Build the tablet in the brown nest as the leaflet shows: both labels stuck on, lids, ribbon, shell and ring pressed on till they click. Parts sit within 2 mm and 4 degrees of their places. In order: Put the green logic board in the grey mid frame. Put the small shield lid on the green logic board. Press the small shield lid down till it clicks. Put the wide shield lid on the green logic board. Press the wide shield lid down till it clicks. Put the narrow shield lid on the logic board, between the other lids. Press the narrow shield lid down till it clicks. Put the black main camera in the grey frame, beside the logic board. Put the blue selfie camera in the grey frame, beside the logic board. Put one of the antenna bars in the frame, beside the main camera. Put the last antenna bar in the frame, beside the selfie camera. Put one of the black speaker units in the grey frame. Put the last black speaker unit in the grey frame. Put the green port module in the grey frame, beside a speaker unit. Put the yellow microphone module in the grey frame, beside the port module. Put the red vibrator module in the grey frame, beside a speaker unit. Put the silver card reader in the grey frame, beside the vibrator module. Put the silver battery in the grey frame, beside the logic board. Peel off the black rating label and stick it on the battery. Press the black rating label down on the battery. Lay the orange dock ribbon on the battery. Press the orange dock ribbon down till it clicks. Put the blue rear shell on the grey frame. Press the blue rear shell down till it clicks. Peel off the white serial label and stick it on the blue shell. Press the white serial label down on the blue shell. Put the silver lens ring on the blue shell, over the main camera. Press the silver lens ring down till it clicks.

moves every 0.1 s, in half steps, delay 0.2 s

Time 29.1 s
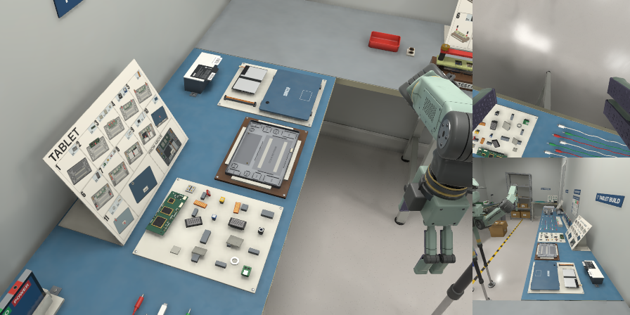C545 R585661364500600500504500400120e607638442

hold
B503498496
B512493487
B524485475
B536478463
B545472453
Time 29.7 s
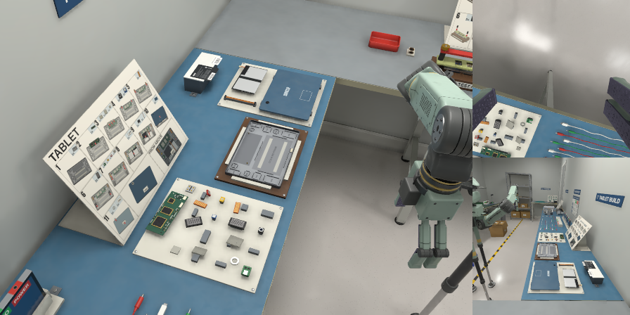C545 R582660368500600500502500400120e606638445

B551467446
B554464442
B554464441
B551467445
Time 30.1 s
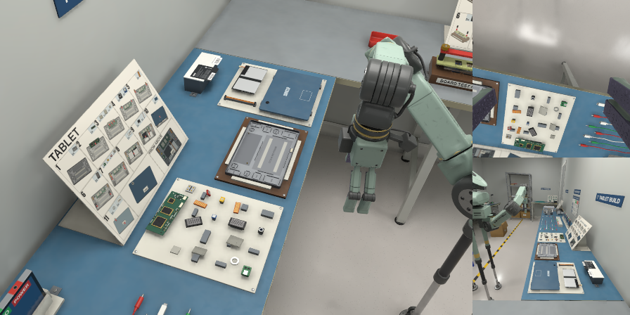C545 R559661400500600500488500401120e596638470

B545471452
B536477462
B526484472
B514492484
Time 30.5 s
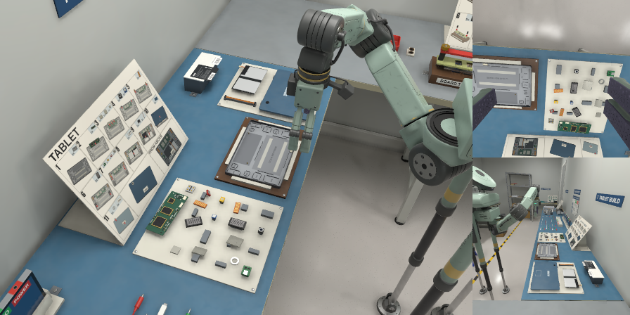C545 R541661438500600500473500404120e587638503

hold
hold
hold
hold
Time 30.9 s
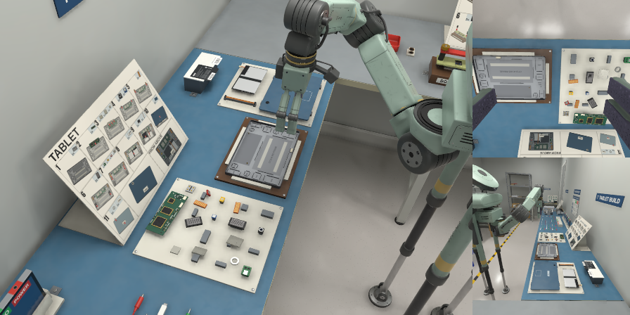C545 R537661448500600500469500405120e586638515

hold
hold
R500498500
R500488500e500488500
R500472500e500472500
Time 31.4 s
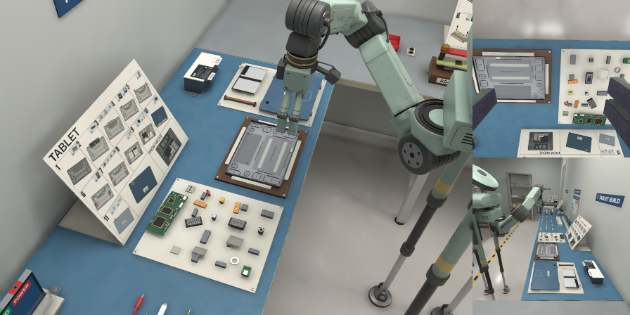C545 R538661448500600500469500405120e586638514

R500458500e500458500
R500456500e500456500
R500466500e500464500
R500482500e501478502
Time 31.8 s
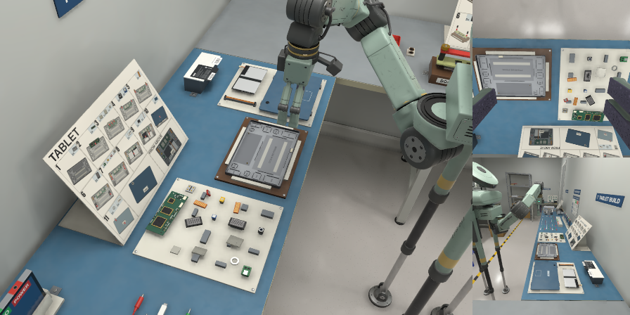C545 R538654448500600500469500405120e586633514

Re500492500
hold
hold
hold
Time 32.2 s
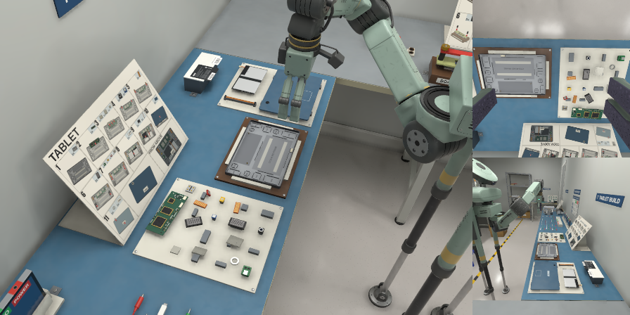C545 R538651448500600500469500405120e586628514

hold
E513512
E535532
E555551
E557553
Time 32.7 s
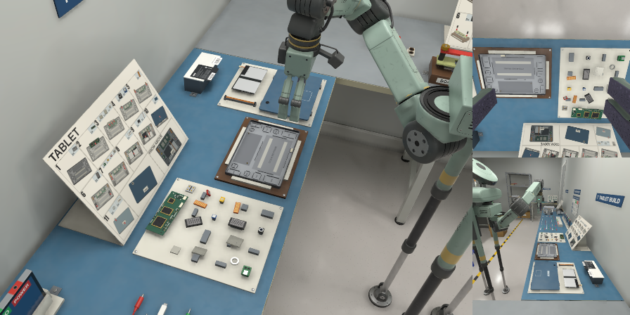C545 R538651448500600500469500405120e586628514

E540538
hold
hold
hold
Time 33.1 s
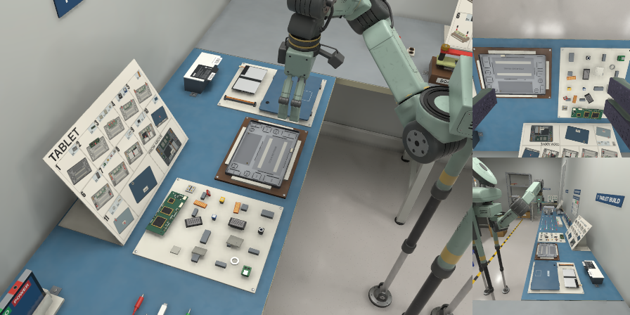C545 R538651448500600500469500405120e586628514

hold
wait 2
R489504497500500500460
R473512494500506500460
R453528490500526500460
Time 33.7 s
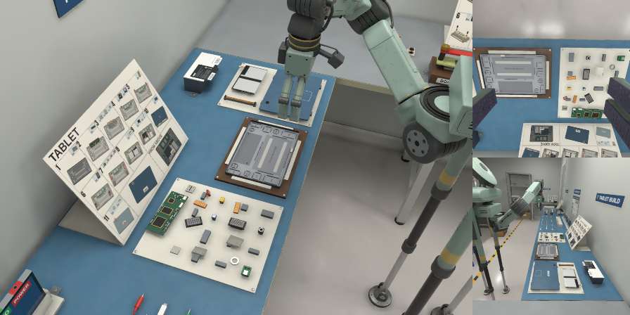C545 R537651448500600500469500405120e586628514

R437544487500546500460e467508483
R421558484500558500460e451522480
R413566480500558500460e448520475
R407570480501558502500e450518470
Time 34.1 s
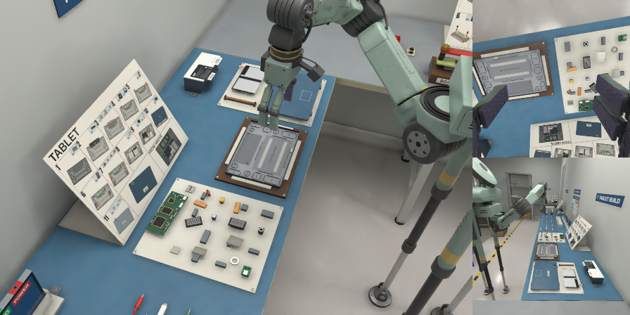C545 R527657446501600500449500414095e581628511

R407568480499556503500e440536471
R407570480499556503500e439542469
R405572481499558503500e443534462
R407570480501558502500
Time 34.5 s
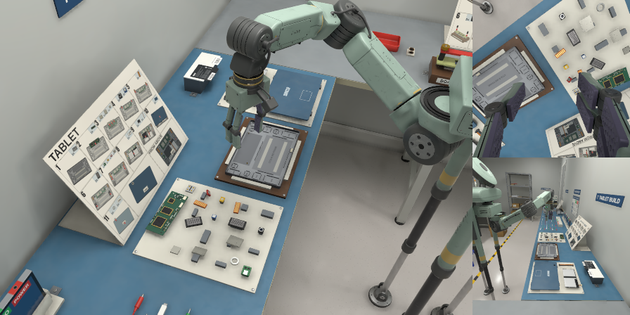C545 R508671442501600500419501442060e570634505

R410568481501556502500
R407570480501556502500
R407570480499558504500
R407572480499558504500
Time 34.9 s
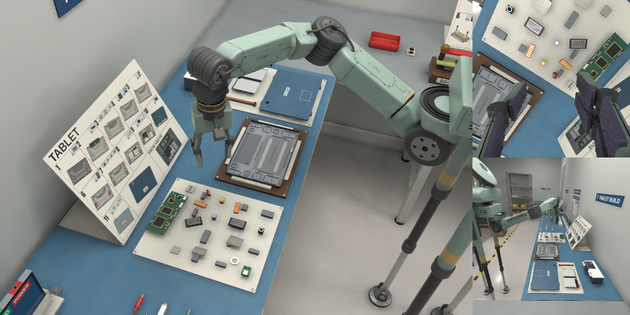C545 R489686438502600500402502478060e558640496

R410568481501558502500
R414566482501558502500
R425562483501554502500
R446548488501534504500
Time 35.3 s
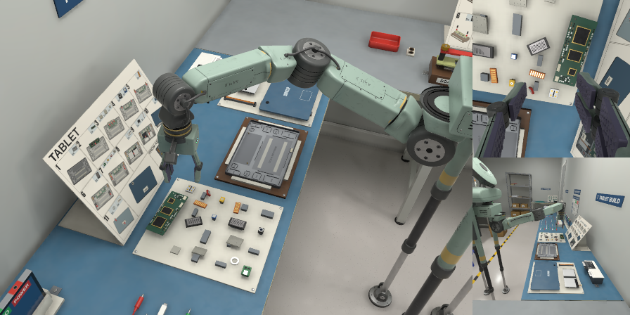C545 R470700434502600500402502520060e547648483

R466536492
R484520497
R496506499499500503500
hold
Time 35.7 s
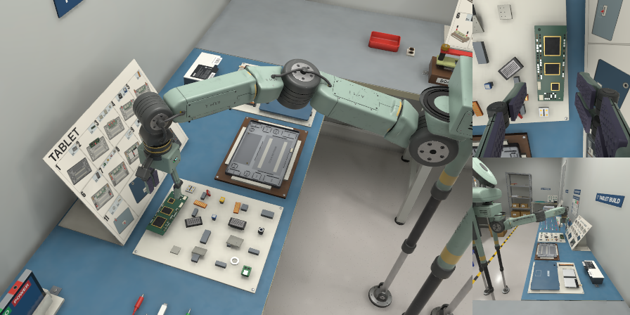C545 R460710432501600500408501539060e541655471

R500500500
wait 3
R499500498
hold
hold
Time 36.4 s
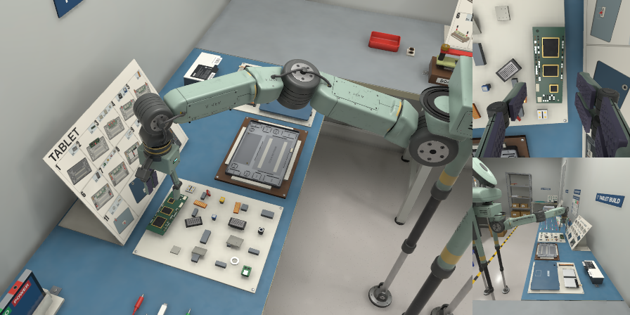C545 R460710432500600500408500539060e541656471

hold
R502512499
R501526497
R501542497
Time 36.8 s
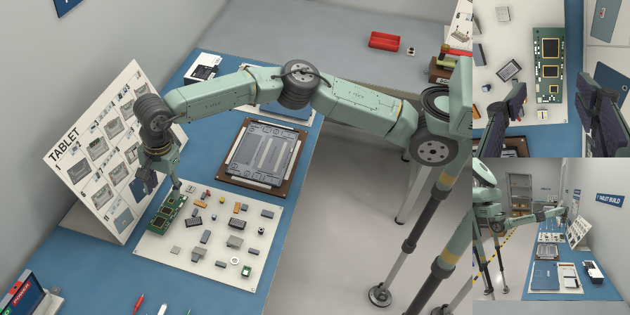C545 R460710432500600500408500539060e541656471

R501554496
R503556495
R503552495
R501538497
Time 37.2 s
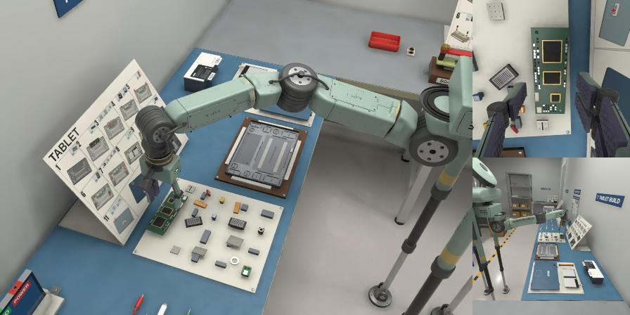C545 R460719431500600500408500539060e541659472

R500526500
R500520500
R500516500
R500508500
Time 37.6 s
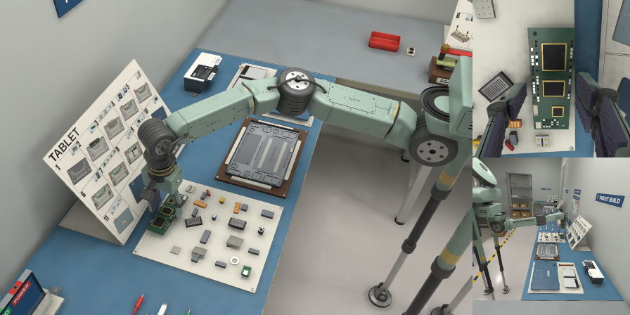C545 R461727430500600500408500539060e540663473

hold
hold
R500500500500500500489
hold
hold
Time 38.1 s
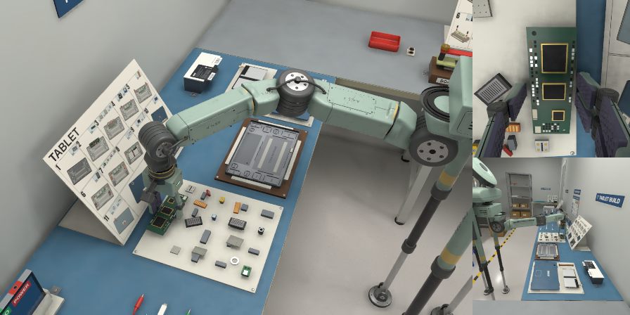C545 R461728430500600500408500539060e540664473

hold
hold
hold
R500488500500500500496
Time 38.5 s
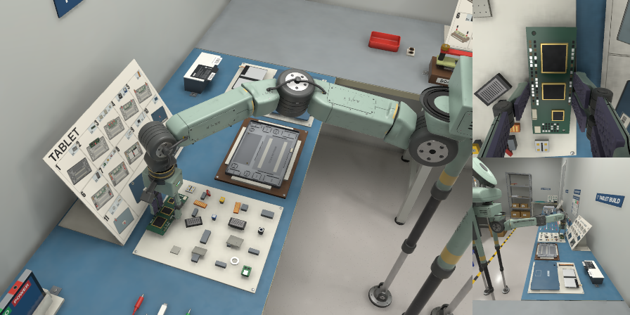C545 R461728430500600500408500539051e540664473

R503474501
R507464508
R514466517
R525472530
R536478539500498500500
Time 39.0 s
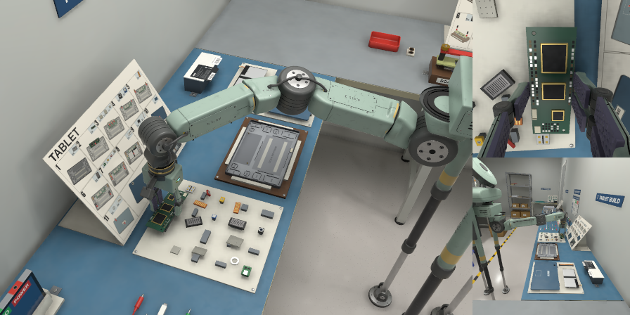C545 R461724431500600500408500539051e541662474

R550484557501496502500
R561492571
R569496583501498502500
R572500584501498502500
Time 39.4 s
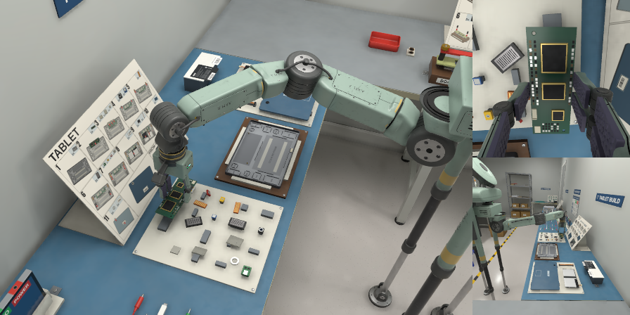C545 R468719439498600500408498538051e546657486

R571500582503496501500
R571500582
R571500582500498500500
R572500584500498500500
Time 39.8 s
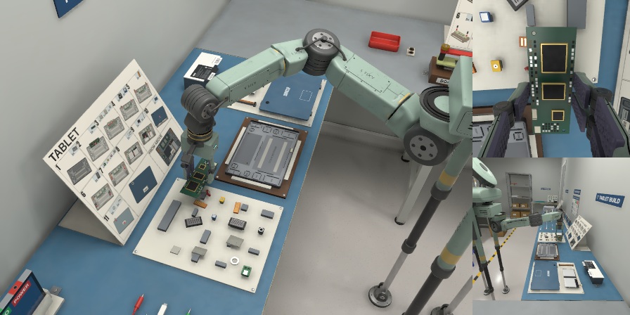C545 R483719456496600501407495536051e560653506

R572500584501496502500
R570500580
R571502582500498500500
R568504579501496502500
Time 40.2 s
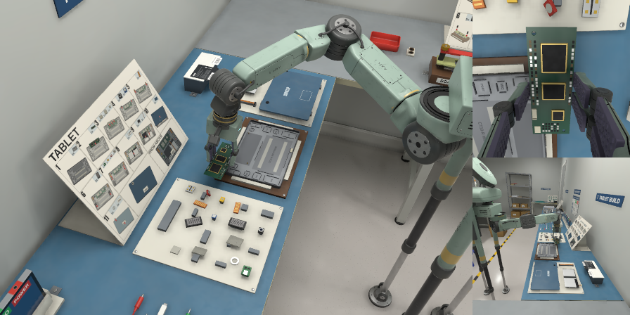C545 R497719473494600502406494534051e577651520

R560510569
R548518556502498499500
R530526539
R513528519
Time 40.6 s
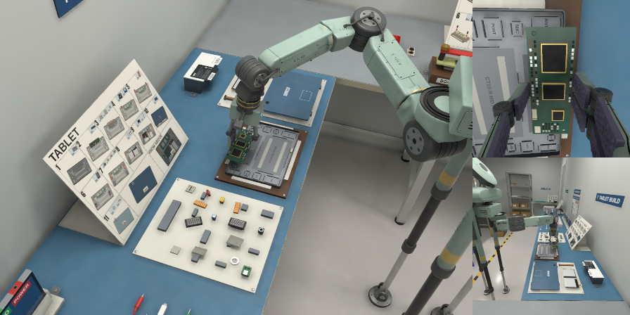C545 R511720489492600502406492532051e595650530

R502518506
hold
R500500500
hold
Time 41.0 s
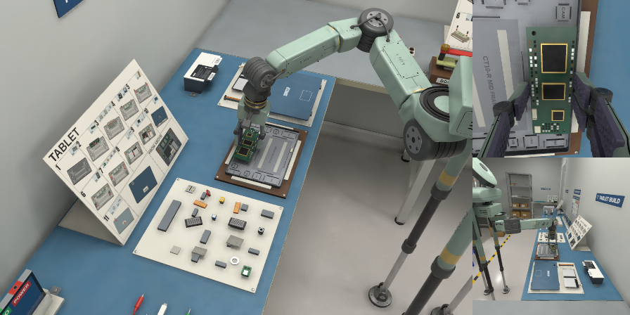C545 R515725494493600502406493532051e600652533

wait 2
R500506500501500502500
R500510500
R500512500
R499510498
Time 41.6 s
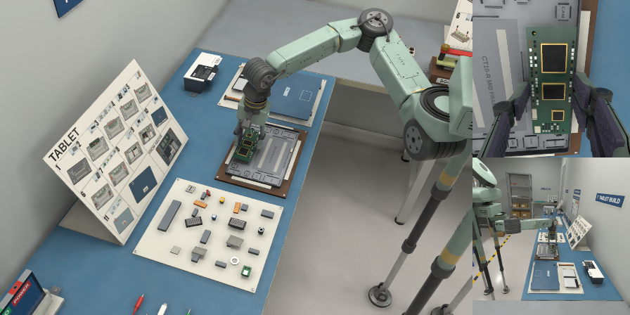C545 R515725494493600503406492532051e600653533

hold
R500502500500500500510
R501500502500500500505
hold
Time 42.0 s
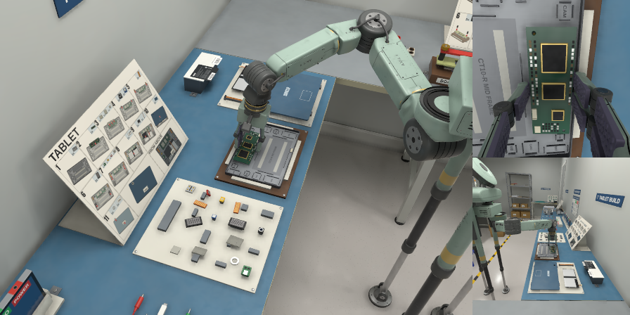C545 R515727494492600503406492532051e600653533

R500500500
hold
hold
R499486498
R496472495500500500467
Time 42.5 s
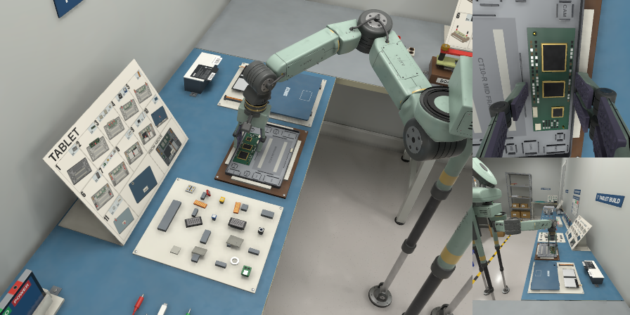C545 R515727494492600503406492532056e600653533

R491466484
R483468468
R474476445499500498500
R463484426
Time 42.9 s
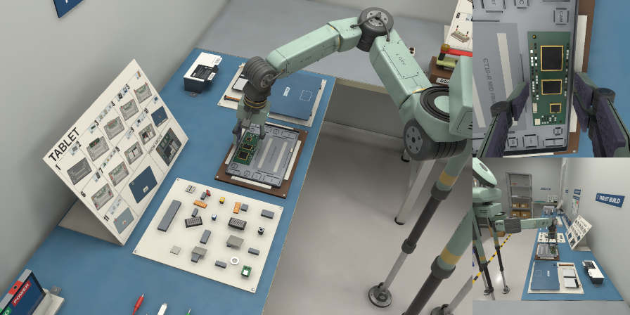C545 R515722492492600503406492532052e599651532

R454492412499500498500
R451498407499502498500
R449500403499502498500
R451500402499500498500
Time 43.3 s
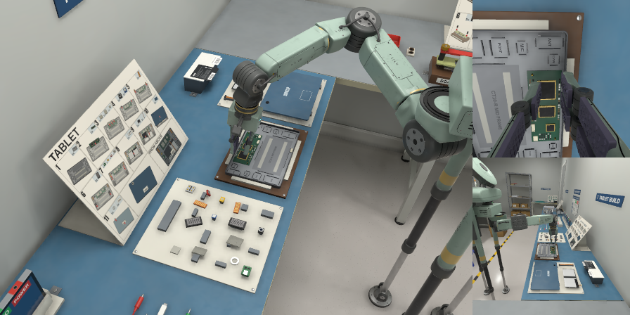C545 R508719479493600502406493532023e587649526

R451500400497500499500
R451500400497500499500
R449500401
R450500405499500498500
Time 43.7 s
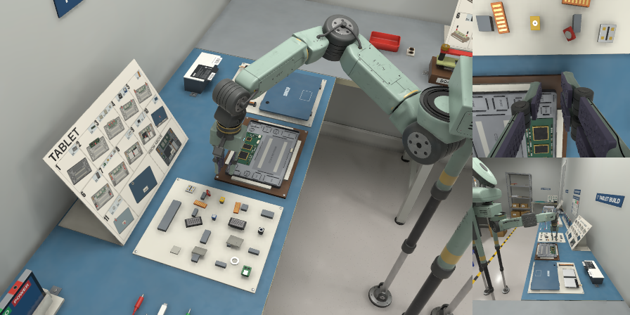C545 R499719461495600502406495533023e570650515

R451500402
R451500402499502498500
R449500401
R450500405498500501500
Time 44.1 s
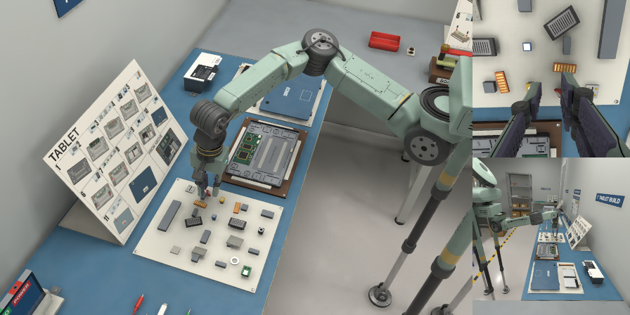C545 R487719438498600501406497533023e555652499

R449500401498500501500
R452504404499500498500
R457510415
R466518433498500501500
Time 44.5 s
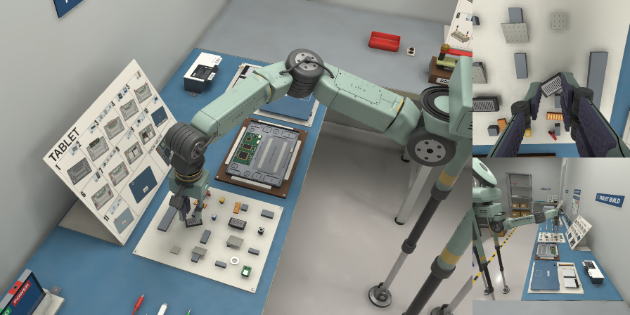C545 R476719418499600501406499534023e544655479

R476524459
R487528479
R494520494501500502500
hold
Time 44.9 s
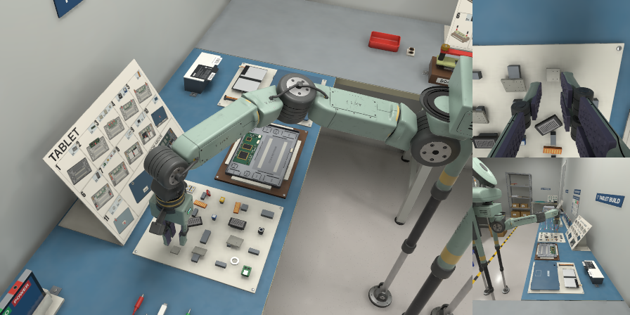C545 R469722403501600500406501534023e538660461

hold
R501500502
R501502502
R499514503
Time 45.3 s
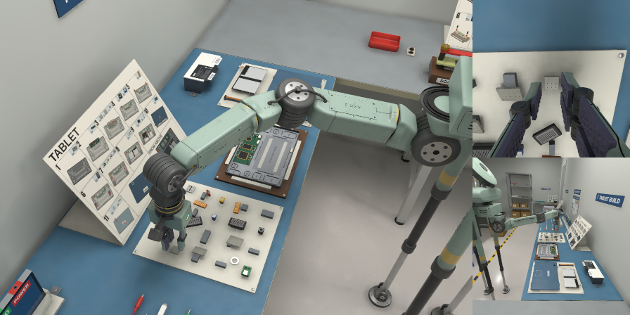C545 R469724402500600500406500534023e538662460

R499524503
R501528502
R500522500
R500512500
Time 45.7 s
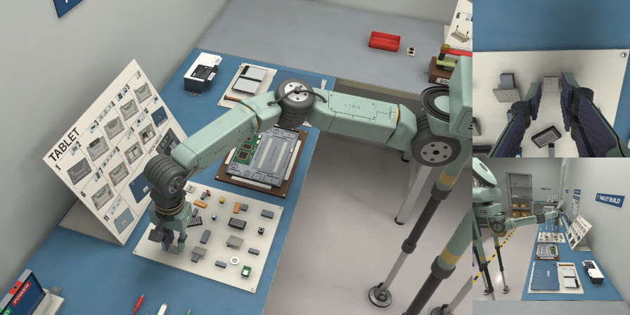C545 R469727403500600500406500534023e538663461

hold
hold
R500500500500500500494
hold
hold
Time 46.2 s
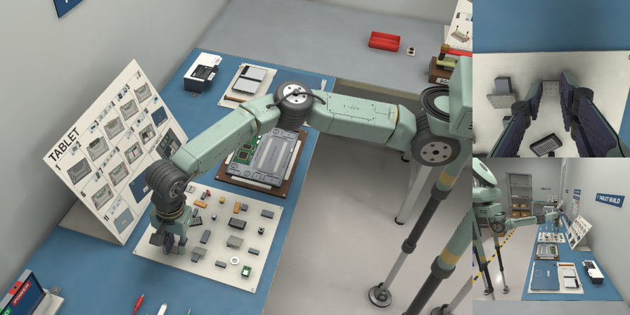C545 R469730403500600500406500534023e538664461

hold
hold
hold
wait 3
R500500500500500500497
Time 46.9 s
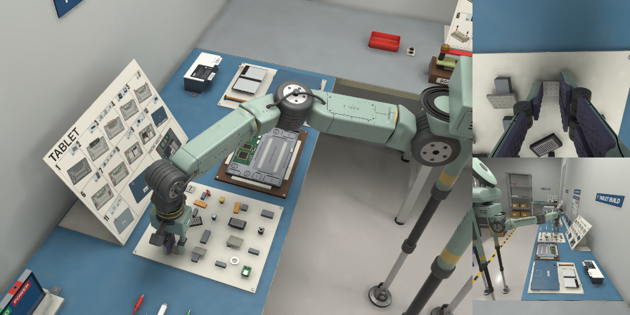C545 R469730403500600500406500534020e538664461

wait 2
R500486500
R501472502
R505462509
R508462516
R514466529
R521472546501500502500
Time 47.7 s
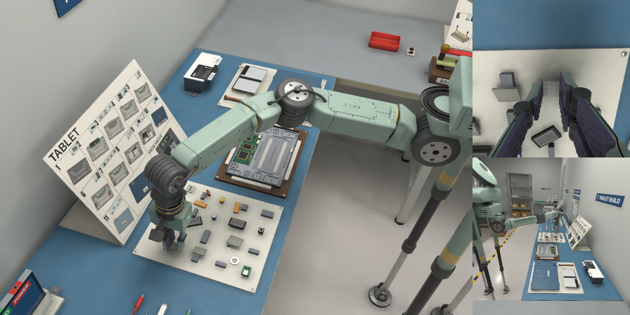C545 R469725403500600500406500534020e538662462

R533482567
R541488587501500504500
R548494600
R551498603501498502500e553474605
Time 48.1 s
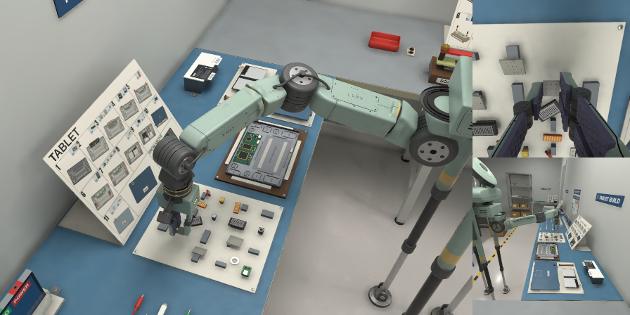C545 R473720412498600501406498534020e541657473

R551500605501498502500
R551502603501500504500
R548502602
R549500606503500501500
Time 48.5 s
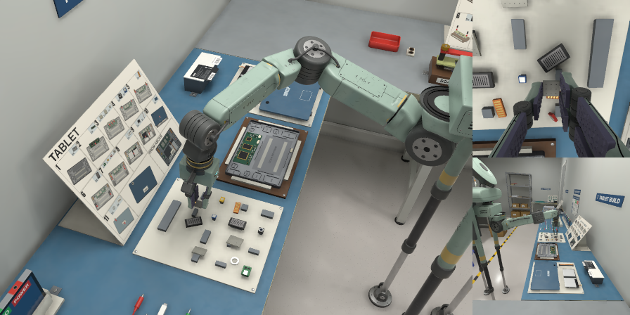C545 R482719431496600501406496533020e552652495

R550500601503498501500
R551500603503498501500
R551500605501500502500
R549500604501500504500
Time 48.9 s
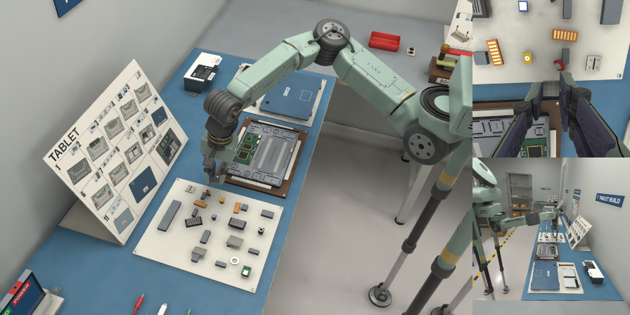C545 R494719454492600502406492533020e567649512

R549500606
R550500601503500501500
R551502605503500503500
R548504602
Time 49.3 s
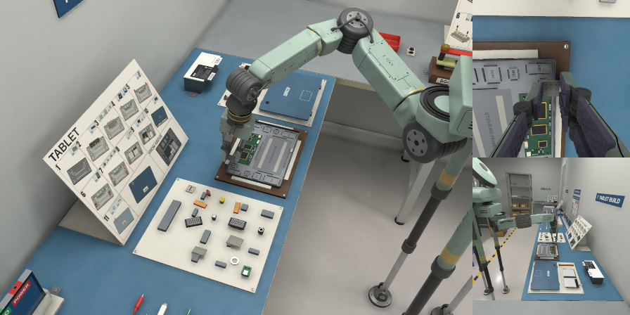C545 R503719473490599503406489532020e585648525

R542510589501500502500
R533518574501500502500
R521526550
R509530527
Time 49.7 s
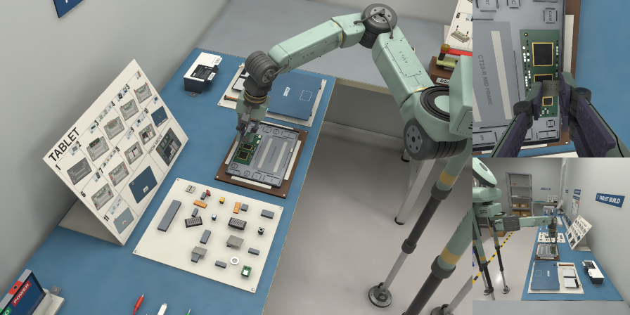C545 R514720497487599504406487532020e603649533

R501522508
R499508503
hold
hold
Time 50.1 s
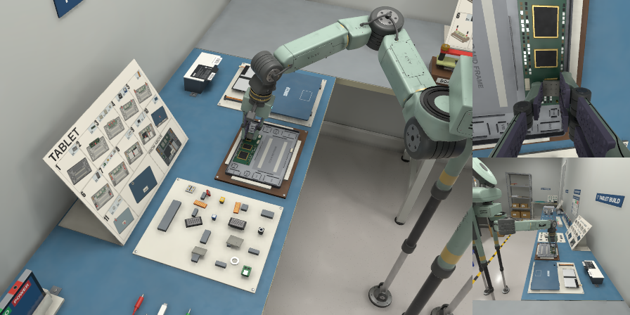C545 R517725503487599504406486532020e608652535

R500504500
R500510500
R500512500
R500510500
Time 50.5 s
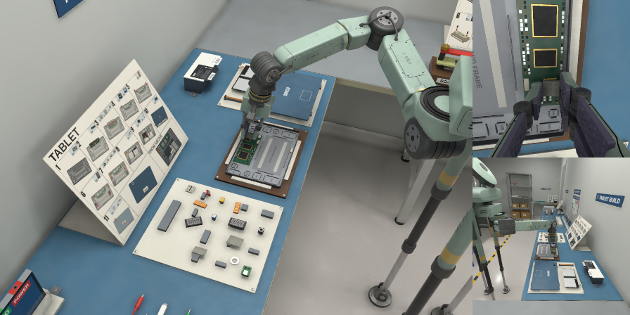C545 R517725504487599504406486532020e608652535

R500506500
R500502500500500500503
hold
hold
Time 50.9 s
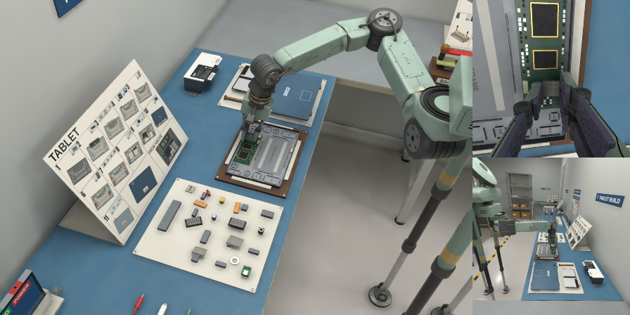C545 R517727504487599504406486532020e607653535

hold
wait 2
R500496500498500494500
R498494501496500489500
R496494499494500483500
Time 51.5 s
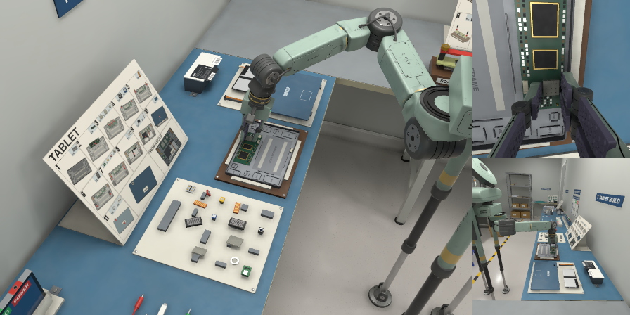C545 R517727504487599504406486532023e607653535

R496498499494500481500
R497500499496500487500
hold
hold
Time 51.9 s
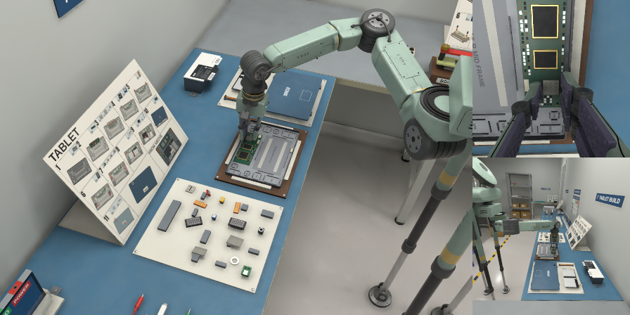C545 R516726504499600500405499532023e602653534

R500500500500500500477
hold
hold
hold
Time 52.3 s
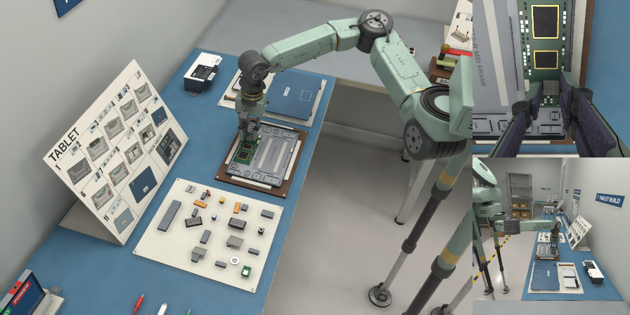C545 R516726504500600500405500532020e601653533

hold
hold
hold
R500506500
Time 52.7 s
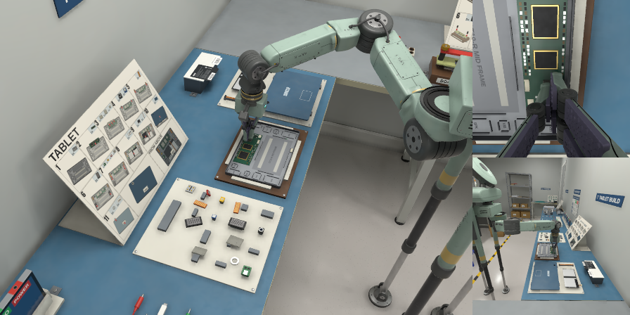C545 R516726504500600500405500532000e601653533

R501512502
R501516502
R500514500
R500516500
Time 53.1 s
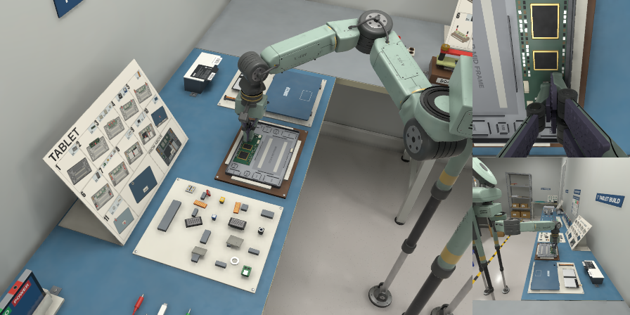C545 R516727504500600500405500532000e601654533

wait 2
R500500500
R499484498
R498468488
R498458473500500500540
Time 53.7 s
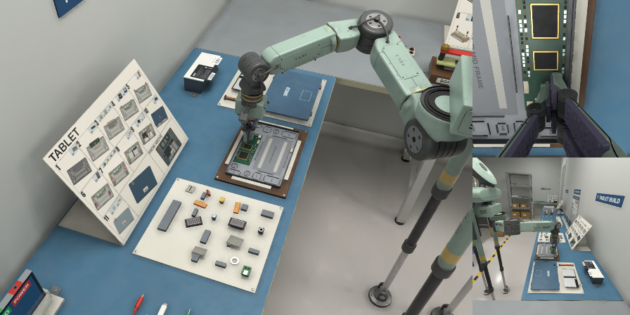C545 R516728504500600500405499532000e600654533

R496464449496500501540
R493474428492502502540
R491486408490502503540
R489496394490502503500
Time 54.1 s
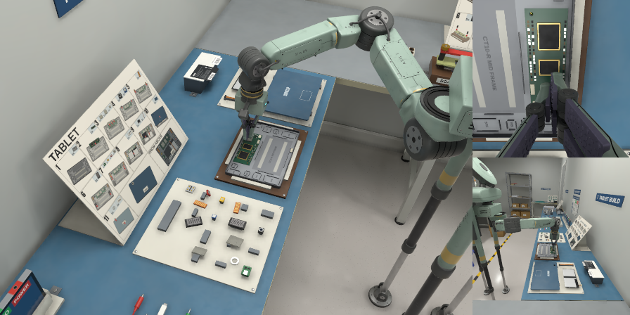C545 R515721498499600499405500532001e599651532

R487500384489502504500
R488500386489502504500
R490500387489502504500
R490500387490502503500
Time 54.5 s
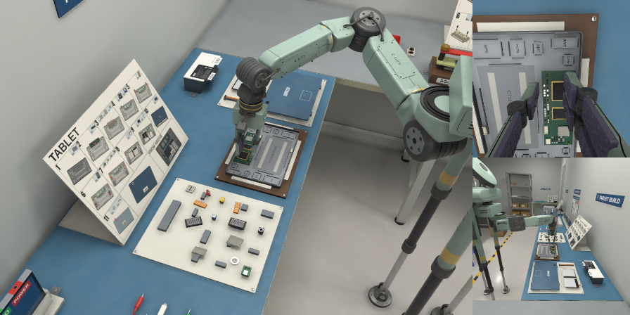C545 R513719477497600493406500534034e592650529

R488500386491502505500
R488500386489502506500
R488500386489502504500
R489500390489502504500
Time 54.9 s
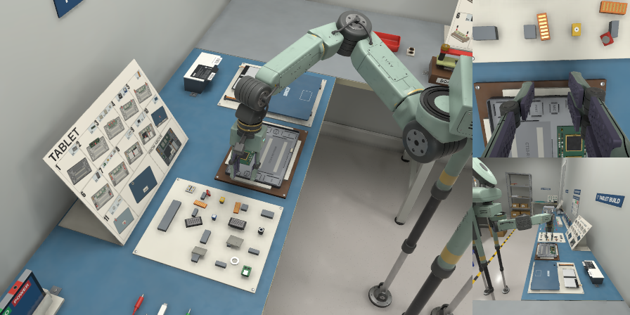C545 R511719457495599487406500535041e581650523

R489500390489502506500
R490502392489502506500
R490506398490502503500
R488512413492502502500
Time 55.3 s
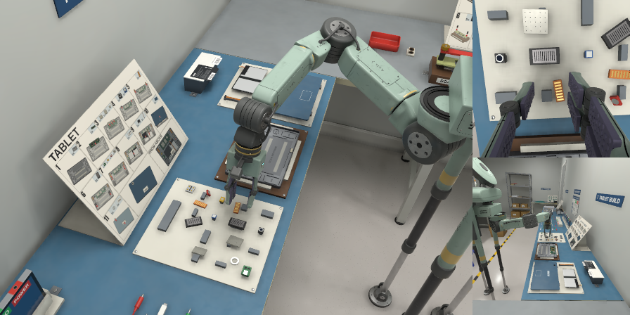C545 R509719430491597479407499537041e569651515

R492518444494502502500
R495522466
R498516486
R499506496
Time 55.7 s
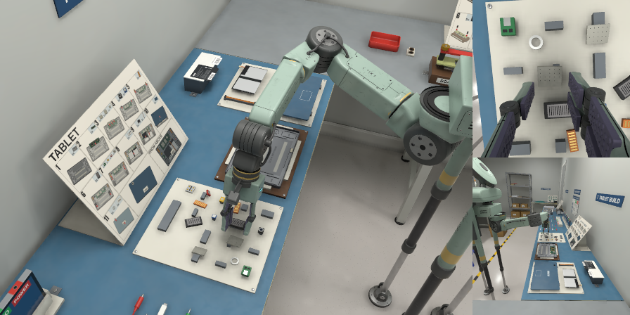C545 R507721412489596474407500538041e559653505

hold
hold
hold
hold
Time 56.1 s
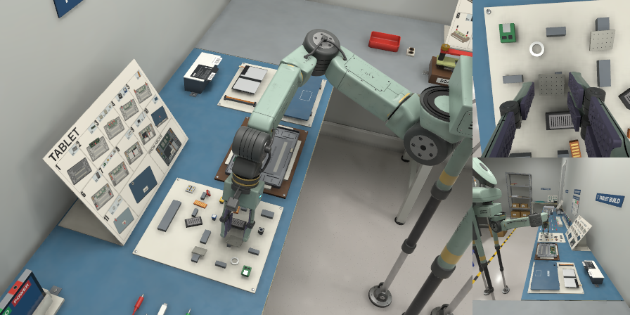C545 R506723411489596474408500538041e558654504

R499508498
R499516496
R498520494498500501500
R496520495
R499518496
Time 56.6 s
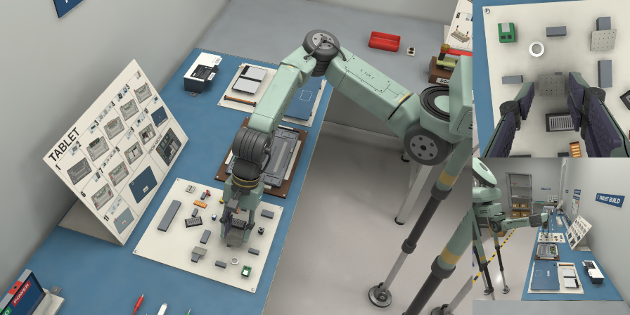C545 R506724410489596474408500538041e558654504

R499514496
R499508496
hold
R500500500
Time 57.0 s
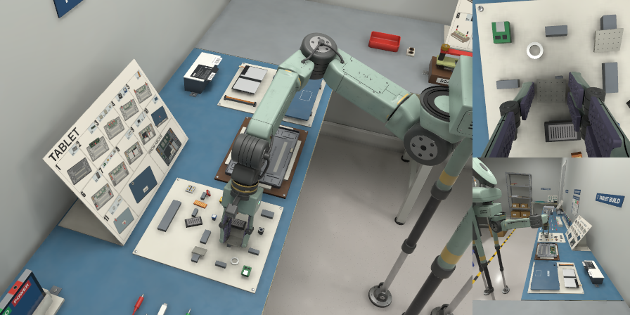C545 R506728409489596473408500538041e557656504

R500500500500498500492
hold
R500500500500500500500
hold
hold
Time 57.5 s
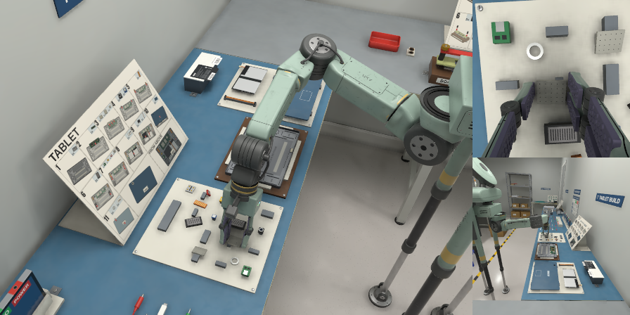C545 R506729409489596473407500537037e557657504

hold
R501486502
R499472504
R500464513
R501466521
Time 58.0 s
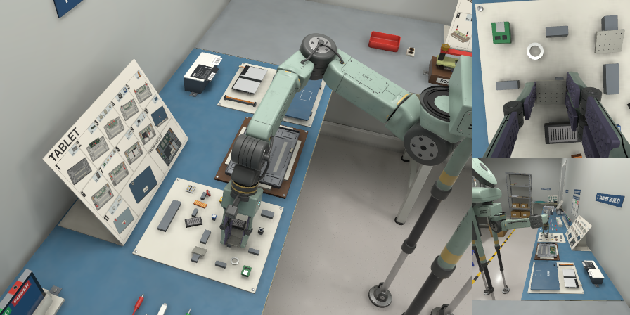C545 R506728409489596473407500538036e557656504

R500474527501508497500
R501482529503518497500
R503490535505528496500
R502492546507534496500
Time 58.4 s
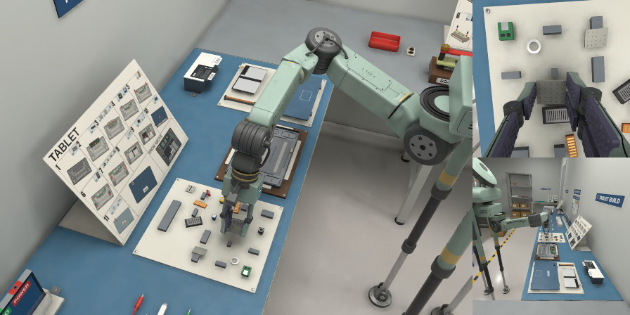C545 R506721413488596473408500540036e560653506

R503494554506536494500e521494520
R503496560506538494500e523502524
R502500563506538494500e525496524
R504500564508538493500e525488519
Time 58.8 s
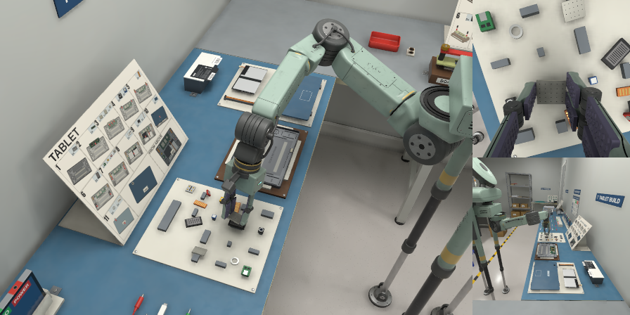C545 R506719422486597480419501559036e564649509

R505500566508538493500e523506524
R504500564506538494500e520514523
R503502566506538494500e523502520
R503502566508538493500e524488515
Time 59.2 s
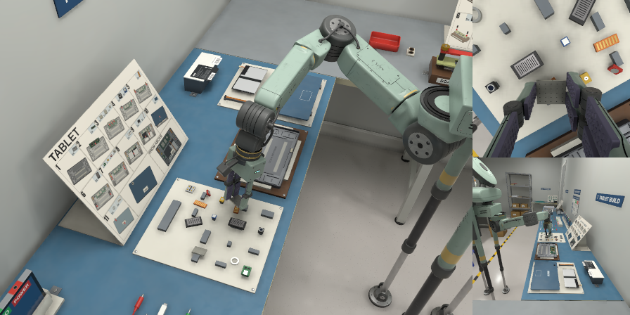C545 R507719435486598489438501579036e569649514

R503500566508538493500
R502500565508538493500e520500517
R504500564506538494500e519516519
R505500566507538496500e520508517
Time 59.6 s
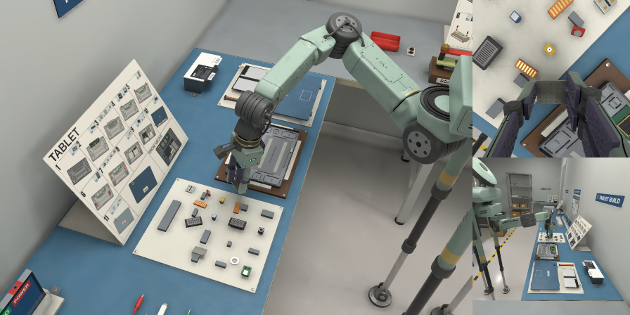C545 R508719449489599497462499593036e574648518

R503500566509538495500e518496511
R502500565508538493500
R504502564508538493500
R503502562506538494500
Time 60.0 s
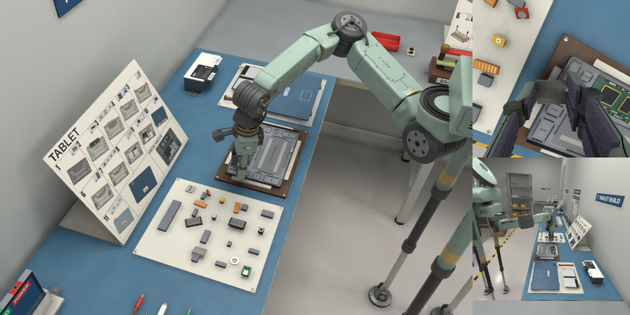C545 R508719461492600503485496599036e579649521

R504502556506538494500
R504504551508538493500e504510507
R504508545507530496500e504526513
R504514543505522496500e507526515
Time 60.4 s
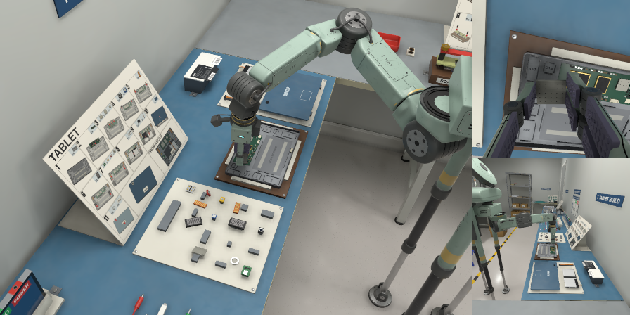C545 R509719475500600510516490598036e582647523

R502522533
R501528523502504499500
R501520510
R501508504
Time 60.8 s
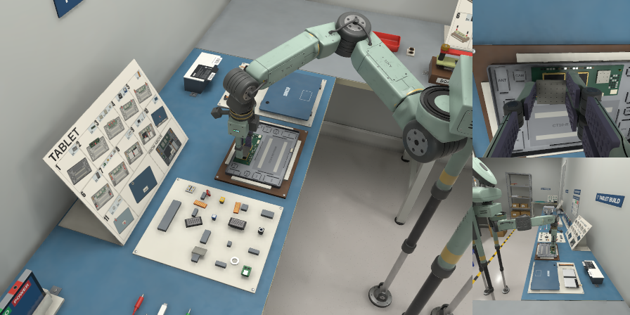C545 R510722484504599513532486594036e583652525

hold
hold
R500506500
R500510500
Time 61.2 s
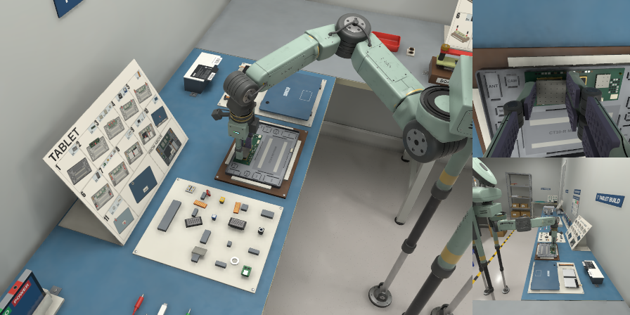C545 R510725485504599513532486594036e583653526

R499512498
R499510498
hold
R500502500500498500503
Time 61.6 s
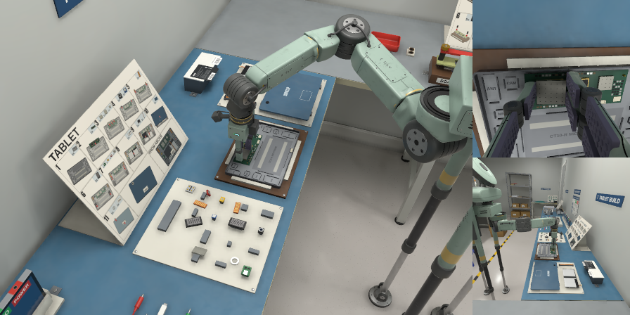C545 R510727485504599513532486594036e583654526

hold
hold
hold
hold
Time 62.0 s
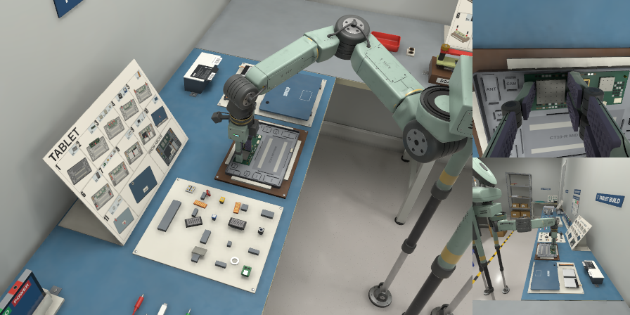C545 R510727485504599513531486594039e583654526

hold
R503498501494500502500
R504494501487500504500
R507494502481502506500
R506498500481500506500
R504502501487500504500
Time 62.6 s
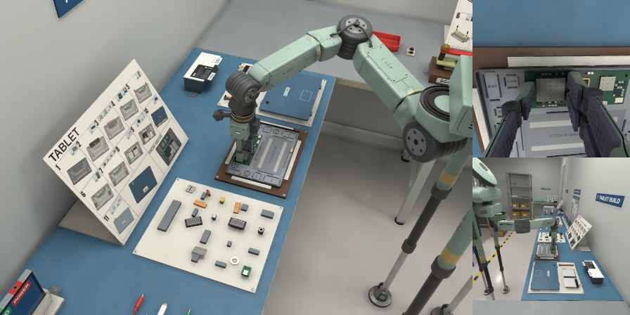C545 R511726485502600507532492595039e585655527

hold
R500500500
R500500500500500500475
hold
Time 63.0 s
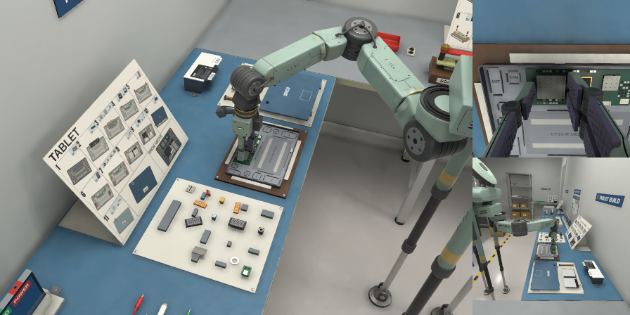C545 R511726485500600500532500595039e590658530

hold
hold
hold
hold
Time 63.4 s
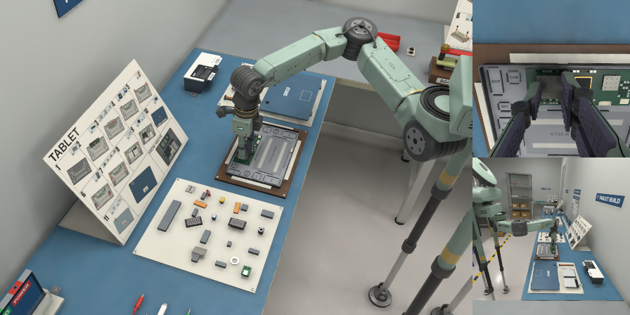C545 R511726485500600500532500595019e590658530

hold
R500506500
R500512500
R500514500
R500516500
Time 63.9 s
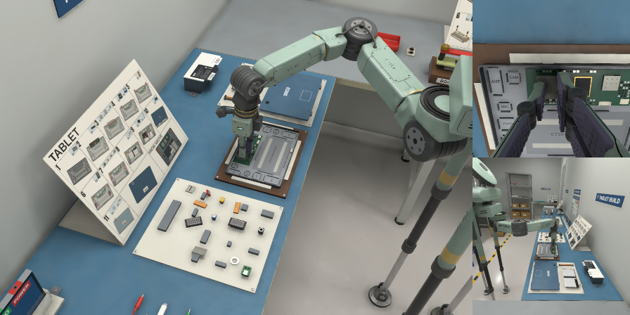C545 R511726485500600500532500595014e590658530

R500518500
hold
hold
R499500498
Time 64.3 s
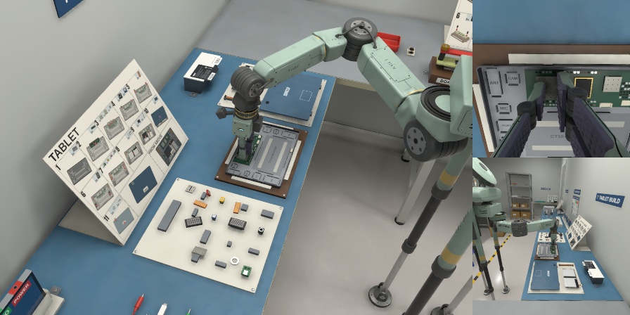C545 R511727485499600500532500595014e590658530

R499484496500500500524
R495468485
R493460473500496500500
R489470468499486503500
R486482465497476505500
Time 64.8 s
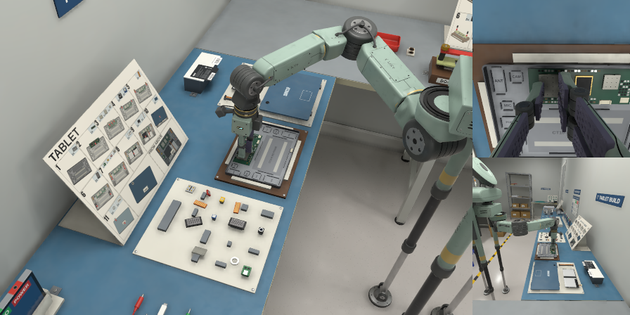C545 R511724484499600500532500595020e589657530

R484490459496468508500
R483492447495464510500
R480496439495462510500
R479500435495462510500
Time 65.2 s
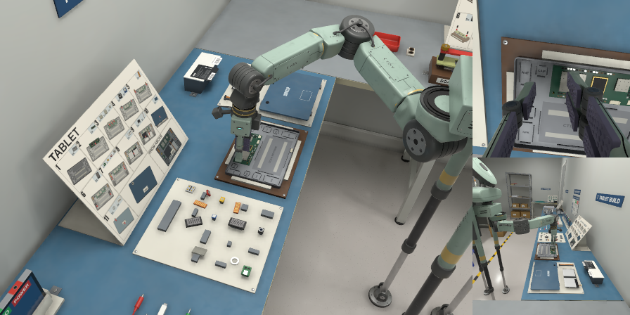C545 R508719477496600498517502599038e586656528

R478500432495462510500
R478500433495462510500
R478500433495462510500
R478502433495462510500
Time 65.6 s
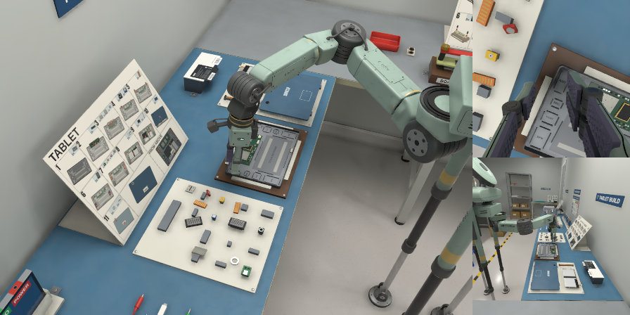C545 R504719463491599493489506599038e580658525

R478502433497464509500
R478500432495462510500
R478498432495462510500
R478500433495462510500
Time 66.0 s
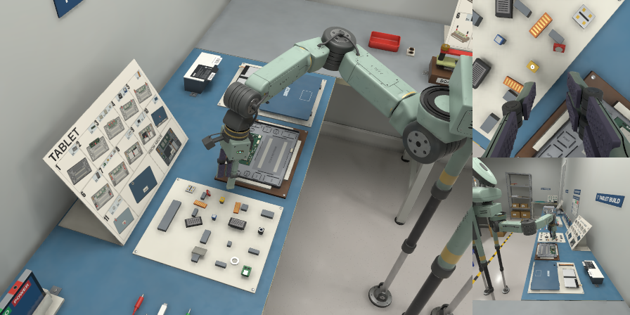C545 R500719450487598487463507592038e572661521

R478500433495464510500
R478500432495462510500
R478500432496462512500
R478500432495462510500
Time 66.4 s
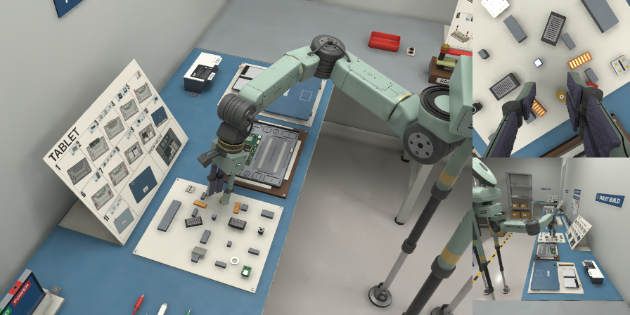C545 R496719437485597481441507580038e565664515

R478500432495462510500
R479500435495462510500
R481502441495464510500
R482504445495464510500
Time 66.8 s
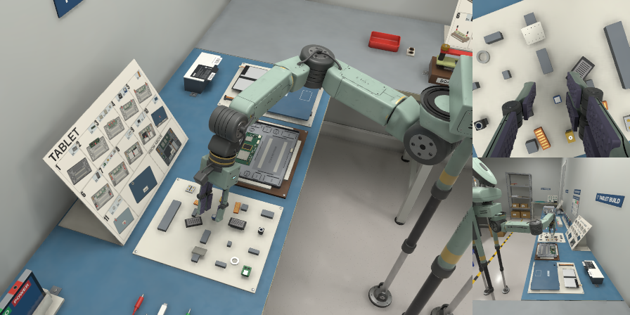C545 R490719421485595472419504558038e557668507

R483506449497468509500
R487508454496474508500
R488514464497486505500
R491520471
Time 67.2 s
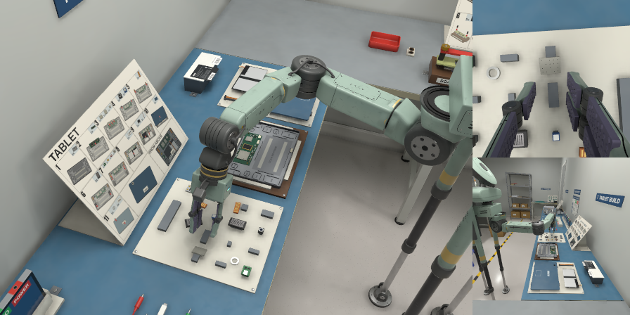C545 R487720411486593466408500538038e552671500

R494516483
hold
hold
hold
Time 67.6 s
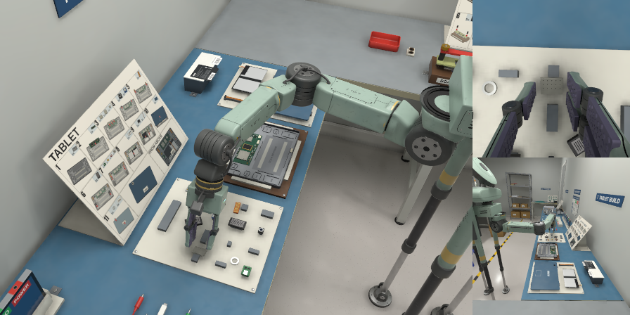C545 R485723403487592464405498530038e549674496

hold
R499508496
R498514494502500499500
R498520492
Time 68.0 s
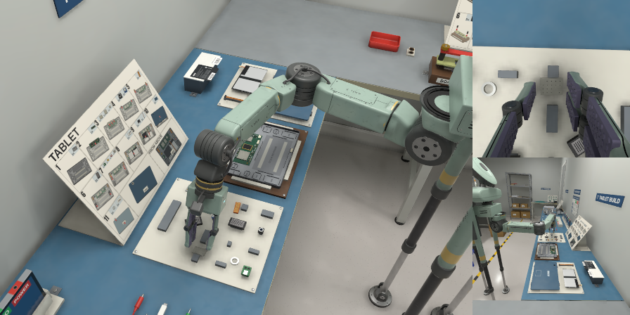C545 R484723403486592464405498530038e549674496

R496520493501500497500
R496518493
R498514494
hold
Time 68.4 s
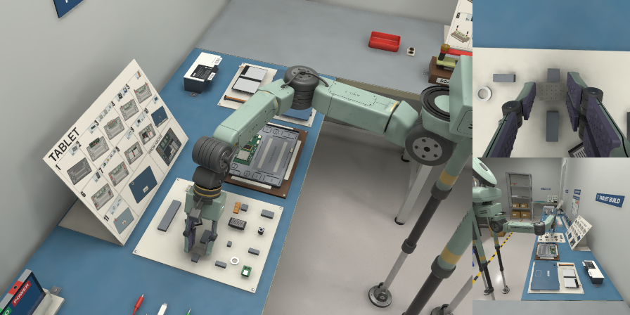C545 R484727402488593465405499530038e548675494

hold
hold
R500500500500500500492
hold
hold
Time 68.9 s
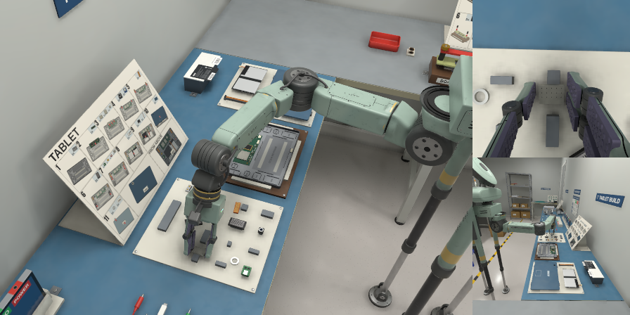C545 R484728401488593465405499530038e547676494

hold
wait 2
R500488500500500500497
R501474502
R504464511
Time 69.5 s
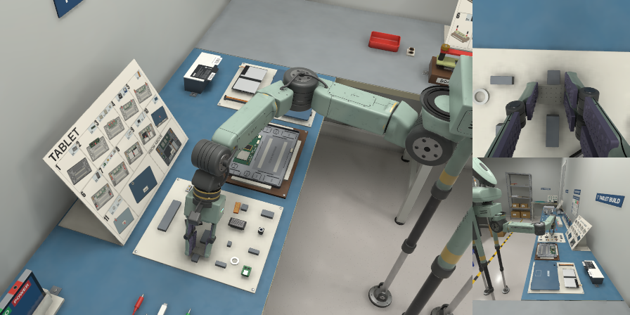C545 R484728401488593465405499530032e547676494

R507466521
R511472534503500501500e514488523
R517478551506500500500e521488533
R526486574511500501500e529486543
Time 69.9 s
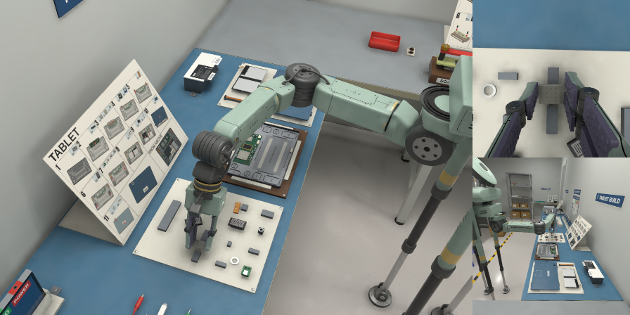C545 R484722403488593465405499530032e548673495

R532492591513502500500
R536498602515502499500
R536500604514502498500
R536500604514502498500
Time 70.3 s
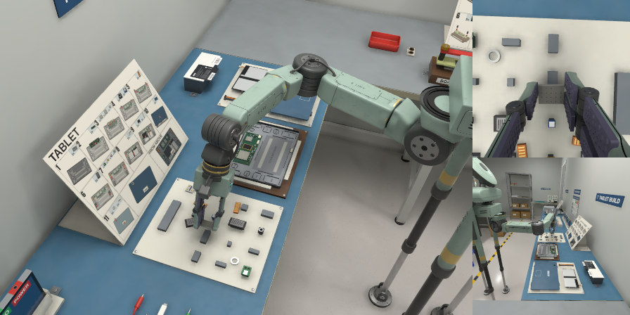C545 R489719417487595471405496531032e555670504

R536500604515502499500
R536502604515500499500
R535502606515500499500
R534500603512502498500
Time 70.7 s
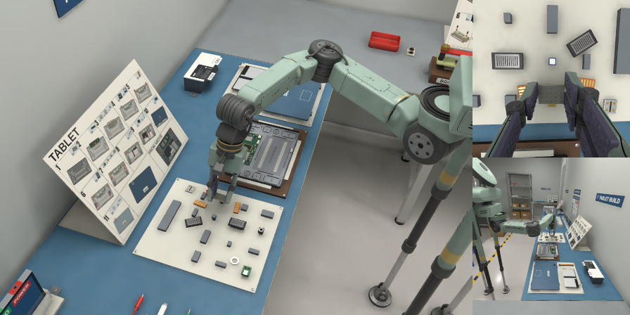C545 R497719439486597480405493532032e566667517

R537500606514502498500
R538500603515502499500
R537500606515502499500
R536502602515502499500
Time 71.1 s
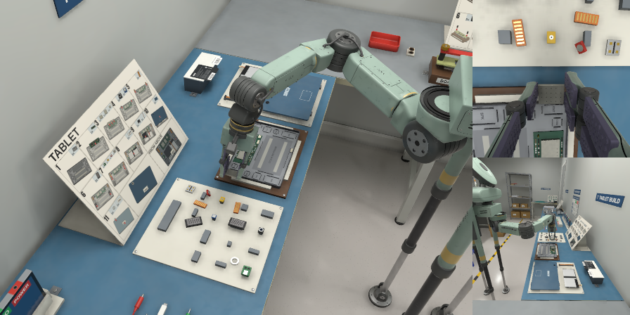C545 R504719460486599490406490532032e580664526

R534504603515502499500
R530510591512502498500
R524518572510502499500e543506515
R513526546e525518511
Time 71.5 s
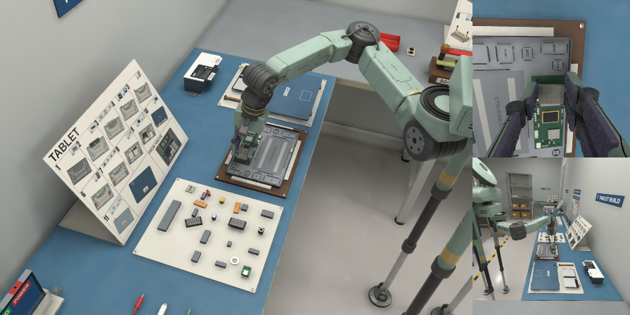C545 R511719479486599499406487532032e595662533

R503528522e510514505
R499518509e500504500
R499508503e500500500
Re500500500
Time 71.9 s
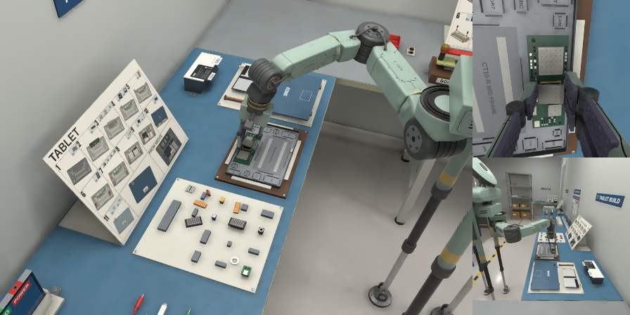C545 R515724492486599504406486532032e601664536

hold
hold
R500504500
R500510500500498500500
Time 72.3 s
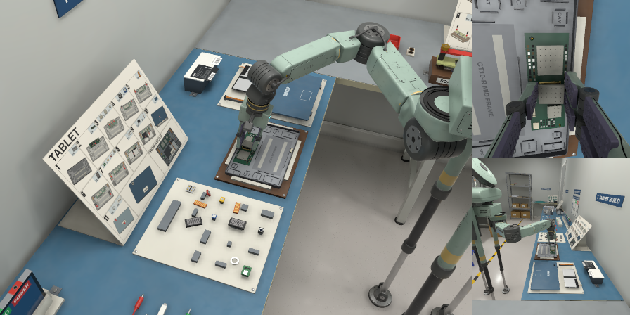C545 R515725493486599504406486532032e601664536

R500512500
R500510500
hold
R500502500500500500503
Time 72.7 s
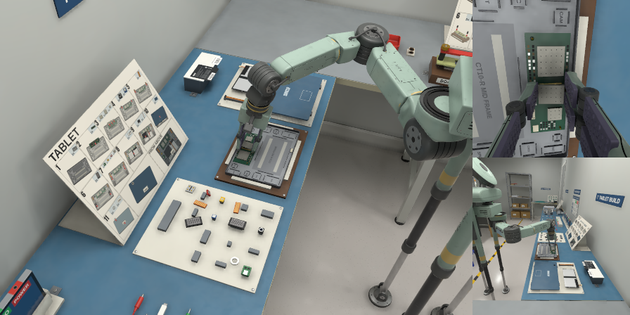C545 R515726493486599504406486531032e601665536

hold
hold
hold
R499498504498500494500
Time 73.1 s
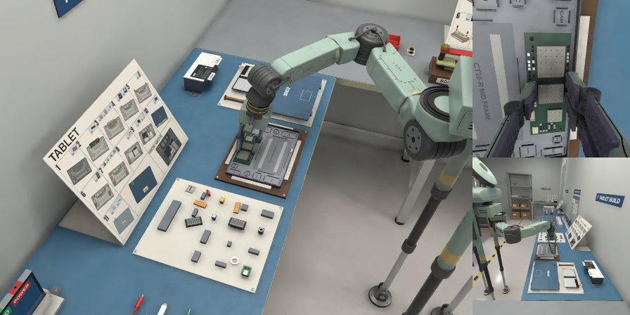C545 R515727493486599504406486531035e601665536

R500494506496500487500
R499494509494500481500
R499498509494500481500
R500500506496500487500
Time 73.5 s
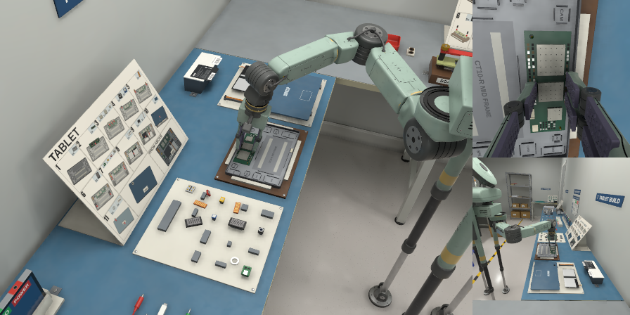C545 R515727493489599503406488531035e600665535

hold
hold
R500500500502500499478
hold
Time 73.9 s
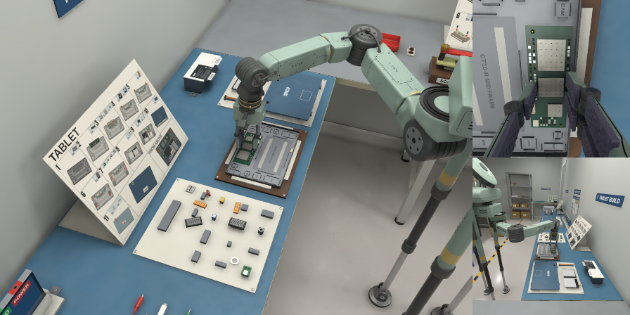C545 R515726495500600499405500531035e596665534

hold
hold
hold
hold
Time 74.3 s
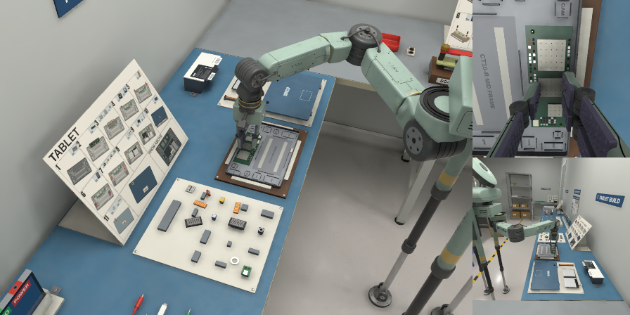C545 R515726495500600500405500531022e596665534

hold
R500506500
R500512500
R500514500
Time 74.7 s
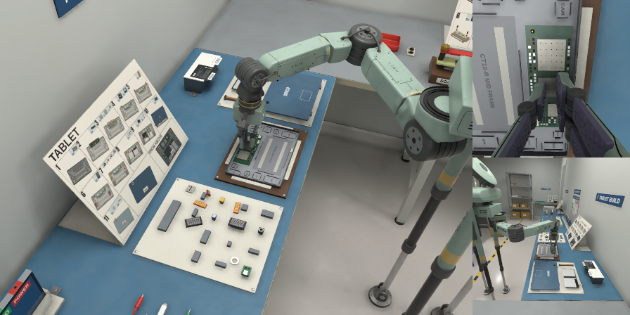C545 R515726495500600500405500531013e596665534

R500516500
hold
R500516500
hold
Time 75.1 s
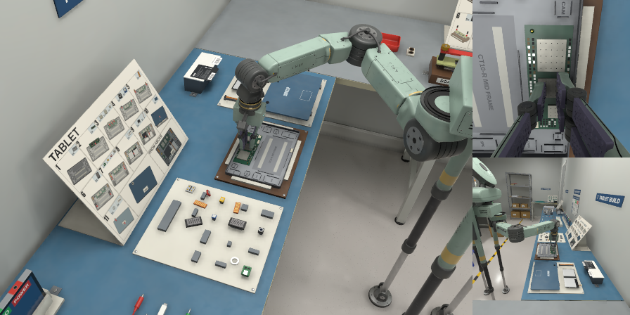C545 R515727495500600501405500531013e596665534

hold
R500500500
R499486498
R501470485
R503460472500496500507
R507466449500476500500
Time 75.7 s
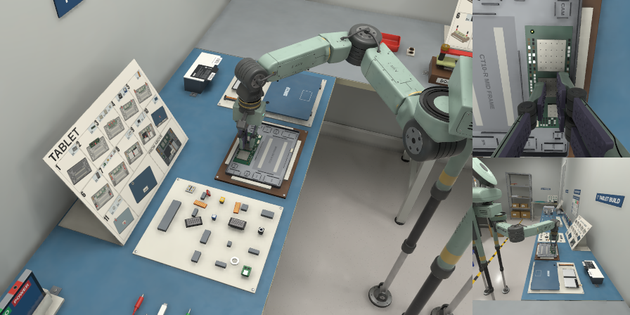C545 R514726494500600500405500531013e596665534

R509476432500454500500
R512488410500440500500
R513494397500438500500
R512500389500436500500
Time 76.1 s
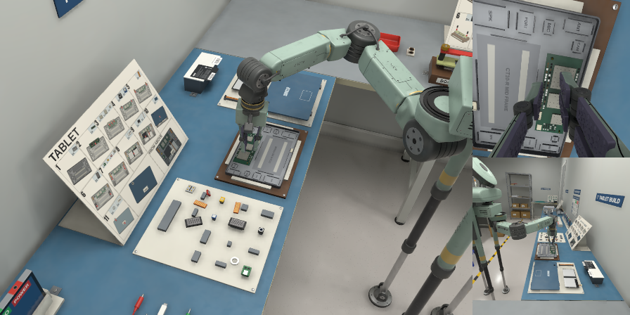C545 R516719483500600501400500510020e593661532

R514500388497436499500
R514500388497438499500
R514500388500438500500
R514500388500438500500
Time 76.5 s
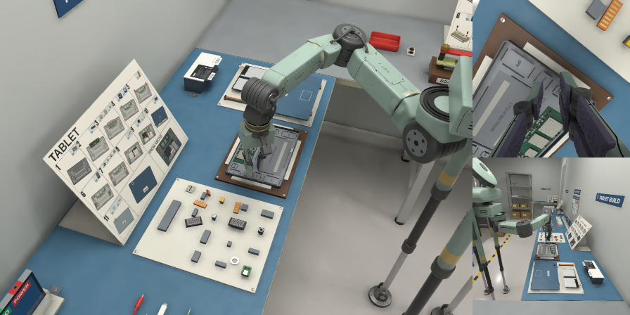C545 R519719460500600500406500465020e582661527

R515500386500436500500
R514502390498438501500
R513504393498438501500
R511508404497442499500
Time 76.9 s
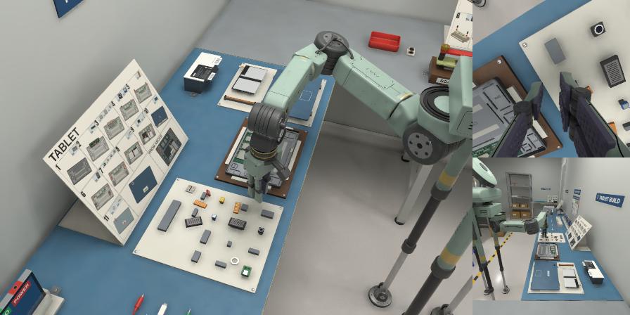C545 R521719439500600501427501431020e568661517

R510514421499452498500
R507522449500472500500
R504524473
R501518489
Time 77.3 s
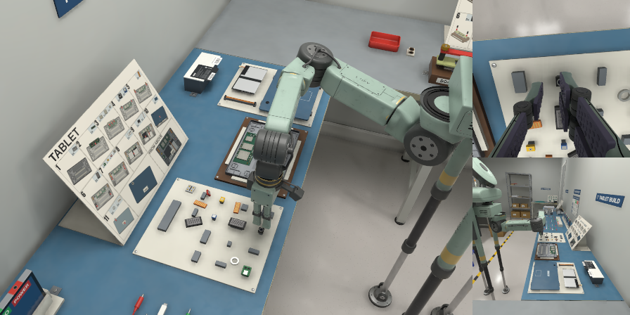C545 R524721418500600501463501407020e555663504

hold
hold
hold
hold
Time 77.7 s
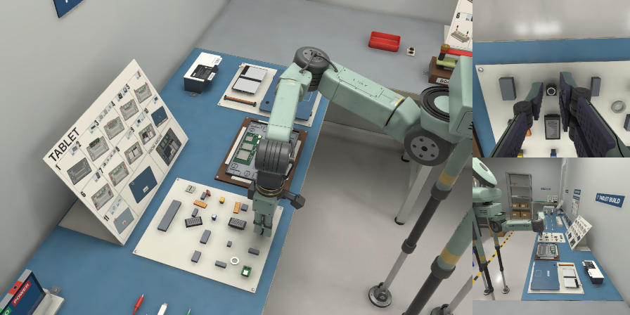C545 R524724416500600501465501406020e553665501

R500508500500496500500
R498514501500494500500
R498518501
R498514501500498500500e499516503
R500510500
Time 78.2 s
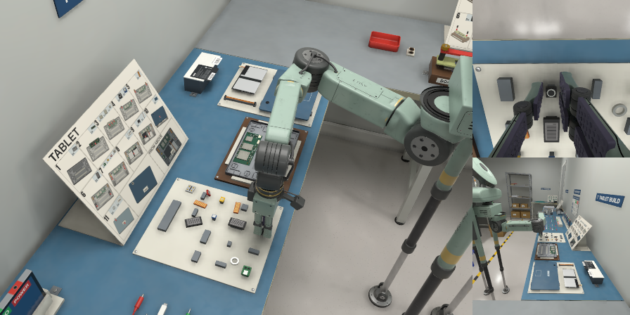C545 R524726416500600500467500405020e553665501

hold
hold
R500500500500500500491
hold
hold
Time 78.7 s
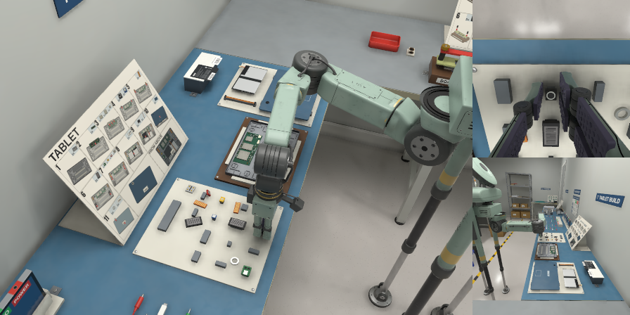C545 R524727416500600500468500405020e553668502

hold
hold
hold
R501486502
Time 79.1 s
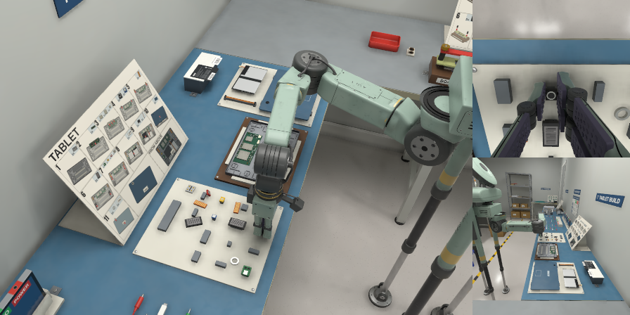C545 R524728416500600500468500405013e553668502

R499474504
R497468511
R493470523
R488474540
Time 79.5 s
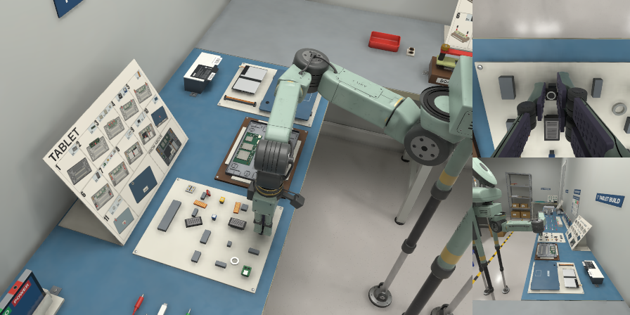C545 R524724417500600500468500405013e553666502

R485480556
R476490575
R471496592
R470498600
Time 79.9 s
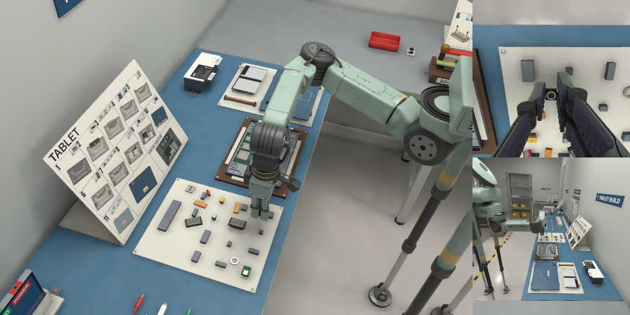C545 R522719424500600500468500405013e557664507

R470500602
R468500603500500500500
R468500603
R470502600
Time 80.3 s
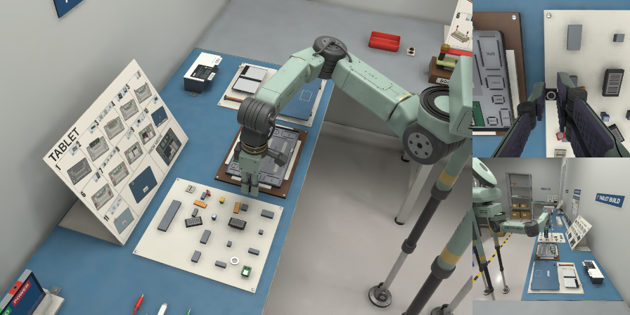C545 R515719446500600500468500405013e567665517

R471506598
R476514586
R480522568
R488530542
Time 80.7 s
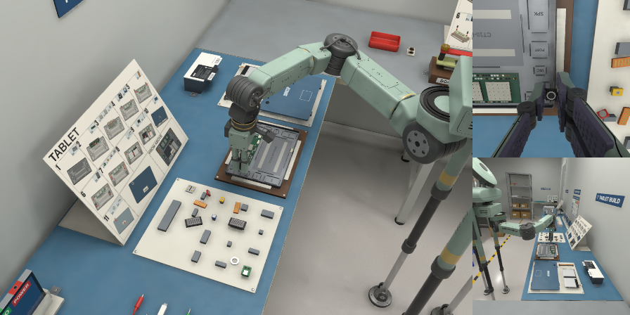C545 R510719465500600499468500405013e577667525

R493530517
R497520505
hold
hold
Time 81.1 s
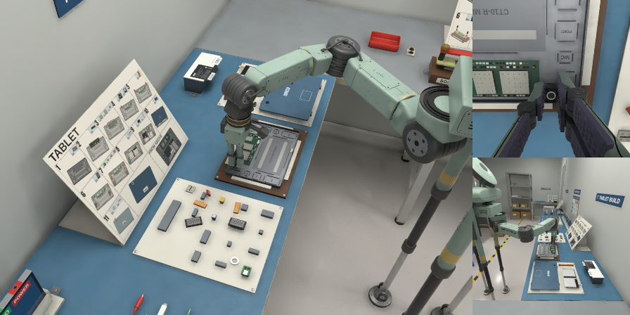C545 R507725474500600500468500405013e580670527

hold
R500504500500498500500
R500510500500496500500
R499512498
R499510498
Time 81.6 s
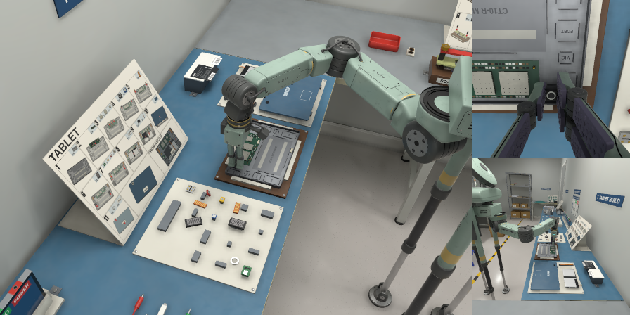C545 R507726474500600500468500405013e580671527

hold
R500502500500500500504
hold
hold
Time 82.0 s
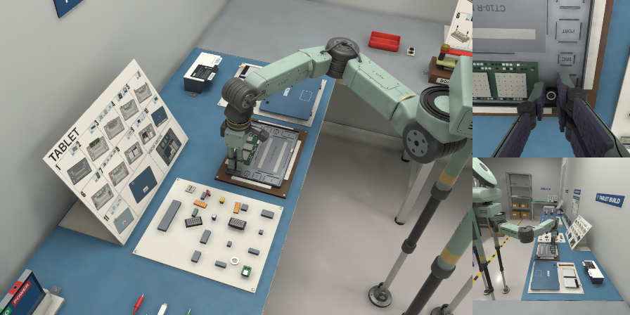C545 R507728474500600500470500405013e580672527

hold
hold
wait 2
R500486500
R499470496
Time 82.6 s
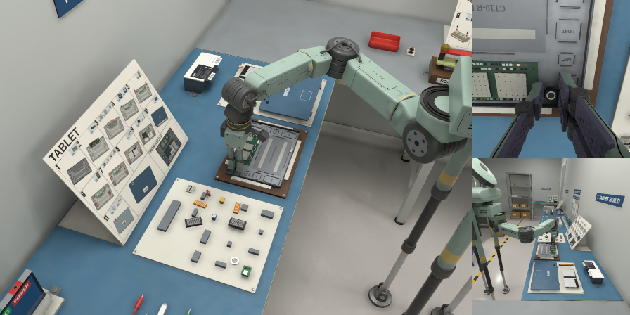C545 R507728474500600500470500405017e580672527

R494460481
R490464463
R482474439
R477484417
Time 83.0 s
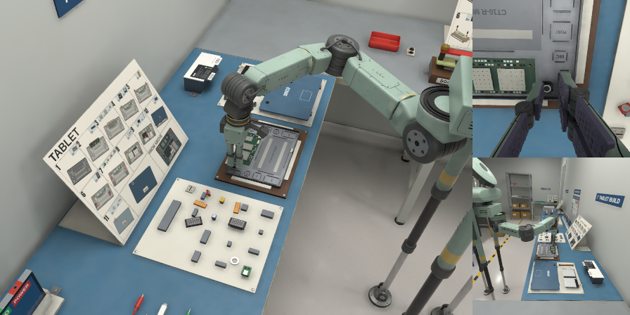C545 R506722472500600500470500405017e579669526

R473492397
R471498392500502500500
R470500390
R470502388
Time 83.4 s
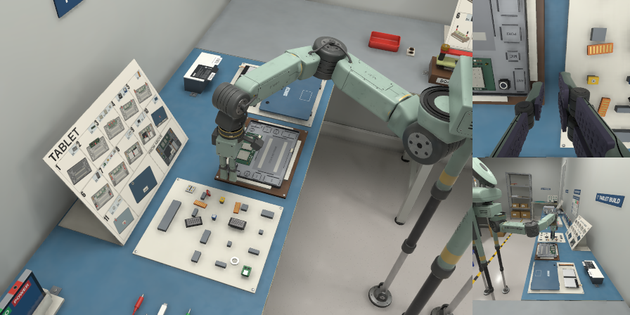C545 R501719454501600500470500405018e568666518

R471508398
R476514415e452514438
R484522446e470516459
R493526471e485514480
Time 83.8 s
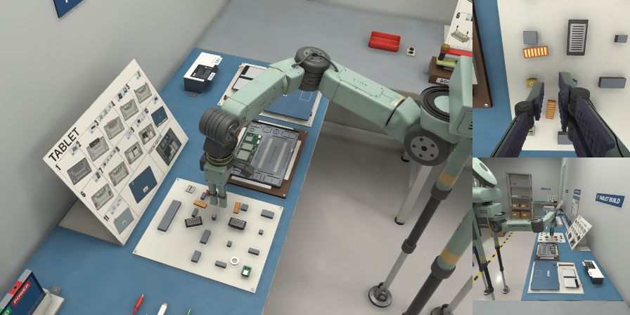C545 R495720432501600500469501405018e554665503

R496520489e497512497
hold
hold
hold
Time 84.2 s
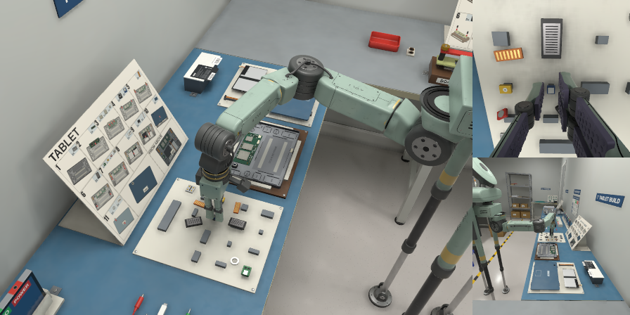C545 R493724426500600500469500405018e550668497

hold
R501508502500502500500
R501514502
R500518500
R500514500
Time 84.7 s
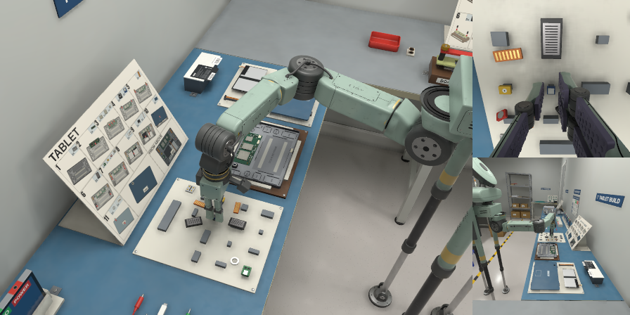C545 R493725427500600500468500405018e550669497

R500510500
hold
hold
R500500500500500500492
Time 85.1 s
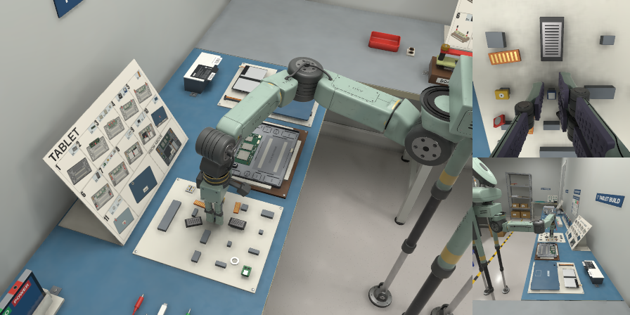C545 R494728427500600500468500405017e550670497

hold
hold
hold
R500500500500500500497
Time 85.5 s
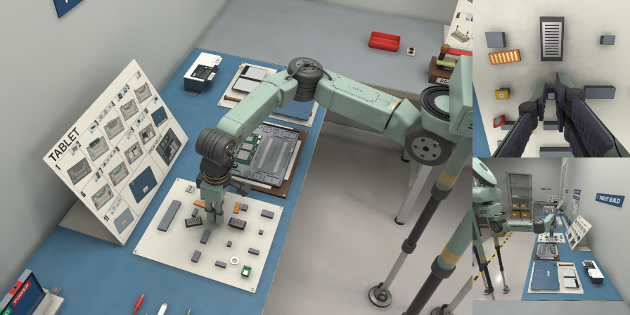C545 R494728427500600500468500405011e550670497

hold
hold
hold
R500486500
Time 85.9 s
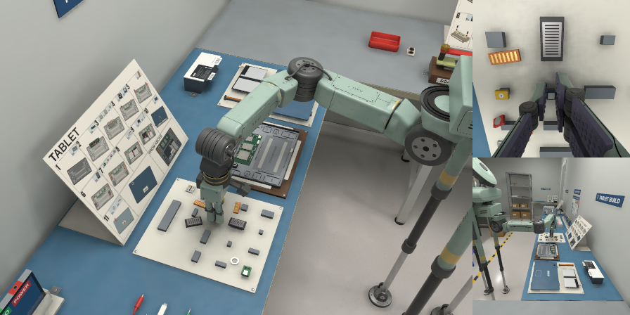C545 R494728427500600500468500405010e550670497

R501472504
R502464514
R509468529
R516474548
R520482567
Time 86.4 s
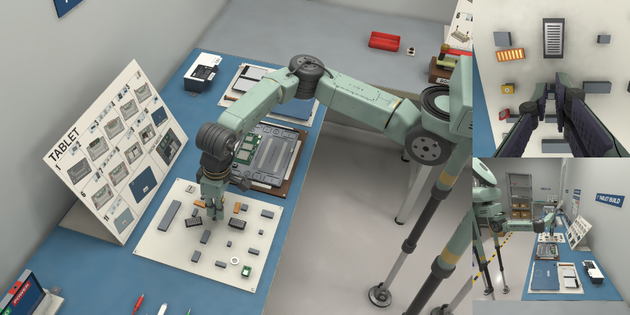C545 R494723428500600500468500405010e550668498

R526490586
R532496603
R534500609
R533500613
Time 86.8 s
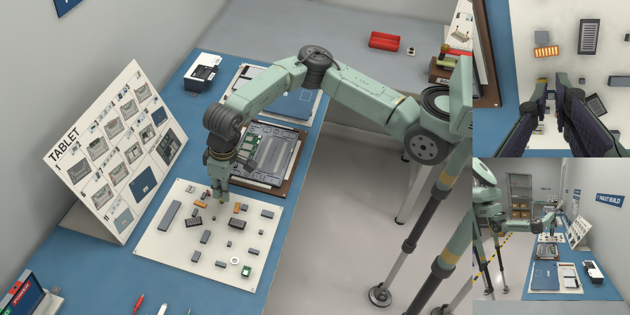C545 R497719438500600500468500405010e558666508

R532500611
R534500609
R534502609
R534500609
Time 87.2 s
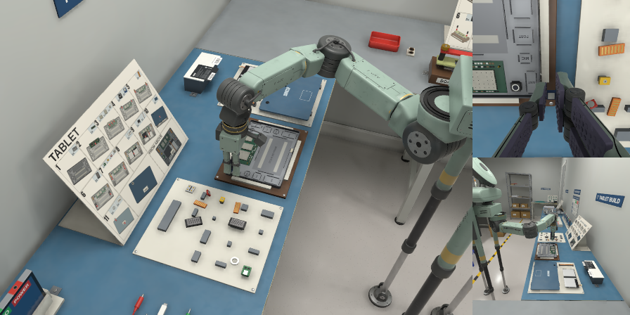C545 R505719464500600500468499405010e573667522

R535500613
R534500611
R532502610
R530504606
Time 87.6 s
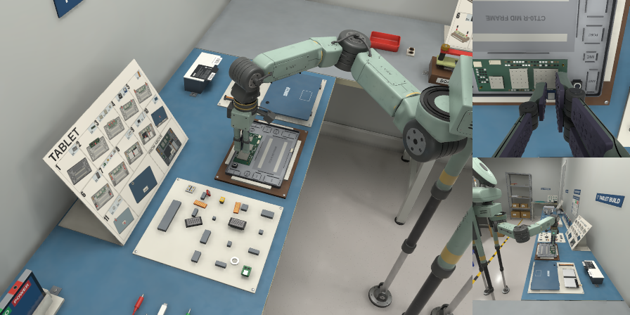C545 R512719486500600500468500405010e589668532

R529510596
R525518576e547520514
R514528550
R506532523
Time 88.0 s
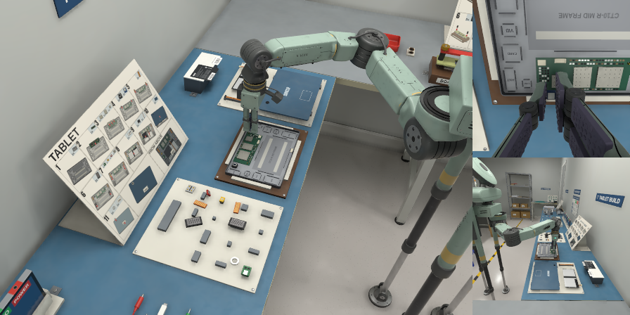C545 R518719506500600499468499405010e603669537

R502522508
hold
R499500498
hold
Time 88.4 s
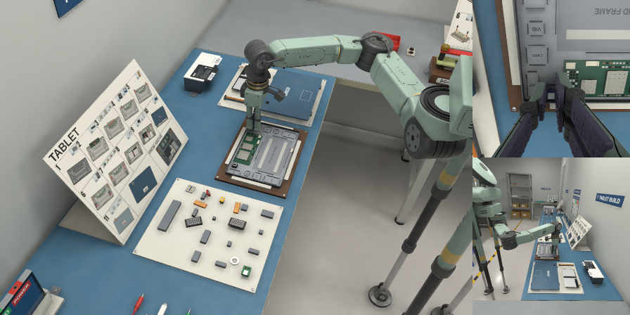C545 R520725515500600500468500405010e607673538

hold
R500506500
R502510499
R502512499
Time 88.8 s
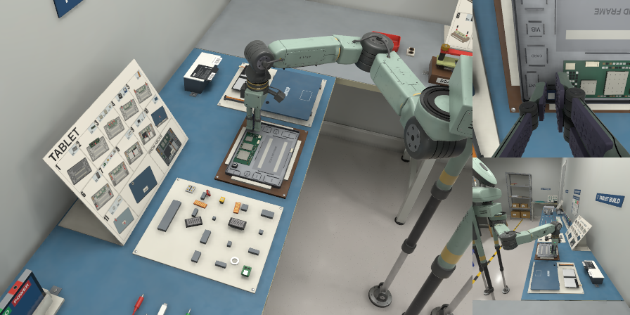C545 R520725515500600500468500405010e607673538

R500510500
hold
R500502500500498500504
hold
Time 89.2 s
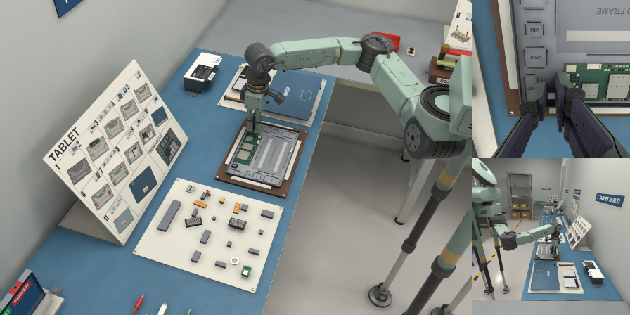C545 R520727515500600500468500405010e607674538

hold
hold
hold
hold
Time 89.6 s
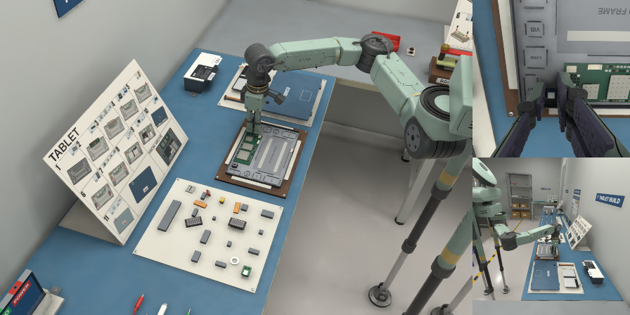C545 R520728515500600500469500405014e607675538

R499484498
R496470495500502500528
R490462482501506502500
R482468466500512500500
R471476444500534500500
R460484423500556500500
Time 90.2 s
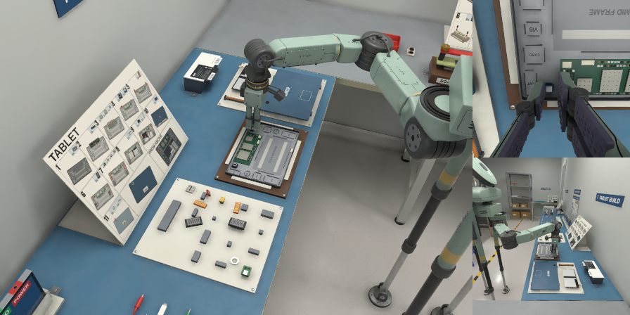C545 R520723513500600500467500406019e606672538

R452492406500568500500
R449498401500568500500
R445500396500568500500
R446500393498568501500
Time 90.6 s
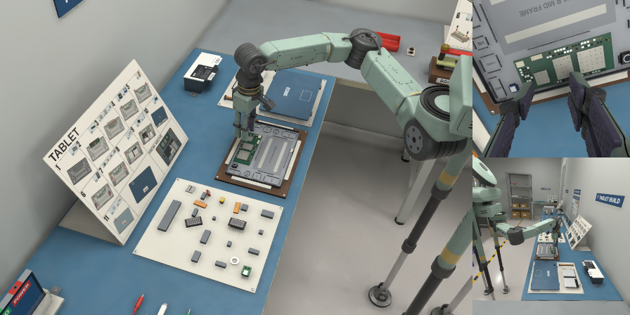C545 R514719501500600500443500418042e595668534

R446500393498568501500
R447500395500568500500
R445500396501568502500
R445500396501568502500
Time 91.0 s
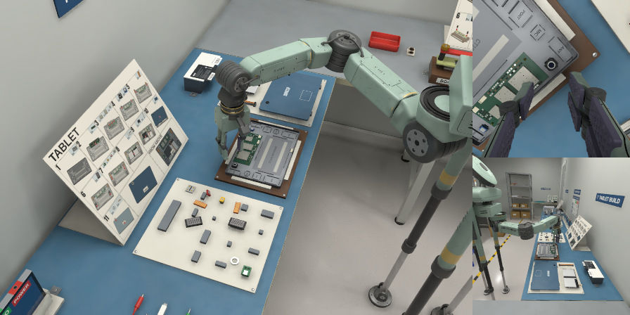C545 R502719480500600500411500455042e577665525

R448500399499568503500
R449502401499568503500
R454508412499562503500
R464516428500550500500
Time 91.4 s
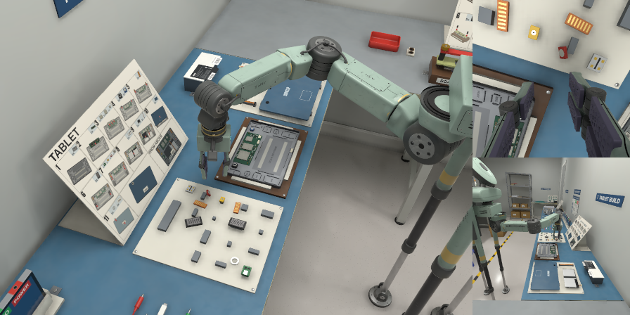C545 R491719458501600501400501501042e561663511

R476526453500530500500
R487528475
R496520493499502503500
hold
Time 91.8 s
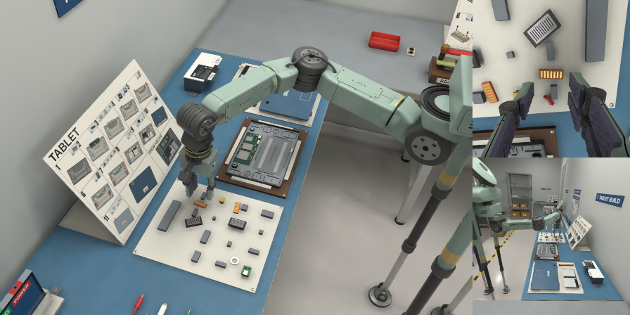C545 R482722440501600500409501542042e551663498

hold
hold
R501512502
R503522501
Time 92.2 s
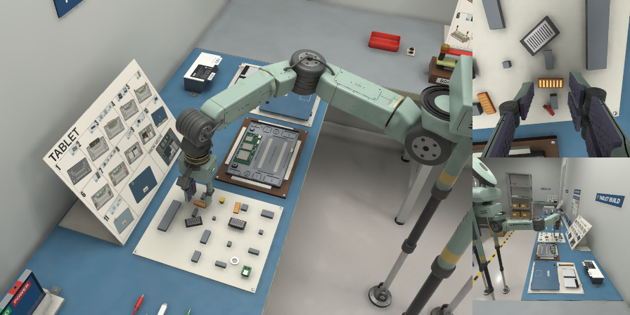C545 R481725439500600500410500543042e551665498

R503526501
R502520499
R500512500
hold
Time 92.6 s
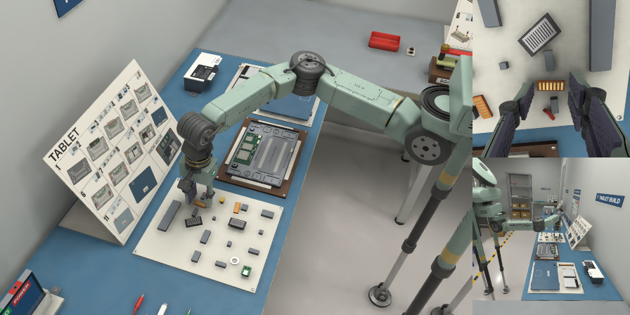C545 R482728439500600500410500543042e551666498

hold
R500500500500500500491
hold
hold
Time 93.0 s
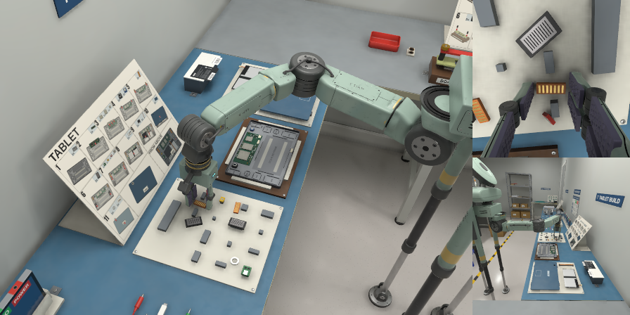C545 R482730439500600500410500543042e551667498

hold
hold
hold
R500488500
R500474500
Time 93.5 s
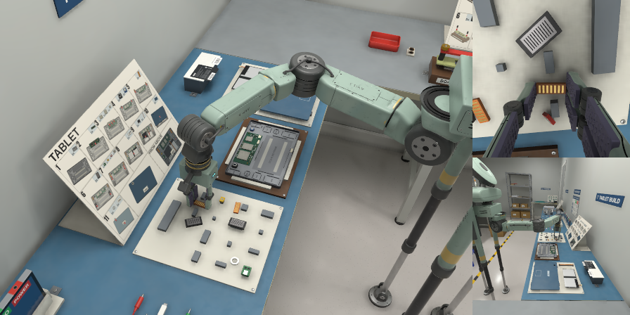C545 R482730439500600500410500543035e551667498

R506464504
R513462513
R521466525501498502500e519488525
R528474535501496504500
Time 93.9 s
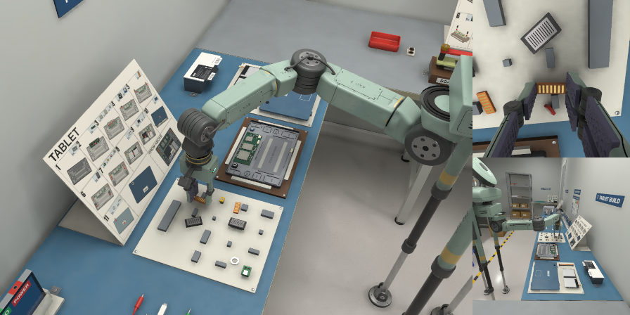C545 R482725440500600500410500543035e551665498

R543484553502494508500
R554490569505492509500
R567496581506490511500
R566500579505488509500
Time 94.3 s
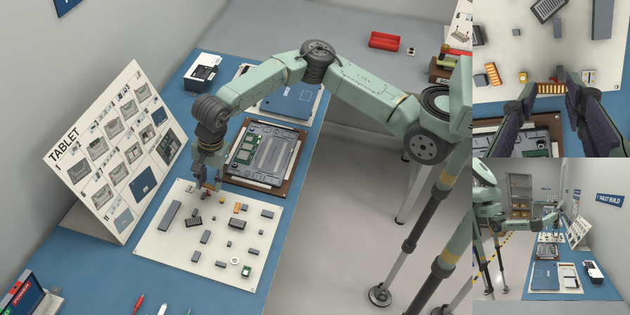C545 R490719449495600501408495540035e557662506

R560508573505490509500
R550518562502492508500
R530526541
R513528521
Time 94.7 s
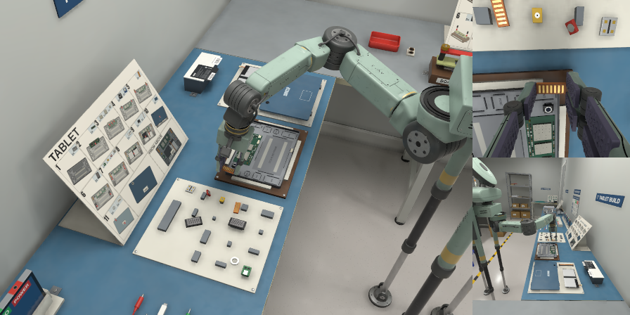C545 R502720464487599504406487533035e574661522

R502520508
hold
hold
hold
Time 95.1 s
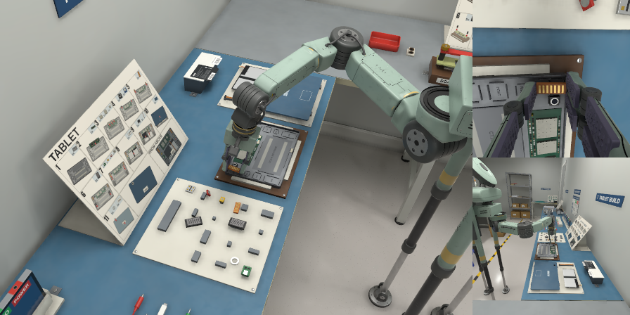C545 R505725468487599504406486531035e581663527

R500504500
R500510500
R500512500
R500510500
hold
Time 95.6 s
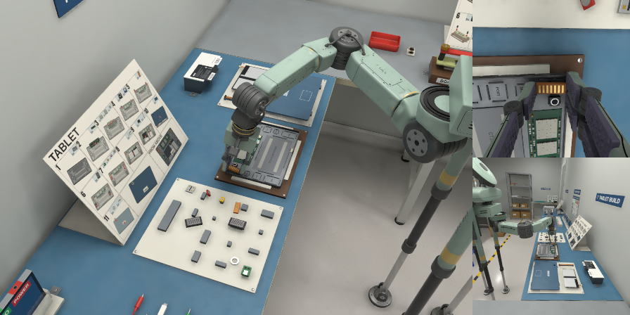C545 R505725469487599504406486532035e580664527

R500502500502500499504
hold
hold
hold
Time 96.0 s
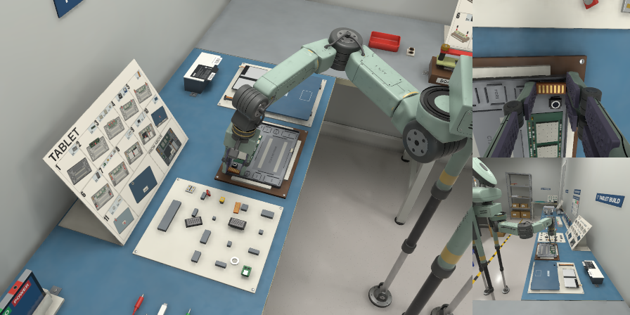C545 R505727468487599504406486531036e580664527

hold
hold
R501484497
R500470494498502501503
R501466483498508501500
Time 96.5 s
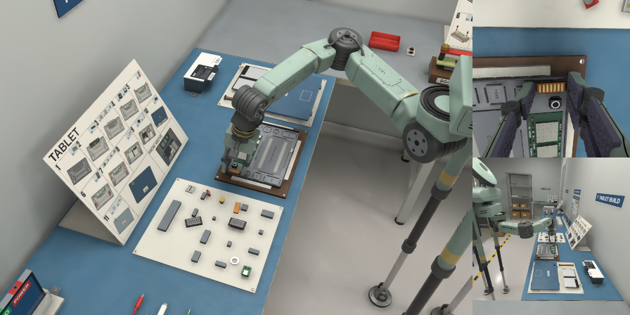C545 R505727468487599505406486531040e580664526

R501474470497516499500
R502482461497540497500
R501488460494564496500
R502492455492578496500e466492473
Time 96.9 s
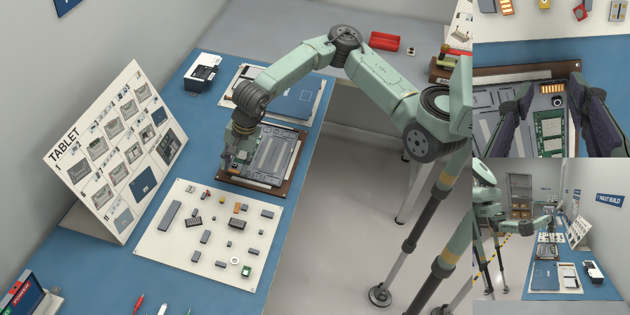C545 R505720464488599504409487540043e578661525

R504496448492584496500
R503498440492586496500
R503500438492586494500
R503504444492584494500
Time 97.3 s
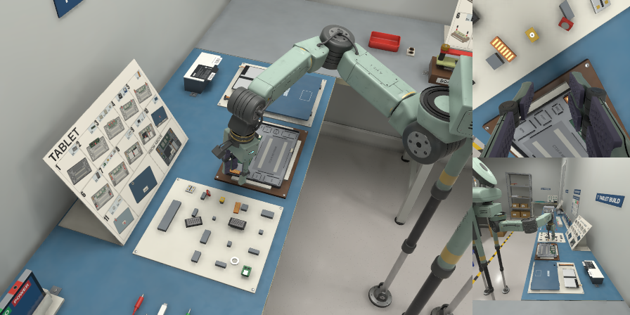C545 R506719454493600505445492583043e572658519

R502506449492582496500
R502508453493572498500
R501512460495554497500
R503522470497530499500
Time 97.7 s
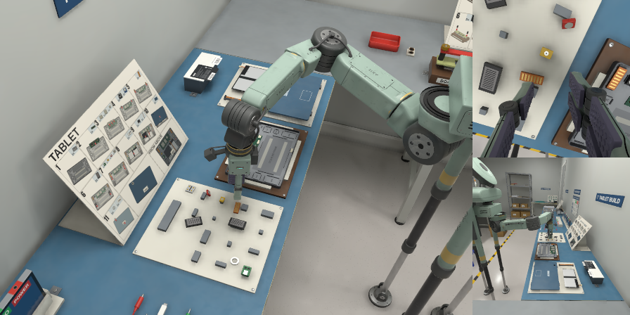C545 R506720442499600502501498600043e564656512

R501528479
R501520489
R499508498
hold
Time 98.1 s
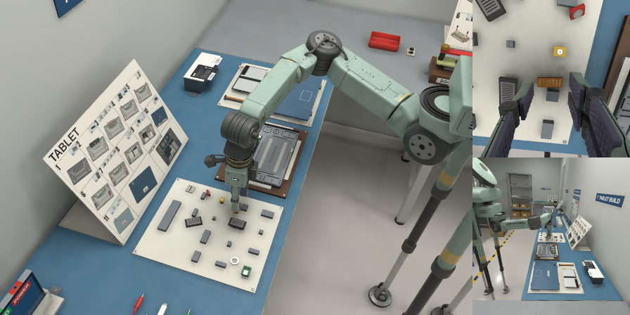C545 R507724437500600501519499598043e561657509

R500500500
R500502500
R500512500
R502522499497500499500
R502524499
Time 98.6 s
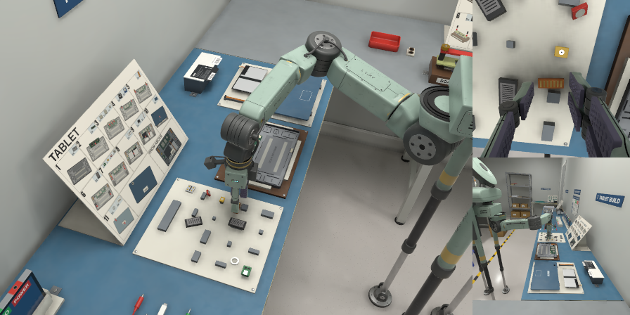C545 R507725437500600501519500598043e561657509

R500520500
R500510500
R500504500
R500500500
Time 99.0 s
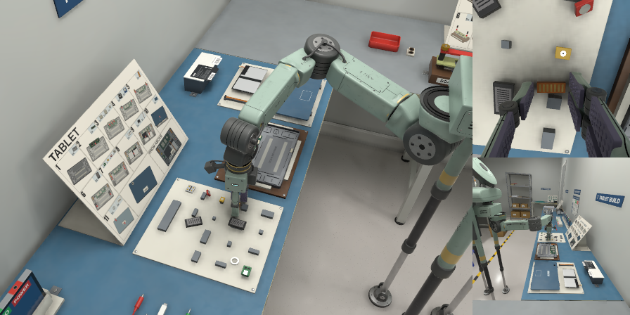C545 R507729437500600499519501598043e560660509

R500500500500500500491
hold
hold
hold
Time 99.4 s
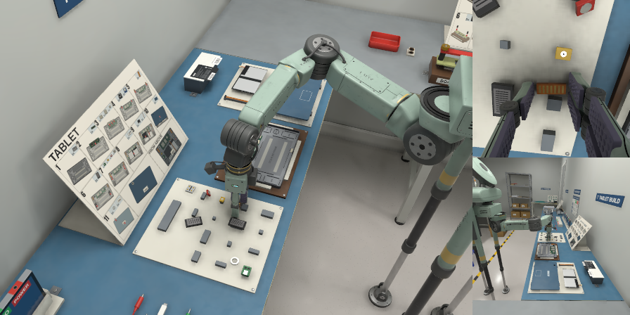C545 R507730437500600499519500598039e560660509

hold
R500500500500500500497
hold
hold
R500486500
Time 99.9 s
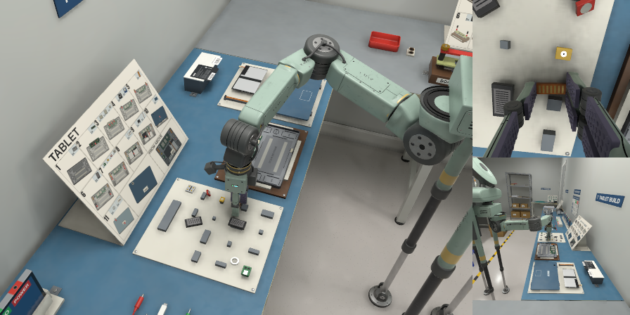C545 R507730437500600499519500598035e560660509

R501472502
R501464510
R504464520502498499500
R506468532503488501500
R509474546503476501500
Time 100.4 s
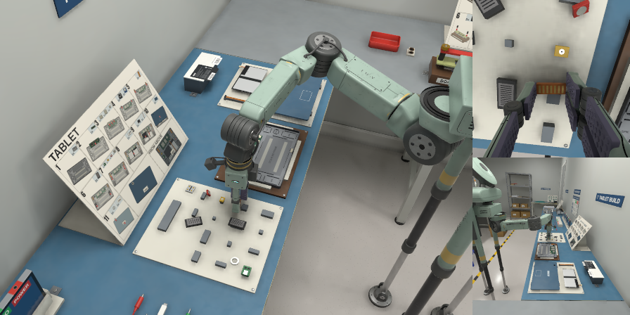C545 R507725437500600499519500598035e561658510

R513482572503462501500
R519490591505450503500
R522498606505444503500e571518561
R523500608505446503500e573518556
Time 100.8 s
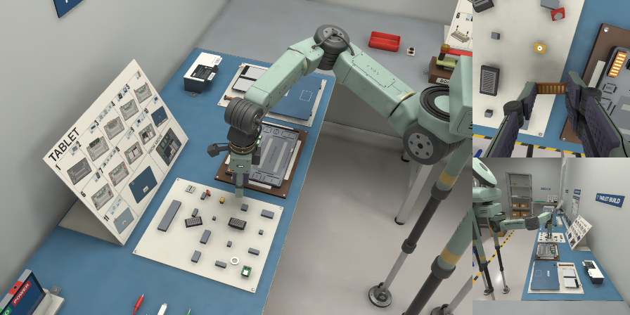C545 R509719447499600501503499600035e568655515

R522502611505446503500
R521500609505446503500
R522500611505444503500
R521500609507446502500
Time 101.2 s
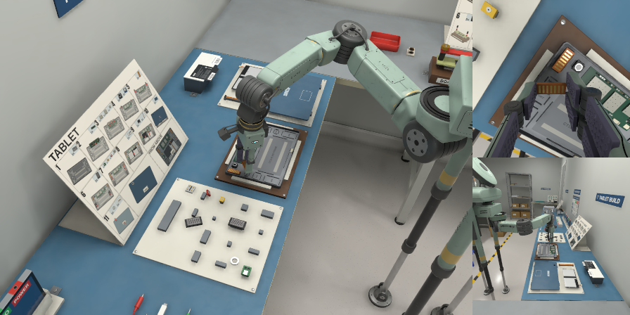C545 R513719469496600503465495594035e583658527

R521502609507446502500
R520500607505446503500
R522500613505444503500
R521502609506444504500
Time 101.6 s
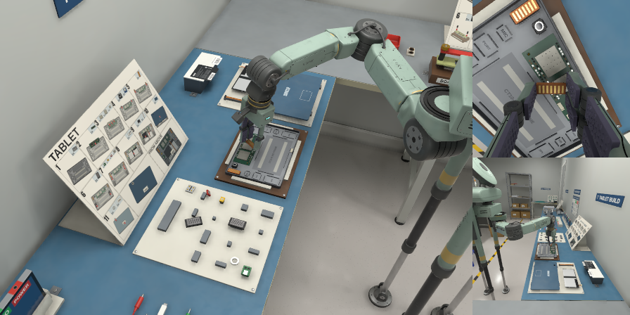C545 R518719492492600505432491573035e600661535

R518510593505450503500
R513518578505458503500
R506526551504476501500
R500526527
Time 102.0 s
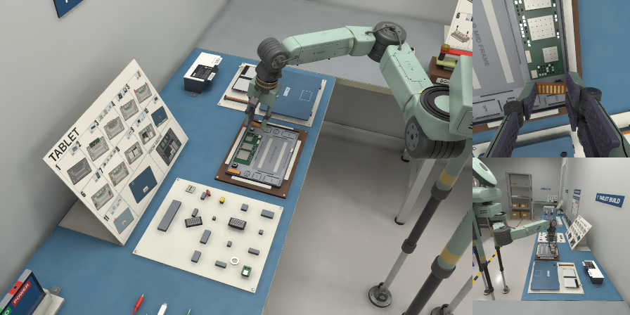C545 R522720513488599504410487542035e615666539

R498518507502498499500
hold
hold
hold
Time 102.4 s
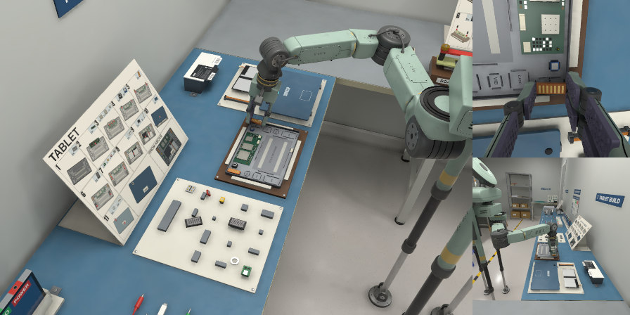C545 R523724521487599504406486532035e618669540

R500504500
R500510500
R500512500
R500510500
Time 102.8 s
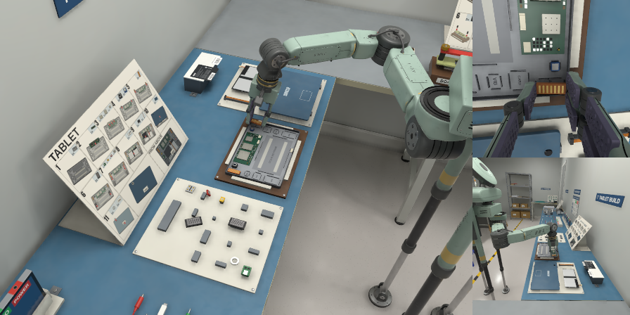C545 R523725521487599504406486532035e618669540

hold
R500502500500500500504
hold
hold
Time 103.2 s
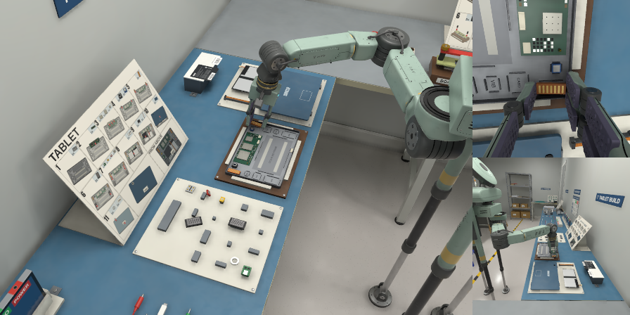C545 R523727521487599504406486532035e618670540

hold
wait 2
R499486498
R498472494500500500510
R491464480
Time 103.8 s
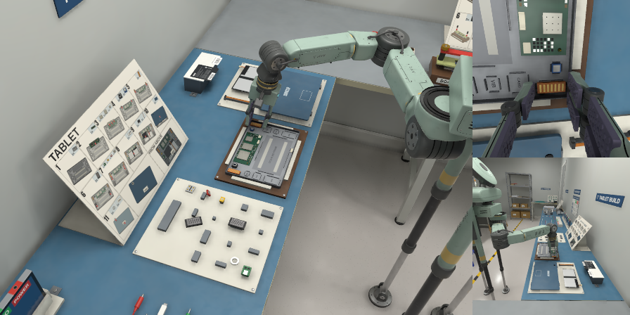C545 R523727521487599504406487532039e618670540

R484470463500496500500
R472478440499490498500e453490492
R462486424499484496500e437494489
R455494407501482496500e419496483
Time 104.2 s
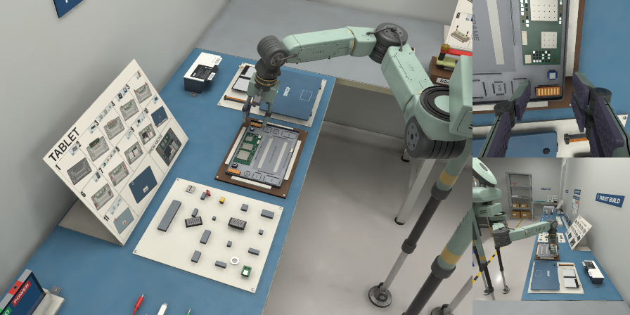C545 R520720515487599504406486530049e616666539

R453498402501482496500
R454500397499482496500
R452500398499482496500
R452500400501482496500
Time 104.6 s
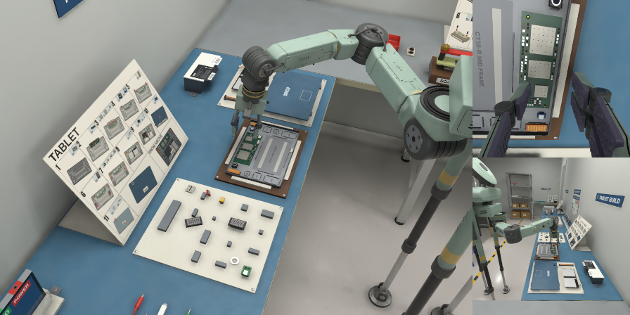C545 R513719499489599503402489519049e600665536

R452500400499482496500
R454500399499482496500
R454500399499482496500
R452500398499482498500
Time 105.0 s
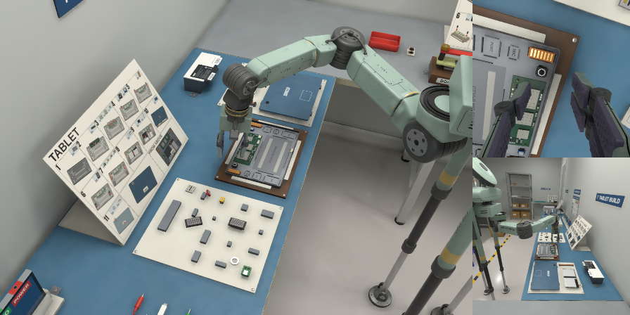C545 R501719475493600501400493505050e582664527

R452500400499484498500
R452500400499484498500
R454500397499482496500
R454502397501482496500
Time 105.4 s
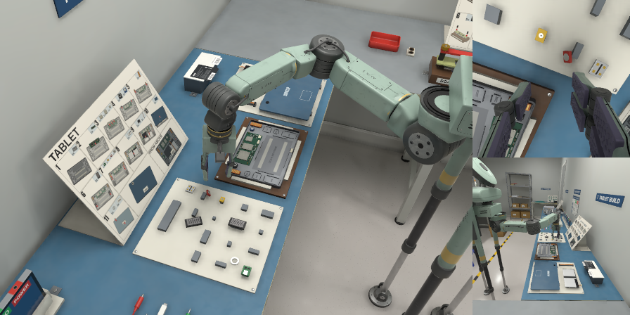C545 R492719454496600500400496493050e565663515

R455502401501482496500
R459508414499484498500
R466516427497486499500
R477526457500492500500
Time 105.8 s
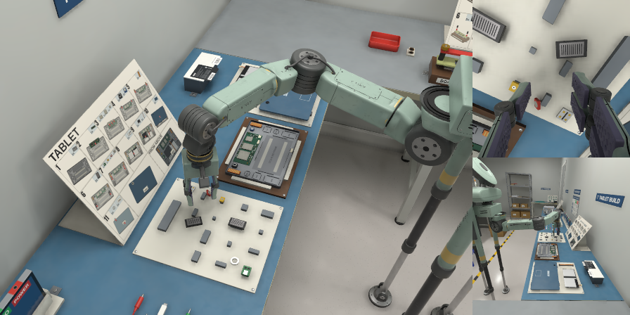C545 R483719436500600501402500481050e550663497

R489528478
R496520493
hold
hold
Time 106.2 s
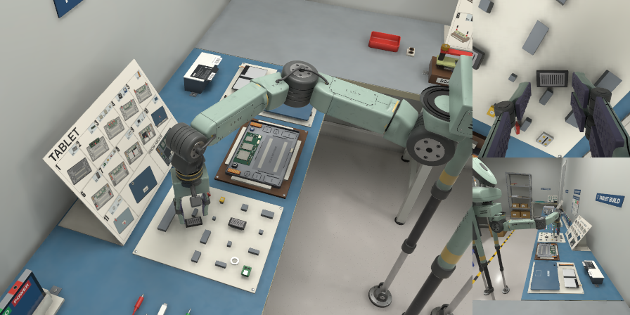C545 R478724425501600500403501475050e544666486

hold
hold
R500512500
R498522501
R499524503
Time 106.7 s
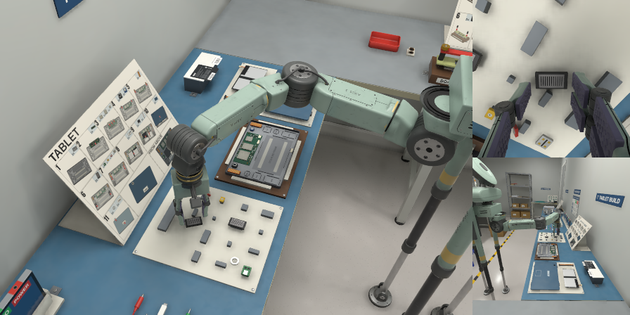C545 R478725425500600500403500475050e544667486

R500518500
R500510500
R500504500
hold
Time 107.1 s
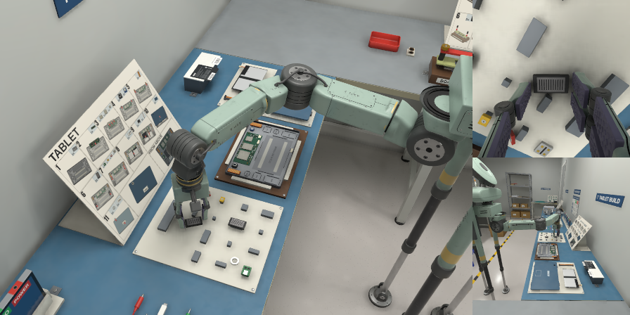C545 R478729425500600500403500475050e544669486

R500500500498500501492
hold
R500500500500500500500
hold
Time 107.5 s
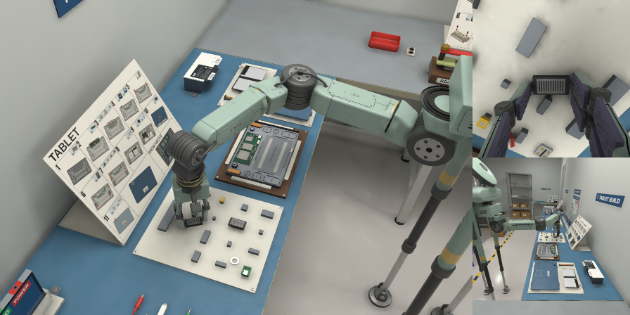C545 R478729425500600500403500475050e544669487

hold
hold
R500486500
R503472501
R510462505
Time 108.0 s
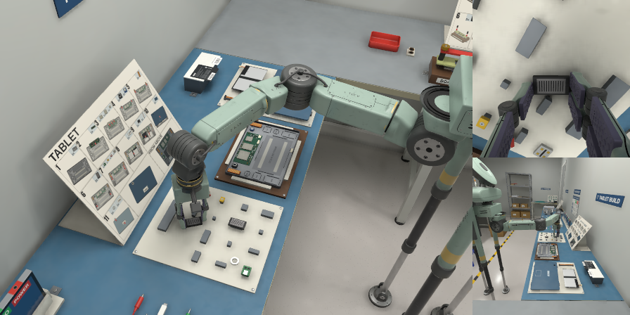C545 R478729425500600500403500475043e544669487

R517462513
R528468522499508498500
R542476531499514496500
R563486545501522496500
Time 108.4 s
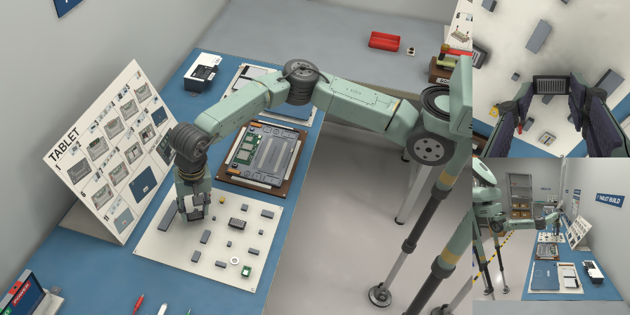C545 R480723426500600500403500475043e545665488

R583492559500528494500e551498580
R593496566499532492500
R594498568499532492500
R596500568499530492500
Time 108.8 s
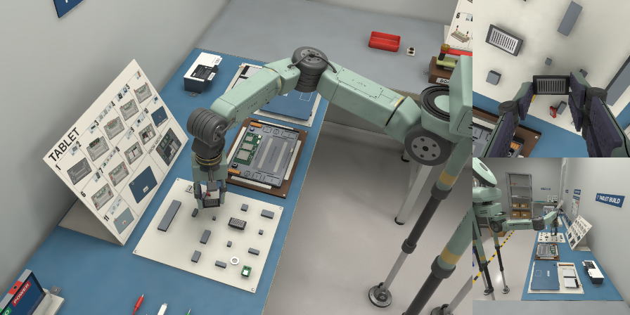C545 R492719435502600500401502489043e553663501

R596500568499530492500
R598502569499532492500
R593504566499530492500
R581510555499526492500
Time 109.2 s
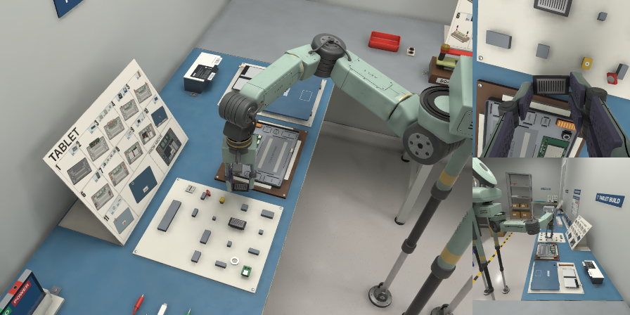C545 R512719449506600498401506511043e568663518

R565516544499522492500
R542526526
R523530513
R510520505
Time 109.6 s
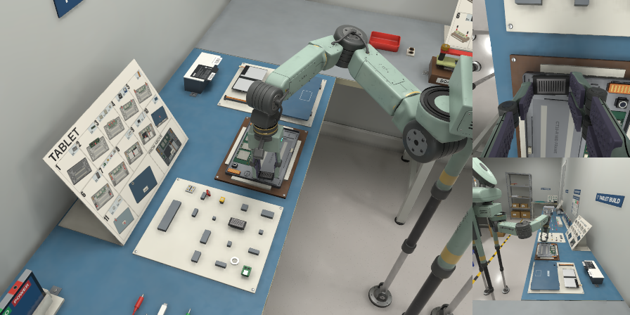C545 R528721461509599496405510530043e585663529

R503506503502500499500
R500500500
hold
hold
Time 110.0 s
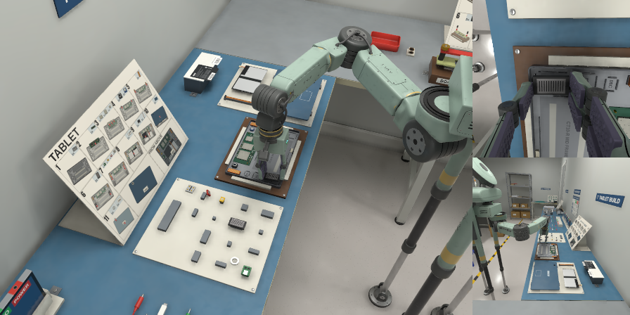C545 R532725462511599496406511531043e587665531

R498506501
R498510501
R500512500
R500508500
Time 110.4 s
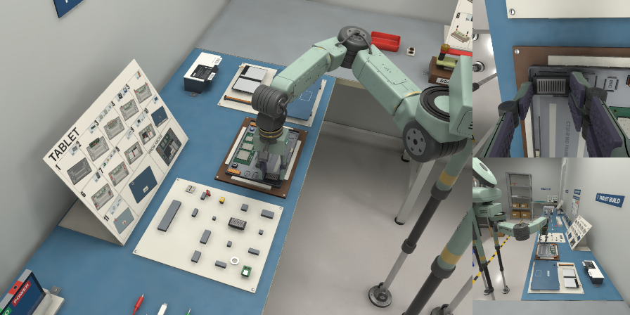C545 R532725462511599497406511532043e587665530

hold
R500502500500500500503
hold
hold
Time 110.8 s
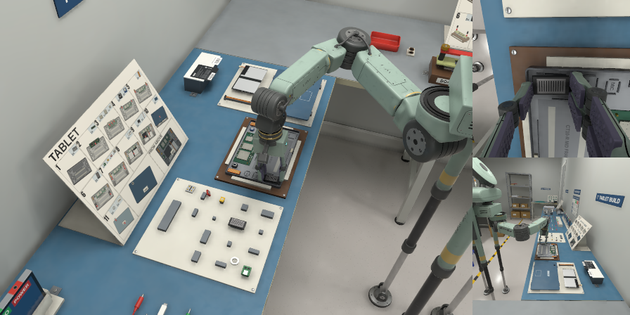C545 R531727462511599497406511532043e587666530

hold
R499486498
R496472495500500500503
R490466482
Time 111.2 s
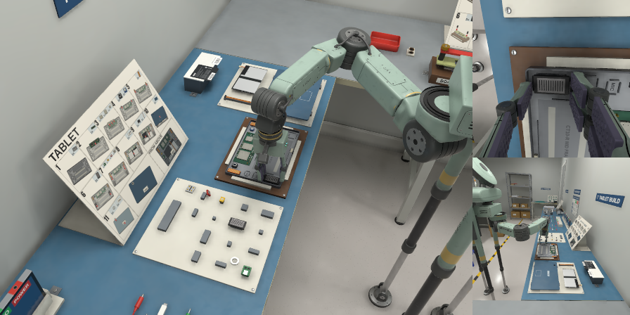C545 R531727462511599497406511532047e587666530

R481470466501500502500
R467478445501500504500
R455486428502500506500
R449494414502500508500
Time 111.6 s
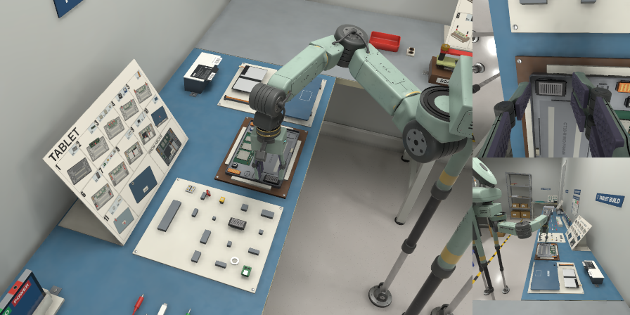C545 R529721459510599497406511532050e584662528

R444498405502500508500
R443500403502500508500
R442502405501500508500
R446506412501500510500
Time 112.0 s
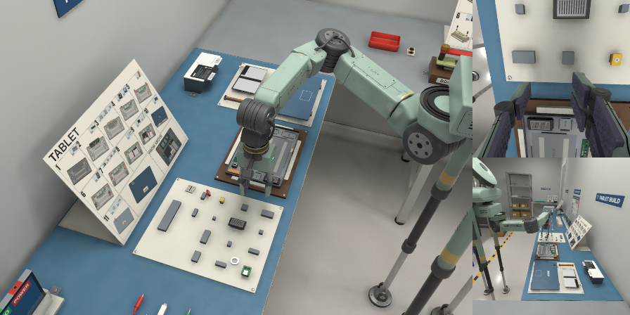C545 R518719440506600499405506532050e568659517

R455512428
R472520452502500506500e469512462
R486524475e481520479
R495518491e495514497
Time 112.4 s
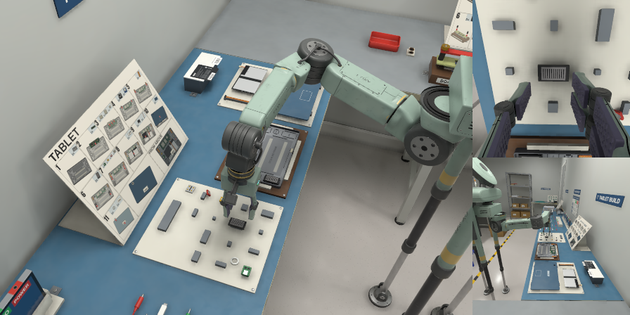C545 R509720424501600500405501532050e555659502

hold
hold
hold
hold
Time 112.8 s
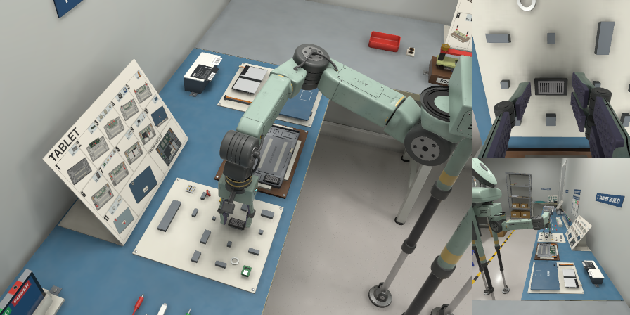C545 R507724421500600500405500532050e552661499

hold
R500508500
R500516500
R500520500
R500516500
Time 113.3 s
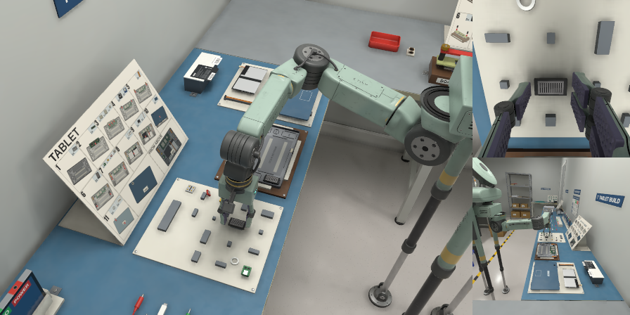C545 R507724421500600500405500532050e552661499

hold
hold
hold
R500500500500500500492
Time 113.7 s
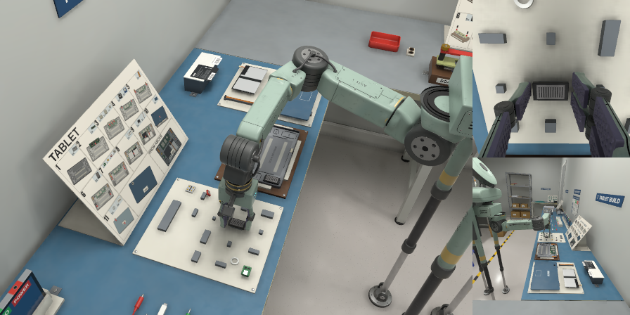C545 R507727421500600500405500532050e552663499

hold
hold
hold
hold
hold
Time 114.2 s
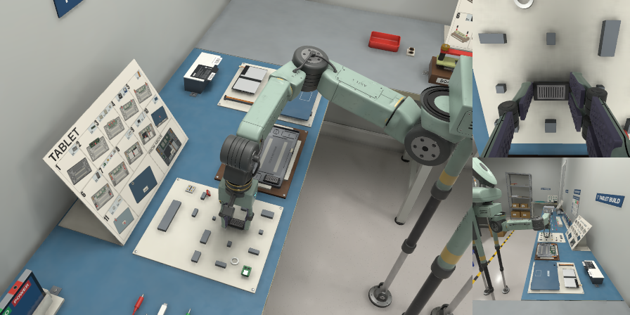C545 R507727421500600500405500532043e552663499

R501488502
R501476504
R506468513
R512470523
R517476541499500498500
R524482555499500496500
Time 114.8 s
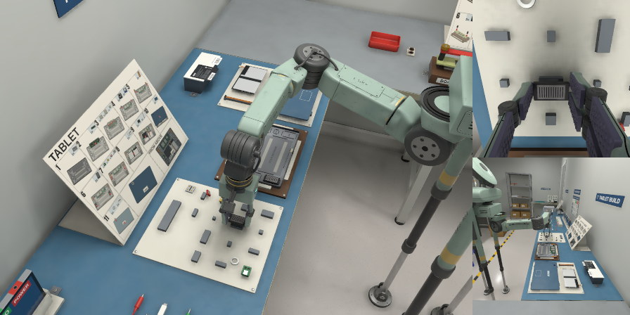C545 R507723422500600500405500532043e553661500

R533490575499500496500
R540496590499500496500
R545500599499500496500
R545500599499500496500
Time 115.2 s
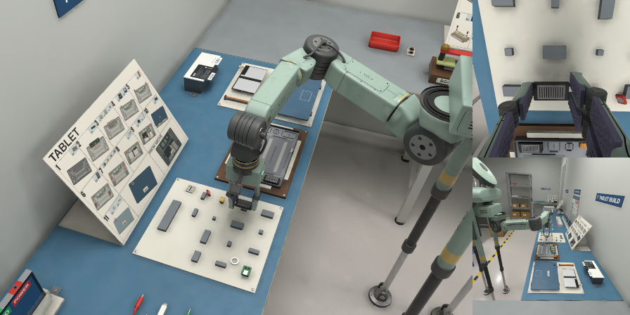C545 R512719433501600500405501532043e561659509

R546500601498500494500
R544500597
R545500599501500496500
R545500599501500496500
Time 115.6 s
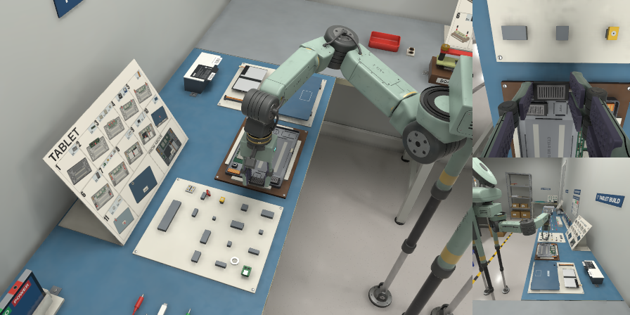C545 R521719453503600498405504532043e577660524

R544500597500500494500
R542502598
R546502601499500496500
R545500599499500496500
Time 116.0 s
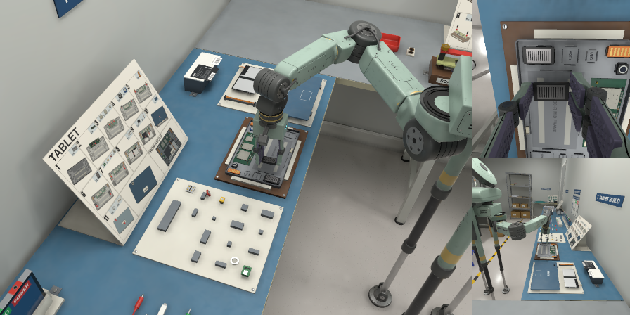C545 R530719471505600498405506532043e596662534

R544500597501500496500
R541504594501500496500e573516512
R538510582501500496500
R533518567
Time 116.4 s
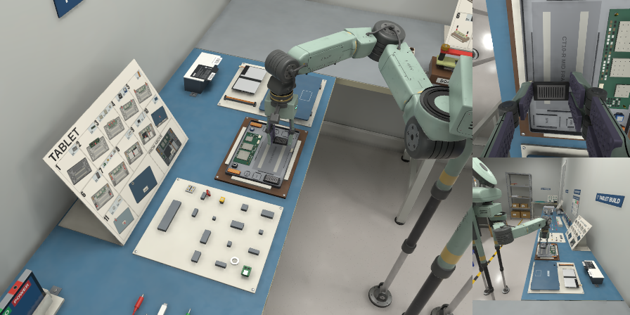C545 R540719495508600496406509532043e615664539

R523524543501500497500
R513528519
R504520505
hold
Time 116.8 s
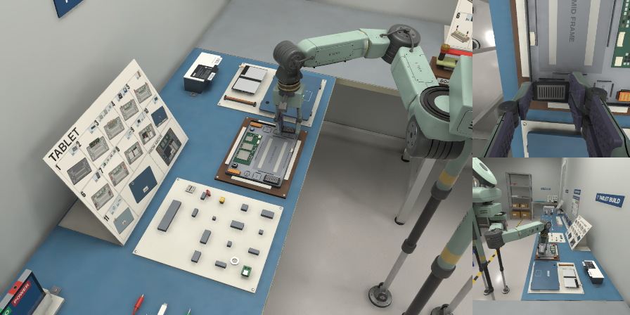C545 R547722509510599496406511532043e626668540

hold
hold
R500504500
R501508502
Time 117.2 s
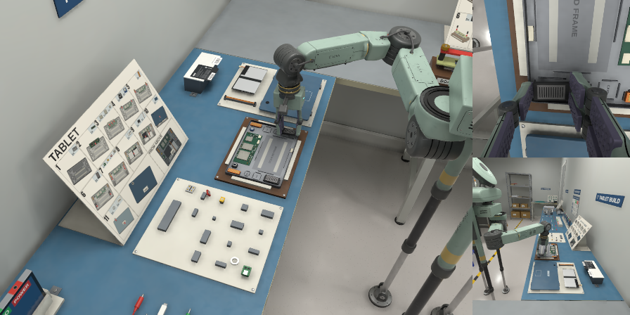C545 R547725509511599496406511532043e627669540

R501510502
R500508500
hold
R500502500500500500503
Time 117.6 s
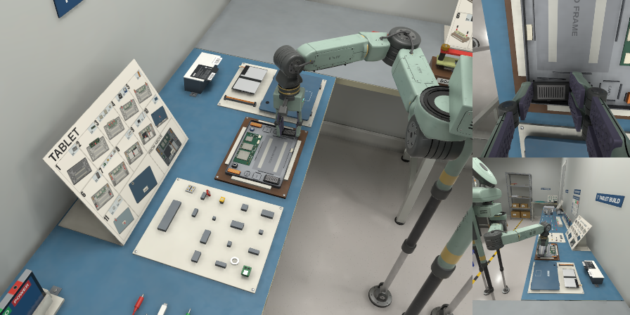C545 R547726510511599497406511532043e627670540

hold
hold
hold
hold
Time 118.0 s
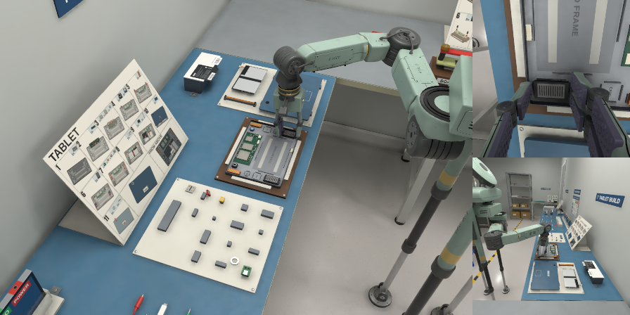C545 R547727510511599497406511532047e627670540

hold
R499484496
R498470492500500500479
R494464477
R488470458
R479480429501500502500
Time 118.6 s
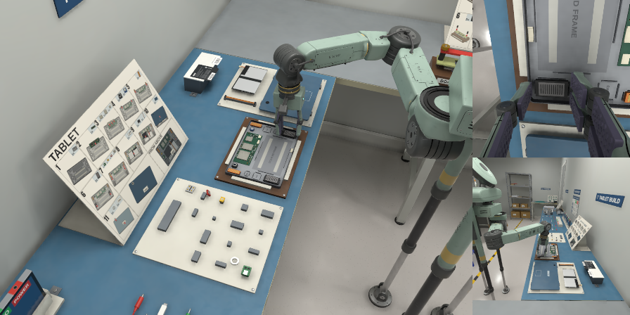C545 R547724509511599497406511532046e626668540

R472488408
R470494394501500502500
R470498390499500503500
R469500386499500504500
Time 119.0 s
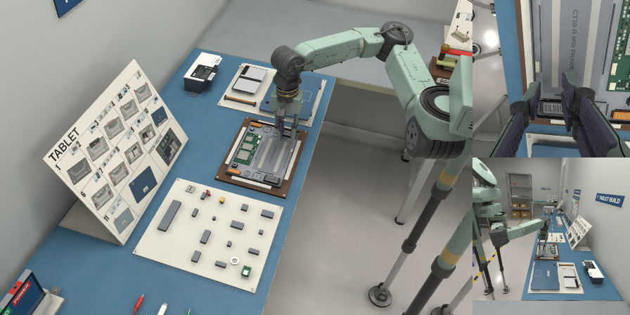C545 R543719496510599497406510532026e617665539

R467500387
R466500385501500504500
R467500387
R469500386499500504500
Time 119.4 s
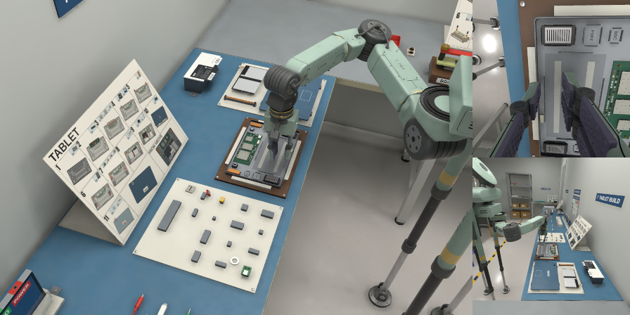C545 R537719473508600498406508532026e599662535

R466500385
R467500387499500504500
R466500385
R466498385499500504500
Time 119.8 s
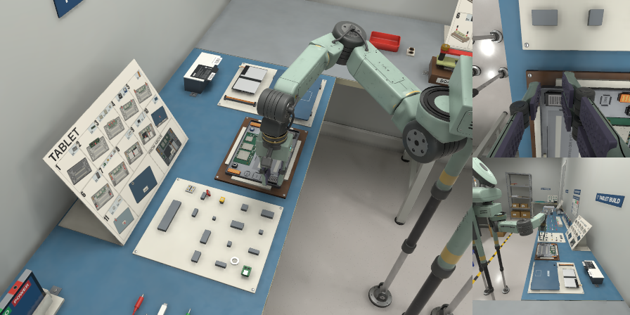C545 R530719449506600499405506532026e578658524

R467500387
R467500387499500504500
R467500387e432502407
R468500389501500504500e439504404
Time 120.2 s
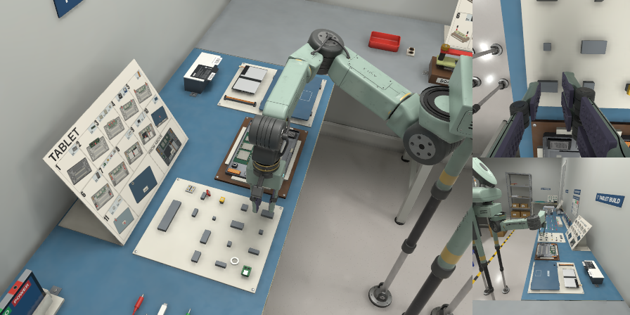C545 R523719425504600499405504532026e560656508

R469502392501502504500
R470506396500500506500
R475512416499500504500
R482520445
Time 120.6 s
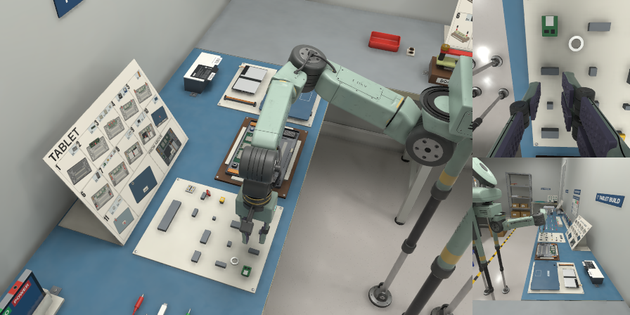C545 R517719402502600500405502532026e546656487

R488526470
R494520489
hold
hold
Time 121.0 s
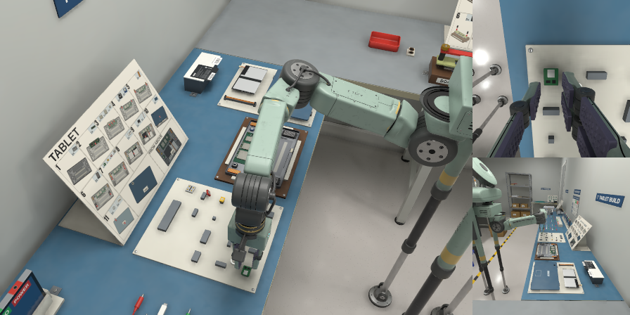C545 R513723389501600500405501532026e541658474

R501500502
R501502502
R501508502
R500516500
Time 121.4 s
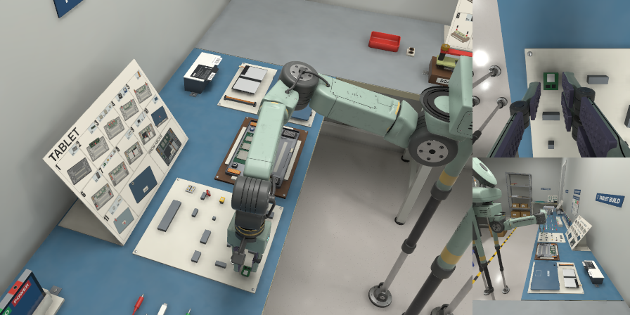C545 R513724388500600500405500532026e541659474

R500518500
R500516500
hold
hold
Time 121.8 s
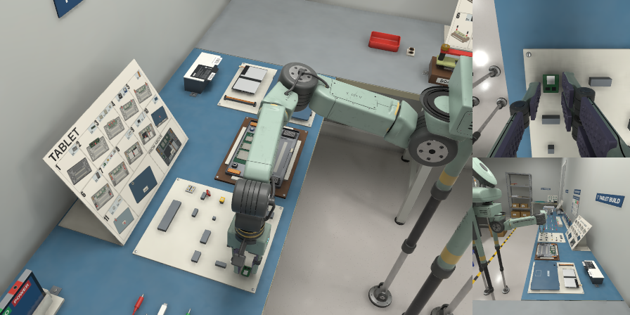C545 R513726388500600500405500532026e541660474

hold
R500500500501500502492
hold
hold
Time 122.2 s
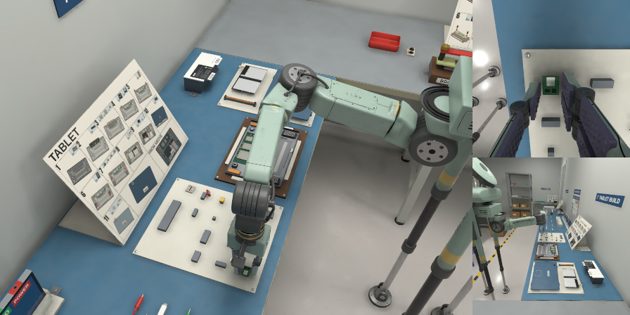C545 R513727388500600500405500532026e541661474

hold
hold
R500500500500500500497
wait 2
R501486502
R501474504
R502466514
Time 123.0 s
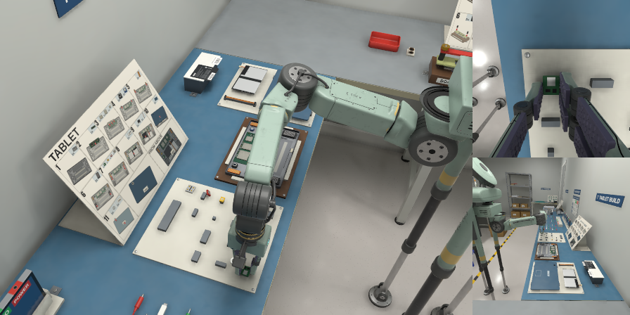C545 R513727389500600500405500532019e541660474

R503470528
R503476547499500496500
R505482566498500494500
R508490588498500494500
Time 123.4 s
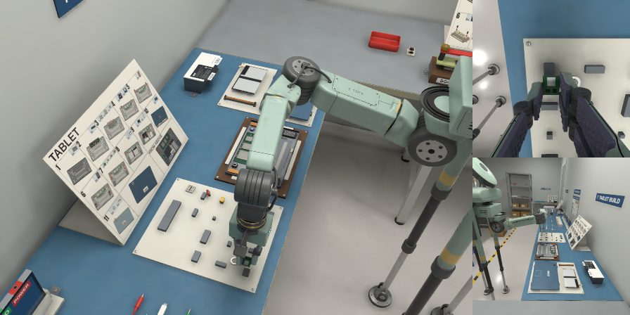C545 R513721393499600500405499532019e543657477

R510496602498500494500
R511500610498500494500
R510500615500500494500
R510500613500500494500
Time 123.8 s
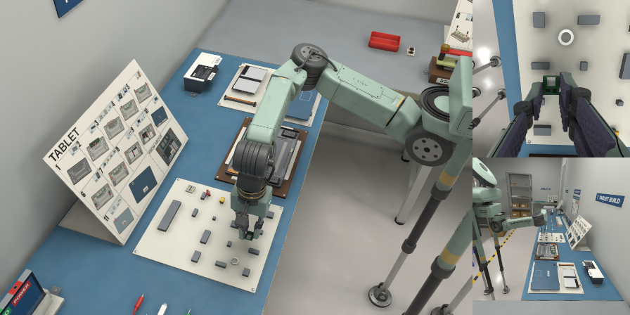C545 R515719411503600498405504532019e549657492

R508500609498500494500
R510502615498500492500
R510500615499500492500
R511500610500498494500
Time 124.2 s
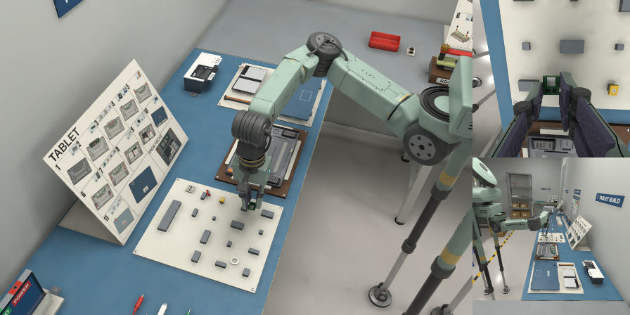C545 R517719434507600497406508532019e561658510

R510504606500500494500
R511512597498500494500
R508518577499500496500
R507526548501500497500
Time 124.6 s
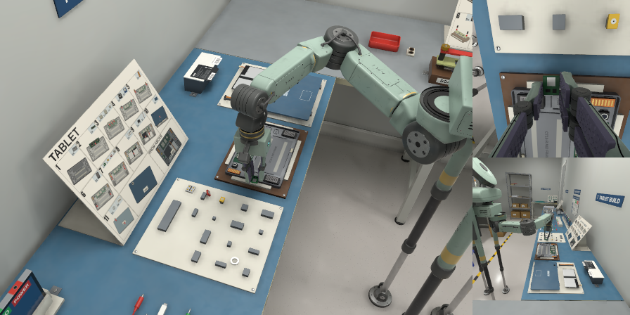C545 R519720457512599495406512532019e575661522

R506528523
R504520507
R501508502
hold
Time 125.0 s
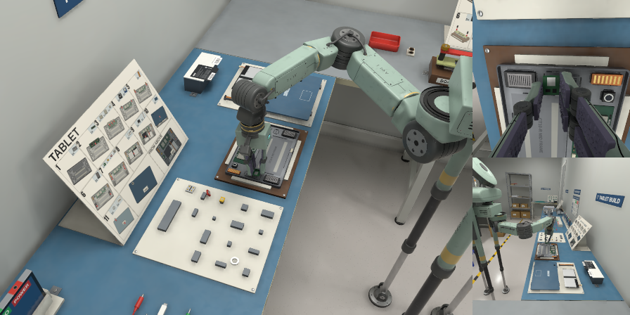C545 R521725466513599495406514532019e582664527

hold
R500504500
R500508500
R499510498
R499510498
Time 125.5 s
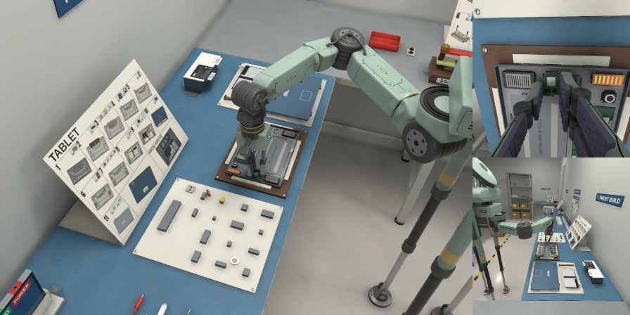C545 R521725466513599496406514532019e582664528

R500506500
R501502502500500500503
hold
R500500500
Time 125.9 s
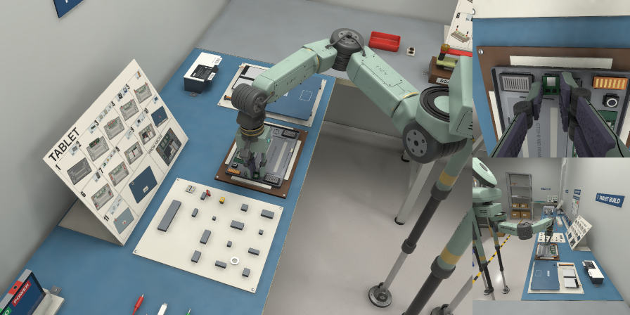C545 R521727466513599496406514532019e582665528

hold
hold
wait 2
R499486498
R497474497500500500495
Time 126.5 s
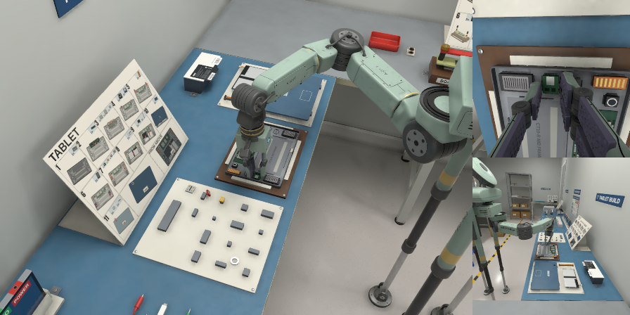C545 R521727466513599495406514532023e582665528

R487466487
R475468475501500502500
R459474459502498506500
R445484447504498511500
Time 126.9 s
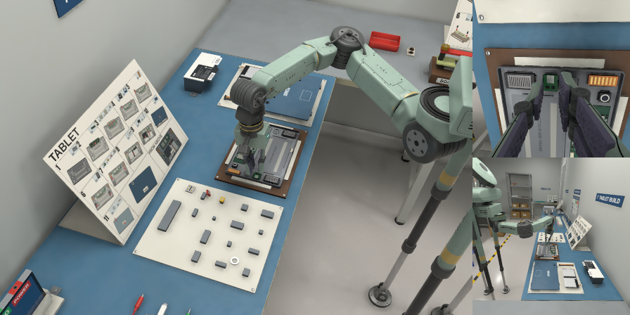C545 R519722465513599495406514532017e581663527

R432492434504498513500e436498452
R428500429504500513500
R431508432504500511500
R444516445504498511500
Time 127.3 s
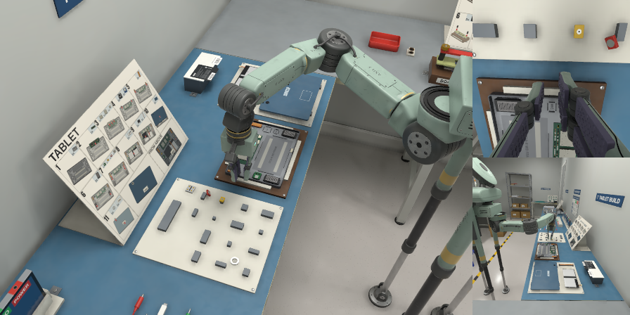C545 R507719453506600498405506531018e570661519

R465522465
R482526483499500504500
R494520496
hold
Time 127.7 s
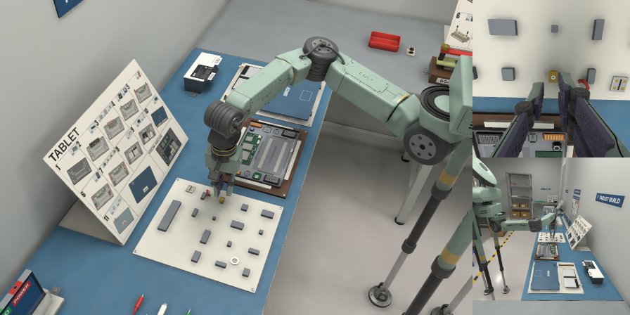C545 R497722443501600500405500530018e560661509

R500500500
hold
hold
R500508500500502500500
R500514500500504500500
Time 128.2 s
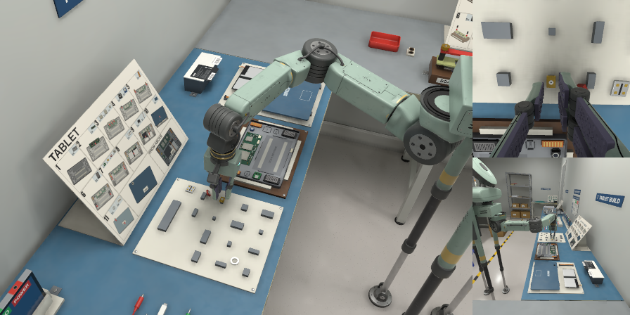C545 R497724443500600500405500531018e559663509

R500518500
R500516500
hold
hold
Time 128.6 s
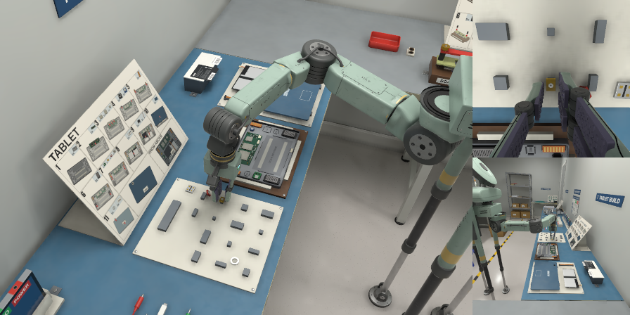C545 R497727443500600500405500532018e559664509

hold
R500500500500500500492
hold
hold
hold
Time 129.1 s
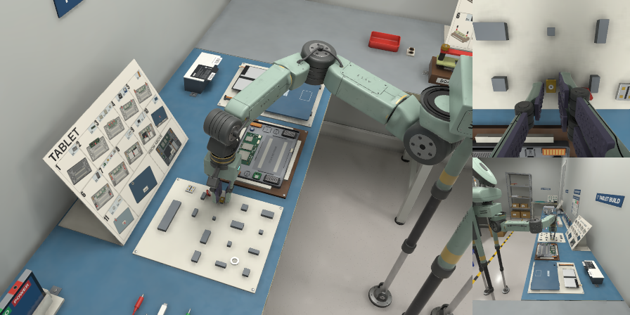C545 R497727443500600500405500532017e559664509

hold
R500500500500500500497
hold
hold
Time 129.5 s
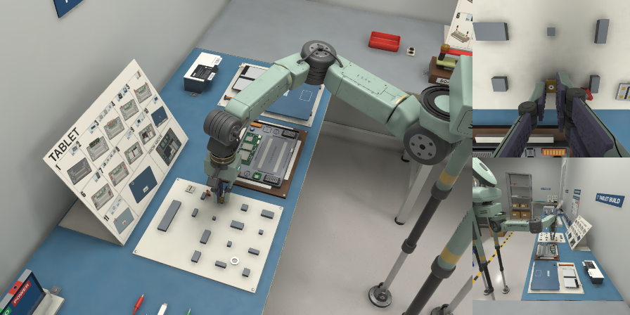C545 R497728443500600500405500532011e559664509

R501486502
R503472503
R508466512
R516470522
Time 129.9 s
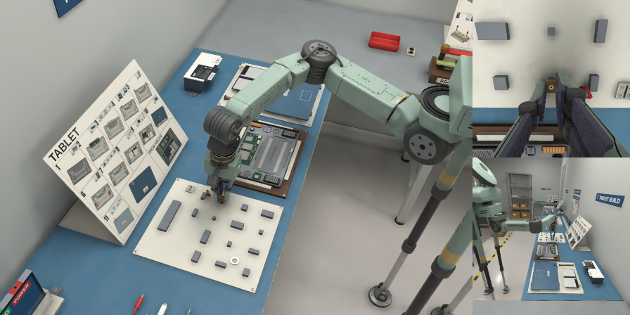C545 R497726443500600500405500532011e559664509

R525474538
R536482553
R548490570
R557500584
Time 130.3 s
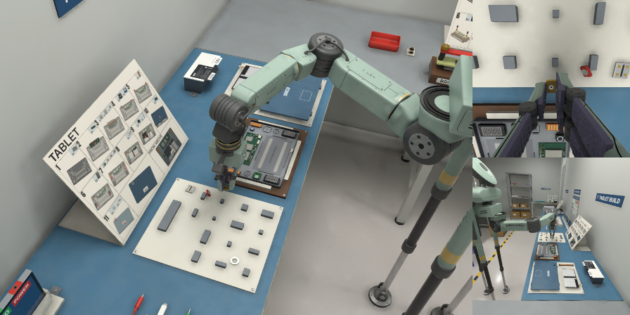C545 R500720447500600500405500532011e563661512

R554512581
R544522563
R527530537
R512530517
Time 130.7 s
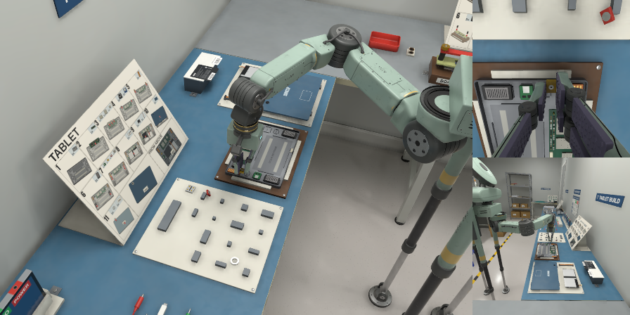C545 R512721465499600500405499532011e578660524

R502520506
R501508502
hold
hold
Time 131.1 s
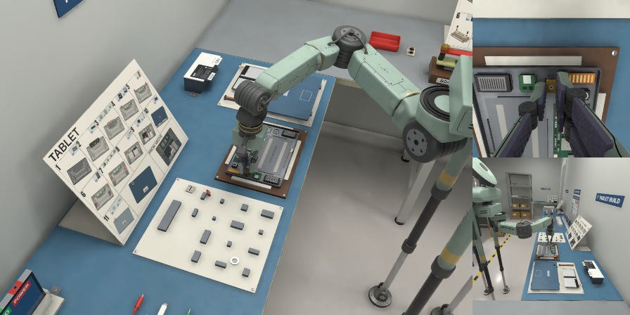C545 R514725468500600500405500532011e583663528

R500504500500502500500
R500510500500504500500
R500512500
R500510500
hold
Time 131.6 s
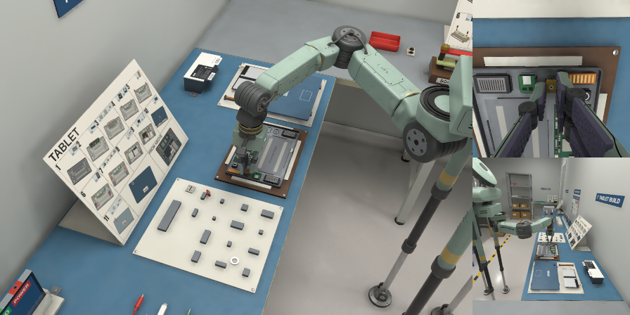C545 R514726468500600500406500533011e583663528

R500502500500500500504
hold
hold
hold
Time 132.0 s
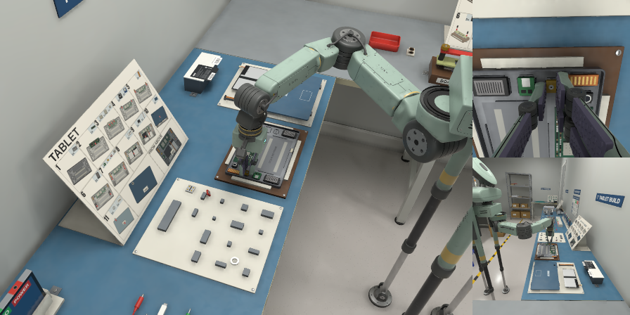C545 R514728468500600500406500534011e582664528

hold
hold
R497484499
R495470497500500500508
R488464489500502500500
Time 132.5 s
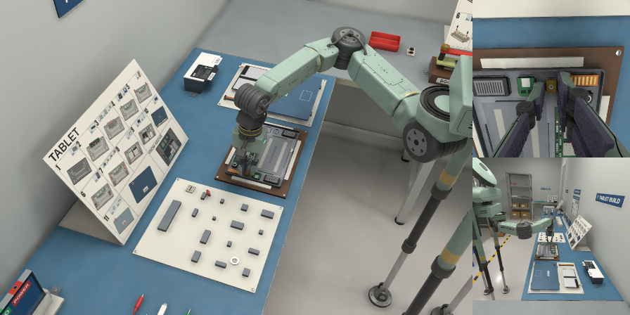C545 R514728468500600500406500534015e582664528

R480470483500506500500
R477478480499516503500
R480488485497526503500
R482494485496534506500
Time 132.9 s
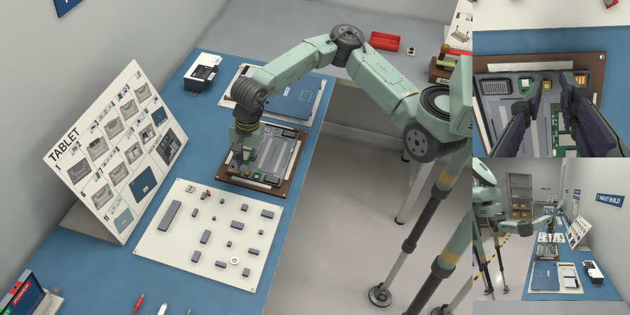C545 R511721466500600500407500536023e580661526

R480494483496538506500
R477496480496538506500
R475496481496538506500
R472498480496538506500
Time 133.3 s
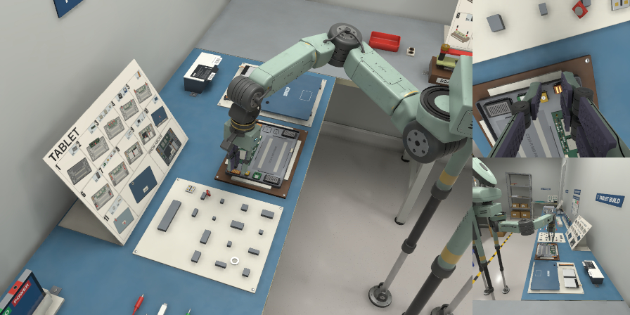C545 R508719463496600498417498555023e578659524

R472500478496538506500
R471500476496538506500
R472500478497538505500
R472500480497538505500e480502485
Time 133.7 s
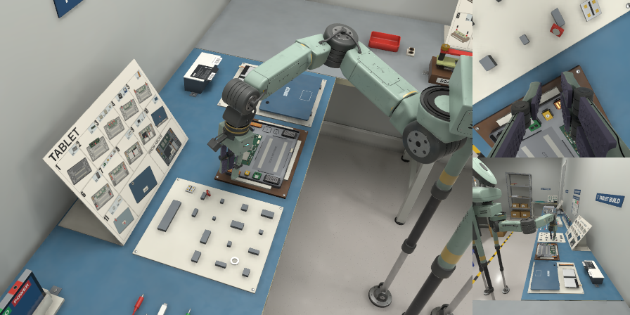C545 R501719458491600496438498578023e574658522

R474502479496538506500
R477504482496538506500
R478504484496536508500
R477506482496532506500
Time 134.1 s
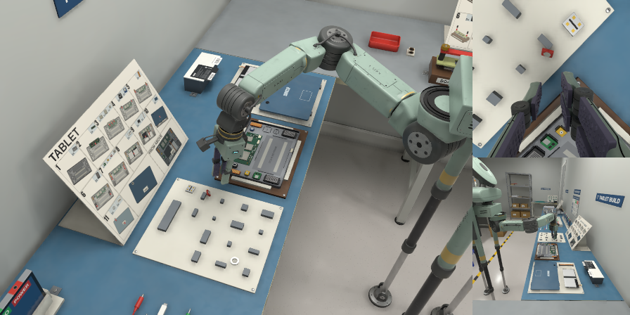C545 R496719454487599496461498592023e570658518

R475510481497524505500
R475518483499514503500
R482522489
R489518493
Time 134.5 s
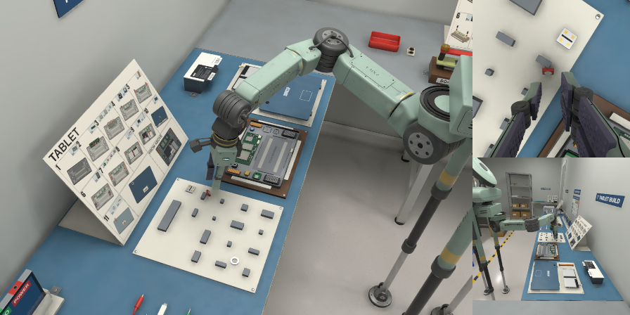C545 R491721450483598498481499598023e567658515

hold
hold
hold
hold
R500498500499500504500
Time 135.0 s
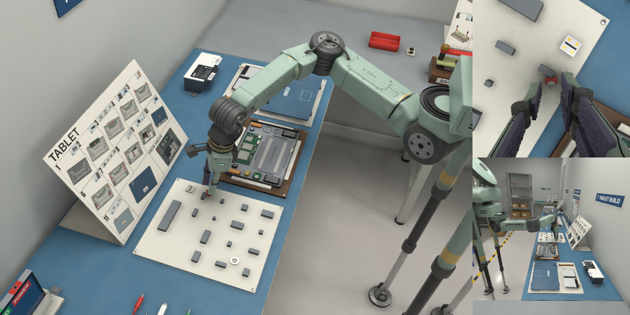C545 R489724449483598498482499598023e564660513

R502498499499502511500
R502498499501504521500
R502498499500504527500
R502496499500506532500
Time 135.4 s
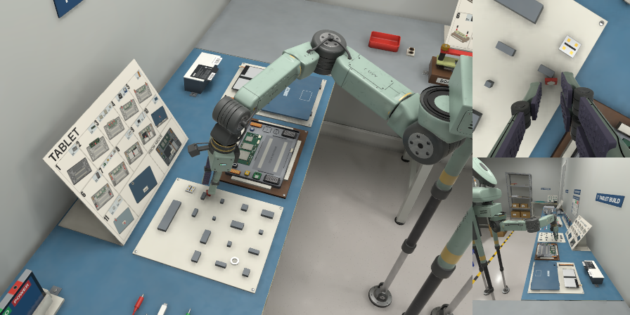C545 R489724449478597498483499599023e566660514

R501496497497506530500
R501496497497504524500
R502498499499502517500
hold
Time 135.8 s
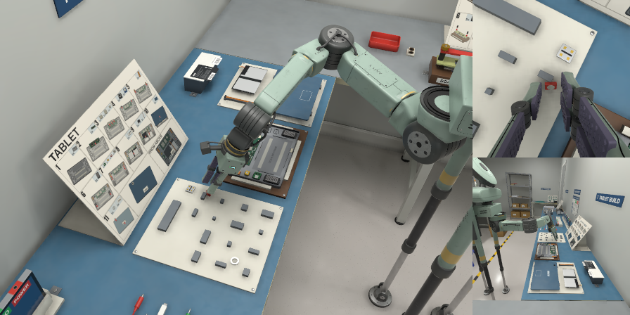C545 R490723448458591498487496599023e571658519

hold
hold
R496508499498498501500
R492516501496496501500
R490522501497494503500
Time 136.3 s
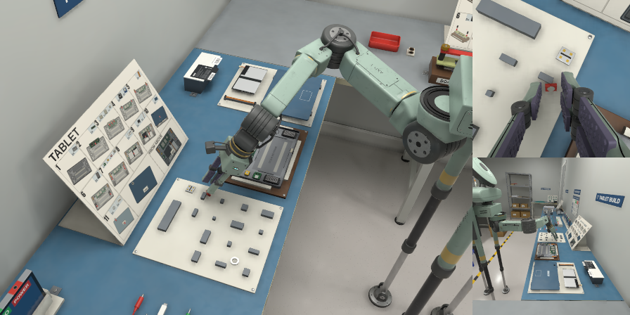C545 R490723448453588499488495599023e573659521

R489520499497492503500
R491516499
R492512501
R496508499
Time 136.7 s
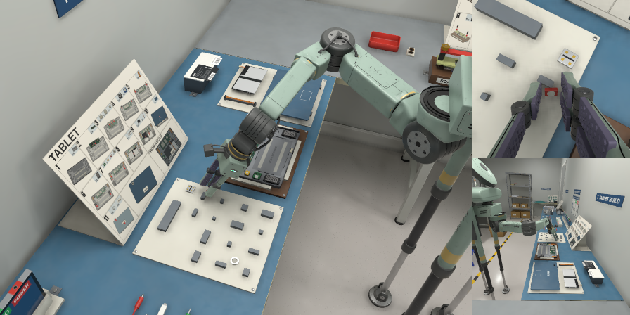C545 R488726448452587496485497599023e574662522

hold
hold
R500500500500500500491
hold
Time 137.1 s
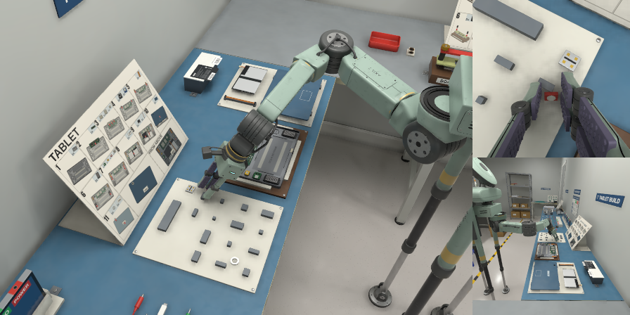C545 R487728448451587494483497599023e573663522

hold
hold
hold
hold
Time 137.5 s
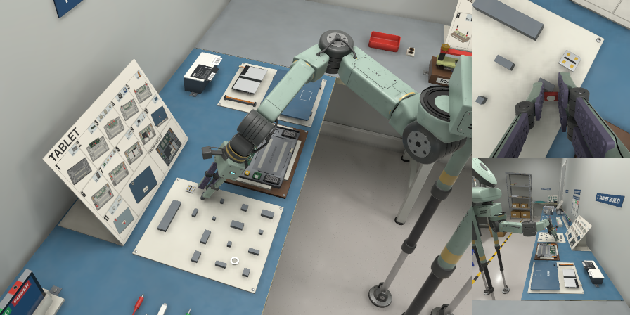C545 R487728448451587494483497599017e573663522

R500494500499500496500
R502490499499500492500
R502492499503500482500
R501496497504500473500
R499498498505502465500
R501500497505502463500
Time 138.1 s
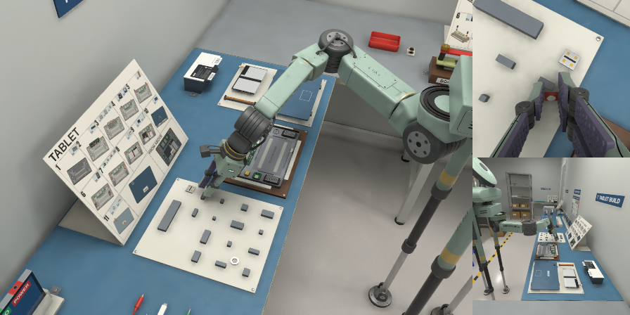C545 R487727448457590494483498599016e572662520

R503502497504500461500
R504502499505500463500
R501502497504500467500
R501504497505500475500
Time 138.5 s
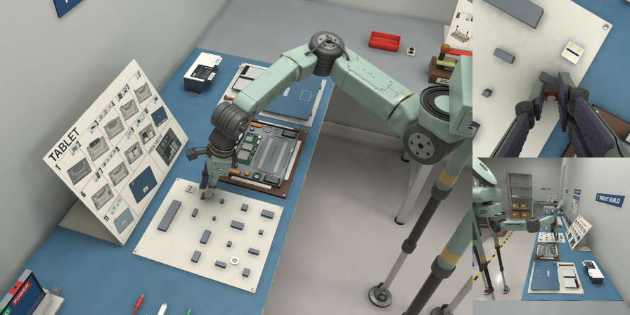C545 R487727448481598497484500599016e563660513

R502510499504500486500
R500514500
R500512500500500500500
R500510500500500500506
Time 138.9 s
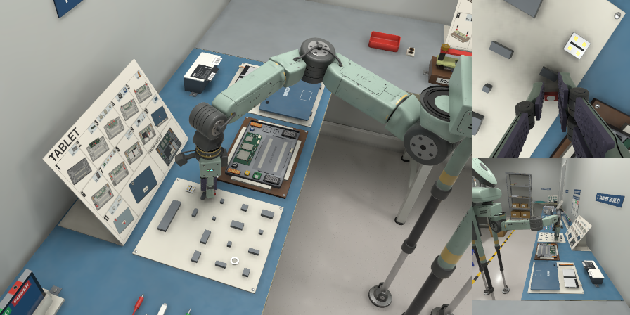C545 R488728447500600500484500599016e557661506

hold
hold
hold
hold
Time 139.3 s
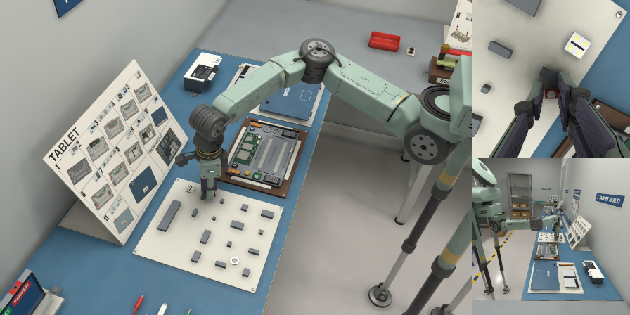C545 R488728447499600500484499599021e557661505

hold
R504508501
R509508501497502499500
R513510502
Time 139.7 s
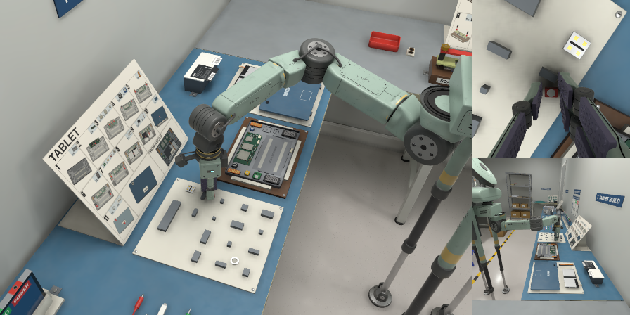C545 R488728448499600501484499599022e557661505

R513512502499502498500
hold
hold
hold
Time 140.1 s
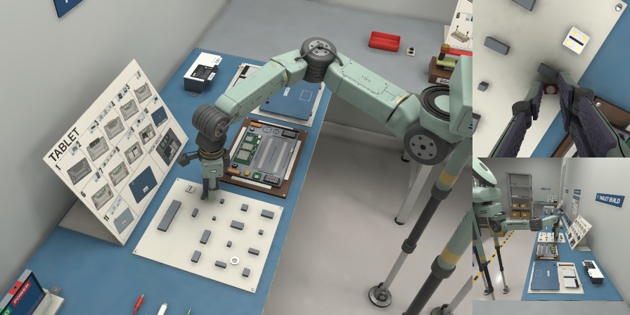C545 R490729448499600500485500599022e558661507

R500498500500500500492
hold
hold
hold
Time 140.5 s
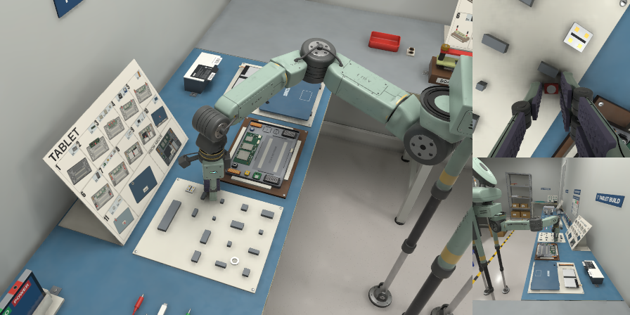C545 R490730448500600500485500599022e558662507

hold
hold
R500500500500500500497
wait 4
R500488500
R501474502
R504464507
R511464513
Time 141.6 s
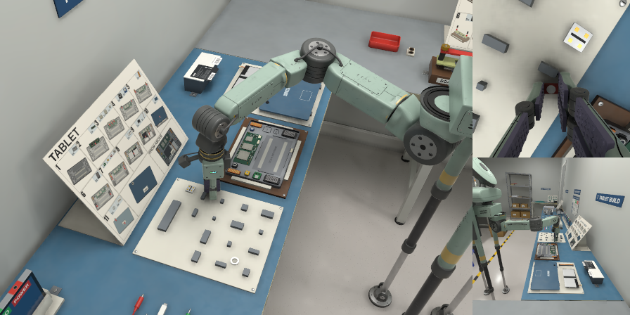C545 R490729448500600500485500599016e558661507

R518468523500504500500
R524474536500508500500
R538482553499512498500
R550488570499516498500
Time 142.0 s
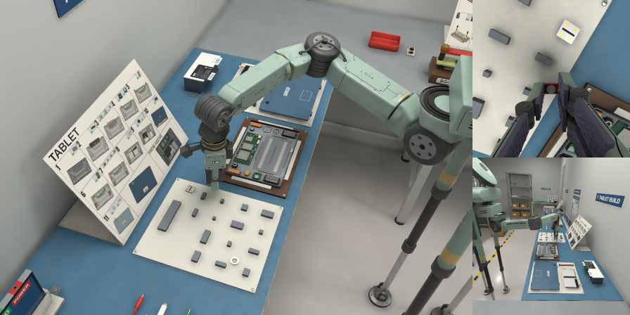C545 R492722451499600500486500599016e561657509

R560494579500518500500
R563498584500518500500
R564500586499518498500
R565500588499518498500
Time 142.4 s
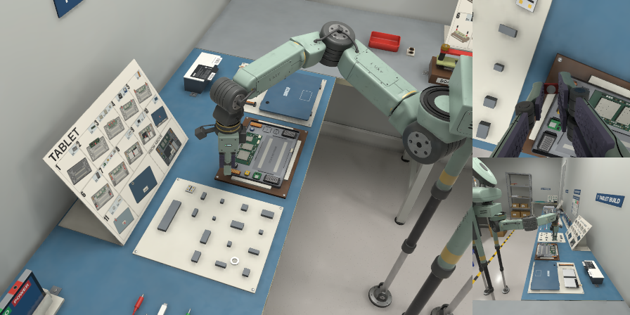C545 R500719462500600500495500600016e573655520

R565500588501518497500
R564500586501518497500
R564500586499518498500
R565500588500518500500e593506528
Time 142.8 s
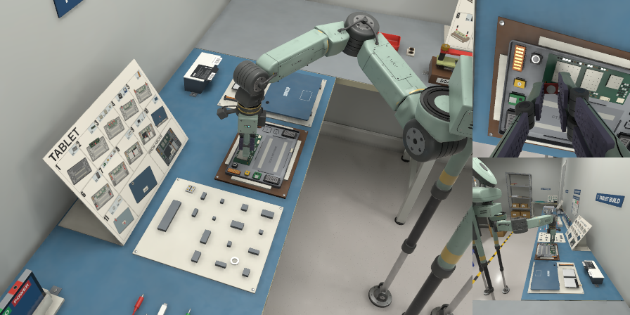C545 R513719480499600500508500600016e592653530

R565502588500518500500
R562504585499518498500
R555510577501518497500
R546516563501514497500
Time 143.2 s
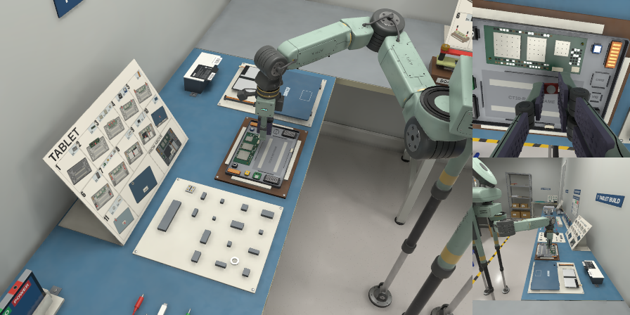C545 R528719500499600500522500597016e611654536

R530522541
R515526520500502500500
R504518505
hold
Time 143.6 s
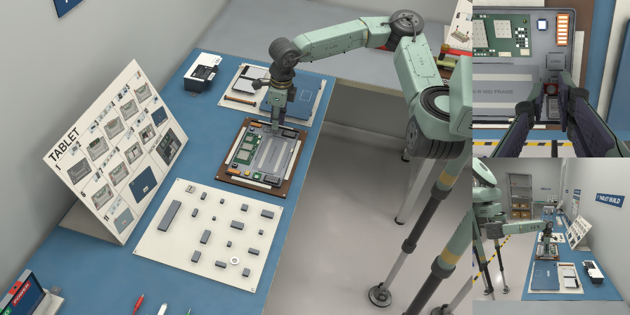C545 R538722513500600500532500595016e624656538

hold
R500504500
R500510500
R500512500
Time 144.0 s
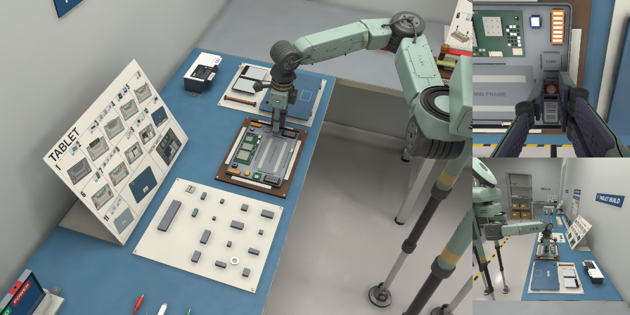C545 R538724514500600500532500595016e625657538

R500510500
hold
R500502500500502500503
hold
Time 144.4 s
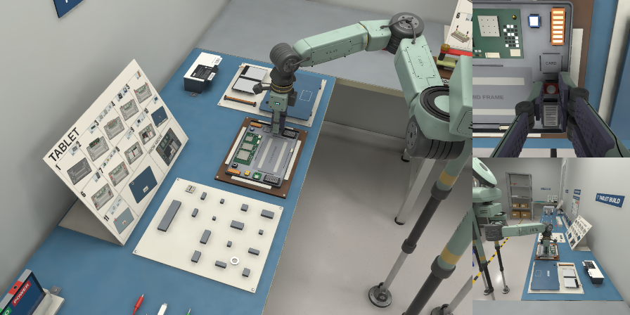C545 R538726514500600500532500595016e625658538

hold
hold
hold
R499486498
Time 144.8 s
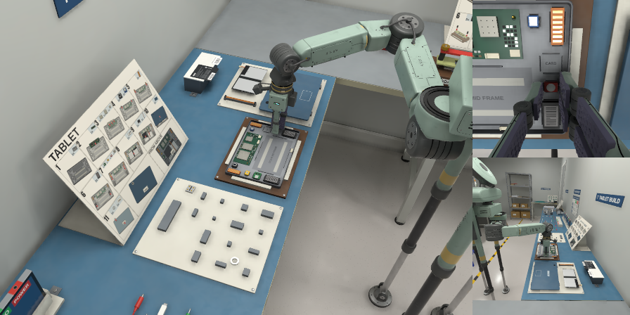C545 R538726514500600500532500595020e625658538

R494472494500500500510
R482466483
R467470469
R446480450
R430488434
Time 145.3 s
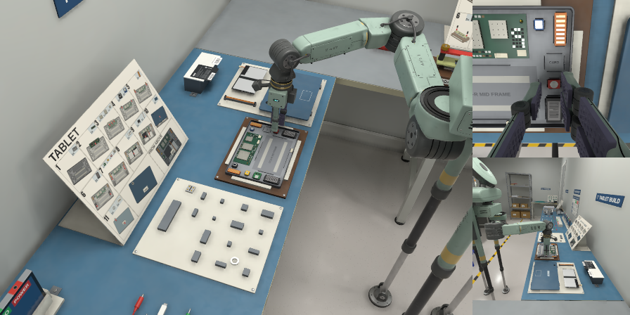C545 R537722512500600500532500595027e623655538

R420496423500502500500
R418500422
R414500419500502500500
R414500417
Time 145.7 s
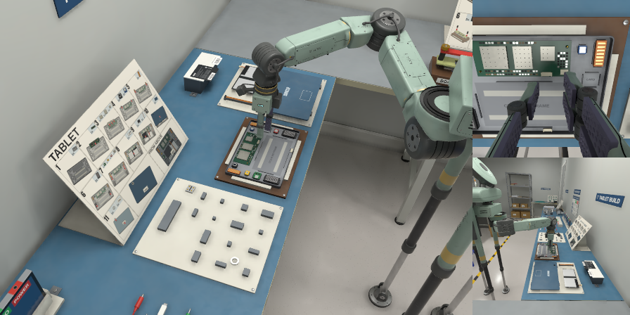C545 R525719502500600500532500595030e607653535

R414500419501502502500
R414500419501502502500
R414500419501502502500
R414500419501502502500
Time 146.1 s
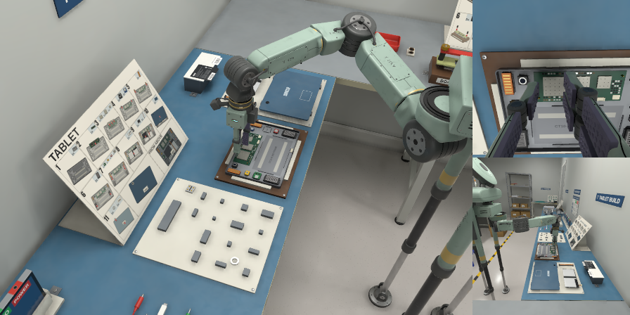C545 R508719485501600500534500594030e584653526

R415500420501502502500
R415502421499502503500
R424510428
R435516441501502502500
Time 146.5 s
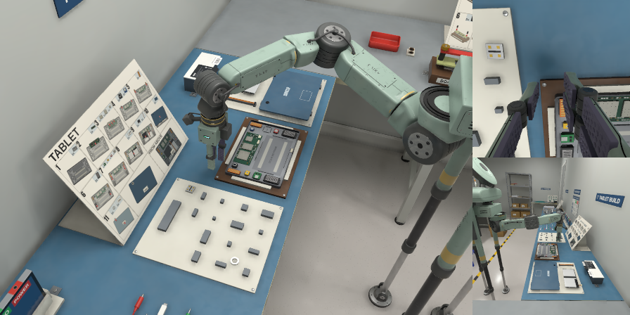C545 R488719466501600500535499593030e565654512

R457524464
R477530482
R492522494
hold
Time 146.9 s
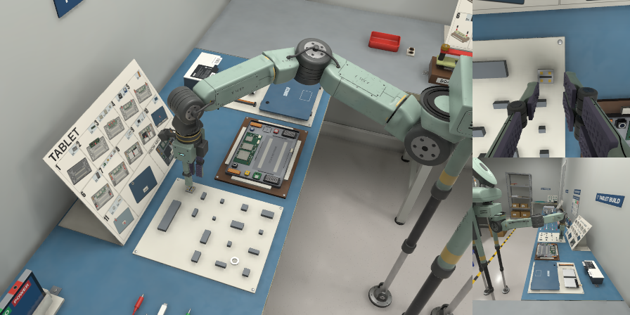C545 R475722454501600500537499593030e553658498

hold
hold
R501500502
hold
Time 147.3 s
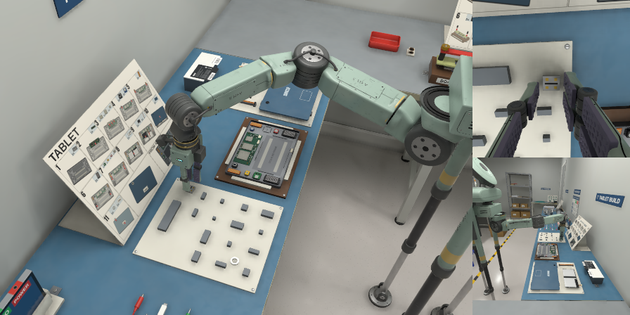C545 R474725453500600500537500593030e552659498

R501500502
R501500502
hold
hold
R502512499
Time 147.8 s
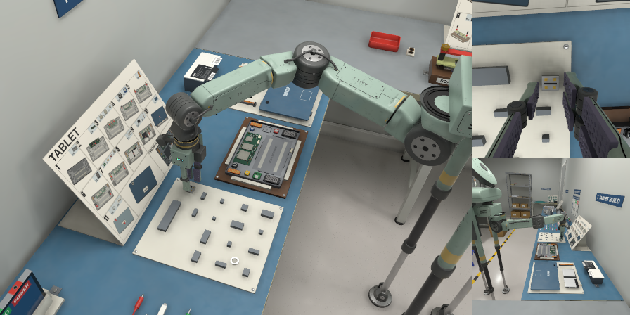C545 R474725453500600500537500593030e552659498

R502524499
R502528499
R499520498
R499510498
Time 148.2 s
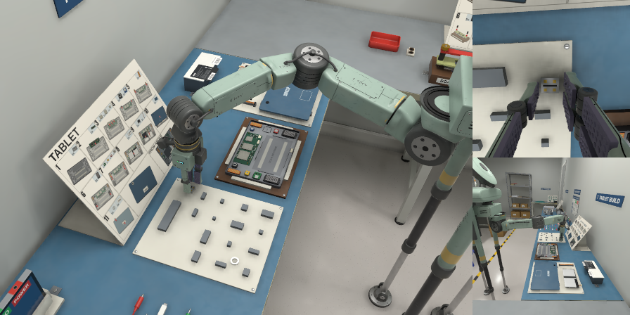C545 R474727453500600500537500593030e552661498

hold
hold
R500500500500500500492
hold
hold
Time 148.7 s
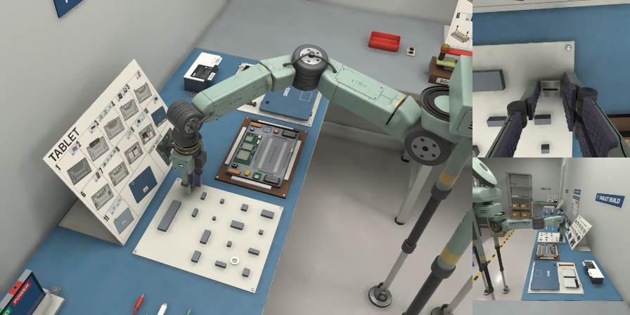C545 R474730453500600500537500593030e552662498

hold
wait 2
R500500500498500501497
R500498500
R502488499500500500500
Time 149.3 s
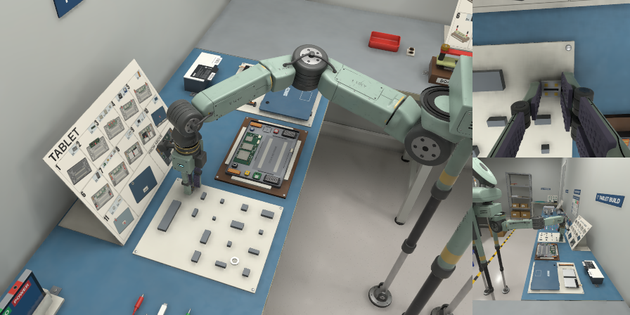C545 R474730453500600500537500593024e552662498

R503474501
R506464506
R511462515
R521466525
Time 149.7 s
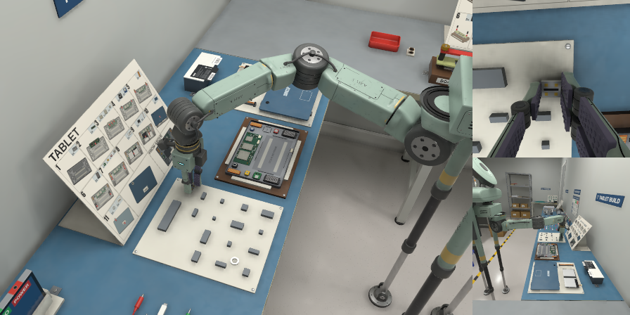C545 R474727453500600500537500593023e552661499

R530472534502500499500
R547482552504498499500e541488548
R562490568505498496500
R572496578505498496500
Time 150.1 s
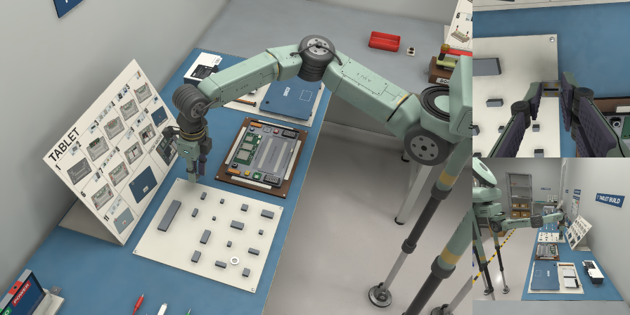C545 R478720457500600501537500593023e556656503

R574498579505498496500
R575500583505498496500
R576500585505498496500
R575500583505498496500
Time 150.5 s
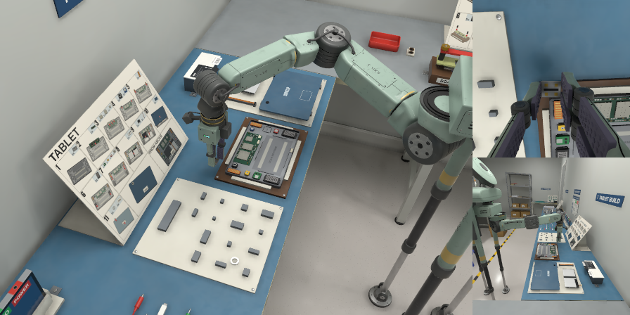C545 R492719472501600504535496594023e569653516

R575500583505498496500
R575500583505498496500
R574500583506498498500
R575502583506498498500
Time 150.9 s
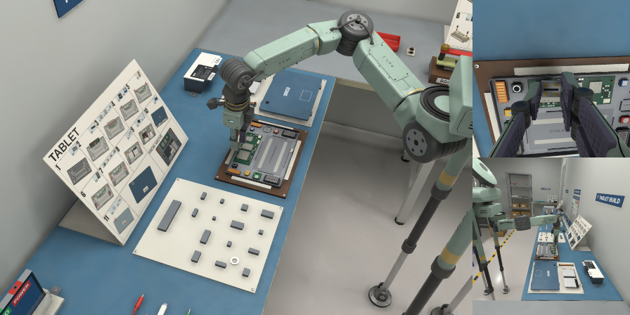C545 R506719487502600507534492594023e586651527

R575504581505498496500
R564512572
R550518557503500497500
R531526538
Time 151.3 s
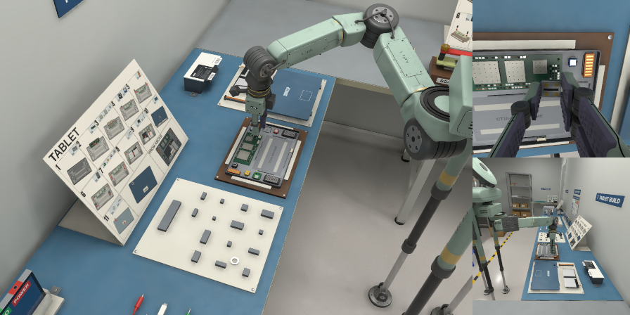C545 R523719506503599512532488594023e605649533

R516528518
R505520509
hold
R500500500
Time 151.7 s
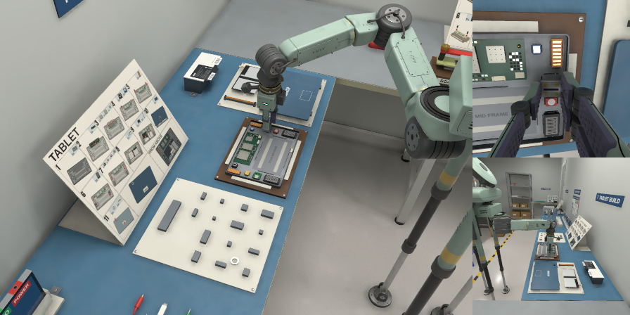C545 R531723515504599513532487594023e613651535

hold
hold
R500504500
R497510499
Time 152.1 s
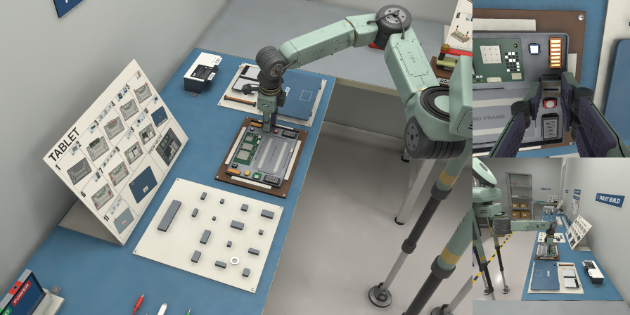C545 R531725515505599513532486594023e613651535

R497512499
R500510500
R500506500
R500502500500500500504
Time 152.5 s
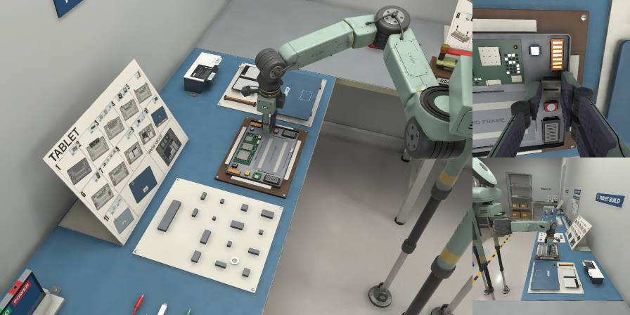C545 R531726515505599513532486594023e613652536

hold
hold
hold
R499486503
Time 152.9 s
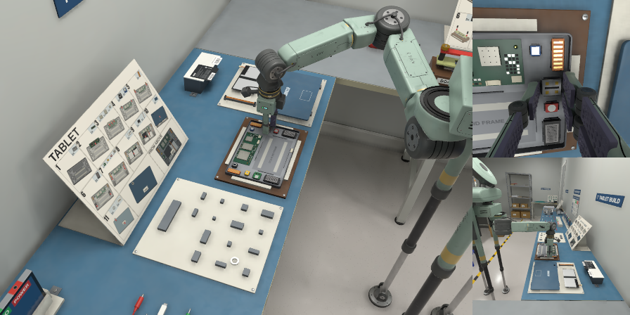C545 R531727515505599513532486594027e613652536

R498472507500498500540
R496464520500494500540
R495470535500486500540
R490478560497462499540
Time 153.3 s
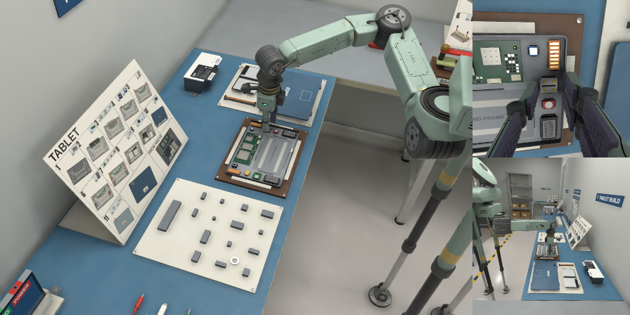C545 R531723516504599513531486594034e613651535

R486486580495440497540
R480492601492426496539
R479498610492424496500
R480502612495426497500
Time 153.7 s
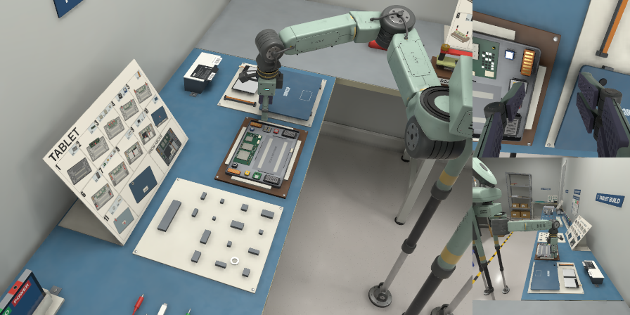C545 R528719530502599511500489599068e616651536

R479500614495424497500
R479500614495424497500
R477500615495424497500
R478502612495422497500
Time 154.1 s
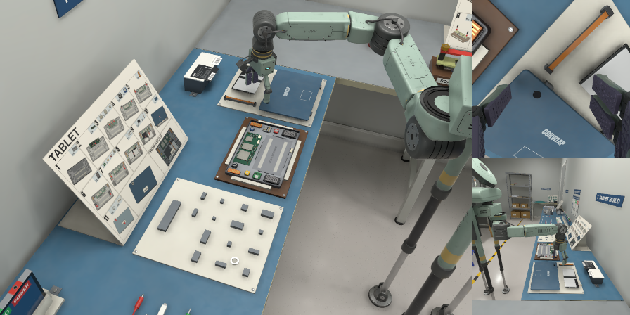C545 R524719550500600507456494589094e615658538

R479504608495422497500
R483514590497438499500
R485522570500454500500
R492528540502474499500
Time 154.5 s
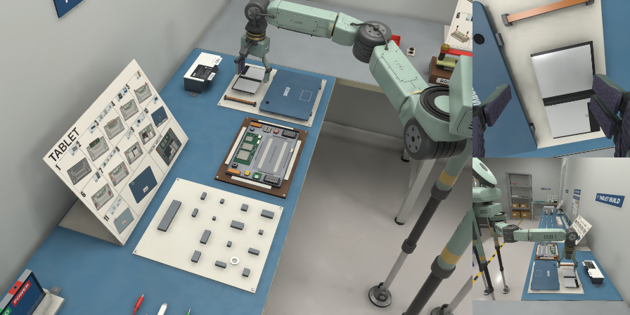C545 R520719573500600501415499553094e603664536

R496530520
R498522507
R497510503
hold
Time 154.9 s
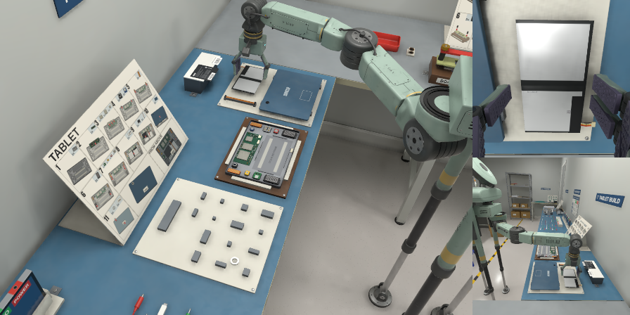C545 R519725583500600499406500533094e594668534

hold
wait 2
R499498498
hold
hold
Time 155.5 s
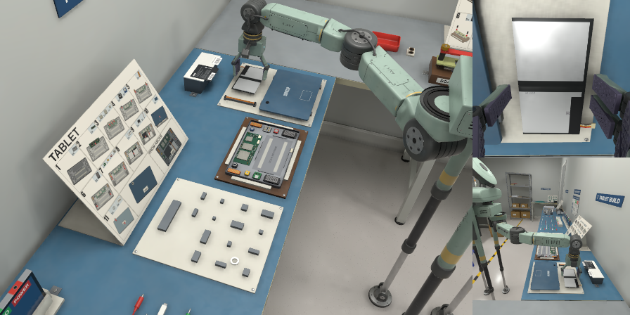C545 R518726584500600500406500533094e594668534

hold
R498508501
R499516503
R499520503
R501516502500502500500
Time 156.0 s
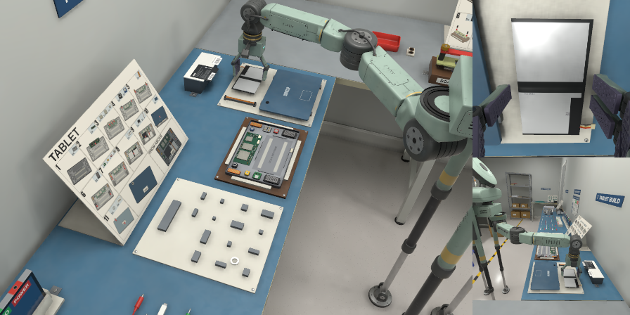C545 R518726584500600500406500533094e594668534

R500510500
hold
hold
R500500500500500500488
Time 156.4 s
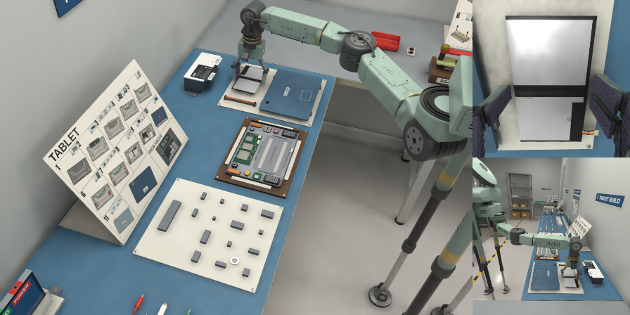C545 R518729584500600500406500534094e593670534

hold
hold
hold
hold
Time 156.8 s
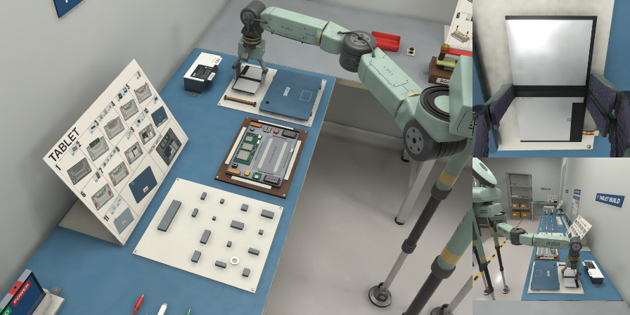C545 R518729584500600500406500534086e593670534

R500500500500500500494
hold
hold
R500486500
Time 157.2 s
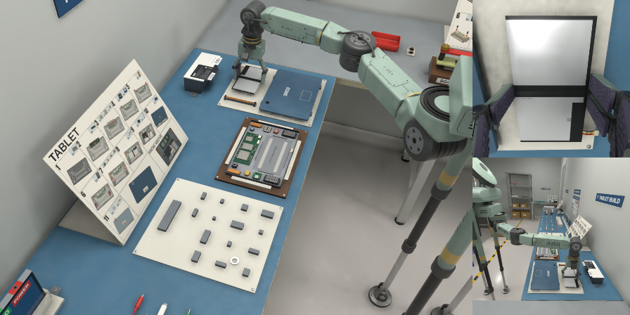C545 R518729584500600500406500534086e593670534

R499472498
R501462491
R504462480
R507466464
R508472449
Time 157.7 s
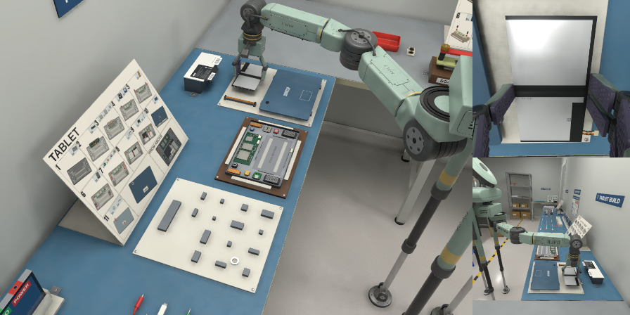C545 R518726584500600500406500534086e594668534

R513484424497498499500
R514490403
R518496393
R518498389497500497500
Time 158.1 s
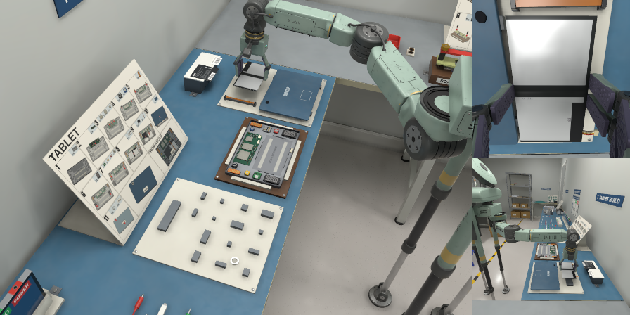C545 R520719573500600501406500534086e602664536

R520500386
R518500387
R518500387
R518498389497498497500e509500501
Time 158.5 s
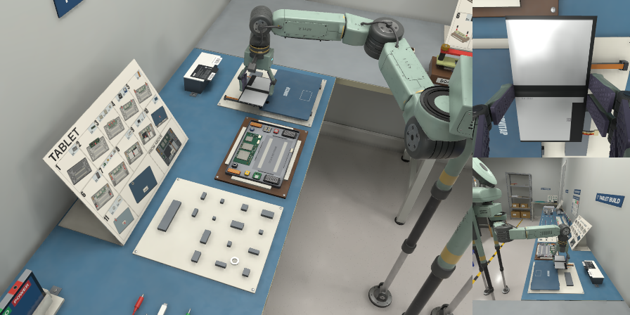C545 R523719550501600500406501533086e612661538

R518500387e504500501
R518500387
R518500387497500499500
R518500389
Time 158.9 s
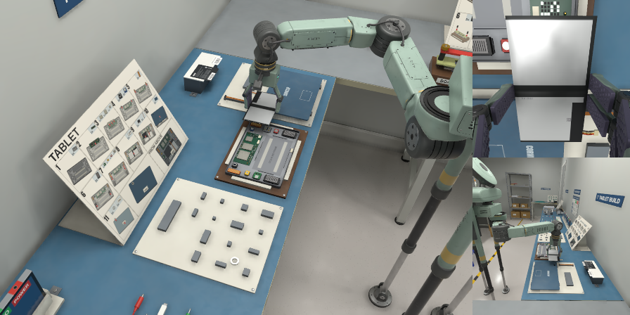C545 R527719527502600500405502533086e616660538

R518502387497498497500
R516504389
R515514405
R512524427
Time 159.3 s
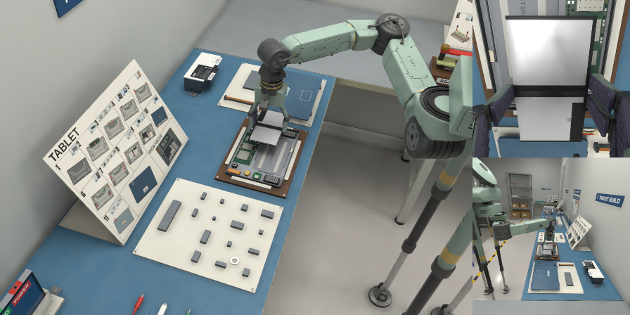C545 R531719507503600500405503533086e614658537

R508532455
R502532480
R501520496
R499506498
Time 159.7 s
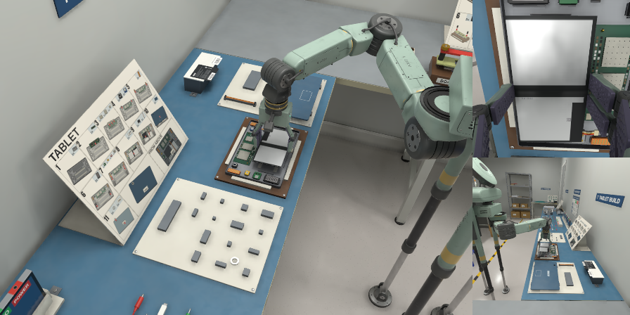C545 R534723488504600499405504532086e608658536

R500500500
hold
hold
hold
R500504500
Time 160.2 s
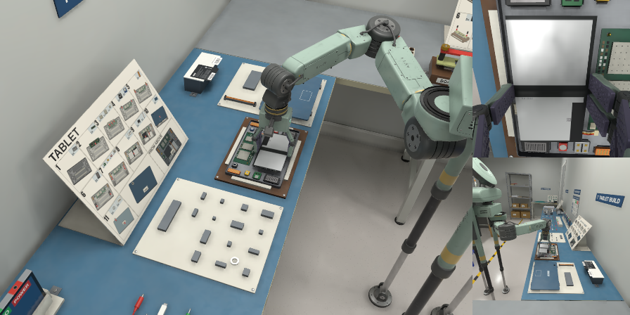C545 R534726488504600499405504532086e608660537

R500510500
R500512500
R500508500
R500504500
R500502500502500499510
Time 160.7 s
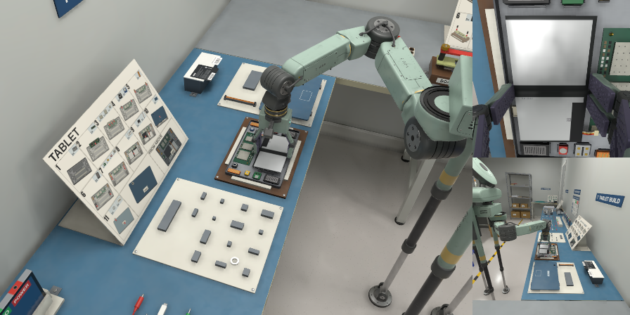C545 R534728488504600499405504532086e608660537

R500500500502500499504
hold
hold
hold
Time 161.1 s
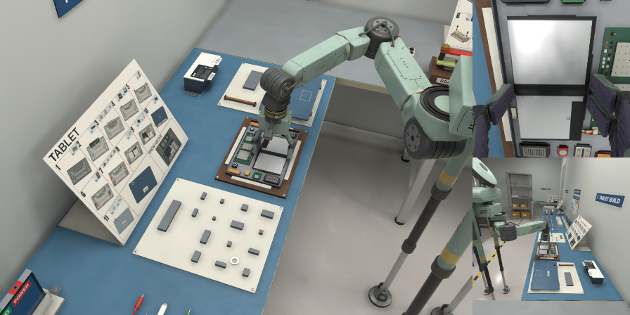C545 R534729488504600499405504532090e607660537

hold
R500484500
R499468503
R496458514
R494456525501500502460
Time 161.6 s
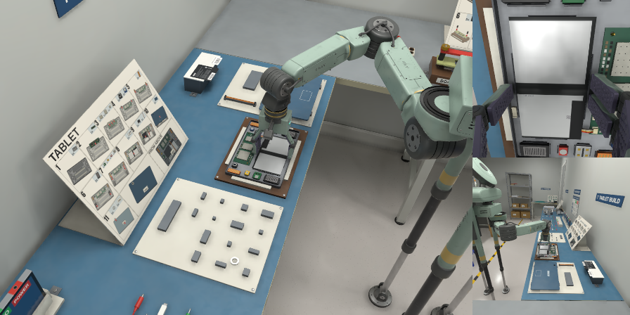C545 R534728488504600499405504532090e607660537

R488462540504500511460
R481474552507500523460
R476488573511500532460
R469494590512500536460
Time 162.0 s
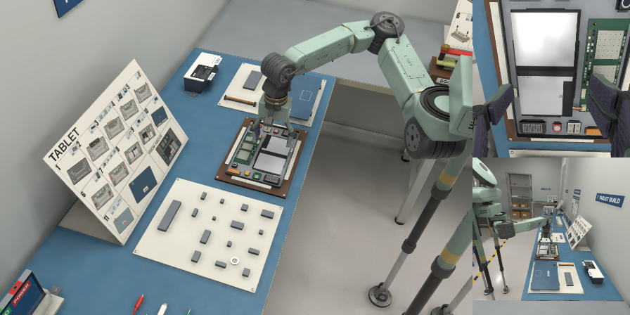C545 R532719492501600500405501532085e611656537

R466496602512500538460
R464498602512500538464
R465500604512500538500
R465498606512500538500
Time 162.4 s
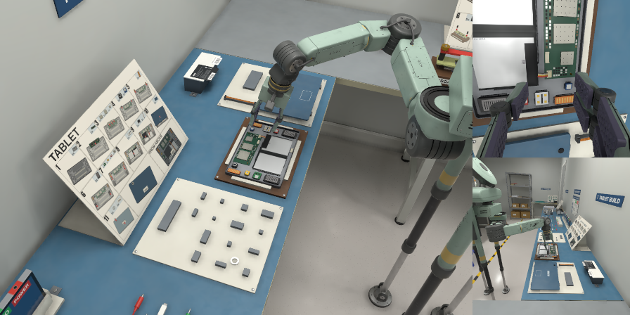C545 R526717510477597508408475531051e625659539

R465498606513500540500
R465498604513500540500
R465498606515500539500
R466498608515500539500
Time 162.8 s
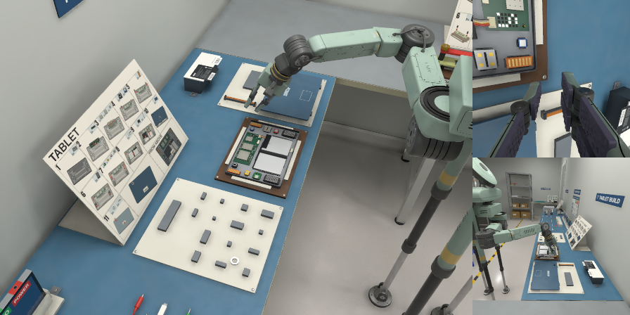C545 R519716531452587516418450528024e637668539

R465498606513500540500
R465498606513500540500
R465498604513500540500
R463500600512502538500
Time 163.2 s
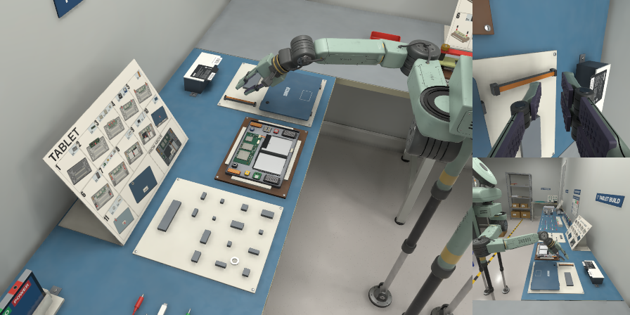C545 R512716553431569523435427522024e644681539

R461506580511502532500
R456512559511500528500
R449520538509500522500
R445524524506500519500
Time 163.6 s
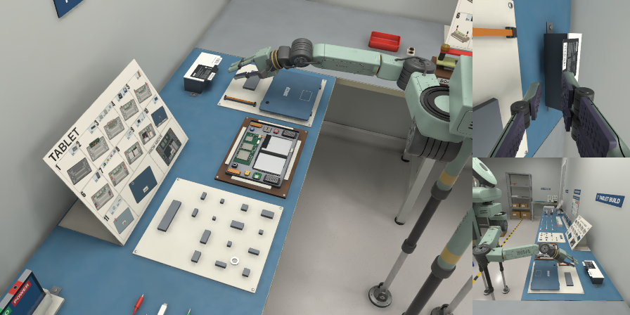C545 R506715571418550527453413516024e644693537

R451518516504502511500
R458510512502502506500
R463502510
R469502508
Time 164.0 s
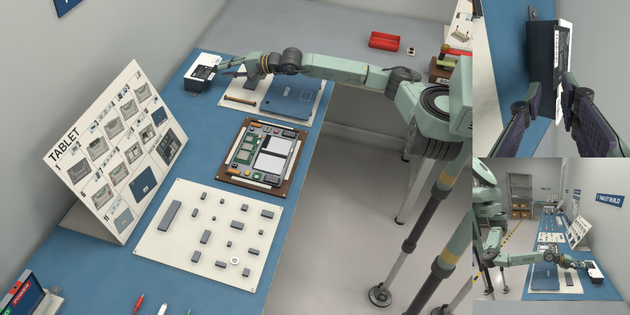C545 R495719579411535530467406511024e636702537

R483500506
hold
hold
hold
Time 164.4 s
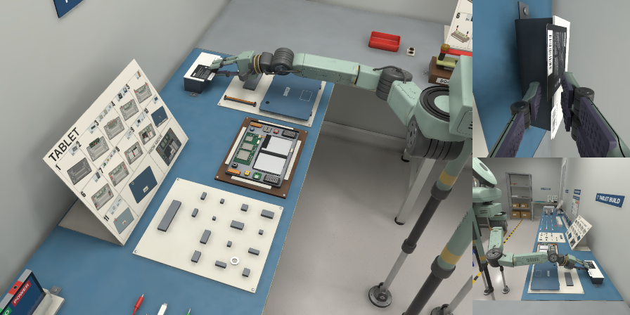C545 R489720581411534530467406511024e630701537

R498500501500500500476
R496498501
R496496501
R496496501
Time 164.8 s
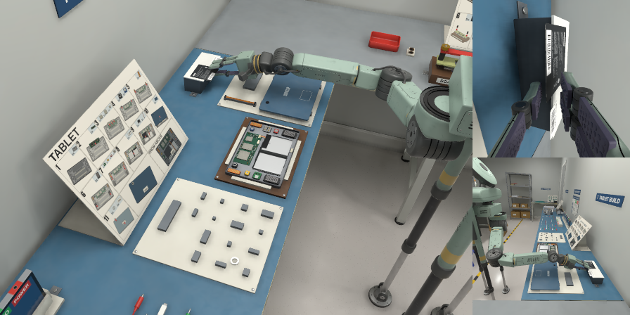C545 R488720581411534530467406511020e630701537

hold
R498500501500498500500
hold
hold
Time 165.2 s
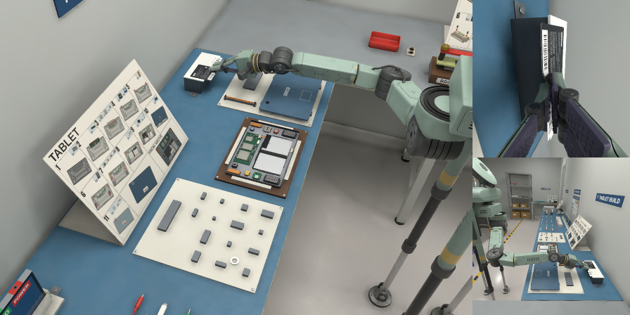C545 R488719581411534530468406511000e629701537

hold
R500492500
R500482500
R502470499
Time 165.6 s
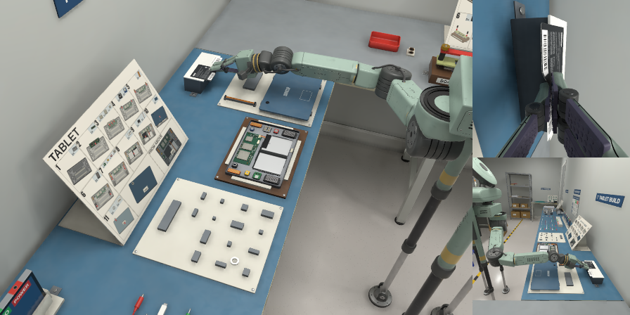C545 R488719582411534530467406511000e629700537

R506458498
R513444496
R527436491500500506500
R541476484496500493500
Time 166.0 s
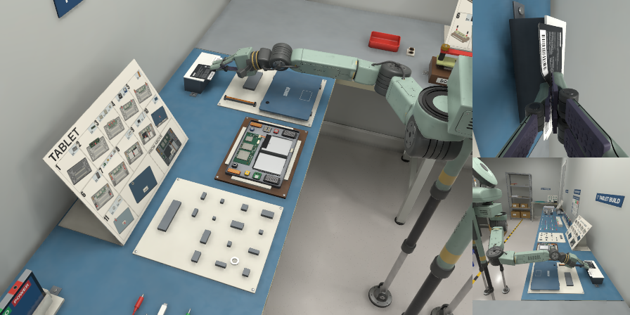C545 R488714581411535530467406510000e629697538

R554488480495500485500
R572488470493500479500
R578492455492500475500
R569502435490500476500
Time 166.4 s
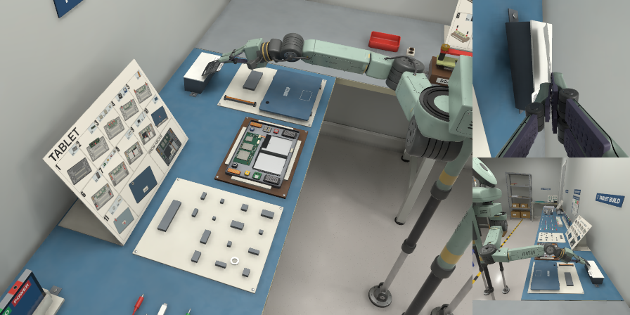C545 R498707578413540529462408513000e637693539

R556508414490500476500
R542512398493498477500
R534512392493498477500
R532516384493500477500
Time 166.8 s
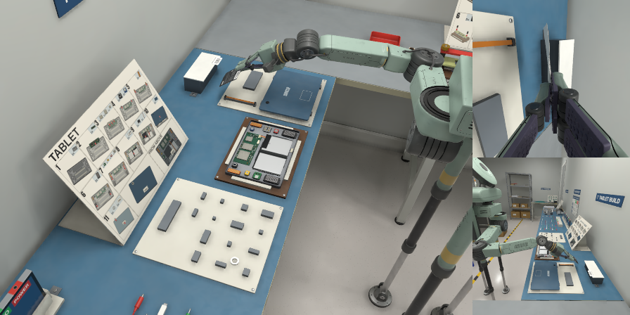C545 R510707566420553527450415517000e648685537

R532514386491500480500
R532514386491500480500
R532514386493500477500
R531514389493500477500
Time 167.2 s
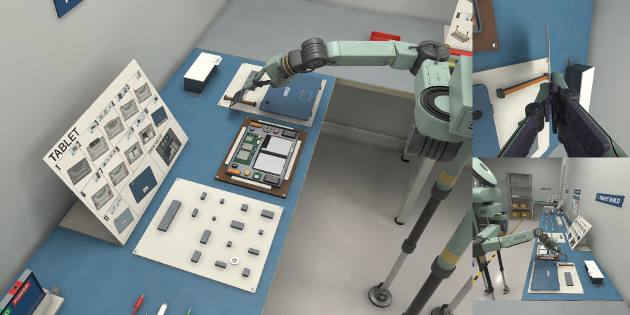C545 R518709540429567524437425522000e650678537

R532514386493498479500
R532514386491498480500
R532514386491500480500
R532514386493500479500
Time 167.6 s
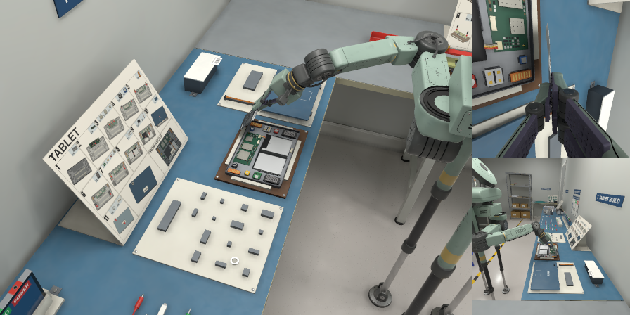C545 R524712517439577521427436524000e646671538

R531512389493500479500
R525510403493500477500
R518508420493500477500
R512508454493500479500
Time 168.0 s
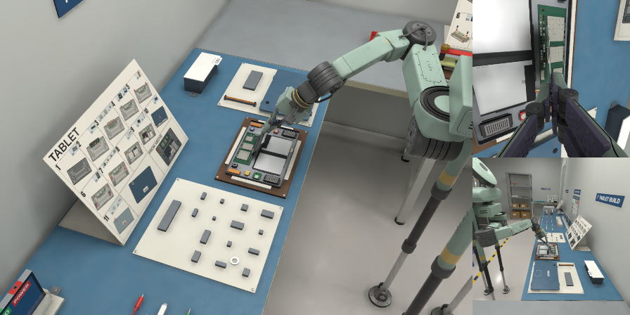C545 R531714495450585517419448527000e635664539

R510510480492500484500
R513514494494500489500
R515518495498500494500
R517520494499500496500
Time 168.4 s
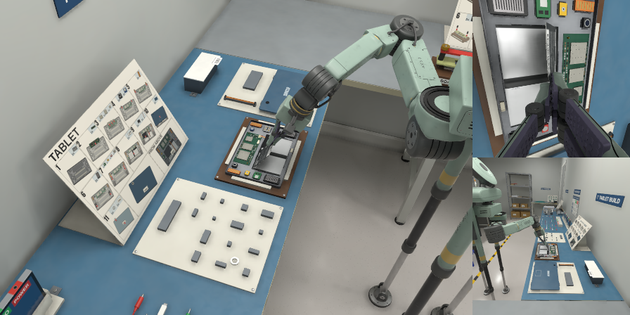C545 R533716486461591513414459529000e624660539

R515520495499500496500
R511522496499500496500
R510520497499500496500
R506512498
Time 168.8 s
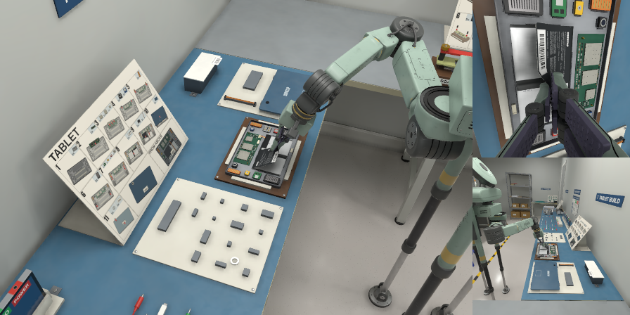C545 R537720485465593512412463530000e625661539

R502504499
hold
hold
R498504501499500498500
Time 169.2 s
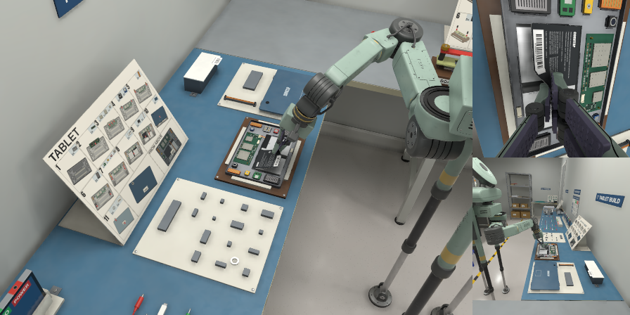C545 R537722485466593511412464530000e625662539

R498508501498500494500
R498512501497500490500
R498512501497500490500
R500514500496500489500
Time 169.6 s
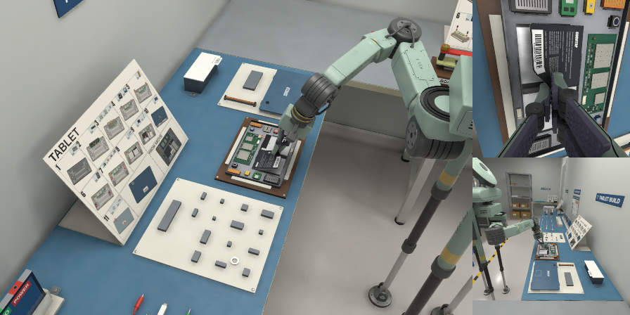C545 R537723485468594511411466530000e624662539

R500512500496500489500
R500512500498500492500
R500510500499500496500
R500506500499500498500
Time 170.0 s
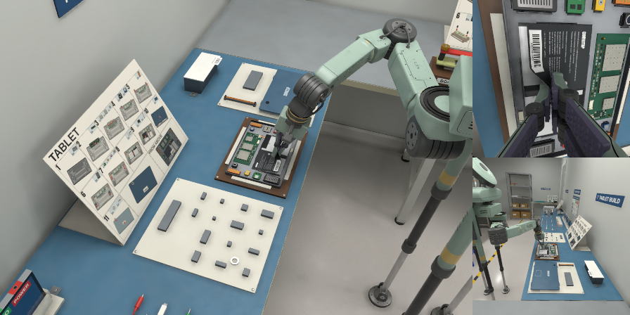C545 R537726485476597508408474531000e621663539

R500504500499500498510
hold
hold
hold
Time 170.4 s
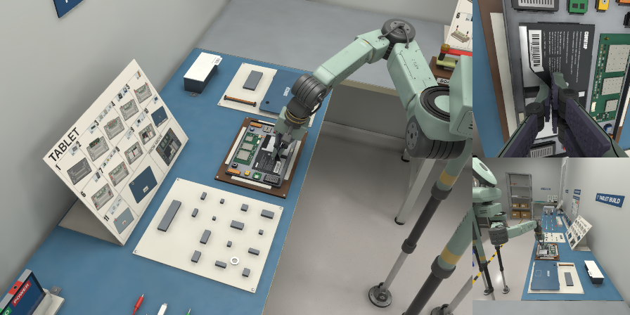C545 R537727485477597507408476531003e620663539

hold
hold
R502492499
R506484498
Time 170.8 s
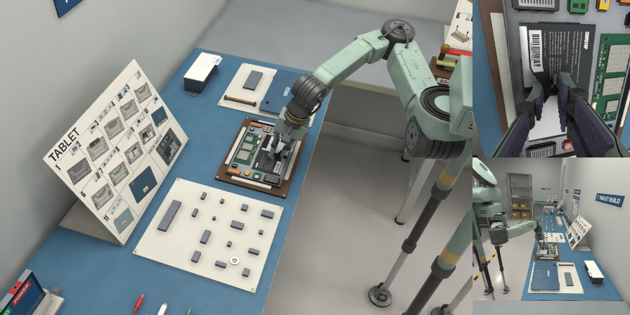C545 R537727485477597507408476531016e620663539

R501480496499500496500
R491484492498500492500
R473492488494500483500
R459500484492500475500
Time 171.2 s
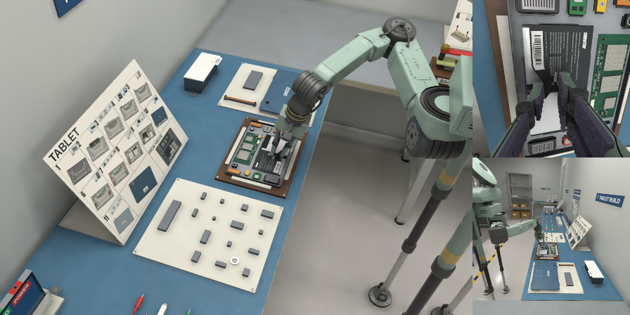C545 R538724485478597507408477531016e620662539

R456506483491500473500
R463508485493500477500
R475510489495500485500
R485514494
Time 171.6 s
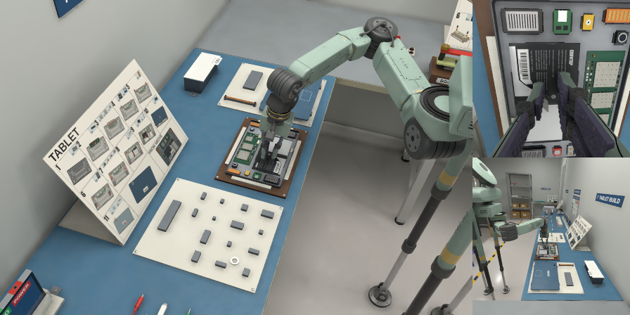C545 R530724481495600501405495532016e606660536

R497520497
R505520496500500500500
R517514494
R529506491
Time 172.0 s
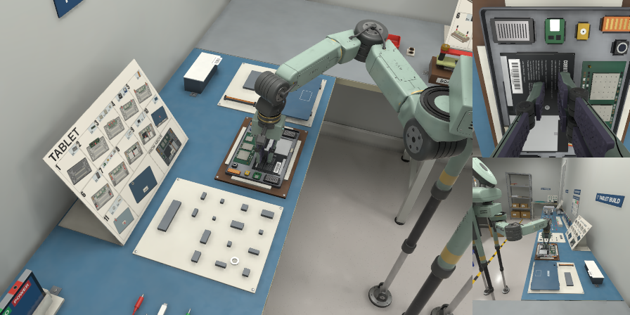C545 R528727480500600500405500532016e599662535

R534506489
R536506488
R536506488
R532506489
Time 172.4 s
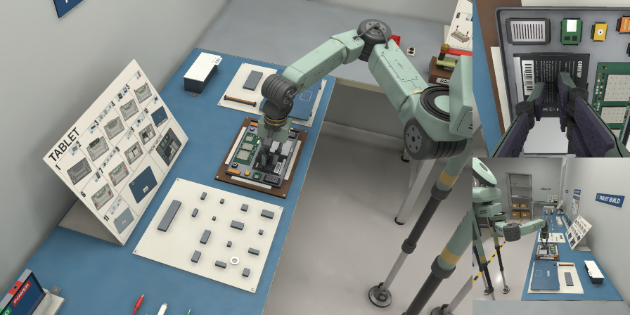C545 R532727478499600500405499532015e602662536

R521506493
hold
hold
hold
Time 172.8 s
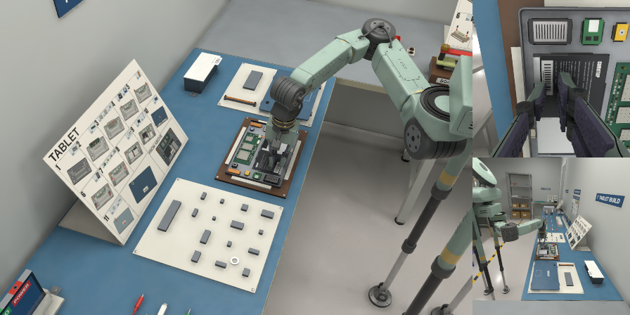C545 R537727477499600500405499532015e605661536

R504492501
R501476504499500498497
R495464516500502500500
R487462532500508500500
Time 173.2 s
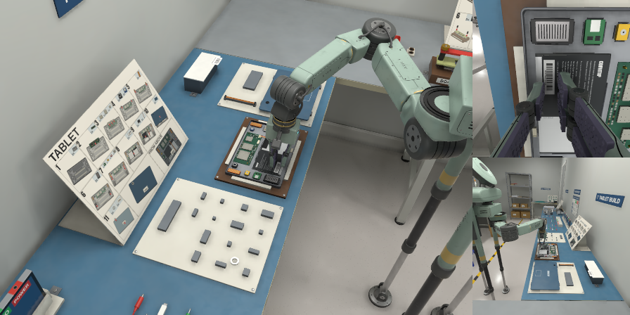C545 R537726477500600500405500532016e605661536

R478472556500530500500
R468480576500552500500
R463490592499562498500
R460496602500564500500
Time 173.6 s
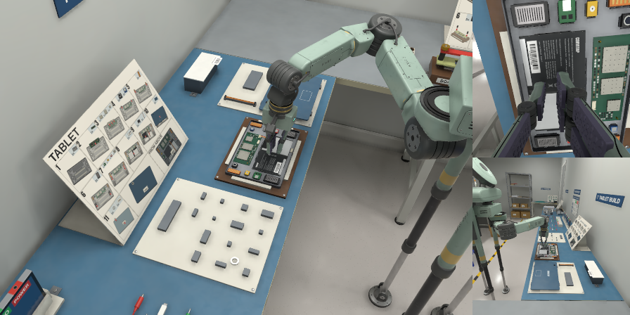C545 R534720485500600500411500545013e608658536

R457502607500564500503
R455502607503564501503
R457500607503562501500
R457500607503562501500
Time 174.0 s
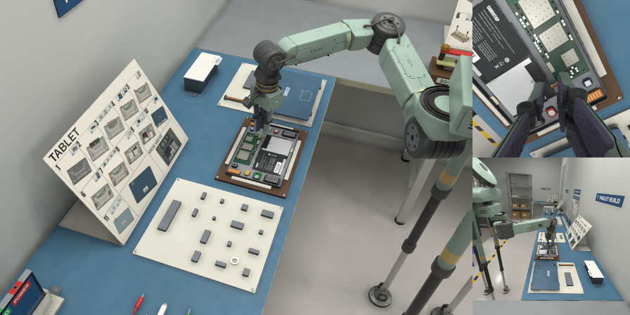C545 R525719507500600499440501580016e611657537

R456500609500564500500
R455502607500564500500
R456502605503564501500
R458504602504562501500
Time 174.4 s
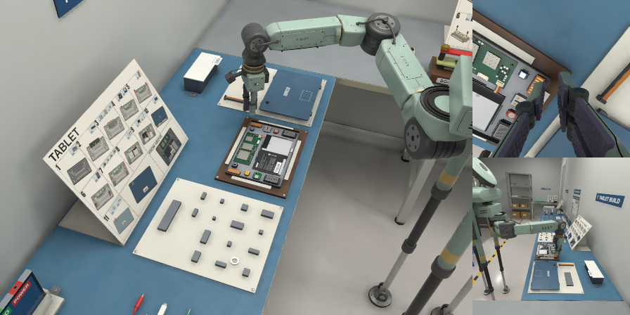C545 R516719529501600499482501598016e607657536

R463510592503556501500
R467518574503546501500
R480526549503528501500
R488528523503510501500
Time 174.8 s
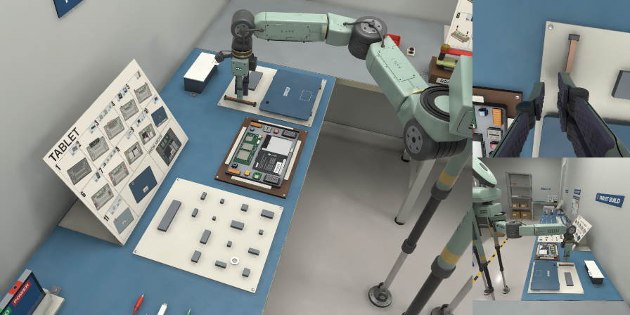C545 R508720549500600499524501597016e598659534

R496522508
hold
hold
hold
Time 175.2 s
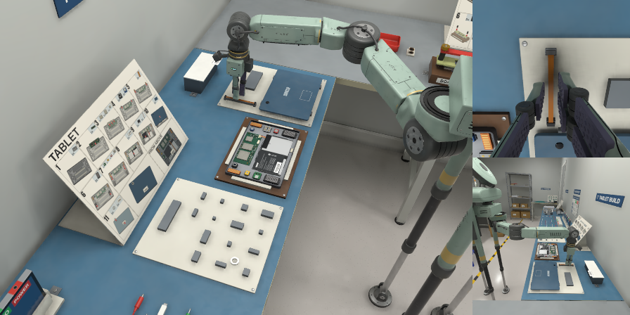C545 R506725554500600499532500595016e594662533

R498508501
R498516501
R499518498
R499514498
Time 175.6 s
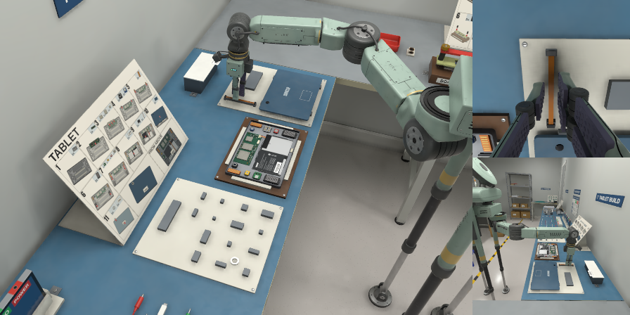C545 R506726554500600500532500595016e594662533

R500508500
hold
hold
R500500500500500500491
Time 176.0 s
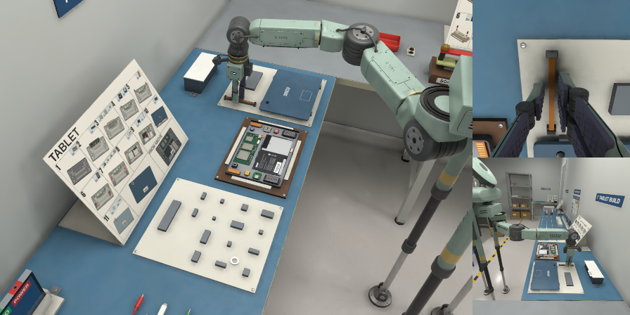C545 R506728554500600500532500595016e594664533

hold
hold
hold
hold
hold
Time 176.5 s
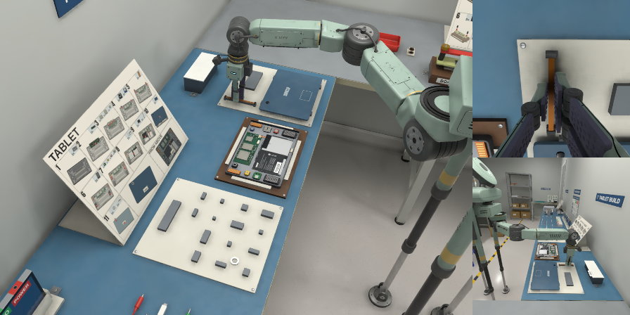C545 R506728554500600500532500595007e594664533

R500488500
R501474497
R505466490
R510464480
R518470465
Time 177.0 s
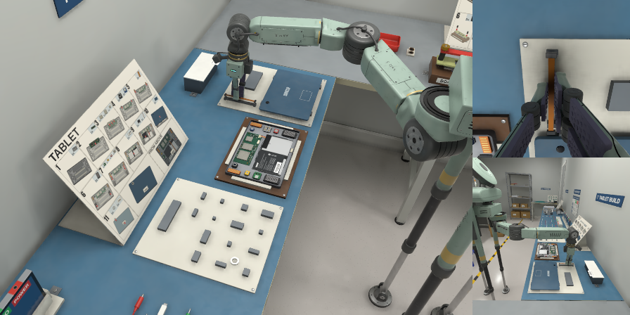C545 R506725553500600500532500595007e594663533

R524478450
R533486428
R541494413
R546498403
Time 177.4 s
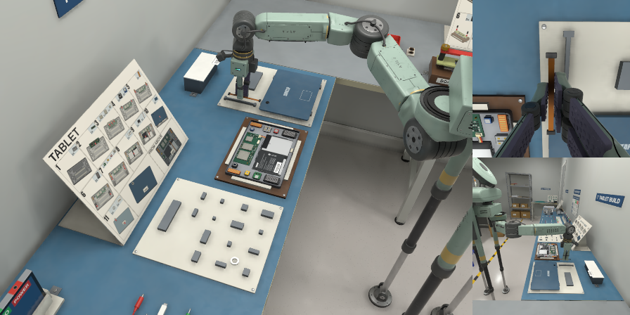C545 R510719545500600500532500595007e599658534

R549500400e542490507
R549500400
R547500400
R547500400
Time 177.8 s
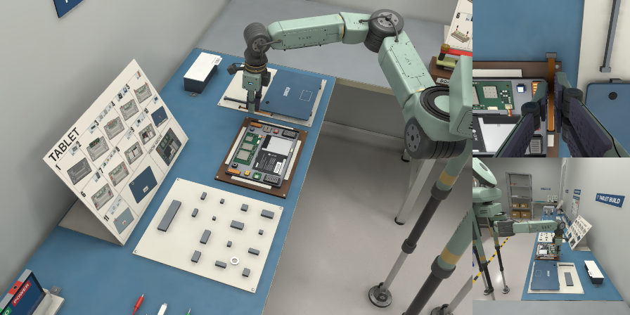C545 R520719525499600501532499595007e609654536

R547504400
R540514415
R532522431
R520530458
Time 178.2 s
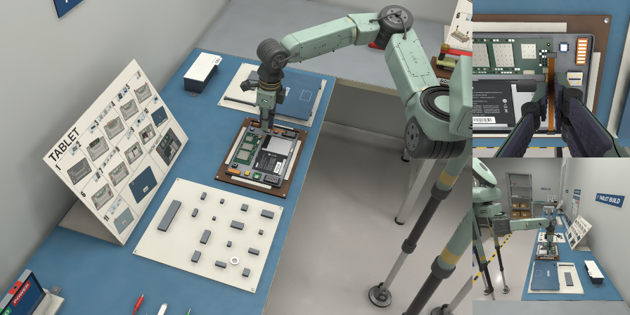C545 R529719505500600501532499595007e614651536

R508530480
R503520495
R499508498
hold
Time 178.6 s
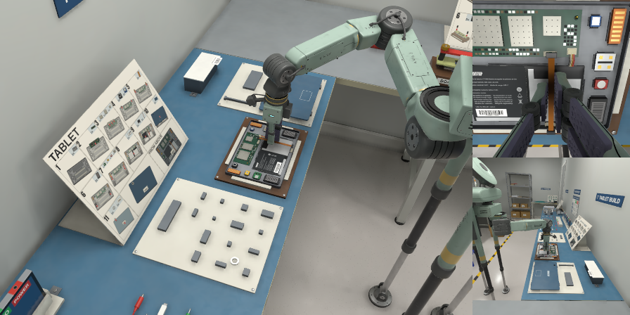C545 R533724498500600500532500595007e614652536

hold
R500504500
R500508500499500498500
R500510500
R500510500
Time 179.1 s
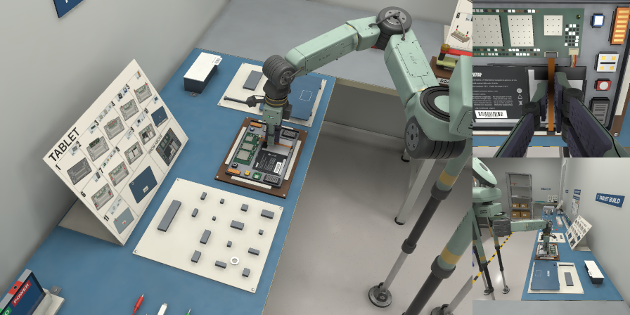C545 R533726497500600500532500595007e614653536

hold
R500502500500500500505
R500500500
hold
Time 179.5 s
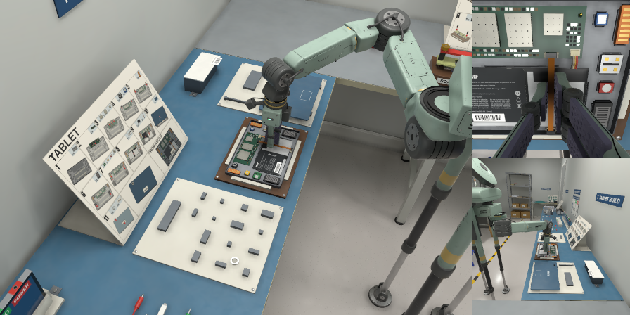C545 R533728497501600500532500595007e613654536

hold
hold
hold
R502494499500494500500
R504490501500484500500
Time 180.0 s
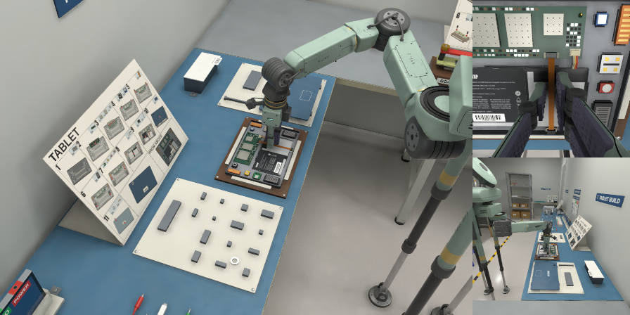C545 R533728497501600500532500595012e613654536

R504490501500462500500
R503496501500442500500
R503500501500428500500
R504500501500420500500
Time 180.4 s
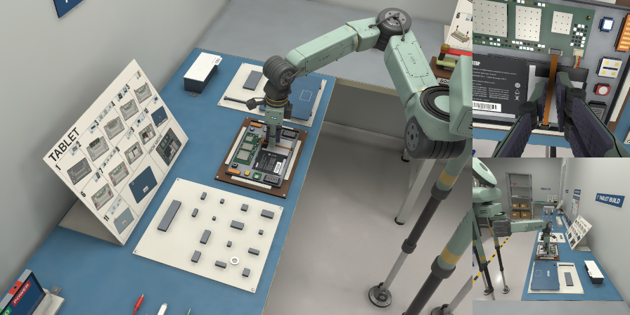C545 R534726497501600500514500599012e614654536

R506500500500416500500
R507500502500414500500
R507502502500416500500
R506502500498416501500
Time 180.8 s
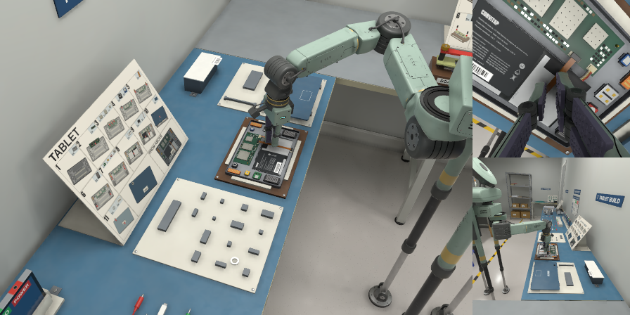C545 R535726497501600500458500591012e615657537

R504502501498422501500
R504500501500426500500
R504500501500444500500
R503500501500464500540
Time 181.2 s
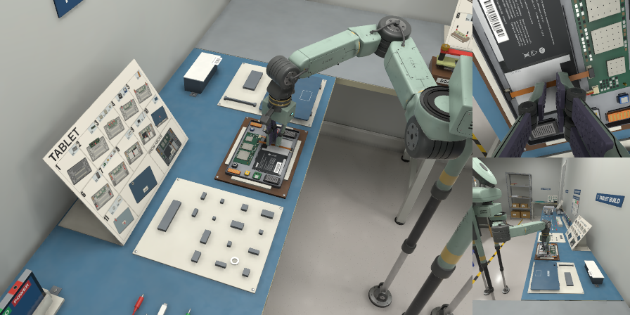C545 R536726498500600500415500553012e616660538

R501500502500482500540
R500500500500494500540
R500500500500500500540
R500500500500500500540
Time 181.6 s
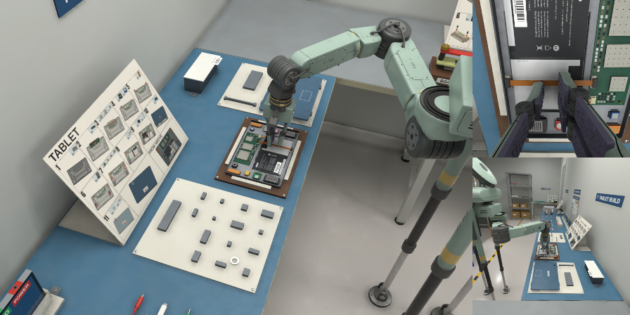C545 R536726498500600500405500531020e617662539

R500500500500500500540
R500500500500500500540
R500500500500500500540
R500500500500500500536
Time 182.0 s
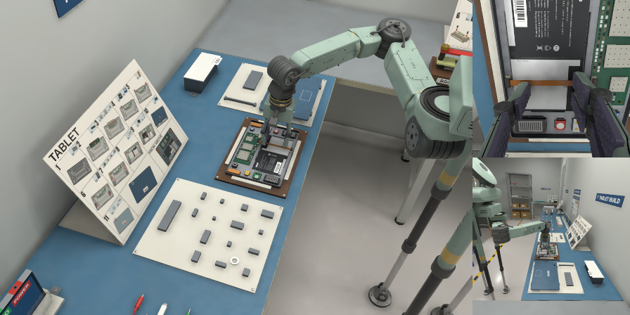C545 R536726498500600500405500532055e617662539

hold
hold
hold
hold
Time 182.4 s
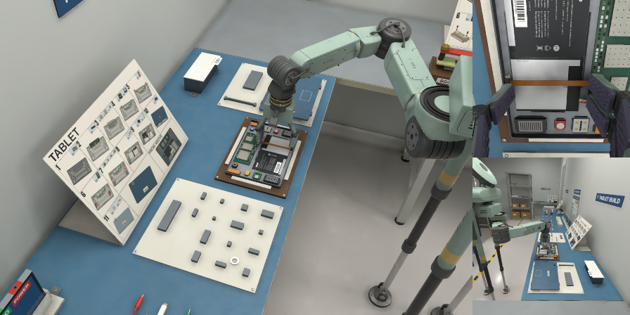C545 R536726498500600500405500532086e617662539

hold
R500502500
R500508500
R500514500
R500516500
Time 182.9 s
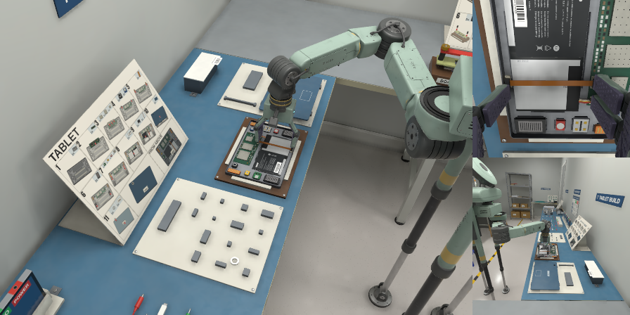C545 R536726498500600500405500532095e617662539

R500516500
R500516500
R500522500
hold
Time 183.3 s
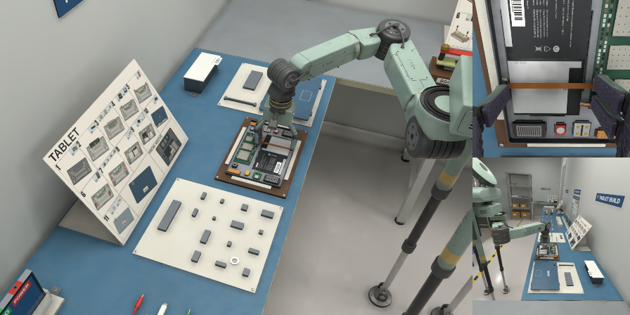C545 R536729498500600500405500532096e617663539

hold
hold
R500508500500500500503
R502496499
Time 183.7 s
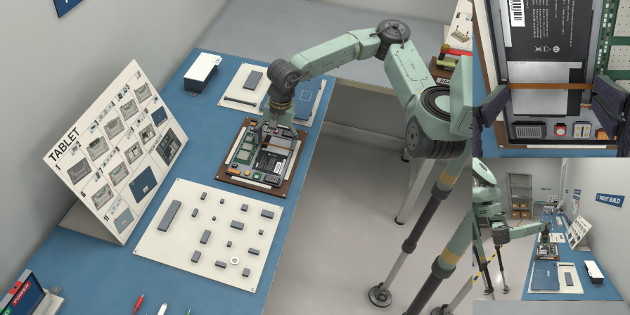C545 R536729498500600500405500532097e617663539

R500478500
R501462504
R503466522
R506478544
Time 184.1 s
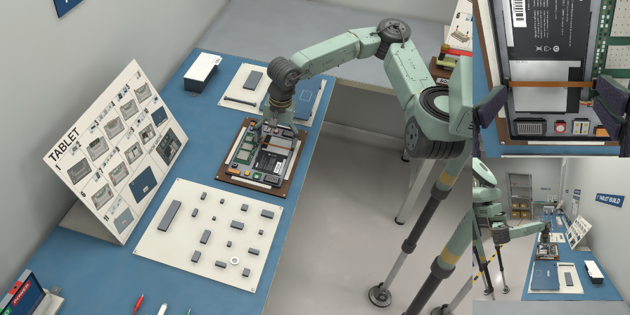C545 R536726498500600500405500532101e617662539

R507488567499500498500
R509492585499500496500e533510504
R510498596499500496500
R513500605501500496500
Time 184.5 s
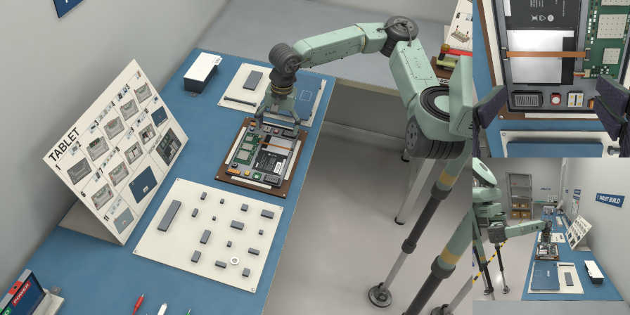C545 R538722508501600499405501531101e622661539

R514500607501500496500
R512500608501500496500
R511502606499500496500
R512502608
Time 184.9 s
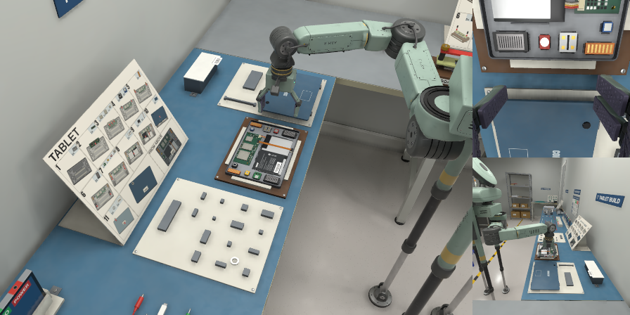C545 R540721527503600499405504531101e627663539

R514500607501502496500
R513500603
R510504596501500496500
R510512583
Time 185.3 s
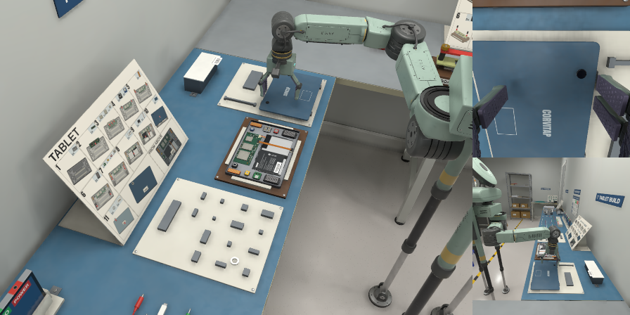C545 R543722552507600497406507532101e628664539

R507518553
R503520528
R501514510
R499506503
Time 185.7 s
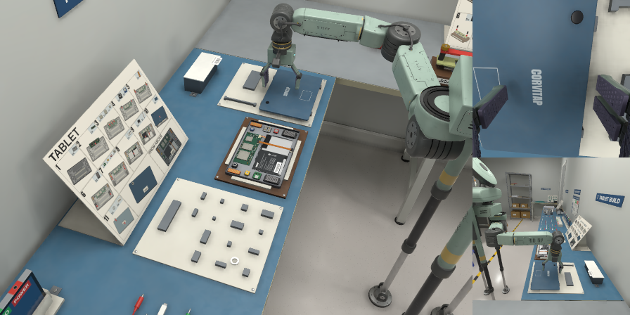C545 R545724566508600496406509532101e625665540

hold
R500500500
R500502500
R502512499
R504520499
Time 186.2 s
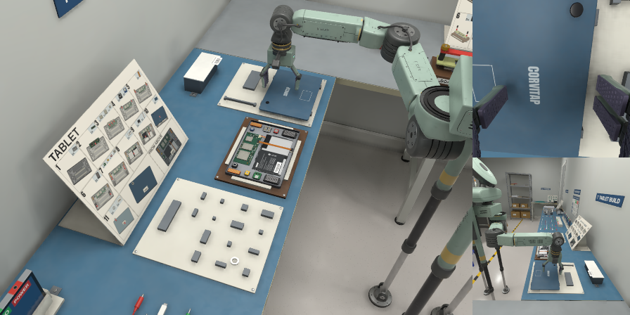C545 R545725567508600497406508532101e625666540

R517520494
R530512490
R542504486
R546502485
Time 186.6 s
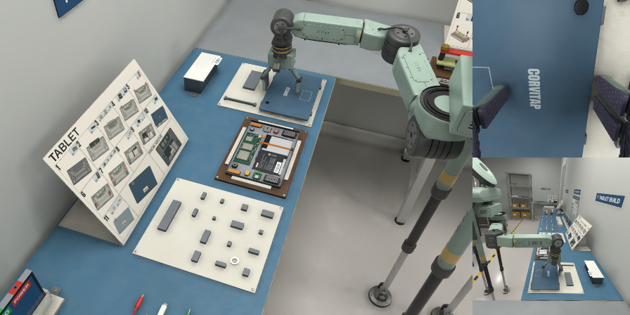C545 R546729567508600497406509532101e627667540

R548502484
R548500484
R542500486
R536500488
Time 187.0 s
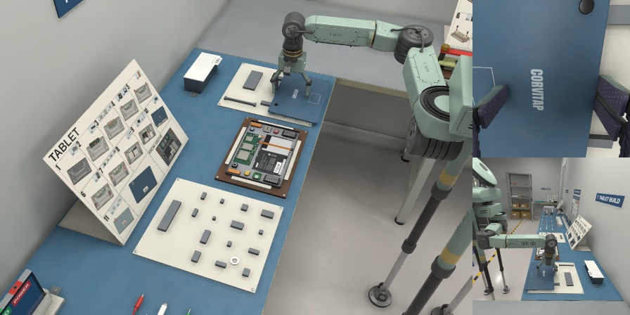C545 R555729564508600498406508532101e637667539

R529500491
R523500493
R513500496
R504498499
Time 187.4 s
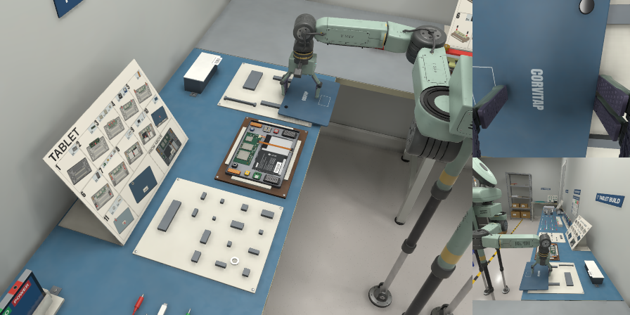C545 R563729561508600498405508532101e645667538

R498488501
R496476501500500500460
R500462500501500502460
R506456498502500506460
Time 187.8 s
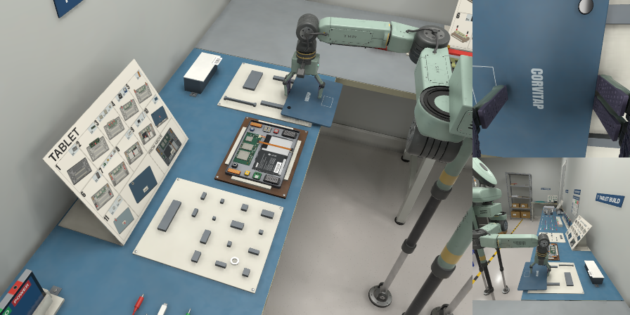C545 R564729561508600497406508532101e646666537

R511460496503500510460
R515470495504500513460
R510484497503500510460
R506494498501500504460
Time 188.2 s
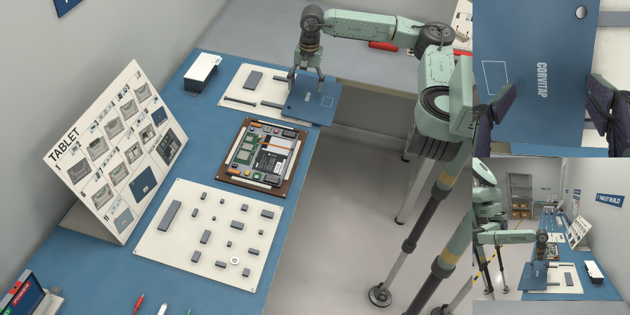C545 R565721561505600498405505532084e650663536

R500500500500500500460
R500502500500500500464
hold
hold
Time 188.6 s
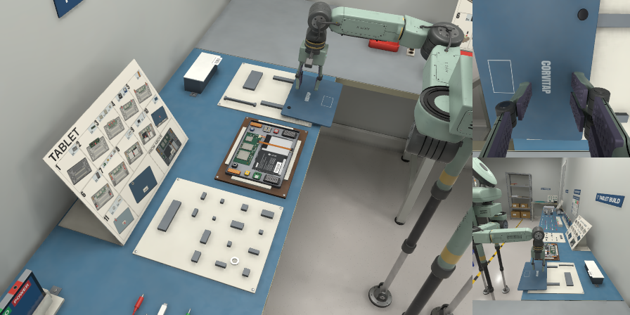C545 R567718560500600500405500532048e654662535

hold
B498501500
B492505500
B483512500
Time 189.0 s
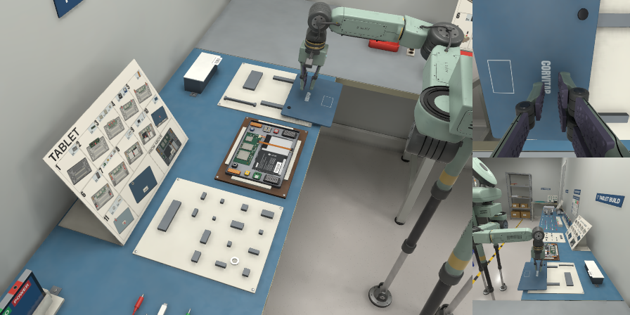C545 R567718560500600500405500532016e654663535

B472520500
R501496497 B462527500
B454532500
B450535500
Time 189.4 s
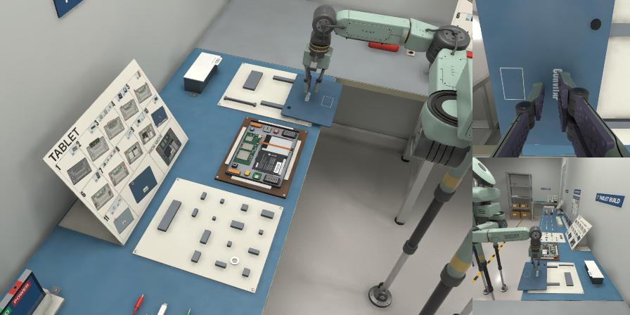C545 R571719554500600500405500532016e658663529

B447537500
B446537499
B446537499
B451534500
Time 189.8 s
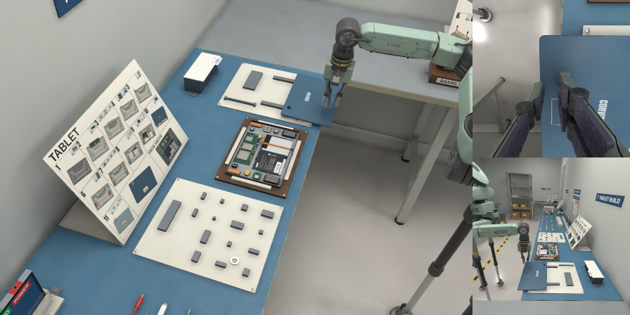C545 R586718534500600500405500532016e673663509

B458530500
B466524500
B477516500
B487509500
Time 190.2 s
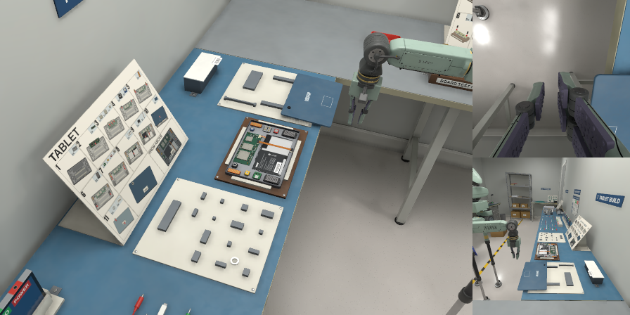C545 R601718514500600501405500532016e688663489

hold
hold
hold
hold
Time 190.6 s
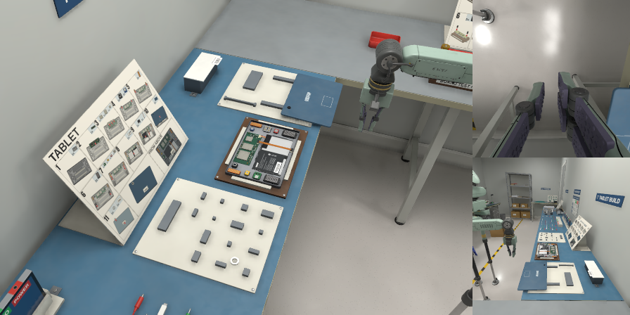C545 R606718508500600501405499532016e693663483

hold
hold
R499502504501500504500
R499502511503500509500
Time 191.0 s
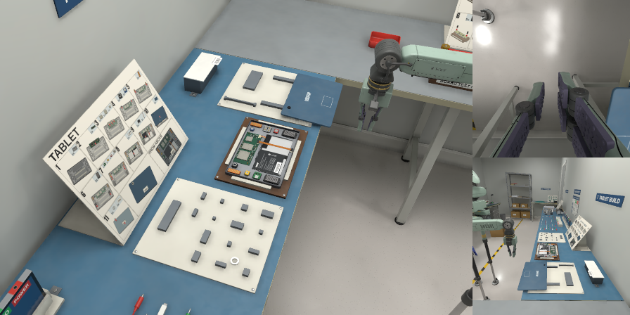C545 R606718508500600500405500532016e693663483

R499504521506500519500
R499508528508500525500
R499510534510500530500
R497510537511500534500
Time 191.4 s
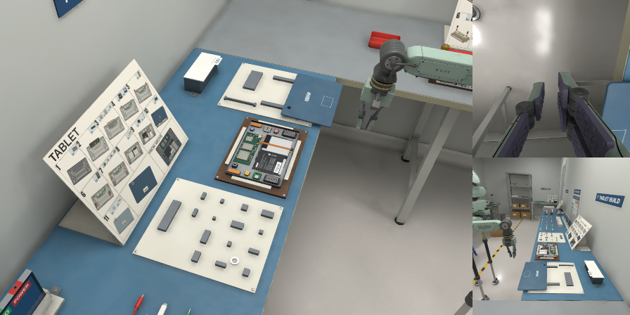C545 R606719511491600504406490532016e696665482

R498510539512500536500
R497508537511500534500
R495508537511500534500
R497508537511500534500
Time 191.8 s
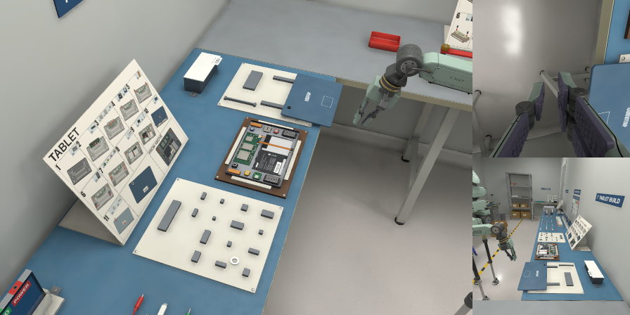C545 R605721519468594511411466530016e707674479

R498510539511500534500
R497508537511500534500
R498510539514500535500
R499508536514500535500
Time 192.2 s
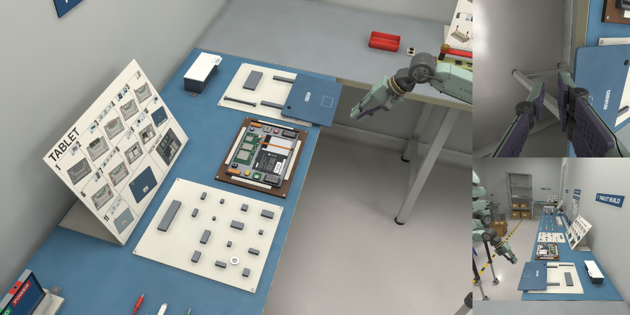C545 R605723526446582518422443526016e715686473

R499508536511500534500
R497508537511500534500
R497508537511502532500
R500506532509502528500
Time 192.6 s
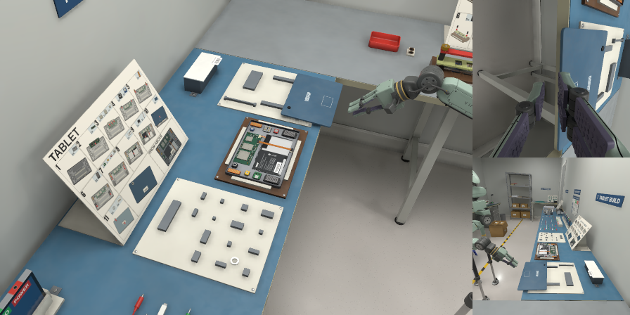C545 R604724534428565524438424520016e719701467

R501504523508500523500
R501504515505500515500
R498502507
hold
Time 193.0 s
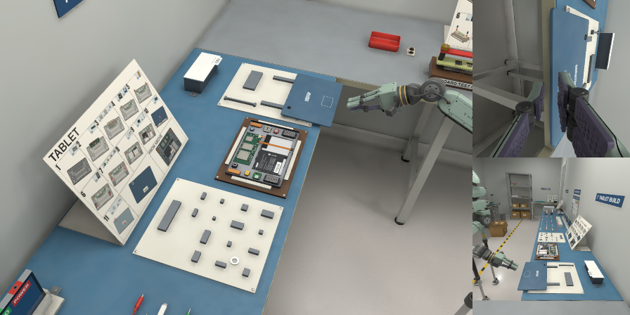C545 R604725540417549527454413516016e718714462

hold
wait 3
R499500503
hold
hold
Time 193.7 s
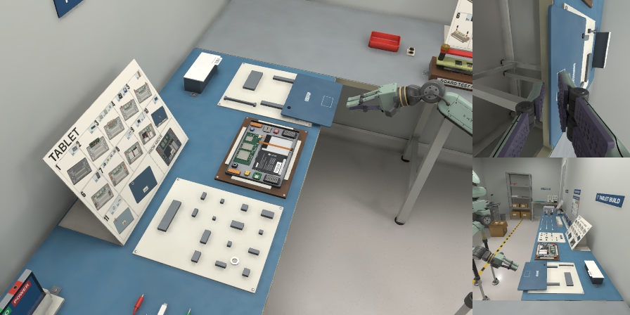C545 R604726540416547528455412515016e718716461

hold
R499504503502500506500
R499506504506500511500
R499512509506500519500
R498514513508500525500
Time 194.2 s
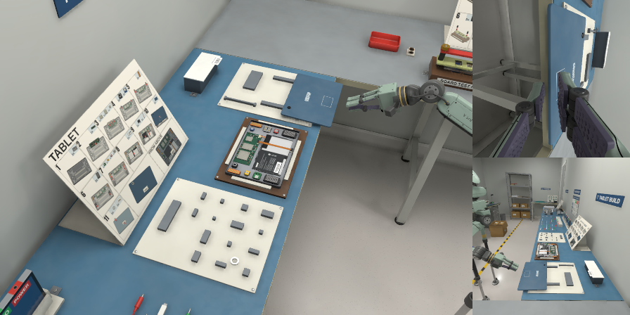C545 R604726541416546528456411515016e717717461

R497518518510500530500
R497518518511500534500
R497520518511500534500
R499520517511500534500
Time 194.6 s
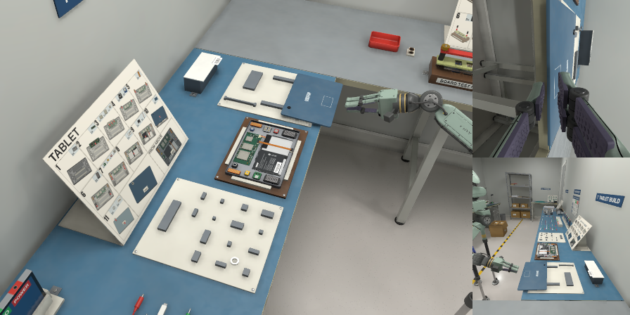C545 R603728544409530530472405509016e713729455

R498516513509502528500
R495514510508502523500
R487506511
R478504511502500506500
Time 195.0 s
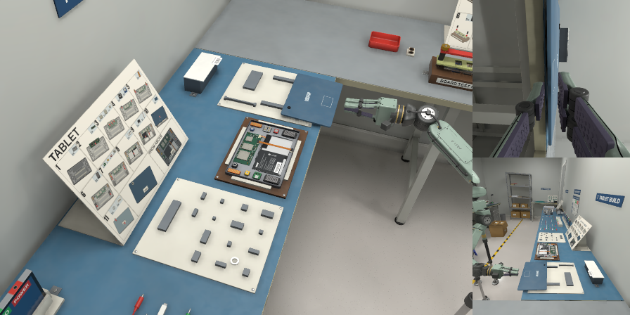C545 R603732547405506531494400502016e702743448

R472500511
R472502509
R472500509
R472500511
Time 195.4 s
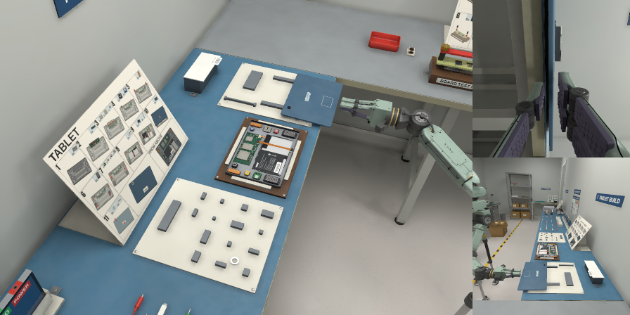C545 R600733549405500532500400500016e697745449

R473500509
R475500506
R485500505
R494498502502500499484
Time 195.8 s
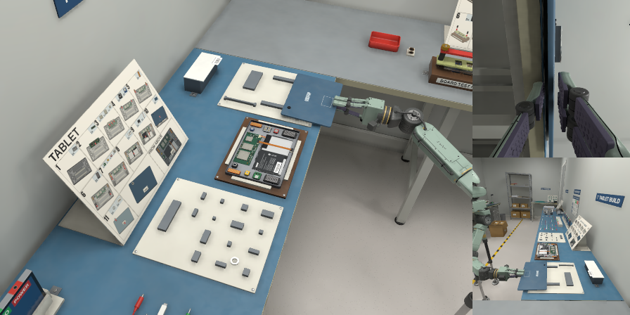C545 R594733551405500532500400500016e694744453

R501496502
R500494500
R500494500
R500494500
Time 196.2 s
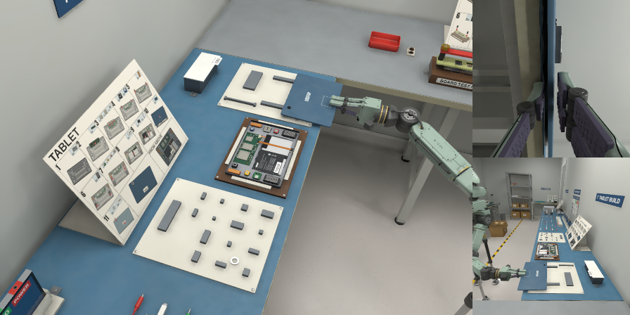C545 R591733552405500532500400499012e693743454

hold
hold
hold
R500490500
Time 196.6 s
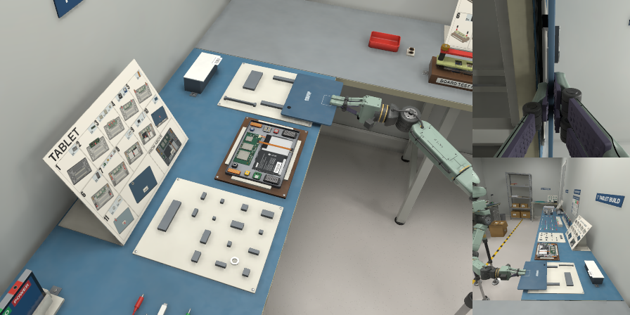C545 R591731552405499532501400499004e693743454

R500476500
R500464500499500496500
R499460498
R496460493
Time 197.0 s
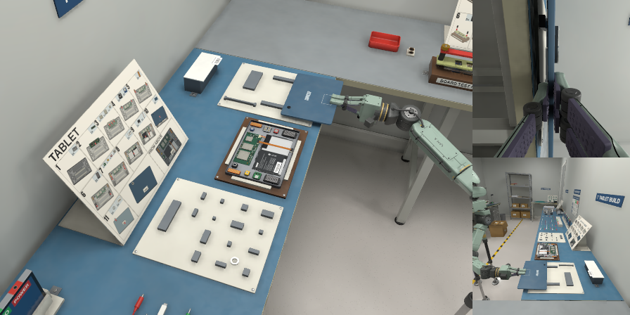C545 R591729552405500532500400499003e694742455

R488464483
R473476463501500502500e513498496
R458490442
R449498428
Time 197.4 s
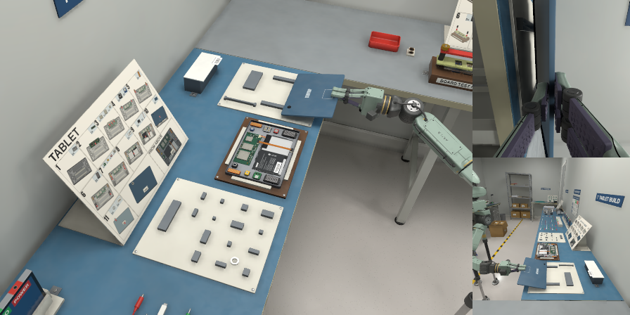C545 R590722550405500532500400500007e697739456

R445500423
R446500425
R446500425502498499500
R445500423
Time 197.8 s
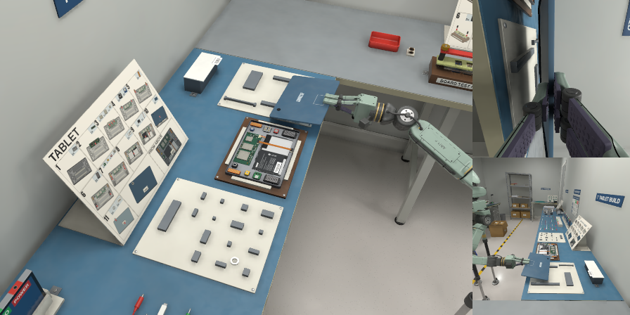C545 R580720537405500532500400500004e699740453

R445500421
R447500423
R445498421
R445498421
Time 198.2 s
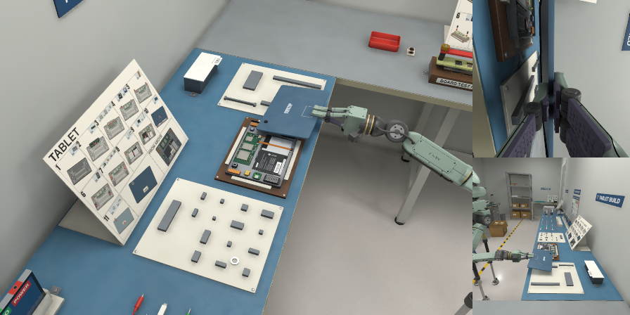C545 R569721521405500532499400499003e700741452

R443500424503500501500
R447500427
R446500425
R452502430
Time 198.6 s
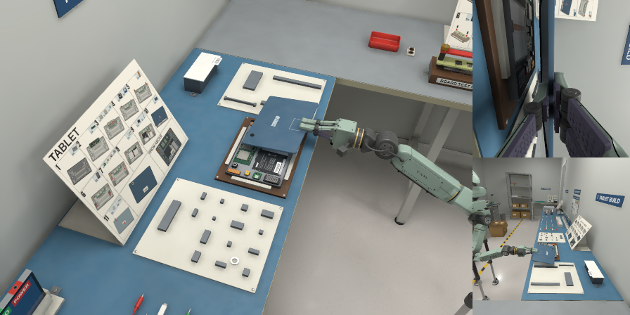C545 R559721507405500532499400499003e690751444

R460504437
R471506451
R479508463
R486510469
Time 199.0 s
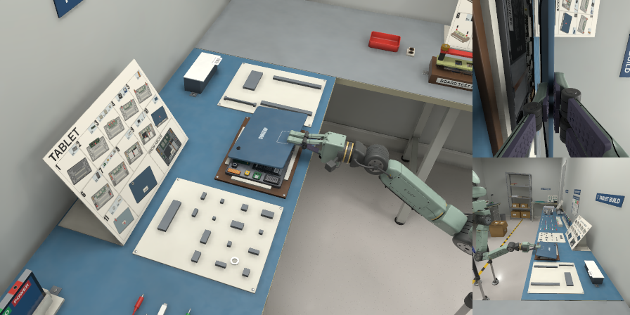C545 R548721491405500532500400498003e679760433

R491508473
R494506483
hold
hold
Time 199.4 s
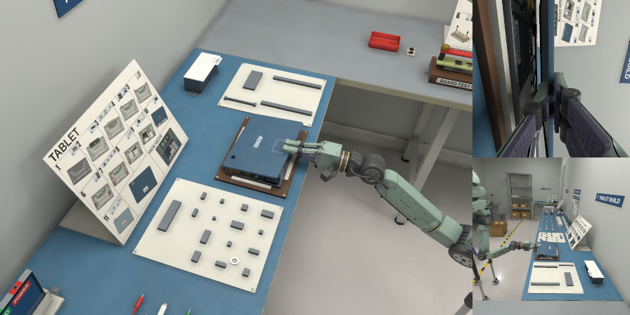C545 R545723484405499532500400498003e675763426

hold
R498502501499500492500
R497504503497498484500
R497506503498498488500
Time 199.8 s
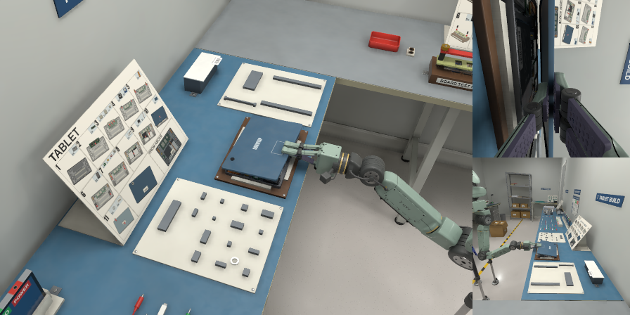C545 R544723483405500532500400498003e674763426

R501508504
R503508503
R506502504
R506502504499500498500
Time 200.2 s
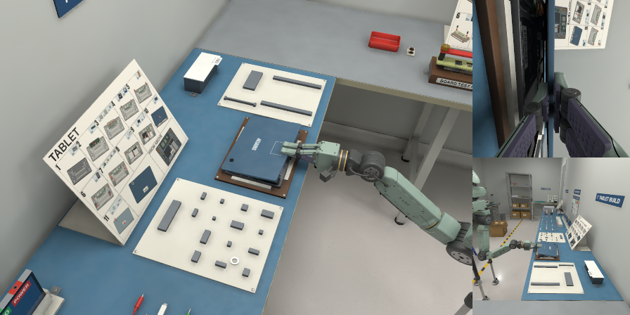C545 R544725484405507531493400499003e674762429

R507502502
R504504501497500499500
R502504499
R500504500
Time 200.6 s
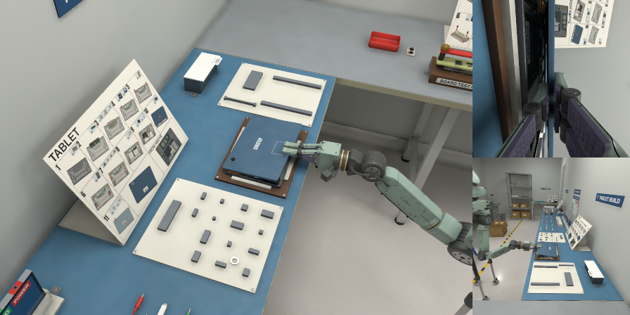C545 R545725485405507531493400500003e675762429

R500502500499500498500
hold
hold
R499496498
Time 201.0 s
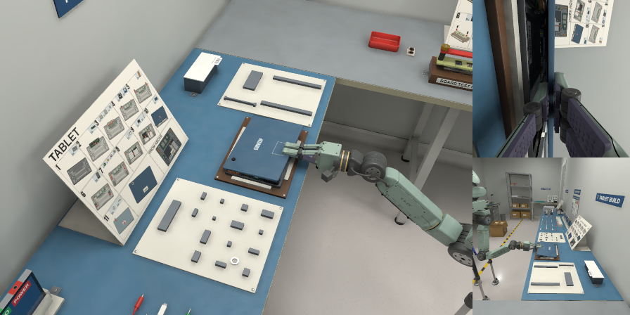C545 R545726485405507531493400501003e675762428

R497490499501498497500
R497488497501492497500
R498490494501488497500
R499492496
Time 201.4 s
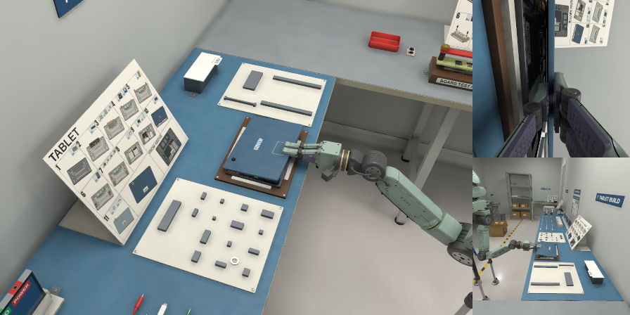C545 R545725484405508531492400501003e675762429

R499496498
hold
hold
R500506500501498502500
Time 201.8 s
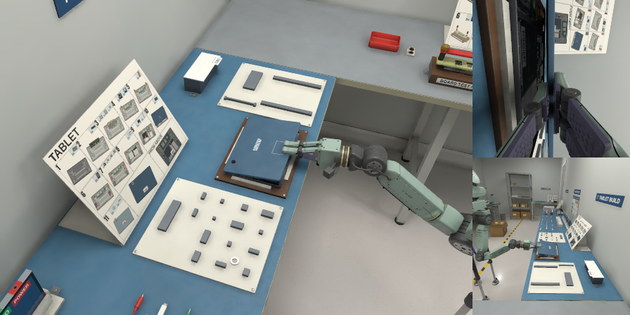C545 R545723484404510525490400500003e677759435

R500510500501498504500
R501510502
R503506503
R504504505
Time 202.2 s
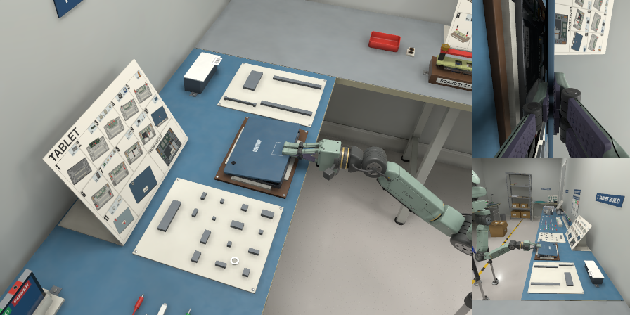C545 R545724484403508525491400500003e678759434

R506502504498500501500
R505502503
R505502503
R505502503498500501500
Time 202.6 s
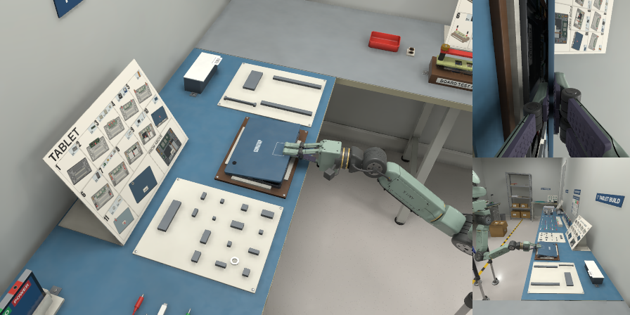C545 R546725484403508524492400501003e679759434

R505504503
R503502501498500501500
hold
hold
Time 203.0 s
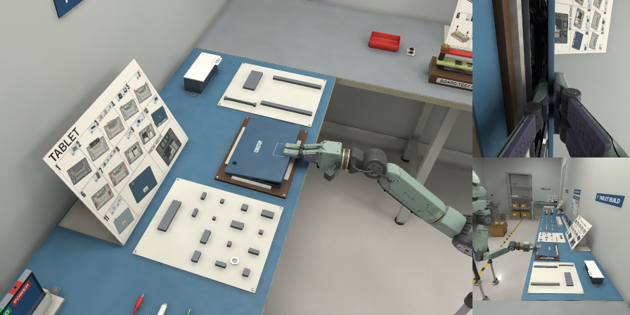C545 R546726484403507524493400502003e679759433

R504496501499500498510
R506492500499500498509
R507492496501500496500
R507496496499500492500
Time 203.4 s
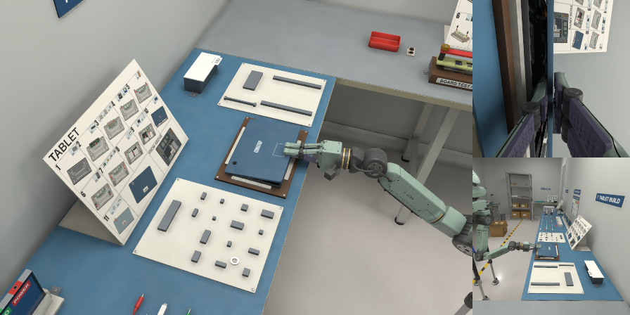C545 R546726485403508524493400502006e679759434

R509498495499502490500
R513500496496502487500
R515502493495502485500
R515504493495504485500
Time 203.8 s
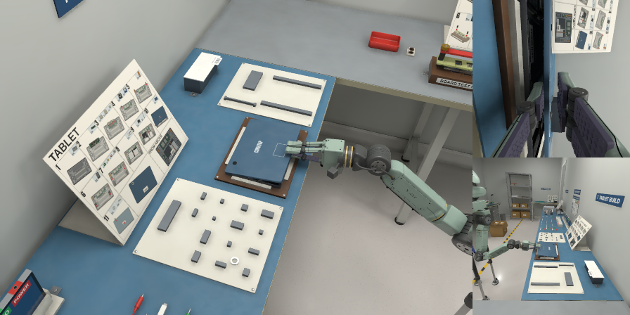C545 R548725484404513525487401503015e679759434

R515506493497506484500
R515504493496508487500
R513502496496506487500
R511498496495506485500
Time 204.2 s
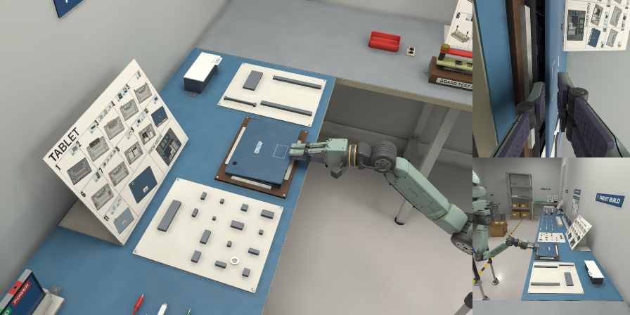C545 R551726482407525528476403507015e678759435

R506496498492502477500
R499494498491500472500
R496490501489500466500
R496490501488500464500
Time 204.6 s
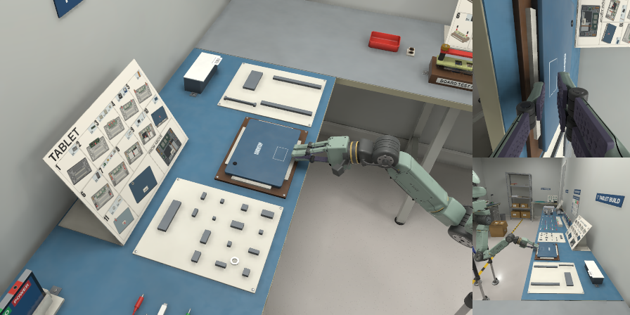C545 R553725482412538529464408512015e677757440

R497490503488500464500
R495492504488500464500
R487492504488500464500
R480494504488500464500
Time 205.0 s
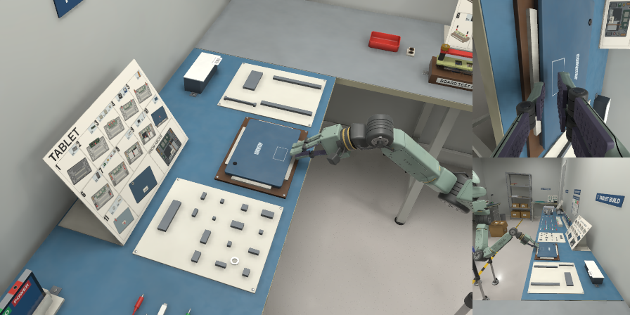C545 R552724482423559526445419519015e671742460

R472496509488500464500e426422550
R466498511487500462500
R462500513488500464500
R460500513488500464500
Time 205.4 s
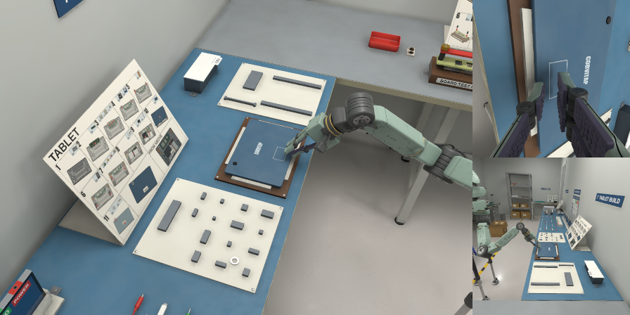C545 R547722484444581519424441526015e659726474

R460500513488500464500
R459500511488500464500e418418506
R459500511488500464500e418406502
R462500513491500465500e420404493
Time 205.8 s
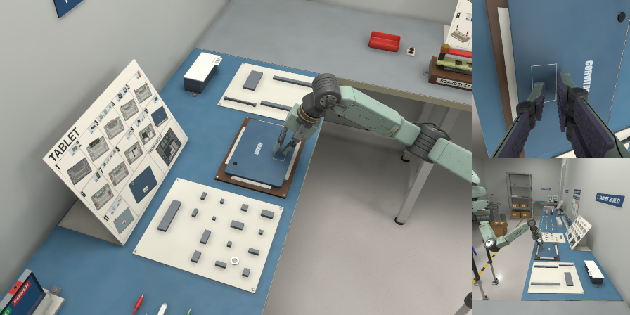C545 R539723486468594510411466530015e641710479

R463498514491500467500e418408481
R466500511491500472500e421420471
R477504508493500479500e443446473
R489508506496500489500e467470483
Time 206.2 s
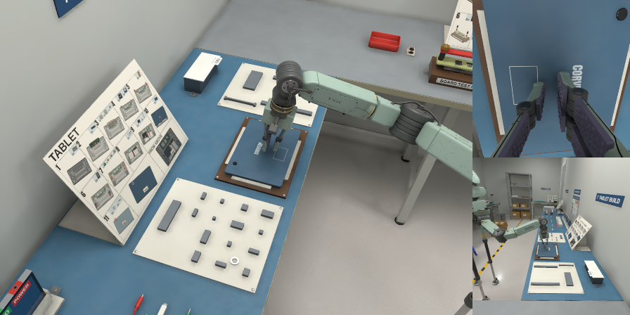C545 R531722489492600503405492531015e624690477

R495508504
hold
hold
hold
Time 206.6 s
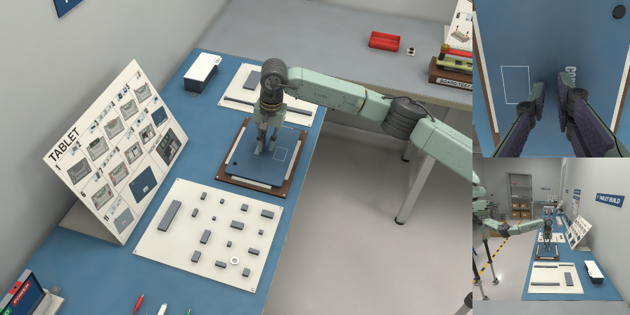C545 R529724489500600500405500531015e615682473

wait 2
R501508502
R503514501
R503518501
R500516500
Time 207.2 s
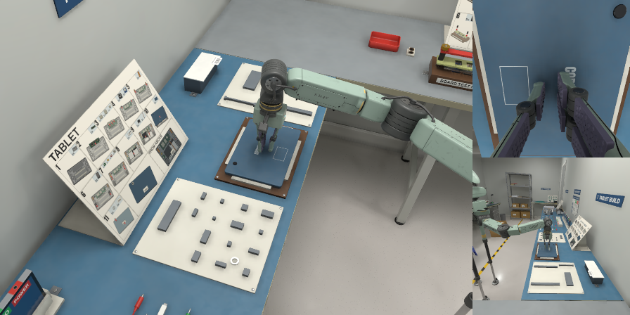C545 R529725490499600500405499531015e616683473

R498518501
R498522501
R498528501499502498500
R500532500
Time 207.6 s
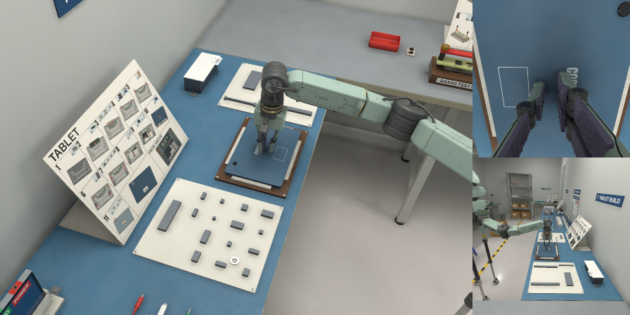C545 R529726490499600500405499531015e616684473

R500534500499500498500
R500532500
hold
hold
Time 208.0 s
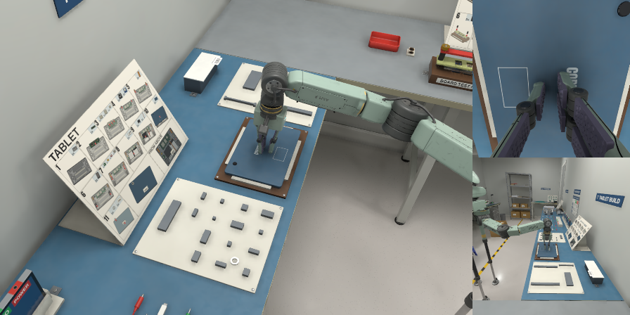C545 R529726490499600500405499532015e616684473

R500520500
R500508500499500498505
R502492499
R506474498
R517454494e515468512
R526444489e525456519
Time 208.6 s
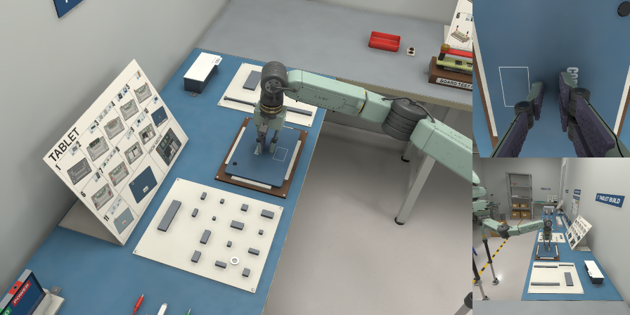C545 R529725490500600500405500532020e616683473

R527450491e527448518
R519466494e521456512
R509482497
R504494499
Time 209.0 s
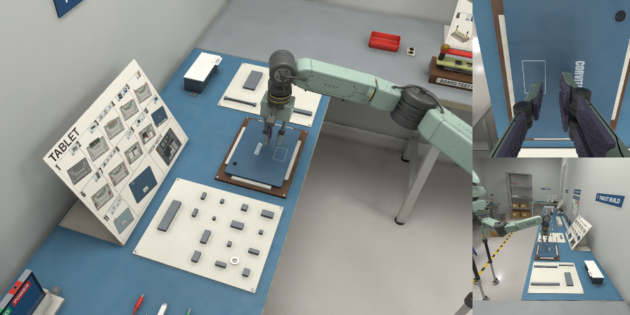C545 R534715488500600501405500532020e621676476

hold
hold
hold
B501499500
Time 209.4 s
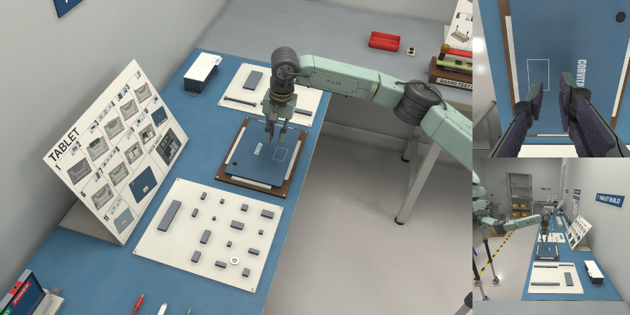C545 R534714488500600500405500532020e622672477

B505496500
B511490500
B520482500
B528474500
B534468500
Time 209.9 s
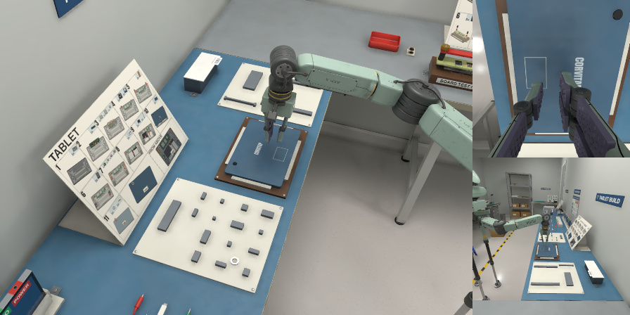C545 R533713489500600500405500532020e621672479

B539463501
B543460501
B545459500
B544459500
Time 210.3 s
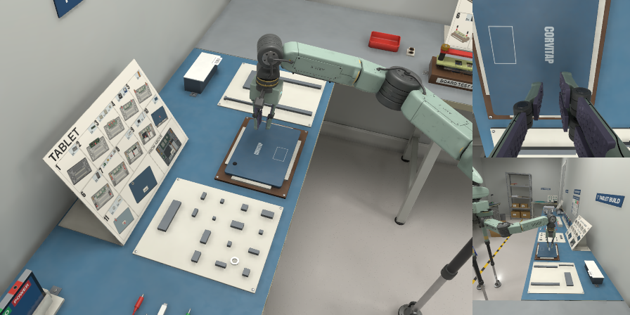C545 R526713503500600500405500532020e612672495

B542461500
B539463501
B534469500
B528474500
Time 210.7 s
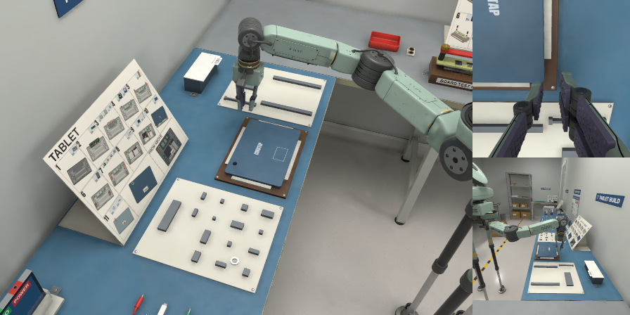C545 R512714527500600500405500532020e600672517

B521481500
B512488500
hold
hold
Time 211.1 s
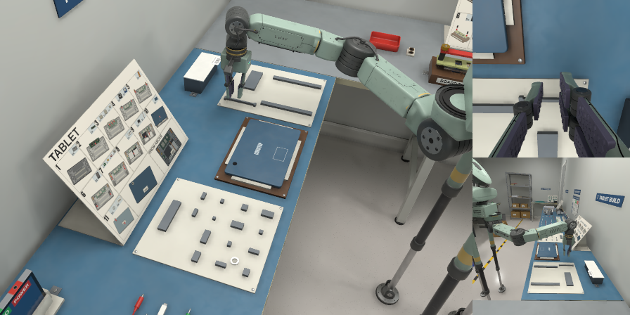C545 R504714542500600500405500532020e592672531

hold
hold
hold
hold
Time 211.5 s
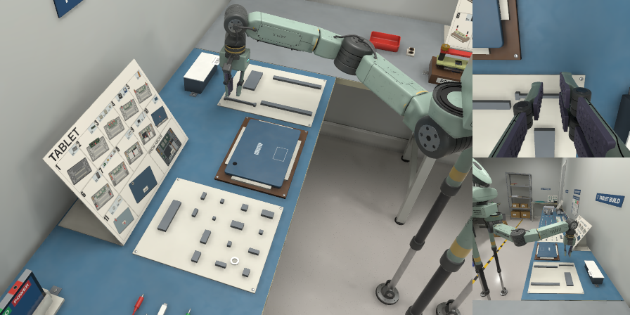C545 R503713543500600500405500532020e591672533

hold
R499500503503504503500
R496500508506508506500
R494500515509514510500
R492498520515518514500
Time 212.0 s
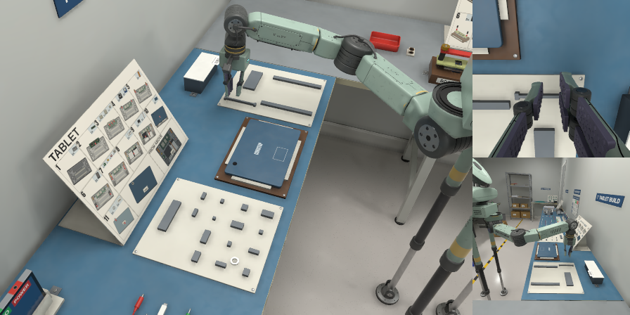C545 R503714543500600500405500532020e591672533

R491498524518522517500
R489498525519524519500
R489500525519526519500
R489500525519526519500
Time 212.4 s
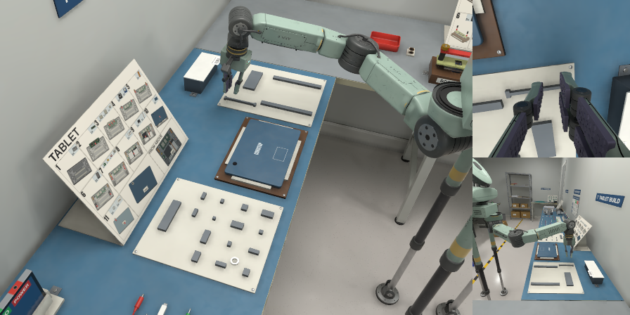C545 R502713547491599511411487543020e595673535

R489500525521526518500
R490498527521526518500
R489498525519524519500
R492498526519524519500
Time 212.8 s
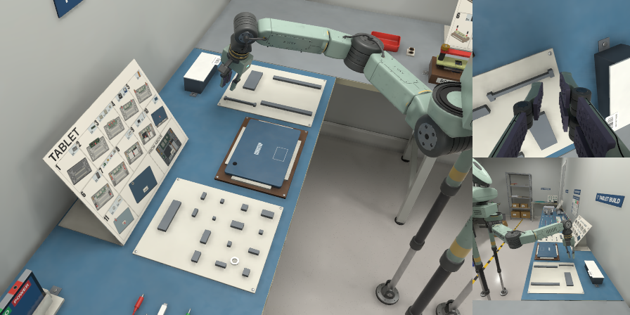C545 R499713552481594528423469556020e600673537

R492500526521526518500
R489498525521526520500
R489498525521524518500
R489498525521526518500
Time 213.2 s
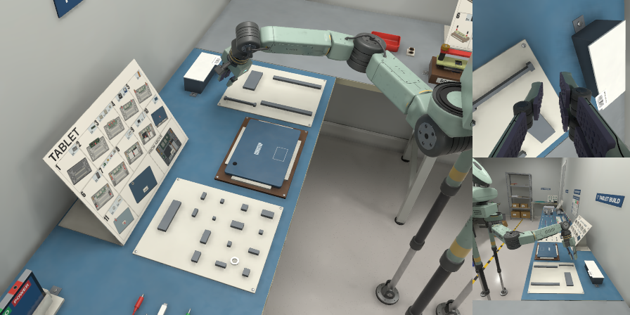C545 R497713558476586544439451563020e601674538

R489498525521526518500
R491498524519526521500
R492500526519524519500
R492498526521524518500
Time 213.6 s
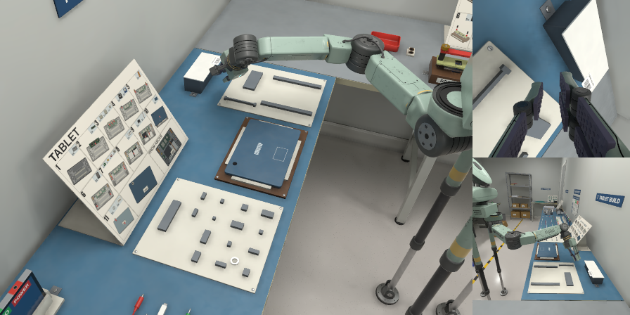C545 R495713562474577559457436564020e600674537

R491498524521526518500e476516491
R491498524521526518500e473514490
R491500524521526518500e472502486
R494500525521526518500e467486483
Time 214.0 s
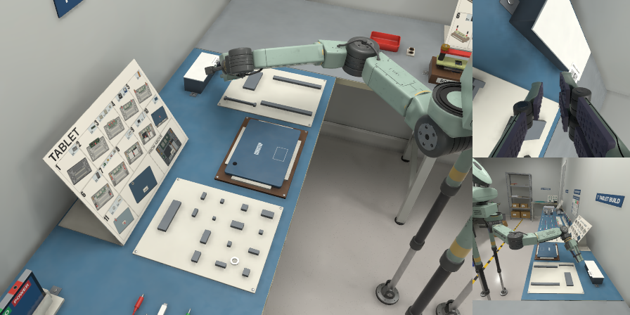C545 R493712568477562575480422559020e597676536

R493500523521524518500e467480481
R493502523519524519500e466484480
R494504521516520516500e468492481
R495506523512514511500e474492483
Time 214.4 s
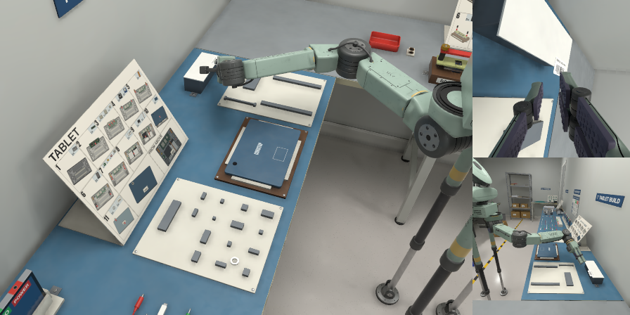C545 R492712573484550585499414550020e590675532

R495510529506508504500e481492487
R494516533e489490491
R496520533500500500500e494486494
R497518528e494492496
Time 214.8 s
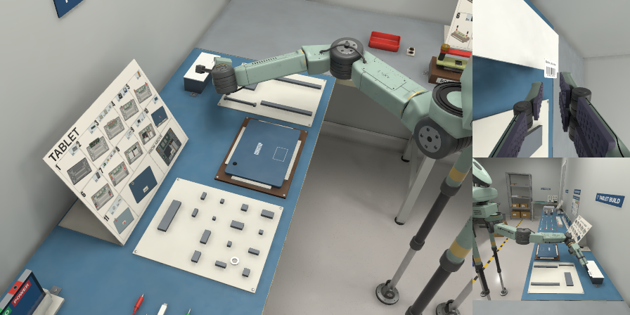C545 R491713577491539592513409540020e584673529

R499510517
hold
hold
hold
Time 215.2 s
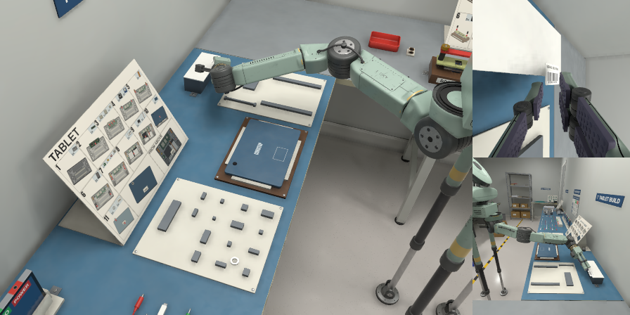C545 R490717584491539592514409540020e583672528

hold
hold
R502500499
hold
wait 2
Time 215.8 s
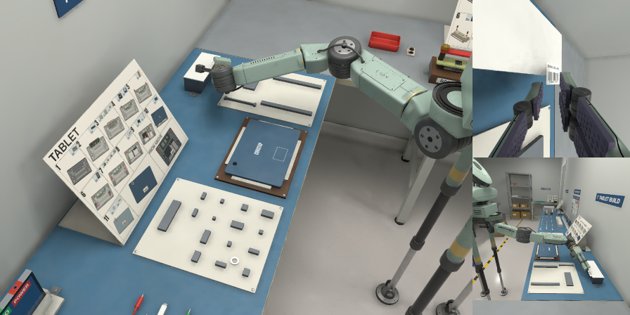C545 R490717584491539592513409540020e583672528

R499502504
R497506511
R497508516
R499506515
R499502509
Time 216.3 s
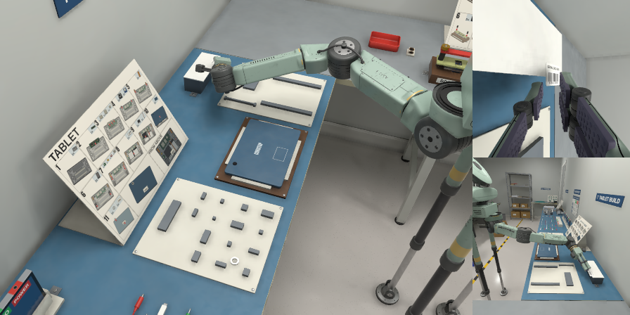C545 R490718585491539592513409540020e583672528

R499500504500500500480
hold
R501502502
hold
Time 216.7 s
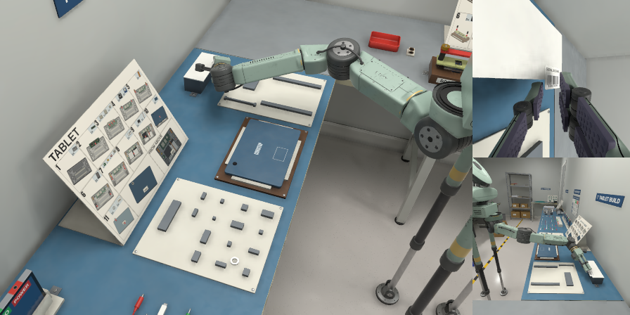C545 R490718587491539592513409540019e583673528

R501502504
hold
hold
hold
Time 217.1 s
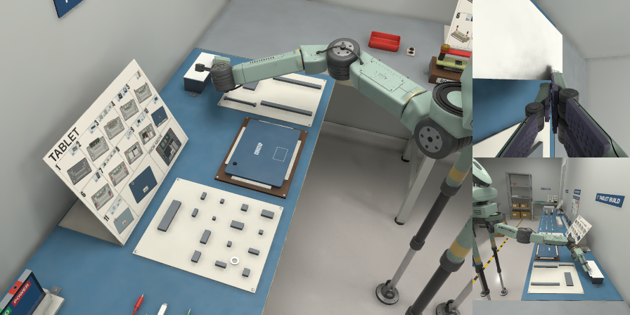C545 R489718587491539592513409540000e583673528

hold
hold
hold
hold
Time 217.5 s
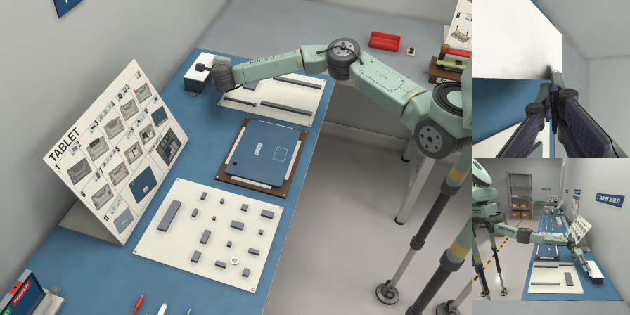C545 R490718588491539592514409540000e583673528

R497502499
hold
hold
hold
R500496500496500501500
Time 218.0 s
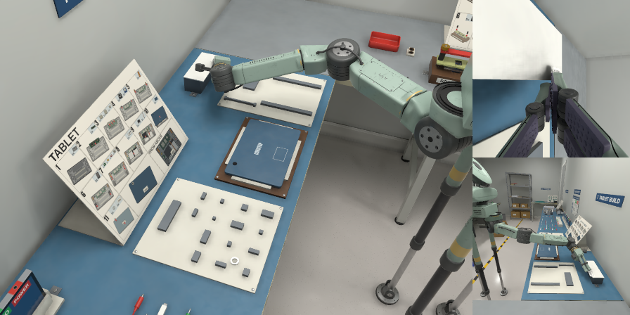C545 R490718588492539592514409540000e582673527

R501490502494500502500
R501482504492500502500
R502476508490500503500
R502474508489500504500
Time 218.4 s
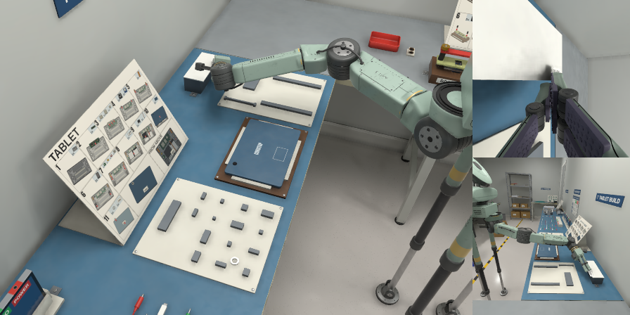C545 R489718588491541591514410542000e583673528

R504470507489500504500
R509468495489498504500
R518466479489500504500
R535472453490500503500
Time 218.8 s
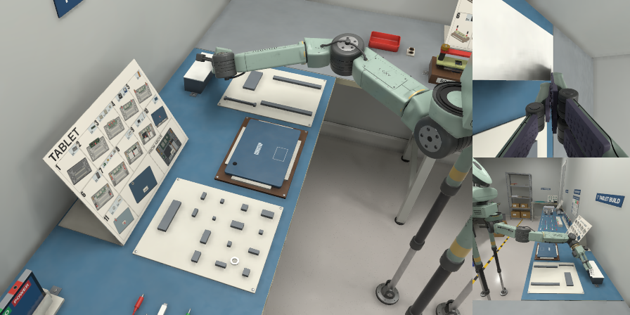C545 R490713589490547588516414548000e585669529

R550484427492500502500
R555496410494502502500
R554502400494502500500
R551506397494502500500
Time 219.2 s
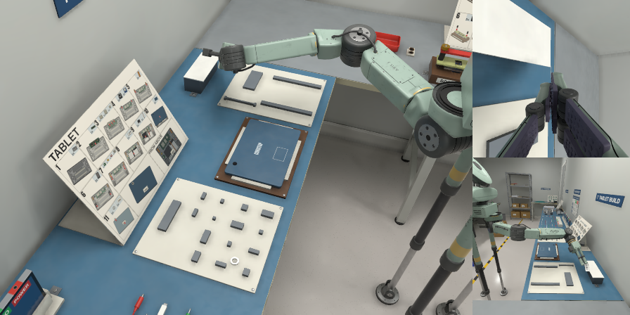C545 R495707582488552585518417553000e594664533

R550508395494502500500
R547508394494502500500e511482501
R547510394494502500500e503472495
R547510398494502500500e496460489
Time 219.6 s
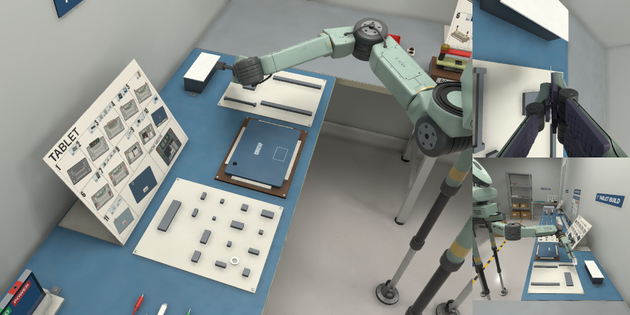C545 R507708559487555582519420557000e600661536

R548508396494502500500e491458486
R549508391494502500500e484468484
R549508391494502502500e479466480
R547510394494502502500e474474479
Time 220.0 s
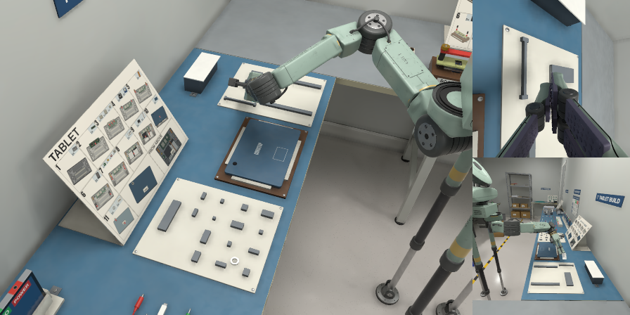C545 R517709538486558580520422560000e601654534

R547508394494502500500e468468473
R547508394494502500500e462470468
R549508391494502500500e455476466
R547508392494502500500e451472459
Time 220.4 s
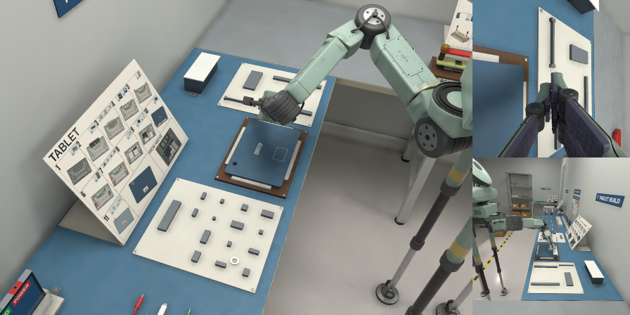C545 R527711516486561578521425563000e596648530

R547508394494502500500e447478454
R544510402494500502500e448490458
R538514412e448484452
R526526439496502499500e456488455
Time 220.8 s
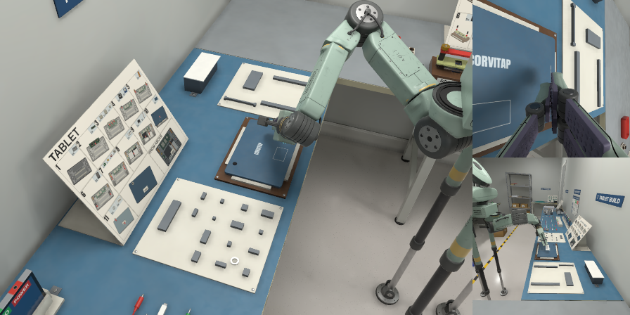C545 R537712494486564576522427565000e587642522

R514536466
R508538485
R503528495498500501500
R500514500492500502500
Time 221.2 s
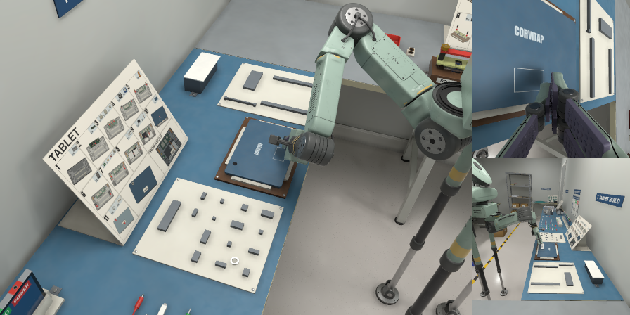C545 R542716481485565574523429567000e578641514

R500506500483500506500
R501502502473500509500
R501502502468500511500
R501502502465500514500
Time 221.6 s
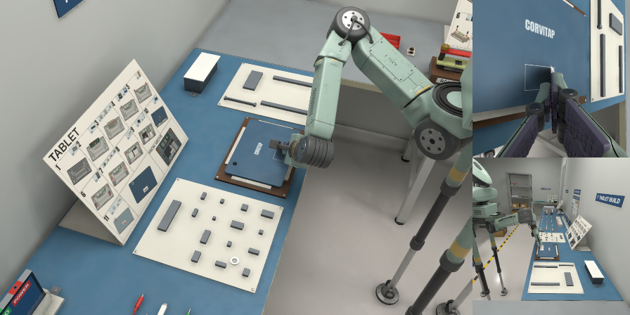C545 R543721480485569570524433571000e579643516

R501502502466500513500
R500504500477498507500
R497506499489498504500
R499506498496500501500
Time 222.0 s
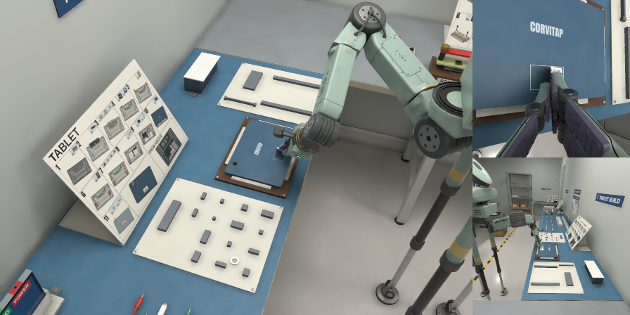C545 R543721481478582552529454584000e593646527

hold
R500500500
hold
hold
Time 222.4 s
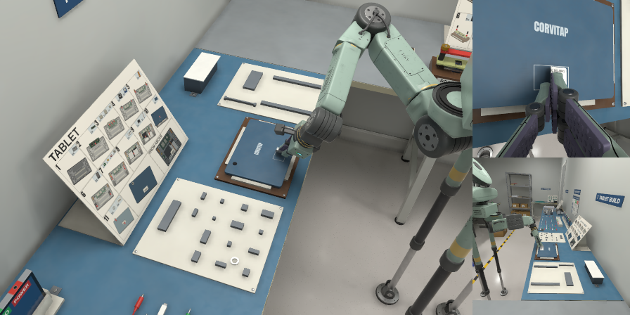C545 R543722480476585548529459586000e596647530

hold
hold
hold
hold
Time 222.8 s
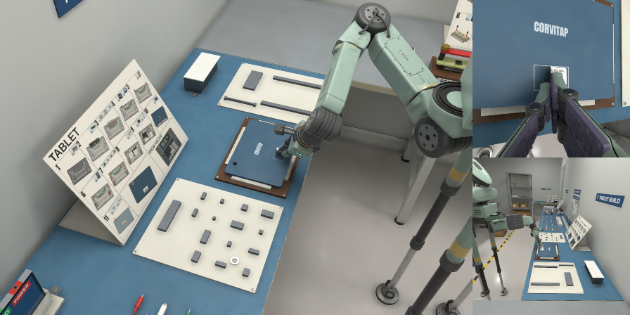C545 R543722480476584548529459586000e596647530

R500498500
hold
hold
hold
R501502502500502500500
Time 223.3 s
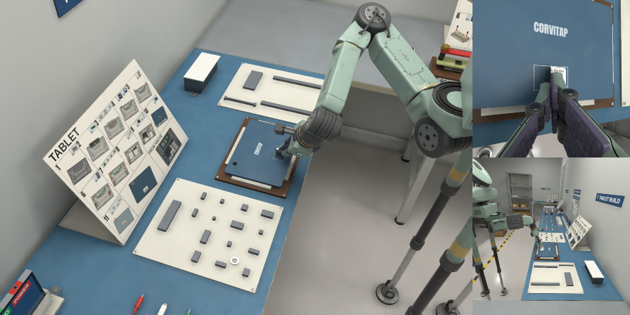C545 R543722480476584548529459586000e596647530

R501504502500506500500
hold
hold
hold
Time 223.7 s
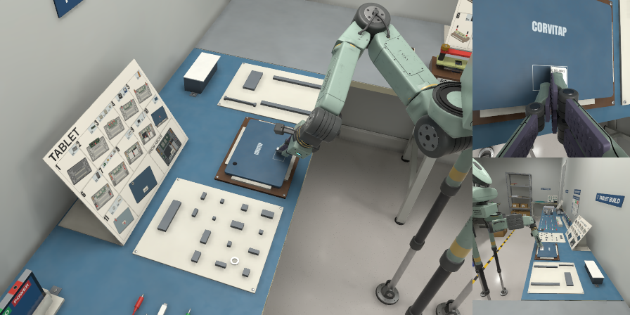C545 R543722481478584549531459586000e595647529

R498502501
R497504499
R497506499
R499506498498498501500
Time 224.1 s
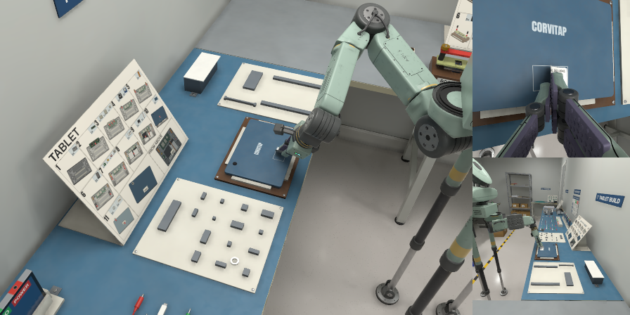C545 R543722481478584549531459586000e595647529

R500504500490498503500
R501502502485500505500
R501504502481500506500
R501506502483500506500
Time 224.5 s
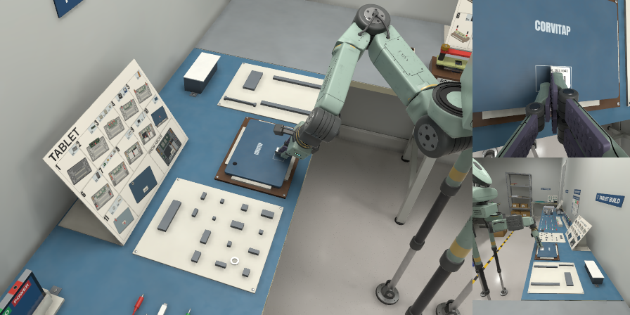C545 R543724481476586545531463587000e596648530

R500508500487500504500
R500506500
R500506500
hold
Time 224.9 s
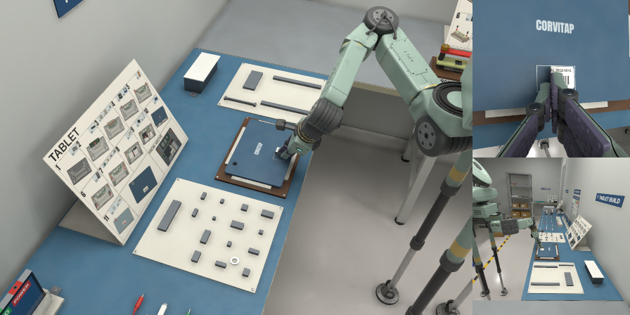C545 R543724481473589536533473591000e604652535

R500502500498500501500
R500502500498500501510
hold
hold
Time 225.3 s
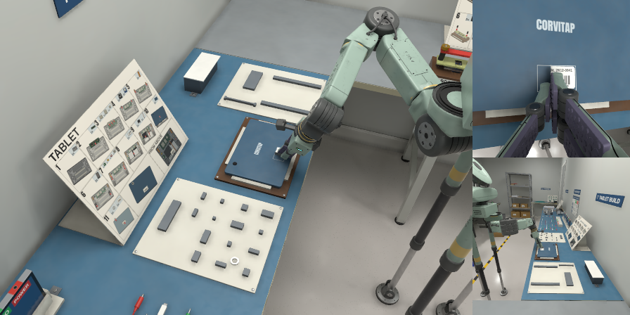C545 R543725481473590535533474591000e605653536

hold
hold
hold
R498502501497500497500
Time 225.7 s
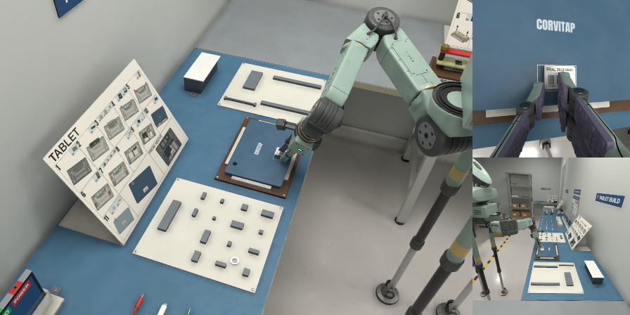C545 R543725481473590535533474591016e605653536

R498502501491500492500
R497502503483502487500
R497502503475502483500
R497502505472502478500
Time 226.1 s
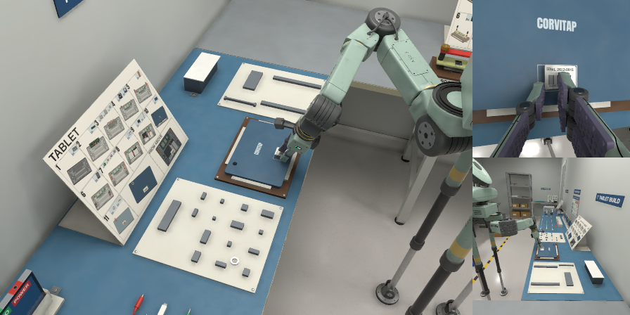C545 R543725481475591532532476592016e606654536

R497500505472502478500
R495500504472502478500
R497500503473502482500
R497500503479500486500
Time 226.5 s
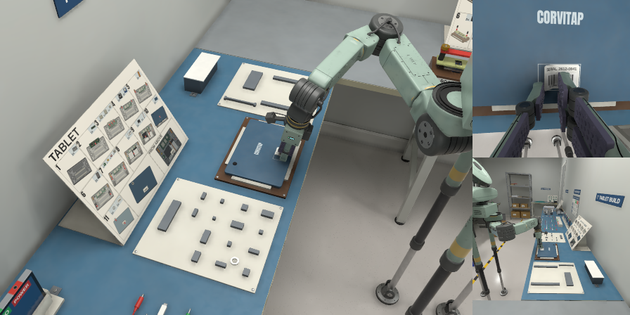C545 R542725482491599513531491595016e610659539

R499504503487500492500
R500508500
R500512500
R500510500
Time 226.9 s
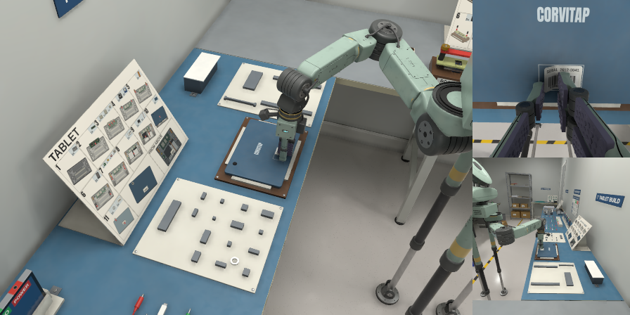C545 R542725482500600500531500595016e611664540

R499510498500500500520
R498508494
R496508487
R494508483
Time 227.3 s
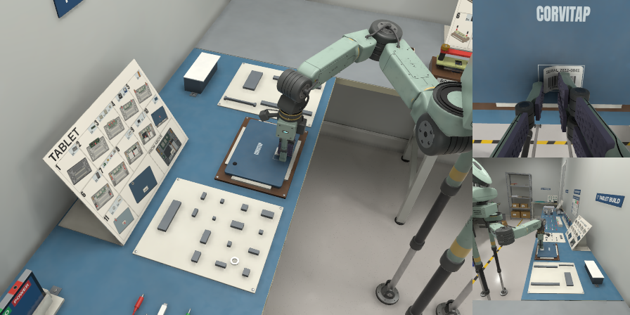C545 R542726482499600500531500595017e611664540

R493508479
R492508475
R491510471
R493508477
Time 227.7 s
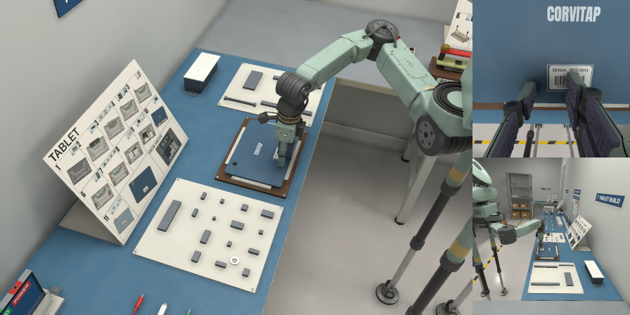C545 R541726479500600500531500595036e608664539

R497508490
R502508506
R505508515
R508508525
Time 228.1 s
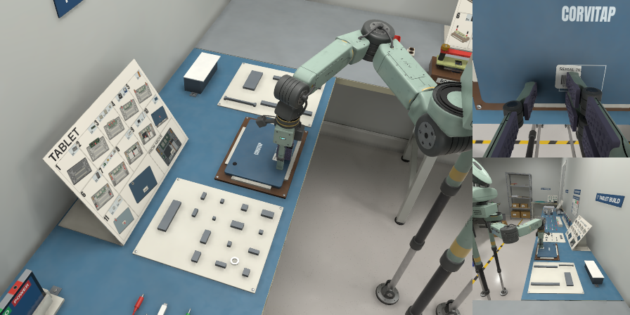C545 R540726476500600500531500595036e605663538

R510508530
R510508530
R509508529
R506508519
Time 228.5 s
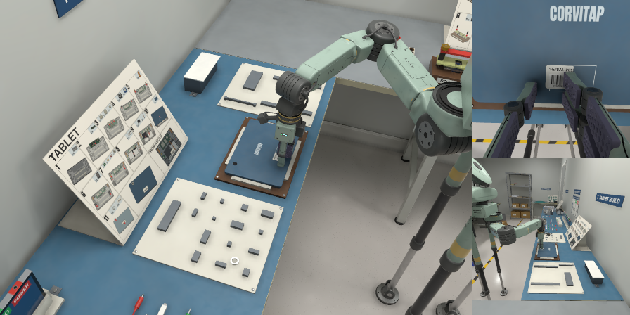C545 R541726480499600499531502595035e609664539

R504508511
hold
hold
R502508508
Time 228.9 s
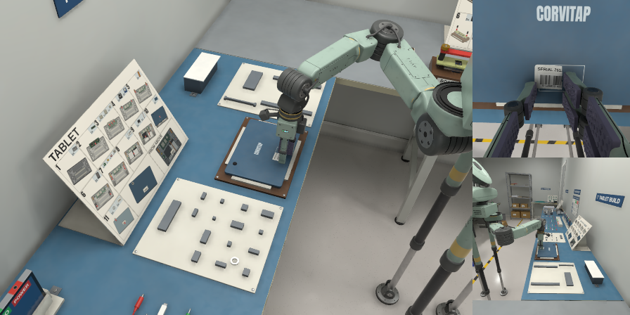C545 R542726483499600498531502595035e612665540

hold
R505508509
R505508509
hold
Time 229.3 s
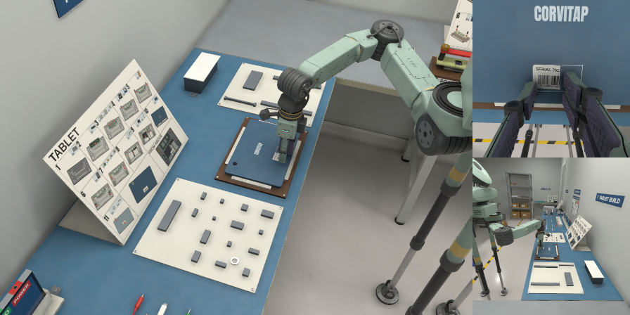C545 R542726483499600498531502595035e613665541

hold
hold
R501502504
R501498502503502497510
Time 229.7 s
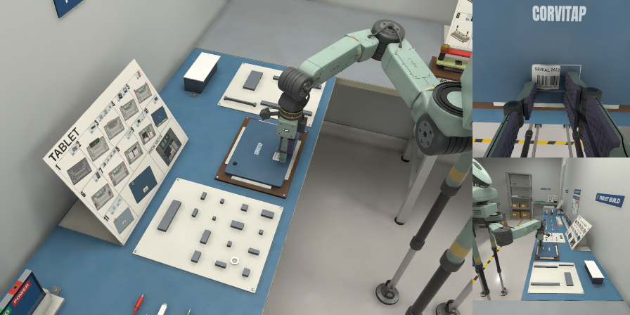C545 R542726483499600498531502595036e613665541

R494498500503504497500
R485498499502506499500
R480498498500506500500
R481500500500506500500e484506497
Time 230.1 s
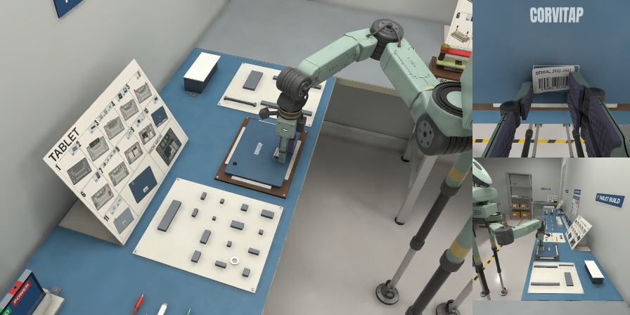C545 R541725484500600499533500594045e612664540

hold
R496500499
hold
hold
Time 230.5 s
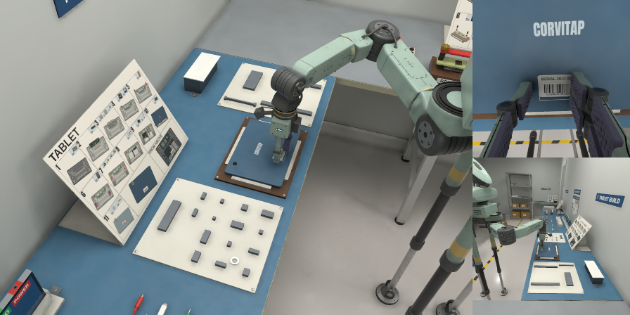C545 R538725484500600499536500593046e609664540

hold
R501500504500498500467
R503500510500496500500
R502500512501496502500
R501502510501496502500
R500502506
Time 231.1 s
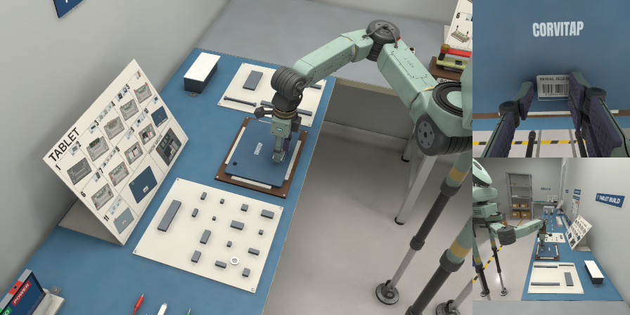C545 R538725484500600499535500594039e610664540

hold
hold
hold
R500502500
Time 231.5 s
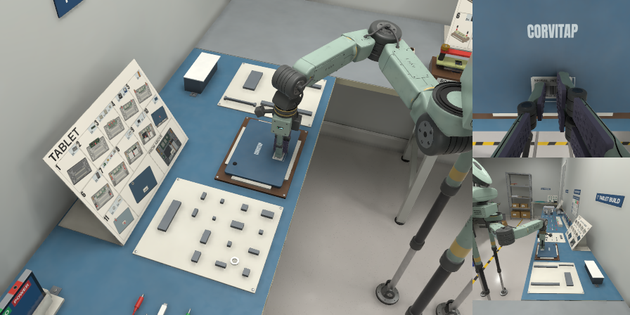C545 R538725486500600500533500594013e611665540

R500504500
R500504500
R500504500
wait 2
R502504499
hold
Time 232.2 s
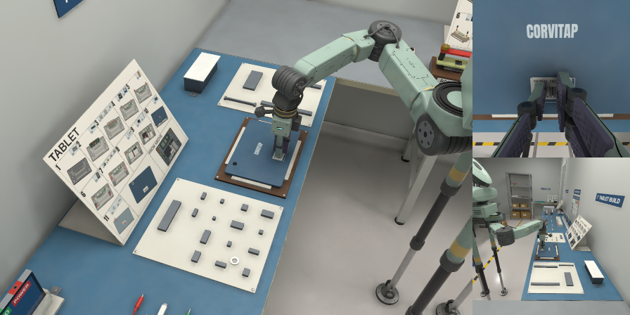C545 R539726486499600500533500594013e611665540

R504504501
R506504500
R506504500
R504504501
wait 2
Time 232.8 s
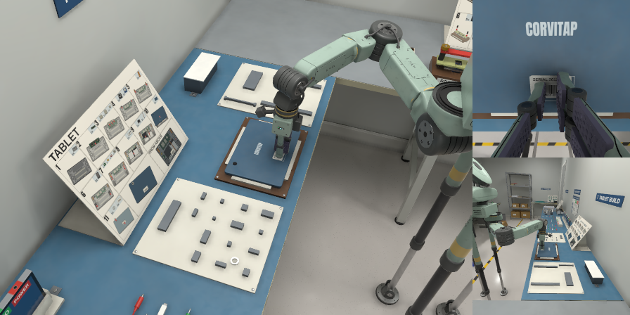C545 R539726486499600500533500594013e612665540

hold
R503506501
R503510501
R503512501
R502514499
hold
R503516501
R504516501
hold
R507516502
R509516501
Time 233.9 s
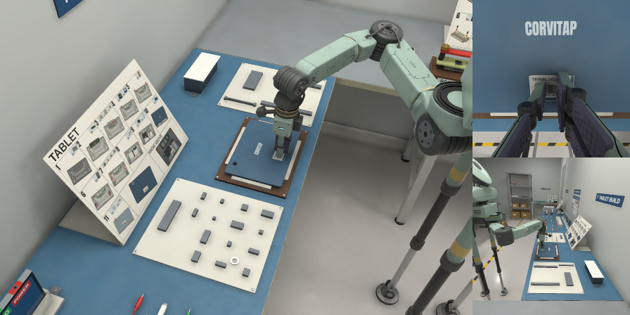C545 R539726486499600500533500594013e612665541

R511516501
R511516503
R513516502
hold
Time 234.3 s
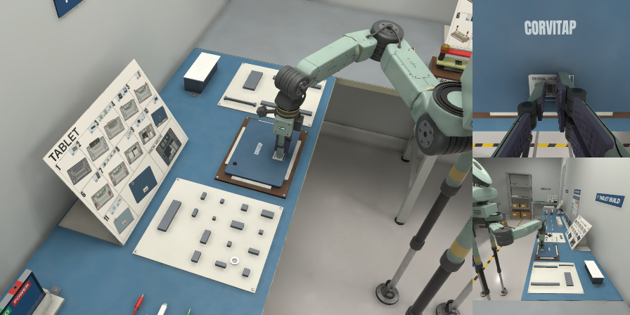C545 R540726486498600500533501594013e613665541

hold
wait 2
R506512500
R504508501
R502504499
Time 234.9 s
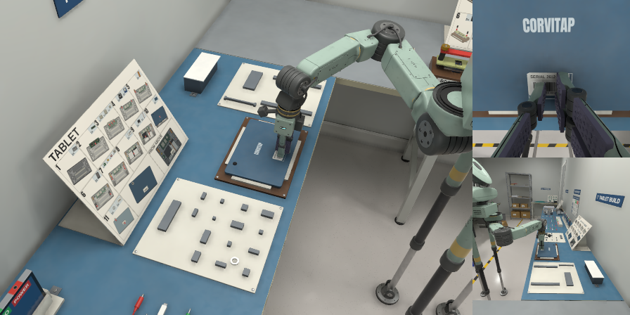C545 R540726486498600500533501594013e614665541

R500502500
hold
R498500501499498498531
R498496501
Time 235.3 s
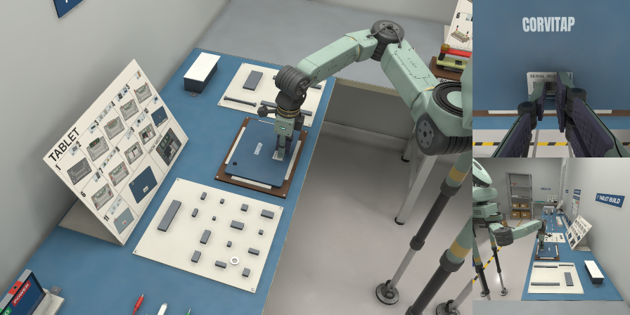C545 R540726486499600500533501594013e613665541

R500492500500494500500
R500492500500482500500
R500496500500466500500
R497500499497446499500
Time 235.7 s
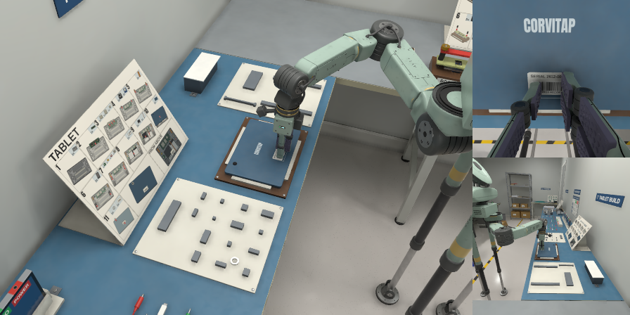C545 R540725486500600499531501595028e613664541

R499500498497430499500
R499500498497422499500
R497500499497420499500
R497500499497418499500e492522501
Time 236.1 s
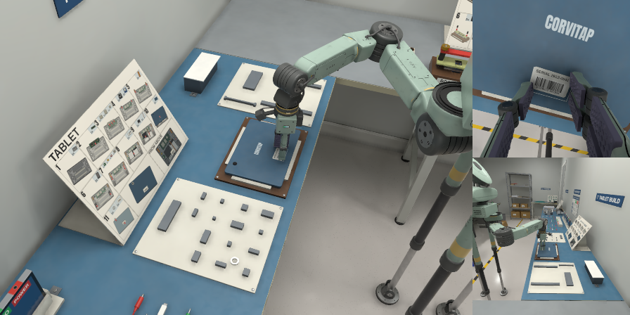C545 R540725486501600498496502600044e612666541

R497500499497420499500
R497500499497420499500
R497500499497422499500
R499500498498428501500
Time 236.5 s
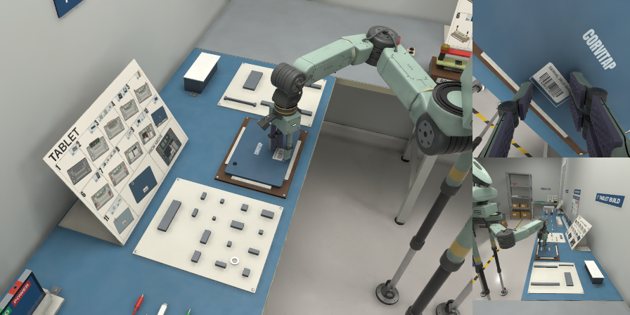C545 R540724486503600498442504581044e611670541

R500502500498440501500
R500502500500458500500
R498504501499476498500
R500508500
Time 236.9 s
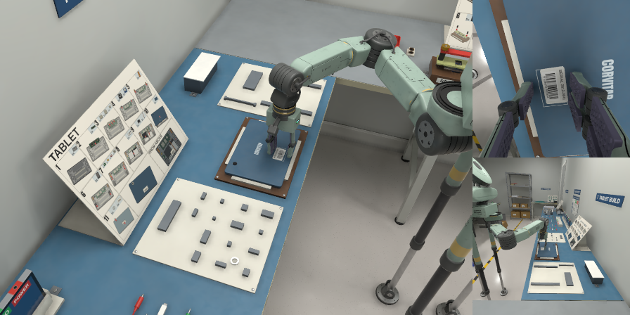C545 R539724486504600498410505543044e609671540

R500510500500498500500
R500510500
R500512500
R500512500
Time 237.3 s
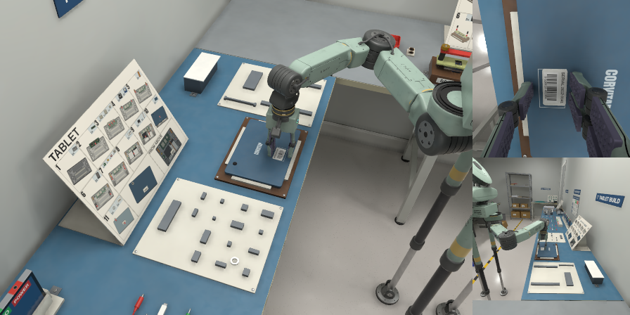C545 R539726486505600498406505532044e609672540

hold
R504512499
R506512498
R508512498
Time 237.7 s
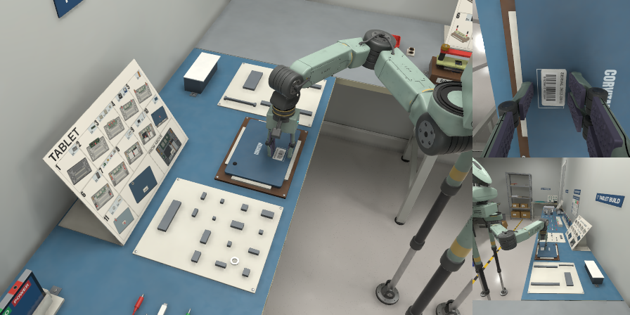C545 R539726486504600499405504532044e609672540

R508512498
R508512498
R510512497
R511512496
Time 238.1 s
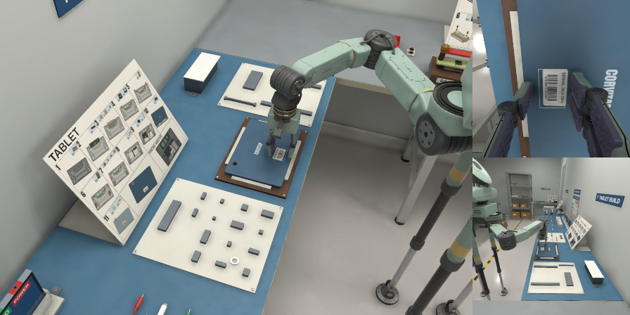C545 R539726486503600499405503532045e610672540

R513512496
hold
R511512496
R511512496
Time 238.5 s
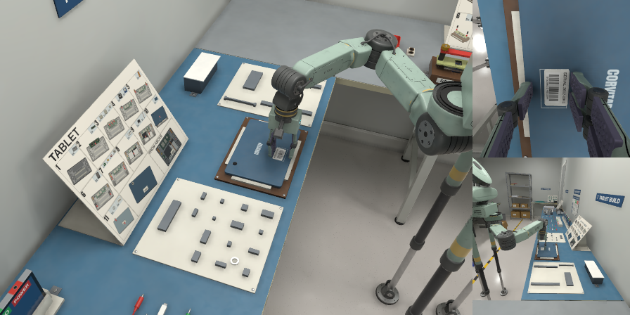C545 R540726485502600499405502532045e610672541

hold
hold
R510512497
R510512497
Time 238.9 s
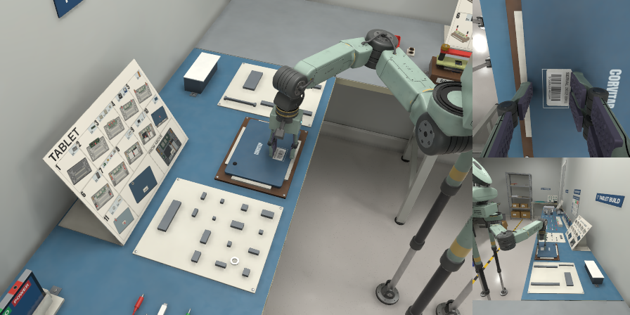C545 R541726485502600499405502532045e611672541

R511512496
hold
hold
R508512499
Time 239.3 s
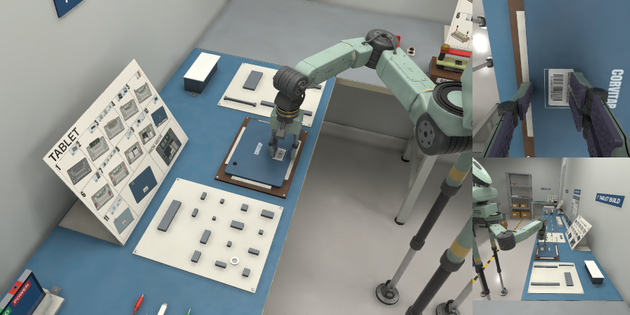C545 R541726485502600499405502532045e611672541

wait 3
R504510499
R504506499
R502504499
R502502499
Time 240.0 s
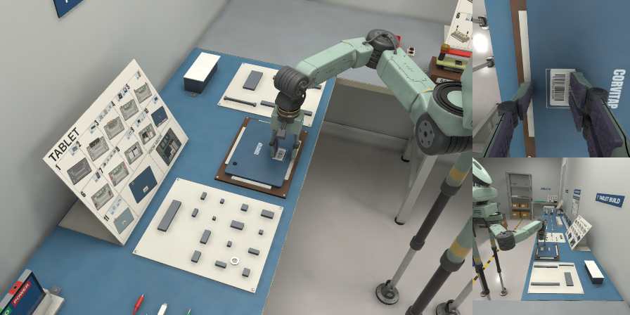C545 R542726485503600499405503532045e611672541

hold
R500500500499500498460
R497498499500500500460
R492494496501500502460
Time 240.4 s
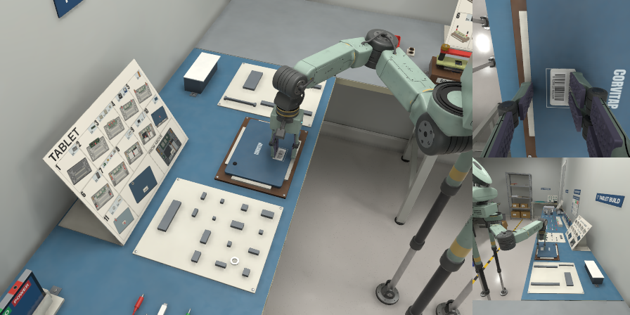C545 R542726485504600498405504532044e611672541

R485494494502500506463
R481498494503500510500
R479502492504500511500
R479504492504500511500
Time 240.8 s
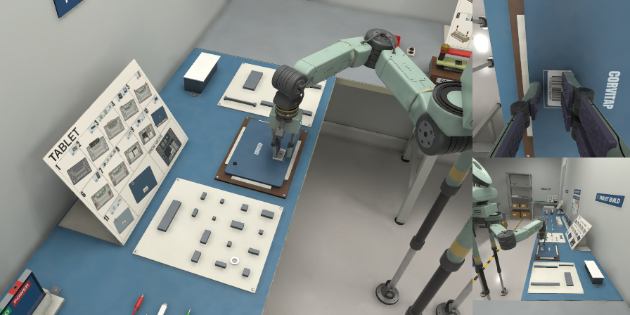C545 R540725484502600499405502532020e610671540

R479504492504500511500
R481504494503500510500
R488502496502500506500
hold
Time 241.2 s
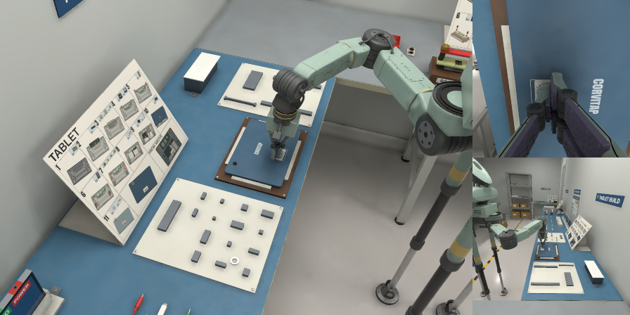C545 R536725483494600502405494532000e608671540

R498504501
R500508500
R500510500
R500510500
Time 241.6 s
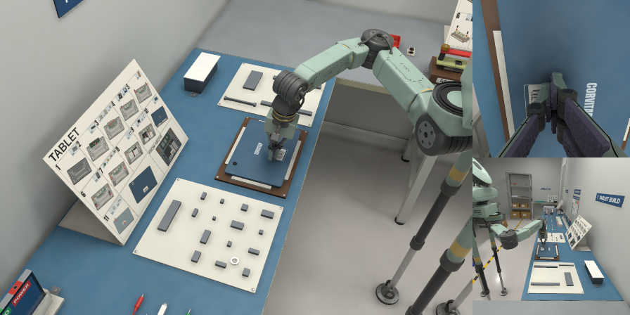C545 R534726482492600503406492532000e607671540

R500514500
R500518500
R500522500
R500524500
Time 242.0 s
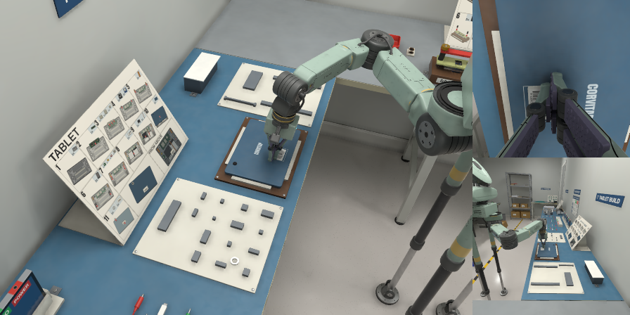C545 R534726482492600503406491532000e607672540

R500526500
hold
R502526499
R504526499
R506526500
R508526499
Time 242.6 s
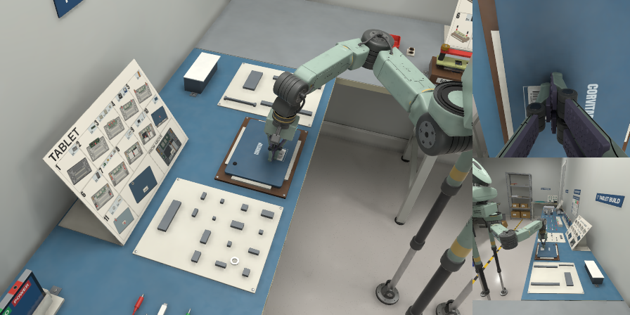C545 R534727482491600503406490532000e607672540

R510526499
R512526498
R514526498
R516526497
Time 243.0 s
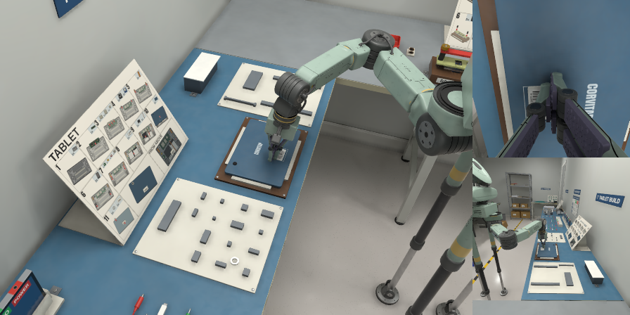C545 R534727482490599503406489532000e608672540

R518526496
R518526496e505518503
R518526496e503520503
R518526496
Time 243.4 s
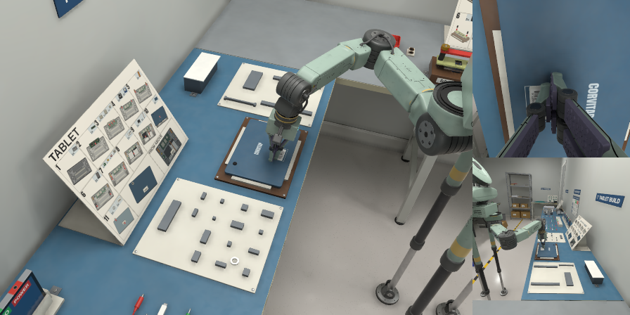C545 R535726482489599503406489532000e608672540

hold
hold
hold
R513510496
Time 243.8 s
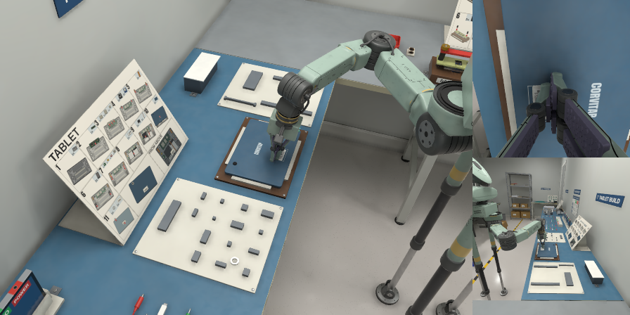C545 R536727482489599503406489532000e609673540

R513496494
R504480486
R491464473499502498526
R483464453499506498500
R476474432499512498500
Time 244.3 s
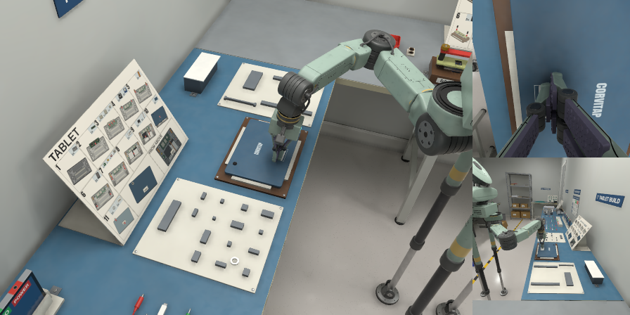C545 R537726481491600503406491532000e608672540

R469486413497516497500
R463494401497518497500
R461500393497518497500
R461502395499516498500
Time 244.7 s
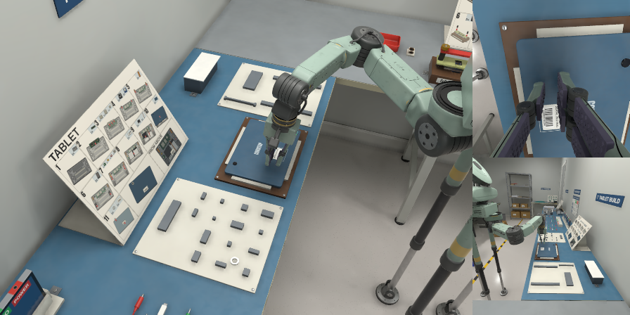C545 R532719468493600503408493538019e595667534

R461500393497516499500
R463500392497516499500
R463500392497516499500e423500418
R461500395497516499500e430500416
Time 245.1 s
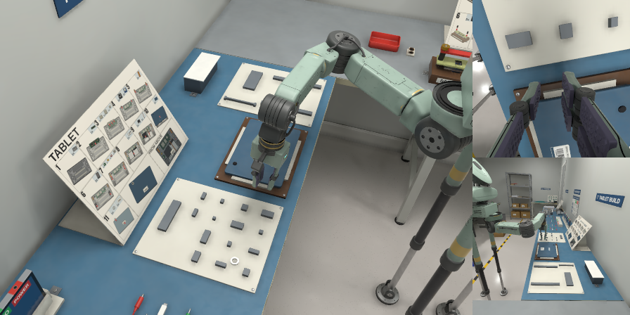C545 R524719446496600502413495550026e575664520

R461500393497518499500e435502410
R461500393497518499500
R461502393497518499500
R463502399497516499500
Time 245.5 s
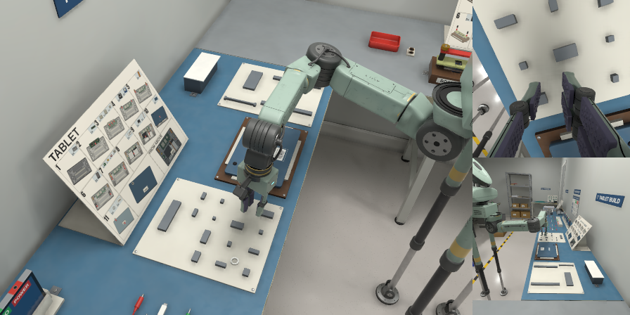C545 R516719424498600501420498560026e560663502

R465508406498514501500
R471516423498512501500
R480526452498508501500
R490530476
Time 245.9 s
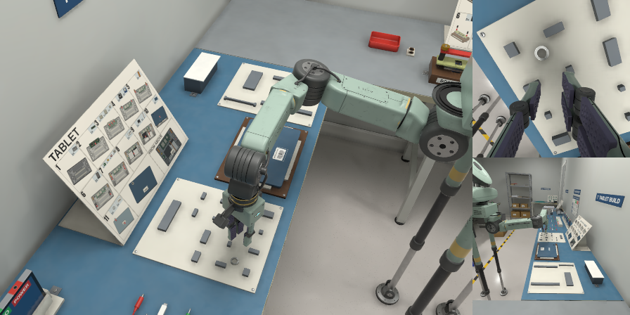C545 R509719402500600501428500569026e550663482

R496520493
R499508498
hold
hold
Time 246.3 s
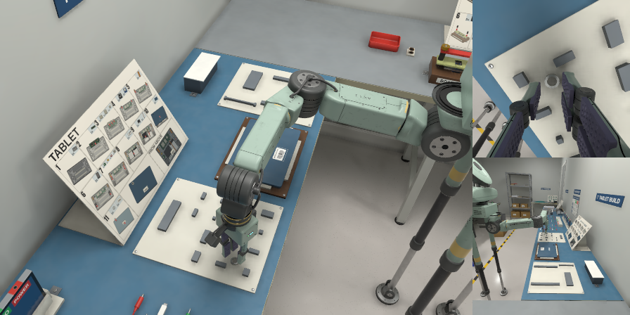C545 R506724395500600500430500572026e548666475

R499514503500502500500
R499526503500504500500
R499530503500504500500
R500522500
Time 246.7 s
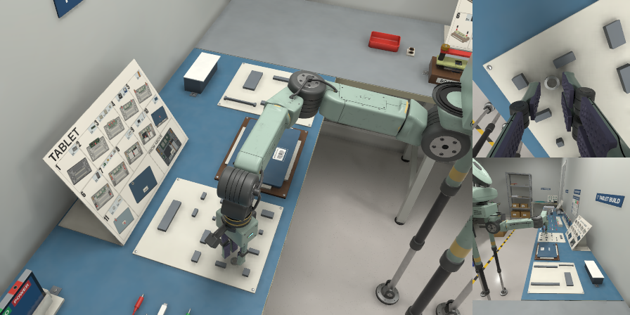C545 R506726395500600500431500572026e548666476

R500512500
hold
hold
R500500500500500500490
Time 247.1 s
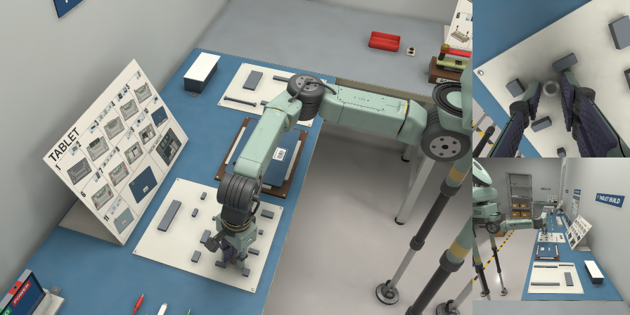C545 R506730396500600500432500573026e547669476

R500500500500502500492
hold
R500500500500500500500
hold
hold
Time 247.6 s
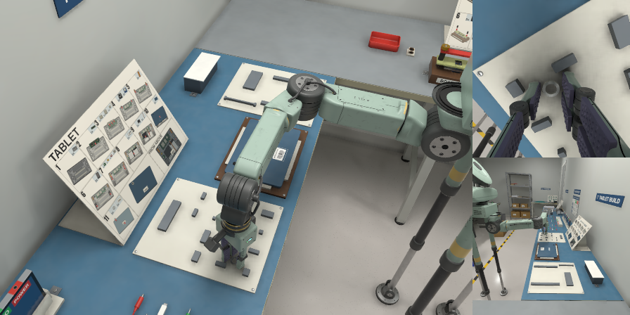C545 R506730396500600500432500574026e547669476

hold
R500500500500500500497
hold
hold
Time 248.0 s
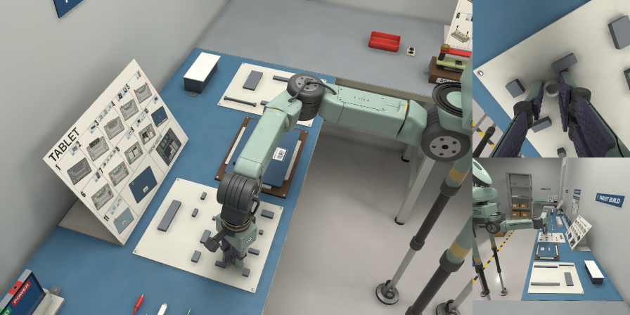C545 R506730396500600500432500573019e547669476

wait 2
R500486500
R501472502
R501462510
R501460521
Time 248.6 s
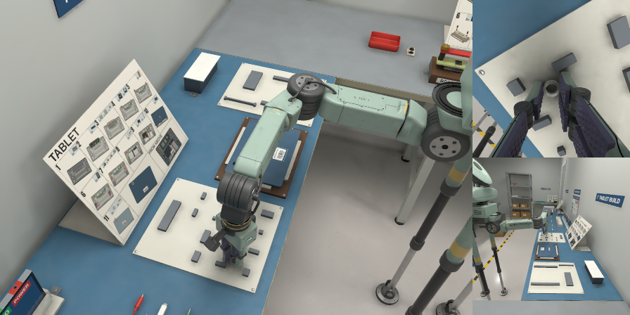C545 R506728396500600500432500573019e548668476

R499466534
R500474551
R500482578
R499490601500498500500
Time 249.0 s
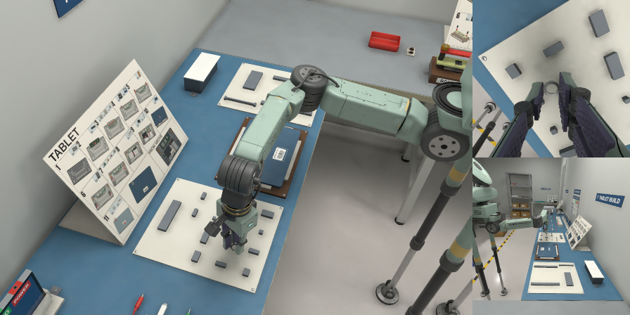C545 R506721401500600500432500573019e549664479

R499496612e536510585
R498500616e543510585
R498500614
R500500616
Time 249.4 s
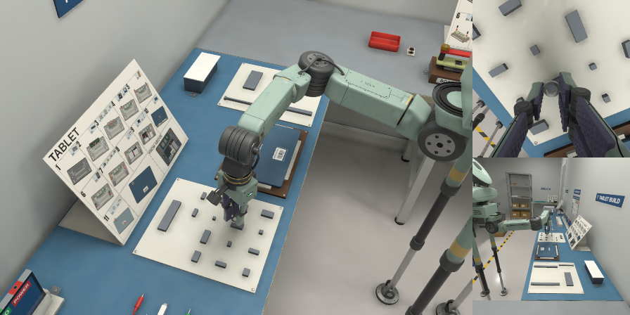C545 R506719422499600500431500573019e555664495

R499500614
R499502618502498499500
R498502616
R499502614
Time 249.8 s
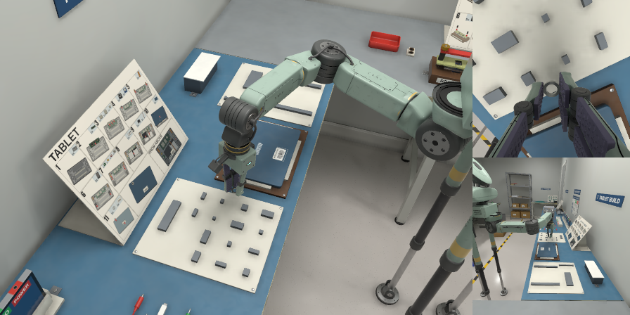C545 R505719446499600499431500573019e566665511

R501506605
R500512589500498500500
R499522561
R500526534
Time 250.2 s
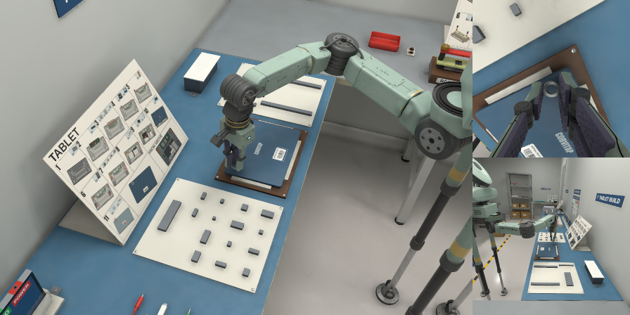C545 R505720468499600500431500572019e576665522

R500518513
hold
hold
hold
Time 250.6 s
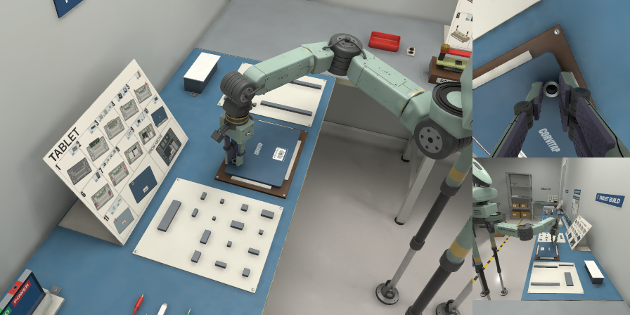C545 R505724475500600500430500571019e581668526

R500504500
R500508500
R499510498
R499508498
R500506500
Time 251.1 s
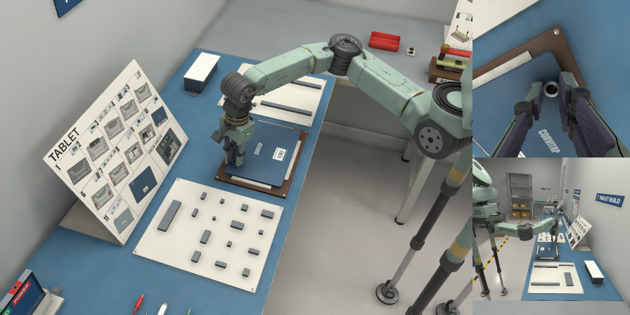C545 R505724475499600500430500571019e580668526

R500502500499502498504
hold
R500502500500500500500
R500500500
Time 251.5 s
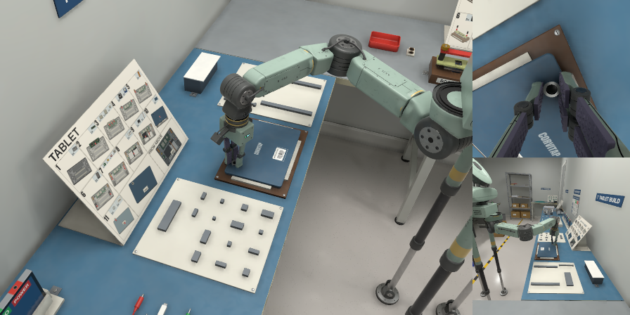C545 R505725475500600500430500572019e580669525

hold
hold
R500494500
R501490502500500500477
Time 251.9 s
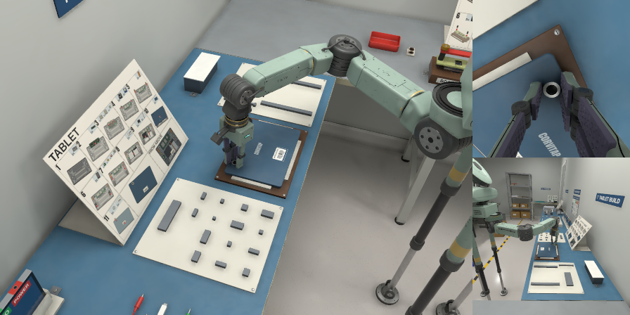C545 R505726475500600500430500572023e580669525

hold
hold
hold
hold
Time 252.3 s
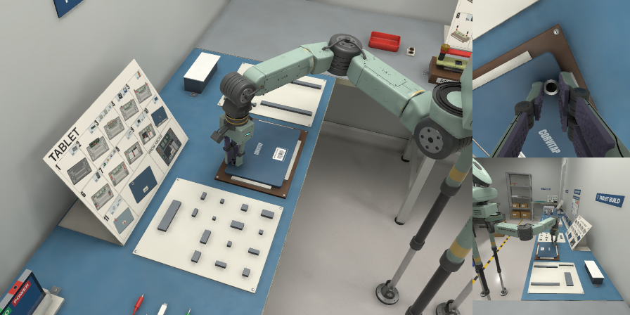C545 R505724475500600500430500572018e580668525

hold
hold
R500504500
R500510500
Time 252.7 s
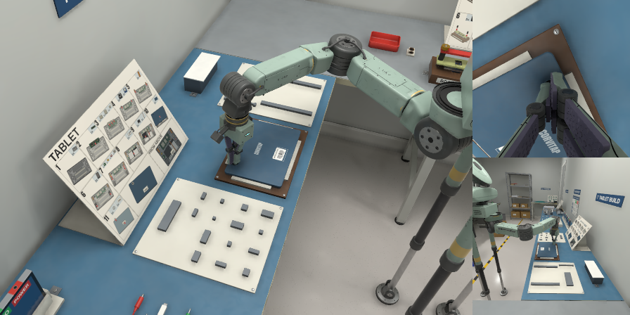C545 R505724475500600500430500572000e580668525

R500514500
R500514500
R500520500
R500524500
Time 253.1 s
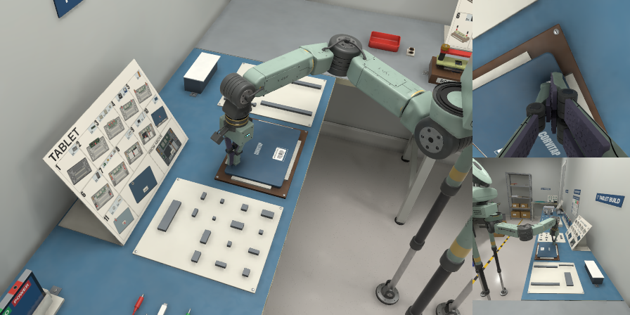C545 R505725475500600500430500572000e580668525

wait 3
R500510500
R500496500499500498540
R500476500499500498540e497492497
R502456499500500500540e499486498
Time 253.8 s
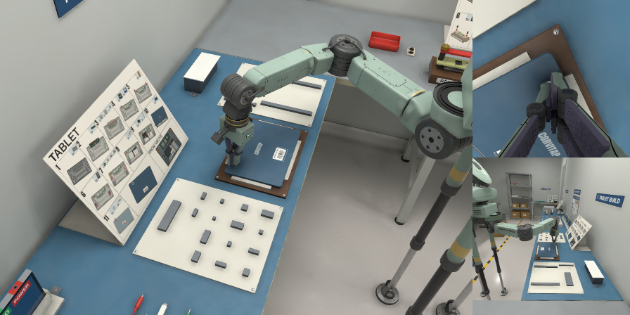C545 R505726475499600500430500572000e580669525

R504434494500500500540
R510422486500500500540
R527416466
R544422448
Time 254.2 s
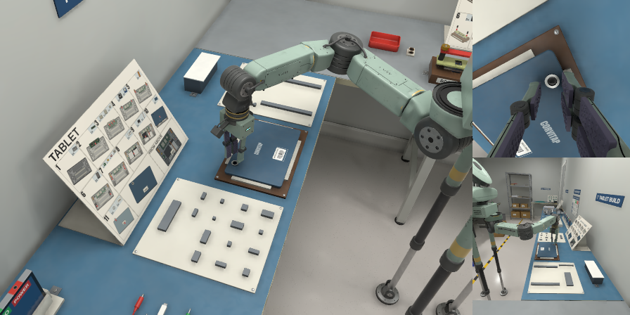C545 R506718475500600500430500572029e580666525

R553426436
R554432434
R554436434
R551440437
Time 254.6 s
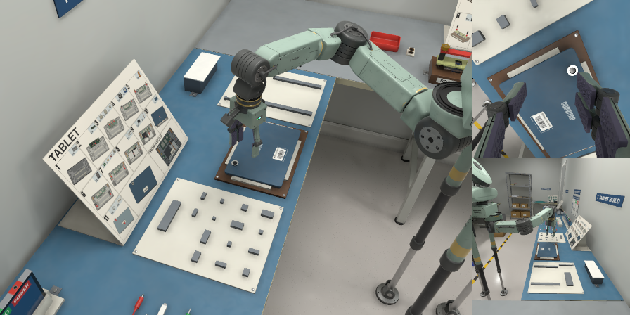C545 R513701465499600500430500572060e581656523

R539454453
R526472470
R512488486
hold
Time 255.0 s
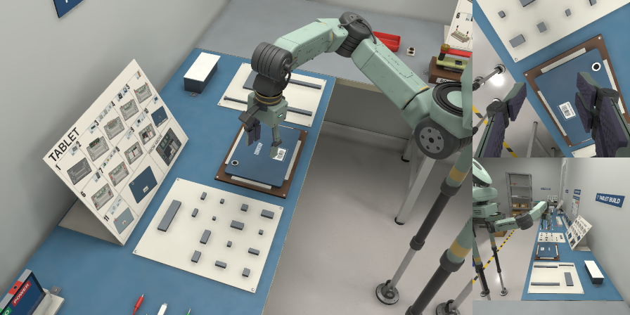C545 R523689453499600500430500572060e580649520

hold
hold
hold
hold
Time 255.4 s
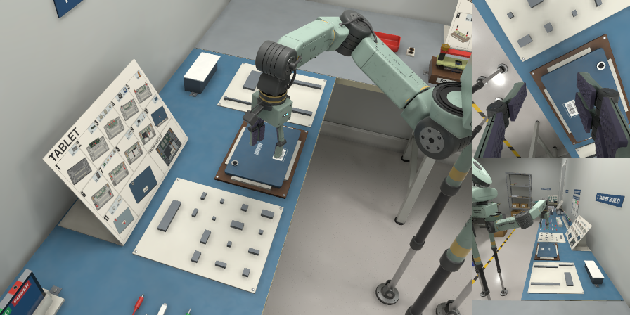C545 R525687451500600500430500572060e580648520

hold
hold
hold
hold
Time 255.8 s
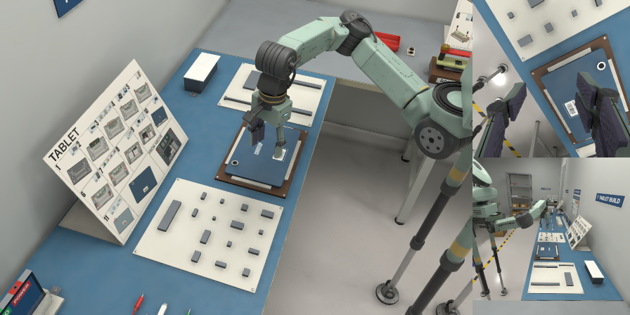C545 R525687451500600500430500572060e580648520

hold
hold
hold
hold
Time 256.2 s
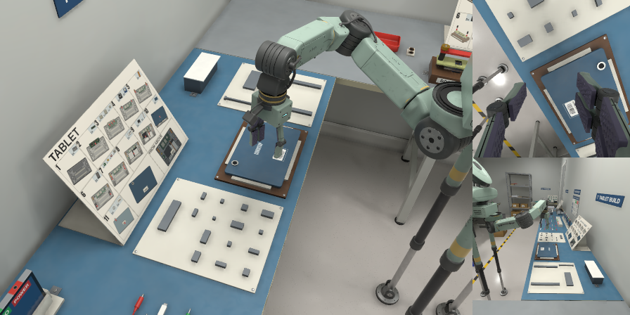C545 R525687451500600500430500572060e580648520

done
